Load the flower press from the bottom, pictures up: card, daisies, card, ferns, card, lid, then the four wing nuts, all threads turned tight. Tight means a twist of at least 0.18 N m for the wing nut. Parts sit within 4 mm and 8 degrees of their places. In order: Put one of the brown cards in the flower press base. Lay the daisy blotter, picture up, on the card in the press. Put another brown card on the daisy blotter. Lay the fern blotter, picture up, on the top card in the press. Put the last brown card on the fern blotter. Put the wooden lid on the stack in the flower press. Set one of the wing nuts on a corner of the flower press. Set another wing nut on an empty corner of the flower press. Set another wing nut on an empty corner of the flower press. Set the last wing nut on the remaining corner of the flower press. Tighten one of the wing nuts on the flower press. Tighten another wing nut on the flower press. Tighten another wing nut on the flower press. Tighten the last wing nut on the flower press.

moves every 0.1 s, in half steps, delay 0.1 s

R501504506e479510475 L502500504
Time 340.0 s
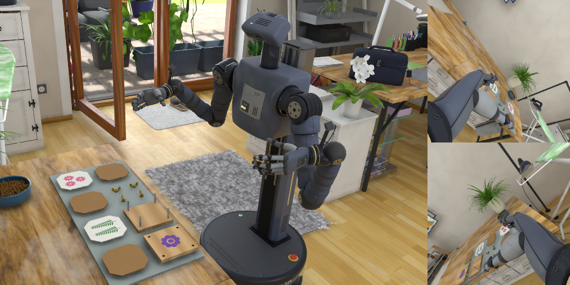C526 R443658668506512401400498494096t515488623i521606624m504606625r487607622l472604602e515709756 L547645549410500544543488589096t515512623i521394624m504394625r487393622l472396602e602712595

R502504501e477508471 L500494503
R503488503e476492475 L502480501e502478491
R503470505e477474478 L503466503e502462491
R499464504500498500500e475466480 L505458504e502454494
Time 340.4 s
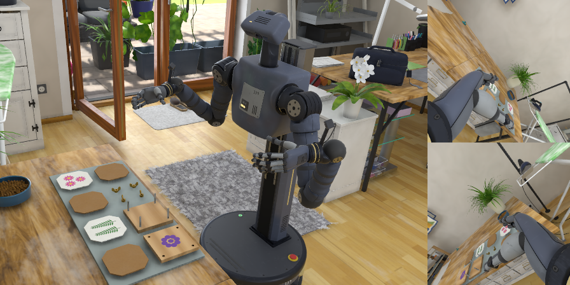C526 R444656667506513401400499494096t515488623i521606624m504606625r487607622l472604602e514708755 L547642549410500544543487589096t515512623i521394624m504394625r487393622l472396602e603710594

R501468506e479468478 L502462504e500458497
R503480505e481482479 L500476503e498472496
hold
hold
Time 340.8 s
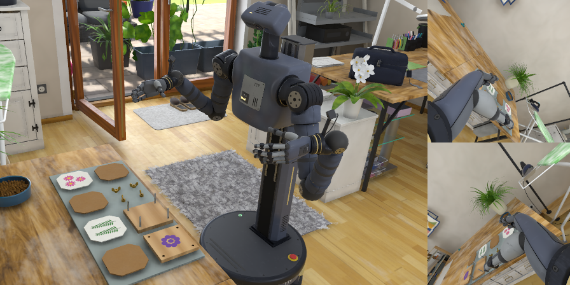C526 R444650667507513401400499493096t515488623i521606624m504606625r487607622l472604602e515700755 L547636549410500544543487589096t515512623i521394624m504394625r487393622l472396602e603702595

hold
L502498504
hold
B503500502
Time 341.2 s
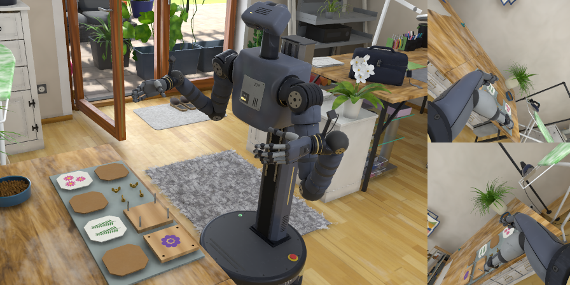C526 R444649667507513401400499493096t515488623i521606624m504606625r487607622l472604602e515700755 L548636549410500544543487589096t515512623i521394624m504394625r487393622l472396602e603702595

B513500509
B527500520
R486512501 B541501531
B551501538
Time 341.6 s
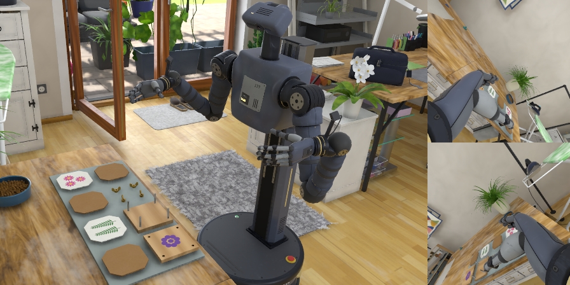C526 R439648654511513402401498488096t515488623i521606624m504606625r487607622l472604602e503700746 L549636541408498539539488591096t515512623i521394624m504394625r487393622l472396602e598702590

L481498509 B558502544
R483518512 B560502544
R490518507 B556502541
B548501535
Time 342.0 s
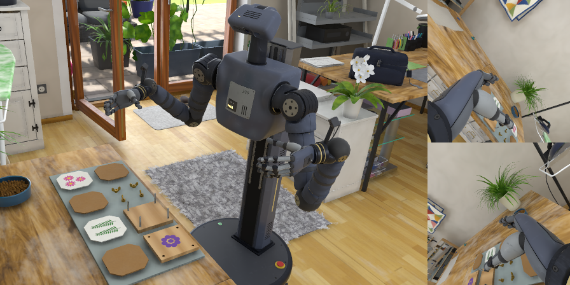C526 R420650623523513403403499477096t515488623i521606624m504606625r487607622l472604602e477699722 L544636524404500528528488595096t515512623i521394624m504394625r487393622l472396602e591702578

L511502501 B536501527
B522501517
R549476498 L548502490
R540480490
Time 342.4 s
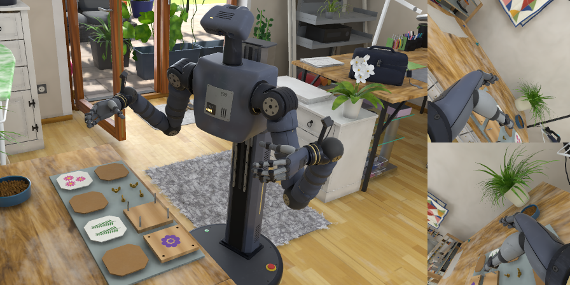C526 R417651610530512405405499470096t515488623i521606624m504606625r487607622l472604602e466701707 L545635519402500522522488597096t515512623i521394624m504394625r487393622l472396602e589702573

R504494485
R474510492
hold
R505496504
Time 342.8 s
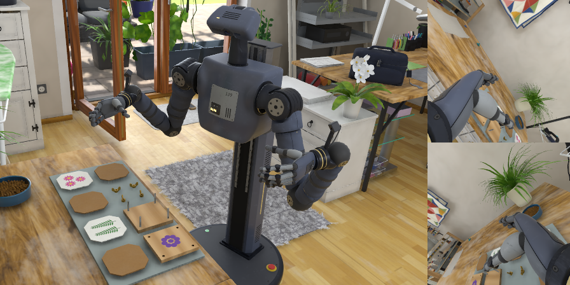C526 R416650608529513405405499470096t515488623i521606624m504606625r487607622l472604602e464701706 L544636516403500522522487597096t515512623i521394624m504394625r487393622l472396602e589702572

hold
hold
hold
hold
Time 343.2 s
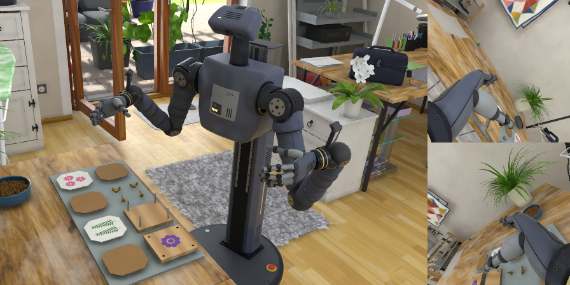C526 R418650608529513405404499470096t515488623i521606624m504606625r487607622l472604602e464701706 L545636516403500522522487597096t515512623i521394624m504394625r487393622l472396602e589702572

R503498500i500501500 B500500500
Rt500495498i500507497m500503498r500501499
Rt499487494i500513493m500511494r500507496l500503498
Rt498481488i500520487m500517489r500511493l499509493
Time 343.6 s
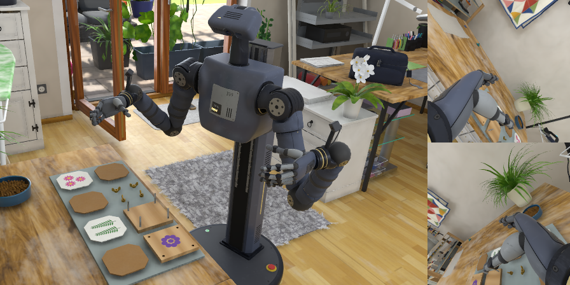C526 R418650608529513405404499470096t515483621i521610622m504610623r487609620l472605602e464701706 L545636517403500522522488597096t515512623i521394624m504394625r487393622l472396602e589702572

Rt499482487i500519486m500516488r500519487l498517486
Rt500488489m500511491r500514490l498518484
Rt501494493i500506493m500508493r500509493
Rt501498497r500506495l499506493
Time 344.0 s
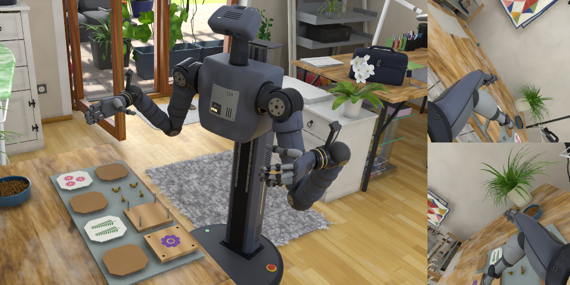C526 R418650608529513405404499470096t514464607i521629608m504628610r487627608l470623586e464701706 L545636517403500522522488597096t515512623i521394624m504394625r487393622l472396602e589702572

L500500500
R499500498501498502500t500505506i500492507m500493507r500495504l502495506 L497500500499500498500
R499500496502496506500t500511509i500490508m500491508r500491507l502493508 L490500500493502498500
R496498488504490512500t500507506i500497502m500499500r500495504l501496505 L478498501485504494500
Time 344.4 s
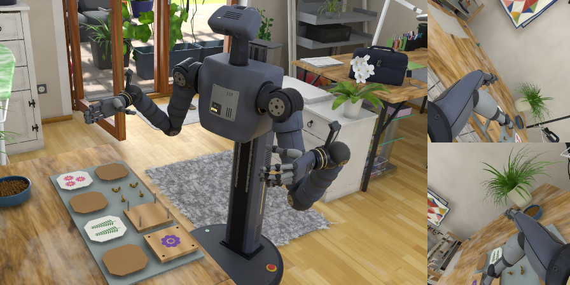C526 R418650608530514406405497469096t515468611i521623613m504624614r487625610l471620589e463700707 L545636517403501523523489597096t515512623i521394624m504394625r487393622l472396602e589702572

R491498479507480520500t500499499i500498501m500498501r500499501l500498502 L462496504475506487500
R490498470511472527500t500499500i500497503m500495504r500496503l501496503 L445494504465508481500
R489496463513468533500t500501501i500497503m500496504 L432494507457508477500
R488494458514464537500t500503502i500496503m500496503 L426494506453510475500
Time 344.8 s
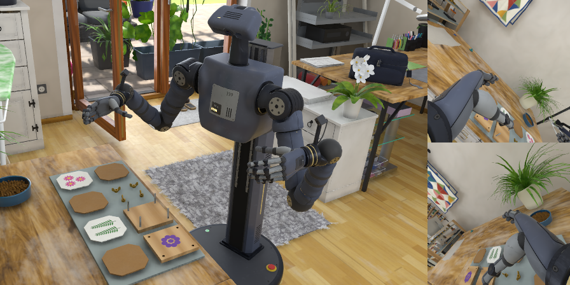C526 R416650602543528414414483451096t515471613i521620615m504620617r487620613l472614595e448694708 L534636518405519526528510596096t515512623i521394624m504394625r487393622l472396602e588700568

R488494458513462540500t500503502 L425496507451510475500
R488496458513462540500t500504502e414452470 L423502508449510473500
R490496457515462539500t500510504i500494503m500496501e419454456 L423514508449510473500
R490494457515462539500t500500499i500500501m500499500 L423530508451512475500
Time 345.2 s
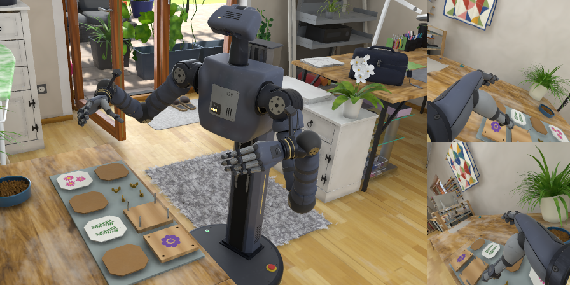C526 R414650594554550433440468427096t515477616i521617617m504618618r487619614l473612596e429683702 L518638519414547521540537584096t515512623i521394624m504394625r487393622l472396602e587697561

R492494456515464539500t500499500i500501500 L424550510451512475500
R493494458513464540500m500502500 L424566510451510475500e485512517
R493496458513462540500t500499500 L423574511451510475500
R494500456513462540500 L423576511451510475500
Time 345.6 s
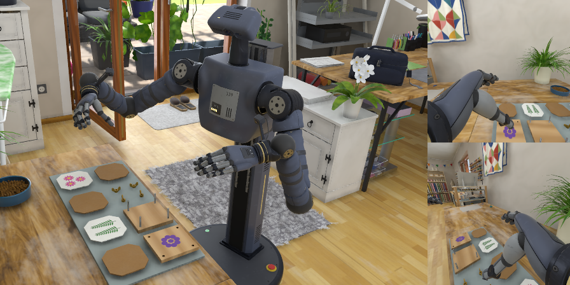C526 R413650585552572455473463411096t515476616i521618617m504619618r487619614l473613596e415673688 L501651521426567506555555563096t515512623i521394624m504394625r487393622l472396602e584698562

R493512455513464540500 L423578511451510475500
R494528456513464540500 L426576511453510475500
R497548457515462539500 L436568511459510479500
R497562457515462539500 L449554509467508483500
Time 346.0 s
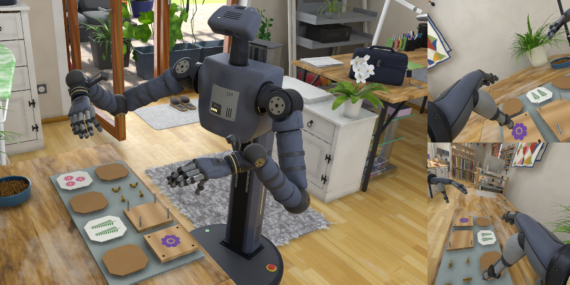C526 R411656577538589476510471405096t515476616i521618617m504619618r487619614l473613596e409666672 L486667522439578486570561537096t515512623i521394624m504394625r487393622l472396602e583700565

R496572455513462540500 L465538507477504487500
R497576457513464540500 L480522503487502493500
R500578460512464539500
R499578466511468534500
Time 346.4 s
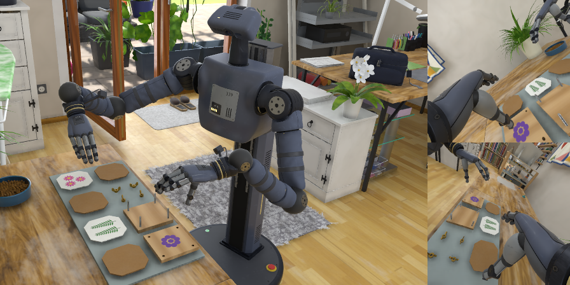C526 R409671569518598492538486409096t515476616i521618617m504619618r487619614l473613596e409664662 L481673523444580478575560529096t515512623i521394624m504394625r487393622l472396602e581700565

R499580473508476527500
R498576481505484519500
R500568490503490510500
R500554497
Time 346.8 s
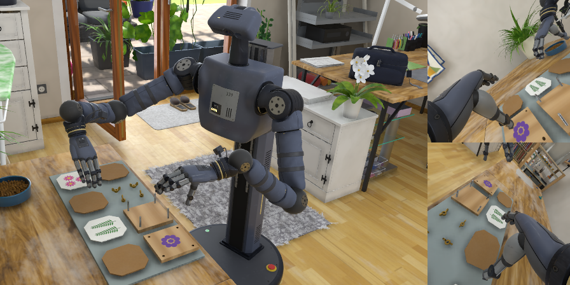C526 R409689564501600500555500417096t515476616i521618617m504619618r487619614l473613596e412666654 L481673523444580478575560529096t515512623i521394624m504394625r487393622l472396602e581700565

R500538500
R500520500
hold
hold
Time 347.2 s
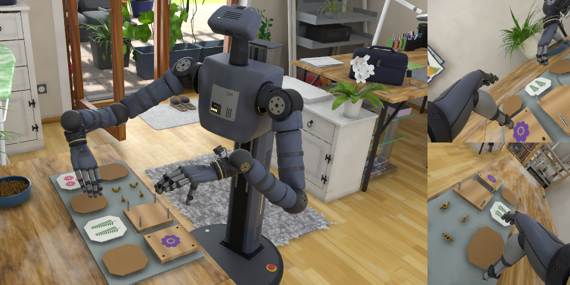C526 R409695564501600500556500417096t515476616i521618617m504619618r487619614l473613596e413668655 L481673523444580478575560529096t515512623i521394624m504394625r487393622l472396602e581700565

hold
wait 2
R494506499501502502500
R489512498
R490524497
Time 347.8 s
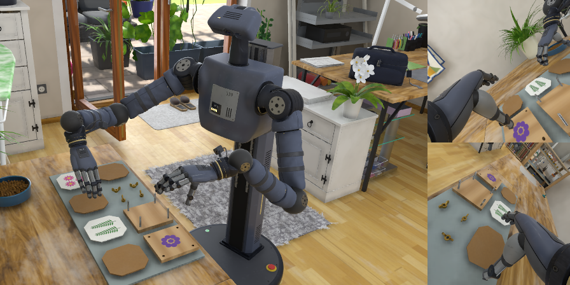C526 R408695564500600500555500416096t515476616i521618617m504619618r487619614l473613596e413668655 L481673523444580479575560529096t515512623i521394624m504394625r487393622l472396602e581700565

R494536499
R498548501
R500552500
R501550502
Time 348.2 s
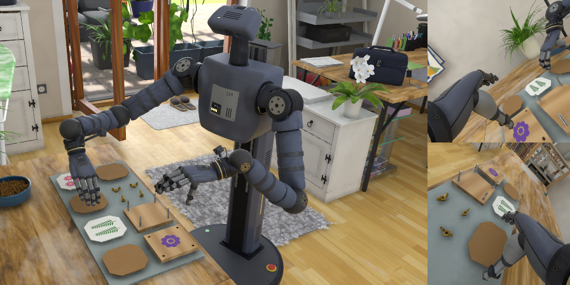C526 R407705564500600500555500416096t515476616i521618617m504619618r487619614l473613596e415672655 L481673523444580479575560529096t515512623i521394624m504394625r487393622l472396602e581700565

R500542500l499502498
R500530500
R500516500
hold
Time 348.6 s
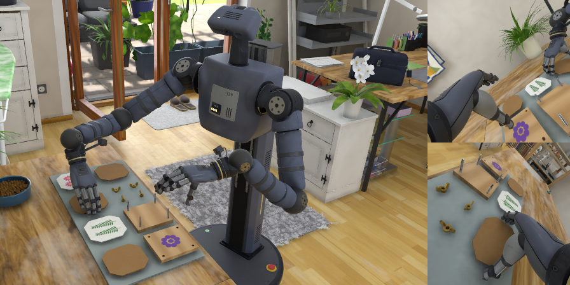C526 R407712564500600500555500416096t515476616i521618617m504619618r487619614l472613596e417674655 L481673523444580479575560529096t515512623i521394624m504394625r487393622l472396602e581700565

R501502502
hold
R500500500
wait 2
Rt500502501i500494503m500495503r500497503l499495504
Rt500505503i500494504r500496503
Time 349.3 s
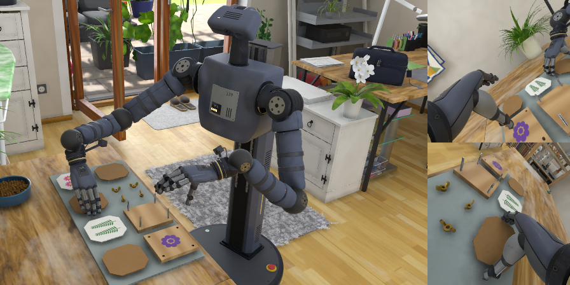C526 R407712564500600500555500416096t515476616i521618617m504619618r487619614l472612596e417674655 L481673523444580479575560529096t515512623i521394624m504394625r487393622l472396602e581700565

Ri500494503m500495503r500495503
Ri500495503m500495503r500494503
Rt500502501m500494503r500495503
Rt500499499i501500500m500499500r500495503l500498502
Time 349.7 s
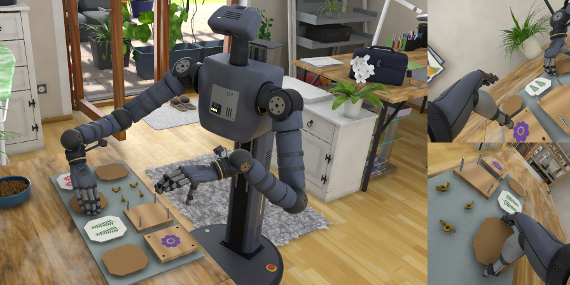C526 R407712564500600500555500416096t515480619i521611621m504614622r488612618l471608600e417674655 L481673523444580479575560529096t515512623i521394624m504394625r487393622l472396602e581700565

Rt500503501i500498500m500498499
Rt500508503i500496501m500498500 L498500501
Rt500509503i499496501m500497500
Ri499494502m500495502r500497501l500499501
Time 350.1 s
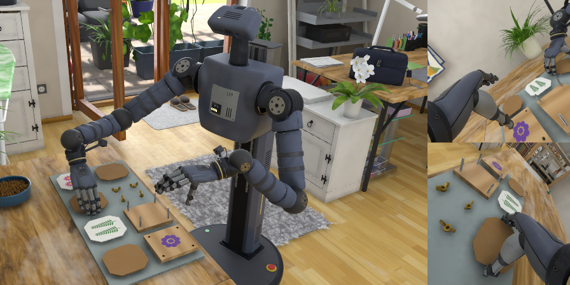C526 R407712564500600500555500416096t515482620i521610621m504614621r488610620l471605602e417674655 L481673523444580479575560529096t515512623i521394624m504394625r487393622l472396602e581700565

Rt500508502i500492503m500495502r500496501
Rt499506501
Rr501495501
R500496500
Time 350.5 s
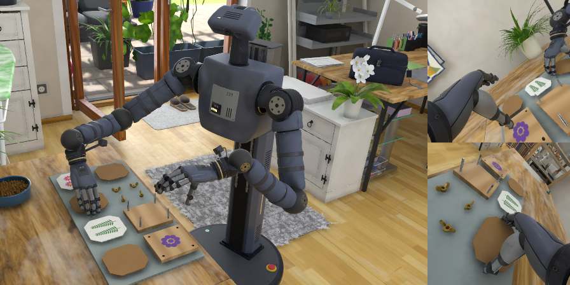C526 R407712564500600500555500416096t516484620i521612621m504612622r487610620l471604602e417674655 L481673523444580479575560529096t515512623i521394624m504394625r487393622l472396602e581700565

R500488500
R500470500
R500456500t497506501i500491503m500498500r500497501
R500450500
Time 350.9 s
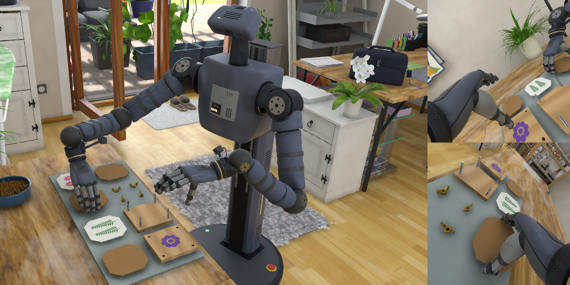C526 R407706564500600500555500416096t516484620i521611621m504611623r488610620l472604602e415672655 L481673523444580479575560529096t515512623i521394624m504394625r487393622l472396602e581701565

R500454500
R500464500
R500476500
Rr501495501
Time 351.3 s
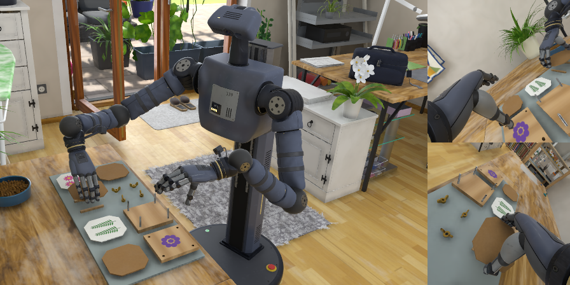C526 R407699564500600500555500416096t515484620i521611621m504611622r488610620l472604602e414670655 L481673523444580479575560529096t515512623i521394624m504394625r487393622l472396602e581700565

hold
R500500500
hold
R500498500r500497501
R502490499
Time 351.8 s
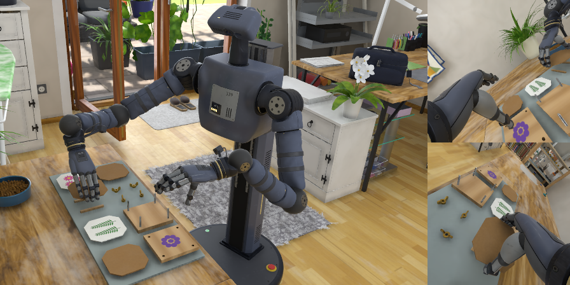C526 R407698564500600500555500416096t515484620i521611621m504611622r488610620l472604602e414669654 L481673523444580479575560529096t515512623i521394624m504394625r487393622l472396602e581700565

R506482498
R519476495
R537476489
R562486483t498505501m501499500r500495502
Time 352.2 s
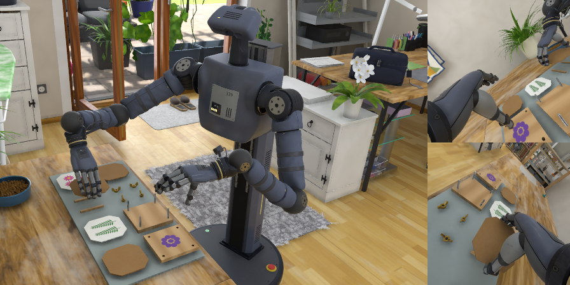C526 R411694563500600500555500416096t515484620i521611621m504611622r488610620l471604602e414669653 L481673523444580479575560529096t515512623i521394624m504394625r487393622l472396602e581700565

R585496476
R599500472
R604500471
R607500472
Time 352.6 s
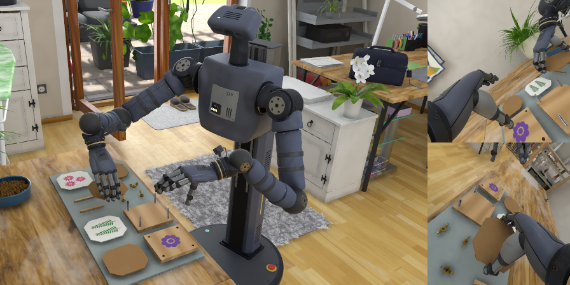C526 R431693557500600500555501416096t515483620i521611621m505611622r488610620l471604602e418672649 L481673523444580479575560529096t515512623i521394624m504394625r487393622l472396602e581700565

R605500470
R601500471i499491503r501494502
R593500474
R574506479499500498500
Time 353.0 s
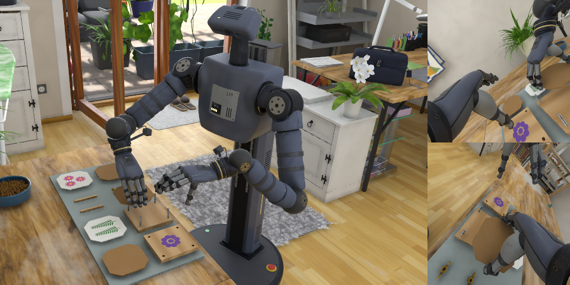C526 R452693551500600501555501416096t515483620i521610621m505611622r488609620l471604602e424676641 L481673523444580479575560529096t515512623i521394624m504394625r487393622l472396602e581700565

R552512486 L500500500
R527516492
R512516499
R503512500
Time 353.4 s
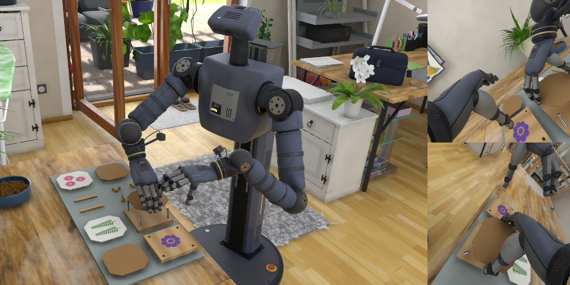C526 R460696549500600500555500416096t515483620i521610622m505611622r488609620l471604602e427677638 L481673523444580479575560529096t515512623i521394624m504394625r487393622l472396602e581700565

hold
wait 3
R497502500
R496508498
R497516500
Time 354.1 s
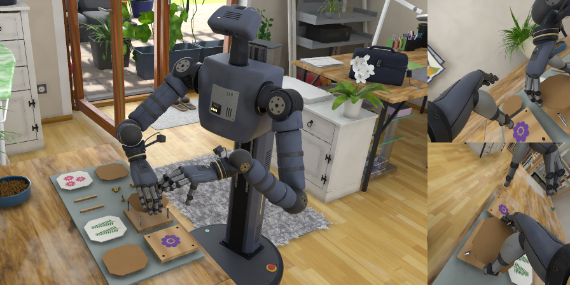C526 R460697549500600500555500416096t515483620i521610622m505611622r488609620l471604602e427678639 L481673523444580479575560529096t515512623i521394624m504394625r487393622l472396602e581700565

R498524501500500503500
R500532500i500492503m499499500r500494502
R500536500500500500500
R500534500
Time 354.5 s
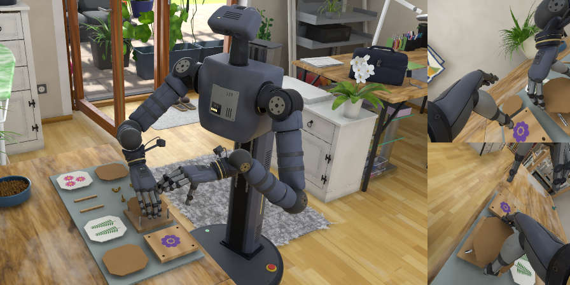C526 R459703548499600500555500416096t515483620i521610622m504611622r488609621l471604602e428680641 L481673523444580479575560529096t515512623i521394624m504394625r487393622l472396602e581700565

R498528501
R500520500
R500512500
hold
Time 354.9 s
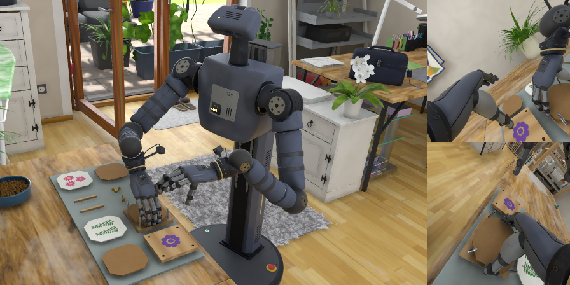C526 R459708549500600500555500416096t515483620i521610622m504611622r487609621l472604602e429682642 L481673523444580479575560529096t515512623i521394624m504394625r487393622l472396602e581700565

R500502500
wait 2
Rt499504501i500494502r500495502
Rt500501500i500498501m500499500r500498501
Rt500499500i500501500m500501500r500501499l500501500
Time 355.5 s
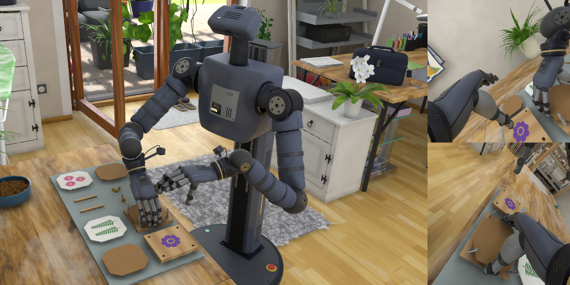C526 R459709548500600500555500416096t515483620i521611622m504611622r487609621l472604602e429682642 L481673523444580479575560529096t515512623i521394624m504394625r487393622l472396602e581700565

Rt500498499i500502499m500503499r500502498l500502498
Rt500497499i500503498m500504498r500504498l500504497
Rt501496498i500504497m500505497r500505497l499507496
Rt499497498i500506496r500506496l500507495
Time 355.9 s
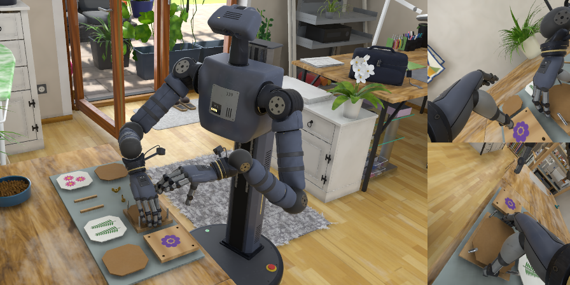C526 R459709549500600500555500416096t515480619i521613620m504614620r487613619l472605602e429682642 L481673523444580479575560529096t515512623i521394624m504394625r487393622l472396602e581700565

Rt498498498i500504497r500506496l500509493
Rt498499499m500501499
Rt501499499m500501499
hold
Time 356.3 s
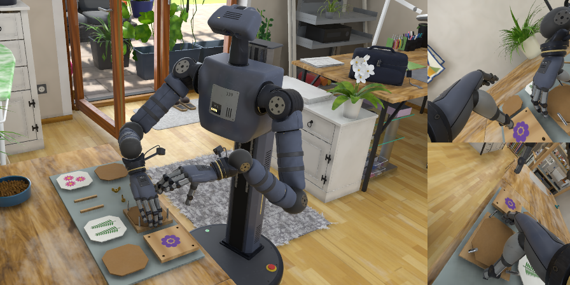C526 R459709548500600500555500416096t514477616i521618617m504617618r487619615l472615594e429682642 L481673523444580479575560529096t515512623i521394624m504394625r487393622l472396602e581700565

Rl500501499
R500498500t500499500
R500492500
R500480500
R500462500
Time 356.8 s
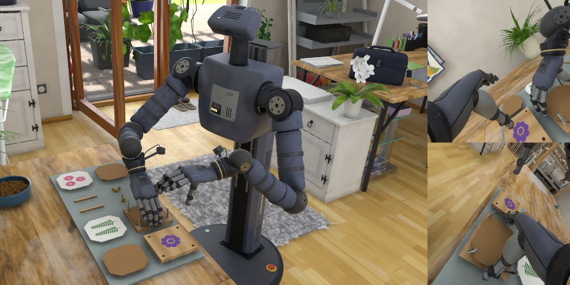C526 R459708548500600500555500416096t515476616i521618617m504618618r487619615l472616594e429682642 L481673523444580479575560529096t515512623i521394624m504394625r487393622l472396602e581700565

R500448503
R495448504
R486456511
R467472523
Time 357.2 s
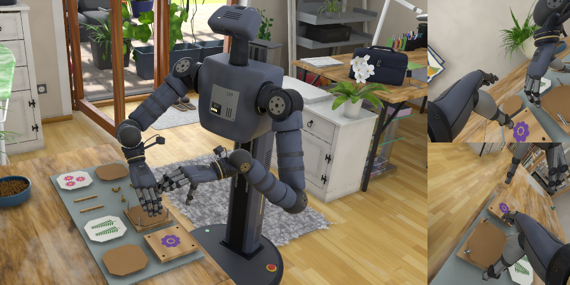C526 R458697550500600500555500416096t515476616i521618617m504618618r487619615l472616594e426678640 L481673523444580479575560529096t515512623i521394624m504394625r487393622l472396602e581700565

R447486536
R425496550
R410498561
R401500565
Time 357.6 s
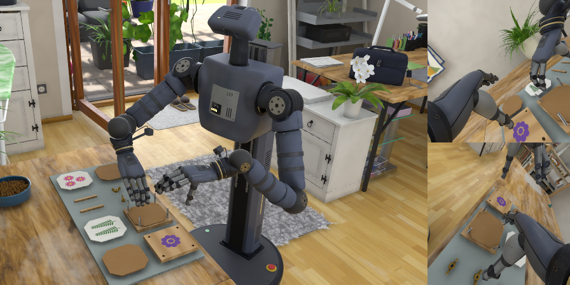C526 R443695559499600500555500416096t515476616i521618617m504618618r487619615l472616594e420676651 L481673523444580479575560529096t515512623i521394624m504394625r487393622l472396602e581700565

R403500567
R401500565
R401500565
R401500565
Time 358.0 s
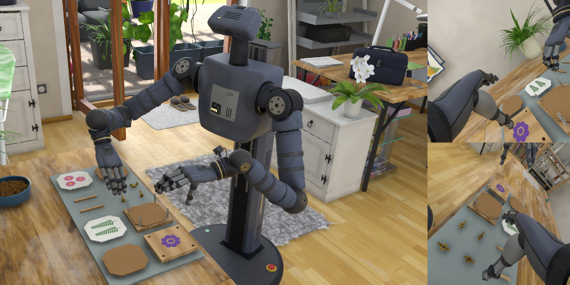C526 R422695574500600500555500416096t515476616i521618617m504618618r487619615l472616594e414673666 L481673523444580479575560529096t515512623i521394624m504394625r487393622l472396602e581700565

R401500565
R401500565
R403500567
R407500563
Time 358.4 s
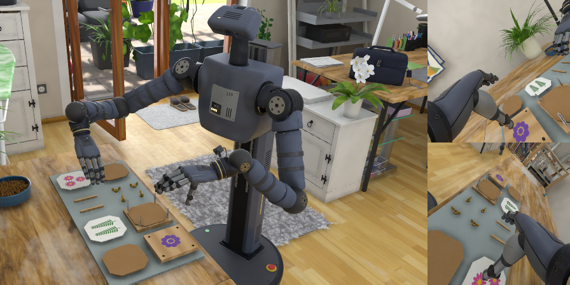C526 R401695588500600500555500416096t515476616i521618617m504618618r487619615l472616594e411668677 L481673523444580479575560529096t515512623i521394624m504394625r487393622l472396602e581700565

R417500556
R434500543
R455498530
R477500515
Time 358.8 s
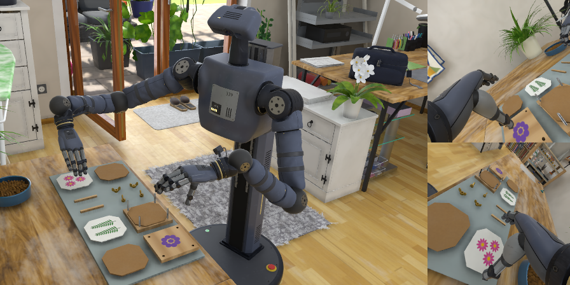C526 R387695597500600500555500416096t515476616i521618617m504618618r487619615l472616594e409665681 L481673523444580479575560529096t515512623i521394624m504394625r487393622l472396602e581700565

R490502507
hold
R500502500
hold
hold
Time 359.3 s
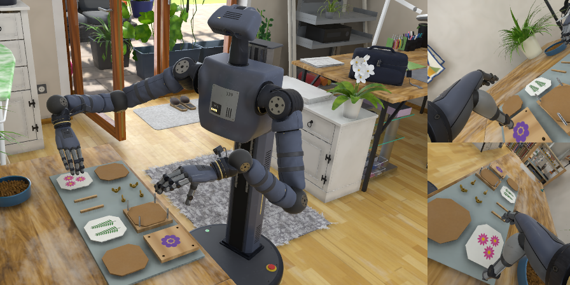C526 R385695598500600500555500416096t515476616i521618617m504618618r487619615l472616594e409665681 L481673523444580479575560529096t515512623i521394624m504394625r487393622l472396602e581700565

hold
R502506499
R502512499
R502524499
R500534500
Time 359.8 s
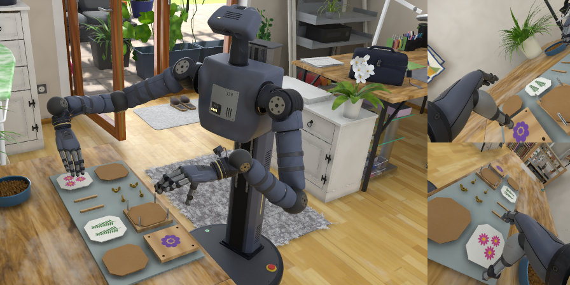C526 R385697598500600500555500416096t515476616i521618617m504618618r487619615l472616594e409665681 L481673523444580479575560529096t515512623i521394624m504394625r487393622l472396602e581700565

R500546500
R501552502
R502550499
R500540500
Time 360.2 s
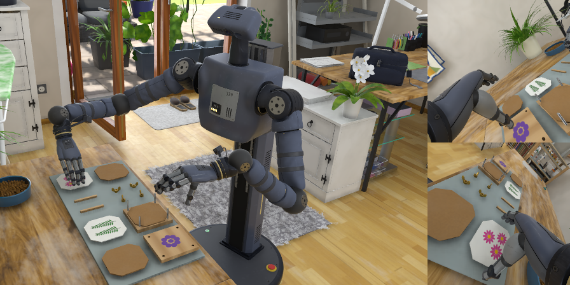C526 R385708598500600500555500416096t515476616i521618617m504618618r487619615l472616594e412669681 L481673523444580479575560529096t515512623i521394624m504394625r487393622l472396602e581700565

R500526500
R500516500
R500508500
hold
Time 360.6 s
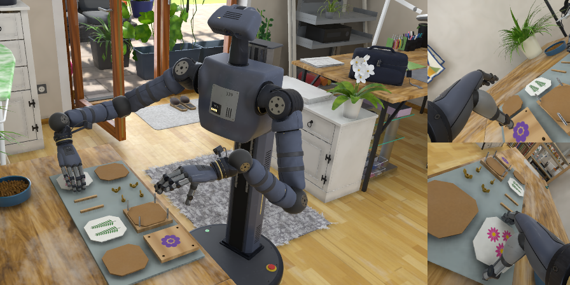C526 R385712598500600500555500416096t515476616i521618617m504618618r487619615l472616594e412670681 L481673523444580479575560529096t515512623i521394624m504394625r487393622l472396602e581700565

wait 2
Rt500505503i500495503m500496503r500493504l500496503
hold
Ri500495503m500496503r500494504l500496504
Rt500502501i500496503m500495503r500496502l500495504
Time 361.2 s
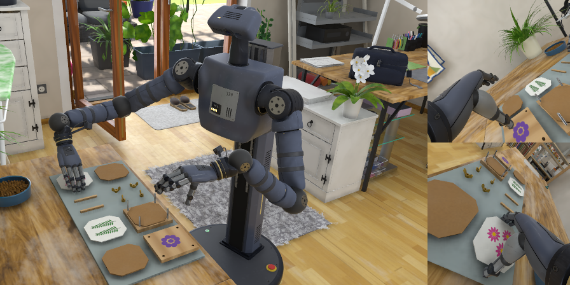C526 R385712598500600500555500416096t515480619i521613620m504615620r487613618l472612597e412670681 L481673523444580479575560529096t515512623i521394624m504394625r487393622l472396602e581700565

Rt500502501i500496503
Ri500496502m500494503
Rm500498500r500497501l500497502
Rt500506502i500496501m500497500r500495502l500496503
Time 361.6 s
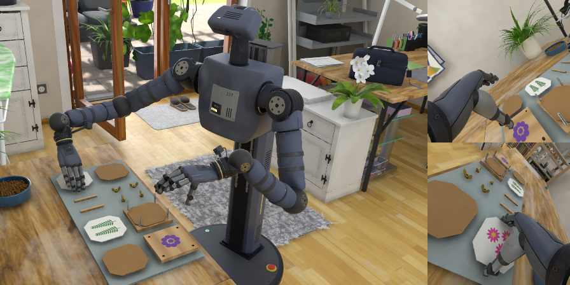C526 R385712598500600499555500416096t515480619i521611622m504614622r487610620l472607600e412670681 L481673523444580478575560529096t515512623i521394624m504394625r487393622l472396602e581700565

Rt500511503i500495502m500496500
Rt500513503i500494502r501500500
Rt500511503i500493502r500499500
Rt499508502i500491503r500497501
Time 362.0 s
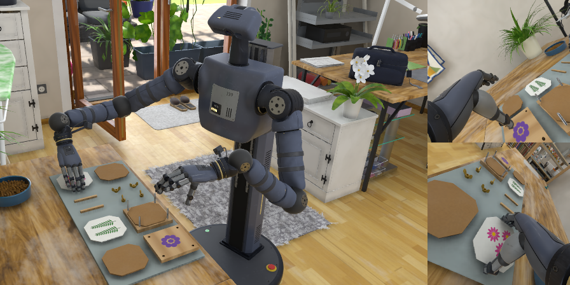C526 R385712598500600500555500416096t516485621i521612621m504613621r487611619l472604603e412670681 L481673523444580479575560529096t515512623i521394624m504394625r487393622l472396602e581700565

Ri500489504m501497501
hold
R500500500
R500492500
R500480500
R500462500
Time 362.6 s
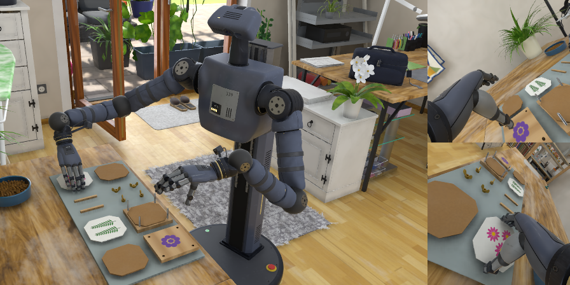C526 R385710598500600500555500416096t516485621i521612621m504612622r487611620l472604603e412670681 L481673523444580479575560529096t515512623i521394624m504394625r487393622l472396602e581701565

R501452502t497507502m500498501r501495501
R500450500
R502458499
R502472499t499508502i500492503r500498501
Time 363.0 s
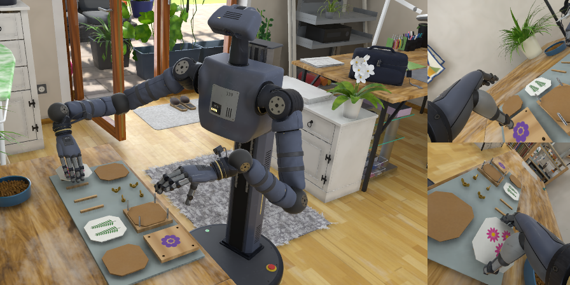C526 R385701598499600500555500416096t515483621i521611622m504611622r488610620l472604603e411667681 L481673523444580479575560529096t515512623i521394624m504394625r487393622l472396602e581700565

R500484500
hold
R500498500m499499500r500496501
Rt500507501
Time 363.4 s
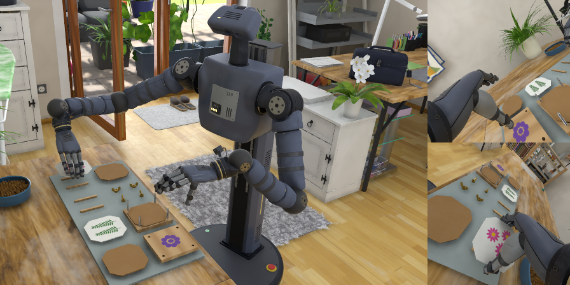C526 R385698598500600500555500416096t515484621i522611622m504612622r488611620l472604603e410666681 L481673523444580479575560529096t515512623i521394624m504394625r487393622l472396602e581700565

hold
R502496499
R502488499
R511480494e496490501
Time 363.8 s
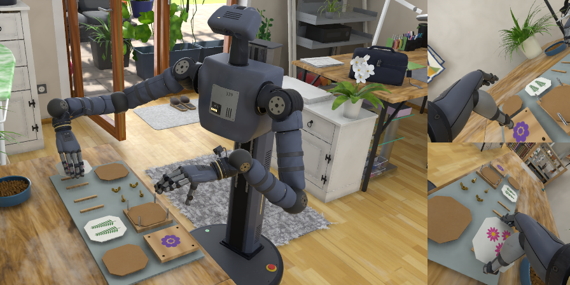C526 R385698598500600500555500416096t516485621i521612621m503612622r487611620l472604603e410666681 L481673523444580479575560529096t515512623i521394624m504394625r487393622l472396602e581700565

R523474485i499490503m501498500e496490498
R542480473
R561490458
R578498448
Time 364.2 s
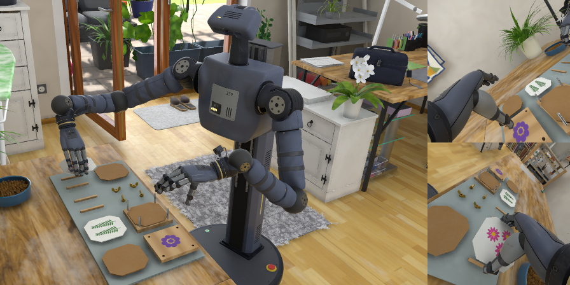C526 R394693592499600500555500416096t516484621i521611621m504612622r487610620l472604603e410666679 L481673523444580478575560529096t515512623i521394624m504394625r487393622l472396602e581700565

R586500442
R591500441t498506501
R592498440
R592498440
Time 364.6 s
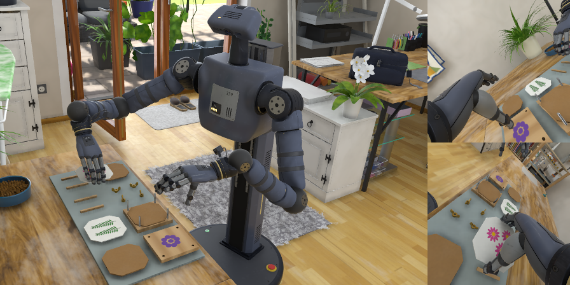C526 R413693580499600500555501416096t516484621i521611621m504611622r487610620l472604603e412670671 L481673523444580478575560529096t515512623i521394624m504394625r487393622l472396602e581700565

R592500440499500498500
R592500440
R591498441
R590498439
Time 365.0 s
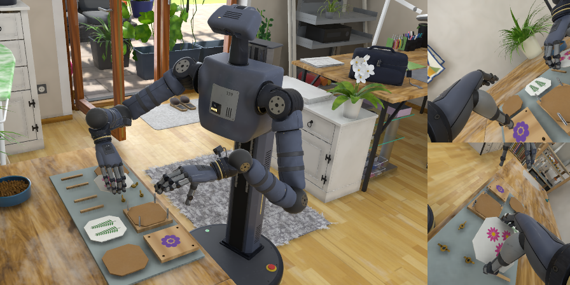C526 R430693568500600500555500416096t516484621i521611621m504611622r487610620l472604603e415673662 L481673523444580478575560529096t515512623i521394624m504394625r487393622l472396602e581700565

R591500438
R589500442
R584500446
R570502454
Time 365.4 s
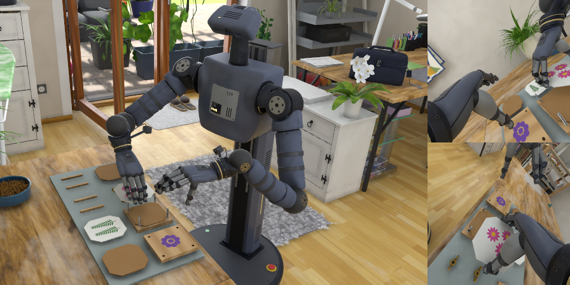C526 R451693554500600500555500416096t516484621i521611621m504611622r487610620l472604603e422676644 L481673523444580478575560529096t515512623i521394624m504394625r487393622l472396602e581700565

R553508464
R533514477t497506501i501490503m499498500r501495502
R516516491
R504514499
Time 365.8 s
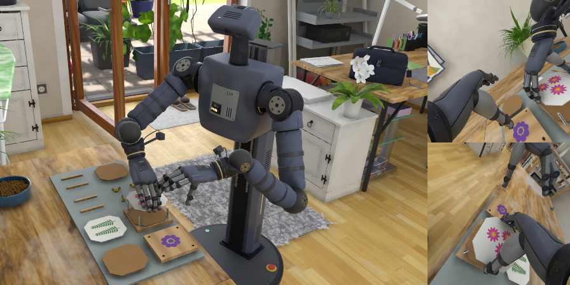C526 R459696549500600500555500416096t515484620i522611621m504611622r488610620l472604603e427677639 L481673523444580479575560529096t515512623i521394624m504394625r487393622l472396602e581700565

hold
hold
R500500500t499506502i499491503m500499501r500494502
hold
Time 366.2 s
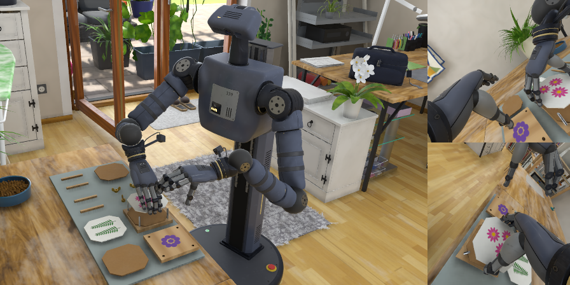C526 R459697549500600500555500416096t515483620i522610621m504611622r488610620l472604603e427677639 L481673523444580479575560529096t515512623i521394624m504394625r487393622l472396602e581700565

hold
hold
hold
R498504501502502499500
R497508502502504499500
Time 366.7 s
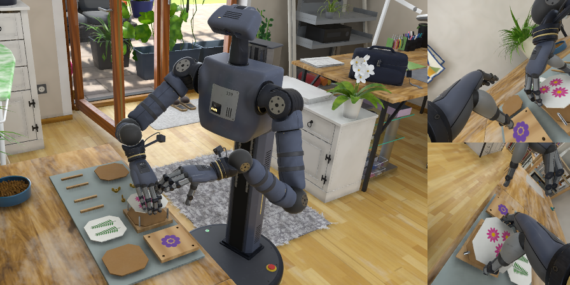C526 R459697549500600500555500416096t515483621i521610622m504611622r488609621l472604603e427677639 L481673523444580479575560529096t515512623i521394624m504394625r487393622l472396602e581700565

R497516502
R500524503
R501532502
R502534499
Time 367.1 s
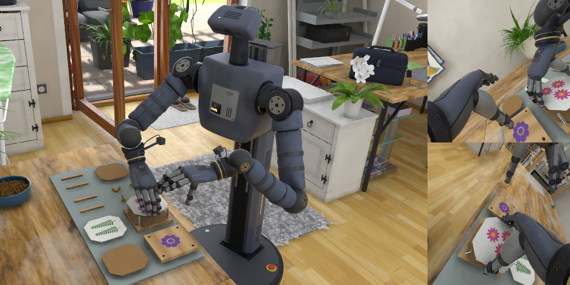C526 R459700549501600501553500415096t515483621i521610622m504611622r488609621l472604603e427679640 L481673523444580479575560529096t515512623i521394624m504394625r487393622l472396602e581700565

R500532500
R500528500
R500520500
R500512500
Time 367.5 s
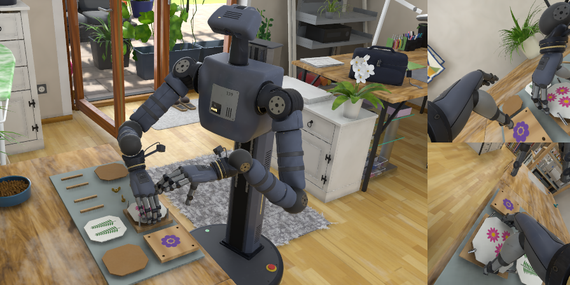C526 R459708549501600501553500415096t515483621i521610622m504611622r488609621l472604603e429681642 L481673523444580479575560529096t515512623i521394624m504394625r487393622l472396602e581700565

hold
hold
hold
Rt500504501i500496502r500497501
Rt499500500i500500501m500500501r500500501
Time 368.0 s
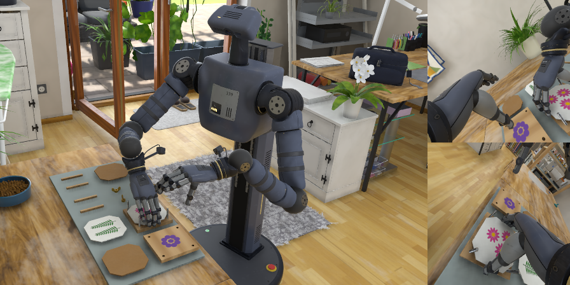C526 R459709549501600500553500415096t515483621i521610622m504611622r488609621l472604603e429682642 L481673523444580479575560529096t515512623i521394624m504394625r487393622l472396602e581700565

Rt500498499i500501499m500502499r500501499l500501499
Rt500497498i500502498m500503498r500502498l500503498
Rt500496497i500506496m500504497r500504497l500504497
Rt500495496i500505495m500505496r500509494l499511492
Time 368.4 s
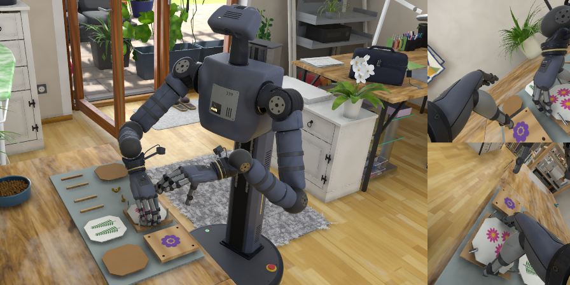C526 R459709549501600500553500415096t515479619i521612622m503614621r487612619l473604602e429682642 L481673523444580479575560529096t515512623i521394624m504394625r487393622l472396602e581700565

Rt498495497i500508493m500504498
Rt499498498i500504496r500504497
Ri500502499l499505496
Rt501500500
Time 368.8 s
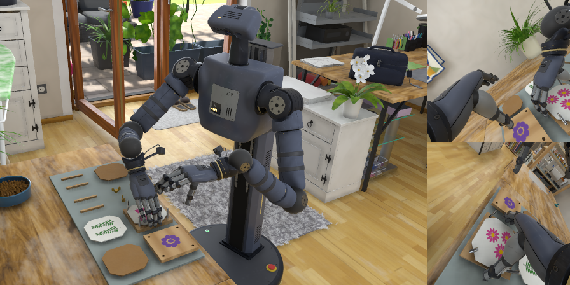C526 R459709549501600500553500415096t514475616i521619616m503618618r487619614l472612597e429682642 L481673523444580479575560529096t515512623i521394624m504394625r487393622l472396602e581700565

hold
hold
R500496500l500501499
R500486500
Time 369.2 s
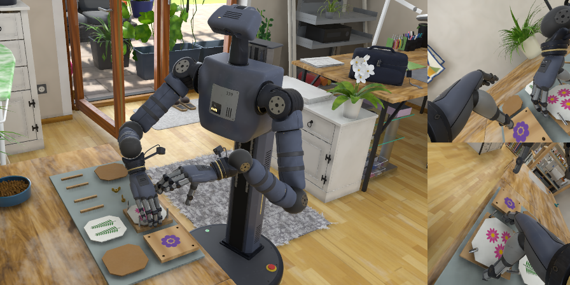C526 R459708549501600500553500415096t515475616i521618617m503618618r487619614l472614595e429682642 L481673523444580479575560529096t515512623i521394624m504394625r487393622l472396602e581700565

R500470500
R500452500
R498446504
R493450513
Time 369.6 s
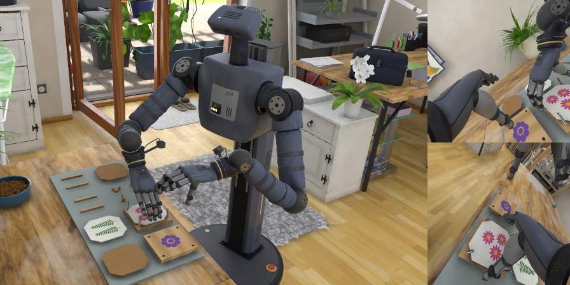C526 R459700549501600500553500415096t515475616i521618617m503618618r487619614l472614595e427678640 L481673523444580479575560529096t515512623i521394624m504394625r487393622l472396602e581700565

R481466532
R466482551
R452494572
R442500589
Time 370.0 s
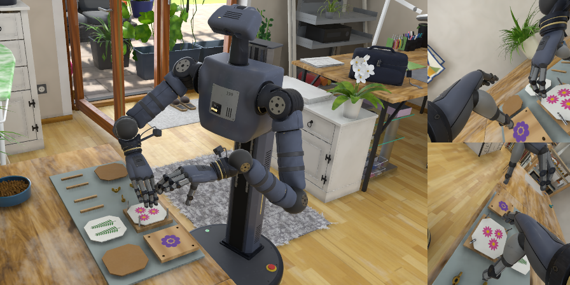C526 R452695559501600500553500415096t515475616i521618617m503618618r487619614l472614595e422677649 L481673523444580479575560529096t515512623i521394624m504394625r487393622l472396602e581700565

R435502600
R435500603
R435500603501498502500
R435500603
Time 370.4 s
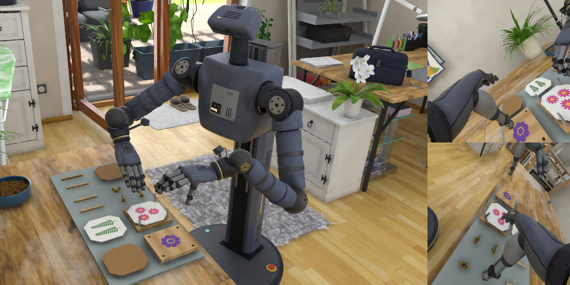C526 R439695581500600500553500416096t515475616i521618617m503618618r487619614l472614595e415675673 L481673523444580479575560529096t515512623i521394624m504394625r487393622l472396602e581700565

R433500604
R433500604
R435500600
R439500594502498499500
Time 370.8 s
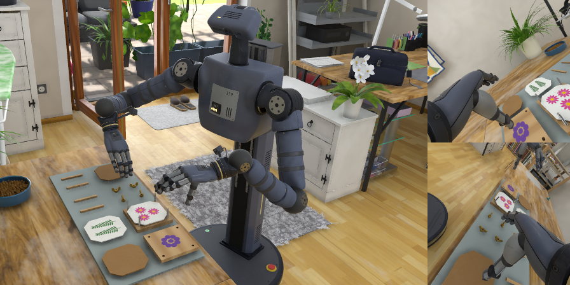C526 R426695600500600500554500416096t515475616i521618617m503618618r487619614l472614595e414669692 L481673523444580479575560529096t515512623i521394624m504394625r487393622l472396602e581700565

R449500579
R462500559
R475502537
R488502517
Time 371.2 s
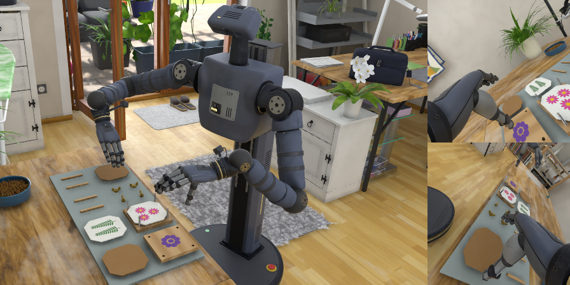C526 R416695616500600500555500416096t515475616i521618617m503618618r487619614l472614595e415656711 L481673523444580479575560529096t515512623i521394624m504394625r487393622l472396602e581700565

R496502505
R500502503
hold
hold
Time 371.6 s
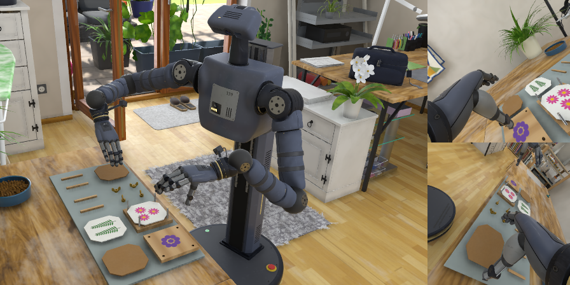C526 R415695617500600500555500416096t515475616i521618617m503618618r487619614l472614595e415656712 L481673523444580479575560529096t515512623i521394624m504394625r487393622l472396602e581700565

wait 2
R500506497
R502512496
R502524499
R500534500
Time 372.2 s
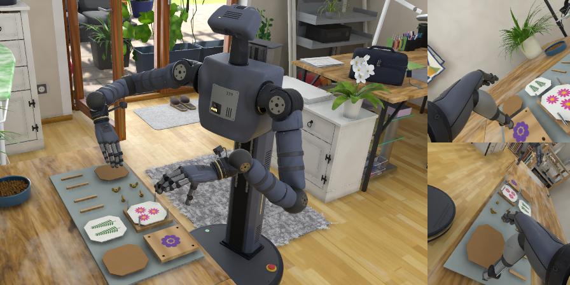C526 R415698617500600501555500416096t515475616i521618617m503618618r487619614l472614595e416657712 L481673523444580479575560529096t515512623i521394624m504394625r487393622l472396602e581700565

R500546500
R500552500
R500550500
R500540500
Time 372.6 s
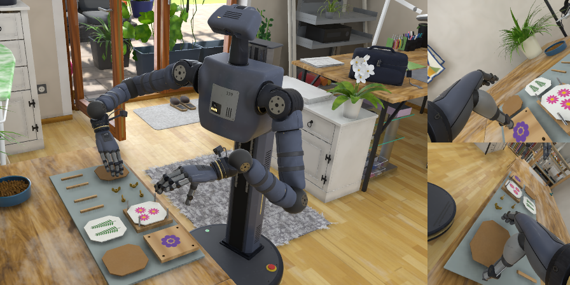C526 R415708617501600501555500416096t515475616i521618617m503618618r487619614l472614595e417661712 L481673523444580479575560529096t515512623i521394624m504394625r487393622l472396602e581700565

R500526500
R500516500
hold
hold
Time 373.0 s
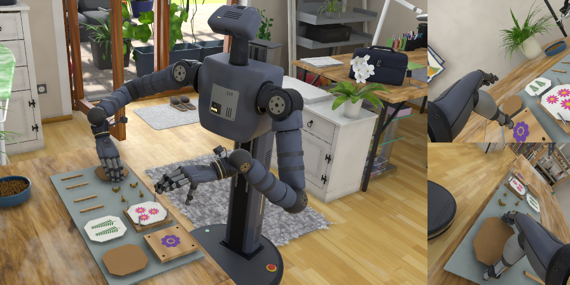C526 R415712617500600500555500416096t515475616i521618617m503618618r487619614l472614595e418662711 L481673523444580479575560529096t515512623i521394624m504394625r487393622l472396602e581700565

hold
Rt500505503i500494504m501494504r500495503l500495504
hold
Ri500493504m500494504r500496503l500495504
Rt500503502i500495503m500494503r500496503
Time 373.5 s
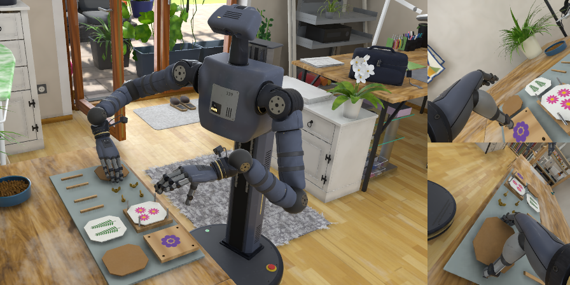C526 R415712617500600500555500416096t515479618i521613621m504616621r487615617l472609599e418662711 L481673523444580479575560529096t515512623i521394624m504394625r487393622l472396602e581700565

Rr500496503
Rt500499499m500496500r500492504l500496503
R500504503501500502500t500503500i500495501m500496500
Rt500508502i500493502m500496500
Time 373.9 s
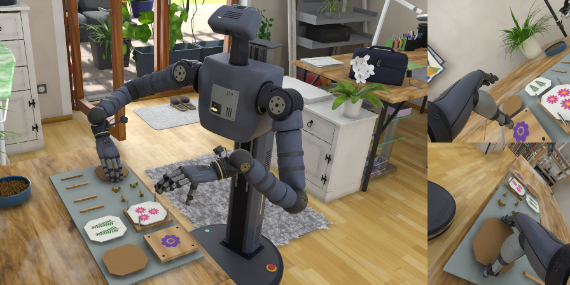C526 R416712617500600500555500416096t515479618i521611622m504613622r487608621l472606601e418662712 L481673523444580479575560529096t515512623i521394624m504394625r487393622l472396602e581700565

Rt500510503m500496501r500499500
Rt500509503i500494502m500494502l500499501
Rt499507502i500492503r500497501
Ri500490503
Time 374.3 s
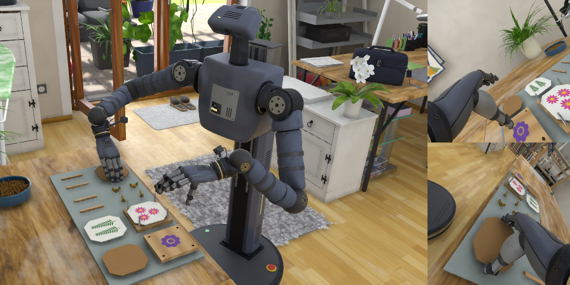C526 R416712617500600500555500416096t516484620i521612621m504613622r487610620l472602603e418662712 L481673523444580479575560529096t515512623i521394624m504394625r487393622l472396602e581700565

R498500501t498505501
R498494501
R498480501
R500464500t498506501m501498500r501495501
R502454499
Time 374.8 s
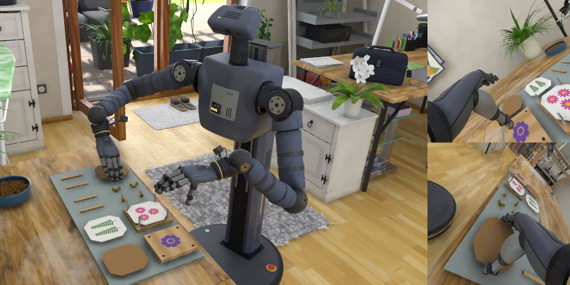C526 R415710617500600500554500416096t516483620i521610622m504610623r487609621l472602604e418661712 L481673523444580479575560529096t515512623i521394624m504394625r487393622l472396602e581700565

R500450500
R500458500t497506501r500497501
R500472500
R500486500
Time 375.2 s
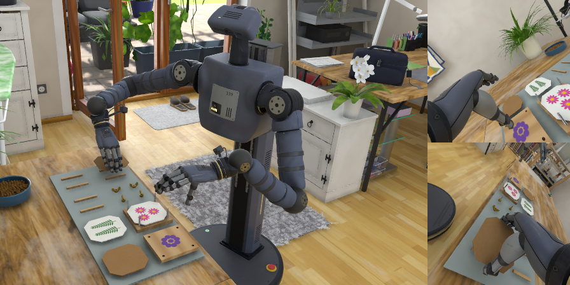C526 R415700617500600500555500416096t515483620i521610622m504610623r488609620l472602604e416658712 L481673523444580479575560529096t515512623i521394624m504394625r487393622l472396602e581700565

R500494500
hold
hold
R502490499t500506502m500499501r500496501
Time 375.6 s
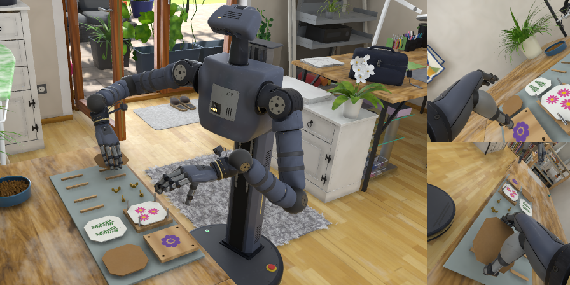C526 R415698617500600500555500416096t514483620i521610622m504610623r488609620l472602604e416657712 L481673523444580479575560529096t515512623i521394624m504394625r487393622l472396602e581700565

R504482495
R511476482
R522478466
R538484444
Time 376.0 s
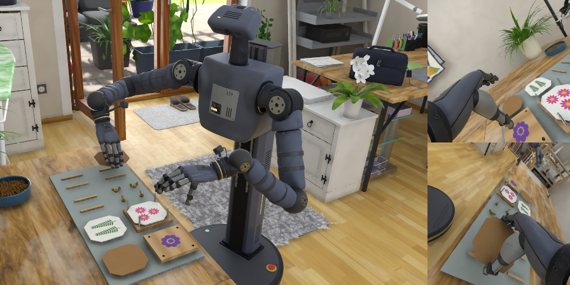C526 R418694613500600500555500416096t516483620i521610622m504610623r488609620l472602604e415659708 L481673523444580478575560529096t515512623i521394624m504394625r487393622l472396602e581700565

R549494425500502500500
R556500412
R560500407
R561500406
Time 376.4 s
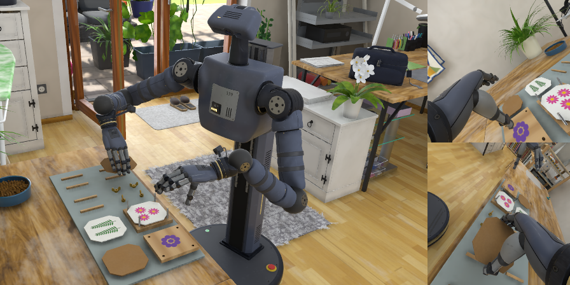C526 R428694598500600501554501416096t516483620i521610622m504610623r488609620l472602604e413667694 L481673523444580478575560529096t515512623i521394624m504394625r487393622l472396602e581700565

R561498406
R561498406
R561498406497502500500
R561500406
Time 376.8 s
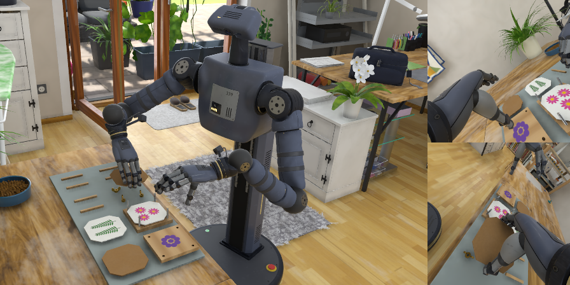C526 R441693577500600501554501416096t516483620i521610622m504610623r488609620l472602604e415674671 L481673523444580478575560529096t515512623i521394624m504394625r487393622l472396602e581700565

R561500406t498505501m499499500
R558500411
R554500419
R543506434
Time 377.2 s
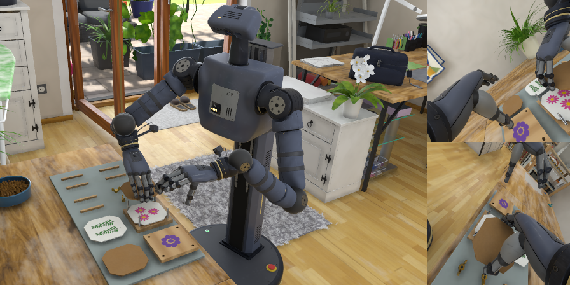C526 R455693556500600500553500415096t515483620i521610622m504610623r488609620l472602604e422676645 L481673523444580478575560529096t515512623i521394624m504394625r487393622l472396602e581700565

R532510453
R516516475
R506516491
R502512499
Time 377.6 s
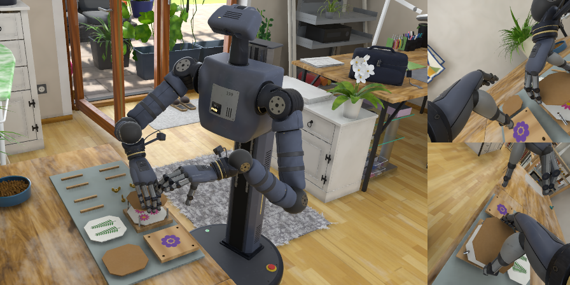C526 R459696549500600500553500415096t515483620i521610622m504610623r488609620l472602604e426676639 L481673523444580479575560529096t515512623i521394624m504394625r487393622l472396602e581700565

hold
hold
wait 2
R498504501i500490504m501500500r500495501
R498508501502502499500
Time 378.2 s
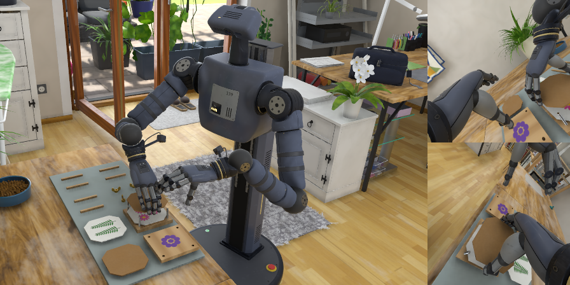C526 R459697549500600500553500415096t515482620i521610622m504610623r488609620l472602604e426677640 L481673523444580479575560529096t515512623i521394624m504394625r487393622l472396602e581700565

R500516500
R500522500500500500500t498505501i500491503m500497501r500497501
R500530500
R500534500
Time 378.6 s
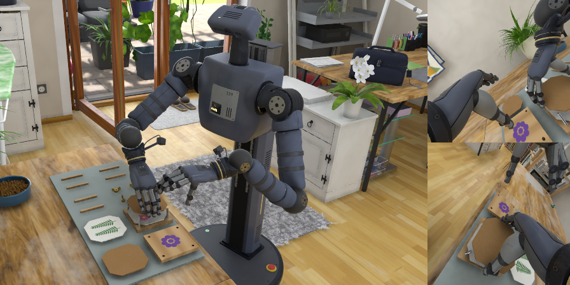C526 R459701549500600500553500415096t515482620i521610622m504609624r488608620l472602604e427679641 L481673523444580479575560529096t515512623i521394624m504394625r487393622l472396602e581700565

R501532502
R501528502
R500520500
R500512500
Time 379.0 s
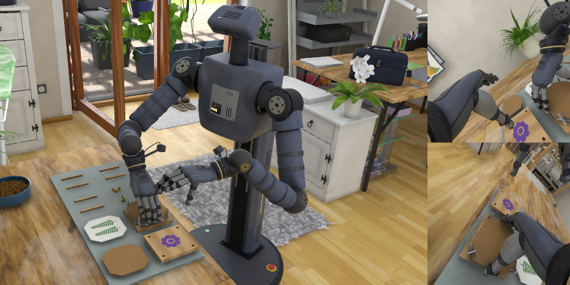C526 R459707549500600500553500415096t515482620i521609623m504609624r488608620l472602604e428681642 L481673523444580479575560529096t515512623i521394624m504394625r487393622l472396602e581700565

hold
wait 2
Lt500501500i500498500
Lt500507497i500492496m500495498r500498499
Rt499506501i499492502 Lt498514492i500486492m500487492r500491495l500495497
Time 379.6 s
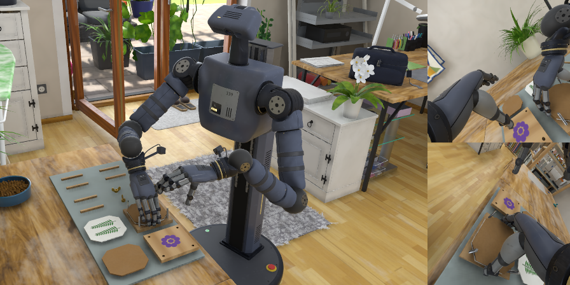C526 R459708549500600500553500415096t515482619i521609623m504609624r488608620l472602604e428681643 L481673523444580479575560529096t515513623i521394624m504394625r487393622l472396602e581700565

Lt500519488i500481487m500484489r500488492l499491494
Lt500517487i500481485m500485488r500480486l498484486
Lt500511490i500489490r500486489l498484485
Lt500505495i500494494m500492494r500491492
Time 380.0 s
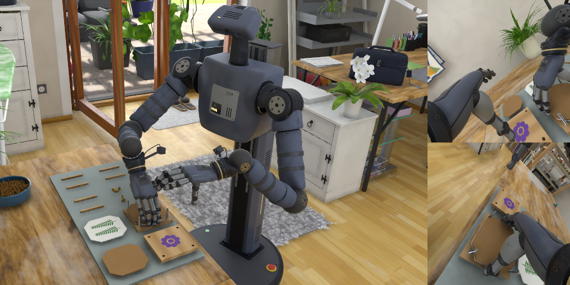C526 R459708549500600500553500415096t515482619i521609622m504609624r487608620l472602604e428681643 L481673523444580479575560529096t515533610i521374611m504376613r487376610l471384594e581700565

Lt500502498r500496496l499494493
Ll499497497
Rt500503501i500496501m500499500r500498501 Lt500493507i500510509m500509508r500509508l502505505
Rt499500500i500500501m500500501r500500501l500501500 Lt501489509i500505504m500503503r500506506l501504505
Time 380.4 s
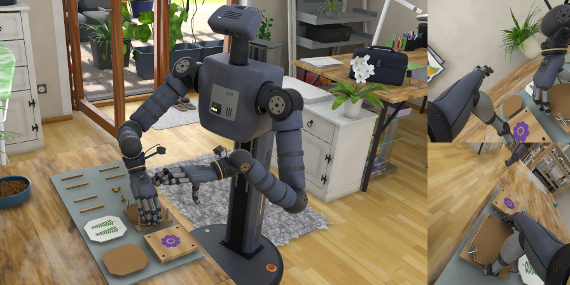C526 R459708549500600500553500415096t515482619i521609622m504609624r487608620l472602604e428681643 L481673523444580478575560529096t515536607i521371607m504370609r487370605l470376585e581700565

Rt500498499i500501499m500502499r500501499 Lt500488507i500508504m500505501r500506505l502505505
Rt500497499i500502498m500503498r500503498l500502499 Lt500499500i500506503m500506504r500504503l501503503
Rt503496498i500503497m500504497r500504497l500503498 Lt500502499i500504503m500504504r500505503l501504504
Rt502495498i500507495m500507495r500508495l500506496 Lt500502499m500503503
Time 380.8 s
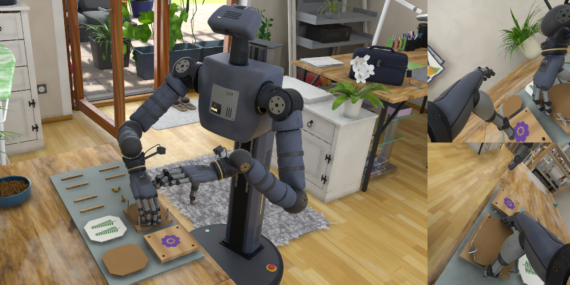C526 R459708549500600500553500415096t515479618i521611622m504612622r487611619l472604603e428681643 L481673523444580479575560529096t515527614i521381615m504378615r487379612l472382591e581700565

Rt501496497i500510492r500507496l500509494 Lt500499501i500501502m500502502
Rt498499499i501509492r500505497 Lt500497502i500501501
Rt498501500i501505495 Lt500490505i500505503m500504502
Ri500499500l499504496 Lt501477508i500513504m500508502
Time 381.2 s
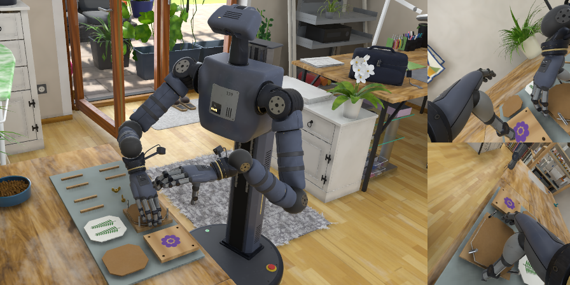C526 R459709549500600500553500415096t516474615i521618617m504618618r487618615l473610598e428681643 L481673523444580479575560529096t515526615i521382617m504381618r487381614l472384594e581700565

Ri500498502l499504497 Lt500501500i500499500m500500499
Lt500507497i500495498m500497499
R500494500
R500486500
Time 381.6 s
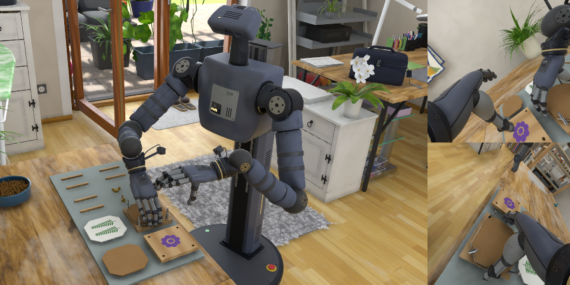C526 R459708549500600500553500415096t515476616i521618617m504618618r487619614l472615595e428681642 L481673523444580479575560529096t515522617i521384618m504382618r487381614l472384594e581700565

R500470500
R500452500
R494432502497502500500 L494500502
R485418507494506499500 L482500503502498496500
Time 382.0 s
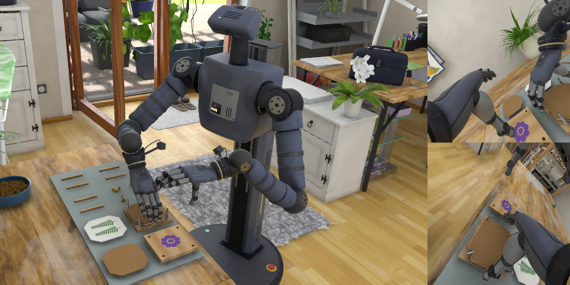C526 R459701549500600500553500415096t515476616i521618617m504618618r487619614l472615594e426678641 L481673523444580478575560529096t515524616i521383617m504382618r487381614l472384594e581700565

R465414517489514498500 L461498505506496488500e441500482
R443414528482522496500 L435498507510494480500e406492469
R423424538474530495500 L408496512512492473500e375478462
R408438548468538494500 L388494515516490468500e366454449
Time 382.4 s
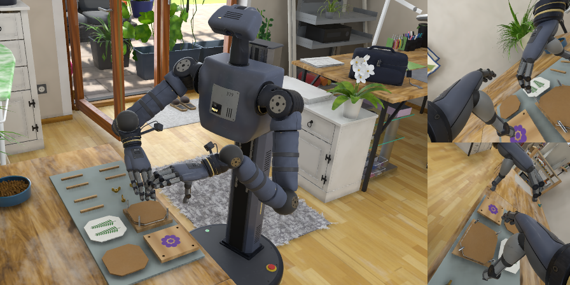C526 R450682553501599489541489410096t515476616i521618617m504618618r487619614l472615594e419675649 L471674524453587481579550534096t515524616i521383617m504382618r487381614l472384594e563698560

R400458551462542494500 L379496517518488464500e380424428
R399478552462542494500 L378502518518488464500e395398419
R400494551464540495500 L383516514516488465500e403392433
R400502551464542495500 L387534511517488467500e405400462
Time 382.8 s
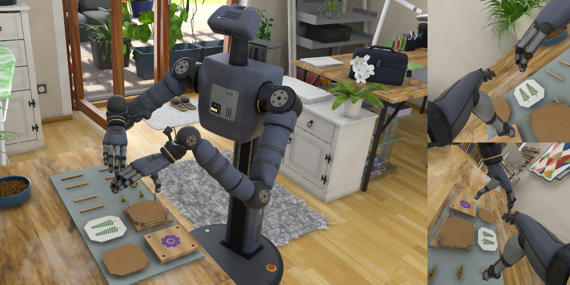C526 R429674563498593462512463408096t515476616i521618617m504618618r487619614l472615594e418679674 L446674528479597490586523546096t515524616i521383617m504382618r487381614l472384594e538679545

R408504548465540494500e539536594 L406552509514488472500e415432497
R419504542469534496500e543534570 L429566509511492479500e435468520
R437504530476526498500e538528546 L455570507509496488500
R459504519484518499500e528518527 L478564501505498496500
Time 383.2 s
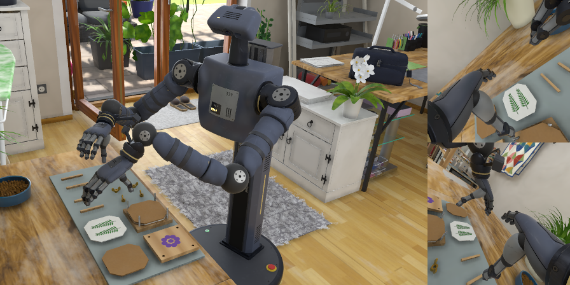C526 R410674571489581443487441420096t515476616i521618617m504618618r487619614l472615594e426686690 L429686530500600499584501554096t515524616i521383617m504382618r487381614l472384594e523669547

R479502509492512499500e517510512 L494552499
Re507504502 L500536500
L500520500
hold
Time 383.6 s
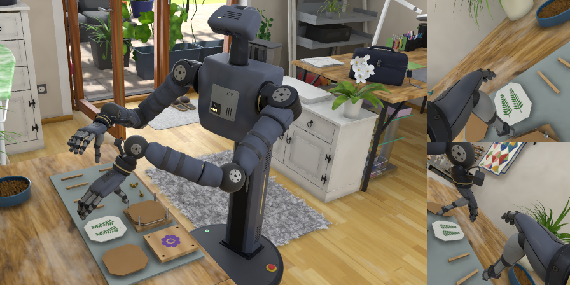C526 R405674573485578439481437425096t515476616i521618617m504618618r487619614l472615594e429687691 L427695530500600500584500554096t515524616i521383617m504382618r487381614l472384594e524672548

hold
hold
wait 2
L500508500499500498500
L502518499499502498500
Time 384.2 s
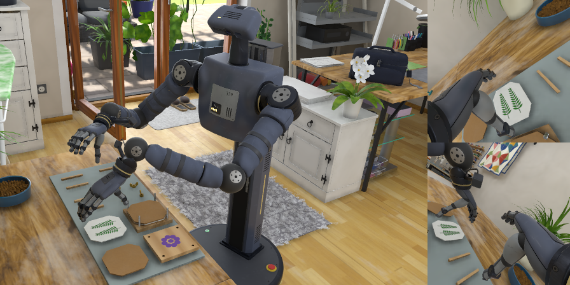C526 R406674573485578439481437425096t515476616i521618617m504618618r487619614l472615594e429687691 L427696530500600500584500554096t515524616i521383617m504382618r487381614l472384594e524672548

L500536500
L502550499
L500558500
L500556500
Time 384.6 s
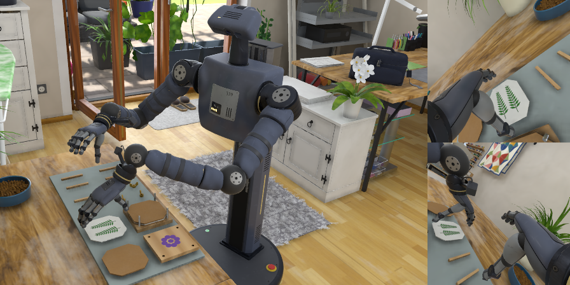C526 R406674573485578439481437425096t515476616i521618617m504618618r487619614l472615594e429687691 L427704530501600500585500553096t515524616i521383617m504382618r487381614l472384594e526676550

L500542500
L500524500
L500512500
hold
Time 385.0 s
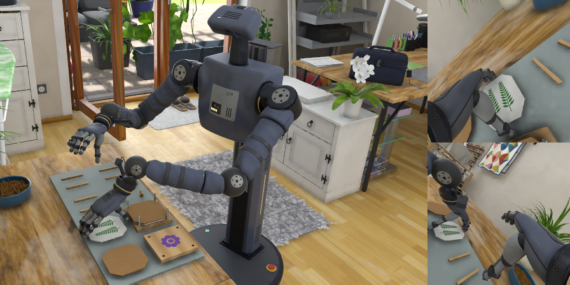C526 R406674573485578439481437425096t515476616i521618617m504618618r487619614l472615594e429687691 L427712530501600500585500553096t515524616i521383617m504382618r487381614l472384594e526678552

hold
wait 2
Lt500499501i500505503m500504503r500503503l500504503
Lt500495503i500506504r500509506l500505504
Lm500505504r500505503
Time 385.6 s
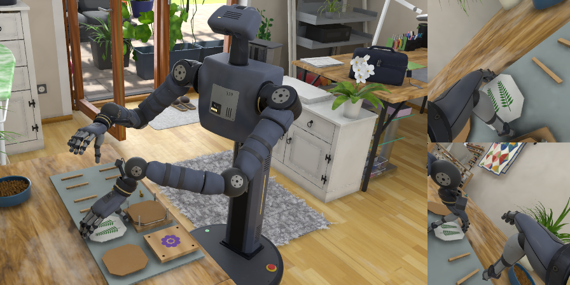C526 R406674573485578439481437425096t515476616i521618617m504618618r487619614l472615594e429687691 L427712530501600500585500553096t515523617i521385619m504383619r487383616l472387596e527678552

Li500505503m500505503r500506503l500505504
Lm500506503
Li500502501m500503501r500503502l500504503
Li500503501r500505502l500505503
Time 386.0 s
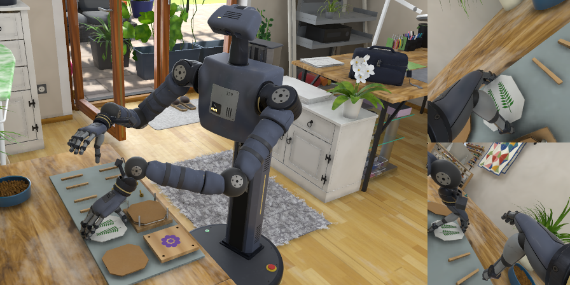C526 R406674573485578439481437425096t515476616i521618617m504618618r487619614l472615594e429687691 L427712530500600499585500553096t515520619i521389622m504386622r488390620l472393600e527678552

Lt500494502i500505502m500503500r500504502
Lt500491503i500506502m500504501r500501500
Lm500504501
Lt499491502i500509503m500506502r500502501l500501501
Li500511504r500503501
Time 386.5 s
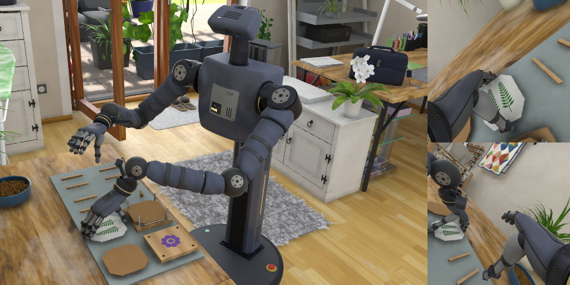C526 R406674573485578439481437425096t515476616i521618617m504618618r487619614l472615594e429687691 L427712530500600499585500553096t516516621i521389622m504387622r487390620l472397603e527678552

L500502500t498493501
L500496500t498494501r501505501
R500500500 L501488502
L500470500
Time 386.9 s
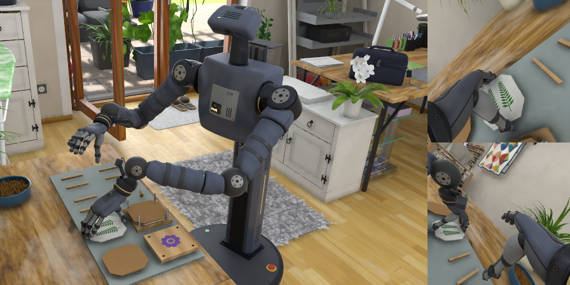C526 R406674573485578439481437425096t515476616i521618617m504618618r487619614l472615594e429687691 L427711530500600499585500553096t516516620i521389622m504389623r488390620l472398603e526677551

L500456500m500503501r500503501
L500450500
L500452500
L500464500
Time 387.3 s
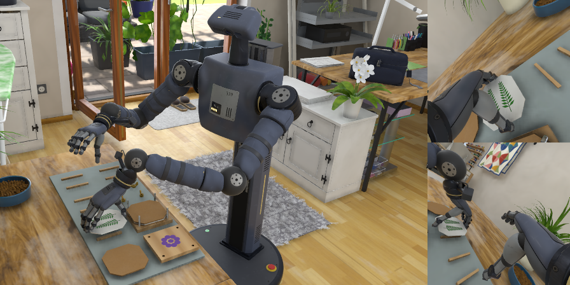C526 R406674573485578439481437425096t515476616i521618617m504618618r487619614l472615594e429687691 L427702530500600500585500553096t515516620i521389622m504389623r488390620l472398603e525674550

L500478500
L500490500
hold
hold
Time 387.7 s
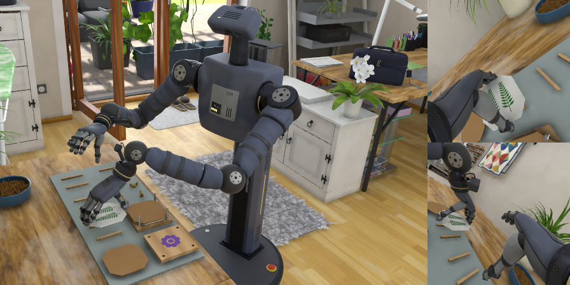C526 R406674573485578439481437425096t515476616i521618617m504618618r487619614l472615594e429687691 L427698530501600500585500553096t515516620i521389622m504389623r488390620l472398603e524673549

L501490502
L505480504t498493502m500502500r500504501
L523474513501500502500
L541476524
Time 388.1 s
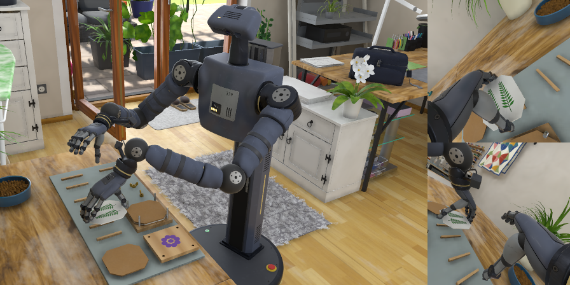C526 R405674573485578439481437425096t515476616i521618617m504618618r487619614l472615594e429687691 L429695531500600500585500553096t515517620i521390622m504390623r488391620l472398603e525673548

L565486539501500502500
L583496553504500502500t498494501i500509503e566538487
L592500558504500502500t498495500i500508503m501501500e579526475
L589502558504502502500t498496500e577520479
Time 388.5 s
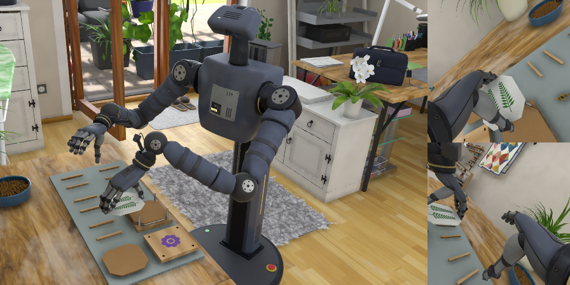C526 R406674573485578439481437425096t515476616i521618617m504618618r487619614l472615594e429687691 L445693541498600501585501553096t515517620i521390622m504389623r488390620l472398603e539680545

L575506549t498495501i500509503
L555512536t499493502
L531516521502500499500m500501500
L512518509
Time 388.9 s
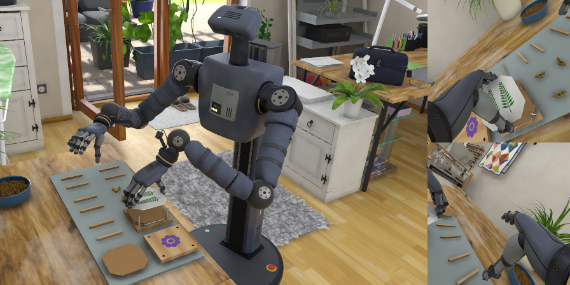C526 R406674573485578439481437425096t515476616i521618617m504618618r487619614l472615594e429687691 L457695549497600503585501553096t515517620i521390622m505389623r488391620l472398603e549684545

L504514502i499509503
hold
L500500500
hold
hold
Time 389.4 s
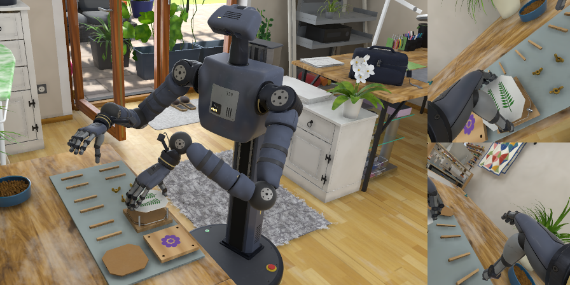C526 R406674573485578439481437425096t515476616i521618617m504618618r487619614l472615594e429687691 L458697550497600503585501553096t515517620i521390622m504389623r487390620l472398603e550685546

L498504501503502500500
L497510500504502502500
L497522500
L500532500
L501536502
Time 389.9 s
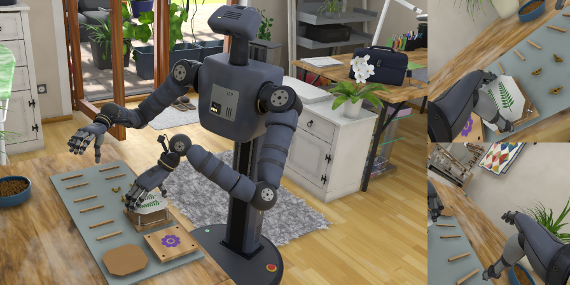C526 R406674573485578439481437425096t515476616i521618617m504618618r487619614l472615594e429687691 L457700550496600505585501552096t515517620i521390622m504389623r487390620l472398603e552687547

L500534500
L500526500t500493501m499502500r501504502
L500516500
L500506500
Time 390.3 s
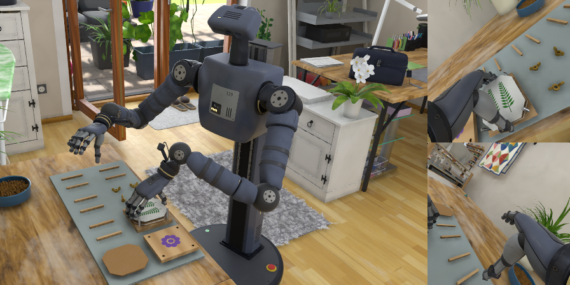C526 R406674573485578439481437425096t515476616i521618617m504618618r487619614l472615594e429687691 L457706550497600505585500552096t515517620i521390622m504389623r488390620l472398603e554688548

Lr500507502
hold
hold
Lt499497501i500505502m500501500r500503501
Lt499500500i501500500m500499500r500499500
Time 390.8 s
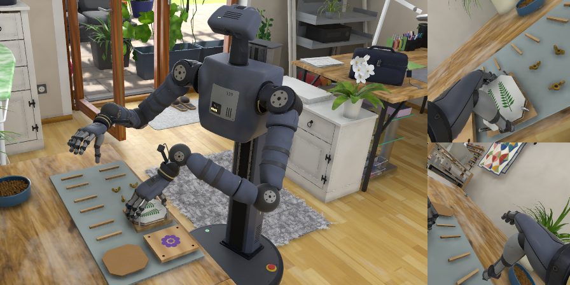C526 R406674573485578439481437425096t515476616i521618617m504618618r487619614l472615594e429687691 L457707550496600505585501552096t516517620i521390622m504390623r487391621l472398603e554689548

Lt500501499i500499499m500498499r500498499l500499499
Lt499502498i500497498m500497498r500497498l500498499
Lt502504498i500496497m500496497r500496497l500496497
Lt501506497i500492495m500495497r500492494l500494496
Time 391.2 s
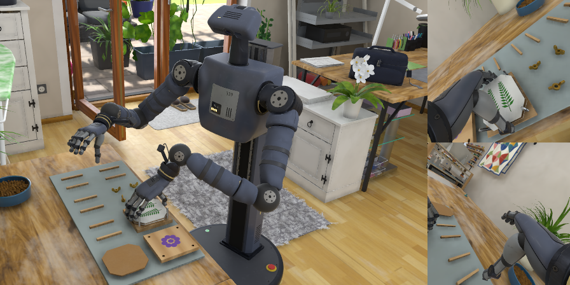C526 R406674573485578439481437425096t515476616i521618617m504618618r487619614l472615594e429687691 L457707550496600505585501552096t516519618i521387620m504387621r487388619l472398603e554689548

Lt498504498i500495496l500490493
Li500498498m500497499r500496497
Lt499500500
Ll499495496
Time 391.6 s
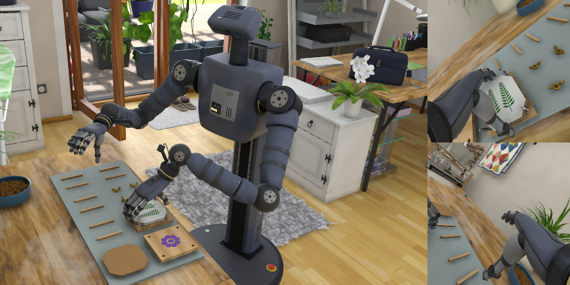C526 R406674573485578439481437425096t515476616i521618617m504618618r487619614l472615594e429687691 L457707550496600505585501552096t515524616i521382616m503382619r487381614l472388597e554689548

hold
hold
L500496500t500501499
L500488500
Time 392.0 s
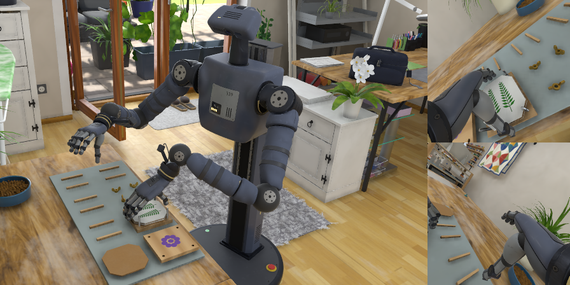C526 R406674573485578439481437425096t515476616i521618617m504618618r487619614l472615594e429687691 L457707550496600505585501552096t515524616i521382616m503382619r487381614l472385594e554689548

L500472500
L500454500
L500450493
L499456483
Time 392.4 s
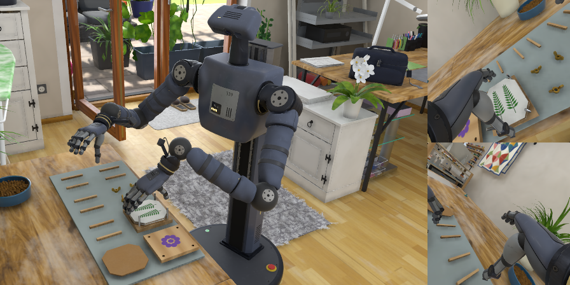C526 R406674573485578439481437425096t515476616i521618617m504618618r487619614l472615594e429687691 L457700550496600505585501552096t515524616i521382616m503382619r487381614l472384594e552687547

L495470461499500498500
L491486436
L488496411499498498500
L486500395497498500500
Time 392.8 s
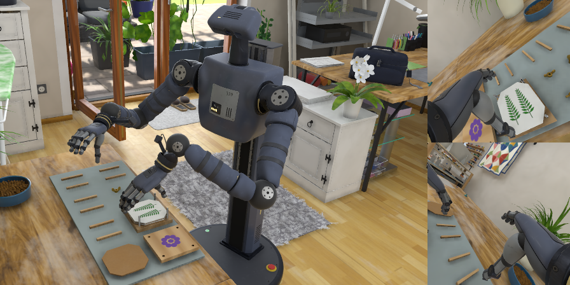C526 R406674573485578439481437425096t515476616i521618617m504618618r487619614l472615594e429687691 L455694537497600504585500552096t515524616i521382616m503382619r487381614l472384594e550681542

L484500387496498498500
L483500382496498498500
L484500384497498500500
L486500393497498500500
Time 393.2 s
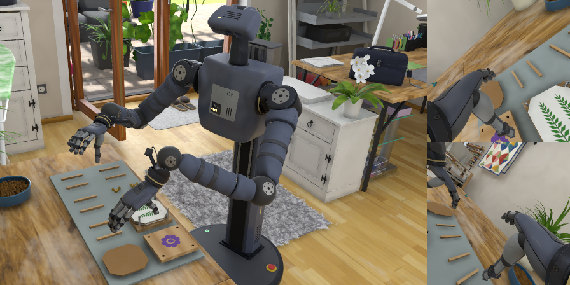C526 R405674573485578439481437425096t515476616i521618617m504618618r487619614l472615594e429687691 L452695512499600502585500553096t515524616i521382616m503382619r487381614l471384594e547674537

L489500410496498498500
L491500432
L494500459497498500500
L497502482
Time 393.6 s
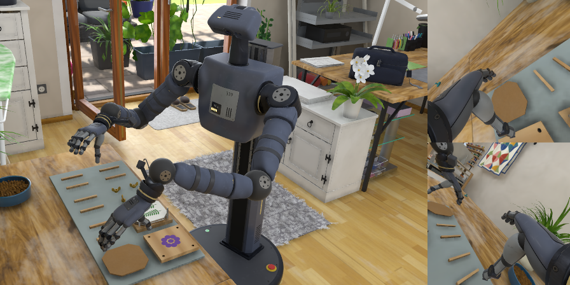C526 R405674573485578439481437425096t515476616i521618617m504618618r487619614l472615594e429687691 L450695496500600501584499554096t515524616i521382616m503382619r487381614l471384594e543668535

hold
L500502500
hold
hold
hold
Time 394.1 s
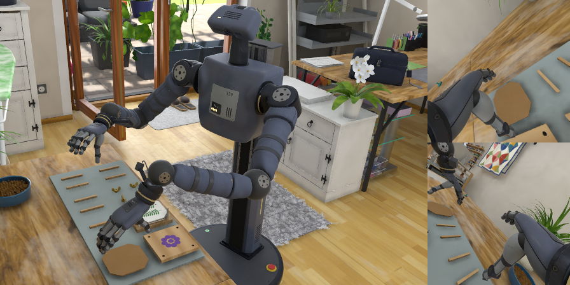C526 R406674573485578439481437425096t515476616i521618617m504618618r487619614l472615594e429687691 L450695496500600500584500555096t515524616i521382616m503382619r487381614l471384594e542668535

hold
L499506498500502500500
L496512498
L497524500500502500500
L497534500e507508502
L500546500
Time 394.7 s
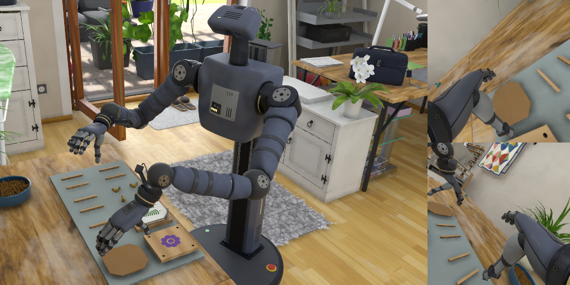C526 R405674573485578439481437425096t515476616i521618617m504618618r487619614l472615594e429687691 L449698496500600500584500554096t515524616i521382616m503382619r487381614l471384594e542669535

L502550499
L500548500
L500540500
L500526500
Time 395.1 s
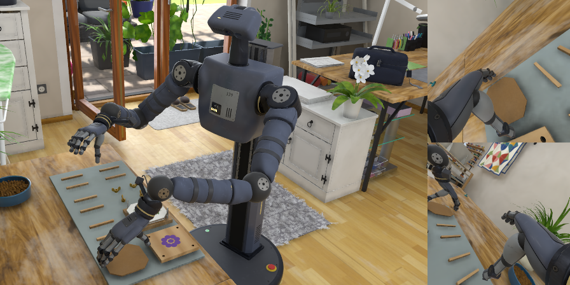C526 R406674573485578439481437425096t515476616i521618617m504618618r487619614l472615594e428687691 L449709495500600500584500554096t515524616i521382616m503382619r487381614l471384594e543673537

L500516500
L500508500
hold
hold
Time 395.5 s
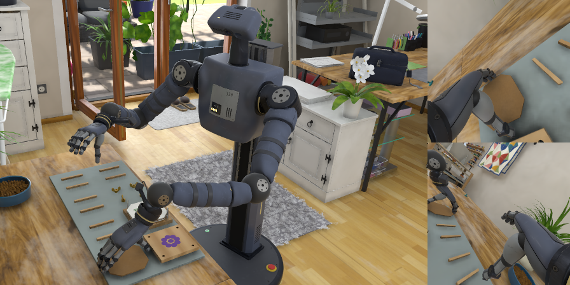C526 R406674573485578439481437425096t515476616i521618617m504618618r487619614l472615594e428687691 L449712495500600500584500554096t515524616i521382616m503382619r487381614l471384594e543674538

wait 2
Lt500498502i500503503m501505503r500503503l500504503
Lt500496503i500504503m501506503r500504503l500505504
Lt500496503i500506504m500506504r500505503l500505504
Lt500496502i500507504m500505503r500506503l500505504
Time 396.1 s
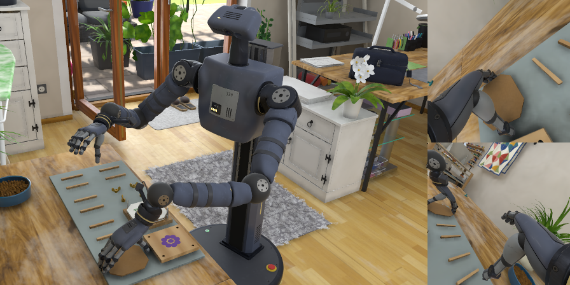C526 R406674573485578439481437425096t515476616i521618617m504618618r487619614l472615594e429687691 L449712495500600500584500553096t515521618i521386620m504386621r487385617l472389598e543674538

Lr500505503
Lt500498501
Lt500500499i500503501m500503500r500507503l500505503
Lt500496501i500505502m500504501
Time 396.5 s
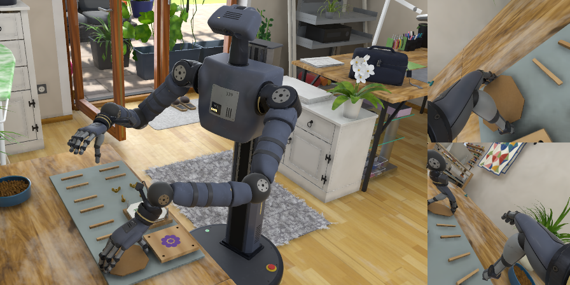C526 R406674573485578439481437425096t515476616i521618617m504618618r487619614l472615594e429687691 L449712495500600500585501553096t515520619i521390622m504387623r487391620l472394601e543674538

Lt500492503i500507502m500505501r500504501
Lt500490503r500499500
Lt499490503i500507503m500506502l501501501
Li500508503r501501500
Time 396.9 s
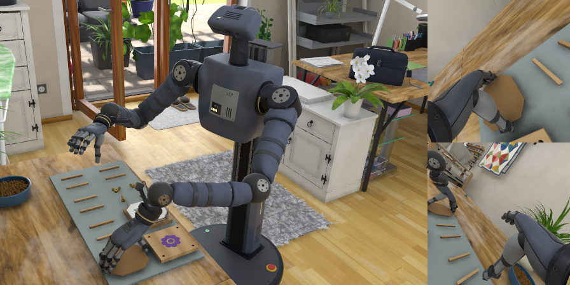C526 R406674573485578439481437425096t515476616i521618617m504618618r487619614l472615594e429687691 L449712495499600500585501553096t516517620i521389622m504389623r487390620l472397603e543674538

Lt498494501i500511504r501505501
hold
Lt498495501i500510504m500505501r500503501
L503496500
L503488500
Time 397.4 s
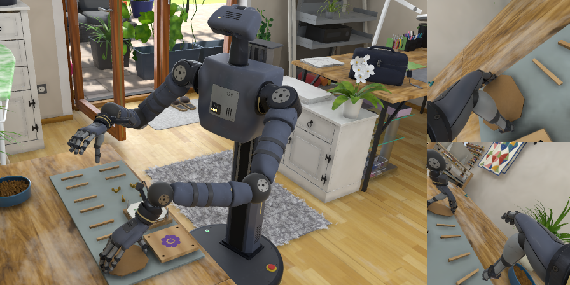C526 R406674573485578439481437425096t515476616i521618617m504618618r487619614l472615594e429687691 L449712495499600500585501553096t516516620i521389622m504389623r488390620l472398603e543674538

R500500500 L500472500
L497456500i500508503m500503501
L500448500t498495500i500507502m500502500
L500452500t498496500
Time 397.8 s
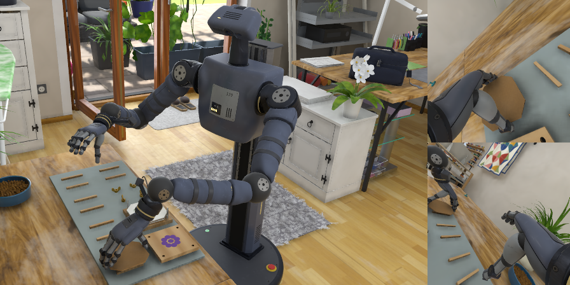C526 R405674573485578439481437425096t515476616i521618617m504618618r487619614l472615594e429687691 L449705495500600500584500554096t515517620i521390622m504390624r487390620l472398603e543671536

L500464500t499497500i500506502
L500478500t499493502r500503501
L500490500t500491503
L500496500
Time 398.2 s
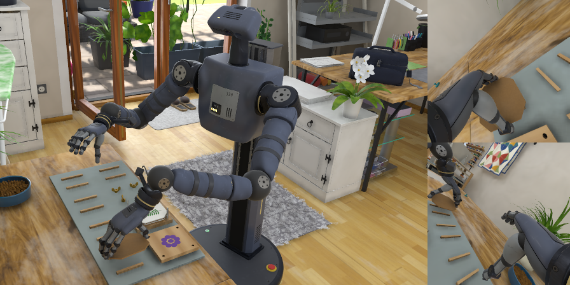C526 R405674573485578439481437425096t515476616i521618617m504618618r487619614l472615594e429687691 L449698495500600500584500554096t515517619i521394624m504390623r487391620l472398603e543669535

Li500498499m501505501r501506502
Lt498497501i500494498m501507502r501504501
L500498500t497501499i500497499m500504501
L500490500t497502499i500497499m500503501
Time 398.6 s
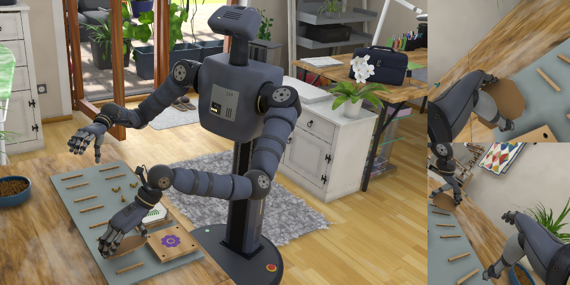C526 R405674573485578439481437425096t515476616i521618617m504618618r487619614l472615594e429687691 L449698495500600500584500554096t516515621i521397625m504389623r487389620l472398603e542669535

L501480504t497502498i500498499m500502500r501502501
L503468518501500502500t499499500m500501500r501503501
L507462535504502505500t500496501i500498499
L512472562508502507500t500492503i500499500m500501501r500504501
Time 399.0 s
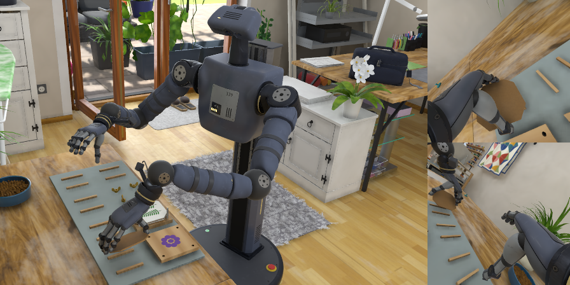C526 R405674573485578439481437425096t515476616i521618617m504618618r487619614l472615594e429687691 L449693498499600501585500553096t514518619i521399626m504390623r488391620l472398603e544669534

L514486585509500508500i500499500m500502501
L517496598509500508500t500492502i500501500m500505501l500501501
L518498607510502510500t499495501i500501500m500506501r501503501
L519500611513502510500t498498500i500499499m500505501e531538521
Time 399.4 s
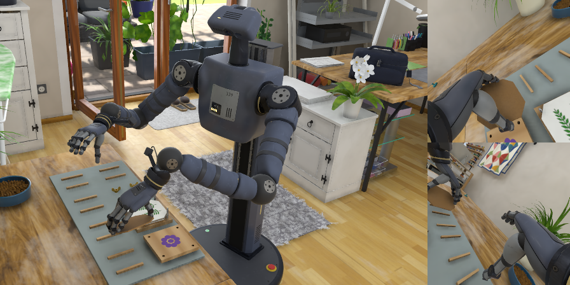C526 R406674573485578439481437425096t515476616i521618617m504618618r487619614l472615594e429687691 L452690514493600506585503553096t516515621i521400626m504390624r487389620l472398603e548674537

L519502611513502510500t499499500i500495498r501502501
L517502605512502509500t500503500i500490497m500496499l499492495
L514504597510502510500r500498499
L511512577508502507500i500492497l499492495
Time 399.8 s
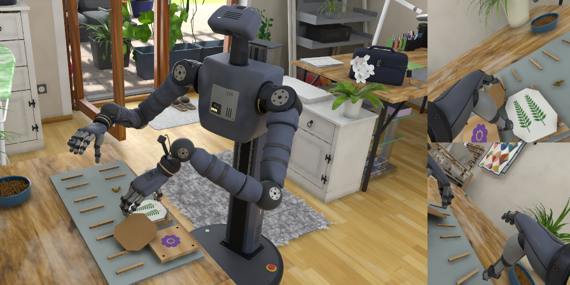C526 R406674573485578439481437425096t515476616i521618617m504618618r487619614l472615594e429687691 L456690537486598514585505552096t515513621i521401626m504394624r488391621l473399604e554683542

L508520554506502505500i501493497
L505522526l499497498
L502520509l499498498
L501514502
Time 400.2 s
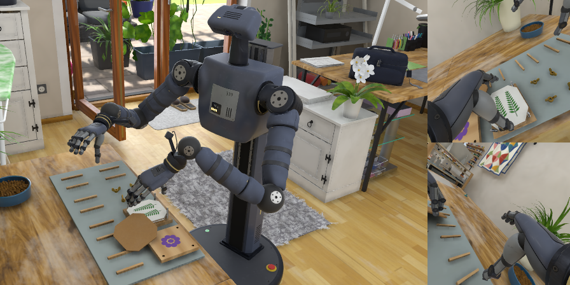C526 R405674573485578439481437425096t515476616i521618617m504618618r487619614l472615594e429687691 L457694550481597518585507552096t515515621i521394624m504391624r488390620l472393601e558689547

Li500495498
L500500500
hold
hold
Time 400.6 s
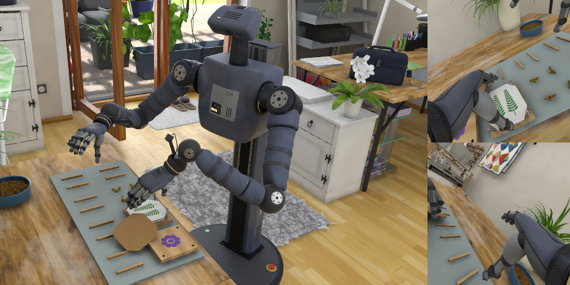C526 R405674573485578439481437425096t515476616i521618617m504618618r487619614l472615594e429687691 L457695550482597518585506552096t515515621i521391623m504391624r488390620l472394601e558689547

L500490500t500505498i500495497m500496498r500496498l500496497
L499480498t500509495i500491494m500491494r500491495l500491493
L498468491502498499500t498508495i500492494m500492495r500492495
L497464480504496495500i500493495
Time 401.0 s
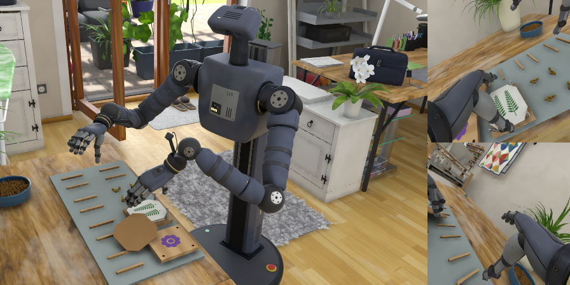C526 R406674573485578439481437425096t515476616i521618617m504618618r487619614l472615594e429687691 L457693550482597518585507552096t515519619i521388622m504386621r488386618l472392600e557688547

L490472454507492490500t501502499
L484486429513488485500i500499499l499497497
L480496405517486479500
L479500390519482475500
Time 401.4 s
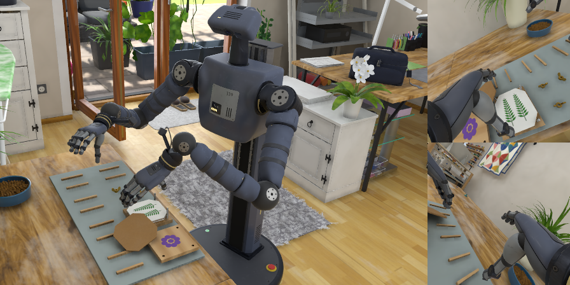C526 R406674573485578439481437425096t515476616i521618617m504618618r487619614l472615594e429687691 L456688541487596523582497557096t515524616i521382617m504382618r488381614l472387596e551682543

L480506395517482477500
L482514411514486482500
L487518437509490488500
L492518460505492494500
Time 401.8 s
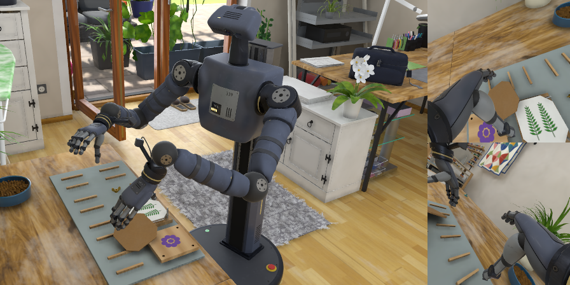C526 R405674573485578439481437425096t515476616i521618617m504618618r487619614l472615594e429687691 L451689518501593536572475564096t515524616i521382617m504382618r488381614l472387596e539670537

L497512482502496496500
hold
hold
hold
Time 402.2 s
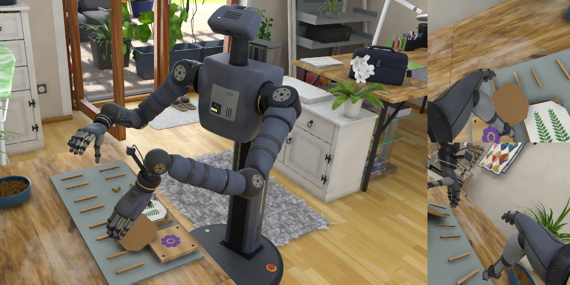C526 R405674573485578439481437425096t515476616i521618617m504618618r487619614l472615594e429687691 L451691515502593538570472565096t515524616i521382617m504382618r488381614l472387596e538669537

hold
L503522508
L503542518
L503550520498500501500
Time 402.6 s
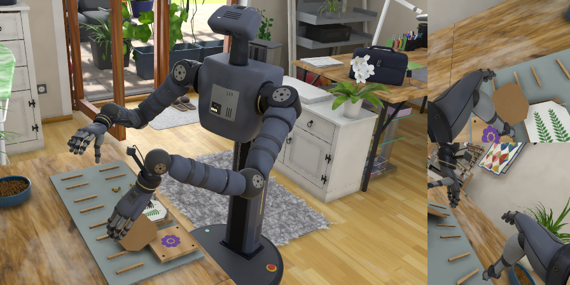C526 R405674573485578439481437425096t515476616i521618617m504618618r487619614l472615594e429687691 L451693515502593537570472566096t515524616i521382617m504382618r488381614l472387596e538670538

L503548520
L503542518
L501532512
L499518506
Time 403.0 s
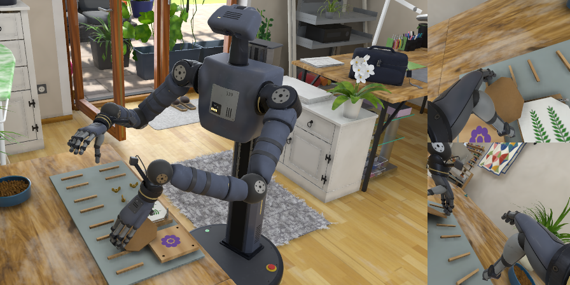C526 R405674573485578439481437425096t515476616i521618617m504618618r487619614l472615594e429687691 L452704520502593537570473566096t515524616i521382617m504382618r488381614l472387596e542677541

hold
hold
hold
L501502502t500495503i500507504m500505503r500506504l500505504
L501504502
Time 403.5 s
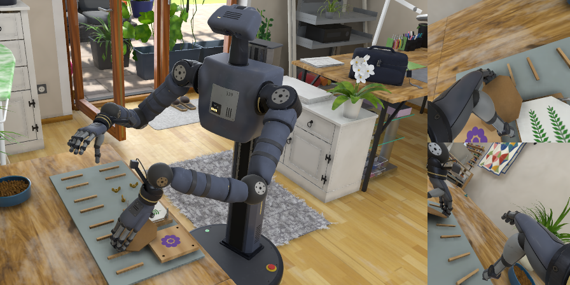C526 R405674573485578439481437425096t515476616i521618617m504618618r487619614l472615594e429687691 L451705520501593537570473566096t515524616i521382617m504382618r488381614l472387596e542677541

Lm500505503r500506503
Lt500497501i500504502m500505503r500505503
Lt500501499i500501500m500499500r500505503l500502501
Lt500497500i500503501m500500499
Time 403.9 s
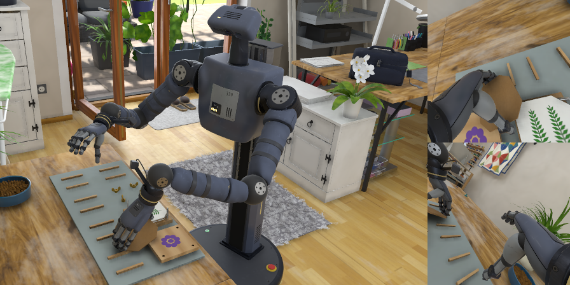C526 R405674573485578439481437425096t515476616i521618617m504618618r487619614l472615594e429687691 L452706520501593537570473566096t515520619i521388621m504389622r488389619l472392600e542677542

Lt500493502i500504501m500500499
L500498500t500492503i500504502m500502500r500503501
L500484497t499493502i500506502m500502501r500504501l499501501
L500468493i500508503m500502501
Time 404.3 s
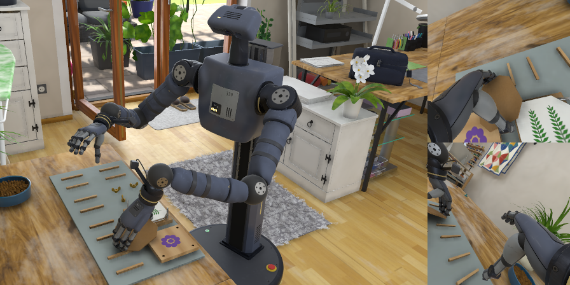C526 R405674573485578439481437425096t515476616i521618617m504618618r487619614l472615594e429687691 L452706520502593537570473566096t516517620i521388621m504388621r488390620l472394601e542677542

L500468493m500502501r500505501
L499476498t498495501l500501501
L500472503494500499500
L501464504487500500500i500508503r500504501
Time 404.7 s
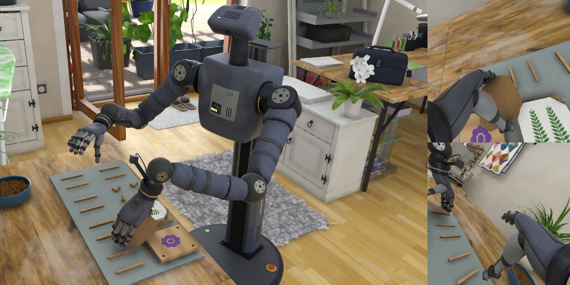C526 R405674573485578439481437425096t515476616i521618617m504618618r487619614l472615594e429687691 L451700519501593537570473566096t516516620i521389621m504389622r487390620l472395602e541675540

L502464506478502501500
L502472509470504503500
L500484510464504502500
L500494510463504501500t497496501r501504501e516502495
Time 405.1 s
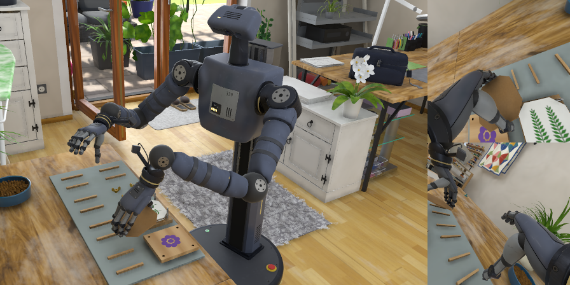C526 R405674573485578439481437425096t515476616i521618617m504618618r487619614l472615594e429687691 L452693520501598522571484568096t516516620i521389621m504389622r487390620l472396602e542674539

L500498507471502502500
L501498504481502502500
hold
hold
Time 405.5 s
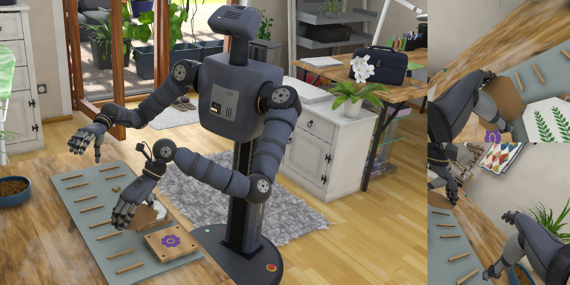C526 R405674573485578439481437425096t515476616i521618617m504618618r487619614l472615594e429687691 L452692521500600501573500569096t515517620i521389621m504389622r488390620l472396602e544675539

hold
L501502512501502502500
L503500528501506502500
L510500553502510503500
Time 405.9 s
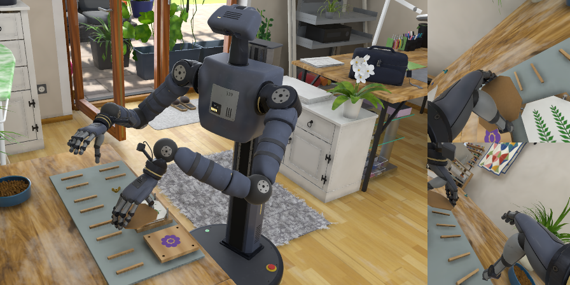C526 R405674573485578439481437425096t515476616i521618617m504618618r487619614l472615594e429687691 L452693523499600500574500567096t515517620i521389621m504389622r488390620l472396602e545676539

L515498576504516505500t499496501
L517500595505520506500
L517502598505520506500
L513512583504516505500
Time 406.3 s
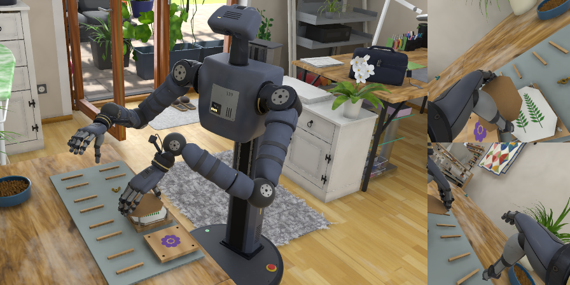C526 R406674573485578439481437425096t515476616i521618617m504618618r487619614l472615594e429687691 L455693542495600503582502557096t515517620i521389621m504389622r488390620l472396602e549681542

L510520560504512505500
L507524535502508503500
L504522515
L501512504
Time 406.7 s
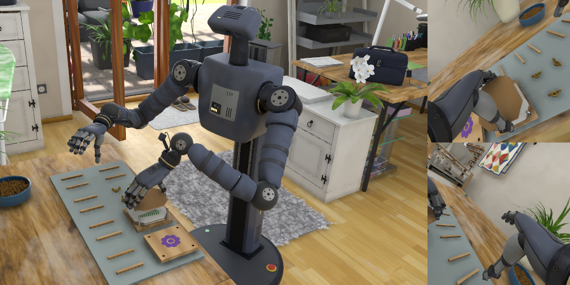C526 R406674573485578439481437425096t515476616i521618617m504618618r487619614l472615594e429687691 L457697551493600505586503551096t515517620i521389621m504389622r488390620l472396602e552685545

L500504500t500496501r500505502
hold
hold
hold
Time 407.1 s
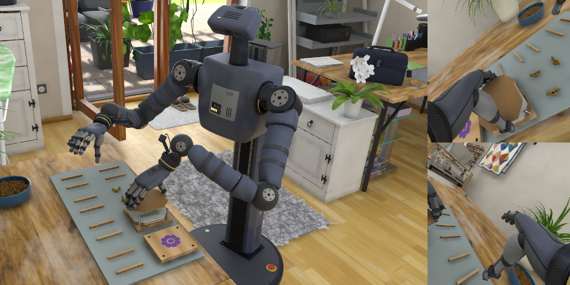C526 R405674573485578439481437425096t515476616i521618617m504618618r487619614l472615594e429687691 L456698551493600505586503552096t516517620i521389621m504390622r488391620l472396602e552686545

L500504500r500506502
L500510500501500502500
L500520500
L500528497
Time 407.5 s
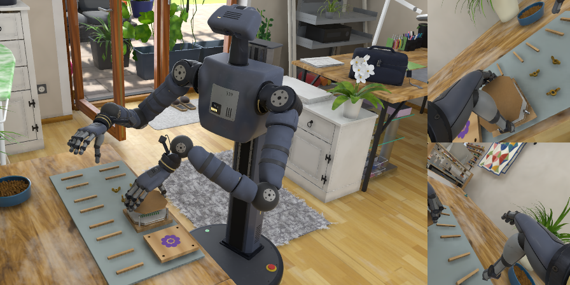C526 R405674573485578439481437425096t515476616i521618617m504618618r487619614l472615594e429687691 L456700551492600506586504552096t516517620i521390621m504390622r487391621l472396602e553686546

L502532499
L500532500
L500524500
L500514500t497496501
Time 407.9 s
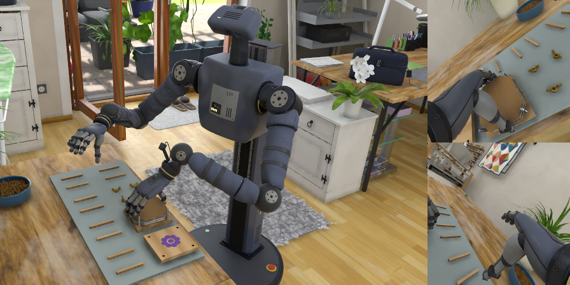C526 R405674573485578439481437425096t515476616i521618617m504618618r487619614l472615594e429687691 L456706551492600506586504552096t516517620i521390621m504390622r487391621l472396602e555688548

hold
L501504502
hold
hold
hold
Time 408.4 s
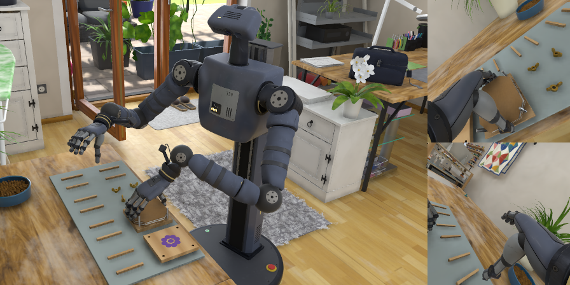C526 R405674573485578439481437425096t515476616i521618617m504618618r487619614l472615594e429687691 L457707551492600505586504552096t515518620i521390622m504390622r487391621l472396602e556689548

Lt499498500i500503501m500500499r500503501
Lt501500500i500500501m500501500r500500501
Lt500501499i500498499m500498499r500498499l500499499
Lt500503499i500498498m500497499r500497498l500497498
Lt499504498i500497497m500495497r500497497l500496497
Lt500507496i500491492m500491495r500493495l500488492
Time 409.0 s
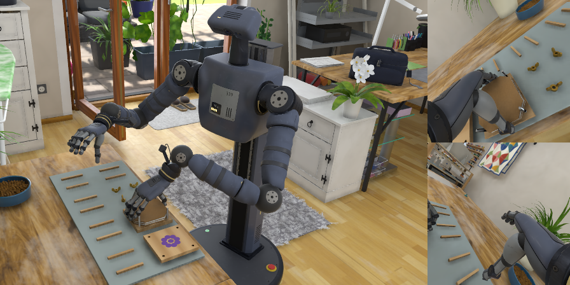C526 R405674573485578439481437425096t515476616i521618617m504618618r487619614l472615594e429687691 L457707551492600506586504552096t516520618i521388622m504388621r487389620l472397603e556689548

Lt499509494i500487489m500491494r500489492l499485488
Lt499506495i500490491m500493495r500491494
Lt500503498i500496497r500494495
Lr500497498
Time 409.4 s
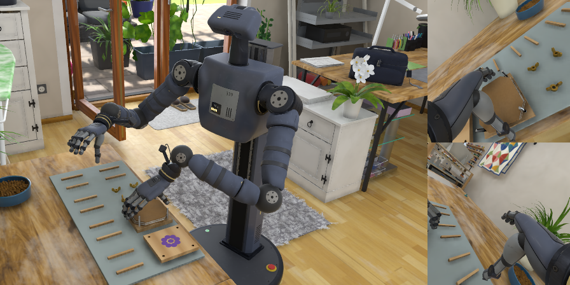C526 R405674573485578439481437425096t515476616i521618617m504618618r487619614l472615594e429687691 L457707551492600506586504552096t515530612i521376612m504378615r487378612l471382591e556689548

hold
hold
L500494500
L500486500
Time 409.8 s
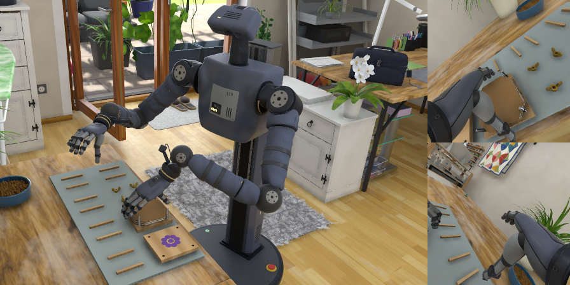C526 R405674573485578439481437425096t515476616i521618617m504618618r487619614l472615594e429687691 L457707551492600506586504552096t515530613i521377613m504377614r487376610l471381590e556689548

L500472500e490486487
L500454500
L502448493
L511456484499500498500
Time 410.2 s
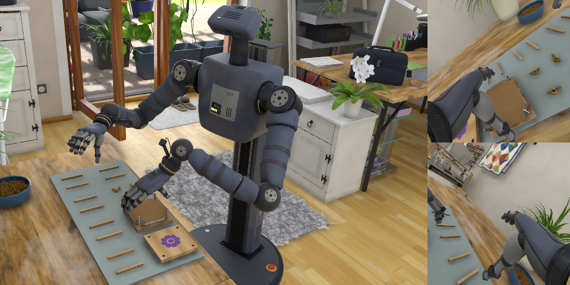C526 R405674573485578439481437425096t515476616i521618617m504618618r487619614l472615594e429687691 L457699550492600506586504552096t515530613i521377613m504377614r487376610l471381590e553685545

L523470465
L538486444498498497500
L552496423496498495500
L562500410497498492500
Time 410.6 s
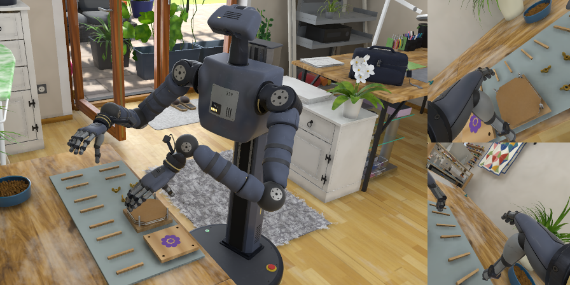C526 R405674573485578439481437425096t515476616i521618617m504618618r487619614l472615594e429687691 L463695542494600504585503552096t515530613i521377613m504377614r487376610l471381590e557683542

L563500404497498492500
L561500408496500495500
L553500422496500495500
L541500438
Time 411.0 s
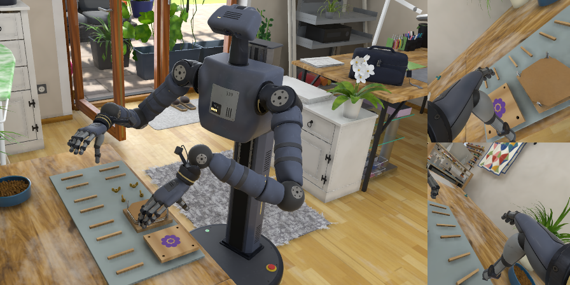C526 R406674573485578439481437425096t515476616i521618617m504618618r487619614l472615594e429687691 L477695520499600501585500553096t515530613i521377613m504377614r487376610l471381590e573677536

L524500462
L511502484499500498500
L504502495
hold
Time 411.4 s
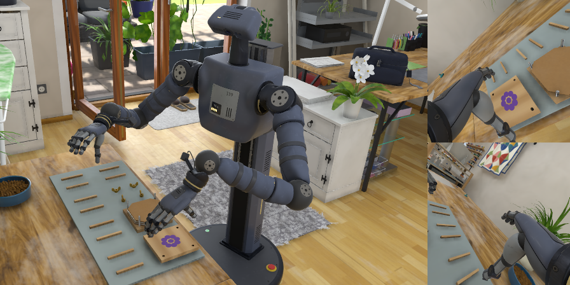C526 R405674573485578439481437425096t515476616i521618617m504618618r487619614l472615594e429687691 L481695515500600501585500553096t515530613i521377613m504377614r487376610l471381590e576676535

hold
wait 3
L497506502500498500500
L495512504
L496524505
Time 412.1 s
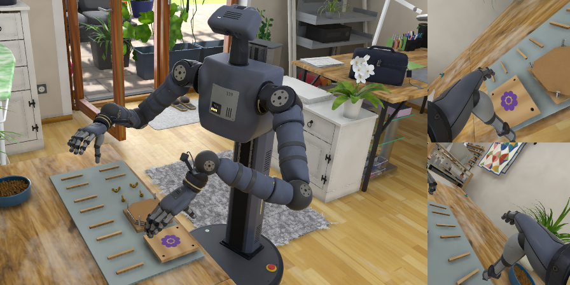C526 R405674573485578439481437425096t515476616i521618617m504618618r487619614l472615594e429687691 L480696515500600500584500554096t515530613i521377613m504377614r487376610l471381590e575676535

L500536503
L500548500
L500552500498500501500
L500550500
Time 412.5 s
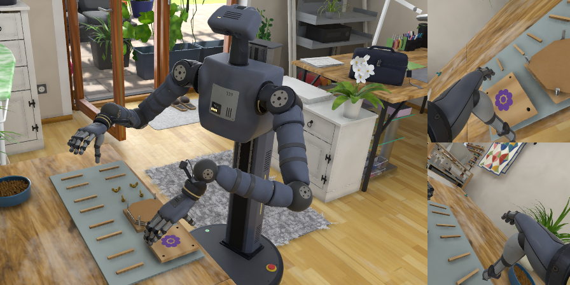C526 R406674573485578439481437425096t515476616i521618617m504618618r487619614l472615594e429687691 L480704515500600500584500554096t515530613i521377613m504377614r487376610l471381590e576679537

L500542500
L500528500
L500518500
hold
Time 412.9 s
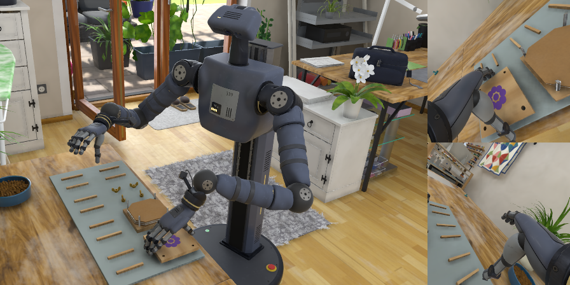C526 R405674573485578439481437425096t515476616i521618617m504618618r487619614l472615594e429687691 L480712515500600500584500554096t515530613i521377613m504377614r487376610l471381590e578682540

hold
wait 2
Lt500496502i500504503m500503503r500505503l501504504
Lt500489506i500512508m500511508r500513509l501511509
Lt500488507i500512508m500511508
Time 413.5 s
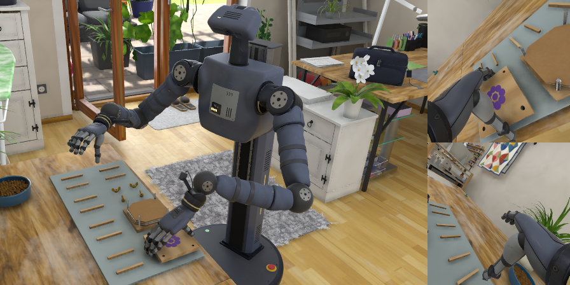C526 R405674573485578439481437425096t515476616i521618617m504618618r487619614l472615594e429687691 L480712515500600500584500553096t515527615i521381616m504381617r487381614l472385594e578682540

Lt500494504i500500499m500499499r500503502l500502502
Lt500496501i500501499m500496496r500499499
Lt500495501
Lt500492503i500507504m500504502r500502501l500503502
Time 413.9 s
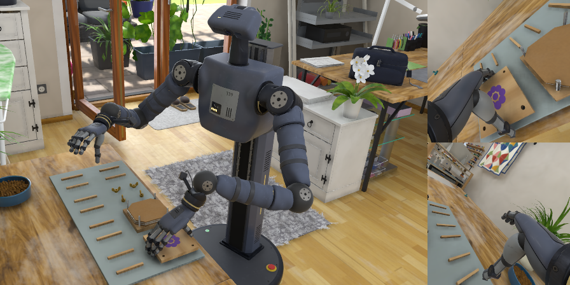C526 R405674573485578439481437425096t515476616i521618617m504618618r487619614l472615594e429687691 L480712515500600500584500554096t516524617i521382616m504381617r487383616l472387596e578682540

Lt499493503i500508504r501503501
Lt499493503i500509504r501504501
Lt500490504i500509504m500503501l500501501
Lt500488504m500503501r500502501l500501501
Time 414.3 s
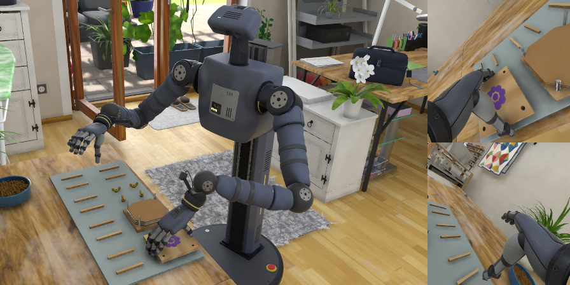C526 R406674573485578439481437425096t515476616i521618617m504618618r487619614l472615594e429687691 L480712515499600500584501554096t515522617i521384617m504384619r488385616l472391599e578682540

Lt500487504i499509504m500504501
Lt500487504i499510504
L500494500i499512505r500504501
L500486500t499487504m500505501
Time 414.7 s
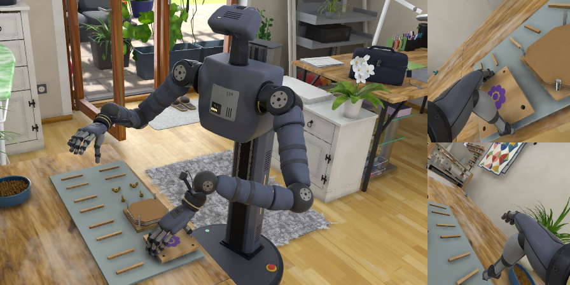C526 R406674573485578439481437425096t515476616i521618617m504618618r487619614l472615594e429687691 L480712515500600500585500553096t516520618i521383617m504384619r487384616l472392600e578682540

L500468500t498486505i500513505
L500454500t498485505i500514505m500506502r500503501
L500448500t499483505
L500450500e494480482
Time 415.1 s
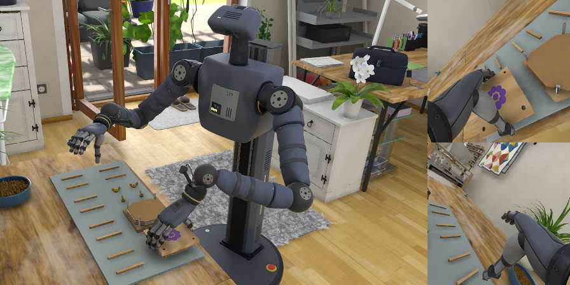C526 R405674573485578439481437425096t515476616i521618617m504618618r487619614l472615594e429687691 L480704515500600500584500554096t515521618i521384618m504385620r487385616l472392600e577679538

L500462500t500480506i499514505
L500478500
L500490500t499479506i499515506m501507502r500504501
hold
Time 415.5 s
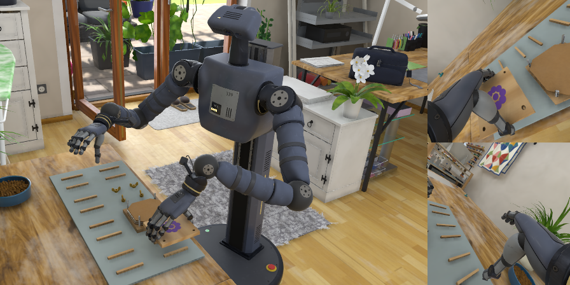C526 R405674573485578439481437425096t515476616i521618617m504618618r487619614l472615594e429687691 L480699515500600500584500554096t515521618i521384618m504385620r487385616l472392600e576677536

L500498500
hold
L500498500
L500490500
L498482504
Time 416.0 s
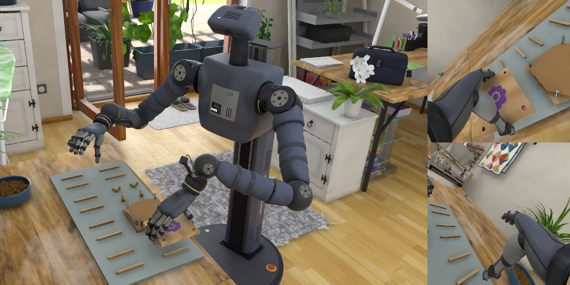C526 R405674573485578439481437425096t515476616i521618617m504618618r487619614l472615594e429687691 L480698515500600500584500554096t515521618i521384618m504385620r487385616l472392600e576677536

L491476517
L481476532
L466482551501502502500
L454492568
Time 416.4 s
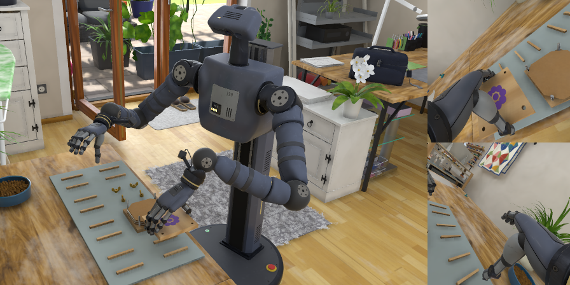C526 R406674573485578439481437425096t515476616i521618617m504618618r487619614l472615594e429687691 L477694520500600500584501554096t515521618i521384618m504385620r487385616l472392600e571677535

L446500581503502500500
L443500586504502502500
L443498584
L450502576501502502500
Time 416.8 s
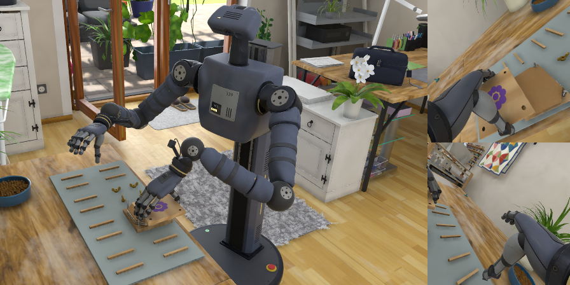C526 R405674573485578439481437424096t515476616i521618617m504618618r487619614l472615594e429687691 L467693535498600502585500552096t515521618i521384618m504385620r487385616l472392600e561680538

L460512560501502502500
L473524543t498480505i499516505r501504502
L485524524501502502500
L494518509
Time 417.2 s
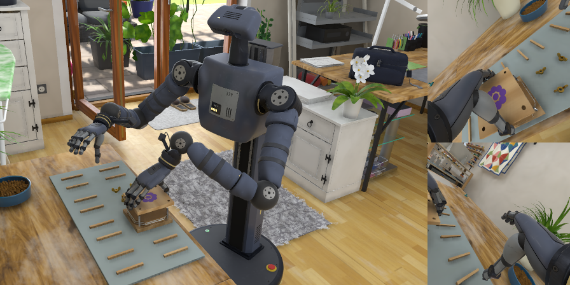C526 R405674573485578439481437425096t515476616i521618617m504618618r487619614l472615594e429687691 L458696548498600503586501552096t515521618i521384618m504385620r487385616l472392600e551683543

L500510500r500506503
hold
hold
Lt498481505r501508503
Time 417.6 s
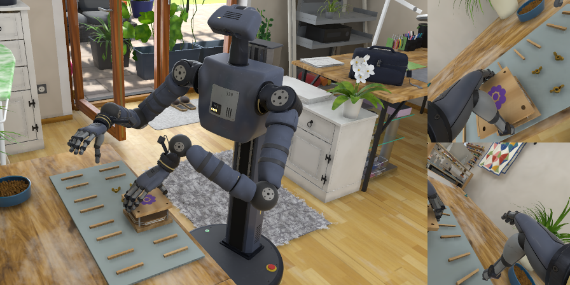C526 R405674573485578439481437425096t515476616i521618617m504618618r487619614l472615594e429687691 L457699549497600503586501551096t515520618i521384618m504385620r487385617l472392600e551684544

hold
hold
L501502504498498497500
L502506506495498494500
L501510504
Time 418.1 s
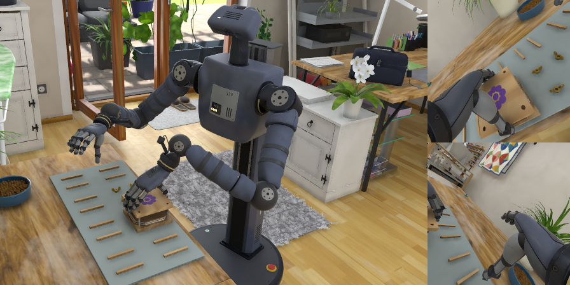C526 R405674573485578439481437425096t515476616i521618617m504618618r487619614l472615594e429687691 L457699550499600501586500552096t516520618i521384618m504385620r487385617l472392600e550684545

L500512503
L501512502499500498500
L501508502
L500502500
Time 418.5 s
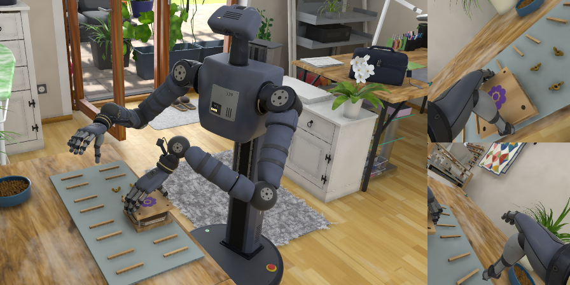C526 R405674573485578439481437425096t515476616i521618617m504618618r487619614l472615594e429687691 L458702550501600500586499552096t516520618i521384618m504385620r487385617l472392600e551685545

hold
Lt497482505i500516505m501508501r500508503
hold
hold
L500502500
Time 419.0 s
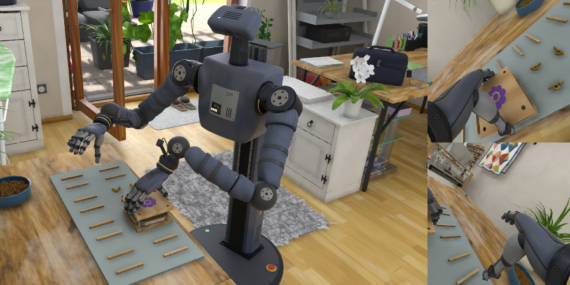C526 R405674573485578439481437425096t515476616i521618617m504618618r487619614l472615594e429687691 L457702550501600500586499552096t515521618i521385618m504386620r487386618l472392600e551685545

L500506500
L501514502
L501518502
L500516500
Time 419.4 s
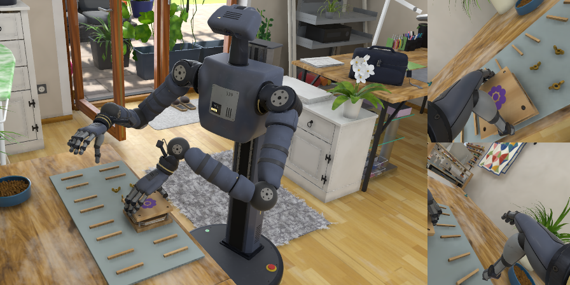C526 R405674573485578439481437425096t515476616i521618617m504618618r487619614l472615594e429687691 L457704550501600500586499552096t515521618i521385618m504385620r487386618l472392600e552686546

L500510500
hold
hold
hold
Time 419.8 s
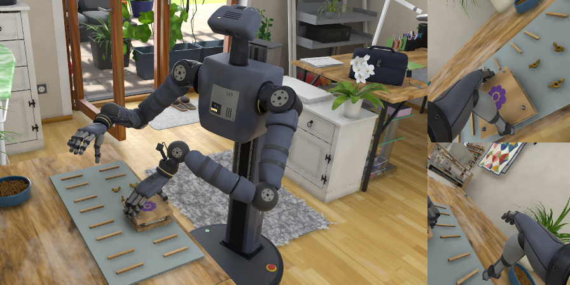C526 R405674573485578439481437425096t515476616i521618617m504618618r487619614l472615594e429687691 L457706550500600500586500552096t515521618i521385618m504385620r487386618l472392600e552686546

L500502500t497491503i500507503m500504501r500504502
Lt500501500i500500501m500500501r500500501
Lt499501499i500499499m500499499r500499499l500499499
Lt503503499i500498498m500498498r500498498l500497498
Lt500503498i500497497m500496496r500497497l500496497
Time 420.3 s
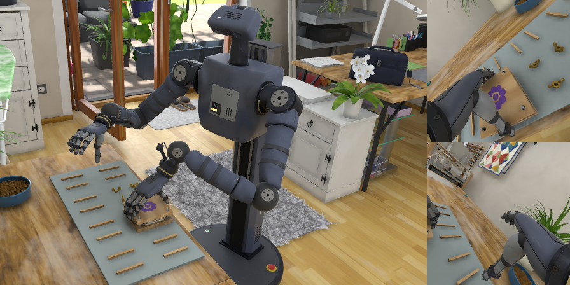C526 R405674573485578439481437425096t515476616i521618617m504618618r487619614l472615594e429687691 L457706550500600500586500552096t516524617i521382616m504383619r487383616l472391599e552686546

Lt502506496i500495495m500494495r500496496l500492493
L500498500t498506496i500496497r500493495
Lt499503497i500498499
Lr500497498l499496496
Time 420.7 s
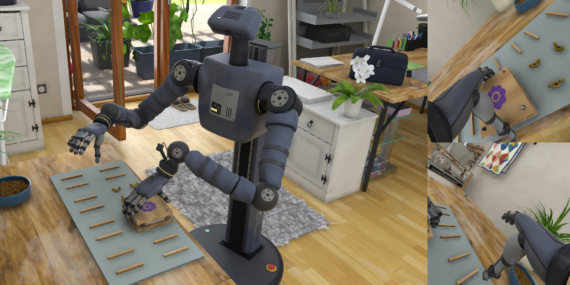C526 R405674573485578439481437425096t515476616i521618617m504618618r487619614l472615594e429687691 L457706550501600500586499552096t515530612i521377612m504378614r487377611l473385594e552686546

Lt500499500m500499500
L500494500
L500484500l499496496
L500468500e493486488
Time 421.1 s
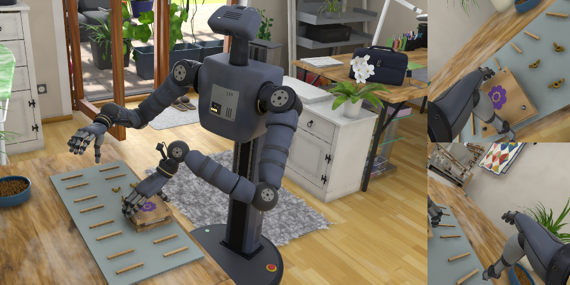C526 R405674573485578439481437425096t515476616i521618617m504618618r487619614l472615594e429687691 L457705550500600500586499552096t515530612i521377613m504377614r487376611l472384594e552686546

L501450502e485478484
L502448499
L500460500
L500476500
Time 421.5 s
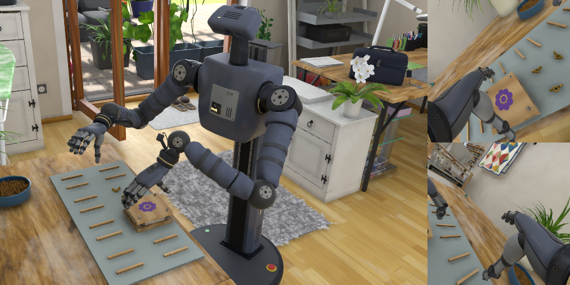C526 R405674573485578439481437425096t515476616i521618617m504618618r487619614l472615594e429687691 L458696550500600500586500552096t515529612i521377613m504377614r487376611l472382592e549683543

hold
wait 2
Li499501501m500501501
Lt500496503i498504504m499512503r500508503l499499499
Lt502491507i496510508m500555496r500541506l501520512
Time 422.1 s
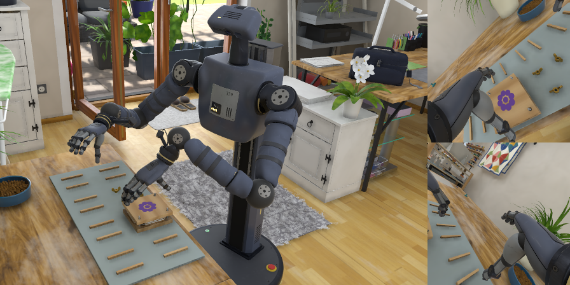C526 R405674573485578439481437425096t515476616i521618617m504618618r487619614l472615594e429687691 L458694550500600500586499552096t515529612i521377613m504377614r487376611l472382592e548682543

Lt500487509i495515509m501571475r502575481l504556511
Lt499487507i496514507m502558461r502569458l507574483
Lt501491504r506537453l507554456
Lt499496502i499503501r502508477l506523460
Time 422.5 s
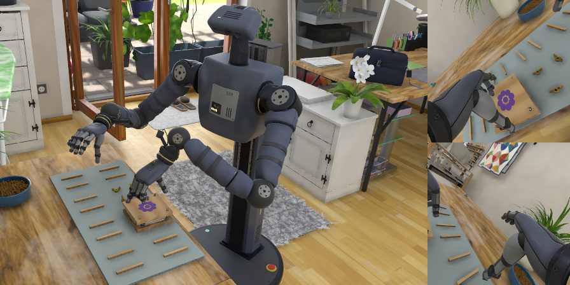C526 R405674573485578439481437425096t515476616i521618617m504618618r487619614l472615594e429687691 L458694550501600500586499552078t515515622i516393623m505452586r490456584l475452591e548682543

Lm501502493r500502491l502503483
Lt499499500m501501495r500500496l501500495
L498500504500504500500t500491502i500507502r500500496l501499497
L497498512500508500500t500485502i500516501
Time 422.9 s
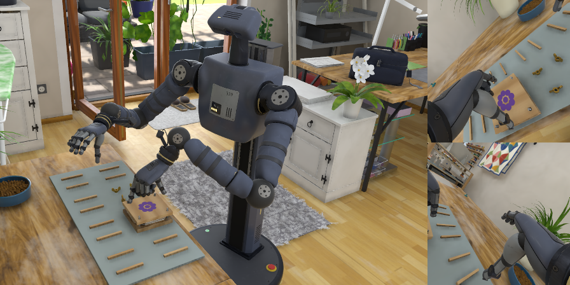C526 R405674573485578439481437425096t515476616i521618617m504618618r487619614l472615594e429687691 L458694550501600500586499552073t515513623i515395624m506456576r490460568l479462562e548682543

L491498527500518500500t500486501i500515498
L486500544501532502500i500511494
L482500562500544500500i501512483
L479500574500552500500i501511485
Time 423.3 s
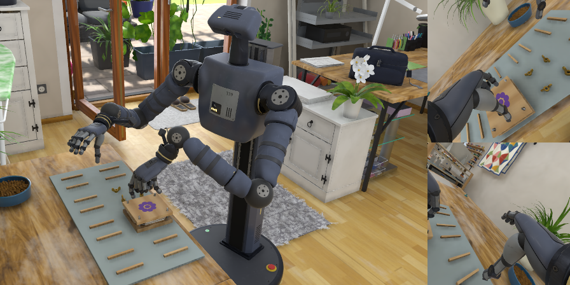C526 R405674573485578439481437425096t515476616i521618617m504618618r487619614l472615594e429687691 L455694557500600500593500535046t515496627i515414621m507456575r490460566l479461560e546681543

L475498579501554502500t500501497i501510490
L475500577501554502500t500495493i501510497
L480506566500546500500t501489485i501505499
L483516551500536500500t500489484i500505500
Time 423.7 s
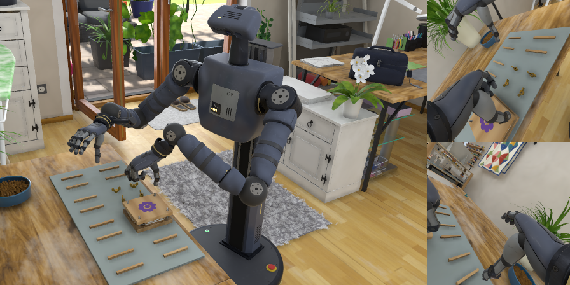C526 R405674573485578439481437425096t515476616i521618617m504618618r487619614l472615594e429687691 L451694572500600500600500501038t516495623i516427608m507456575r490460566l479461560e542681545

L490530533501524502500t500491488i500504500
L496544518501512502500t500491495
L499544506t501489499
L500532500500500500500t501496499i501505498m500500499r500500499l500500499
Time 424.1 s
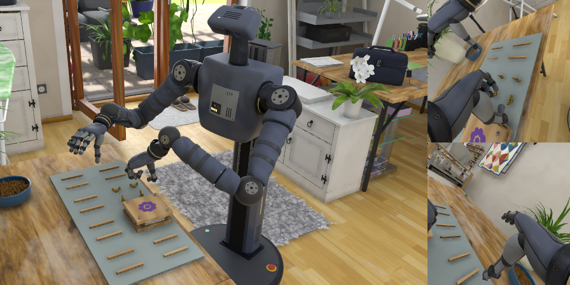C526 R405674573485578439481437425096t515476616i521618617m504618618r487619614l472615594e429687691 L448701580500600500598500482019t516479606i517433608m507456574r490460566l479461560e541683547

L502518499t500501500i500500501m499500500r500501500l500500499
Lt501499500i500499501r500500501l499500500
Lt500497500r500500501l500500501
L500500500t501493498i501507497m500500498r500499499l500500499
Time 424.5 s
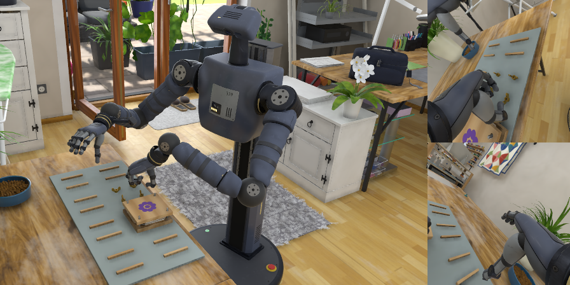C526 R405674573485578439481437425096t515476616i521618617m504618618r487619614l472615594e429687691 L448704580500600500598500482015t517475607i518434608m506456574r490460566l478461559e542684548

Lt500498500i500499500m501500500r500500499l501500500
hold
Li499496501m500500501r500500501
hold
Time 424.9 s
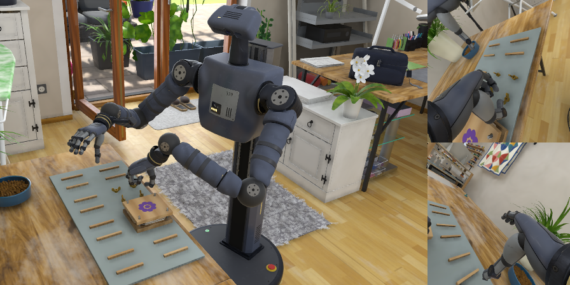C526 R405674573485578439481437425096t515476616i521618617m504618618r487619614l472615594e429687691 L448705580500600500598500482011t517472606i518435608m507456574r490460566l479461559e542684548

hold
L502504499500502500500
L502512499
L502524499500502500500
L502534499
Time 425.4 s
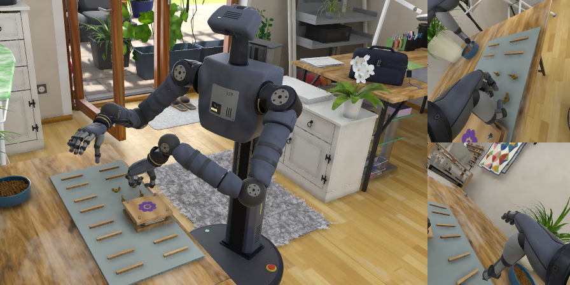C526 R405674573485578439481437425096t515476616i521618617m504618618r487619614l472615594e429687691 L448706580500600500598500481013t517472606i517433608m506457574r490460566l479461560e543684548

L502538499
L500538500
L501528502
L501518502
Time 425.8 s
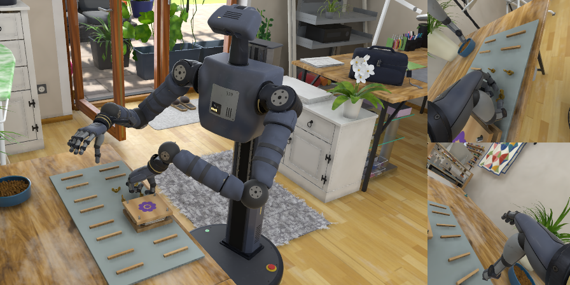C526 R405674573485578439481437425096t515476616i521618617m504618618r487619614l472615594e429687691 L448714579500600500598500480013t517472606i517433608m506457574r490460566l479461560e545687550

hold
hold
hold
Lt500495500i500505500
hold
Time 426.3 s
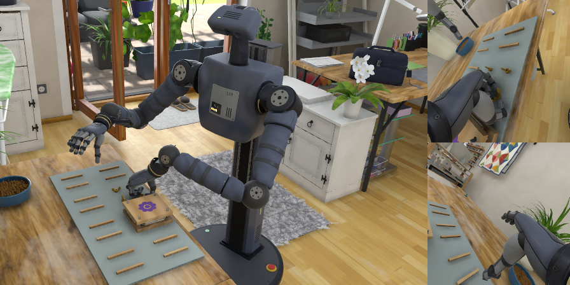C526 R405674573485578439481437425096t515476616i521618617m504618618r487619614l472615594e429687691 L448716580500600500598500480013t517472606i517433608m506457574r490460566l479461560e545687550

hold
Li500505500
Lt500499500
Lt500499500i500504500
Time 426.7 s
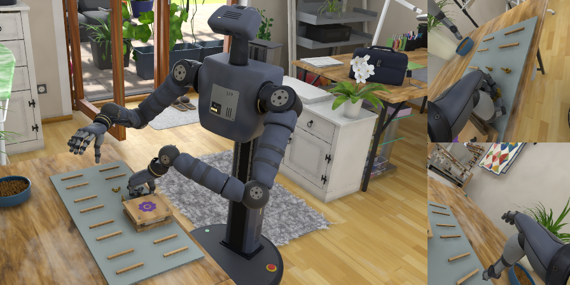C526 R405674573485578439481437425096t515476616i521618617m504618618r487619614l472615594e429687691 L448716580500600500598500480005t517467607i518439608m506457574r490460566l479461560e545687550

Li500501500
Lt501500499i501502499r500500499
Lt501497498i501504498m500500497r500500497l500500498
hold
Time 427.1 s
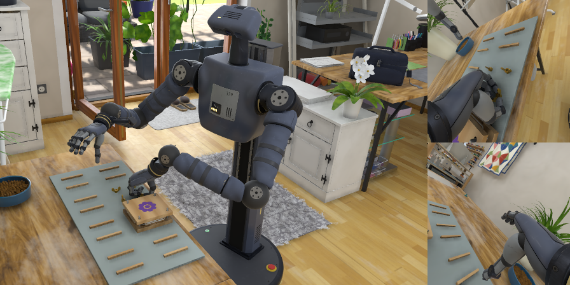C526 R405674573485578439481437425096t515476616i521618617m504618618r487619614l472615594e429687691 L448716580500600500598500480004t517467606i519441608m506457574r490460566l479461559e545687550

Lt500496498i500505498m500500497r500500497l501500497
Lm500500497r500500497
Lt500496499m500500497r500500497l501499497
Lm500500497r500500497
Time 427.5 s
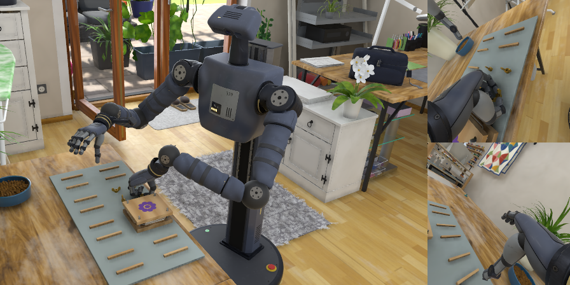C526 R405674573485578439481437425096t515476616i521618617m504618618r487619614l472615594e429687691 L449716580500600500598500480002t517466606i518442607m506456569r490460562l479461556e545687550

Lm500500497r500500497l500500498
Lt501496498m500500497l500500498
Lm500500497r500499497l500500498
L500496500
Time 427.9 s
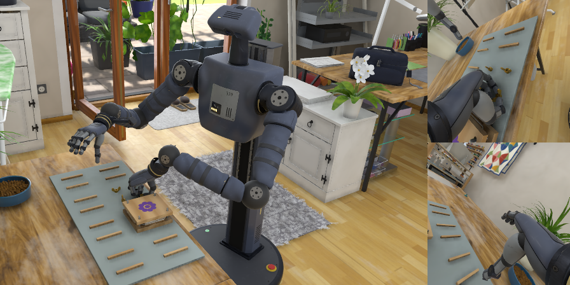C526 R405674573485578439481437425096t515476616i521618617m504618618r487619614l472615594e429687691 L448716580500600500598500480002t517466606i518442608m506456566r491460559l479460553e545687550

L500490500m500499498l500499499
L500482500
L500474500r499499499l500499499
L500470500
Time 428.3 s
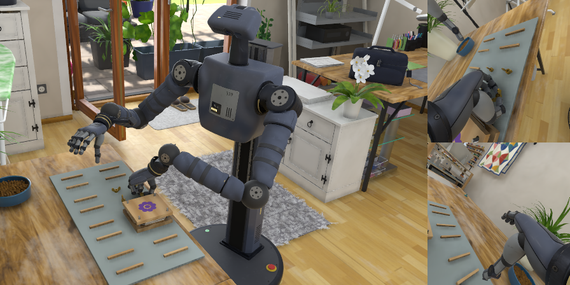C526 R405674573485578439481437425096t515476616i521618617m504618618r487619614l472615594e429687691 L449714579500600500598500480003t518466606i518442608m506456563r491459557l479459552e545687550

L500470500
L500474500r500498499l500499499
L500478500
L500486500
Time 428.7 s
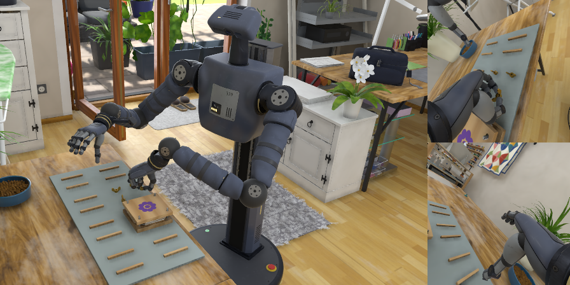C526 R405674573485578439481437425096t515476616i521618617m504618618r487619614l472615594e429687691 L449708579500600500598500480003t518466606i518442608m506455563r490458556l478459551e543685548

L500492500
hold
hold
hold
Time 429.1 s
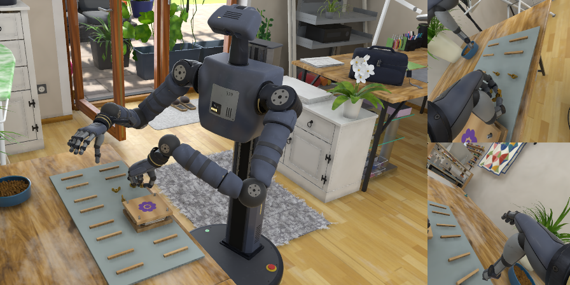C526 R405674573485578439481437425096t515476616i521618617m504618618r487619614l472615594e429687691 L448706579500600500598500480003t518466606i518442608m506455563r490456556l478458550e542684548

L501492502
L500482500
L500466497
L502456489
L503462470
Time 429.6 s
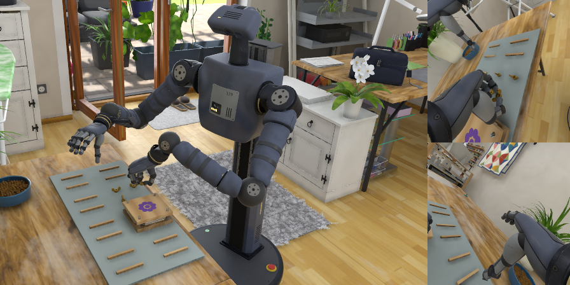C526 R405674573485578439481437425096t515476616i521618617m504618618r487619614l472615594e429687691 L449701579500600500598500480003t518466606i518442608m506455563r490456556l478458550e541682546

L505476451
L509488426
L510496404
L510500394
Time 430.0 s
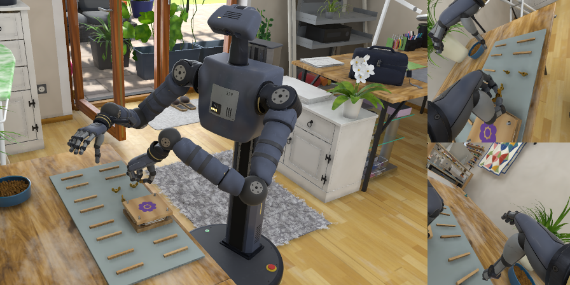C526 R405674573485578439481437425096t515476616i521618617m504618618r487619614l472615594e429687691 L450696569500600500598500480003t518466606i518442608m506455563r490456556l478458550e543679542

L512500393
L512500393
L510500397
L509500413
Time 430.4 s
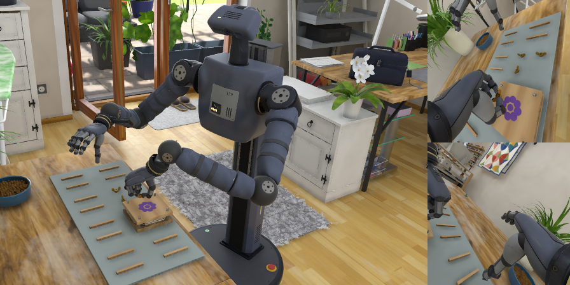C526 R405674573485578439481437425096t515476616i521618617m504618618r487619614l472615594e429687691 L452696544500600500598500480003t518466606i518442608m506455563r490456556l478458550e550673536

L506502432
L504510456
L503518478
L502522493
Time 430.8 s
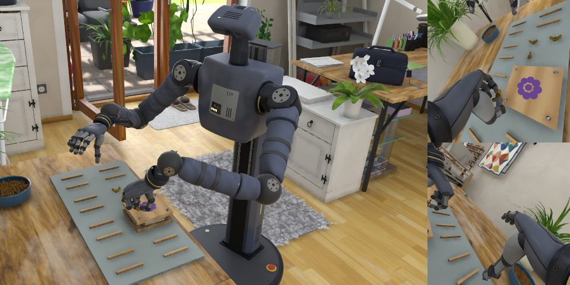C526 R405674573485578439481437425096t515476616i521618617m504618618r487619614l472615594e429687691 L453697531500600500598500480003t518466606i518442608m506455563r490456556l478458550e551672534

L500518500
L498510501
L500504500
hold
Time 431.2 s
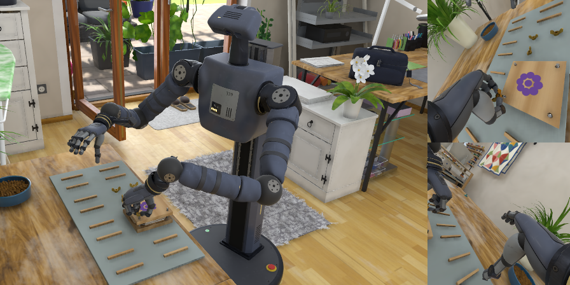C526 R405674573485578439481437425096t515476616i521618617m504618618r487619614l472615594e429687691 L453701530500600500598500480003t518466606i518442608m506455563r490456556l478458550e552673535

hold
hold
L501500504
L502502509
L502504509
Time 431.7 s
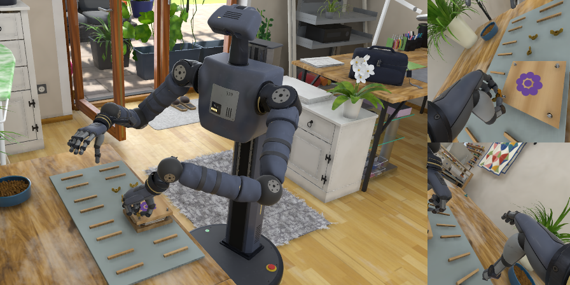C526 R405674573485578439481437425096t515476616i521618617m504618618r487619614l472615594e429687691 L453701531500600500598500480003t518466606i518442608m506455563r490456556l478458550e552673535

L501508504
L501510502
L500510500
L500506500
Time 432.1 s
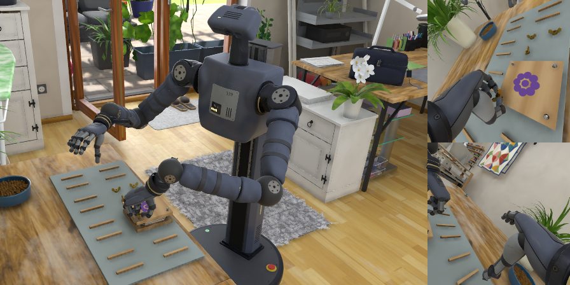C526 R405674573485578439481437425096t515476616i521618617m504618618r487619614l472615594e429687691 L454703532500600500598500480003t518466606i518442608m506455563r490456556l478458550e552674535

L500504500
hold
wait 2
L500500500
L500504500
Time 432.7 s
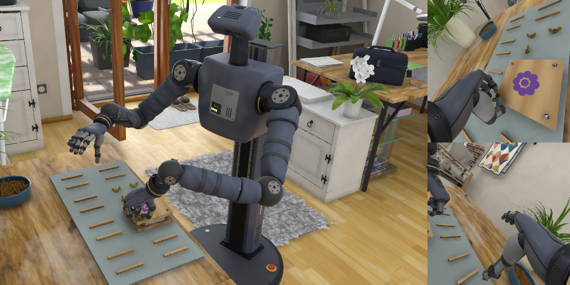C526 R405674573485578439481437425096t515476616i521618617m504618618r487619614l472615594e429687691 L454703531500600500598500480003t518466606i518442608m506455563r490456556l478458550e553674536

L500506500
L500506500
hold
hold
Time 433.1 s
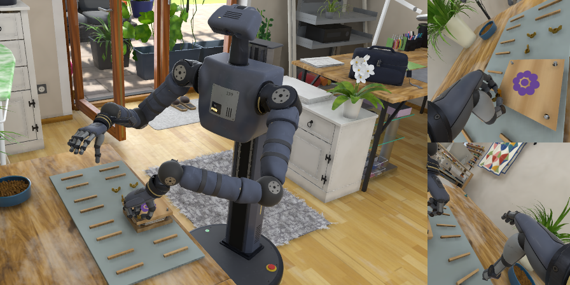C526 R406674573485578439481437425096t515476616i521618617m504618618r487619614l472615594e429687691 L454704531500600500598500481003t518466606i518442607m506455563r490456556l478458550e553674536

hold
Lt500498499i500502499
Lt500500501i500501500
Lt500502500i500499500
Lt500504501i500497500
Lt500504501i499496500
Lt500506501i499493500m500501503r500501502l500501501
Lt500503499m500500506r500504504l501502505
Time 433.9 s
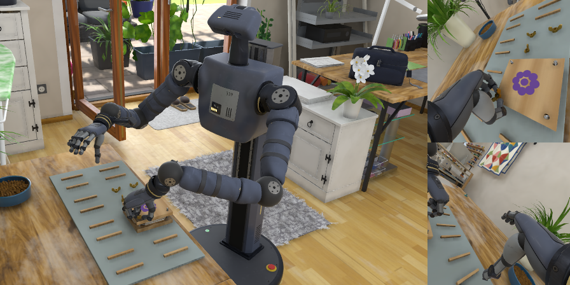C526 R405674573485578439481437425096t515476616i521618617m504618618r487619614l472615594e429687691 L454705531500600500598500480010t518472607i518437608m506456564r490457556l478458551e553675536

Lm500501507r500501505l500502504
Lm500500506r500501503l500500504
Lm500500505r500499504l500501504
Ll501501504
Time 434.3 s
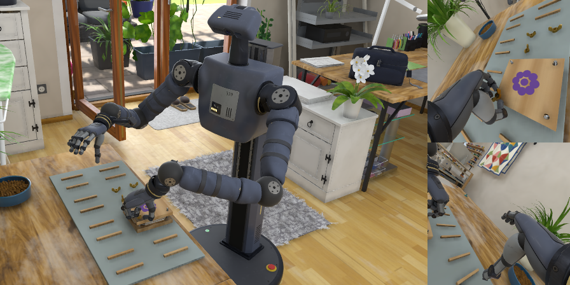C526 R405674573485578439481437425096t515476616i521618617m504618618r487619614l472615594e429687691 L454705531500600500598500480013t518473606i517434607m506456572r490459561l478460556e553675536

Lr500500503
L501496502m500500501r500500502
L501488502l500500501
L500474500r500501501
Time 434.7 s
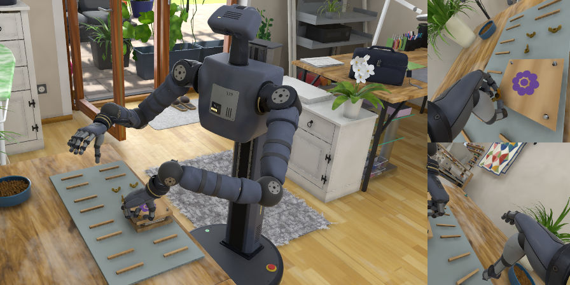C526 R405674573485578439481437425096t515476616i521618617m504618618r487619614l472615594e429687691 L454704532500600500598500480013t518473606i517434608m506456574r490459564l479461559e553675536

L500460500r500501501
L494456509r500501501
L488466524
L477478545
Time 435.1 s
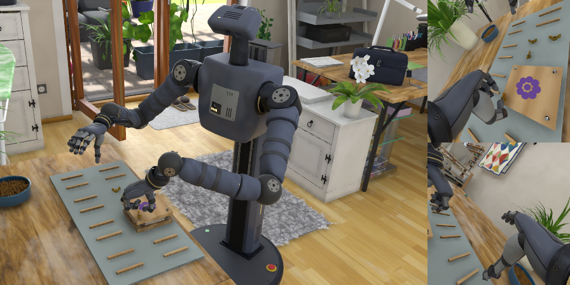C526 R406674573485578439481437425096t515476616i521618617m504618618r487619614l472615594e429687691 L453695534500600500598500480013t518473606i517434608m506456574r490460566l478461559e550672534

L468492567
L457498586
L453500596
L450500599
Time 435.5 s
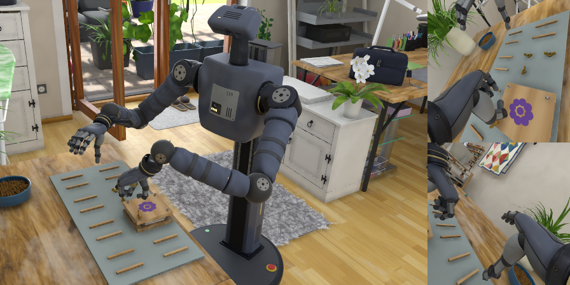C526 R405674573485578439481437424096t515476616i521618617m504618618r487619614l472615594e429687691 L444694551500600500598500480013t518473606i517434608m506456574r490460566l478461559e541673539

L454500595
L461506580500502500500
L472516559
L482530536
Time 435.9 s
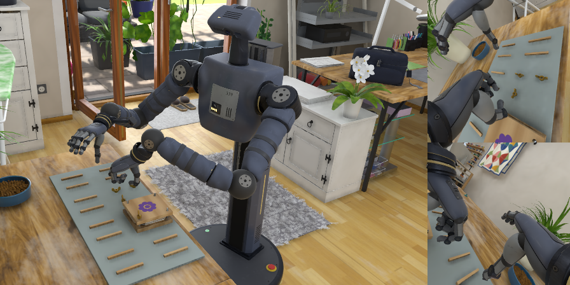C526 R405674573485578439481437425096t515476616i521618617m504618618r487619614l472615594e429687691 L435696568500600500598500480013t518473606i517434608m506456574r490460566l478461559e531675545

L492542516
L496540505
L501530502
L501516502
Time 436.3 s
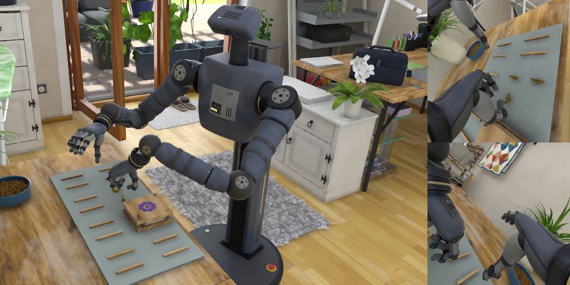C526 R405674573485578439481437425096t515476616i521618617m504618618r487619614l472615594e429687691 L434704570500600500598500480013t518473606i517434608m506456574r490460566l478461559e532678548

L502506499
hold
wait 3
L499504498
L496508498500498500500
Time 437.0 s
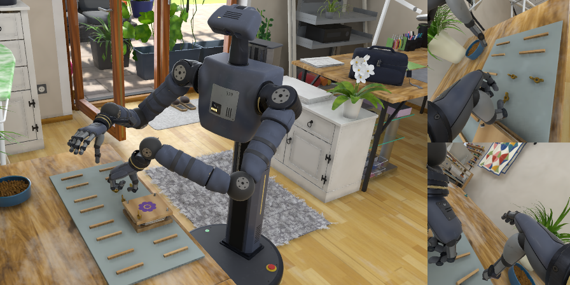C526 R405674573485578439481437425096t515476616i521618617m504618618r487619614l472615594e429687691 L434705570500600500598500480013t518473606i517434608m506456574r490460566l478461559e532679548

L497516500
L500522500
L500530500e508508501
L500534500e508508501
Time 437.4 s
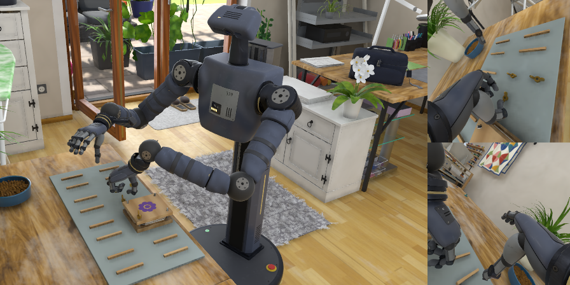C526 R405674573485578439481437425096t515476616i521618617m504618618r487619614l472615594e429687691 L434708570500600500598500480013t518473606i517434608m506456574r490460566l478461559e533680549

L500532500
L500528500
L500518500
L500510500
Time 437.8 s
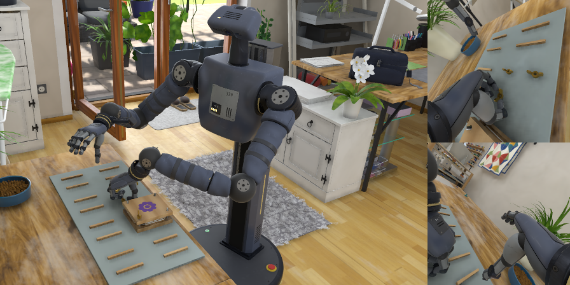C526 R405674573485578439481437425096t515476616i521618617m504618618r487619614l472615594e429687691 L434714570500600500598500480013t518473606i517434608m506456574r490460566l478461559e534681550

L500504500
L500502500
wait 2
Lt500495501i501504501
hold
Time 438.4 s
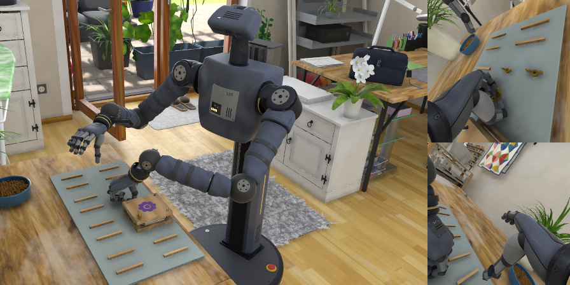C526 R405674573485578439481437425096t515476616i521618617m504618618r487619614l472615594e429687691 L434716570500600500598500480013t518473606i517434607m506456574r490460566l478461559e534682550

Lt500496500i501504500
Lt500498500i500505500
Li500505500
Lt500498500
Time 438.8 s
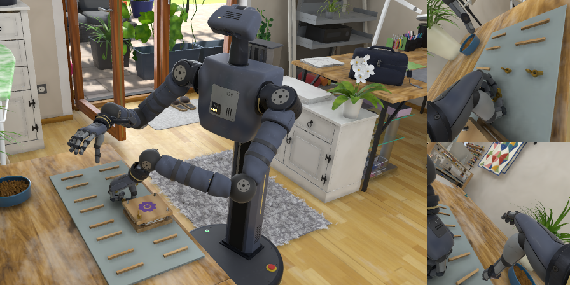C526 R405674573485578439481437425096t515476616i521618617m504618618r487619614l472615594e429687691 L434716570500600500598500480006t518468607i518438608m506456574r490460566l478461559e534682550

Lt500497500
Lt500499500i500501500
Lt500499499i500503499m500500499
Lt500497498i501505498m500500497r500500497l501500497
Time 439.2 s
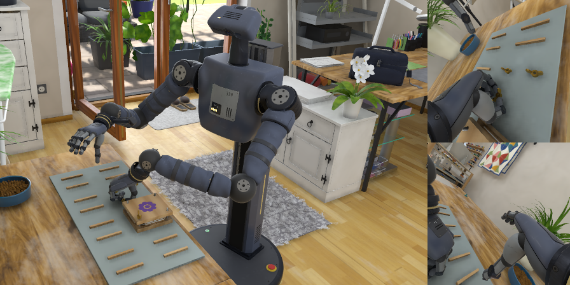C526 R406674573485578439481437425096t515476616i521618617m504618618r487619614l472615594e429687691 L434716570500600500598500480004t518467607i518440608m506456574r490460566l478461559e534682550

hold
Lt501496498i501505498m500500497r500500497
Lm500500497r500500497l501500497
Lm500500497
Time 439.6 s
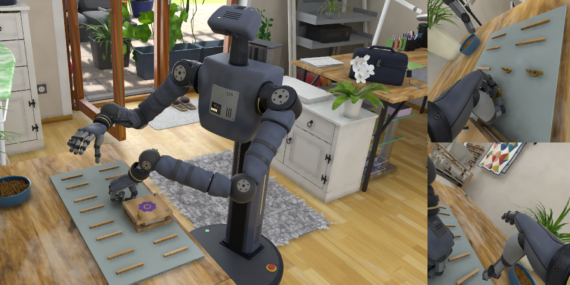C526 R405674573485578439481437425096t515476616i521618617m504618618r487619614l472615594e429687691 L434716570500600500598500480002t518466606i519442607m506456570r490460563l479461557e534682550

Lm500500497r500500497
Lm500500497r500500497l500500498
L502500499
L502496499m500500497r500499498l500499498
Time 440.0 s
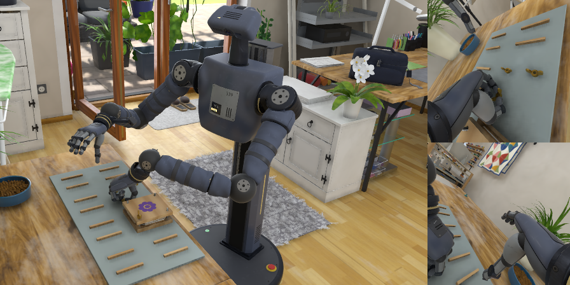C526 R405674573485578439481437425096t515476616i521618617m504618618r487619614l472615594e429687691 L434716570500600500598500480002t518466606i519442607m507456566r491460559l479461553e534682550

L500490500
L498482501
L498474501m500499498r499499499l500499499
L500470500
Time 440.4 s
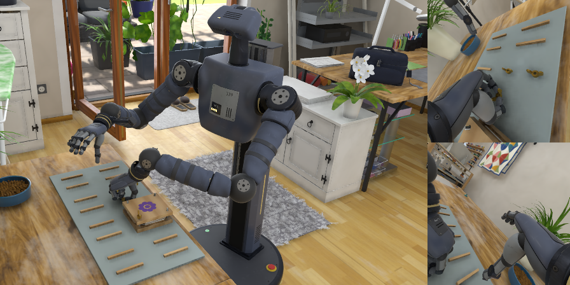C526 R405674573485578439481437425096t515476616i521618617m504618618r487619614l472615594e429687691 L434713570500600500598500481002t518466606i519442607m507456564r491459558l479460552e533681549

L500468500
L501472502r500499499l500499499
L501480502
L500488500
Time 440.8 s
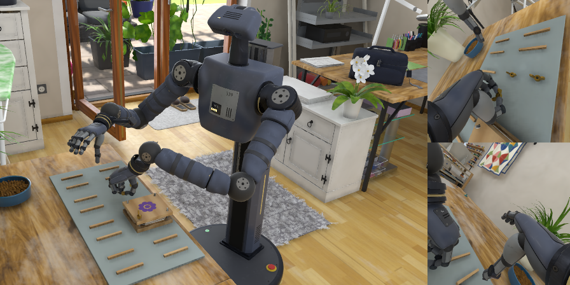C526 R405674573485578439481437425096t515476616i521618617m504618618r487619614l472615594e429687691 L434708570500600500598500480003t518466606i519442607m507455563r490458557l478459551e533679548

L500492500
L500496500
hold
hold
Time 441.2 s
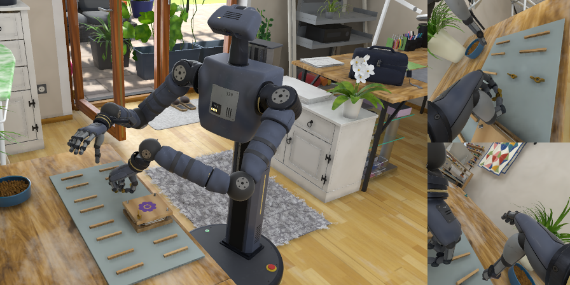C526 R405674573485578439481437425096t515476616i521618617m504618618r487619614l472615594e429687691 L434706570500600500598500480003t518466606i519442607m507455563r490458556l478458551e532678548

L500492500
L502480499
L503464498
L508456494
L523462485
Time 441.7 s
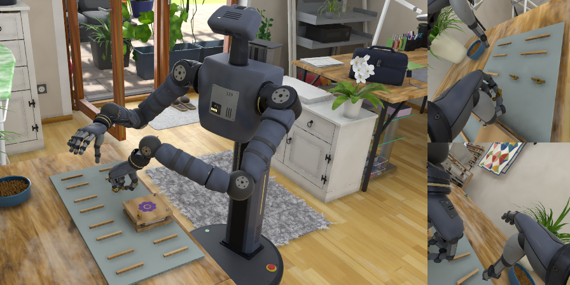C526 R405674573485578439481437425096t515476616i521618617m504618618r487619614l472615594e429687691 L434701570500600500598500481003t518466606i519442607m507455563r490458556l478458551e531676546

L539474472
L561488458
L578498448
L586500442
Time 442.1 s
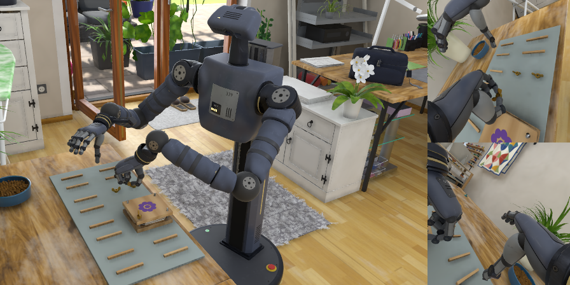C526 R405674573485578439481437425096t515476616i521618617m504618618r487619614l472615594e429687691 L444696563500600500598500481003t518466606i519442607m507455563r490458556l478458551e543676540

L590500439500502500500
L587500439
L584502441
L572502450
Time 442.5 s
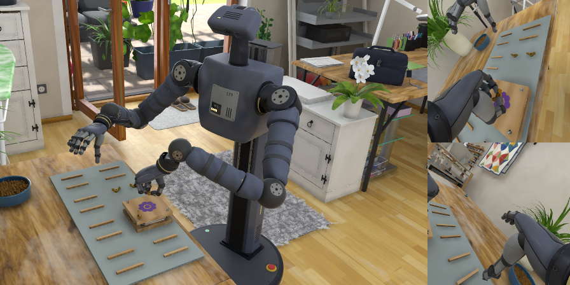C526 R405674573485578439481437425096t515476616i521618617m504618618r487619614l472615594e429687691 L463696550499600500598501480003t518466606i519442607m507455563r490458556l478458551e562676535

L558502461
L536510475
L517518487
L506522495
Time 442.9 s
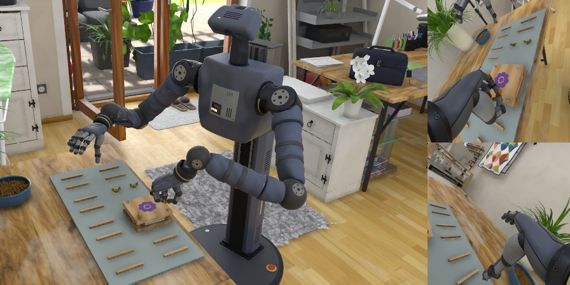C526 R406674573485578439481437425096t515476616i521618617m504618618r487619614l472615594e429687691 L474697543499600500598501480003t518466606i519442607m507455563r490458556l478458551e571675534

L502520499
L498512501
hold
hold
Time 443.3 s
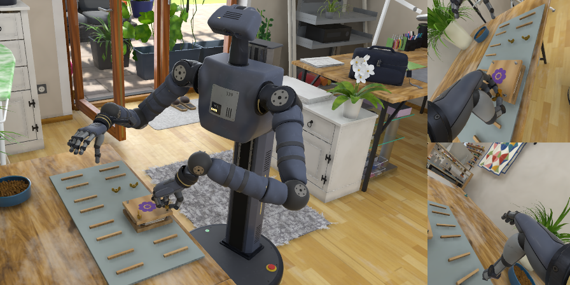C526 R406674573485578439481437425096t515476616i521618617m504618618r487619614l472615594e429687691 L474701542500600500598500480003t518466606i519442607m507455563r490458556l478458551e573676535

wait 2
L501500504
L502500509
L502504509
L500506507
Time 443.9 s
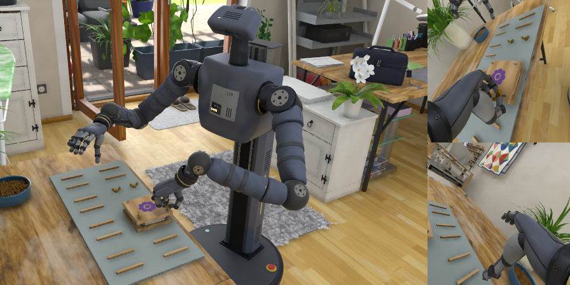C526 R405674573485578439481437425096t515476616i521618617m504618618r487619614l472615594e429687691 L474701543500600500598500480003t518466606i519442607m507455563r490458556l478458551e573677535

L501508504
L501510502
L500508500
L500506500
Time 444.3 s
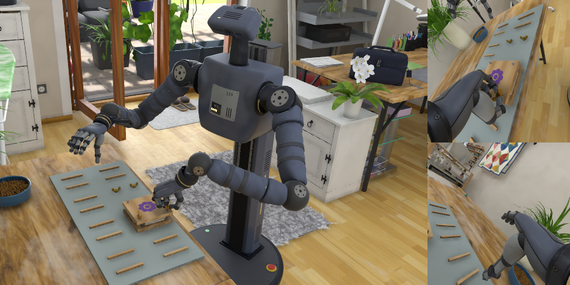C526 R405674573485578439481437425096t515476616i521618617m504618618r487619614l472615594e429687691 L474703544500600500598500480003t518466606i519442607m507455563r490458556l478458551e573677536

hold
hold
hold
L500502500
L500504500
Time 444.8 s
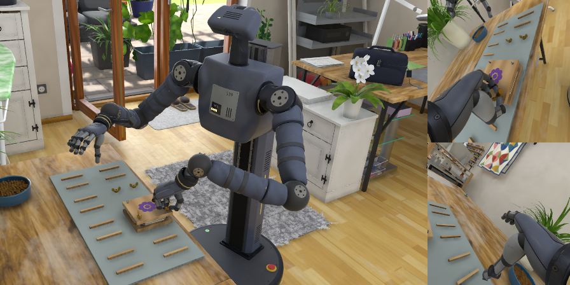C526 R405674573485578439481437425096t515476616i521618617m504618618r487619614l472615594e429687691 L474703544500600500598500480003t518466606i519442607m507455563r490458556l478458551e574677536

L500504500
L500504500
hold
L500504500
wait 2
R487500500 Lt500498499i500502499
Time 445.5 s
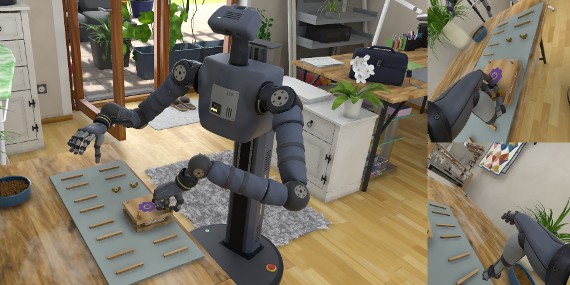C526 R406674573485578439481437425096t515476616i521618617m504618618r487619614l472615594e429687691 L474704544500600500598500480002t518466606i519442607m507455563r490458556l478458551e574678536

R473500498498502501500 Lt500500501i500501500
R452500496497504500500 Lt500502500i500499500
R440500493496504501500 L500502500t500503500i500497500
R446500496496504501500 L500494500t500504500i500496500
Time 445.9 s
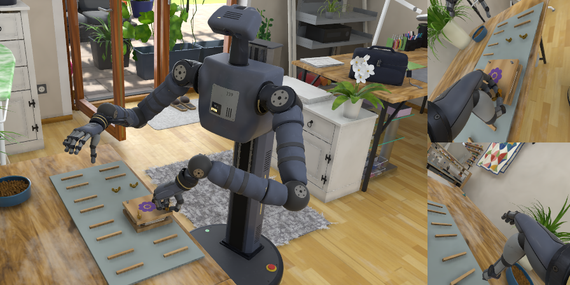C526 R398674573484577438480436426096t515476616i521618617m504618618r487619614l472615594e426685691 L474704544500600500598500480004t518467606i518441607m507455563r490458556l478458551e574678536

R463500498 L501482502t499506501i499493500m500501503r500501502l500501501
R483498501498502501500 L500464503t499503500m500501507r500503503l501503503
L496454505m500502507r500501506l501502505
L488460517i500499501m500500506r500500504
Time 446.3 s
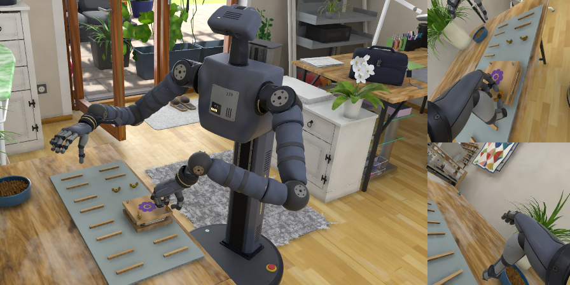C526 R391674572482576437479435427096t515476616i521618617m504618618r487619614l472615594e425683691 L474699544500600500598500480012t517473606i518434607m507457567r490460559l479460553e572676535

L475474534500504500500m500500505r500501503l500500502
L459486559500508500500r500500502l500500503
L444494578500510500500r500500502
L436498591500512500500m500500501r500500502l500500503
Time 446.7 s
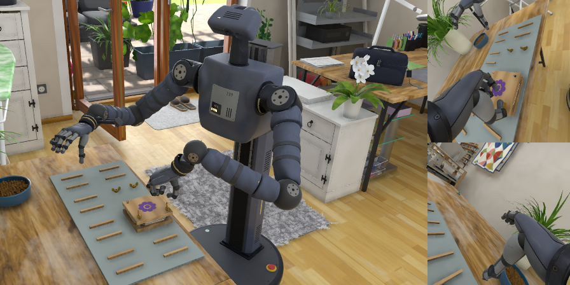C526 R392674572482576437479435427096t515476616i521618617m504618618r487619614l472615594e425684691 L469694551500600500597500477012t517472606i518434608m507457573r490461563l479461556e565676535

L433500597500512500500r500500502
R500500500 L431500598501512502500r500500502
L431500598501512502500
L433498594500512500500
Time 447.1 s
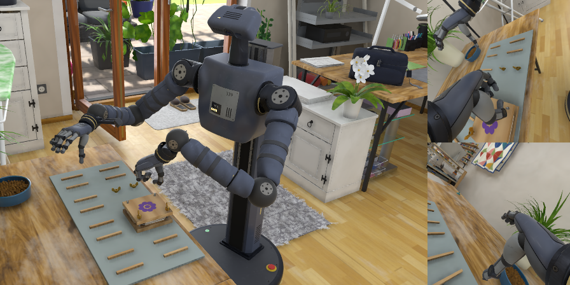C526 R391674572482576437479435427096t515476616i521618617m504618618r487619614l472615594e425684691 L455694572500600500595500469012t517472606i518434608m507457574r490460565l478461559e547678540

L438500587500510500500
L451510570500508500500
L465522549501506502500
L481534527501504502500
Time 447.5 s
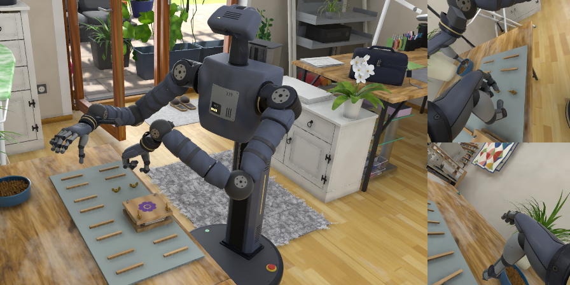C526 R391674572482576437479435427096t515476616i521618617m504618618r487619614l472615594e425684691 L441696591501600500592500461012t517472606i518434608m507457574r490460566l478461559e528678550

L493544510
L498536504
L501526502
R500500500
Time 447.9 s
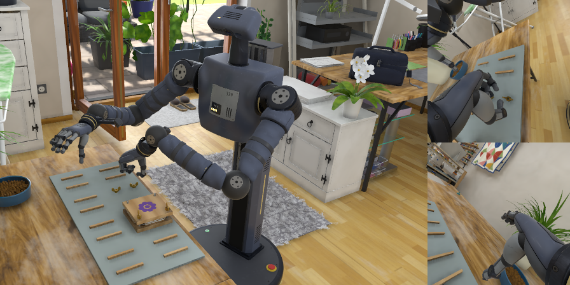C526 R391674572482576437479435427096t515476616i521618617m504618618r487619614l472615594e425684691 L439703594500600501591500460012t517472606i518434608m507457574r490460566l478461559e530681552

L502504499
hold
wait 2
L500502500498500501500
L499508498
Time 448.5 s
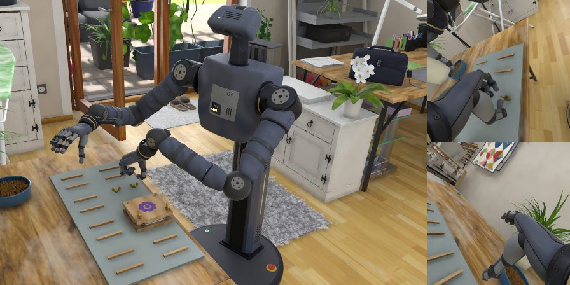C526 R391674572482576437479435427096t515476616i521618617m504618618r487619614l472615594e425684691 L439704594500600500592500460012t517472606i518434608m507457574r490460566l478461559e530681552

L499516498500502500500
L500522500
L500530500
L500536500
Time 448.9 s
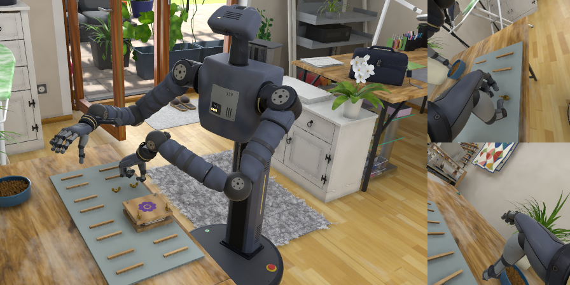C526 R391674572482576437479435427096t515476616i521618617m504618618r487619614l472615594e425684691 L439707594499600500591501459012t517472606i518434608m507457574r490460566l478461559e531682553

L500532500
L502526499
L500518500
L500512500
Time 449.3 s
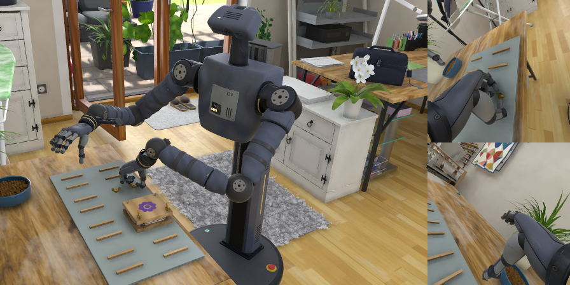C526 R391674572482576437479435427096t515476616i521618617m504618618r487619614l472615594e425684691 L439714594500600500591500459012t517472606i518434608m507457574r490460566l478461559e532684554

hold
hold
hold
L501500502m499499501
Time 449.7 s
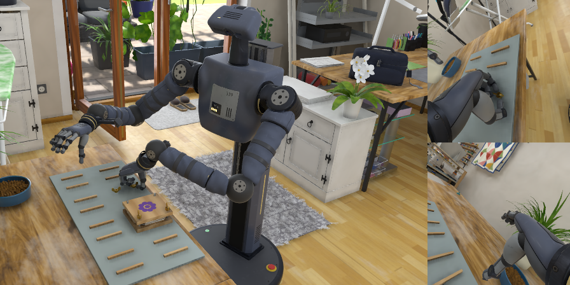C526 R391674572482576437479435427096t515476616i521618617m504618618r487619614l472615594e425684691 L439715594499600500591501459012t517472606i518434608m507457573r490460566l478461559e533685554

L502496503m499499502
L502500503
L501504502
hold
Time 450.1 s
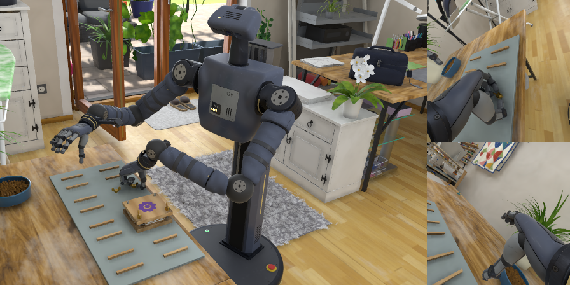C526 R391674572482576437479435427096t515476616i521618617m504618618r487619614l472615594e425684691 L439715594499600500591501459013t517472606i518434608m506456574r490460566l478461559e533685555

hold
Lm501500501
hold
hold
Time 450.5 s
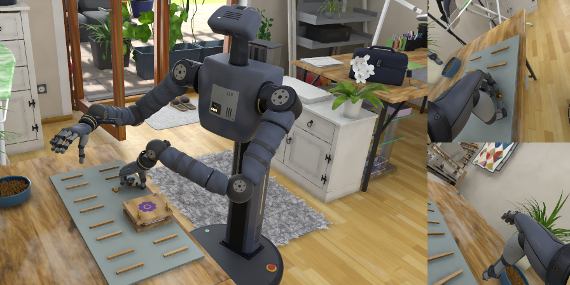C526 R391674572482576437479435427096t515476616i521618617m504618618r487619614l472615594e425684691 L439715594499600500591501459013t517472606i518434608m506456574r490460566l478461559e533685555

Lm500501501
Lt500495500i500505500m500501500
hold
Li500505500
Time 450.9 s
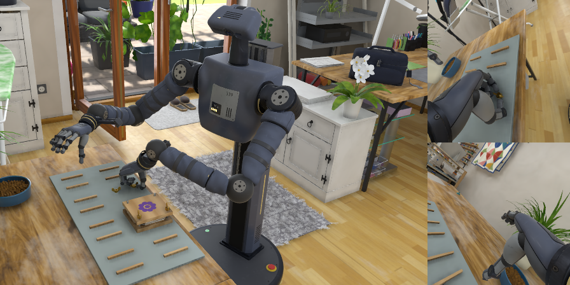C526 R391674572482576437479435427096t515476616i521618617m504618618r487619614l472615594e425684691 L439715594499600500591501459009t517470606i518436608m507457574r490460566l478461559e533685555

Li500505500
Lt500499500
Lt500498500i500501499
Lt500497500i500500499
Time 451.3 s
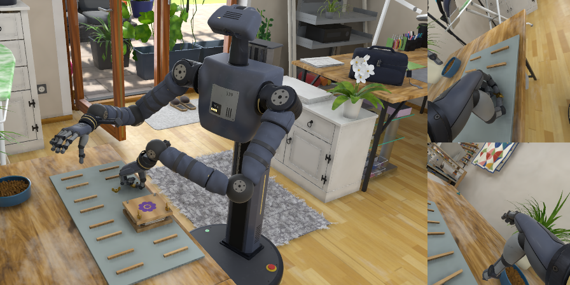C526 R391674572482576437479435427096t515476616i521618617m504618618r487619614l472615594e425684691 L439715594499600500591501459003t517467606i518440608m507457574r490460566l478461559e533685555

Lt501500500i501503499
Lt501499498i501506498m500499499r500499498l501500499
Lt501497498m500500497r500500497l501500497
Lm500500497
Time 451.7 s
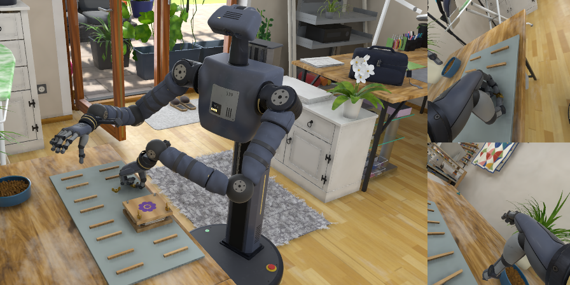C526 R391674572482576437479435427096t515476616i521618617m504618618r487619614l472615594e425684691 L439715594499600500591501459002t518467606i518442608m507457572r490460564l479461558e533685555

L502502499t500496499i501505498m500500497r500500497l501500497
Lt500497499i501504499m500500497r500500497
Lm500500497r500500497l500500498
Lm500500497r500500497l500500498
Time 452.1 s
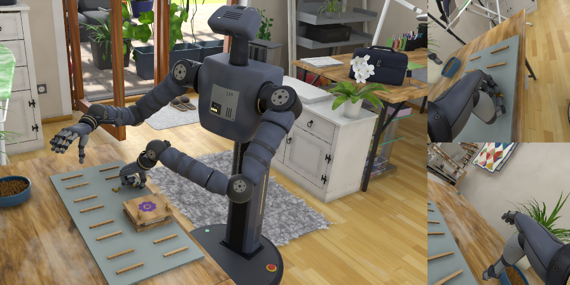C526 R391674572482576437479435427096t515476616i521618617m504618618r487619614l472615594e425684691 L439715594499600500591501459002t518466606i519442608m507457568r491460561l479461555e533685555

Lt500496499i500505498m500500497
L500500500m500500497r500499498l500499498
L500498500t500496498
L500490500m500499498r499499498
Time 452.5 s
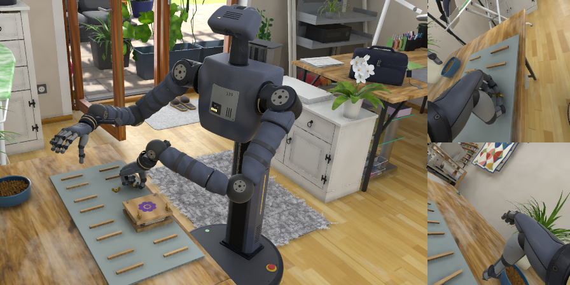C526 R391674572482576437479435427096t515476616i521618617m504618618r487619614l472615594e425684691 L439715594500600500591500459002t518466606i518442608m507457565r491459558l479460553e533685555

L500482500r499499499l500499499
L500474500t500498499i501504498
L500470500t500499499i501503498m500500501r500499501l500500501
L500470500m500500503r500499502
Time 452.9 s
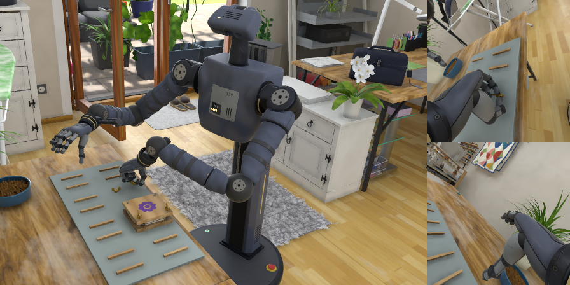C526 R391674572482576437479435427096t515476616i521618617m504618618r487619614l472615594e425684691 L439710594499600500591501459002t518466606i518442608m507456564r490459557l478459552e532683554

L500474500r500500502l500501502
L500480500m500500503r500500502
L500486500
L500492500
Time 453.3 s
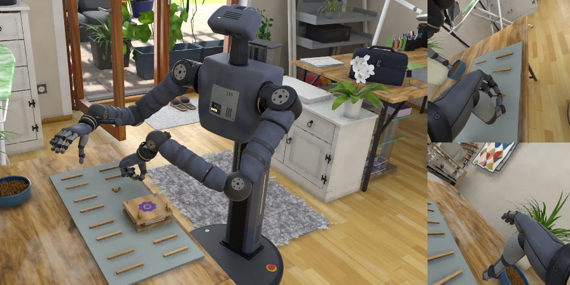C526 R391674572482576437479435427096t515476616i521618617m504618618r487619614l472615594e425684691 L439706594499600500591500459002t518466606i519442608m507456567r490458560l478460554e530682553

hold
hold
hold
L501490502
L500478500
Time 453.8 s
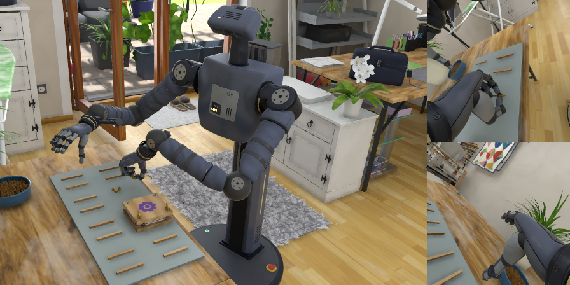C526 R391674572482576437479435427096t515476616i521618617m504618618r487619614l472615594e425684691 L439706594500600500591500459002t518466606i519442608m507456568r490458560l478460554e530682553

L501462494499500498500
L502454486
L501462464501500494500
L500478440502500489500
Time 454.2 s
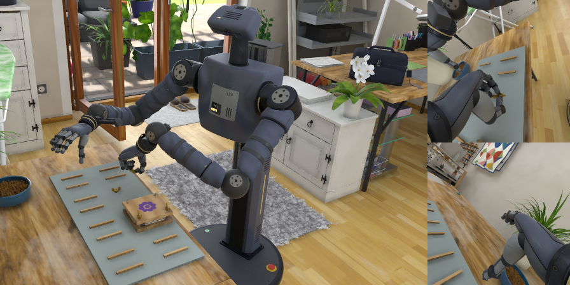C526 R391674572482576437479435427096t515476616i521618617m504618618r487619614l472615594e425684691 L439698592501600500591499459002t518466606i519442608m507456568r490458560l478460554e528679551

L500490412501500484500
L500496394501500484500
L501500386499500483500
L501500389501500482500
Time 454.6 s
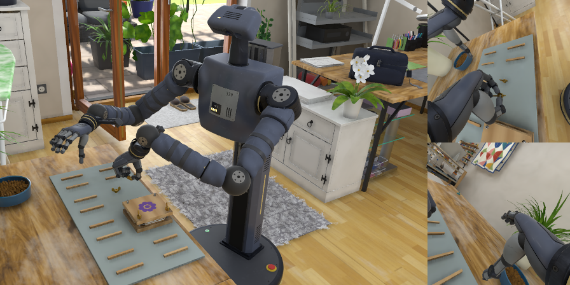C526 R391674572482576437479435427096t515476616i521618617m504618618r487619614l472615594e425684691 L440696572511599501591490459002t518466606i519442608m507456568r490458560l478460554e528672545

L500500402501498484500t500498499
L501502422500500487500i500504498m500500499r500500499
L501506449500500493500t500497499m500500498l501499499
L502512473499500496500m500500497r500499498
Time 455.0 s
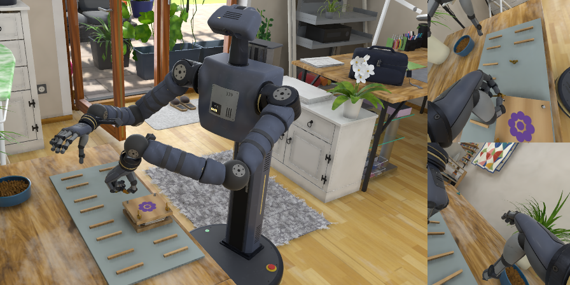C526 R391674572482576437479435427096t515476616i521618617m504618618r487619614l472615594e425684691 L440696553522597501589480459002t518466606i518442608m507456567r490458560l478460554e526665541

L500518490r500499498l500499498
L499518498t500499499i501503499m500500499l500500499
L501512502m500500501r500501501l500500501
Lm500500502
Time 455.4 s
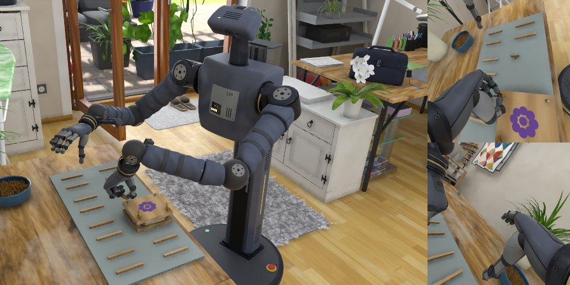C526 R391674572482576437479435427096t515476616i521618617m504618618r487619614l472615594e425684691 L440700551524597501589479459002t518466606i519442608m507456565r490458558l478459552e526665542

Lm500500503r500501502l501501502
hold
hold
L500500503
L501502504
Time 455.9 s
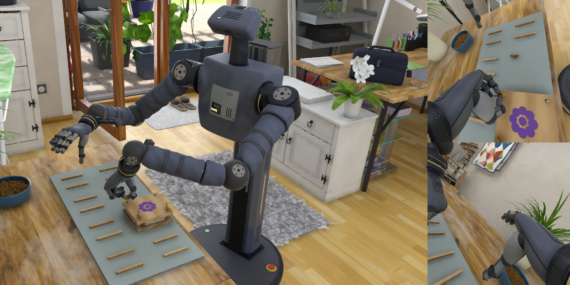C526 R391674572482576437479435427096t515476616i521618617m504618618r487619614l472615594e425684691 L441700551524597501589479459002t518466606i519442609m507456568r490459560l479460554e526665542

L502506506
L502510503497500500500
L501510502
L500510500500500500500
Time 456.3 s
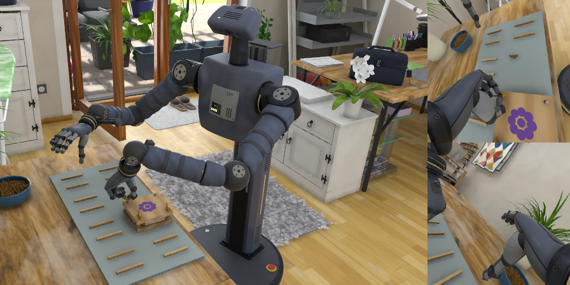C526 R391674572482576437479435427096t515476616i521618617m504618618r487619614l472615594e425684691 L441701552524597500589478459002t518466606i519442609m507456568r490459560l479460554e527666542

L500508500
hold
hold
hold
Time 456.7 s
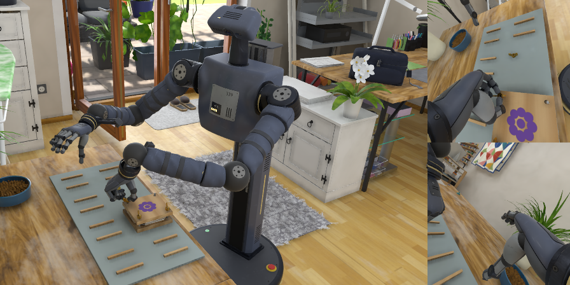C526 R391674572482576437479435427096t515476616i521618617m504618618r487619614l472615594e425684691 L441702552524597500589479459002t518466606i519442609m507456568r490459560l479460554e527666542

L500502500
L500506500
L501506502
L501504502
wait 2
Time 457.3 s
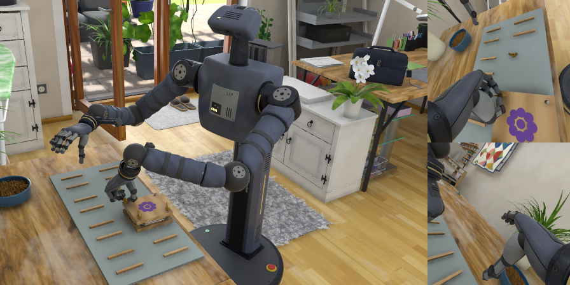C526 R391674572482576437479435427096t515476616i521618617m504618618r487619614l472615594e425684691 L441703552523597500589479459002t518466606i519442608m507456568r490459560l479460554e527667542

Lt500498499i500503498
Li500504498m500500499r500499499l500499499
Lt500497499m500500498r500499498
L500506500i501505497m500500497l500499498
Lm500500497r499499498
Rt500501501i499498502m500493502r500498501 Lr499499498l500499498
Rt500504503i497494504m500470501r500481503l501492506 Lm500499498
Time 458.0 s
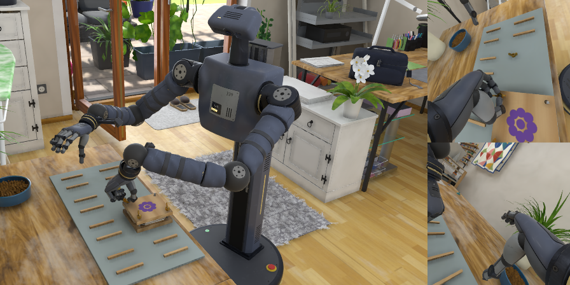C526 R392674572482576437479435427096t515476616i521618617m504616618r487618615l472615594e425684691 L441703552523597500589479459002t518466606i518442608m507456564r490457557l478459552e527667542

Rt501508506i495490506m501436480r501439492l503462513
Rt502510506i496490505m502437459r502427464l506432495
Rt501508504i497493503m501463462r502449449l506436462
Rt499505502m501488476r501482462l504466456
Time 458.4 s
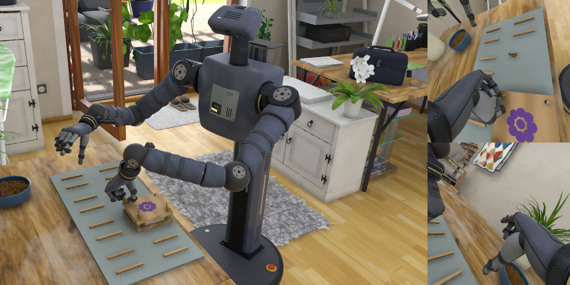C526 R392674572482576437479435427079t516484622i516608623m505549590r489547594l476558600e425684691 L441703552523597500589479459003t518466606i518442608m507455563r489457557l478458551e527667542

Rm501497491r501498488l501493472
Rm500499495r501500498l500500491
Rt500504501i500490502r501500497l501500496 Li500504498r500500499
R503500500504496502500t500512502i500483500 Lt500499500i500501500
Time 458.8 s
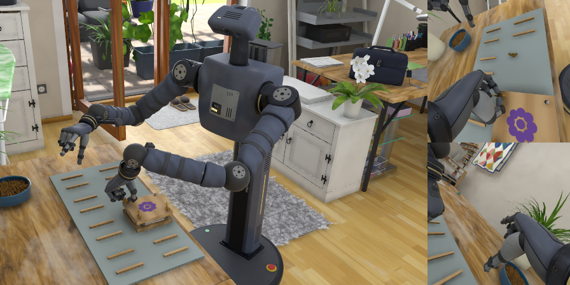C526 R392674572482576437479435427070t515489623i515604624m506544574r490540568l478539561e425684691 L441703552523597500589479459003t518466606i518442608m507455563r490457556l478458551e527667542

R510500503507488502500t500511501i500484497r500500498 Lt500501500i500499500r500500501
R520498507514478505500t500511499i500487489 Lt500503500i500498500r500500501
R528498511519468505500t500510494i501488484 L500502500t500504501i500496500
R535498513524458509500t500511488i501489487e460442508 L502492499t500505501i500495500
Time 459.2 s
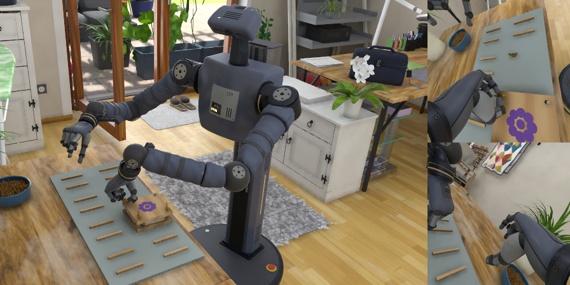C526 R396674574489581442493442419043t515504623i516581614m506544574r490540566l479539560e418675694 L441703552524597500589478459006t518469606i518440608m507455563r490457557l478458551e527667542

R541498514527452509500t500512484i501490493e466452491 L502478499t500506501i499493500m500501505r500502503l501502502
R547496515530450510500t501511488i501491499e470462477 L503456498500498503500t500503500m500501506r500502504l500501502
R547496515530450510500t501512493i500495500 L507436492499496506500m499500506r500501503l501502505
R547498515530450510500t501510497i500495500 L519416475500490513500t500499500m499500506r500502503l500501504
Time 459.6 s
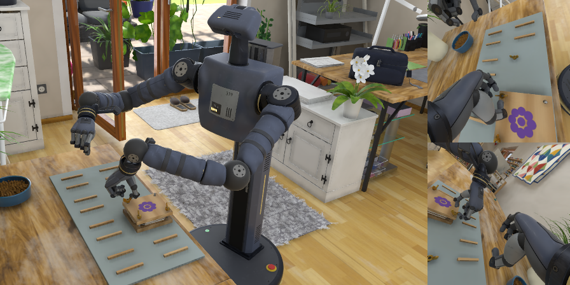C526 R404674577499590457523458412025t516517608i517570608m506544574r490540566l479539560e413668692 L441697552522597500589480460014t517474606i517434608m507456568r490459560l478459553e527665541

R547502515530450510500t500504499i500497500 L531410459499482521500m500501505r500502503
R548516514530450510500 L548418438497472532500m500501504r500501503l500500502
R550532512530452510500t500499500i500499500 L559430425496466538500
R548552514530454510500t501503500 L565454417496462544500r500500502l500500502e622528472
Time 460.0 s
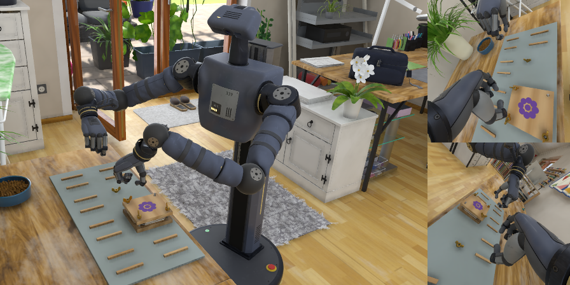C526 R416678581504598481560482422017t516523606i517567608m506544574r490540566l479539560e409664680 L450677539500600500598500479013t518473606i517433608m506457574r490461564l478460558e543664532

R545568513527456509500 L564474416497462545500r500499502
R536578511523462507500t500501500i500498499 L564492416497462545500
R526580508516472505500t500503499i501494498m500500498r500500498l500500498 L564500416495462546500l501500501
R516574505510484503500t500501499i500498499m501500500r500500499l500500499 L565504417494460545500
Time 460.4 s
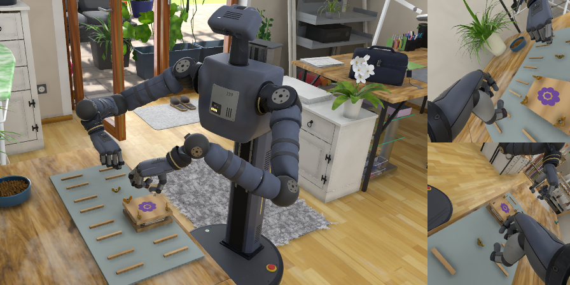C526 R423694584501600498580498440013t517526606i518565607m506544573r490540566l479539559e410667672 L462674521467594492594533506013t518473607i517433608m506457574r490460566l478461559e570673533

R508564504504494502500t500501500i500502500m500500501r500500501l500500501 L565504420496462544500
R503544500r500500501l500500501 L557506426496466541500
R500528500500500500500i500502501 L547506436495470536500
L533506455497478525500
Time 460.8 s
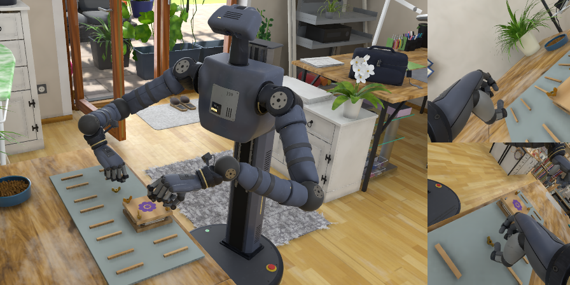C526 R425703585500600500582500443013t517527606i518567607m506544574r490540566l479539560e412670672 L472673506446582480578558524013t518473607i517433608m506457574r490460566l479461559e586679540

R498504501 L521504474499486516500
R500500500 L509502488500492507500
hold
L500500500
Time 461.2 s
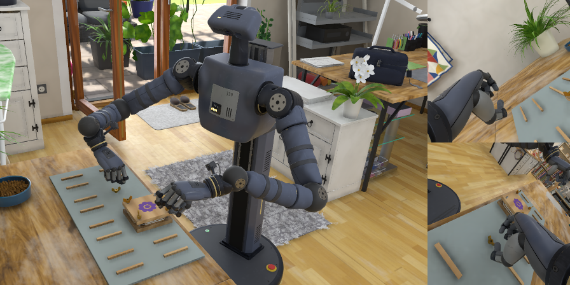C526 R425704585500600500582500443013t517527606i518567608m506544574r490540566l479539560e412670672 L476674501440576474569565531013t518473607i517433608m506457574r490460566l479461559e591684546

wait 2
R498502501500496500500
R497508500500494500500
R499516498
R500522500498498501500
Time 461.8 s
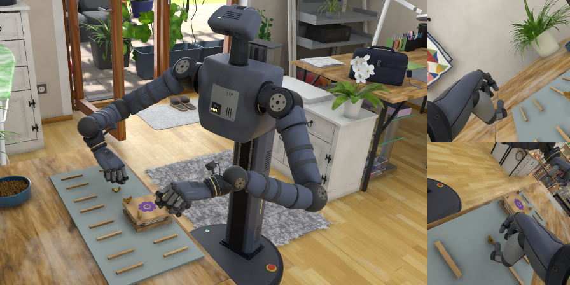C526 R424706585500600500583500445013t517527606i518567608m506544574r490540566l479539560e412671671 L476674501440576474569565531013t518473607i517433608m506457574r490460566l479461559e591684546

R501530502
R500536500
R500532500
R500526500
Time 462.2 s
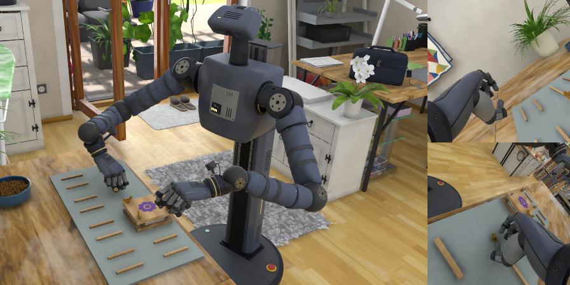C526 R424712585500600500584500445013t517527606i518567608m506544574r490540566l479539560e414673672 L476674501440576474569565531013t518473607i517433608m506457574r490460566l479461559e591684546

R500518500
R500512500
hold
hold
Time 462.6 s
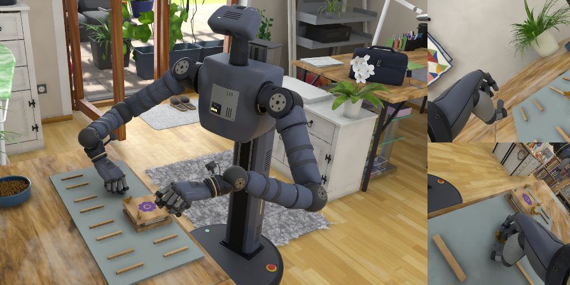C526 R424715585500600499584500445013t517527606i518567607m506544574r490540566l479539560e414674672 L476674501440576474569565531013t518473607i517433608m506457574r490460566l479461559e591684546

hold
Rt500505500i500495500
hold
hold
Ri500496500
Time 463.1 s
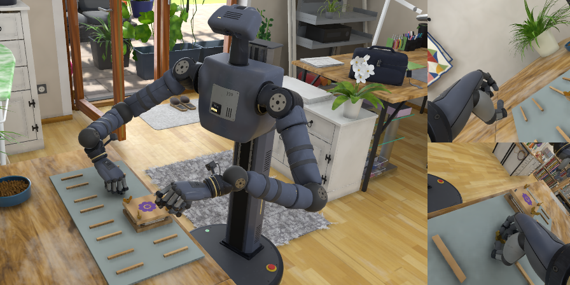C526 R424715584500600499584500445006t517532606i518563607m506544574r490540566l479539560e414674672 L476674501440576474569565531013t518473607i517433608m506457574r490460566l479461559e591684546

Ri500496500
Rt500501500i500496500
Rt500503500i500496500
hold
Rt500500499i500498499
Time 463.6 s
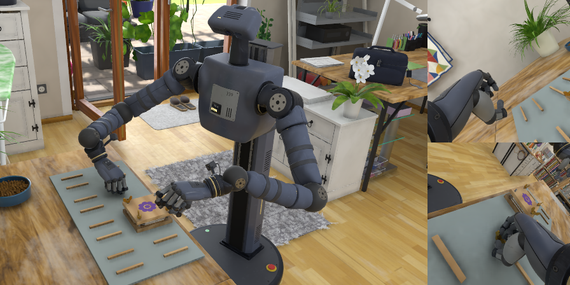C526 R424715584500600499584500445003t517534606i518560608m506544574r490540566l479539560e414674672 L476674501440576474569565531013t518473607i517433608m506457574r490460566l479461559e591684546

Rt501502498i501496498m500500497r500500497l500500498
Rt501503498l501500497
Rm500500497r500500497
Ri500496499m500500497r500500497l501501497
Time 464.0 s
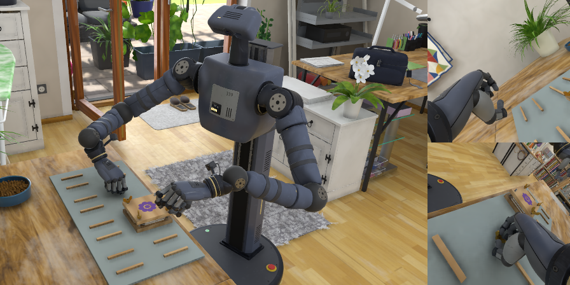C526 R424716585500600499584500445002t517534605i519559607m506544572r490540564l479539558e414674672 L476674501440576474569565531013t518473607i517433608m506457574r490460566l479461559e591684546

Rm500500497r500500497
Rt500503499m500500497r500500497l500500498
Rm500500497r500500497l500500498
R500500500m500500497l500500498
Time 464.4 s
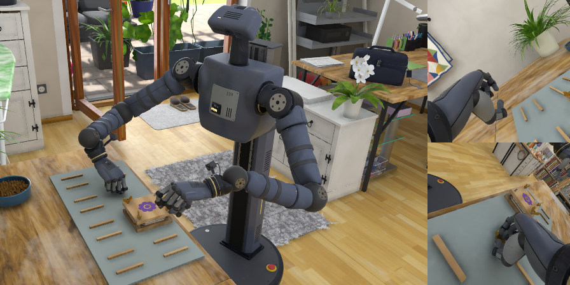C526 R424716585500600499584500445002t517535605i518559607m506544568r491540561l479540555e414674672 L476674501440576474569565531013t518473607i517433608m506457574r490460566l479461559e591684546

R500496500t501504499m500500497r500501497l500501498
R500490500
R500482500i501496498m500501498l500501498
R500476500i501495498r499501499
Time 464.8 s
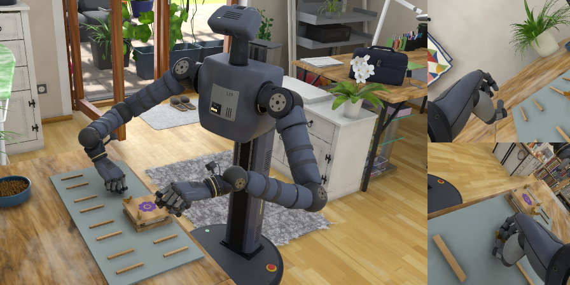C526 R424715585500600500584500445001t517535606i518559607m506544565r491541557l479541552e414674672 L476674501440576474569565531013t518473607i517433608m506457574r490460566l479461559e591684546

R500470500
R500470500
R500474500t500504498m500501499r500502499l500501500
R500480500
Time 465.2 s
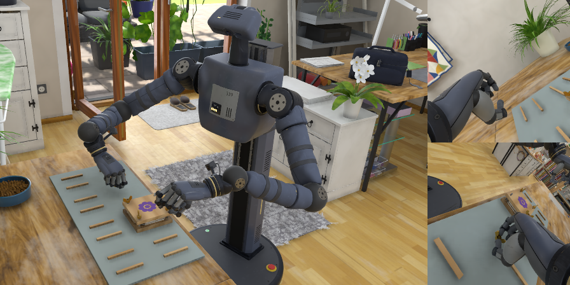C526 R424709585500600499584500445002t518535606i518558608m506545563r490542556l478541551e413672672 L476674501440576474569565531013t518473607i517433608m506457574r490460566l479461559e591684546

R500486500
R500492500
hold
hold
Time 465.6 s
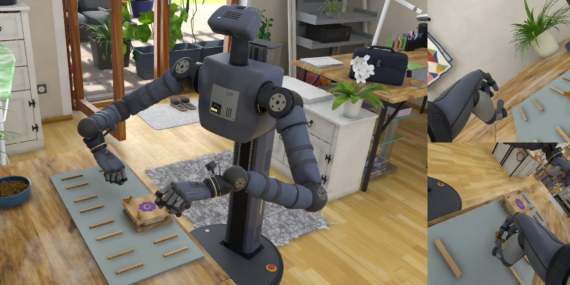C526 R424706585500600499584500445002t517535606i518558608m506546563r490543556l478542551e412671672 L476674501440576474569565531013t518473607i517433608m506457574r490460566l479461559e591684546

hold
R500490500
R502478499
R505464496
R512456493
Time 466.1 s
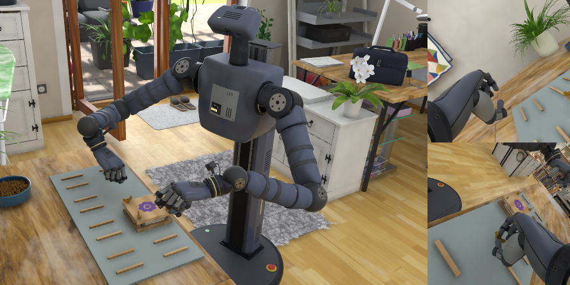C526 R424703584500600500584500445002t517535606i518558608m506546563r490543556l478542551e412670671 L476674501440576474569565531013t518473607i517433608m506457574r490460566l479461559e591684546

R529462483
R551476471502500499500
R576490457
R591498448
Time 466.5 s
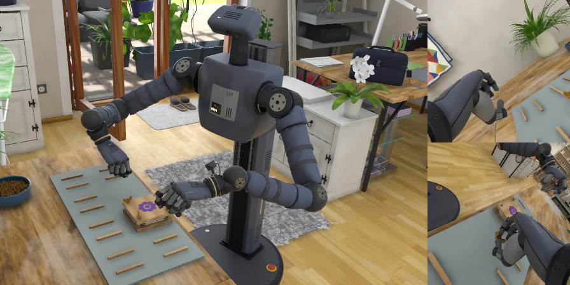C526 R430696581500600500584500445002t517535606i518558608m506546563r490543556l478542551e412669667 L476674501440576474569565531013t518473607i517433608m506457574r490460566l479461559e591684546

R599500445
R596498444500498500500
R584500451
R568502461
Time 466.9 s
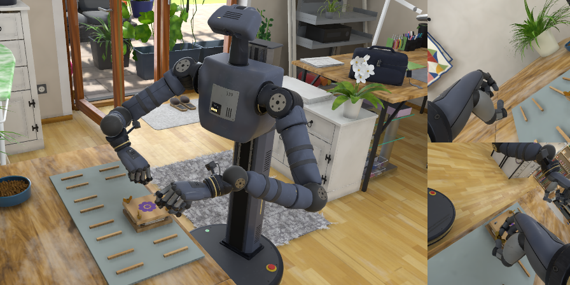C526 R453696568500600501584500446002t517535606i518558608m506546563r490543556l478542551e418673650 L476674501440576474569565531013t518473607i517433608m506457574r490460566l479461559e591684546

R545508476
R525516486
R509522496
R503520500
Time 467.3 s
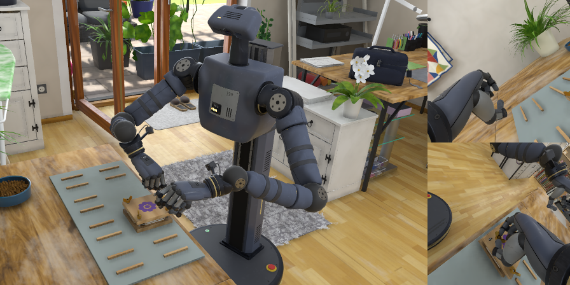C526 R461698563500600501584500446002t517535606i518558608m506546563r490543556l478542551e421675646 L476674501440576474569565531013t518473607i517433608m506457574r490460566l479461559e591684546

R498512501
R500504500
hold
hold
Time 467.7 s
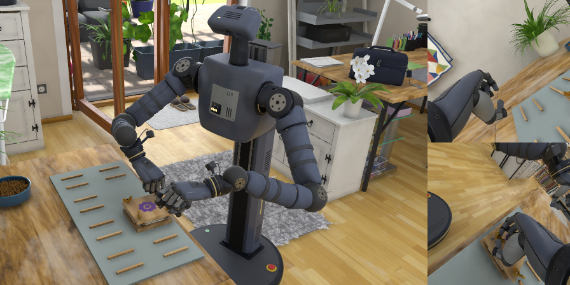C526 R461701563500600500584500446002t517535606i518558608m506546563r490543556l478542551e421676646 L476674501440576474569565531013t518473607i517433608m506457574r490460566l479461559e591684546

hold
R501500504
R502502509
R502504509500502500500
R501508504
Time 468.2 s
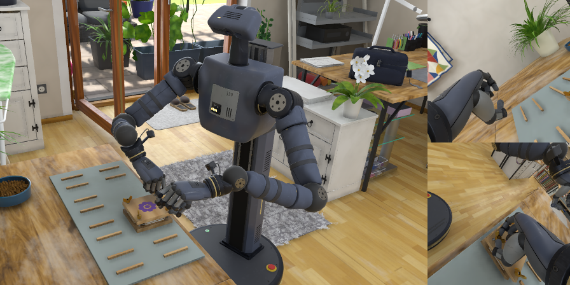C526 R462701565500600500584500446002t517535606i518558608m506546563r490543556l478542551e421676648 L476674501440576474569565531013t518473607i517433608m506457574r490460566l479461559e591684546

R500510503
R500510500
R500508500
hold
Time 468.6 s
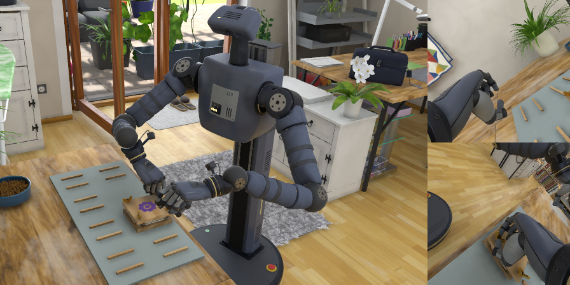C526 R462703565500600500584500445002t517535606i519558608m506546563r490543556l478542551e421677648 L476674501440576474569565531013t518473607i517433608m506457574r490460566l479461559e591684546

hold
hold
R500502500
R500504500
R501506502
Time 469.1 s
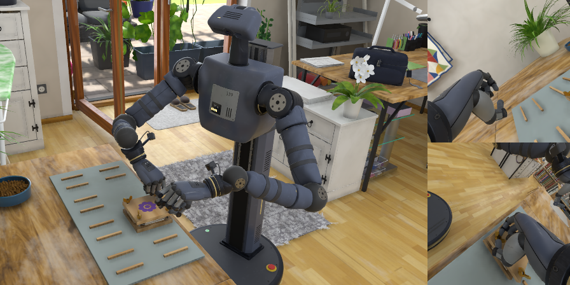C526 R462703565500600500584500445003t517534606i519558608m506546563r490543556l478542551e422677648 L476674501440576474569565531013t518473607i517433608m506457574r490460566l479461559e591684546

R501506502
hold
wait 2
R500498500
R500492500
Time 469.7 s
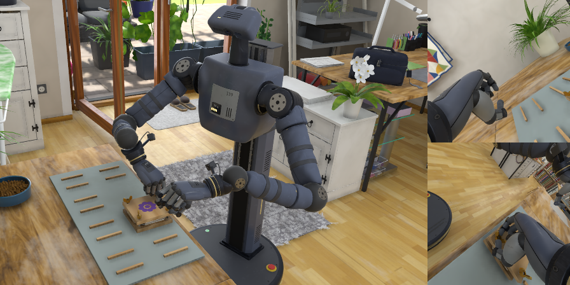C526 R462704565500600500584500445003t517534606i519558607m506546563r490543556l478542551e422677649 L476674501440576474569565531013t518473607i517433608m506457574r490460566l479461559e591684546

R499484498
R498478497
R496484495
R495492494
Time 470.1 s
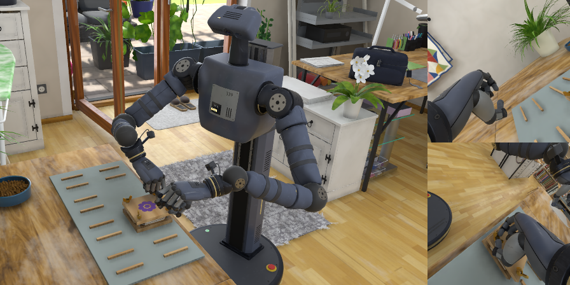C526 R461701564500600501584500445002t517535606i519558608m506546563r490543556l478542551e421676647 L476674501440576474569565531013t518473607i517433608m506457574r490460566l479461559e591684546

hold
hold
hold
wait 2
R501504502
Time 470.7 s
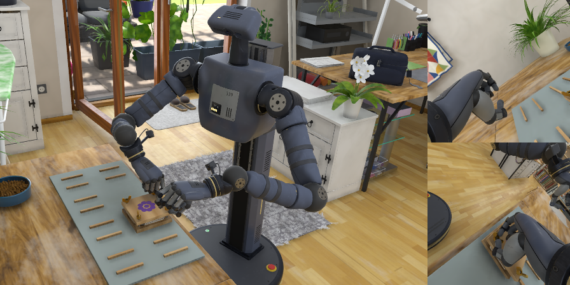C526 R461701564500600500584500445002t517535606i519558608m506546563r490543556l478542551e421676647 L476674501440576474569565531013t518473607i517433608m506457574r490460566l479461559e591684546

R502508503
R502510503
R501510502
hold
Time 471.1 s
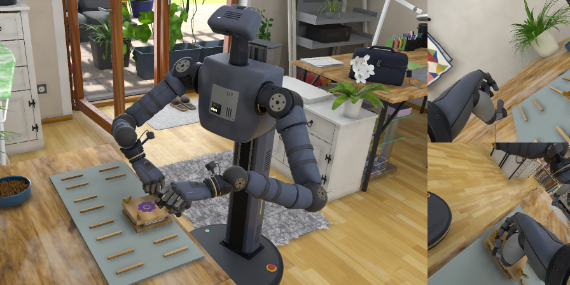C526 R461702564500600500584500445002t517534606i519557607m506546563r490543556l478542551e421676648 L476674501440576474569565531013t518473607i517433608m506457574r490460566l479461559e591684546

R500506503
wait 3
Rt500502499i500498499
Rt500499500i500499500
Rt500498500i500501500
Rt500497500i500503500
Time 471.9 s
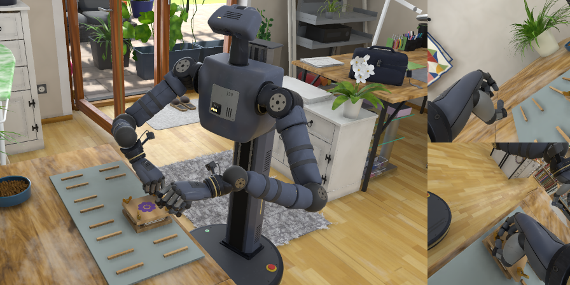C526 R461702564500600500584500445003t517534606i518558607m506546563r490543556l478542551e421677648 L476674501440576474569565531013t518473607i517433608m506457574r490460566l479461559e591684546

Rt500496500i499505500
Rt500495501i499507500m500499503r500499502l500499501
Rm500498507r500496503l501498505
Ri499504501m500498507r500499505l500499503
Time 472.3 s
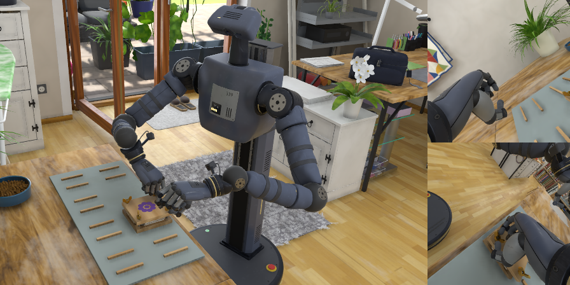C526 R461703564500600500584500445011t517528606i518565607m506544566r490541558l478541553e421677648 L476674501440576474569565531013t518473607i517433608m506457574r490460566l479461559e591684546

Rm500499507r500499503l501499505
Rm500500505r500501505l500499504
hold
Rl500499502
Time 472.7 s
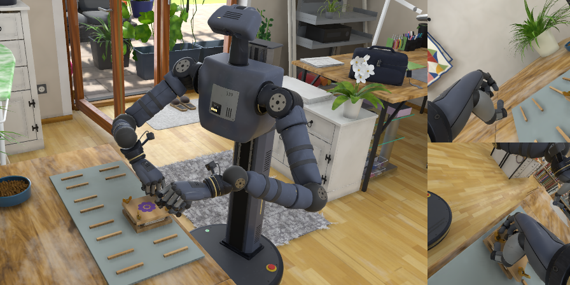C526 R461703564500600500584500445012t517528607i517567608m506543573r490541563l478539558e421677648 L476674501440576474569565531013t518473607i517433608m506457574r490460566l479461559e591684546

R500496500m500500501r500500502e494492499
R500488500l501500501
R500476500
R503462500r500499501 L500500500
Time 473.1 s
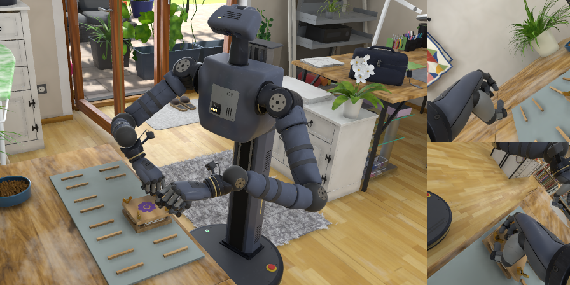C526 R461701564500600500584500445013t517527607i517567608m506543574r490541565l479539559e421676648 L476674501440576474569565531013t518473607i517433608m506457574r490460566l479461559e591684546

R503460500
R500470500
R500484500
hold
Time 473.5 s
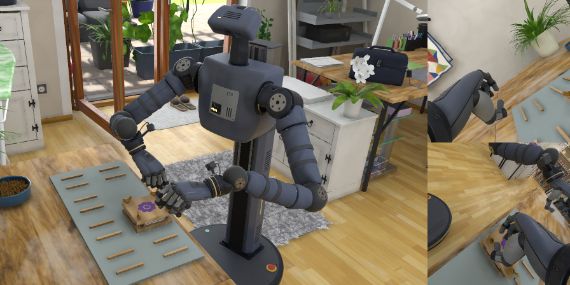C526 R461694564500600500584500445013t517527607i517567608m506543574r490540566l479539559e419673646 L476674501440576474569565531013t518473607i517433608m506457574r490460566l479461559e591684546

R500498500
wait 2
Lt500501501i500499502
Lt500506509i498491510
Lt500520517i497477516
Lt499531516i498469513
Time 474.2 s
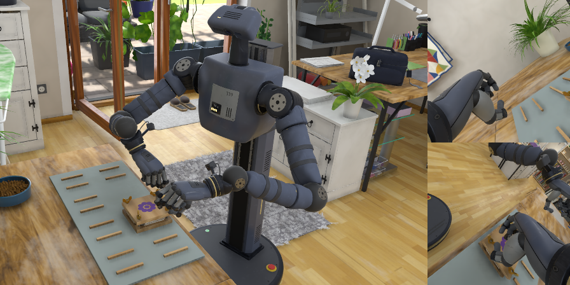C526 R461694564500600500584500445013t517527607i517567608m506543574r490540566l479539559e419673646 L476674501440576474569565531016t518474609i517430612m506457574r490460566l479461559e591684546

Lt500532507i500476505
Lt498520499i501485498
hold
Lt498503499i500496499
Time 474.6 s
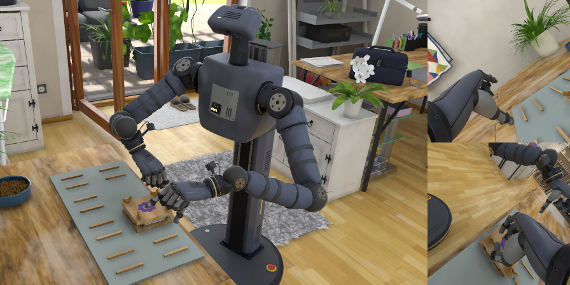C526 R461694564500600500584500445013t517527607i517567608m506543574r490540566l479539559e419673646 L476674501440576474569565531068t516510624i515398625m506457574r490460566l479461559e591684546

hold
hold
hold
Rt501497505i499504507
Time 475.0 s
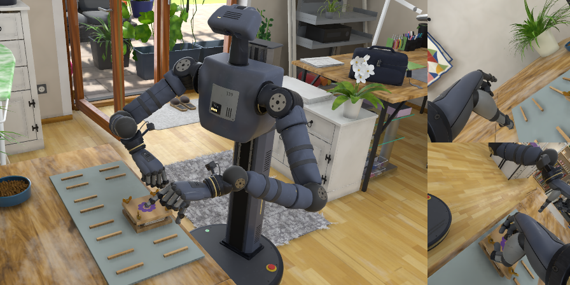C526 R461694564500600500584500445013t517527607i517567608m506543574r490540566l479539559e419673646 L476674501440576474569565531072t515512623i515395624m506457574r490460566l479461559e591684546

Rt501486514i498517515
Rt500473517i498531515
Rt500469511i500529508
Rt499476503
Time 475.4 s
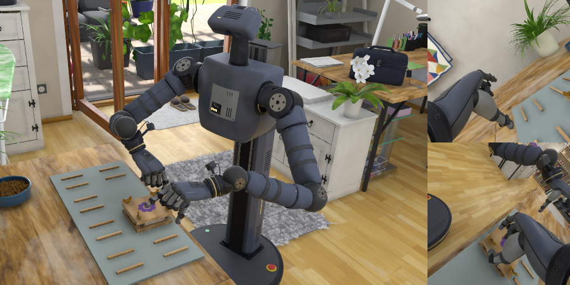C526 R461694564500600500584500445046t518507623i515593625m506543574r490540566l479539559e419673646 L476674501440576474569565531072t515512623i515394624m506457574r490460566l479461559e591684546

Rt497487499i500508498
Rt497494499i500504499
hold
hold
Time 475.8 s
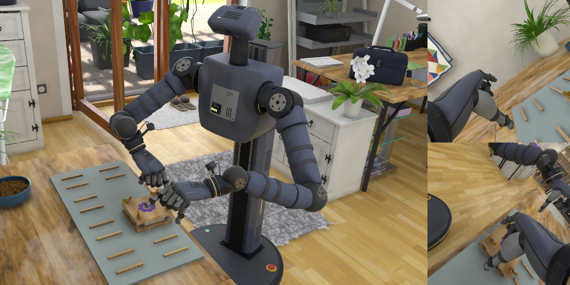C526 R461694564500600500584500445071t515488623i515606624m506543574r490540566l479539559e419673646 L476674501440576474569565531072t515512623i515394624m506457574r490460566l479461559e591684546

Rt500502501i500499501 Lt500497501i500503501
R500496503497504500500t500513501i500491502 L496500508502500496500t500491502i500510502
R498492507496508498500i500488502 L493498520507500492500t500491501
R497494512492516493500t500512500i499488500 L486496538513498485500
R496500518487524490500 L480496556522496476500t500498500i500503500
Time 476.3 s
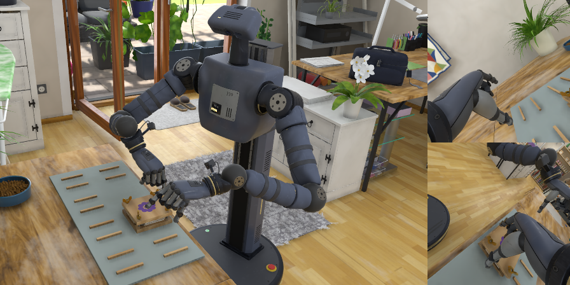C526 R461693565501600499582499443057t515497624i515595627m506543574r490540566l479539559e419673647 L476674503442578475571563532060t515505625i515403626m506457574r490460566l479461559e590684545

R493502523483530488500i500498498 L472498572530496470500t500488501i500514501m500500498r500500498l500500498
R492500526482534486500t500503498i500493499 L467502583533496465500t500499500i500499500m500499500r500500501l500501500
R494500525482536486500t500511500i500488500 L467514585536496462500m500500501r500500501
R495502526481538485500t500513500i500488500 L469528584536496462500m500500501r500500501l500500501
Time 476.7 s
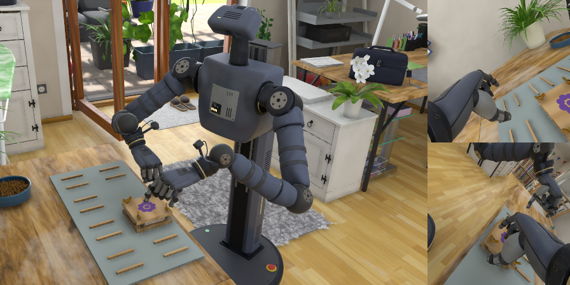C526 R460693569509598485565483426044t515506624i515585625m506543574r490540566l479539559e419679666 L470675520464593494581535546050t515498625i515409626m506456573r490460566l479461559e571683541

R495502526481538485500t500504500i500497500 L473546576532496466500i500498499
R495502526480536487500t501516498i502484498m500500498r500500498l500500499 L477558563527496472500
R497502522483532488500t500502500i500498500m500501500r499500500l500500501 L484560542518498481500
R499502518486528488500t500502500m500500501r500500501 L493552523510498490500
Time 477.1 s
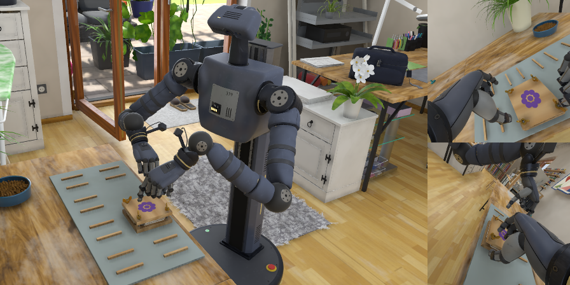C526 R459693574512594468540466415022t515520624i516571625m506543573r490540565l479539559e424684683 L465685536485598515584505553056t515501624i515405625m506456574r490460566l478461559e560684543

R500504513490520493500r500500501l500500501 L497538510504500495500
R499508508493512498500 L500524503
R498514504 L500510500500500500500
R500516500
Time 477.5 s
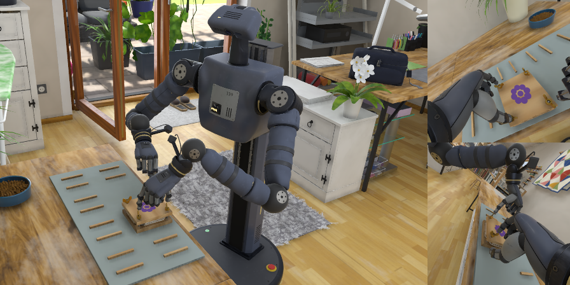C526 R459694576512591460527458413026t515519624i515576625m506543574r490540566l479539560e428687690 L465692538489598517584500554056t515501624i515405625m506456574r490460566l478461559e560686544

R500512500
hold
hold
hold
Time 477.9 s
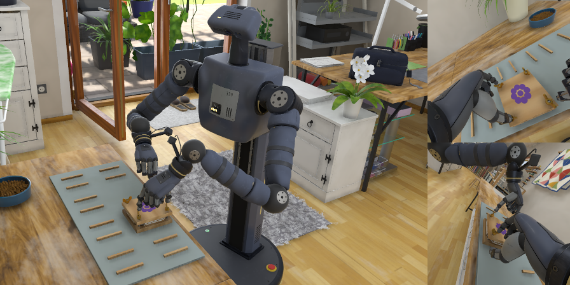C526 R459696577512591460527458413026t515519624i515576625m506543575r490540566l479539560e428687690 L465692538489598517584500554056t515501624i515405625m506456574r490460566l478461559e560686544

hold
L500506500
L500514500500502500500
L500518500
L500516500500502500500
L499516498
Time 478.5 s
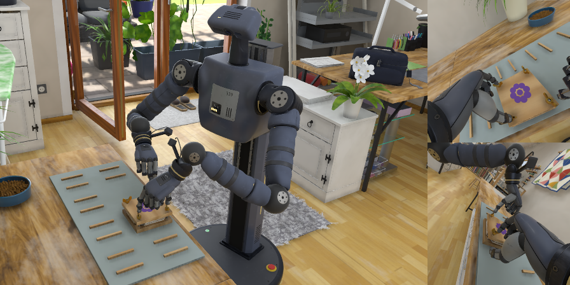C526 R459696576512591460527458413026t515519624i515576625m506543575r490540566l479539560e428687690 L465695538489598517585500553056t515501624i515405625m506456574r490460566l478461559e561687545

L499516498
L500516500
L501518502
L501524502
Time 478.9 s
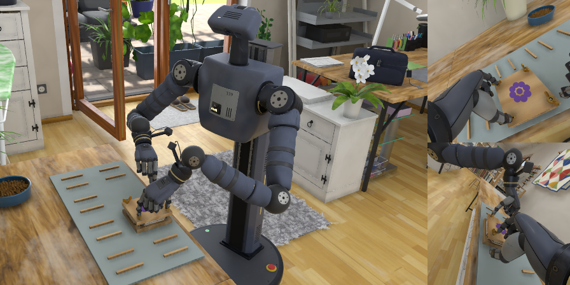C526 R459696577512591460527458413026t515519624i515576625m506543575r490540566l479539560e428687690 L464697538489598517585500553057t515502624i515405625m506456574r490460566l478461559e562688546

L501530502
L502538503
L504544502
hold
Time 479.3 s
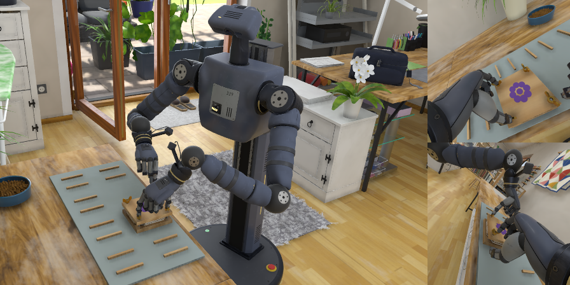C526 R459696577512591460527458414026t515519624i515576625m506543575r490540566l479539560e428687690 L464697537489598517585500553058t515503624i515405625m506456574r490460566l478461559e562688546

Lt499498501
L502544503
hold
Lt498497500i499499500
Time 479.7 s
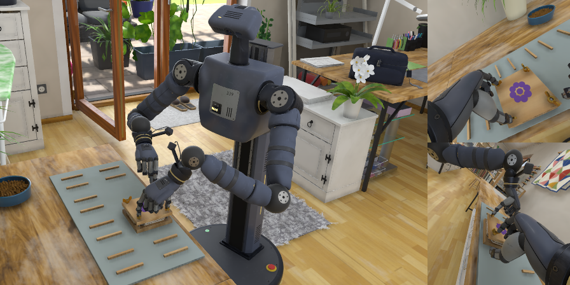C526 R459696577512591460527458414026t515519624i515576625m506543575r490540566l479539560e428687690 L464697537489598517585500552057t516503624i515405625m506456574r490460566l478461559e561688546

hold
R498502494 Li500498500
R497506492500500497500
R496512491 Lt498497501
R497520492
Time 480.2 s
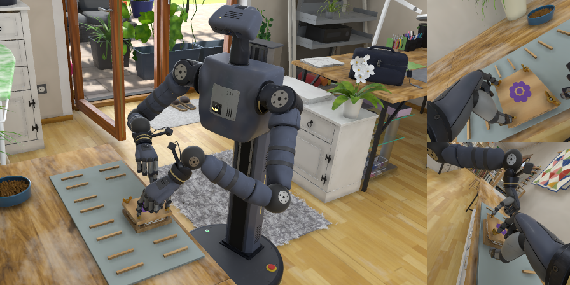C526 R459697576513591459527458414026t515519624i515576625m506543575r490540566l479539560e428687690 L464697538489598517585500552057t515503624i515405625m506456574r490460566l478461559e562688546

R498524494 Lt498496501
R498522497 Li500498500
R496516495
R496510495
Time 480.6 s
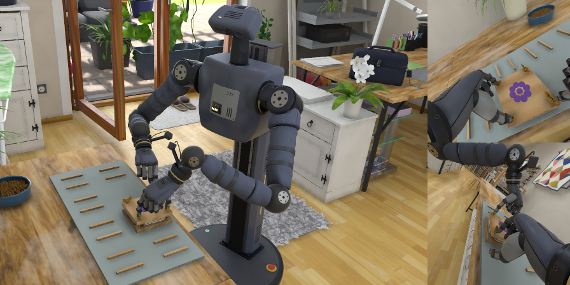C526 R459700576513591459527457414026t515519624i515576625m506543575r490540566l479539560e429688691 L464697538489598517585500553057t515503624i515405626m506456574r490460566l478461559e561688546

hold
Lt498496501i500498500
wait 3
R496502495
R494504492
Lt497496500
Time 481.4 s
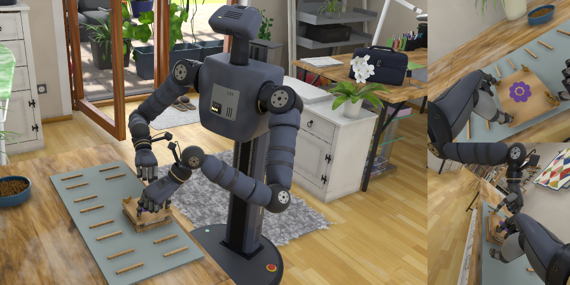C526 R459701576513591459527458414026t515519624i515576625m506543575r490540566l479539560e429688691 L464697538489598517585500553057t515502625i515405626m506456574r490460566l478461559e561688546

hold
Li500497499
hold
R499502496
R506502498 Lt497495501
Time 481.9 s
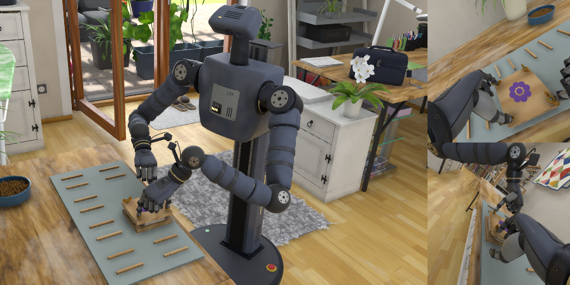C526 R459701576513591459527458414026t515519624i515576625m506543575r490540566l479539560e429688690 L464697538489598517585500553057t515502624i515405625m506456574r490460566l478461559e561688546

R512504499 Li501498499
R517504492
R518504481
R515502473
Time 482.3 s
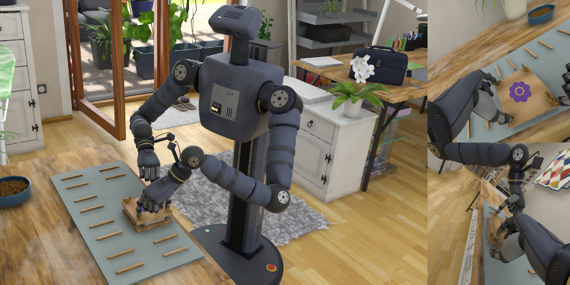C526 R462701575513591459527457414025t515519624i515574625m506543574r490540566l479539560e431690689 L464697538489598518585500553057t515502624i515404625m506456574r490460566l478461559e561688546

R510502470
R500504470
R487504473i500504500 Li500498500
R476504478i500505500 Li500498501
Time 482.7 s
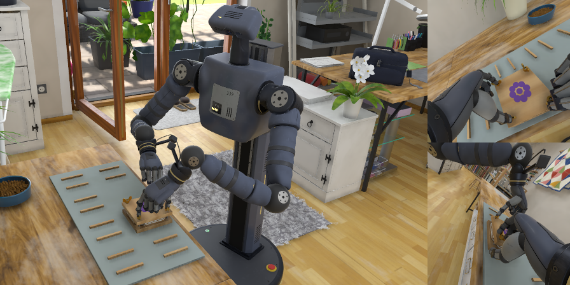C526 R463701570513591460527458414025t515519624i515573625m506543574r490540566l479539560e432692683 L464697538489598518585500553057t515502625i515404625m506456574r490460566l478461559e561688546

R469502486
R465504494i499505501
R465504504
R471504512
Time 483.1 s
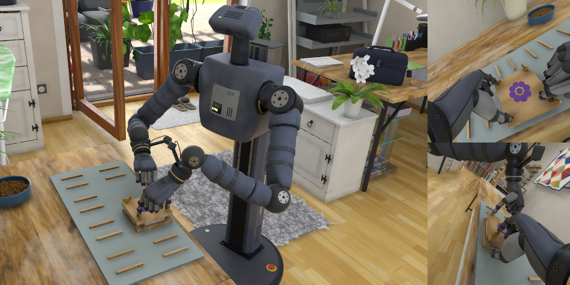C526 R458701569513590459527457414028t515519624i516580626m506543575r490540566l479539560e429689684 L464697538489598518585500553057t515502625i515404626m506456574r490460566l478461559e561688546

R480504520i499498500 Lt497495500
R493502523i499496499 Li501498499
R503502520i499494499
R515504516i500493499
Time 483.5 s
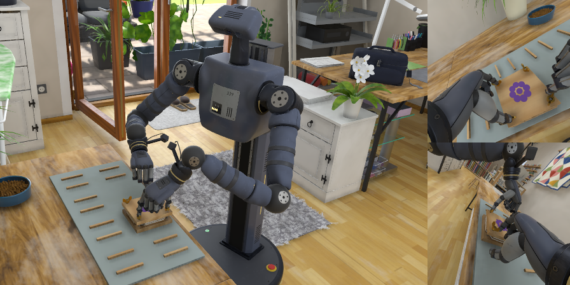C526 R456701574513591459527458414028t515518624i514580625m506543574r490540566l479539560e428687689 L464697538489598517585500553057t515502624i515404625m506456574r490460566l478461559e562688546

R523504510i501493500
R528504501
R528504491i502495500
R527504482
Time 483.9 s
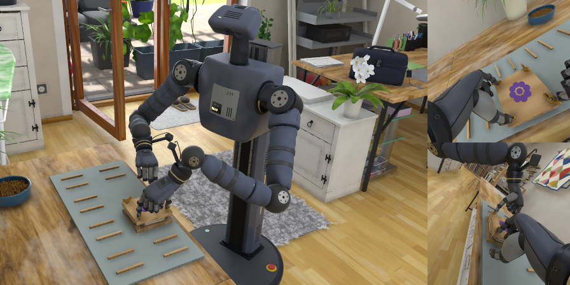C526 R461701575512590459527457414024t515518624i514572625m506543574r490540566l479539560e431689690 L464697538489598517585500553057t515503624i515404625m506456574r490460566l478461559e562688546

R518502474i501500500
R507504470i500503500
R497504470
R482504473i500506501 Li500499500
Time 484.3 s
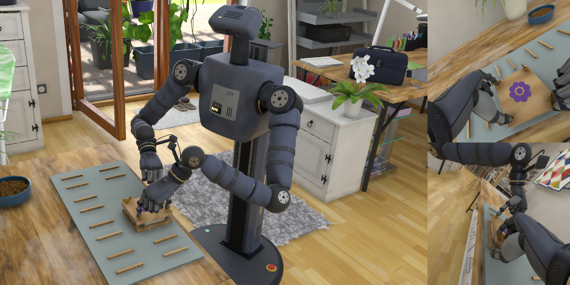C526 R464701571513591460527458414023t515519624i516569624m506543574r490540566l479539560e432692684 L464697538489598517585500553057t515502624i515404625m506456574r490460566l478461559e561688546

R473504478i500507501 Lt496494502
R467504487i499507501
R465504497i498506500e490492507 Lt496494501
R466502508i498504500
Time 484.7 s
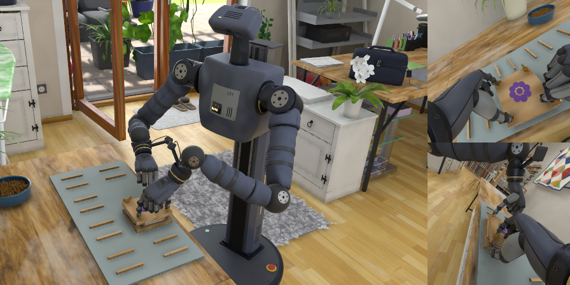C526 R458701569513591460527458414027t515519624i516578626m506543575r490540566l479539560e430690683 L464697538489598518585500553057t515502625i515404625m506456574r490460566l478461559e561688546

R475504517
R486504521i499498500
R494504522i500496500
R507502520i500494500
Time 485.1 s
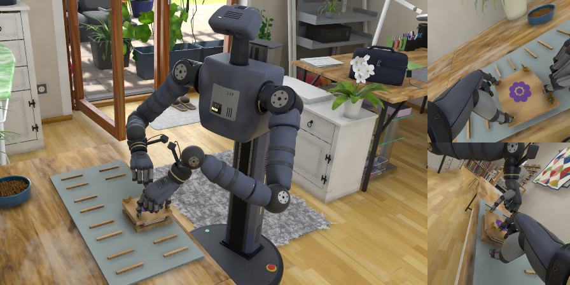C526 R456702573513591459527458414029t515518624i514581626m506543575r490540566l479539560e429688689 L464697538489598518585500553057t515502625i515404625m506456574r490460566l478461559e561688546

R517502515i501493500
R523504507i501493500
R530504500i502493499
R530504487
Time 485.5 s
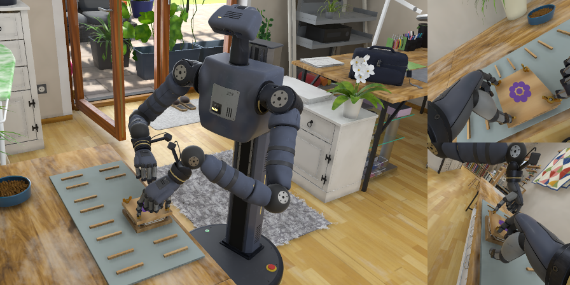C526 R459701576512590459527457414027t515518624i513577626m506543574r490540566l479539560e430689691 L464697538489598518585500553057t515502625i515405625m506456574r490460566l478461559e561688546

R530504480i502496500
R517504472
R504504469i500502501 Lt497494500
R490504470i500504501
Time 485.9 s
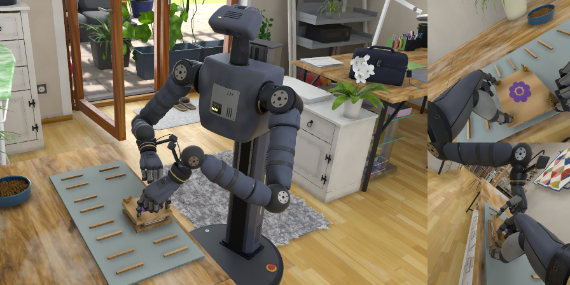C526 R464702572513591459527457414023t515518624i516569625m506543574r490540566l479539560e433692685 L464697538489598518585500553057t515502624i515404625m506456574r490460566l478461559e561688546

R479504473i500506501
R471504482i499507500
R466504491i499507500
R466504501 Lt497494501
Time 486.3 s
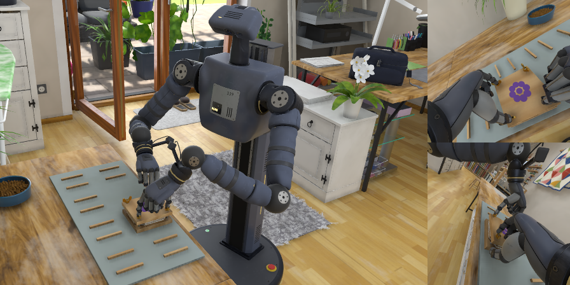C526 R460702569513591460527458414026t515519624i516576625m506543575r490540566l479539560e431691683 L465697538489598518585500553057t515502624i515404625m506456574r490460566l478461559e561688546

R469504509i498503500
R476504518i498500500 Li501500500
R487502523i499497500
R500502523i500495500
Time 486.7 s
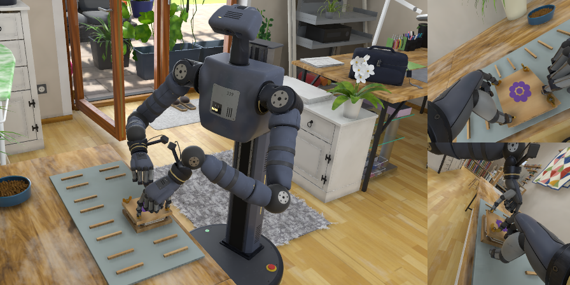C526 R456702572513591460527458414029t515519624i514581626m506543575r490540566l479539560e429689686 L464697538489598518585500553057t515502624i515404625m506456574r490460566l478461559e561688546

R510504520i500494500 Lt496493501
R520504513i501493500 Li500500501
R526504505502500499500i501493499
R530504493i502494499
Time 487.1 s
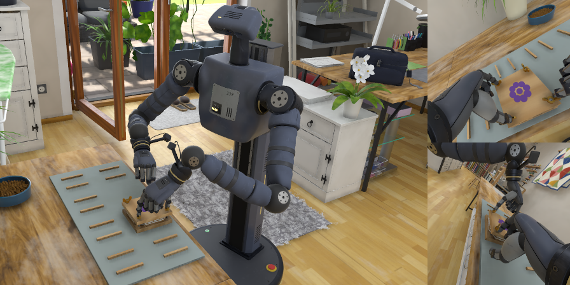C526 R459702576512591459526458413027t515518624i513577625m506543574r490540566l479539560e430689691 L464697538489598517585500553057t515502624i515405626m506456574r490460566l478461559e561688546

R529504485 Li500499500
R524504479i502497500 Li500499499
R511502472i501501501
R499504468i500503501
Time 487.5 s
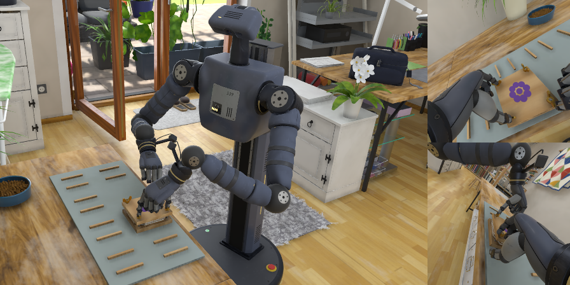C526 R464702573513591460526458413023t515518624i516569624m506543574r490540566l479539560e433692686 L464697538489598518585500553057t515502624i515404625m506456574r490460566l478461559e561688546

R488504471i499505501 Lt497493501
R477504477i499506501
R469504483i499507501
R465504494i499507500 Lt497493501
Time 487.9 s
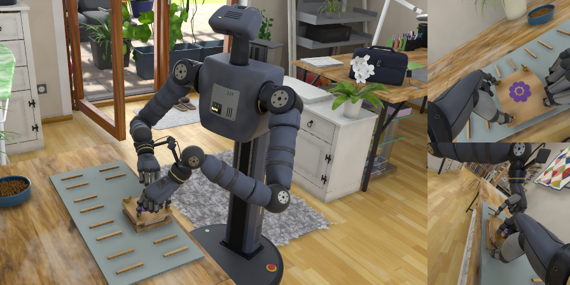C526 R461702569513591460527458413025t515519624i516573626m506543575r490540566l479539560e431691683 L464697538489598518585500553057t515502625i515404625m506456574r490460566l478461559e561688546

R465504504
R471504512i498502500
R481504517i498499500
R493504518i499496500
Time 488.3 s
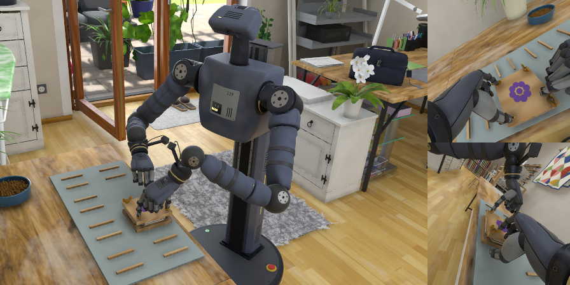C526 R456702571513591460527458413029t515519624i514581626m506543575r490540566l479539560e428688687 L464697538489598518585500553057t515502625i515404625m506456574r490460566l478461559e561688546

R498502514i500494500
R500502507i501493500 Li501500500
Ri501492499
Ri501492499 Lt497492500
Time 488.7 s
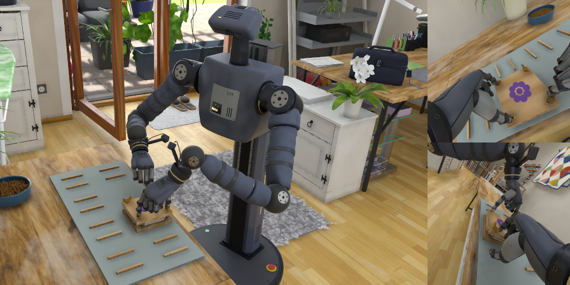C526 R456702574513591460527458413028t515518624i514579626m506543574r490540566l479539560e428688689 L464697538489598518585500553057t515502625i515404625m506456574r490460566l478461559e561688546

Ri501493499
R499504498i501495500 Li500501501
R503504500 Li500501501
R505504504i501497500
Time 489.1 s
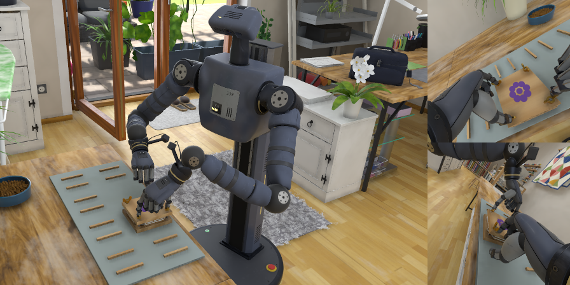C526 R456702574513591460527458413025t515518624i514574625m506543574r490540566l479539560e429688689 L464697538489598518585500553057t515502624i515404625m506456574r490460566l478461559e561688546

R504504502
Ri501498500
hold
Ri501499500
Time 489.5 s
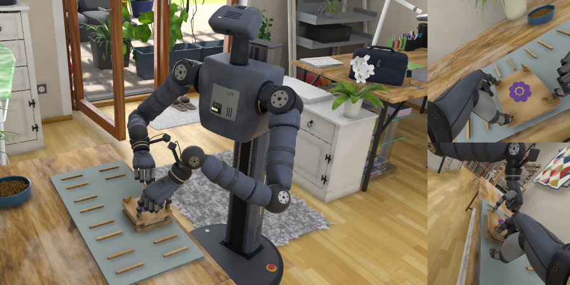C526 R457702575513591460527458413024t515519624i515573625m506543574r490540566l479539560e429688690 L464697538489598517585500553057t515502624i515404626m506456574r490460566l478461559e562688546

Ri501500500 Lt496492502
Ri501501500
R503502498i500502500
R509502498
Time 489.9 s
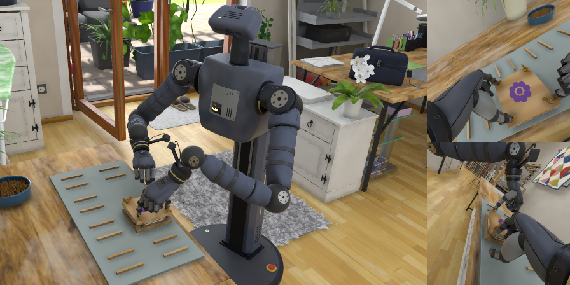C526 R458702575513591460527458413025t515519624i516573625m506543574r490540566l479539560e429688690 L464697538489598518585500553057t515502625i515405626m506456574r490460566l478461559e561688546

R509504498i500503500 Lt497491501
R503504498
Lt497491500i500500499
hold
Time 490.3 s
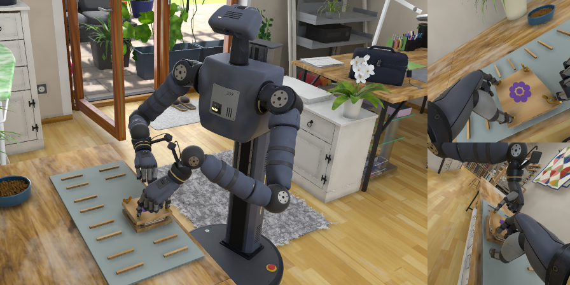C526 R459702576513591460526458413025t515519624i515574625m506543574r490540566l479539560e430688691 L464697538489598518585500553057t515502625i515405626m506456574r490460566l478461559e561688546

Ri500503501
R504502495
R511502494 Lt497491501
R512502493 Li500501501
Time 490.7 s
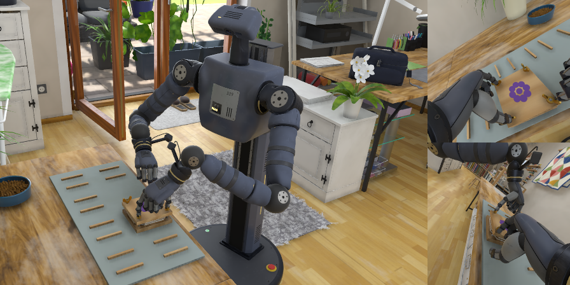C526 R460702576513591460526458413025t515519624i515575626m506543574r490540566l479539560e430689690 L464697538489598518585500553057t515502624i515404625m506456574r490460566l478461559e561688546

Ri501503500
hold
L503544500500500500500
Li500501500
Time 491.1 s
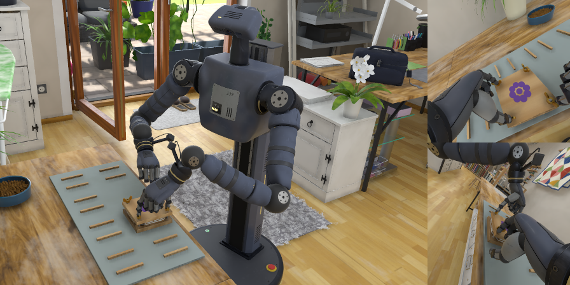C526 R461702576513591460527458413026t515519624i515575625m506543574r490540566l479539560e431689690 L464697538489598518585500552057t514502624i515404625m506456574r490460566l478461559e561688546

hold
R501504492 Lt499491501
R507504490i500503500
R507504490
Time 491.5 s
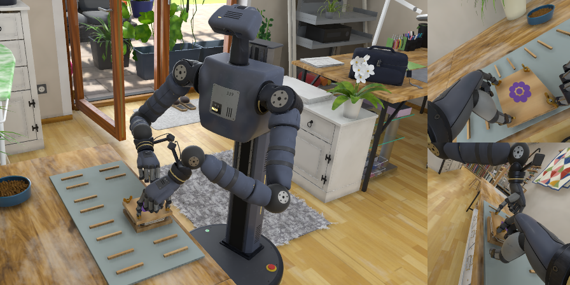C526 R461702575513591460527458413025t515519624i516575625m506543574r490540566l479539560e431690690 L464697538489598518585500552057t514502624i515404625m506456574r490460566l478461559e561688546

hold
Lt500491502i499502501
Ri499504500
hold
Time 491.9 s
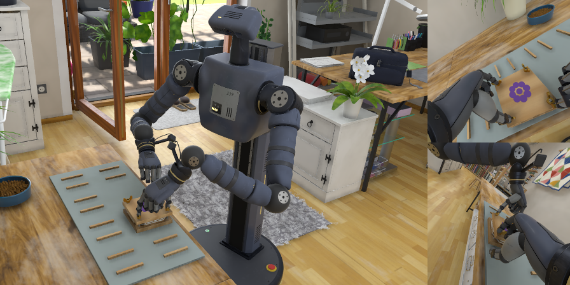C526 R462702575513591460527458413025t515519624i515574625m506543574r490540566l479539560e432690689 L464697538489598518585500552057t514502624i515404626m506456574r490460566l478461559e561688546

R500504490i499505500 Lt501491501
R503504485i500505501
R503504485
Li499502500
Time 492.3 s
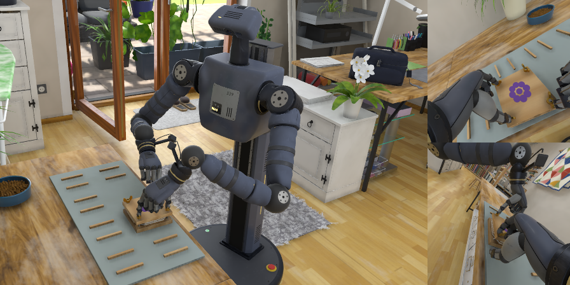C526 R463702574513591460527458413024t515519624i515573625m506543574r490540566l479539560e432691687 L464697538489598518585500552057t514502625i515404626m506456574r490460566l478461559e561688546

Ri500508501 Lt502492501
R500504493
Ri500509501 Li499502500
hold
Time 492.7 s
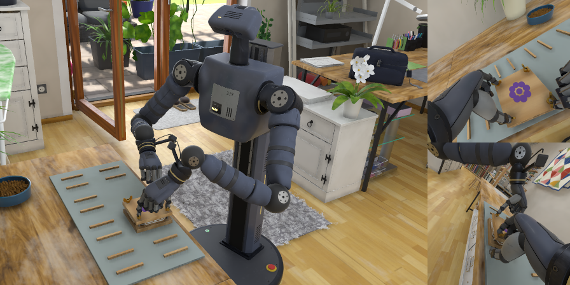C526 R463702574513591460526458413025t515519624i515573625m506543574r490540566l479539560e432691687 L464697538489598517585500552057t514502624i515405626m506456574r490460566l478461559e561688546

R500504490i500510500
R501504484 Lt503492501i499502500
R501504482
Ri499512501
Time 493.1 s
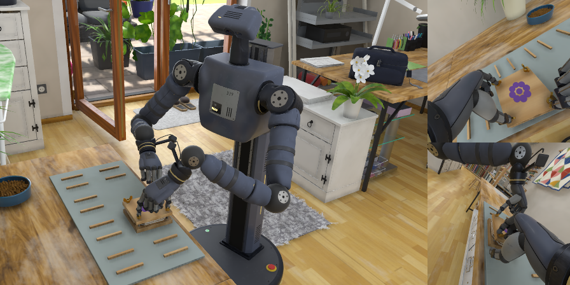C526 R464702573513591460527457413025t515519624i516573625m506543574r490540566l479539560e432692686 L464697538490598518586500552057t514502624i515404625m506456574r490460566l478461559e561688545

R496504488i499512501 Li499502500
Lt503492501
Ri499507500
hold
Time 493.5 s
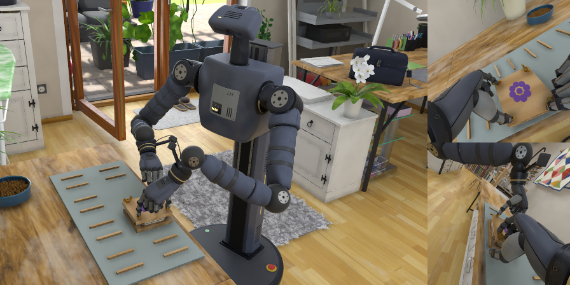C526 R464702572513591460527458414027t515519624i516579626m506543575r490540566l479539560e432692685 L464697538490598518586500552057t514502624i515404625m506456574r490460566l478461559e561688545

Ri498505500
R492504489i498504500
R491504484i498503500
R489504486
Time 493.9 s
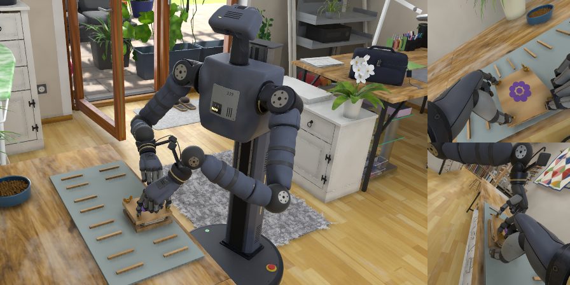C526 R464702571513591460527458414027t515519624i515578626m506543574r490540566l479539560e432692684 L465697538490598518586500552057t515502624i515404625m506456574r490460566l478461559e561688545

Ri498503500 Lt503492502i498503501
R491504492
Ri498503500
hold
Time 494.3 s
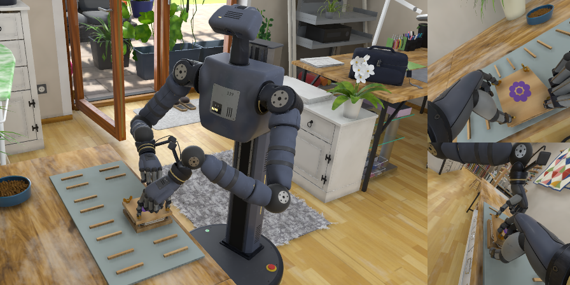C526 R463702571513591460527458414027t515518624i515577626m506543574r490540566l479539560e432692684 L465697538490598518586500552057t515502625i515404626m506456574r490460566l478461559e561687545

Ri499502499
hold
Ri499502500 Lt504493501
R488504491i499502500 Li498503500
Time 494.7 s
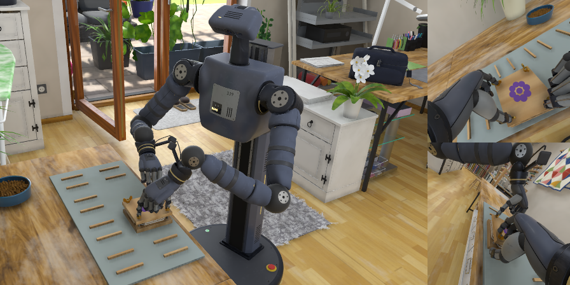C526 R463702571513591460527458414027t515518624i515577625m506543574r490540566l479539560e432692684 L464697538490598518586500552057t515502625i515404626m506456574r490460566l478461559e561688545

R486504488i499501500
R486504488i499501500 Lt504494501
hold
hold
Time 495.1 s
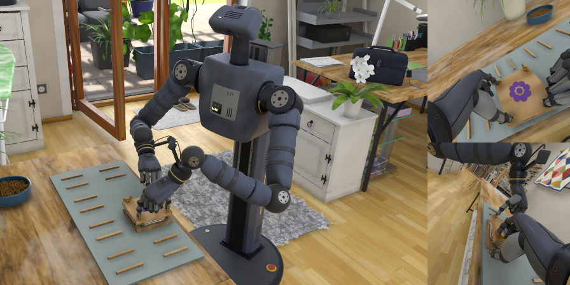C526 R463702570514591460527457414026t515518624i516575625m506543575r490540566l479539560e432692683 L464697538490598518586500551057t515502625i515404625m506456574r490460566l478461559e561687545

Ri498503501
hold
Li499503500
hold
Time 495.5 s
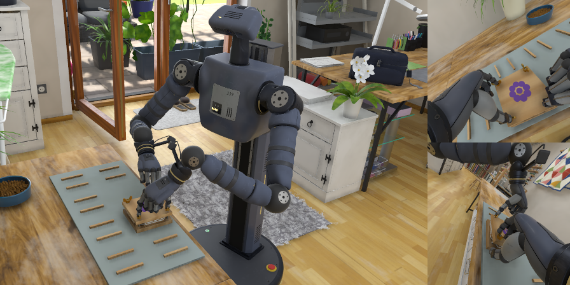C526 R463702570514590460527457414026t515518624i515575626m506543574r490540566l479539560e432692683 L464697538490598518586500551057t515502625i515404625m506456574r490460566l478461559e561687545

Lt503495500
R487506493i498503500
R483506491e502502499
R483506491 L501544502
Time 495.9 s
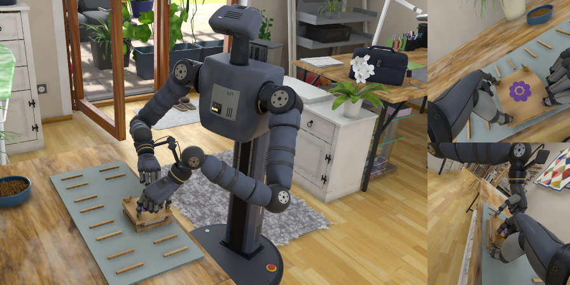C526 R462702569514590460527457414026t515518624i515575626m506543574r490540566l479539560e432692683 L465697538489598518586500552057t515502624i515404625m506456574r490460566l478461559e561688546

hold
Ri497503499
Li499504501
Li498504501
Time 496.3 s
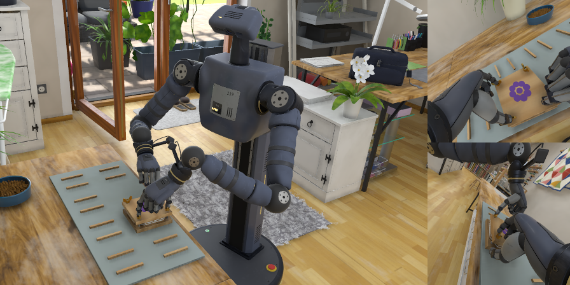C526 R462702569514590460528457414026t515518624i515575625m506543575r490540566l479539560e432692683 L464697538489598518586500552057t515503624i515404625m506456574r490460566l478461559e561688546

Lt502494502
hold
hold
R485504494i498502500
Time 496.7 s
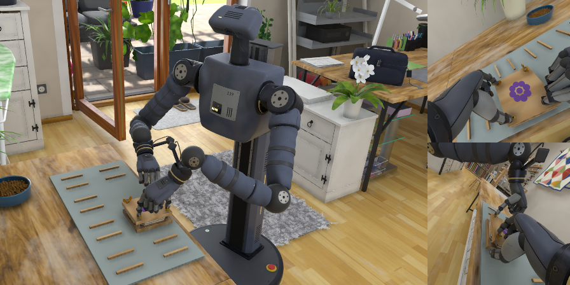C526 R462702569514591460528457414026t515518624i515576625m506543575r490540566l479539560e432692683 L464697538489598518586500552057t515502625i515405626m506456574r490460566l478461559e561688545

R482504493
Lt502494501
hold
Li499503500
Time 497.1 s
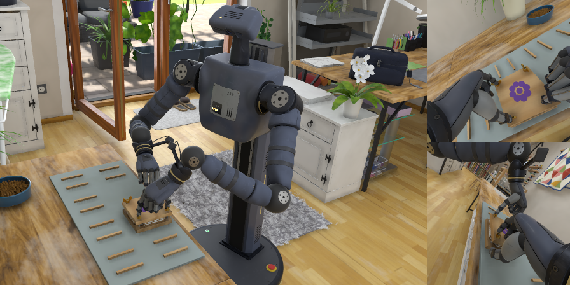C526 R461702569514591460528458414026t515518624i515576625m506543575r490540566l479539560e431691683 L464697538489598518586500552057t515502625i515405626m506456574r490460566l478461559e561688545

Lt502493501
hold
hold
Lt501494501
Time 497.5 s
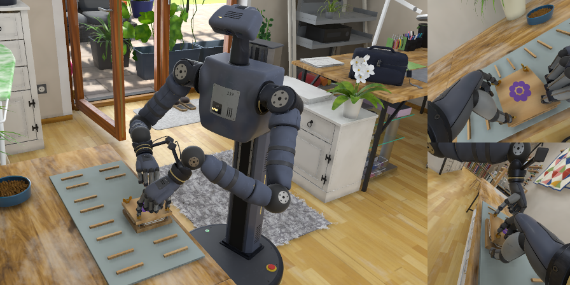C526 R461702569514591460528458414026t515518624i515576625m506543575r490540566l479539560e431691683 L464697538490598518586500552057t516502625i515404625m506456574r490460566l478461559e561687545

Ri498501500
Ri498501501
Li500504501
hold
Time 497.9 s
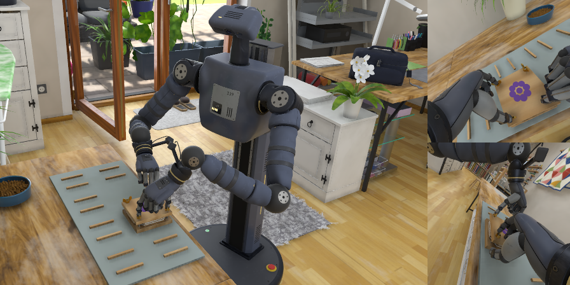C526 R461702569514591460528458414026t515518624i515576626m506543574r490540566l479539560e431691683 L464697538489598518586500552057t516502625i515404625m506456574r490460566l478461559e561688545

Ri498500500
Lt501494500
hold
Ri498500499 Lt500495500
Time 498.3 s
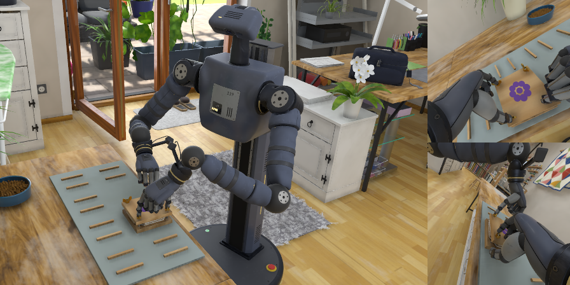C526 R461702569514590460528457414026t515518624i515576626m506543574r490540566l479539560e431691683 L464697537489598518585500552057t516502624i515404625m506456574r490460566l478461559e561688546

Lt500494501
hold
Ri499501499
hold
Lt499494501
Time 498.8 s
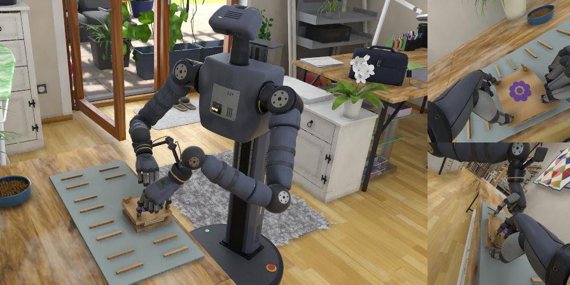C526 R461702569513591460527458414026t515518624i515576625m506543574r490540566l479539560e431691683 L464697537489598517585500552057t516503624i515405626m506456574r490460566l478461559e561688546

hold
Ri498500500
hold
Ri498500501 Lt499493501
Lt499493502
Lt498493502
Ri499500500
Li500504500
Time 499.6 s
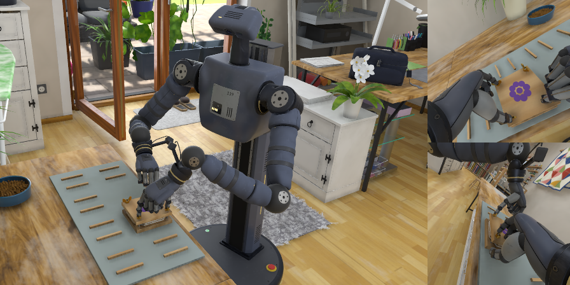C526 R461702569514591460527457414026t515518624i515576626m506543574r490540566l479539560e431691683 L464697537489598518585500552057t516502625i515405626m506456574r490460566l478461559e561688546

hold
hold
Lt498493500
Lt497493500
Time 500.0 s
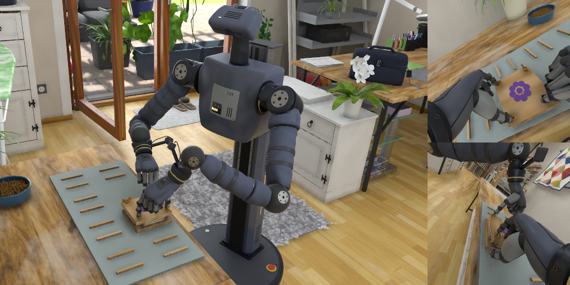C526 R461702569513590460527457414026t515518624i515575626m506543574r490540566l479539560e431691683 L464697537489598518585500553057t516502625i514405625m506456574r490460566l478461559e561688546

hold
Ri499500499
Lt496493501i501504501
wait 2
Lt495493501
hold
Li502504502
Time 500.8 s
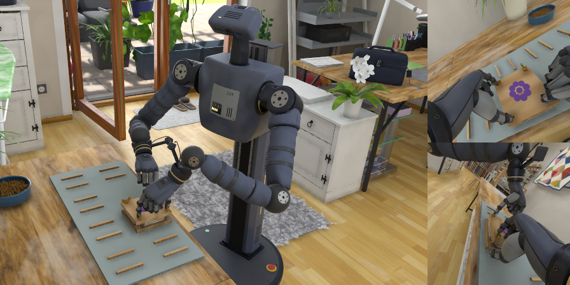C526 R460702569513591460527458414026t515518624i515575625m506543574r490540566l479539560e431691683 L464697538489598518585500553057t517502625i514404625m506456574r490460566l478461559e561688546

Lt494493500
hold
Ri499501501
Lt493493500
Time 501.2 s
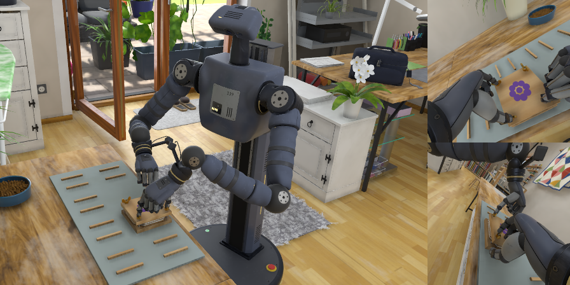C526 R460702569513591460527458414026t515518624i515576625m506543574r490540566l479539560e431691683 L464697538489598517585500553057t517502624i515404626m506456574r490460566l478461559e561688546

Li502504500
hold
Ri500499500 Lt492493501
R499504496 Li502505501
R505504494 Lt491493501
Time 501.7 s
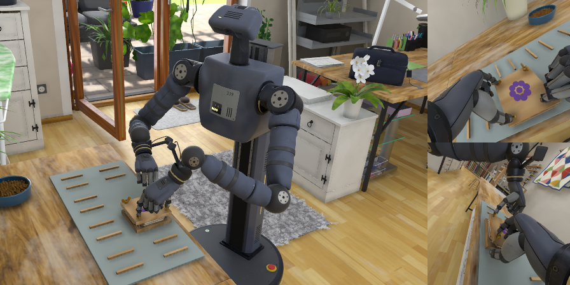C526 R460702569513591460527458414026t515518624i515576626m506543574r490540566l479539560e431691683 L464697538489598518585500553057t517502624i515404625m506456574r490460566l478461559e561688546

R510504497
R511504502
R508504504
R502504503 Li501506501
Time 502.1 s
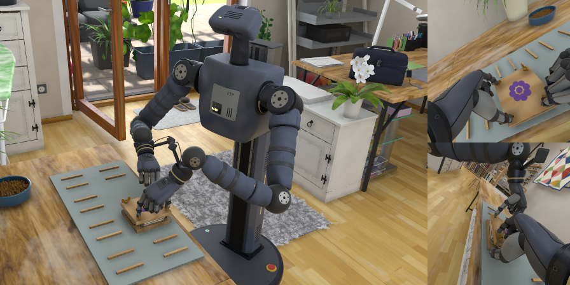C526 R462702569513591460527458413026t515518624i515575626m506543574r490540566l479539560e433692683 L464698538487598517585502553057t515502625i515403625m506456574r490460566l478461559e562688546

R500498500
R498490497 Li501506501
R496476495
R494466495 Li501507501
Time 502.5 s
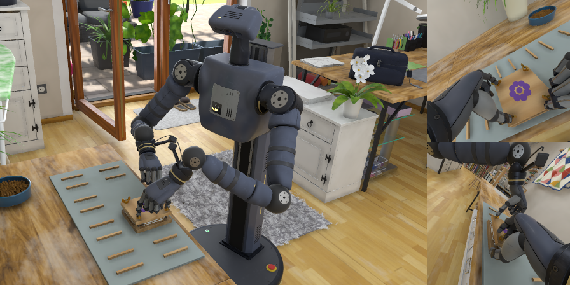C526 R463700570513591460527458413026t515518624i515575626m506543574r490540566l479539560e432692683 L464698538487598517585502553057t515502625i515404625m506456574r490460566l478461559e562688546

R481468492
R465476487500502500500 Lt492493500
R441488479500506500500 Li501507502
R422498474502508499500
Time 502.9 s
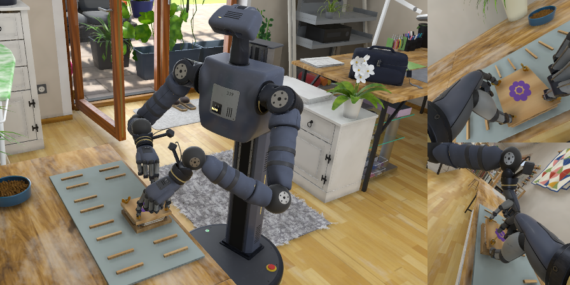C526 R458693569512591459526458413026t515518624i515575626m506543574r490540566l479539560e428689681 L464698538487598517585502553058t515503624i515404625m506456574r490460566l478461559e562688546

R415506474502506499500
R418512475500506500500
R439516479500506500500 Li501507501
R461518485 Lt492492500
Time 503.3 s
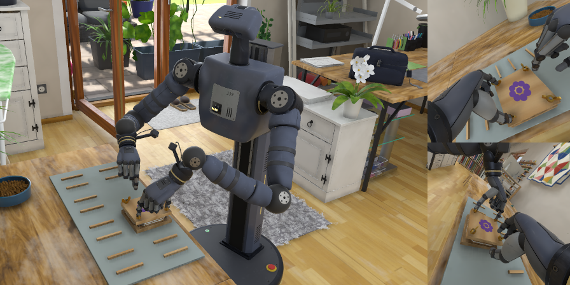C526 R442694565510591459521458412026t515518624i515575626m506543574r490540566l479539560e424685680 L464698538487598517585502553058t515503624i515404626m506456574r490460566l478461559e562688546

R480514490
R491510494 Li501508501
hold
R496504495
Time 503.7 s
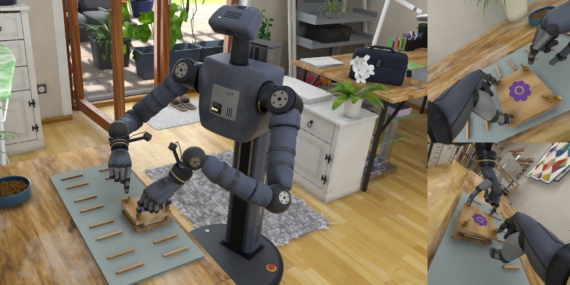C526 R438696564510591459521458412026t515518624i515575626m506543574r490540566l479539560e424685680 L464698538487598517585502553058t515503624i515404625m506456574r490460566l478461559e562688546

hold
Li502508501
Lt493491501
hold
hold
Li501509501
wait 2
Lt493490500
hold
Li501509502
R496506495
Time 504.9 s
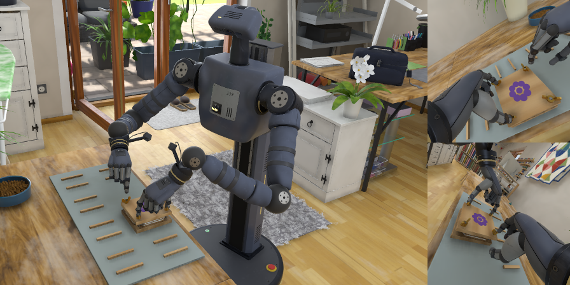C526 R438696564510591459521458412026t515518624i515575626m506543574r490540566l479539560e424685680 L464698538487598517585502553058t515503624i515404625m506456574r490460566l478461559e562688546

R494510492 Li501510502
R493516490 Lt493490501
R494524492
R496526495
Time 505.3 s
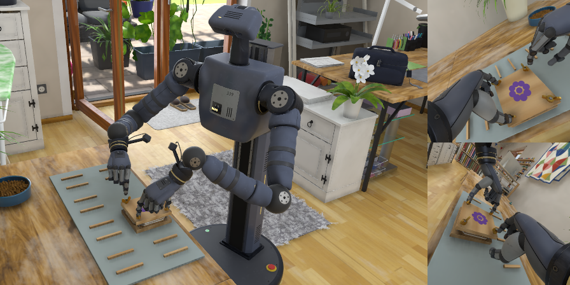C526 R438699563510591459521458412026t515518624i515575626m506543574r490540566l479539560e424685680 L464698538487598517585502553058t515503624i515404625m506456574r490460566l478461559e562688546

R498522497
R498514497
Li501511502
hold
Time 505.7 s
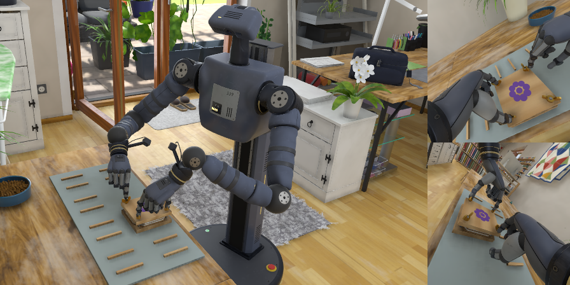C526 R438701563510591459521458412026t515518624i515575626m506543574r490540566l479539560e425686680 L464698538487598517585502553058t515502624i515404625m506456574r490460566l478461559e562688546

R496504495 Li501511501
Lt494489501
hold
hold
hold
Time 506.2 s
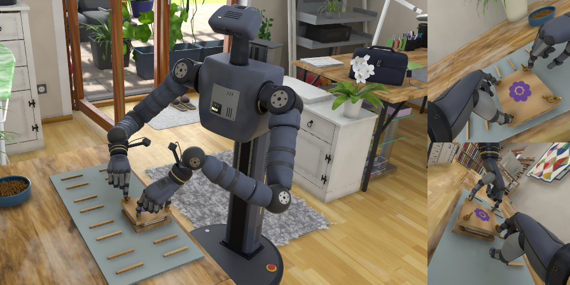C526 R438701563510591459521458412026t515518624i515575626m506543574r490540566l479539560e425686680 L464698538487598517585502553058t515503624i515404625m506456574r490460566l478461559e562688546

R505504496
R512504496
R517504489
R517504482
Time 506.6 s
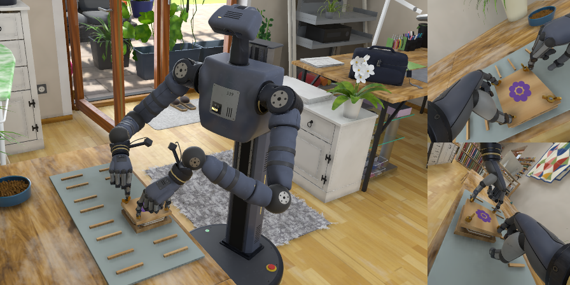C526 R439701563510591459521458412026t515518624i515575626m506543574r490540566l479539560e425686680 L464698538487598517585502553058t515503624i515404625m506456574r490460566l478461559e562688546

R517504477
R514504472i501502499
R503504470 Li500511501
R490504470i500505500
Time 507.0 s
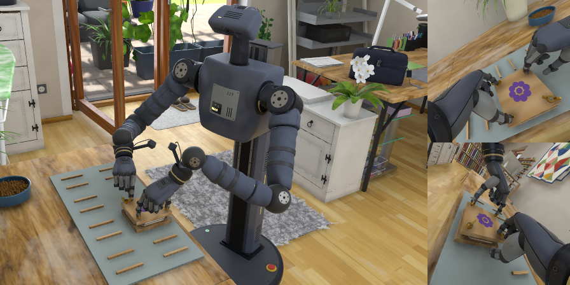C526 R443701558510591459521458412024t515519624i516571624m506543574r490540566l479539560e427688675 L464698538487598517585502553058t515503624i515404625m506456574r490460566l478461559e562688546

R479504476i500506501 Li500512502
R471504482i499507501 Li501512502
R467504493
R466504501500502500500
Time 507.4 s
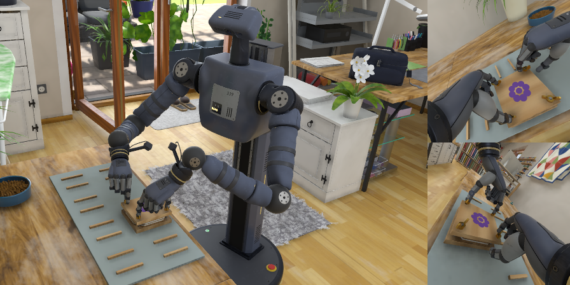C526 R439701555510591459521458412027t515519624i516577625m506543575r490540566l479539560e426687672 L464698538487598517585502553057t515502625i515404625m506456574r490460566l478461559e562688546

R468504511
R477504520i499499500
R490504523i499497500 Li501513501
R501506522i499495500 Lt495489500
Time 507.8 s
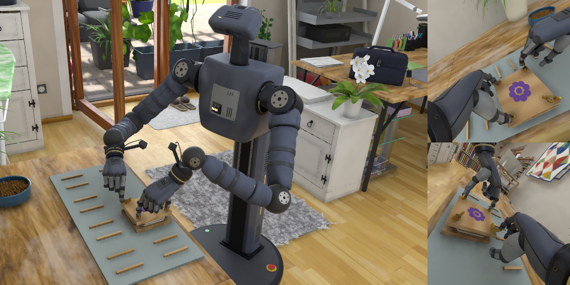C526 R435701559510591459520458412029t515519624i515581626m506543575r490540566l479539560e424686676 L464698538487598517585502553057t515502625i515404625m506456574r490460566l478461559e562688546

R512504519i500494500
R520504513i501493500
R527504502i501492500
R530506493 Lt495488501i500513502
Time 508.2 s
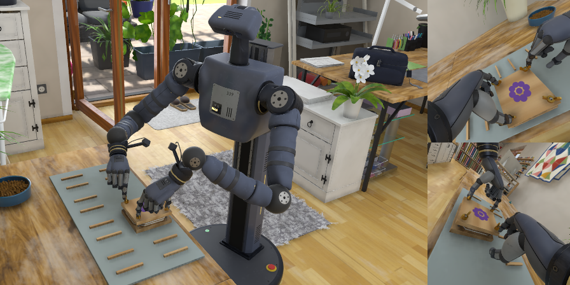C526 R437701563509590458520457412027t515518624i514578626m506543574r490540566l479539560e425686680 L464698538487598516585502553058t515503624i515404625m506456574r490460566l478461559e562688546

R529506483i502495499
R526506475
R511504469 Lt496487501
R499504468i500503501
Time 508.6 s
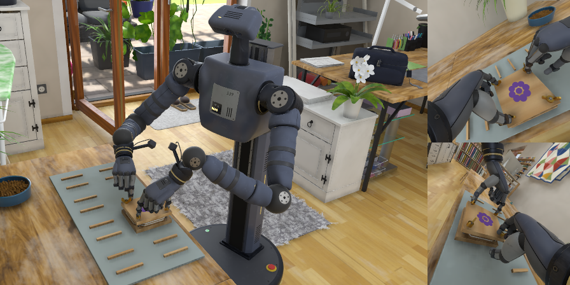C526 R443701560510590458520457412023t515518624i516570624m506543574r490540566l479539560e427688678 L464698538487598516585503553058t514503624i515404626m506456574r490460566l478461559e562688546

R487504473i500505501
R477504477i500507501e498500481
R469504486i499507501
R465504494i499507501 Lt496487502i501514501
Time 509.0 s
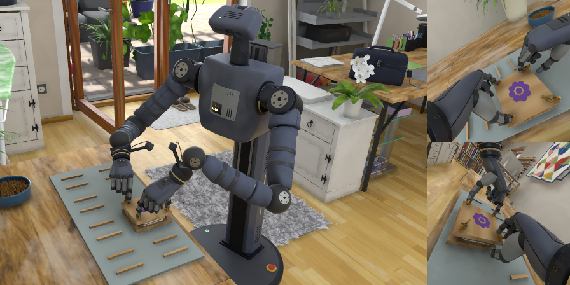C526 R440702556510591459520458412024t515519624i516572625m506543574r490540566l479539560e427688673 L464698538487598517585502553058t515502624i515404626m506456574r490460566l478461559e562688546

R466504505
R471504515i499502500
R480504520i499499500
R491504522
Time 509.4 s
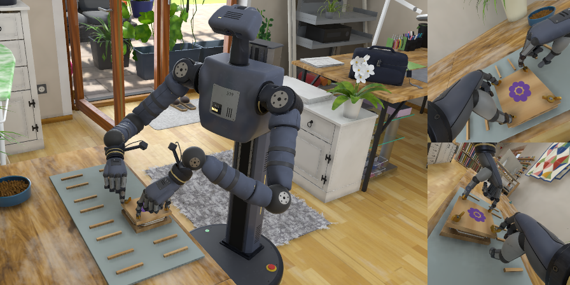C526 R435702558510591459520458412028t515519624i515581626m506543575r490540566l479539560e425686676 L464698538487598517585502553057t515503625i515404625m506456574r490460566l478461559e562688546

R504504522i499495499
R515504519i499494499 Lt496486501i500514501
R522504509i500493499
R527504499i501494500
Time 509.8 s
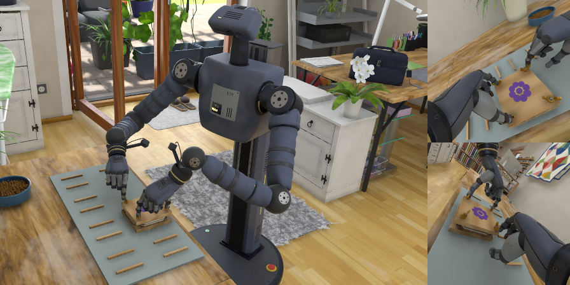C526 R437702563509591459520457412027t515518624i513578625m506543574r490540566l479539560e425687680 L464698538487598517585502553058t515503625i515404625m506456574r490460566l478461559e562688546

R530504490
R528506481i502496500
R523506475
R509504468i501501500
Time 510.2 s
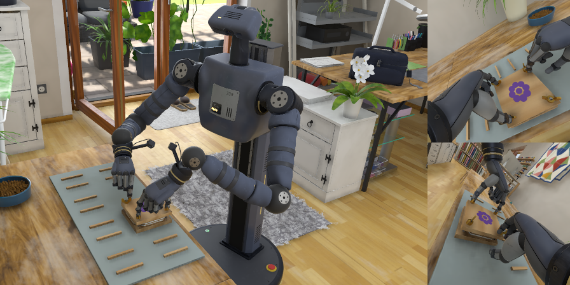C526 R442702561510591459520457412024t515518624i515571625m506543574r490540566l479539560e427688678 L464698538487598517585502553058t515503625i515404625m506456574r490460566l478461559e562688546

R494504469i500503500
R485504474i500506501 Li501515502
R474504479i499507501
R467504487i499507501 Lt496487500
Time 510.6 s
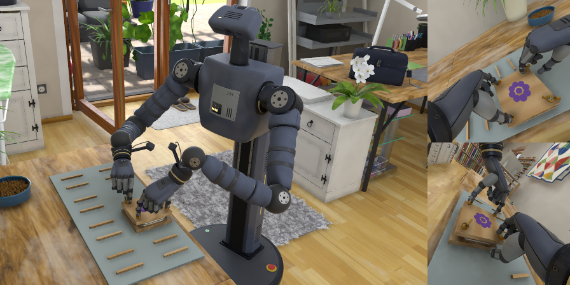C526 R441702556510591459520458412023t515519624i516571625m506543574r490540566l479539560e427689673 L464698538487598517585502553057t515502625i515404625m506456574r490460566l478461559e562688546

R466504498i498506501
R466504508i498504500
R472504516 Lt496487501
R483504521 Li500516502
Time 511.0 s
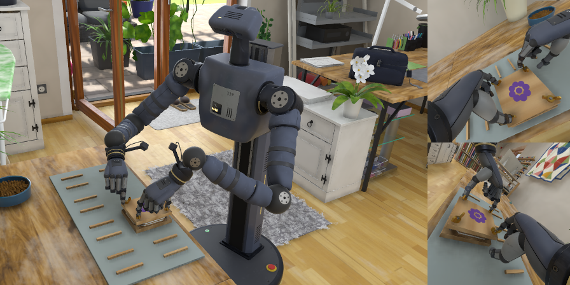C526 R435702557510591459520458412028t515519624i514580626m506543575r490540566l479539560e425686675 L464698538487598517585502553058t515503624i515404625m506456574r490460566l478461559e562689546

R497504522i500496500
R509504521i500495500
R517504515i501494500
R523504507i501493499 Lt496486501i500515501
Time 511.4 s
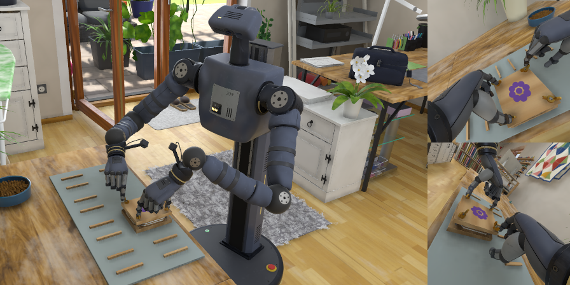C526 R436702562509591459520457412028t515518624i513580626m506543574r490540566l479539560e425686680 L464698538487598516585503553058t515503624i515405626m506456574r490460566l478461559e562689546

R528504497i502493499
R530504487i502494500 Lt497485501
R527506477
R518504471
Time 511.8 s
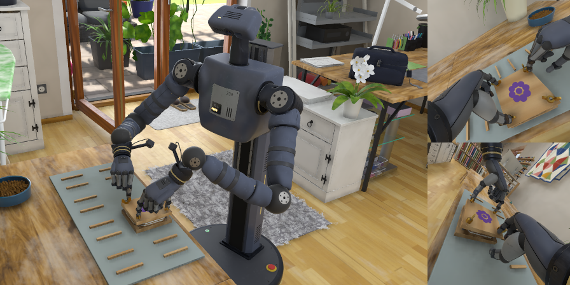C526 R442702561510591459520458412023t515518624i515570625m506543574r490540566l479539560e427688678 L464698538487598516585503553058t514503624i515404625m506456574r490460566l478461559e562689546

R501504469i500502500 Lt497484502
R490504470i500504500
R481506475i500507501
R473504481i499508501
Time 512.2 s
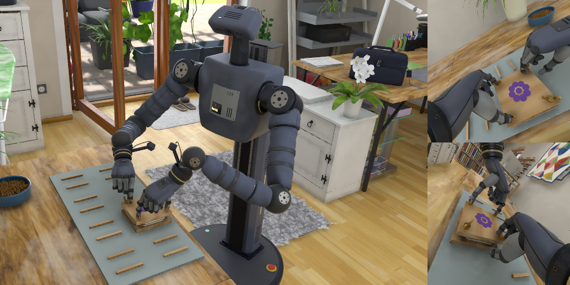C526 R442702557510591459520458412023t515519624i516569624m506543574r490540566l479539560e427689674 L464698538487598517585502553057t515502625i515404625m506456574r490460566l478461559e562688546

R467504493i499507501
R464504502i499506500 Lt497485501
R468504511i499504500
R478502517i499500500 Li500516501
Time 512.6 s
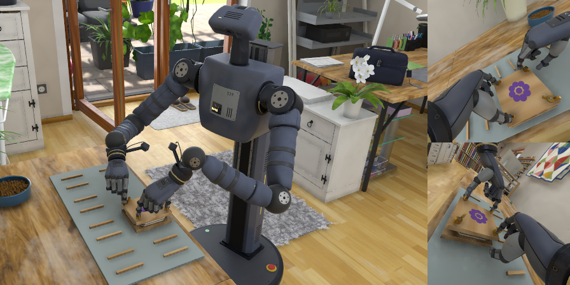C526 R436702557510591459520458412028t515519624i516580626m506543575r490540566l479539560e425687674 L464698538487598517585502553057t515502625i515404625m506456574r490460566l478461559e562688546

R489504518i499498500
R497504515i499496500
R500504507i499494500
Ri500493499
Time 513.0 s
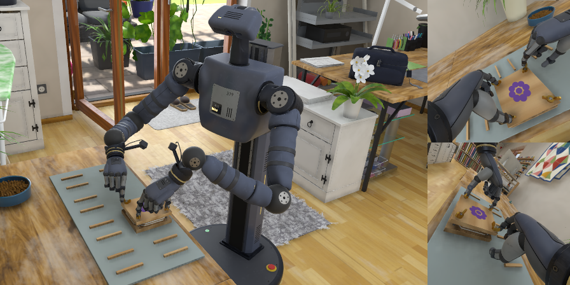C526 R435702560510591459520458412029t515518624i514581626m506543575r490540566l479539560e424686677 L464698538487598517585502552057t515503625i515404625m506456574r490460566l478461559e562688546

Ri501492499
Ri501492499
Ri501494500
Li501517501
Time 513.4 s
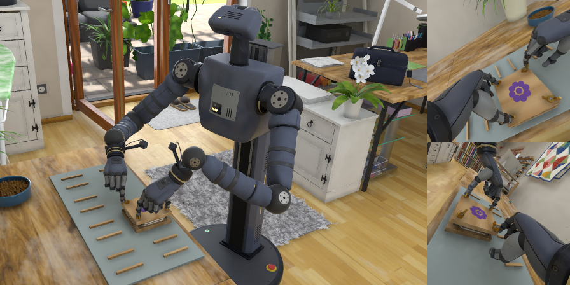C526 R435702560510591459520458412026t515518624i514576625m506543574r490540566l479539560e424686678 L464698538487598517585502552057t515503625i515404625m506456574r490460566l478461559e562688546

Ri501495500
R499504498
R501504502
R505504504
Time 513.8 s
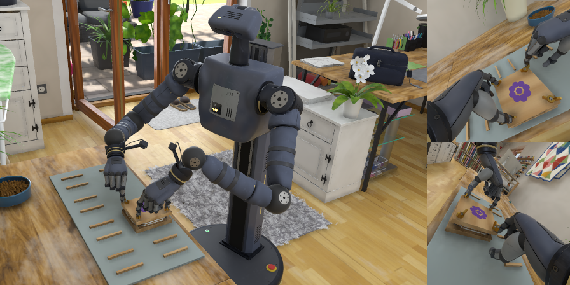C526 R435702561510591459520458412025t515518624i515574625m506543574r490540566l479539560e425686678 L464698538487598517585502553058t515503624i515404625m506456574r490460566l478461559e562688546

R505504504i501497500
Lt497485501
Ri501498500
hold
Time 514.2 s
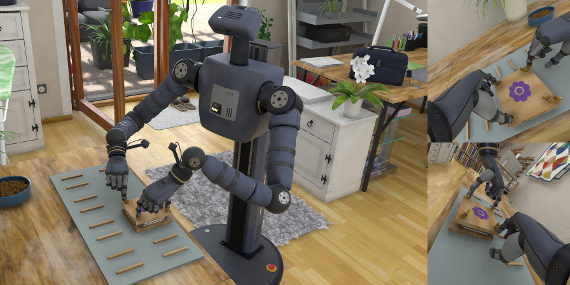C526 R436702562510591459520458412025t515519624i515573625m506543574r490540566l479539560e425686679 L464698538487598517585502553058t515503624i515405625m506456574r490460566l478461559e562688546

Ri500499500 Li500516502
Ri501500500
R500504497 Lt498484501
R506504498
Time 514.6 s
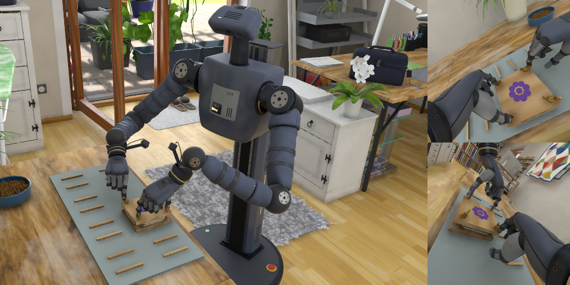C526 R436702562510591459520458412025t515519624i516574626m506543574r490540566l479539560e425686679 L464698538487598517585502553057t515503624i515404626m506456574r490460566l478461559e562688546

R507504500i500500499
R506504498
Ri500501500
Li500517501
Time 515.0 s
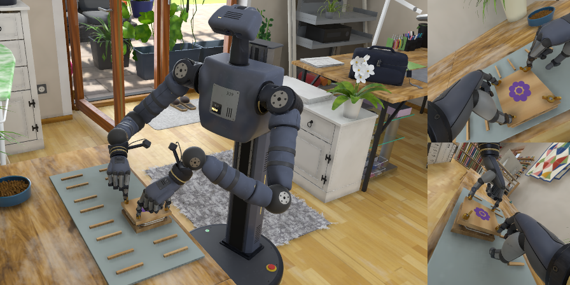C526 R437702562510591459520458412025t515519624i515574625m506543574r490540566l479539560e425687680 L464698538487598517585502552058t515503624i515404626m506456574r490460566l478461559e562688546

hold
R502502496
R508502494
R511502494
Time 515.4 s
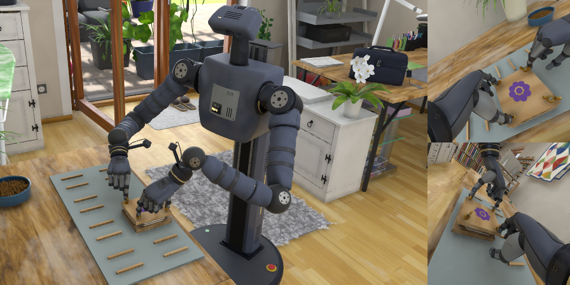C526 R438702562509591459520458412025t515519624i514574625m506543574r490540566l479539560e425687680 L464698538487598516585503552058t515503624i515405626m506456574r490460566l478461559e562688546

hold
Ri501502500 Li500516501
hold
Ri501502501 Lt499483501
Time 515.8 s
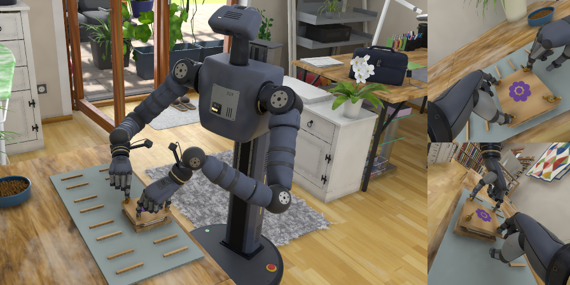C526 R439702562510591459520458412025t515519624i515574625m506543574r490540566l479539560e426687680 L464698538487598516585503552058t515503624i515405625m506456574r490460566l478461559e562688546

Ri501503501
R502502493i502503501
R507504492
R508504491
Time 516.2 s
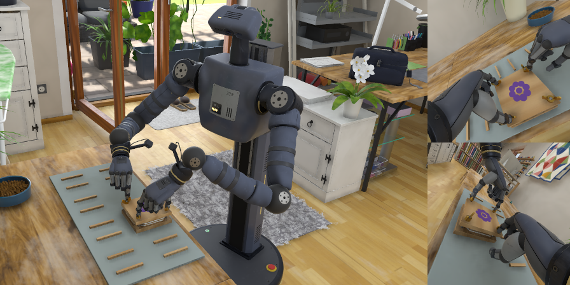C526 R439702562510591459520458412025t515519624i515574626m506543574r490540566l479539560e426687680 L464698538487598516585502552058t515503624i515404625m506456574r490460566l478461559e562688546

R506502491
Lt499483501
Ri500504500
Ri499504500
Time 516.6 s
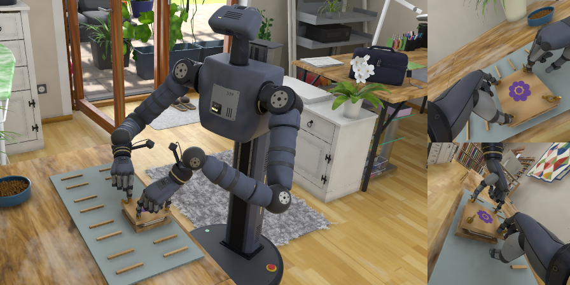C526 R441702562510591459520458412025t515519624i516574626m506543574r490540566l479539560e426688679 L464698538487598517585502552058t515503624i515404625m506456574r490460566l478461559e562688546

R500502493
R503502490i499505500
R505502486
R505502486
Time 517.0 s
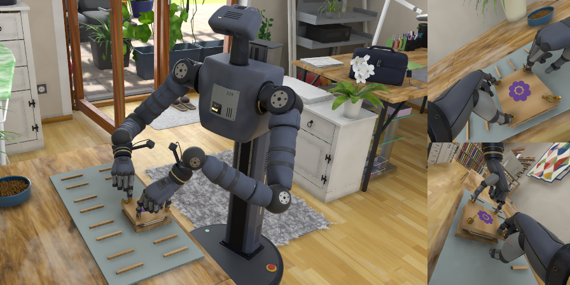C526 R441702561510591459520458412025t515519624i515574625m506543575r490540566l479539560e427688678 L464698538487598517585502552058t515503624i515404625m506456574r490460566l478461559e562688546

Lt500482502i501517501
hold
Ri499507501
Lt499482501
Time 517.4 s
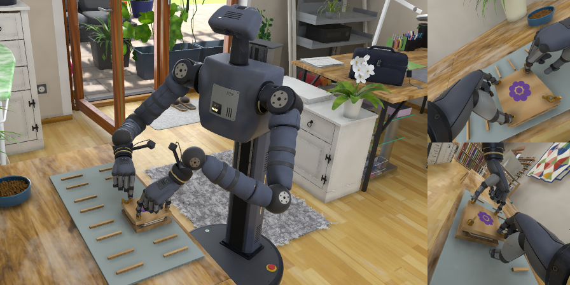C526 R442702561510591459520458412025t515519624i515574625m506543574r490540566l479539560e427688678 L464698538487598517585502552057t515503625i515404625m506456574r490460566l478461559e562688546

R500504487
R501504482 Li500518501
Ri500508500
hold
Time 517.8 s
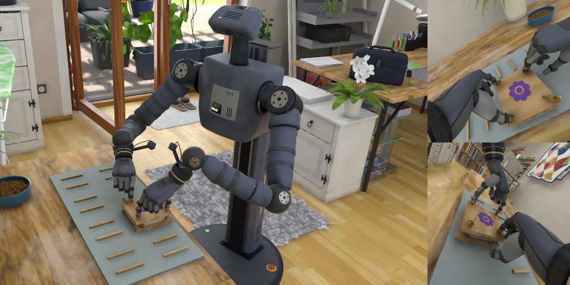C526 R442702560510591459520458412025t515519624i515574625m506543574r490540566l479539560e427689677 L464698538487598517585502552057t515502624i515404625m506456574r490460566l478461559e562688546

Lt499483501
R497502492
R496502491
R495502486i500507501
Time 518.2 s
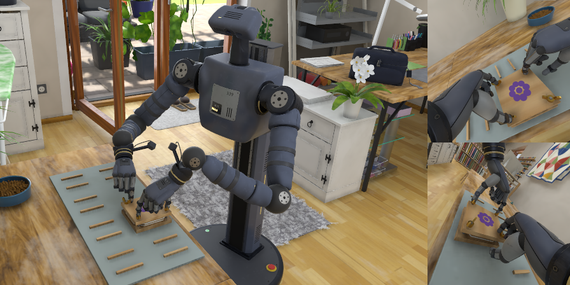C526 R442702559510591459520458412026t515519624i515575625m506543574r490540566l479539560e427689676 L464698538487598517585502552057t515503624i515404625m506456574r490460566l478461559e562688546

R494502482
R495502484
Ri499505500 Li500519501
hold
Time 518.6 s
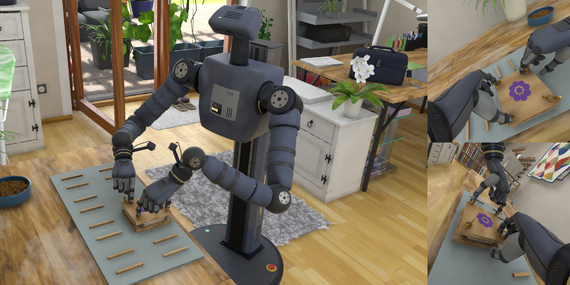C526 R443702558510591459520458412027t515519624i516577626m506543575r490540566l479539560e427689675 L464698538487598517585502552057t515503624i515404625m506456574r490460566l478461559e562688546

Ri498504500
hold
R489502488
R485502487i498503499
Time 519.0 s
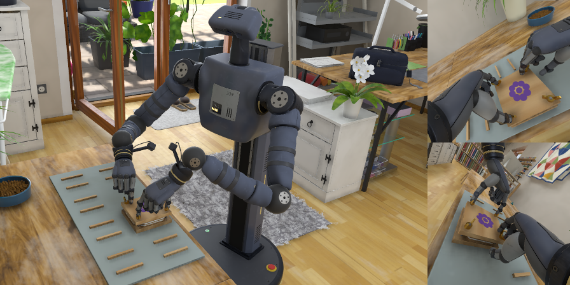C526 R442702557510591459521458412027t515519624i515577626m506543575r490540566l479539560e427689674 L464698538487598517585502552057t515502624i515404625m506456574r490460566l478461559e562688546

R486502488
Ri498503500 Li501518502
Ri499503500
hold
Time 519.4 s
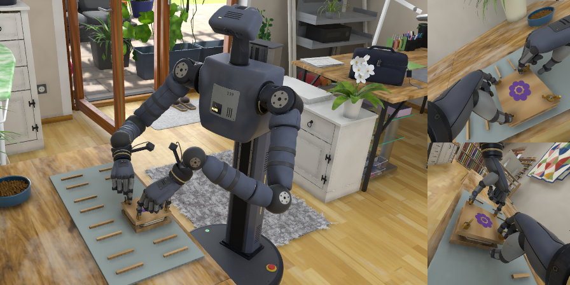C526 R442702557510591459521458412026t515519624i515576625m506543574r490540566l479539560e427688674 L464698538487598516585503552056t516502624i515406626m506456574r490460566l478461559e562688546

R490504493i499502500 Lt498484501i501517501
R486504491
R483502491 Li501516501
hold
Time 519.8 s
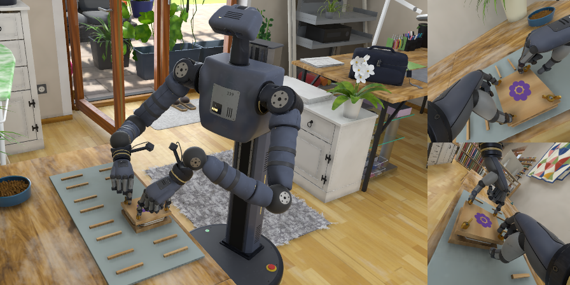C526 R441702556510591459521458412026t515519624i515576625m506543574r490540566l479539560e427688673 L464698538487598516585503553056t516502624i515406626m506456574r490460566l478461559e563688546

hold
Li500515501
hold
R488504494i498502500
R485504494 Li500514501
R482504493i498501500
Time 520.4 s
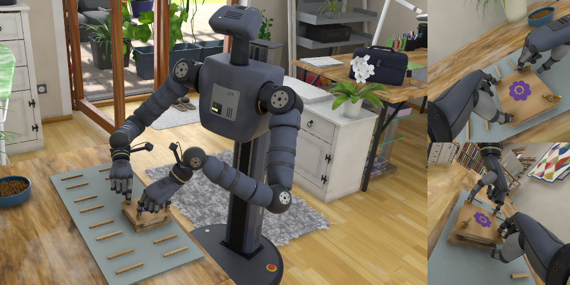C526 R441702556510591459521458412026t515519624i515576625m506543575r490540566l479539560e427688673 L464698538487598516585503553056t516502624i515406626m506456574r490460566l478461559e563689546

Lt497485501
hold
hold
R494502492i498500500 Lt497487501i500511501
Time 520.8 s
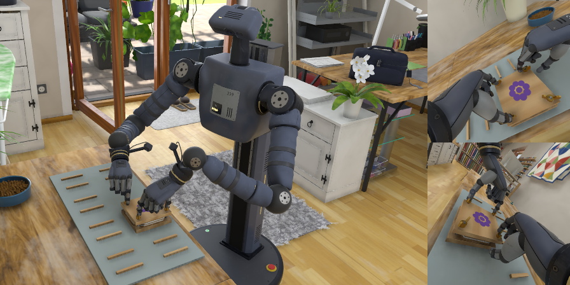C526 R440702556510591459521458412026t515519624i515576625m506543574r490540566l479539560e426688673 L464698538487598516585503552056t516502624i515406626m506456574r490460566l478461559e562688546

R500502493 Lt497488501
R503504498 Li501510501
R506504501 Lt498489502i501509502
R504504502i501499500 Li501508502
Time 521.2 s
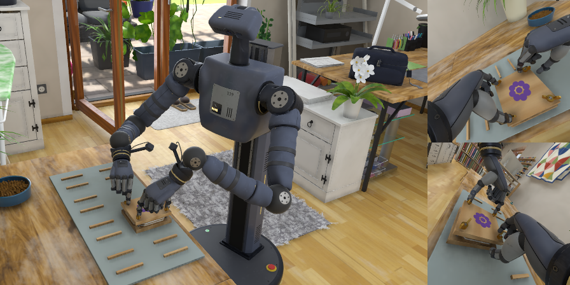C526 R441702556510591459520458412026t515519624i513576625m506543574r490540566l479539560e427688673 L464698538487598516585503552056t515502624i515406626m506456574r490460566l478461559e562688546

R501502502 Lt498490501
R497496500 L501536502i500507501
R498488497 L501528502t497491501i500506501
R496472495 L500510500t498492501i501506501
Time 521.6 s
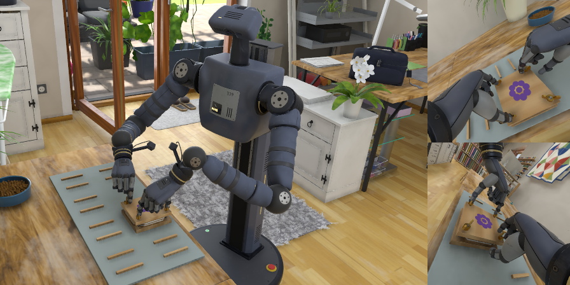C526 R442701557510591459520458412026t515519624i515576625m506543574r490540566l479539560e427688674 L465698538487598517585502553055t515501625i515405626m506456574r490460566l478461559e562688546

R498462497 L500490500t498493501i501505501
R499466498 L500472500i501505500
R500476500 L500458500t498496500i500500499
R501488502 L501464502t500505499i499494498
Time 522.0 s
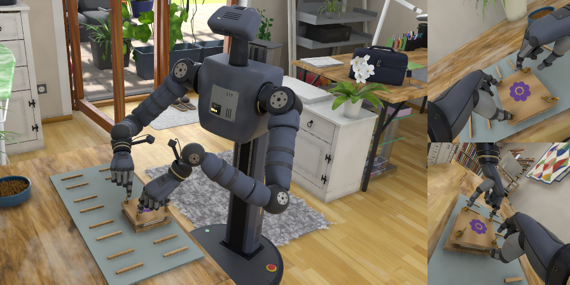C526 R442694556510591459520458412026t515519624i515576625m506543574r490540566l479539560e425687672 L465694538489598517585500553047t514495626i516410627m506456574r490460566l478461559e561687545

R500496500 L500478500t501508499i499493499
L499490498t502508499
hold
hold
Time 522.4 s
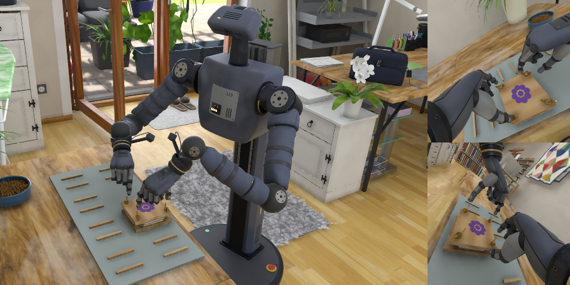C526 R442693557510591459520458412026t515519624i515576625m506543574r490540566l479539560e425686672 L465689538489598518585500553059t515503625i515403626m506456574r490460566l478461559e559685543

hold
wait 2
R502500503
R504500505
hold
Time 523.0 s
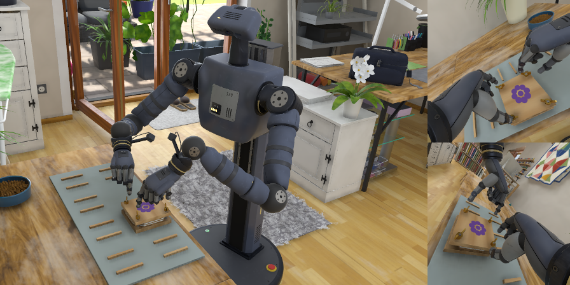C526 R442693557510591459520458412026t515519624i515576625m506543574r490540566l479539560e425686672 L465689538489598518585500553059t515503625i515403626m506456574r490460566l478461559e559685543

hold
R500492500502502499500t500498500i500501500 L504500502500506503500t500499500i500501500
R503484500503508498500t500489500i500510500 L508500501499512506500t500491500i500509500
R507484500506518495500t500481500i500518500 L516500501497524510500t500489500i500511500
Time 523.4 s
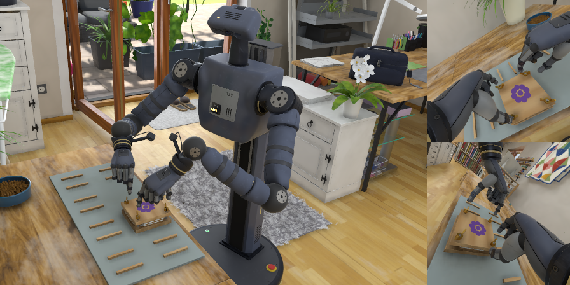C526 R442692557510591460518459411030t515516624i515579626m506543574r490540566l479539560e425686672 L465689538488598518587502549055t515501625i515406626m506456574r490460566l478461559e561685543

R508488501508530491500t500483500i500517500e527522482 L521500501494536515500t500490500i500511500
R511494502512542486500t500489500 L527500502492546519500t500490500i500511500
R514498502515548483500 L530502503493550520500t500490500i500511500
R513498500516552485500 L531502501493552520500t500491500i500504500
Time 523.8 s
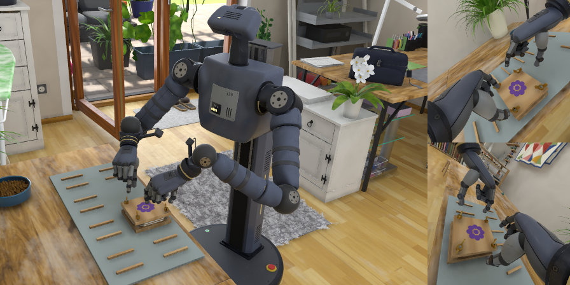C526 R444690558508593465488466407056t515498624i515595626m506543575r490540566l479539560e432692667 L470689539482597517597515519034t515487625i515421626m506456574r490460566l478461559e572685543

R513500500518554484500 L531500501493554520500t500498500i500504500
R514500502517554482500 L530500503493554523500t500498500
R512500503517554482500 L530502503493554523500i500504499
R512500503518554484500 L531502504493554520500t500489498i501511498m500500498r500500498l500500498e510502503
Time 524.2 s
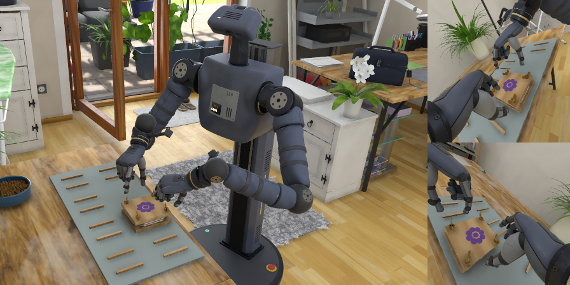C526 R447690558508596472453479414057t515498624i515595626m506543575r490540566l479539560e439696658 L476689539474595520594529484028t515483625i515424626m506456574r490460566l478461559e579684542

R514500502518552484500e515490441 L531502501493554520500t500499500i500499500m500500501r500499500l501500500
R513500500516548485500e488474448 L527502502493550520500i500497501m500500501r500500501
R508502501513540487500e479468456 L521506501493544518500r500500501l500500501
R506504501511528492500e484478469 L516516501494532512500
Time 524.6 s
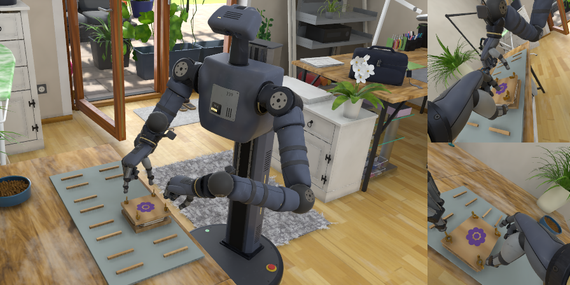C526 R450690559511598481421497438057t515498624i515595626m506543575r490540566l479539560e442693644 L482690540469591527574541447026t515481625i515425626m506457574r490460566l479461559e579684542

R504508502506518495500e491486482 L511528502498520507500
R503512500e490492497 L507530502
R500516500502502499500e490496507 L501522502
R500512500e492498506 L498512501
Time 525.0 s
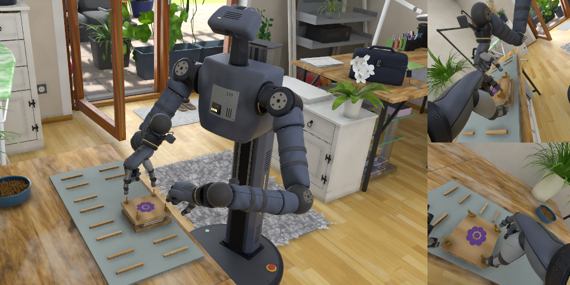C526 R450692559511598483416500445057t515498624i515595626m506543575r490540566l479539560e440691643 L484695540468590528568543440026t515482625i515425626m506457574r490460566l478461559e579685543

hold
hold
R500498500
hold
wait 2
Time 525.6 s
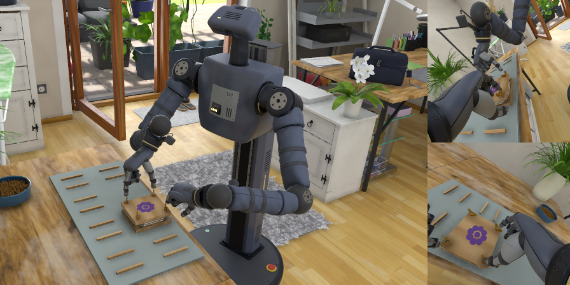C526 R450693559512598483416501445057t515498624i515595626m506543575r490540566l479539560e439691643 L484696540469591528568542440026t515482625i515425626m506457574r490460566l478461559e579686544

R500506500
R500512500498502501500
R499516498498504501500
R499514498 L500500500
R499514498
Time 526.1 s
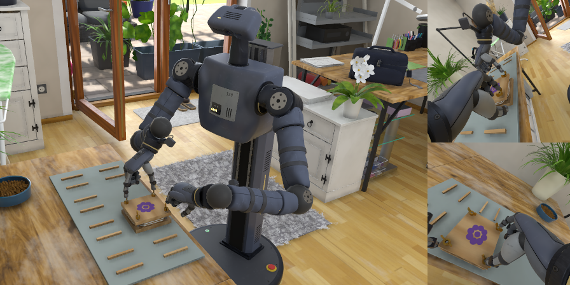C526 R450695559511598482416500446057t515498624i515595626m506543575r490540566l479539560e440692644 L484696540469591528568542440026t515482625i515425626m506457574r490460566l478461559e579686544

R500516500
R500518500
R501518502
R501522502
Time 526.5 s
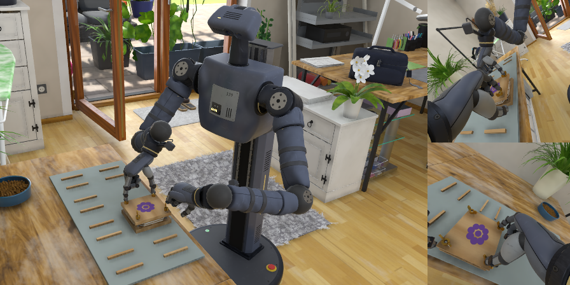C526 R450698559511598482415500447057t516498624i515595626m506543575r490540566l479539560e440693646 L484696540469591528568542440026t515482625i515425626m506457574r490460566l478461559e579686544

R501528502
R501536502
R501542502503500500500t498501500i501500500
R501542502t497501500
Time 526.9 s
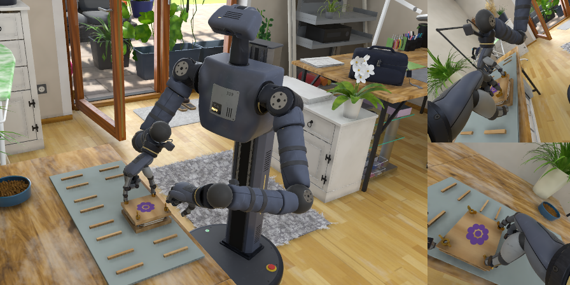C526 R450698559512597481415500447057t517497624i515596625m506543575r490540566l479539560e440693646 L484696540468591528568542440026t515482625i515425626m506457574r490460566l478461559e579685544

hold
Rt495503501i500496501
hold
Rt494504501i499495501
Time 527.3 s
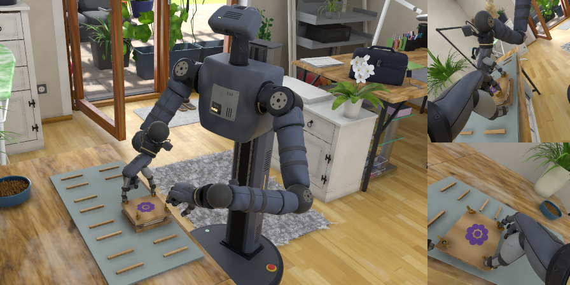C526 R449699559514597481415502447060t518496624i516599625m506543575r490540566l479539560e440693646 L484696540469591528568542440026t515482625i515425626m506457574r490460566l478461559e579686544

Rt494504501i500494501
Rt496504501i500495501
Rt497508501i500491502m500500499r500500499l500500499 L498504491
Rt498509501i500490502m500500497r500500497l500500497 L497508487498502501500
L499518488
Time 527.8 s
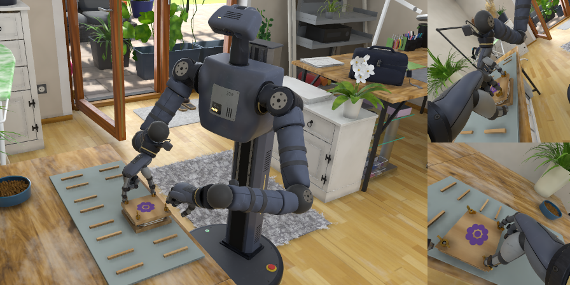C526 R449699559514597481415502447060t517496625i515598625m506543574r490540566l479539559e440693646 L484696540468591528568542440026t515482625i515425626m506457574r490460566l478461559e579686544

Rm500500497r500500497l501500497 L498526494
Rm500500497r500501498l501501498 L498526497
L498518497
hold
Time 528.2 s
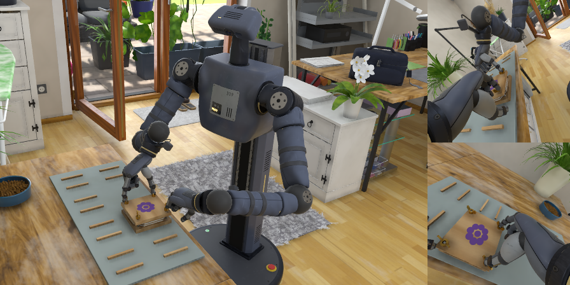C526 R449699559513597481415501447060t518496624i515598625m506543569r490541562l479540556e440693646 L484701539468591528567542439026t515482625i515425626m506457574r490460566l478461559e579687545

hold
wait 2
L498502494
L497504492
hold
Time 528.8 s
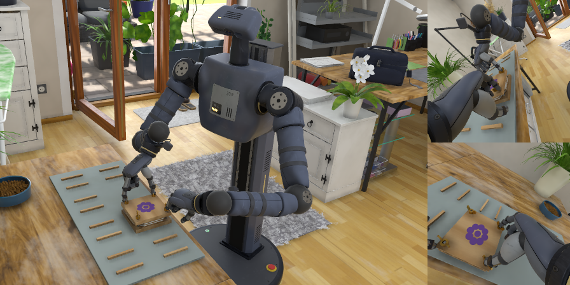C526 R449699559513597481415501447060t518496624i515598625m506543569r490541562l479540556e440693646 L484701538468591528567542439026t515482625i515425626m506457574r490460566l478461559e579687545

hold
hold
L497502492
L493502488
L485502487
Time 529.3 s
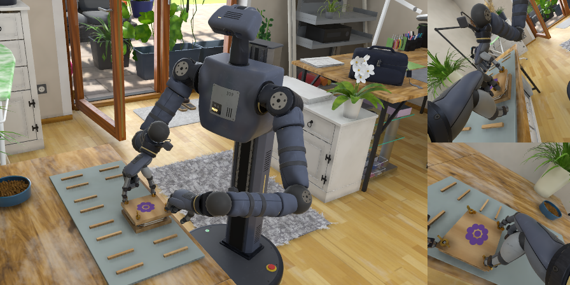C526 R449699559513597481415501447060t518496624i515598625m506543569r490541562l479540556e440693646 L483701537468591528567542439026t515482625i515425626m506457574r490460566l478461559e578686544

L477504487
L472504489
L470504493
L471502502i499497500
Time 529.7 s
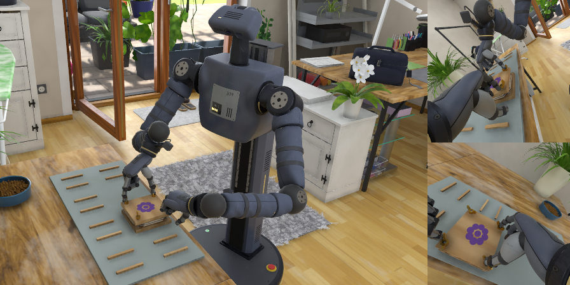C526 R449699559513597481415501447059t518496624i515598625m506543569r490541562l479540556e440693646 L479701536468591528567542439025t515482625i516427626m506457574r490460566l478461559e574686543

L474502512i498496500
L483502521i498494500
L494502525
L508504524i499494500
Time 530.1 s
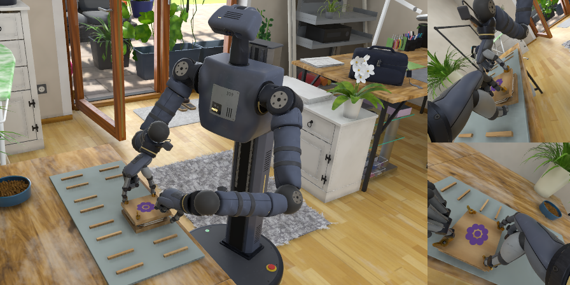C526 R449699559513597481415501447060t518496624i515598625m506543569r490541562l479540556e440693646 L475701540468591528567542439026t515482625i514426625m506457574r490460566l478461559e571687544

L519504521
L524504512i500497500
L527502502
L527502492i502502500
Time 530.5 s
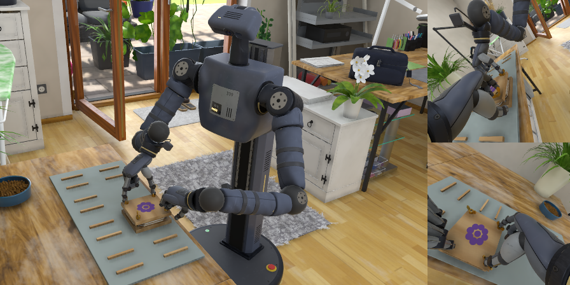C526 R449699559513597481415501447060t518496624i515598625m506543569r490541562l479540556e440693646 L480701543468591528567542439029t515482625i513419625m506457574r490460566l478461559e577688546

L522502483i502504500
L513502475i502505500
L505502471i501506500
L494502469i501507500
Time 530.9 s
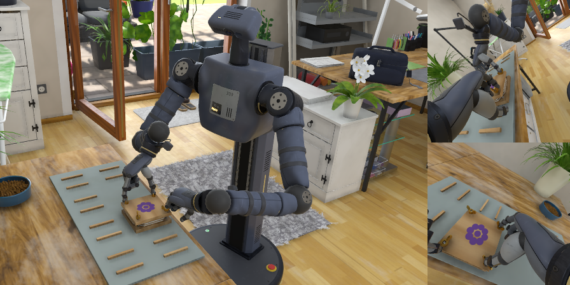C526 R449699559513597481415501447060t518496624i515598625m506543569r490541562l479540556e440693646 L483701540468591528567542439029t515482625i516420626m506457574r490460566l478461559e579687545

L484502472i500508500
L474504479
L469504486i499505499
L466504495i498501499
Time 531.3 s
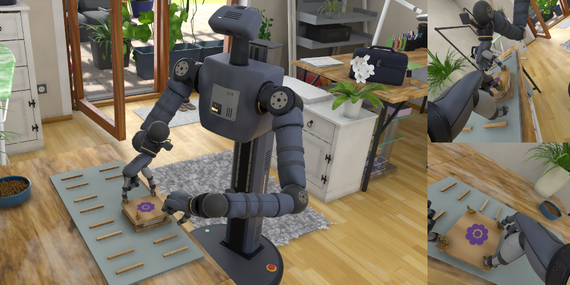C526 R449699559513597481415501447059t518496624i515598625m506543569r490541562l479540556e440693646 L480701536468591528567542439025t515482625i517429625m506457574r490460566l478461559e575686544

L469502506i498498500
L478502517i498496501
L487502523i499494501
L499504526i499493501
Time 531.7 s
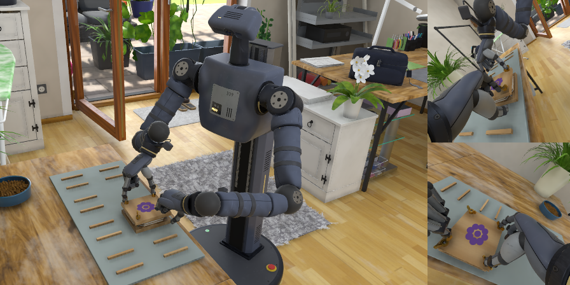C526 R449699559513597481415501447060t518496624i515598625m506543569r490541562l479540556e440693646 L475701539468591528567542439024t515482625i515430625m506457574r490460566l478461559e571687544

L509504526i499493500
L519504518502500499500i500493500
L526504511
L528502501
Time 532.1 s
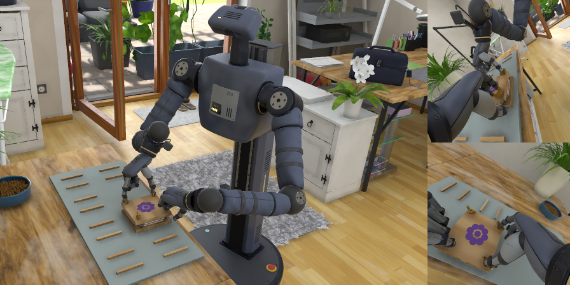C526 R449699559513597481415501447060t518496624i515598625m506543569r490541562l479540556e440693646 L479701543468591528568542439028t515482625i514421625m506457574r490460566l478461559e576688546

L527502492
L520502480i501503500
L512502473i501505500
L500502470i501506500
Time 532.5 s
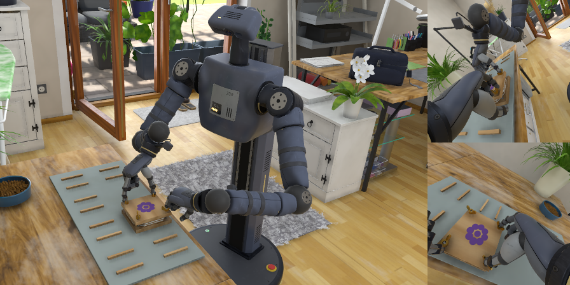C526 R449699559513597481415501447060t518496624i515598625m506543569r490541562l479540556e440693646 L483701541468591528567542439029t515482625i515419625m506457574r490460566l478461559e579688546

L490504470i501507500
L479504473i500507500
L473504478i499506500
L469502489i498504500
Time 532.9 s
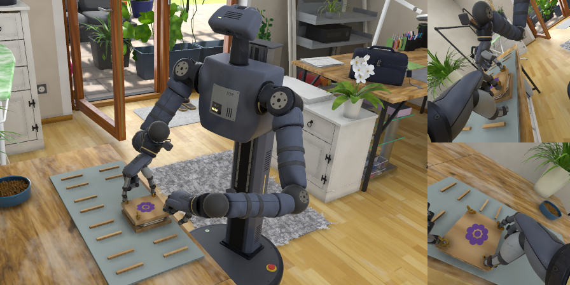C526 R449699559513597481415501447059t518496624i515598625m506543569r490541562l479540556e440693646 L481701536468591528567542439025t515482625i516428625m506457574r490460566l478461559e574686544

Rr500500499 L467504500i498500500
L473502511i499498500
L481502517i499495500
L490502523i499493500
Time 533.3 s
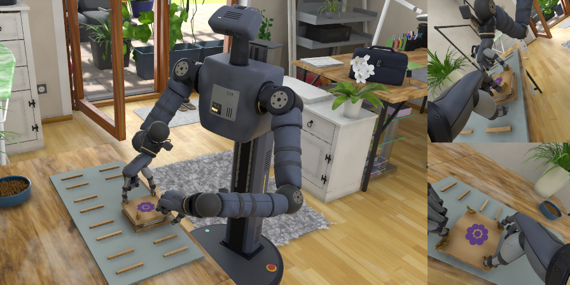C526 R449699559513597481415501447060t518496624i515598625m506543569r490541561l479540556e440693646 L476701538468591528567542439023t515482625i515432625m506457574r490460566l478461559e571686544

L502504526i499492501
L513504523i499492501
L521504517
L526504508i500497500
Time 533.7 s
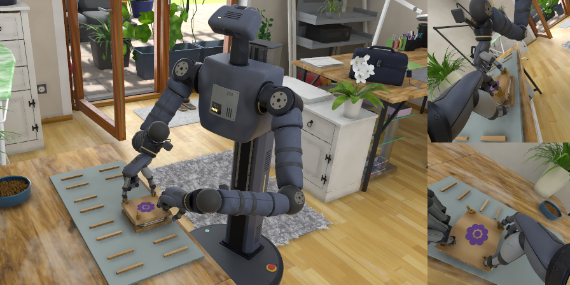C526 R449699559513597481415501447060t518496624i515598625m506543569r490541561l479540556e440693646 L478702543468591528568542439028t515482625i514422626m506457574r490460566l478461559e574688546

L529502498i501499500
L526502488i502502500
L519504478i502504500
L507504472i501505499
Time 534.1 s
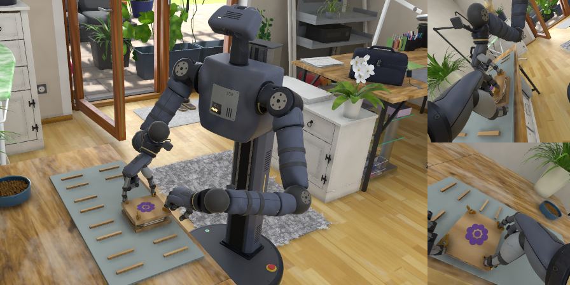C526 R449699559513597481415501447060t518496624i515598625m506543569r490541561l479540556e440693646 L483702541468591528567542439030t515482625i515419626m506457574r490460566l478461559e579688546

L497502470i500506499
L485502471i500507499
L478502474
L471504482i499505500
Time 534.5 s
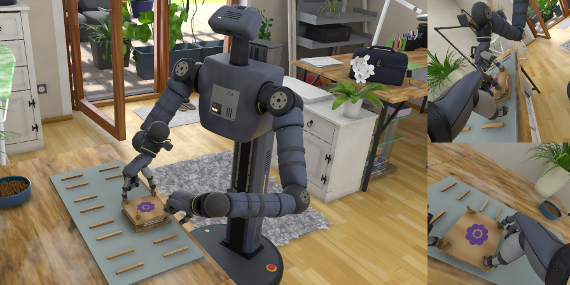C526 R449699559513597481415501447059t518496624i515598625m506543569r490541561l479540556e440693646 L482702537469591528567542439026t515482625i516426625m506457574r490460566l478461559e575686544

L467504493i498502500
L468504504
L474502512i499497501
L485502519i499495501
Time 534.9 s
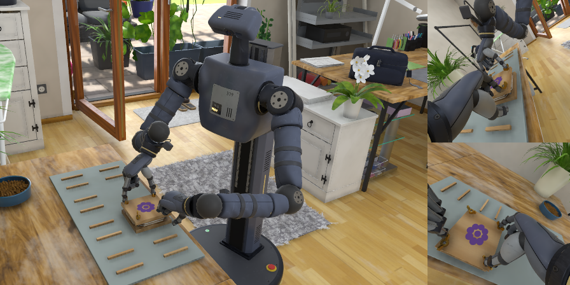C526 R449699559513597481415501447060t518496624i515598625m506543569r490541561l479540556e440693646 L476702537468591528567542439024t515482625i515431625m506457574r490460566l478461559e571686544

L494502525i499494501
L507504525i499493501
L517504522
L524504515i500495500
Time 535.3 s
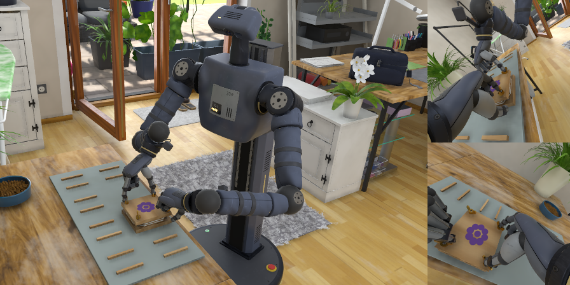C526 R449699559513597481415501447060t518496624i515598625m506543569r490541561l479540556e440693646 L476702541468591528568542439026t515482625i514425626m506457574r490460566l478461559e572688545

L525502503
L522504493
L516502488i501503500
L510502490i502505500
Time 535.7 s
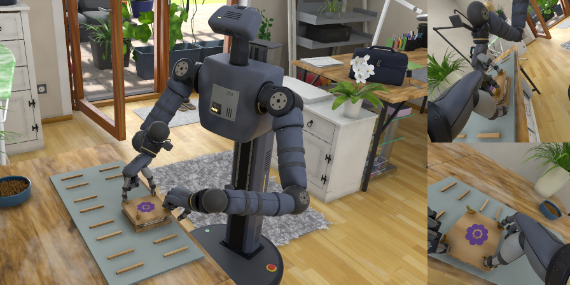C526 R449699559513597481415501447060t518496624i515598625m506543569r490541561l479540556e440693646 L481702543468591528567542439029t515482625i514419626m506457574r490460566l478461559e577688546

hold
Li501507499
L499504496
Li500507499
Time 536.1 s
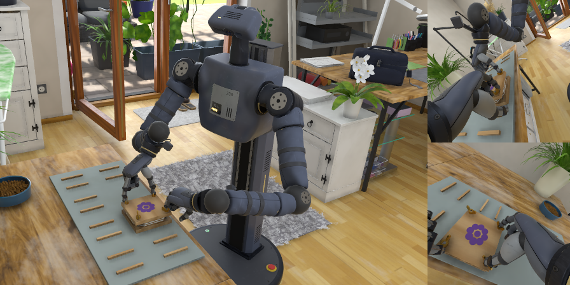C526 R449699559513597481415501447060t518496624i515598625m506543569r490541561l479540556e440693646 L482702542468591528567542439028t515482625i515422625m506457574r490460566l478461559e578688546

L503504490i500506499
L505502486
L503502488i500506500
hold
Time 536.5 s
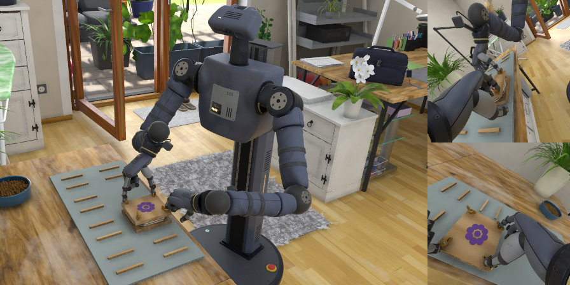C526 R449699559513597481415501447060t518496624i515598625m506543569r490541561l479540556e440693646 L483702541469591528567542439027t515482625i515425625m506457574r490460566l478461559e579688546

hold
hold
L497504490
L498504484i500502500
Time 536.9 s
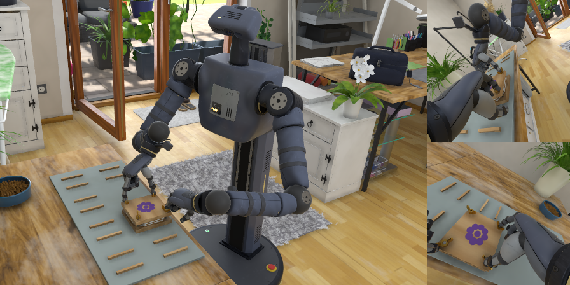C526 R449699559513597481415501447060t518496624i515598625m506543569r490541561l479540556e440693646 L483702540468591528567542439026t515482625i515426625m506457574r490460566l478461559e578688546

hold
L498502491
hold
Li499502499
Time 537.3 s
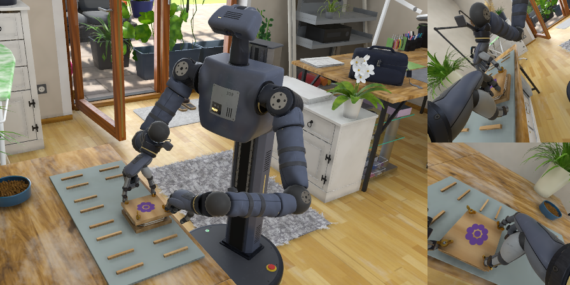C526 R449699559513597481415501447060t518496624i515598625m506543569r490541561l479540556e440693646 L483702539468591528567542439026t515482625i516426626m506457574r490460566l478461559e578687545

Li499501499
L494502489
L492502486
L492502489i499500500
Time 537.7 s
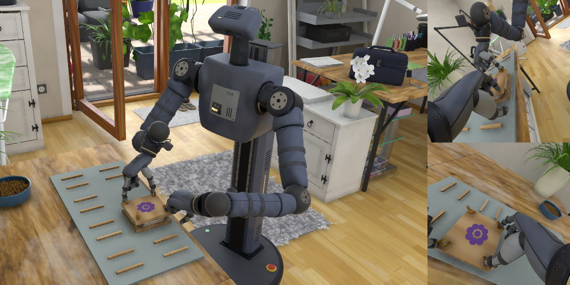C526 R449699559513597481415501447060t518496624i515598625m506543569r490541561l479540556e440693646 L483702538468591528567542439026t515482625i515426625m506457574r490460566l478461559e577687545

hold
Li499499500
hold
L496504495
L491504492i499498501
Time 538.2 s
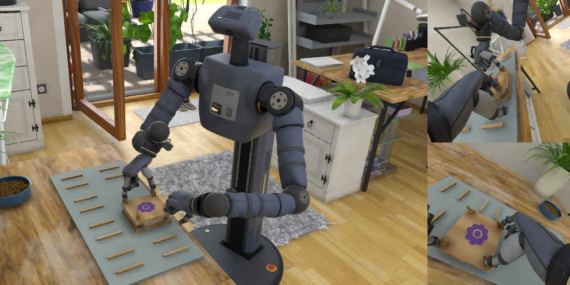C526 R449699559513597481415501447060t518496624i515598625m506543569r490541561l479540556e440693646 L482702538468591528567542439026t515482625i515426625m506457574r490460566l478461559e577687545

L489504488
L490504490
L492504493i498498500
Li498497500
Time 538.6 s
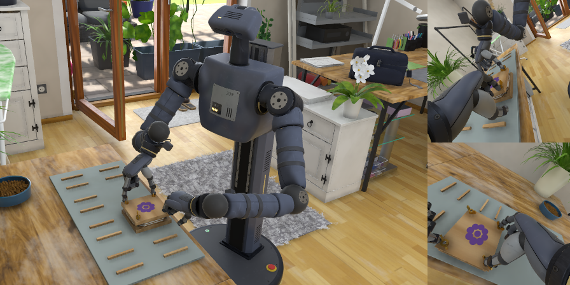C526 R449699559513597481415501447060t518496624i515598625m506543569r490541561l479540556e440693646 L481702537468591528567542439026t515482625i516426626m506457574r490460566l478461559e575687544

hold
L495502496
L489502496i498496500
L484502495
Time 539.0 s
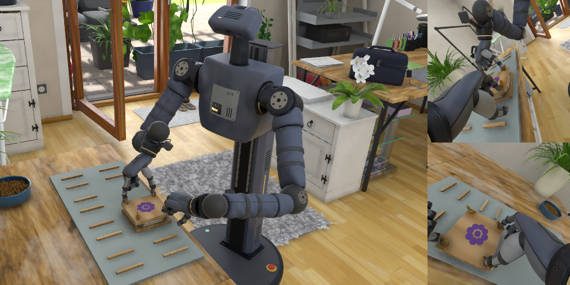C526 R449699559513597481415501447060t518496624i515598625m506543569r490541561l479540556e440693646 L481702536468591528567542439026t515482625i515426626m506457574r490460566l478461559e575687544

L486504495
hold
Li499495500
Li499495499
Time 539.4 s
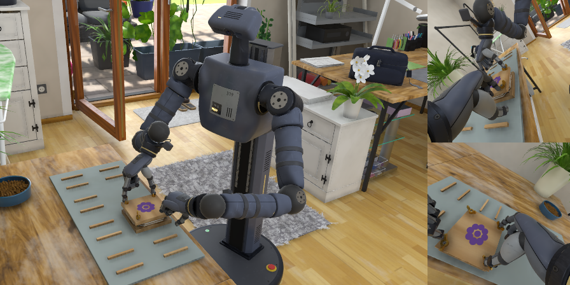C526 R449699559513597481415501447060t518496624i515598625m506543569r490541561l479540556e440693646 L479702536468591528567542439026t515482625i514426626m506457574r490460566l478461559e573686544

L494502499
L490502500i499495500
L484502502
L486502501i499493501
hold
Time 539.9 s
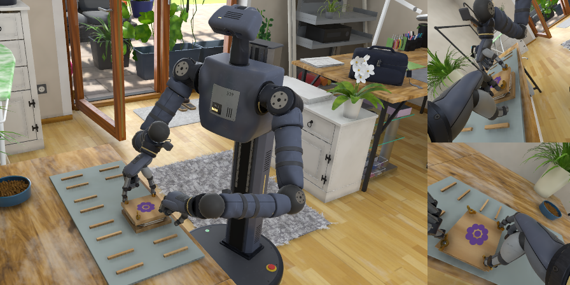C526 R449699559513597481415501447060t518496624i515598625m506543569r490541561l479540556e440693646 L478702536468591528567542439025t515482625i515428624m506457574r490460566l478461559e572686544

Li499490501
hold
L493504500i498489501
L490504503
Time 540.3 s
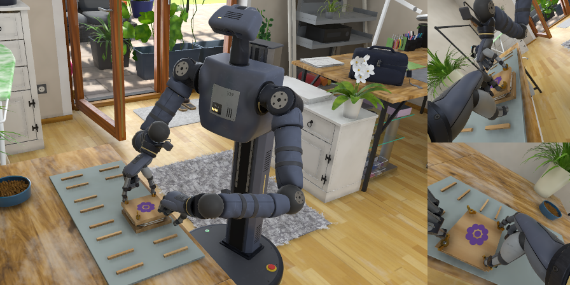C526 R449699559513597481415501447060t518496624i515598625m506543569r490541561l479540556e440693646 L478702536468591528567542439025t515482625i516428625m506457574r490460566l478461559e572686544

L486504505i498489501
Li498489500
hold
hold
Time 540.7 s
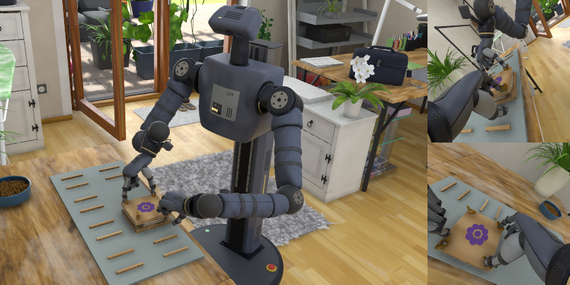C526 R449699559513597482415501447060t518496624i515598625m506543569r490541561l479540556e440693646 L477702536468591528567542439026t515482625i515425625m506457574r490460566l478461559e571686544

Li499490500
L494502505
L493502508
L490502510i500490501
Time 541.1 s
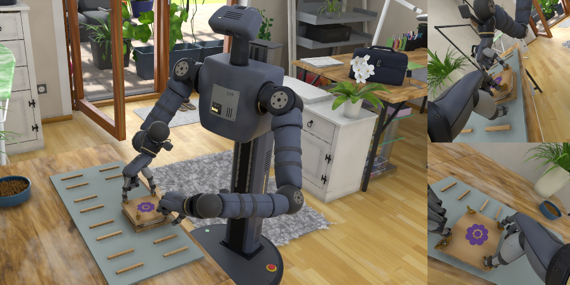C526 R449699559513597482415501447060t518496624i515598625m506543569r490541561l479540556e440693646 L477702537468591528568542439027t515482625i514425625m506457574r490460566l478461559e571687544

hold
hold
Li500492500
hold
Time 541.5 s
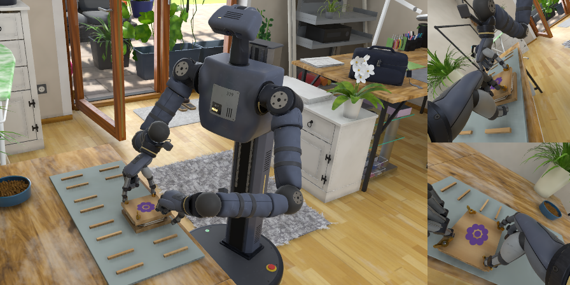C526 R449699559513597482415501447060t517496624i515598625m506543569r490541561l479540556e440693646 L476702537468591528568542440028t515482625i514423626m506457574r490460566l478461559e571687544

Li501493500
L496502508i501495500
L497502512
L496504511i501496500
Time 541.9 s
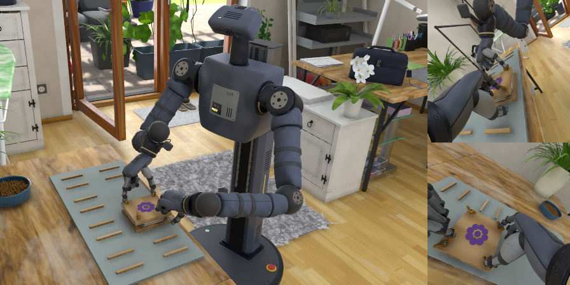C526 R449699559513597481415501447060t517496624i515598625m506543569r490541561l479540556e440693646 L476702538468591527568542440028t515482625i514422626m506457574r490460566l478461559e571687544

Li501497500
Li501497500
Li501497500
L499504506i501498500
L499504508
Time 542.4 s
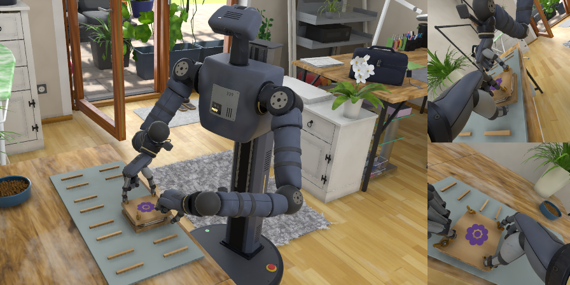C526 R449699559513597481415501447060t518496624i515598625m506543569r490541561l479540556e440693646 L476702538468591528568542440028t515482625i514423625m506457574r490460566l478461559e571687544

L500504510
Li502499501
hold
hold
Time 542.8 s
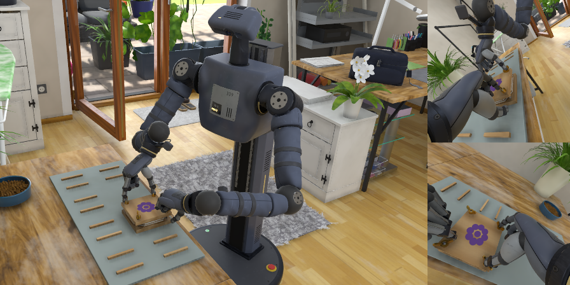C526 R449699559513597481415501447060t517496624i515598625m506543569r490541561l479540556e440693646 L476702539468591527568542440028t515482625i514423626m506457574r490460566l478461559e572687545

Li502500500
hold
L502506509
L503506510i502500500
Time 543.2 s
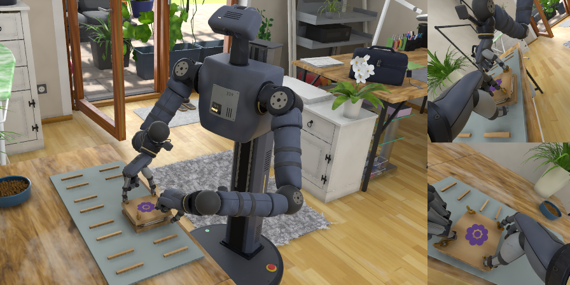C526 R449699559513597481415501447060t517495624i515597625m506543569r490541561l479540556e440693646 L476702539468591527568542440027t515482625i515423625m506457574r490460566l478461559e572687545

Li502501500
L502504506
L502504506
hold
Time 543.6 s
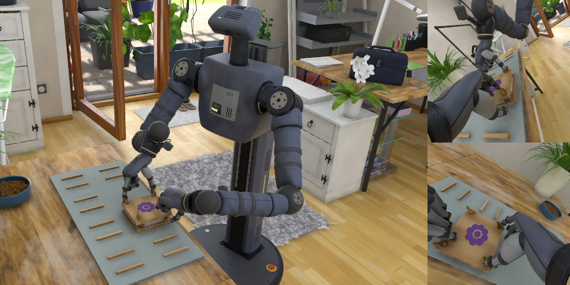C526 R449699559513597481415501447060t517495624i515597625m506543569r490541561l479540556e440693646 L476702540468591527568542440027t515482625i515423625m506457574r490460566l478461559e572688545

Li502502501
L503506508
L504506509i502501500
L504506509
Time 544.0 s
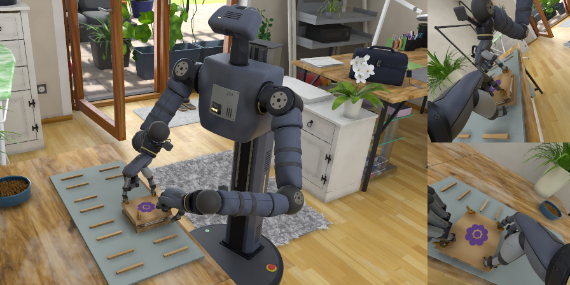C526 R449699559513597481416501446060t517495624i515597625m506543569r490541561l479540556e440693646 L476702540468591527568542440026t515482625i515425626m506457574r490460566l478461559e573688545

hold
hold
hold
L497504502
L493504498
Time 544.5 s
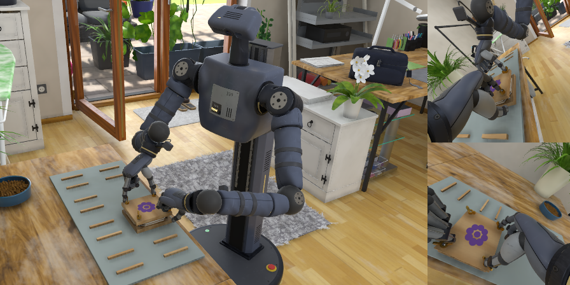C526 R449699559513597481416501446060t517495624i515597626m506543569r490541561l479540556e440693646 L476702540468591527568542440026t515482625i515425625m506457574r490460566l478461559e572688545

L494504492i502499501
L496504488
L497504487i499499500
L499502488
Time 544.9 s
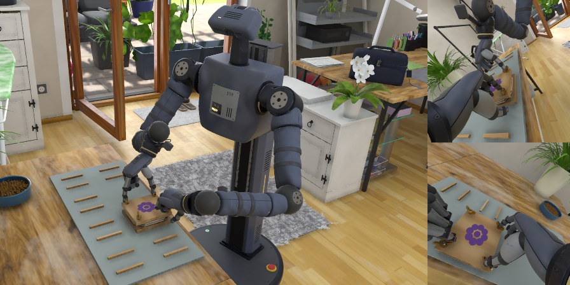C526 R449699559513597481416501447060t518495624i515597625m506543569r490541561l479540556e440693646 L476702539468591528568542440027t515482625i517425626m506457574r490460566l478461559e571687545

L498494491i498500500
L498486494i499500500
L496472495
L495464494500498500500
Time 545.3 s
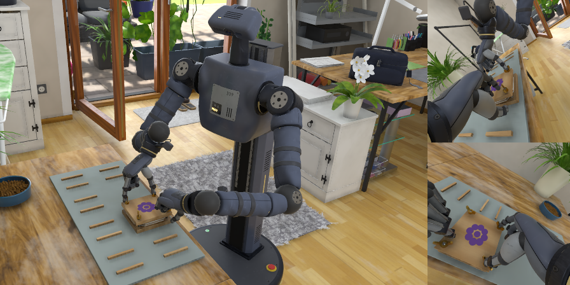C526 R449699559513597481416501447060t518495624i515597625m506543569r490541561l479540556e440693646 L476700538468591528567542439027t515482625i515424626m506457574r490460566l478461559e571686544

L482468483500490500500
L470480470500484500500
L457496460502480499500
L450508455502476499500
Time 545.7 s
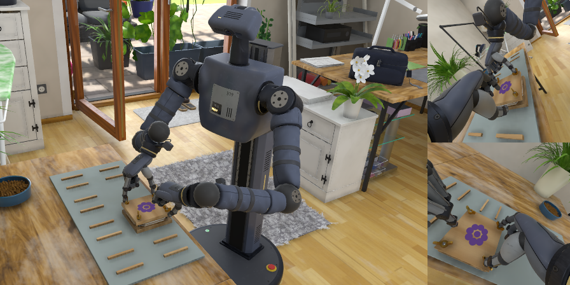C526 R449699559513597481416501447060t518495624i515597625m506543569r490541561l479540556e440693646 L471693534466591525572542445027t515482625i515424626m506457574r490460566l478461559e567684541

L459516463500480500500
L473516475498486501500
L487512487
hold
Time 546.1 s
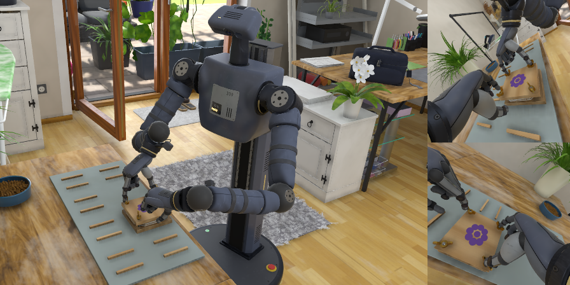C526 R449699559513597481416501447060t518495624i515597625m506543569r490541561l479540556e440693646 L464695528463591521578542454027t515482625i515424626m506457574r490460566l478461559e563684541

L498504497
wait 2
L500508497503500500500
L502514499
L500522497
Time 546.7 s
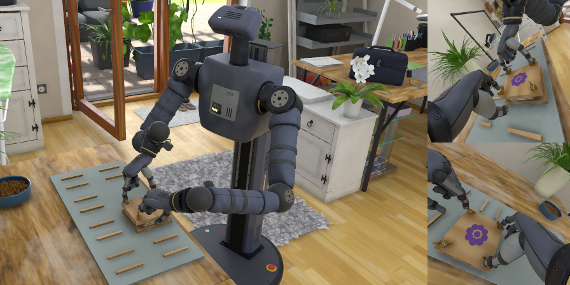C526 R449699559513597481416501447060t518495624i515597625m506543569r490541561l479540556e440693646 L464696528463591521578542455027t515482625i515424626m506457574r490460566l478461559e564684542

L498526497502500499500
L498524497
L498518497
hold
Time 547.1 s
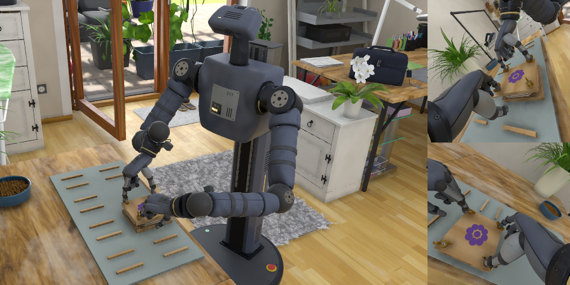C526 R449699559513597481416501447060t518495624i515597625m506543569r490541561l479540556e440693646 L464701528463590522579543455027t515482625i515424626m506457574r490460566l478461559e564686543

hold
hold
L498504491
L495504484
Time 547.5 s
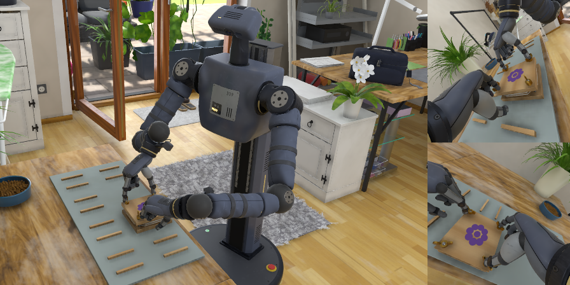C526 R449699559513597481416501447060t518495624i515597625m506543569r490541561l479540556e440693646 L464701528463590522579543455027t515482625i515424626m506457574r490460566l478461559e564686543

L485502481
L478502484
L472504486
L470504490
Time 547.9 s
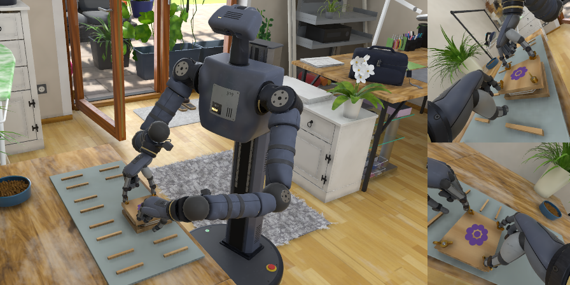C526 R449699559513597481415501447060t518495624i515597625m506543569r490541561l479540556e440693646 L461701525463590522578543455026t515482625i516427626m506457574r490460566l478461559e561684542

L470504500
L474504509i499495500
L482504519i498494500
L491502524i499493500e511506504
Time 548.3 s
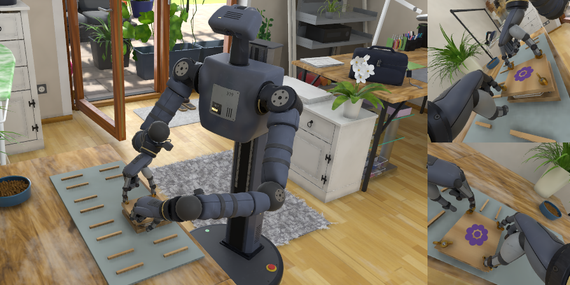C526 R449699559513597481416501447060t518495624i515597625m506543569r490541561l479540556e440693646 L456701526463590522579543455025t515482625i515427625m506457574r490460566l478461559e556684542

L505504526i499494500
L515504523
L522504516
L526504505i501501500
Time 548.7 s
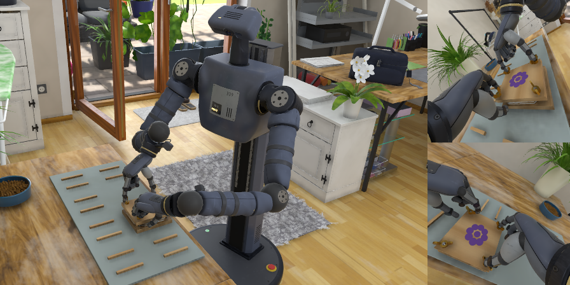C526 R449699559513597481416501447060t518495624i515597625m506543569r490541561l479540556e440693646 L459701532463591521579543455029t515482625i514420625m506457574r490460566l478461559e561686543

L526502495i501503500
L523504485i502504500
L515504476500500500500i501505500
L507504472i501507500
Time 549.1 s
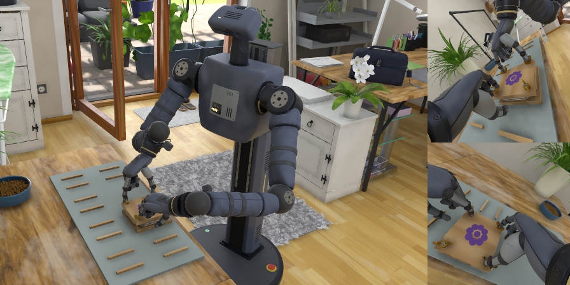C526 R449699559513597481416501447060t518495624i515597625m506543569r490541561l479540556e440693646 L464701530463590521579543455029t515482625i515419625m506457574r490460566l478461559e565686543

L496502468i500508500
L486504468i500508500
L477504473
L470504480i499503500
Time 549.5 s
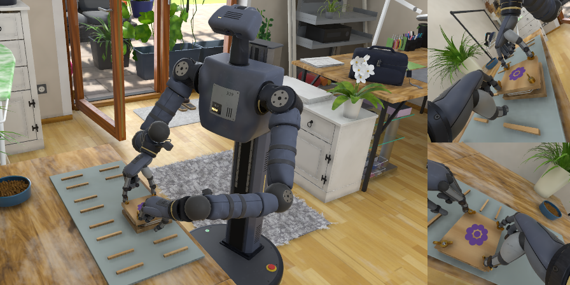C526 R449699559513597481415501447060t518496624i515597625m506543569r490541561l479540556e440693646 L462701525463590522578543455025t515482625i516429625m506457574r490460566l478461559e561684542

L468504494
L469502506i499498500
L477504515i499495500
L486504521i499493500
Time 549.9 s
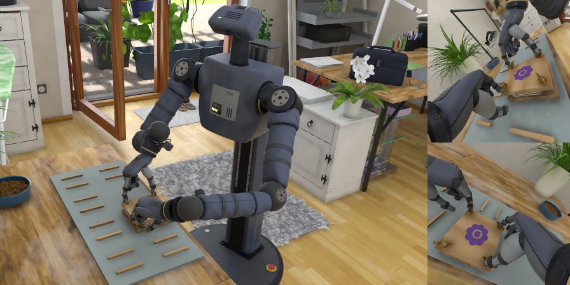C526 R449699559513597481416501447060t518495624i515597625m506543569r490541561l479540556e440693646 L457701525463590521579543455023t515482625i516432625m506457574r490460566l478461559e557683542

L497504525i499492501
L505504526i499492501
L515504523i499493501
L524502515
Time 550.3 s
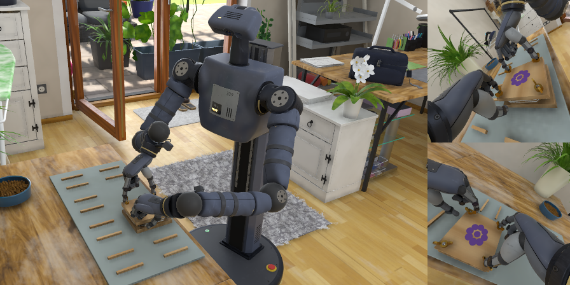C526 R449699559513597481416501446060t518495624i515597625m506543569r490541561l479540556e440693646 L457702530463590521579543455027t515482625i514423626m506457574r490460566l478461559e558685543

L528504504
L525504493i501502500
L521504484i502504499
L513502475i502506499
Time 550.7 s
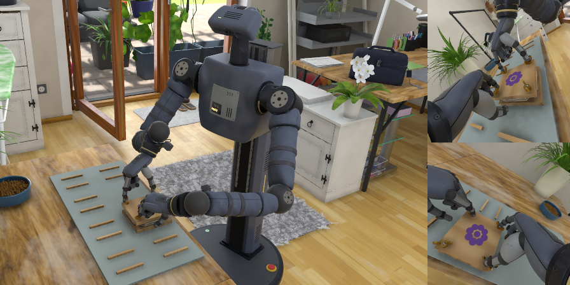C526 R449699559513597481416501447060t518495624i515597626m506543569r490541561l479540556e440693646 L463702531463590521579543455030t515482625i514419626m506457574r490460566l478461559e564686544

L503504470i501507499
L493502468i501507499
L483502471i500507500
L473504475i499505500
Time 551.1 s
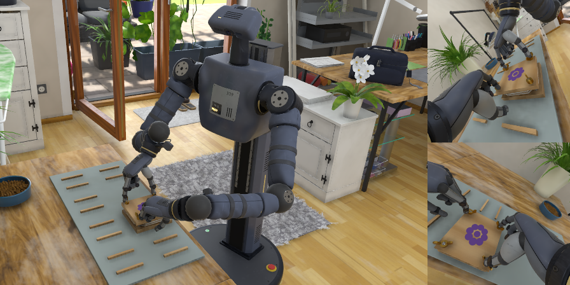C526 R449699559513597481415501447060t518496624i515597625m506543569r490541561l479540556e440693646 L463702526463590522578543455027t515482625i517424625m506457574r490460566l478461559e563685543

L468504484
L466504495
L472502509i499497500
L481504517i499495501
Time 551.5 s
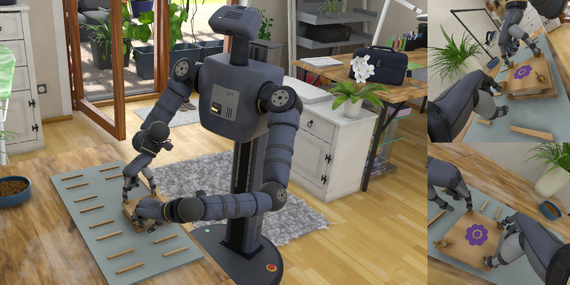C526 R449699559513597481416501447060t518495624i515597625m506543569r490541561l479540556e440693646 L457702525463590521579543455023t515482625i516431624m506457574r490460566l478461559e557683542

L490504523i498493501
L498504527i499492501
L509504526i499493500
L519504521
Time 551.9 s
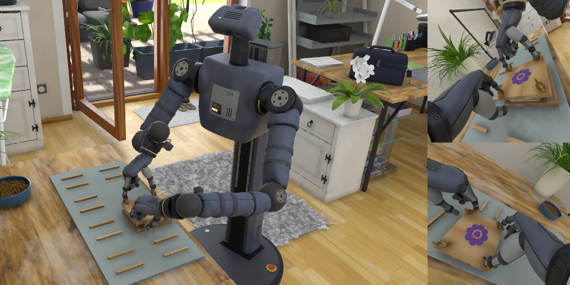C526 R449699559513597481416501447060t518495624i515597625m506543569r490541561l479540556e440693646 L457702530463590521579543455027t515482625i514424625m506457574r490460566l478461559e559685543

L526504511
L526502501i501500500
L524502489i502503500
L520502480
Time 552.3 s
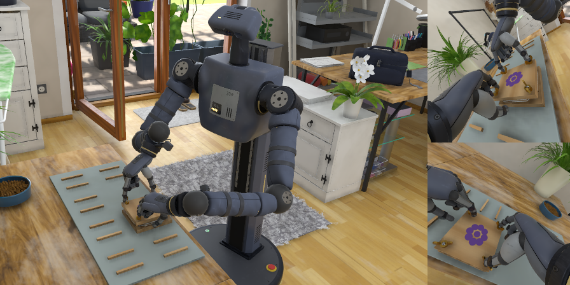C526 R449699559513597481416501447060t518495624i515597626m506543569r490541561l479540556e440693646 L462702532463591521579543455029t515482625i514420625m506457574r490460566l478461559e563687544

L509504473i501505500
L499504468i501506500
L487504470i500507500
L479504473i499507500
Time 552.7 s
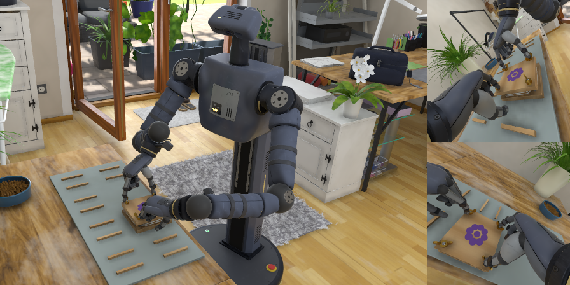C526 R449699559513597481415501447060t518496624i515597625m506543569r490541561l479540556e440693646 L463702526463590522578543455028t515482625i517423626m506457574r490460566l478461559e563685543

L471506479
L467504487i498502500
L468504501
L473502511i499497500
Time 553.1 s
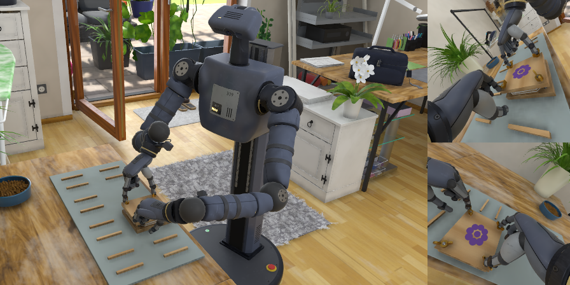C526 R449699559513597481416501447060t518495624i515597625m506543569r490541561l479540556e440693646 L458702524463590521579543455023t515482625i516432625m506457574r490460566l478461559e557683542

L482504519i499494500
L491504524i499492500
L503504528i499492501
L514504525i499493501
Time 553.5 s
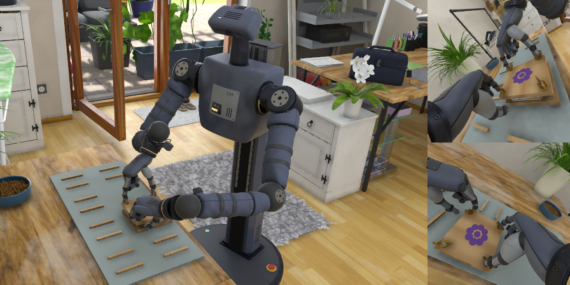C526 R449699559513597481416501447060t518495624i515597625m506543569r490541561l479540556e440693646 L456702528463590521579543455025t515482625i515427625m506457574r490460566l478461559e557684543

L521504517i500495500
L525504506
L522504496i501501500
L517504489i501503500
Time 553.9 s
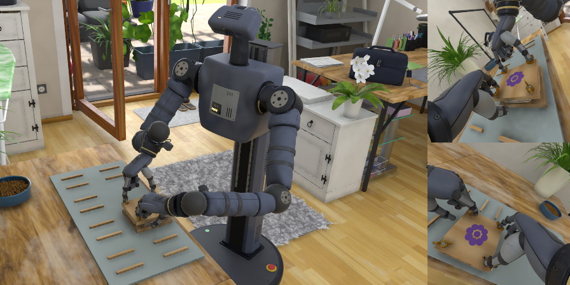C526 R449699559513597481416501447060t518495624i515597625m506543569r490541561l479540556e440693646 L461702532463590521579543455029t515482625i514419625m506457574r490460566l478461559e562687544

Li501505500
Li501507500
Li501507500
Li501507500
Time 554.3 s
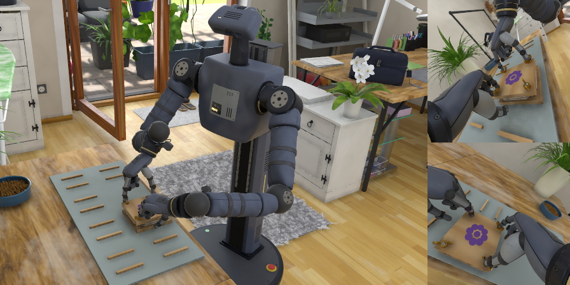C526 R449699559513597481416501447060t518495624i515597626m506543569r490541561l479540556e440693646 L462702531463590521579543455029t515482625i515421626m506457574r490460566l478461559e563687544

L501504494i500507499
L503504490i500507499
L505504486
L503502488
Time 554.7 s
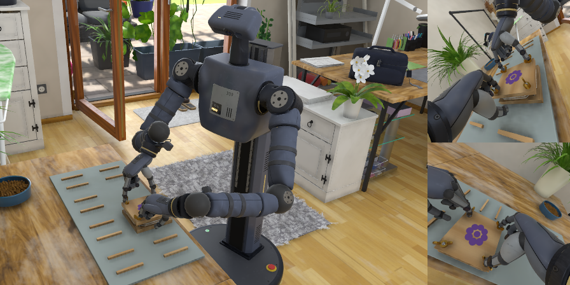C526 R449699559513597481416501447060t518495624i515597626m506543569r490541561l479540556e440693646 L463702530463590521579543455027t515482625i515425625m506457574r490460566l478461559e564686544

Li500505499
hold
hold
L499504488
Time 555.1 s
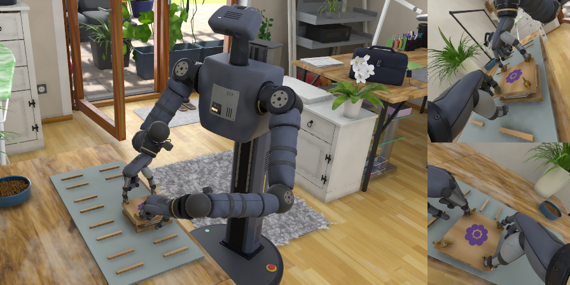C526 R449699559513597481416501447060t518495624i515597625m506543569r490541561l479540556e440693646 L463702529463590521579543455026t515482625i515427625m506457574r490460566l478461559e564686544

L499504483i500502500
hold
Li499501500
Li499501500
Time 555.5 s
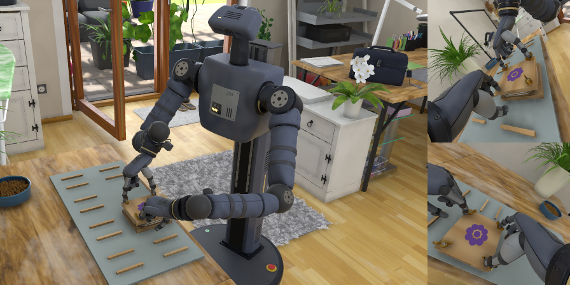C526 R449699559513597481416501447060t518495624i515597625m506543569r490541561l479540556e440693646 L464702528463590521579543455026t515482625i516427625m506457574r490460566l478461559e563686543

Li499500500
L498504494
L494504489
L492502486i499500501
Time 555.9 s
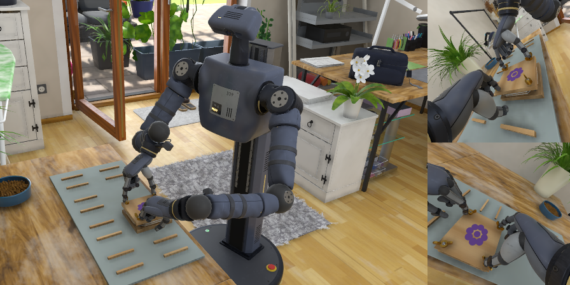C526 R449699559513597481415501447060t518495624i515597625m506543569r490541561l479540556e440693646 L463702527463590521579543455026t515482625i515426625m506457574r490460566l478461559e563686543

L493502488
Li499499500
Li499498500
hold
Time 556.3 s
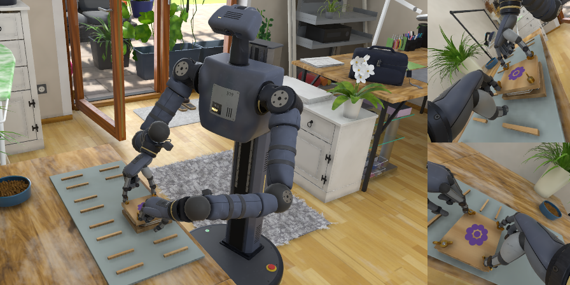C526 R449699559513597481415501447060t518495624i515597625m506543569r490541561l479540556e440693646 L463702526463590521578543455026t515482625i516427626m506457574r490460566l478461559e562685543

Li498498500
L491504492
L487504487i498497499
L489504488
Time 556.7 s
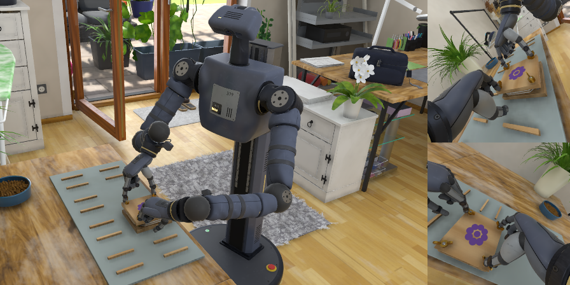C526 R449699559513597481415501447060t518495624i515597625m506543569r490541561l479540556e440693646 L462702525463590521578543455026t515482625i515427625m506457574r490460566l478461559e561685542

hold
Li499496500
Li499496500
L495502496
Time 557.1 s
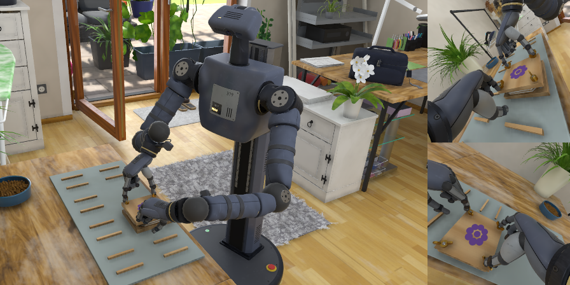C526 R449699559513597481415501447060t518495624i515597625m506543569r490541561l479540556e440693646 L462702525463590521579543455026t515482625i515426625m506457574r490460566l478461559e561685542

L491502494i499495501
L485502494
L488504494
L492504496
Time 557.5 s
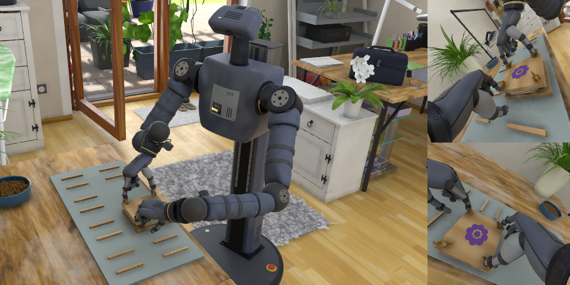C526 R450699559513597481415501447060t518495624i515597625m506543569r490541561l479540556e440693646 L460702525463590521579543455026t515482625i515426625m506457574r490460566l478461559e559684542

Li499495500
hold
Li500494500
L489504498
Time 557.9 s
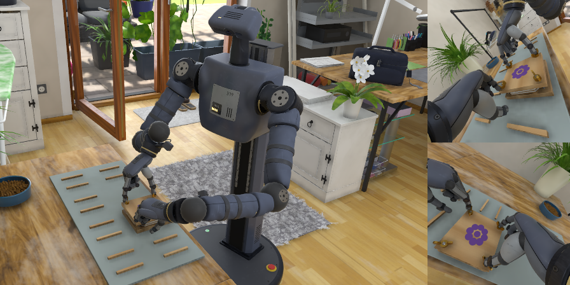C526 R449699559513597481415501447060t518495624i515597625m506543569r490541561l479540556e440693646 L460702524463590521579543455026t515482625i515426625m506457574r490460566l478461559e559684542

L484504499
L486504498
L492504499i499494501
hold
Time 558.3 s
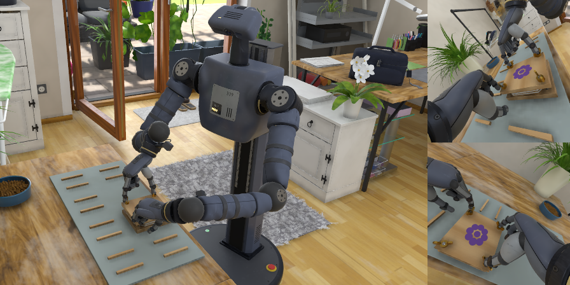C526 R449699559513597481415501447060t518495624i515597625m506543569r490541561l479540556e440693646 L458702524463590521579543455027t515482625i515424625m506457574r490460566l478461559e557684542

hold
L492504503
L489504506
L491504504i500498500
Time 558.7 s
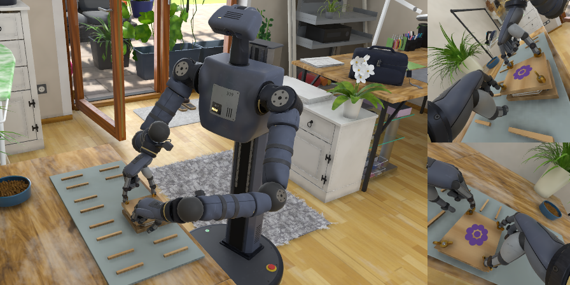C526 R450699559513597481415501447060t518495624i515597625m506543569r490541561l479540556e440693646 L458702525463590521579543455028t515482625i515422626m506457574r490460566l478461559e557684542

Li500499500
hold
hold
L495502504i500499500
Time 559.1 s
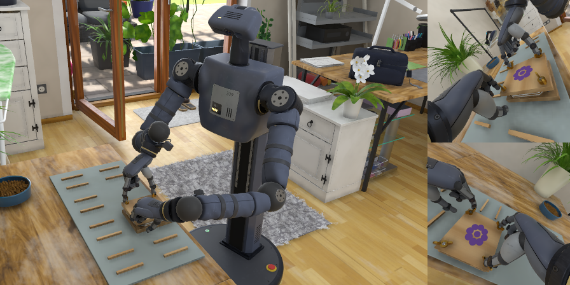C526 R449699559513597481415501447060t518495624i515597625m506543569r490541561l479540556e440693646 L457702525463590521579543455028t515482625i514423626m506457574r490460566l478461559e557684542

L493502508
L493504508i501500500
hold
hold
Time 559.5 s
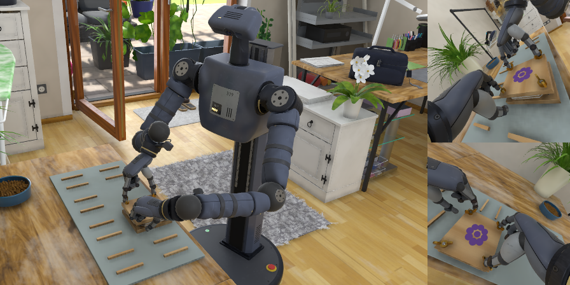C526 R449699559513597481415501447060t518495624i515597625m506543569r490541561l479540556e440693646 L456702527463590521579543456027t515482625i514424626m506457574r490460566l478461559e557684543

hold
L498504504
L499504508i501500500
L501504512i501500499
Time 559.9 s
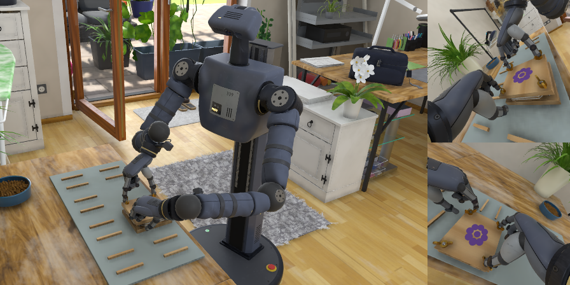C526 R449699559513597481415501447060t518495624i515597625m506543569r490541561l479540556e440693646 L456702528463590521579543456027t515482625i514424626m506457574r490460566l478461559e557685543

L503504510
L503504508
Li502501500
hold
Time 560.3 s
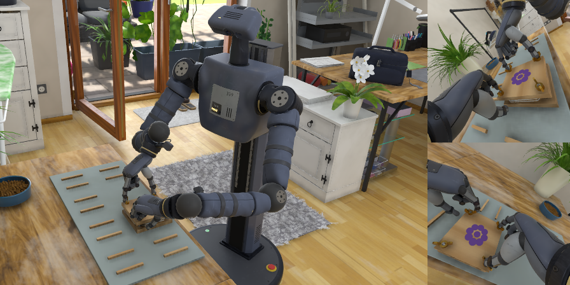C526 R449699559513597481416501447060t518495624i515597626m506543569r490541561l479540556e440693646 L456702529463590521579543456028t515482625i514422625m506457574r490460566l478461559e558685544

Li502503501
hold
L504504505i503504501
L509504508i503504500
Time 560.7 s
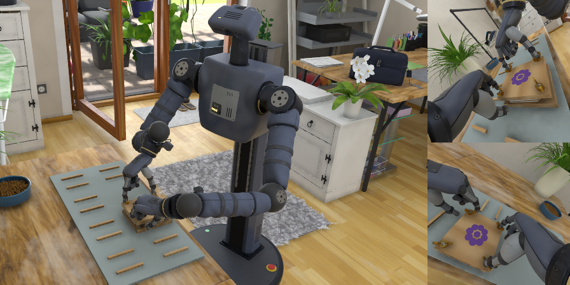C526 R449699559513597481416501446060t518495624i515597626m506543569r490541561l479540556e440693646 L457702529463590521579543456028t515482625i514423626m506457574r490460566l478461559e558685544

Li503505500
hold
hold
L508504504i503507499
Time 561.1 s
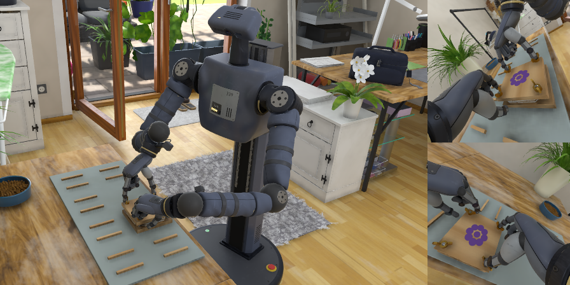C526 R449699559513597481416501446060t518495624i515597626m506543569r490541561l479540556e440693646 L457702530463590521579543456028t515482625i514422626m506457574r490460566l478461559e559686544

L510504507i503508499
L509504506
Li503509499
hold
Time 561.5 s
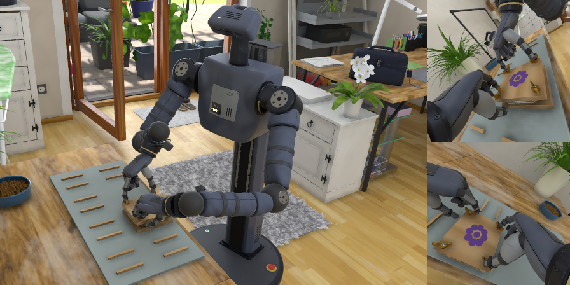C526 R449699559513597481416501446060t518494624i516596626m506543569r490541561l479540556e440693646 L458702531463590521579543456028t515482625i515422625m506457574r490460566l478461559e560686544

Li503510499
L507504502i503510499
L511504502i503511499
L514504502
hold
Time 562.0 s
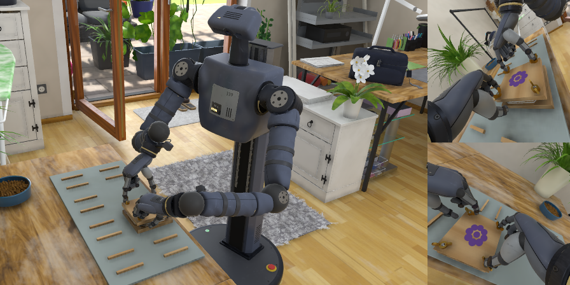C526 R449699559513597481416501446060t518494624i516596626m506543569r490541561l479540556e440693646 L458702531463590521579543456028t515482625i515423625m506457574r490460566l478461559e560686544

Li503511499
hold
Li503512498
Ri499493501
Rt498509501i499495500m500500501r500500501l500500501 L500506497
Rt498505501i499499500m500500503r500500502l500500502 L495506494
Rt498502501i499502500m500500505 L493504490
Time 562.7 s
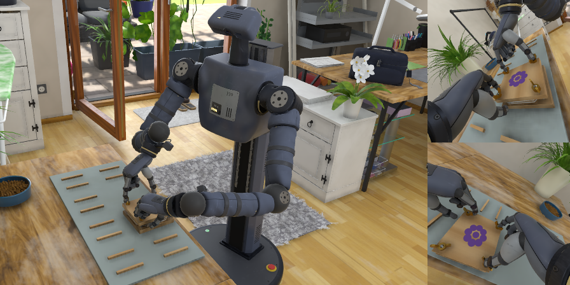C526 R450699559513597481416501446060t518495624i516595626m506543570r490541562l479540556e440693646 L458702530463590521579543456026t515482625i516426625m506457574r490460566l478461559e560686544

Rt497502501i499502500r500500502l500500502 L495504486
Rt495502500r500500502 L496504485
Rt494503500 L499502488i500503500
R508526501t493503500r500500502l500499501 L500494493i500500501
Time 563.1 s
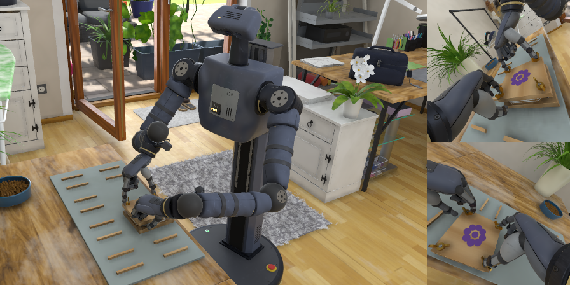C526 R449699559515597482416503447062t519494624i515598625m506543574r490541564l479540558e440693646 L457702529463590521579543455023t515482625i518432624m506457574r490460566l478461559e558685543

R507512502t493504501i500499500 L501482494i500499501
R506486501t492503500 L505462494i499497501e508484484
R503456500t492502500l500500501 L512442493502498503500i498494500
R493426500494498512500 L533426487504496509500
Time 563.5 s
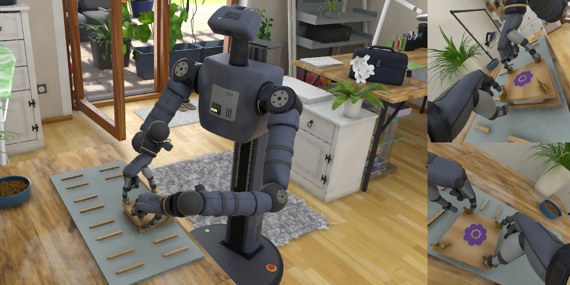C526 R450697559513598483415502447058t514498625i515598625m506543574r490541566l479539559e440692643 L458696527463590522579543456024t515482625i517430626m506457574r490460566l478461559e560683541

R482416503492494519500t501499500e469464479 L555424480507494512500i499496500
R470430503489490528500t504498500e457466500 L573440474509492516500i499498500
R458452504483486538500e451474528 L579458472510492520500
R446476506480482546500 L561480478509494516500
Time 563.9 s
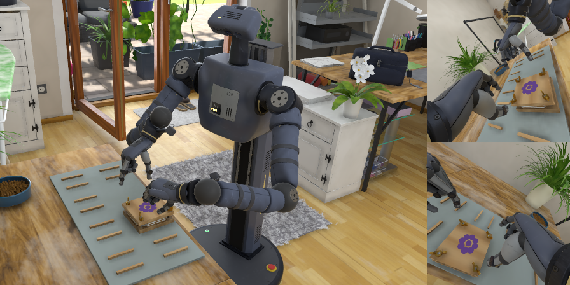C526 R446682559501598478418489444059t513497624i515598625m506543574r490541566l478539560e435686641 L468683524455586524577551461026t515482625i515425625m506457574r490460566l478461559e568682540

R442492506479482549500 L539492488504496509500
R444502505480482546500 L516500495
R451504505482484542500 L504502499501500502500
R465504504487490530500
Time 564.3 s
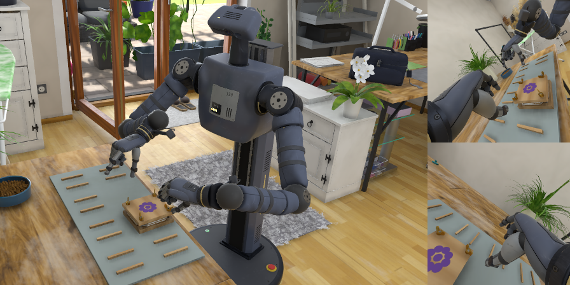C526 R432679560470587461439451438059t515496624i515598625m506543574r490541566l478539560e424683659 L477679521447581525573559466027t515482625i515425625m506457574r490460566l478461559e577684542

R480504503492494516500
R490504500496496508500
hold
R500500500
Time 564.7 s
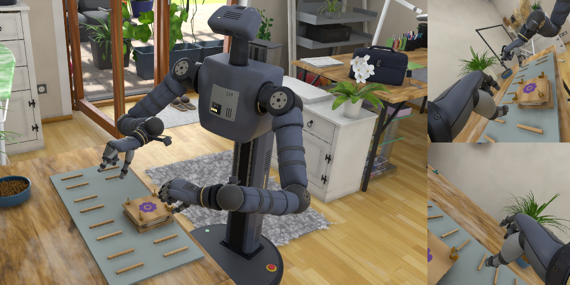C526 R427679560462581455448441438059t515496624i515598625m506543574r490541566l478539560e422683664 L477680521447581526573559466027t515482625i515425625m506457574r490460566l478461559e577684542

hold
hold
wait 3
L502500503
hold
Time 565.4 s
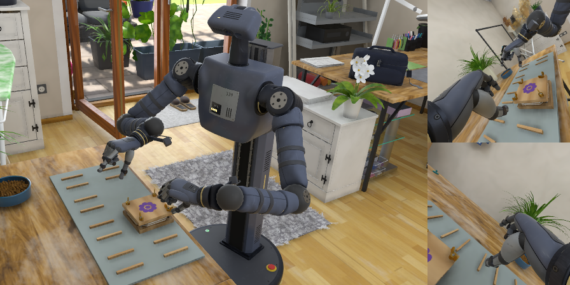C526 R427679560462581455448441438059t515496624i515598625m506543574r490541566l478539560e422683664 L477680521447581526573559466027t515482625i515425625m506457574r490460566l478461559e576684542

L501500502
hold
hold
hold
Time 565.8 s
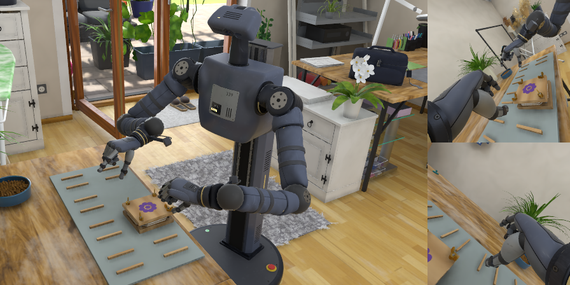C526 R427679560462581455448441438059t515496624i515598625m506543574r490541566l478539560e422683664 L477680521447581526573559466027t515482625i515425625m506457574r490460566l478461559e577684542

hold
hold
hold
hold
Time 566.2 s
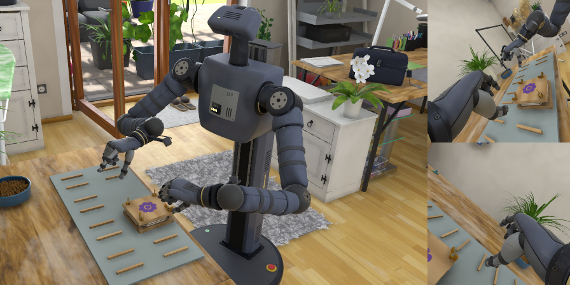C526 R427679560462581455448441438059t515496624i515598625m506543574r490541566l478539560e422683664 L477680521447581526573559466027t515482625i515425625m506457574r490460566l478461559e577684542

done
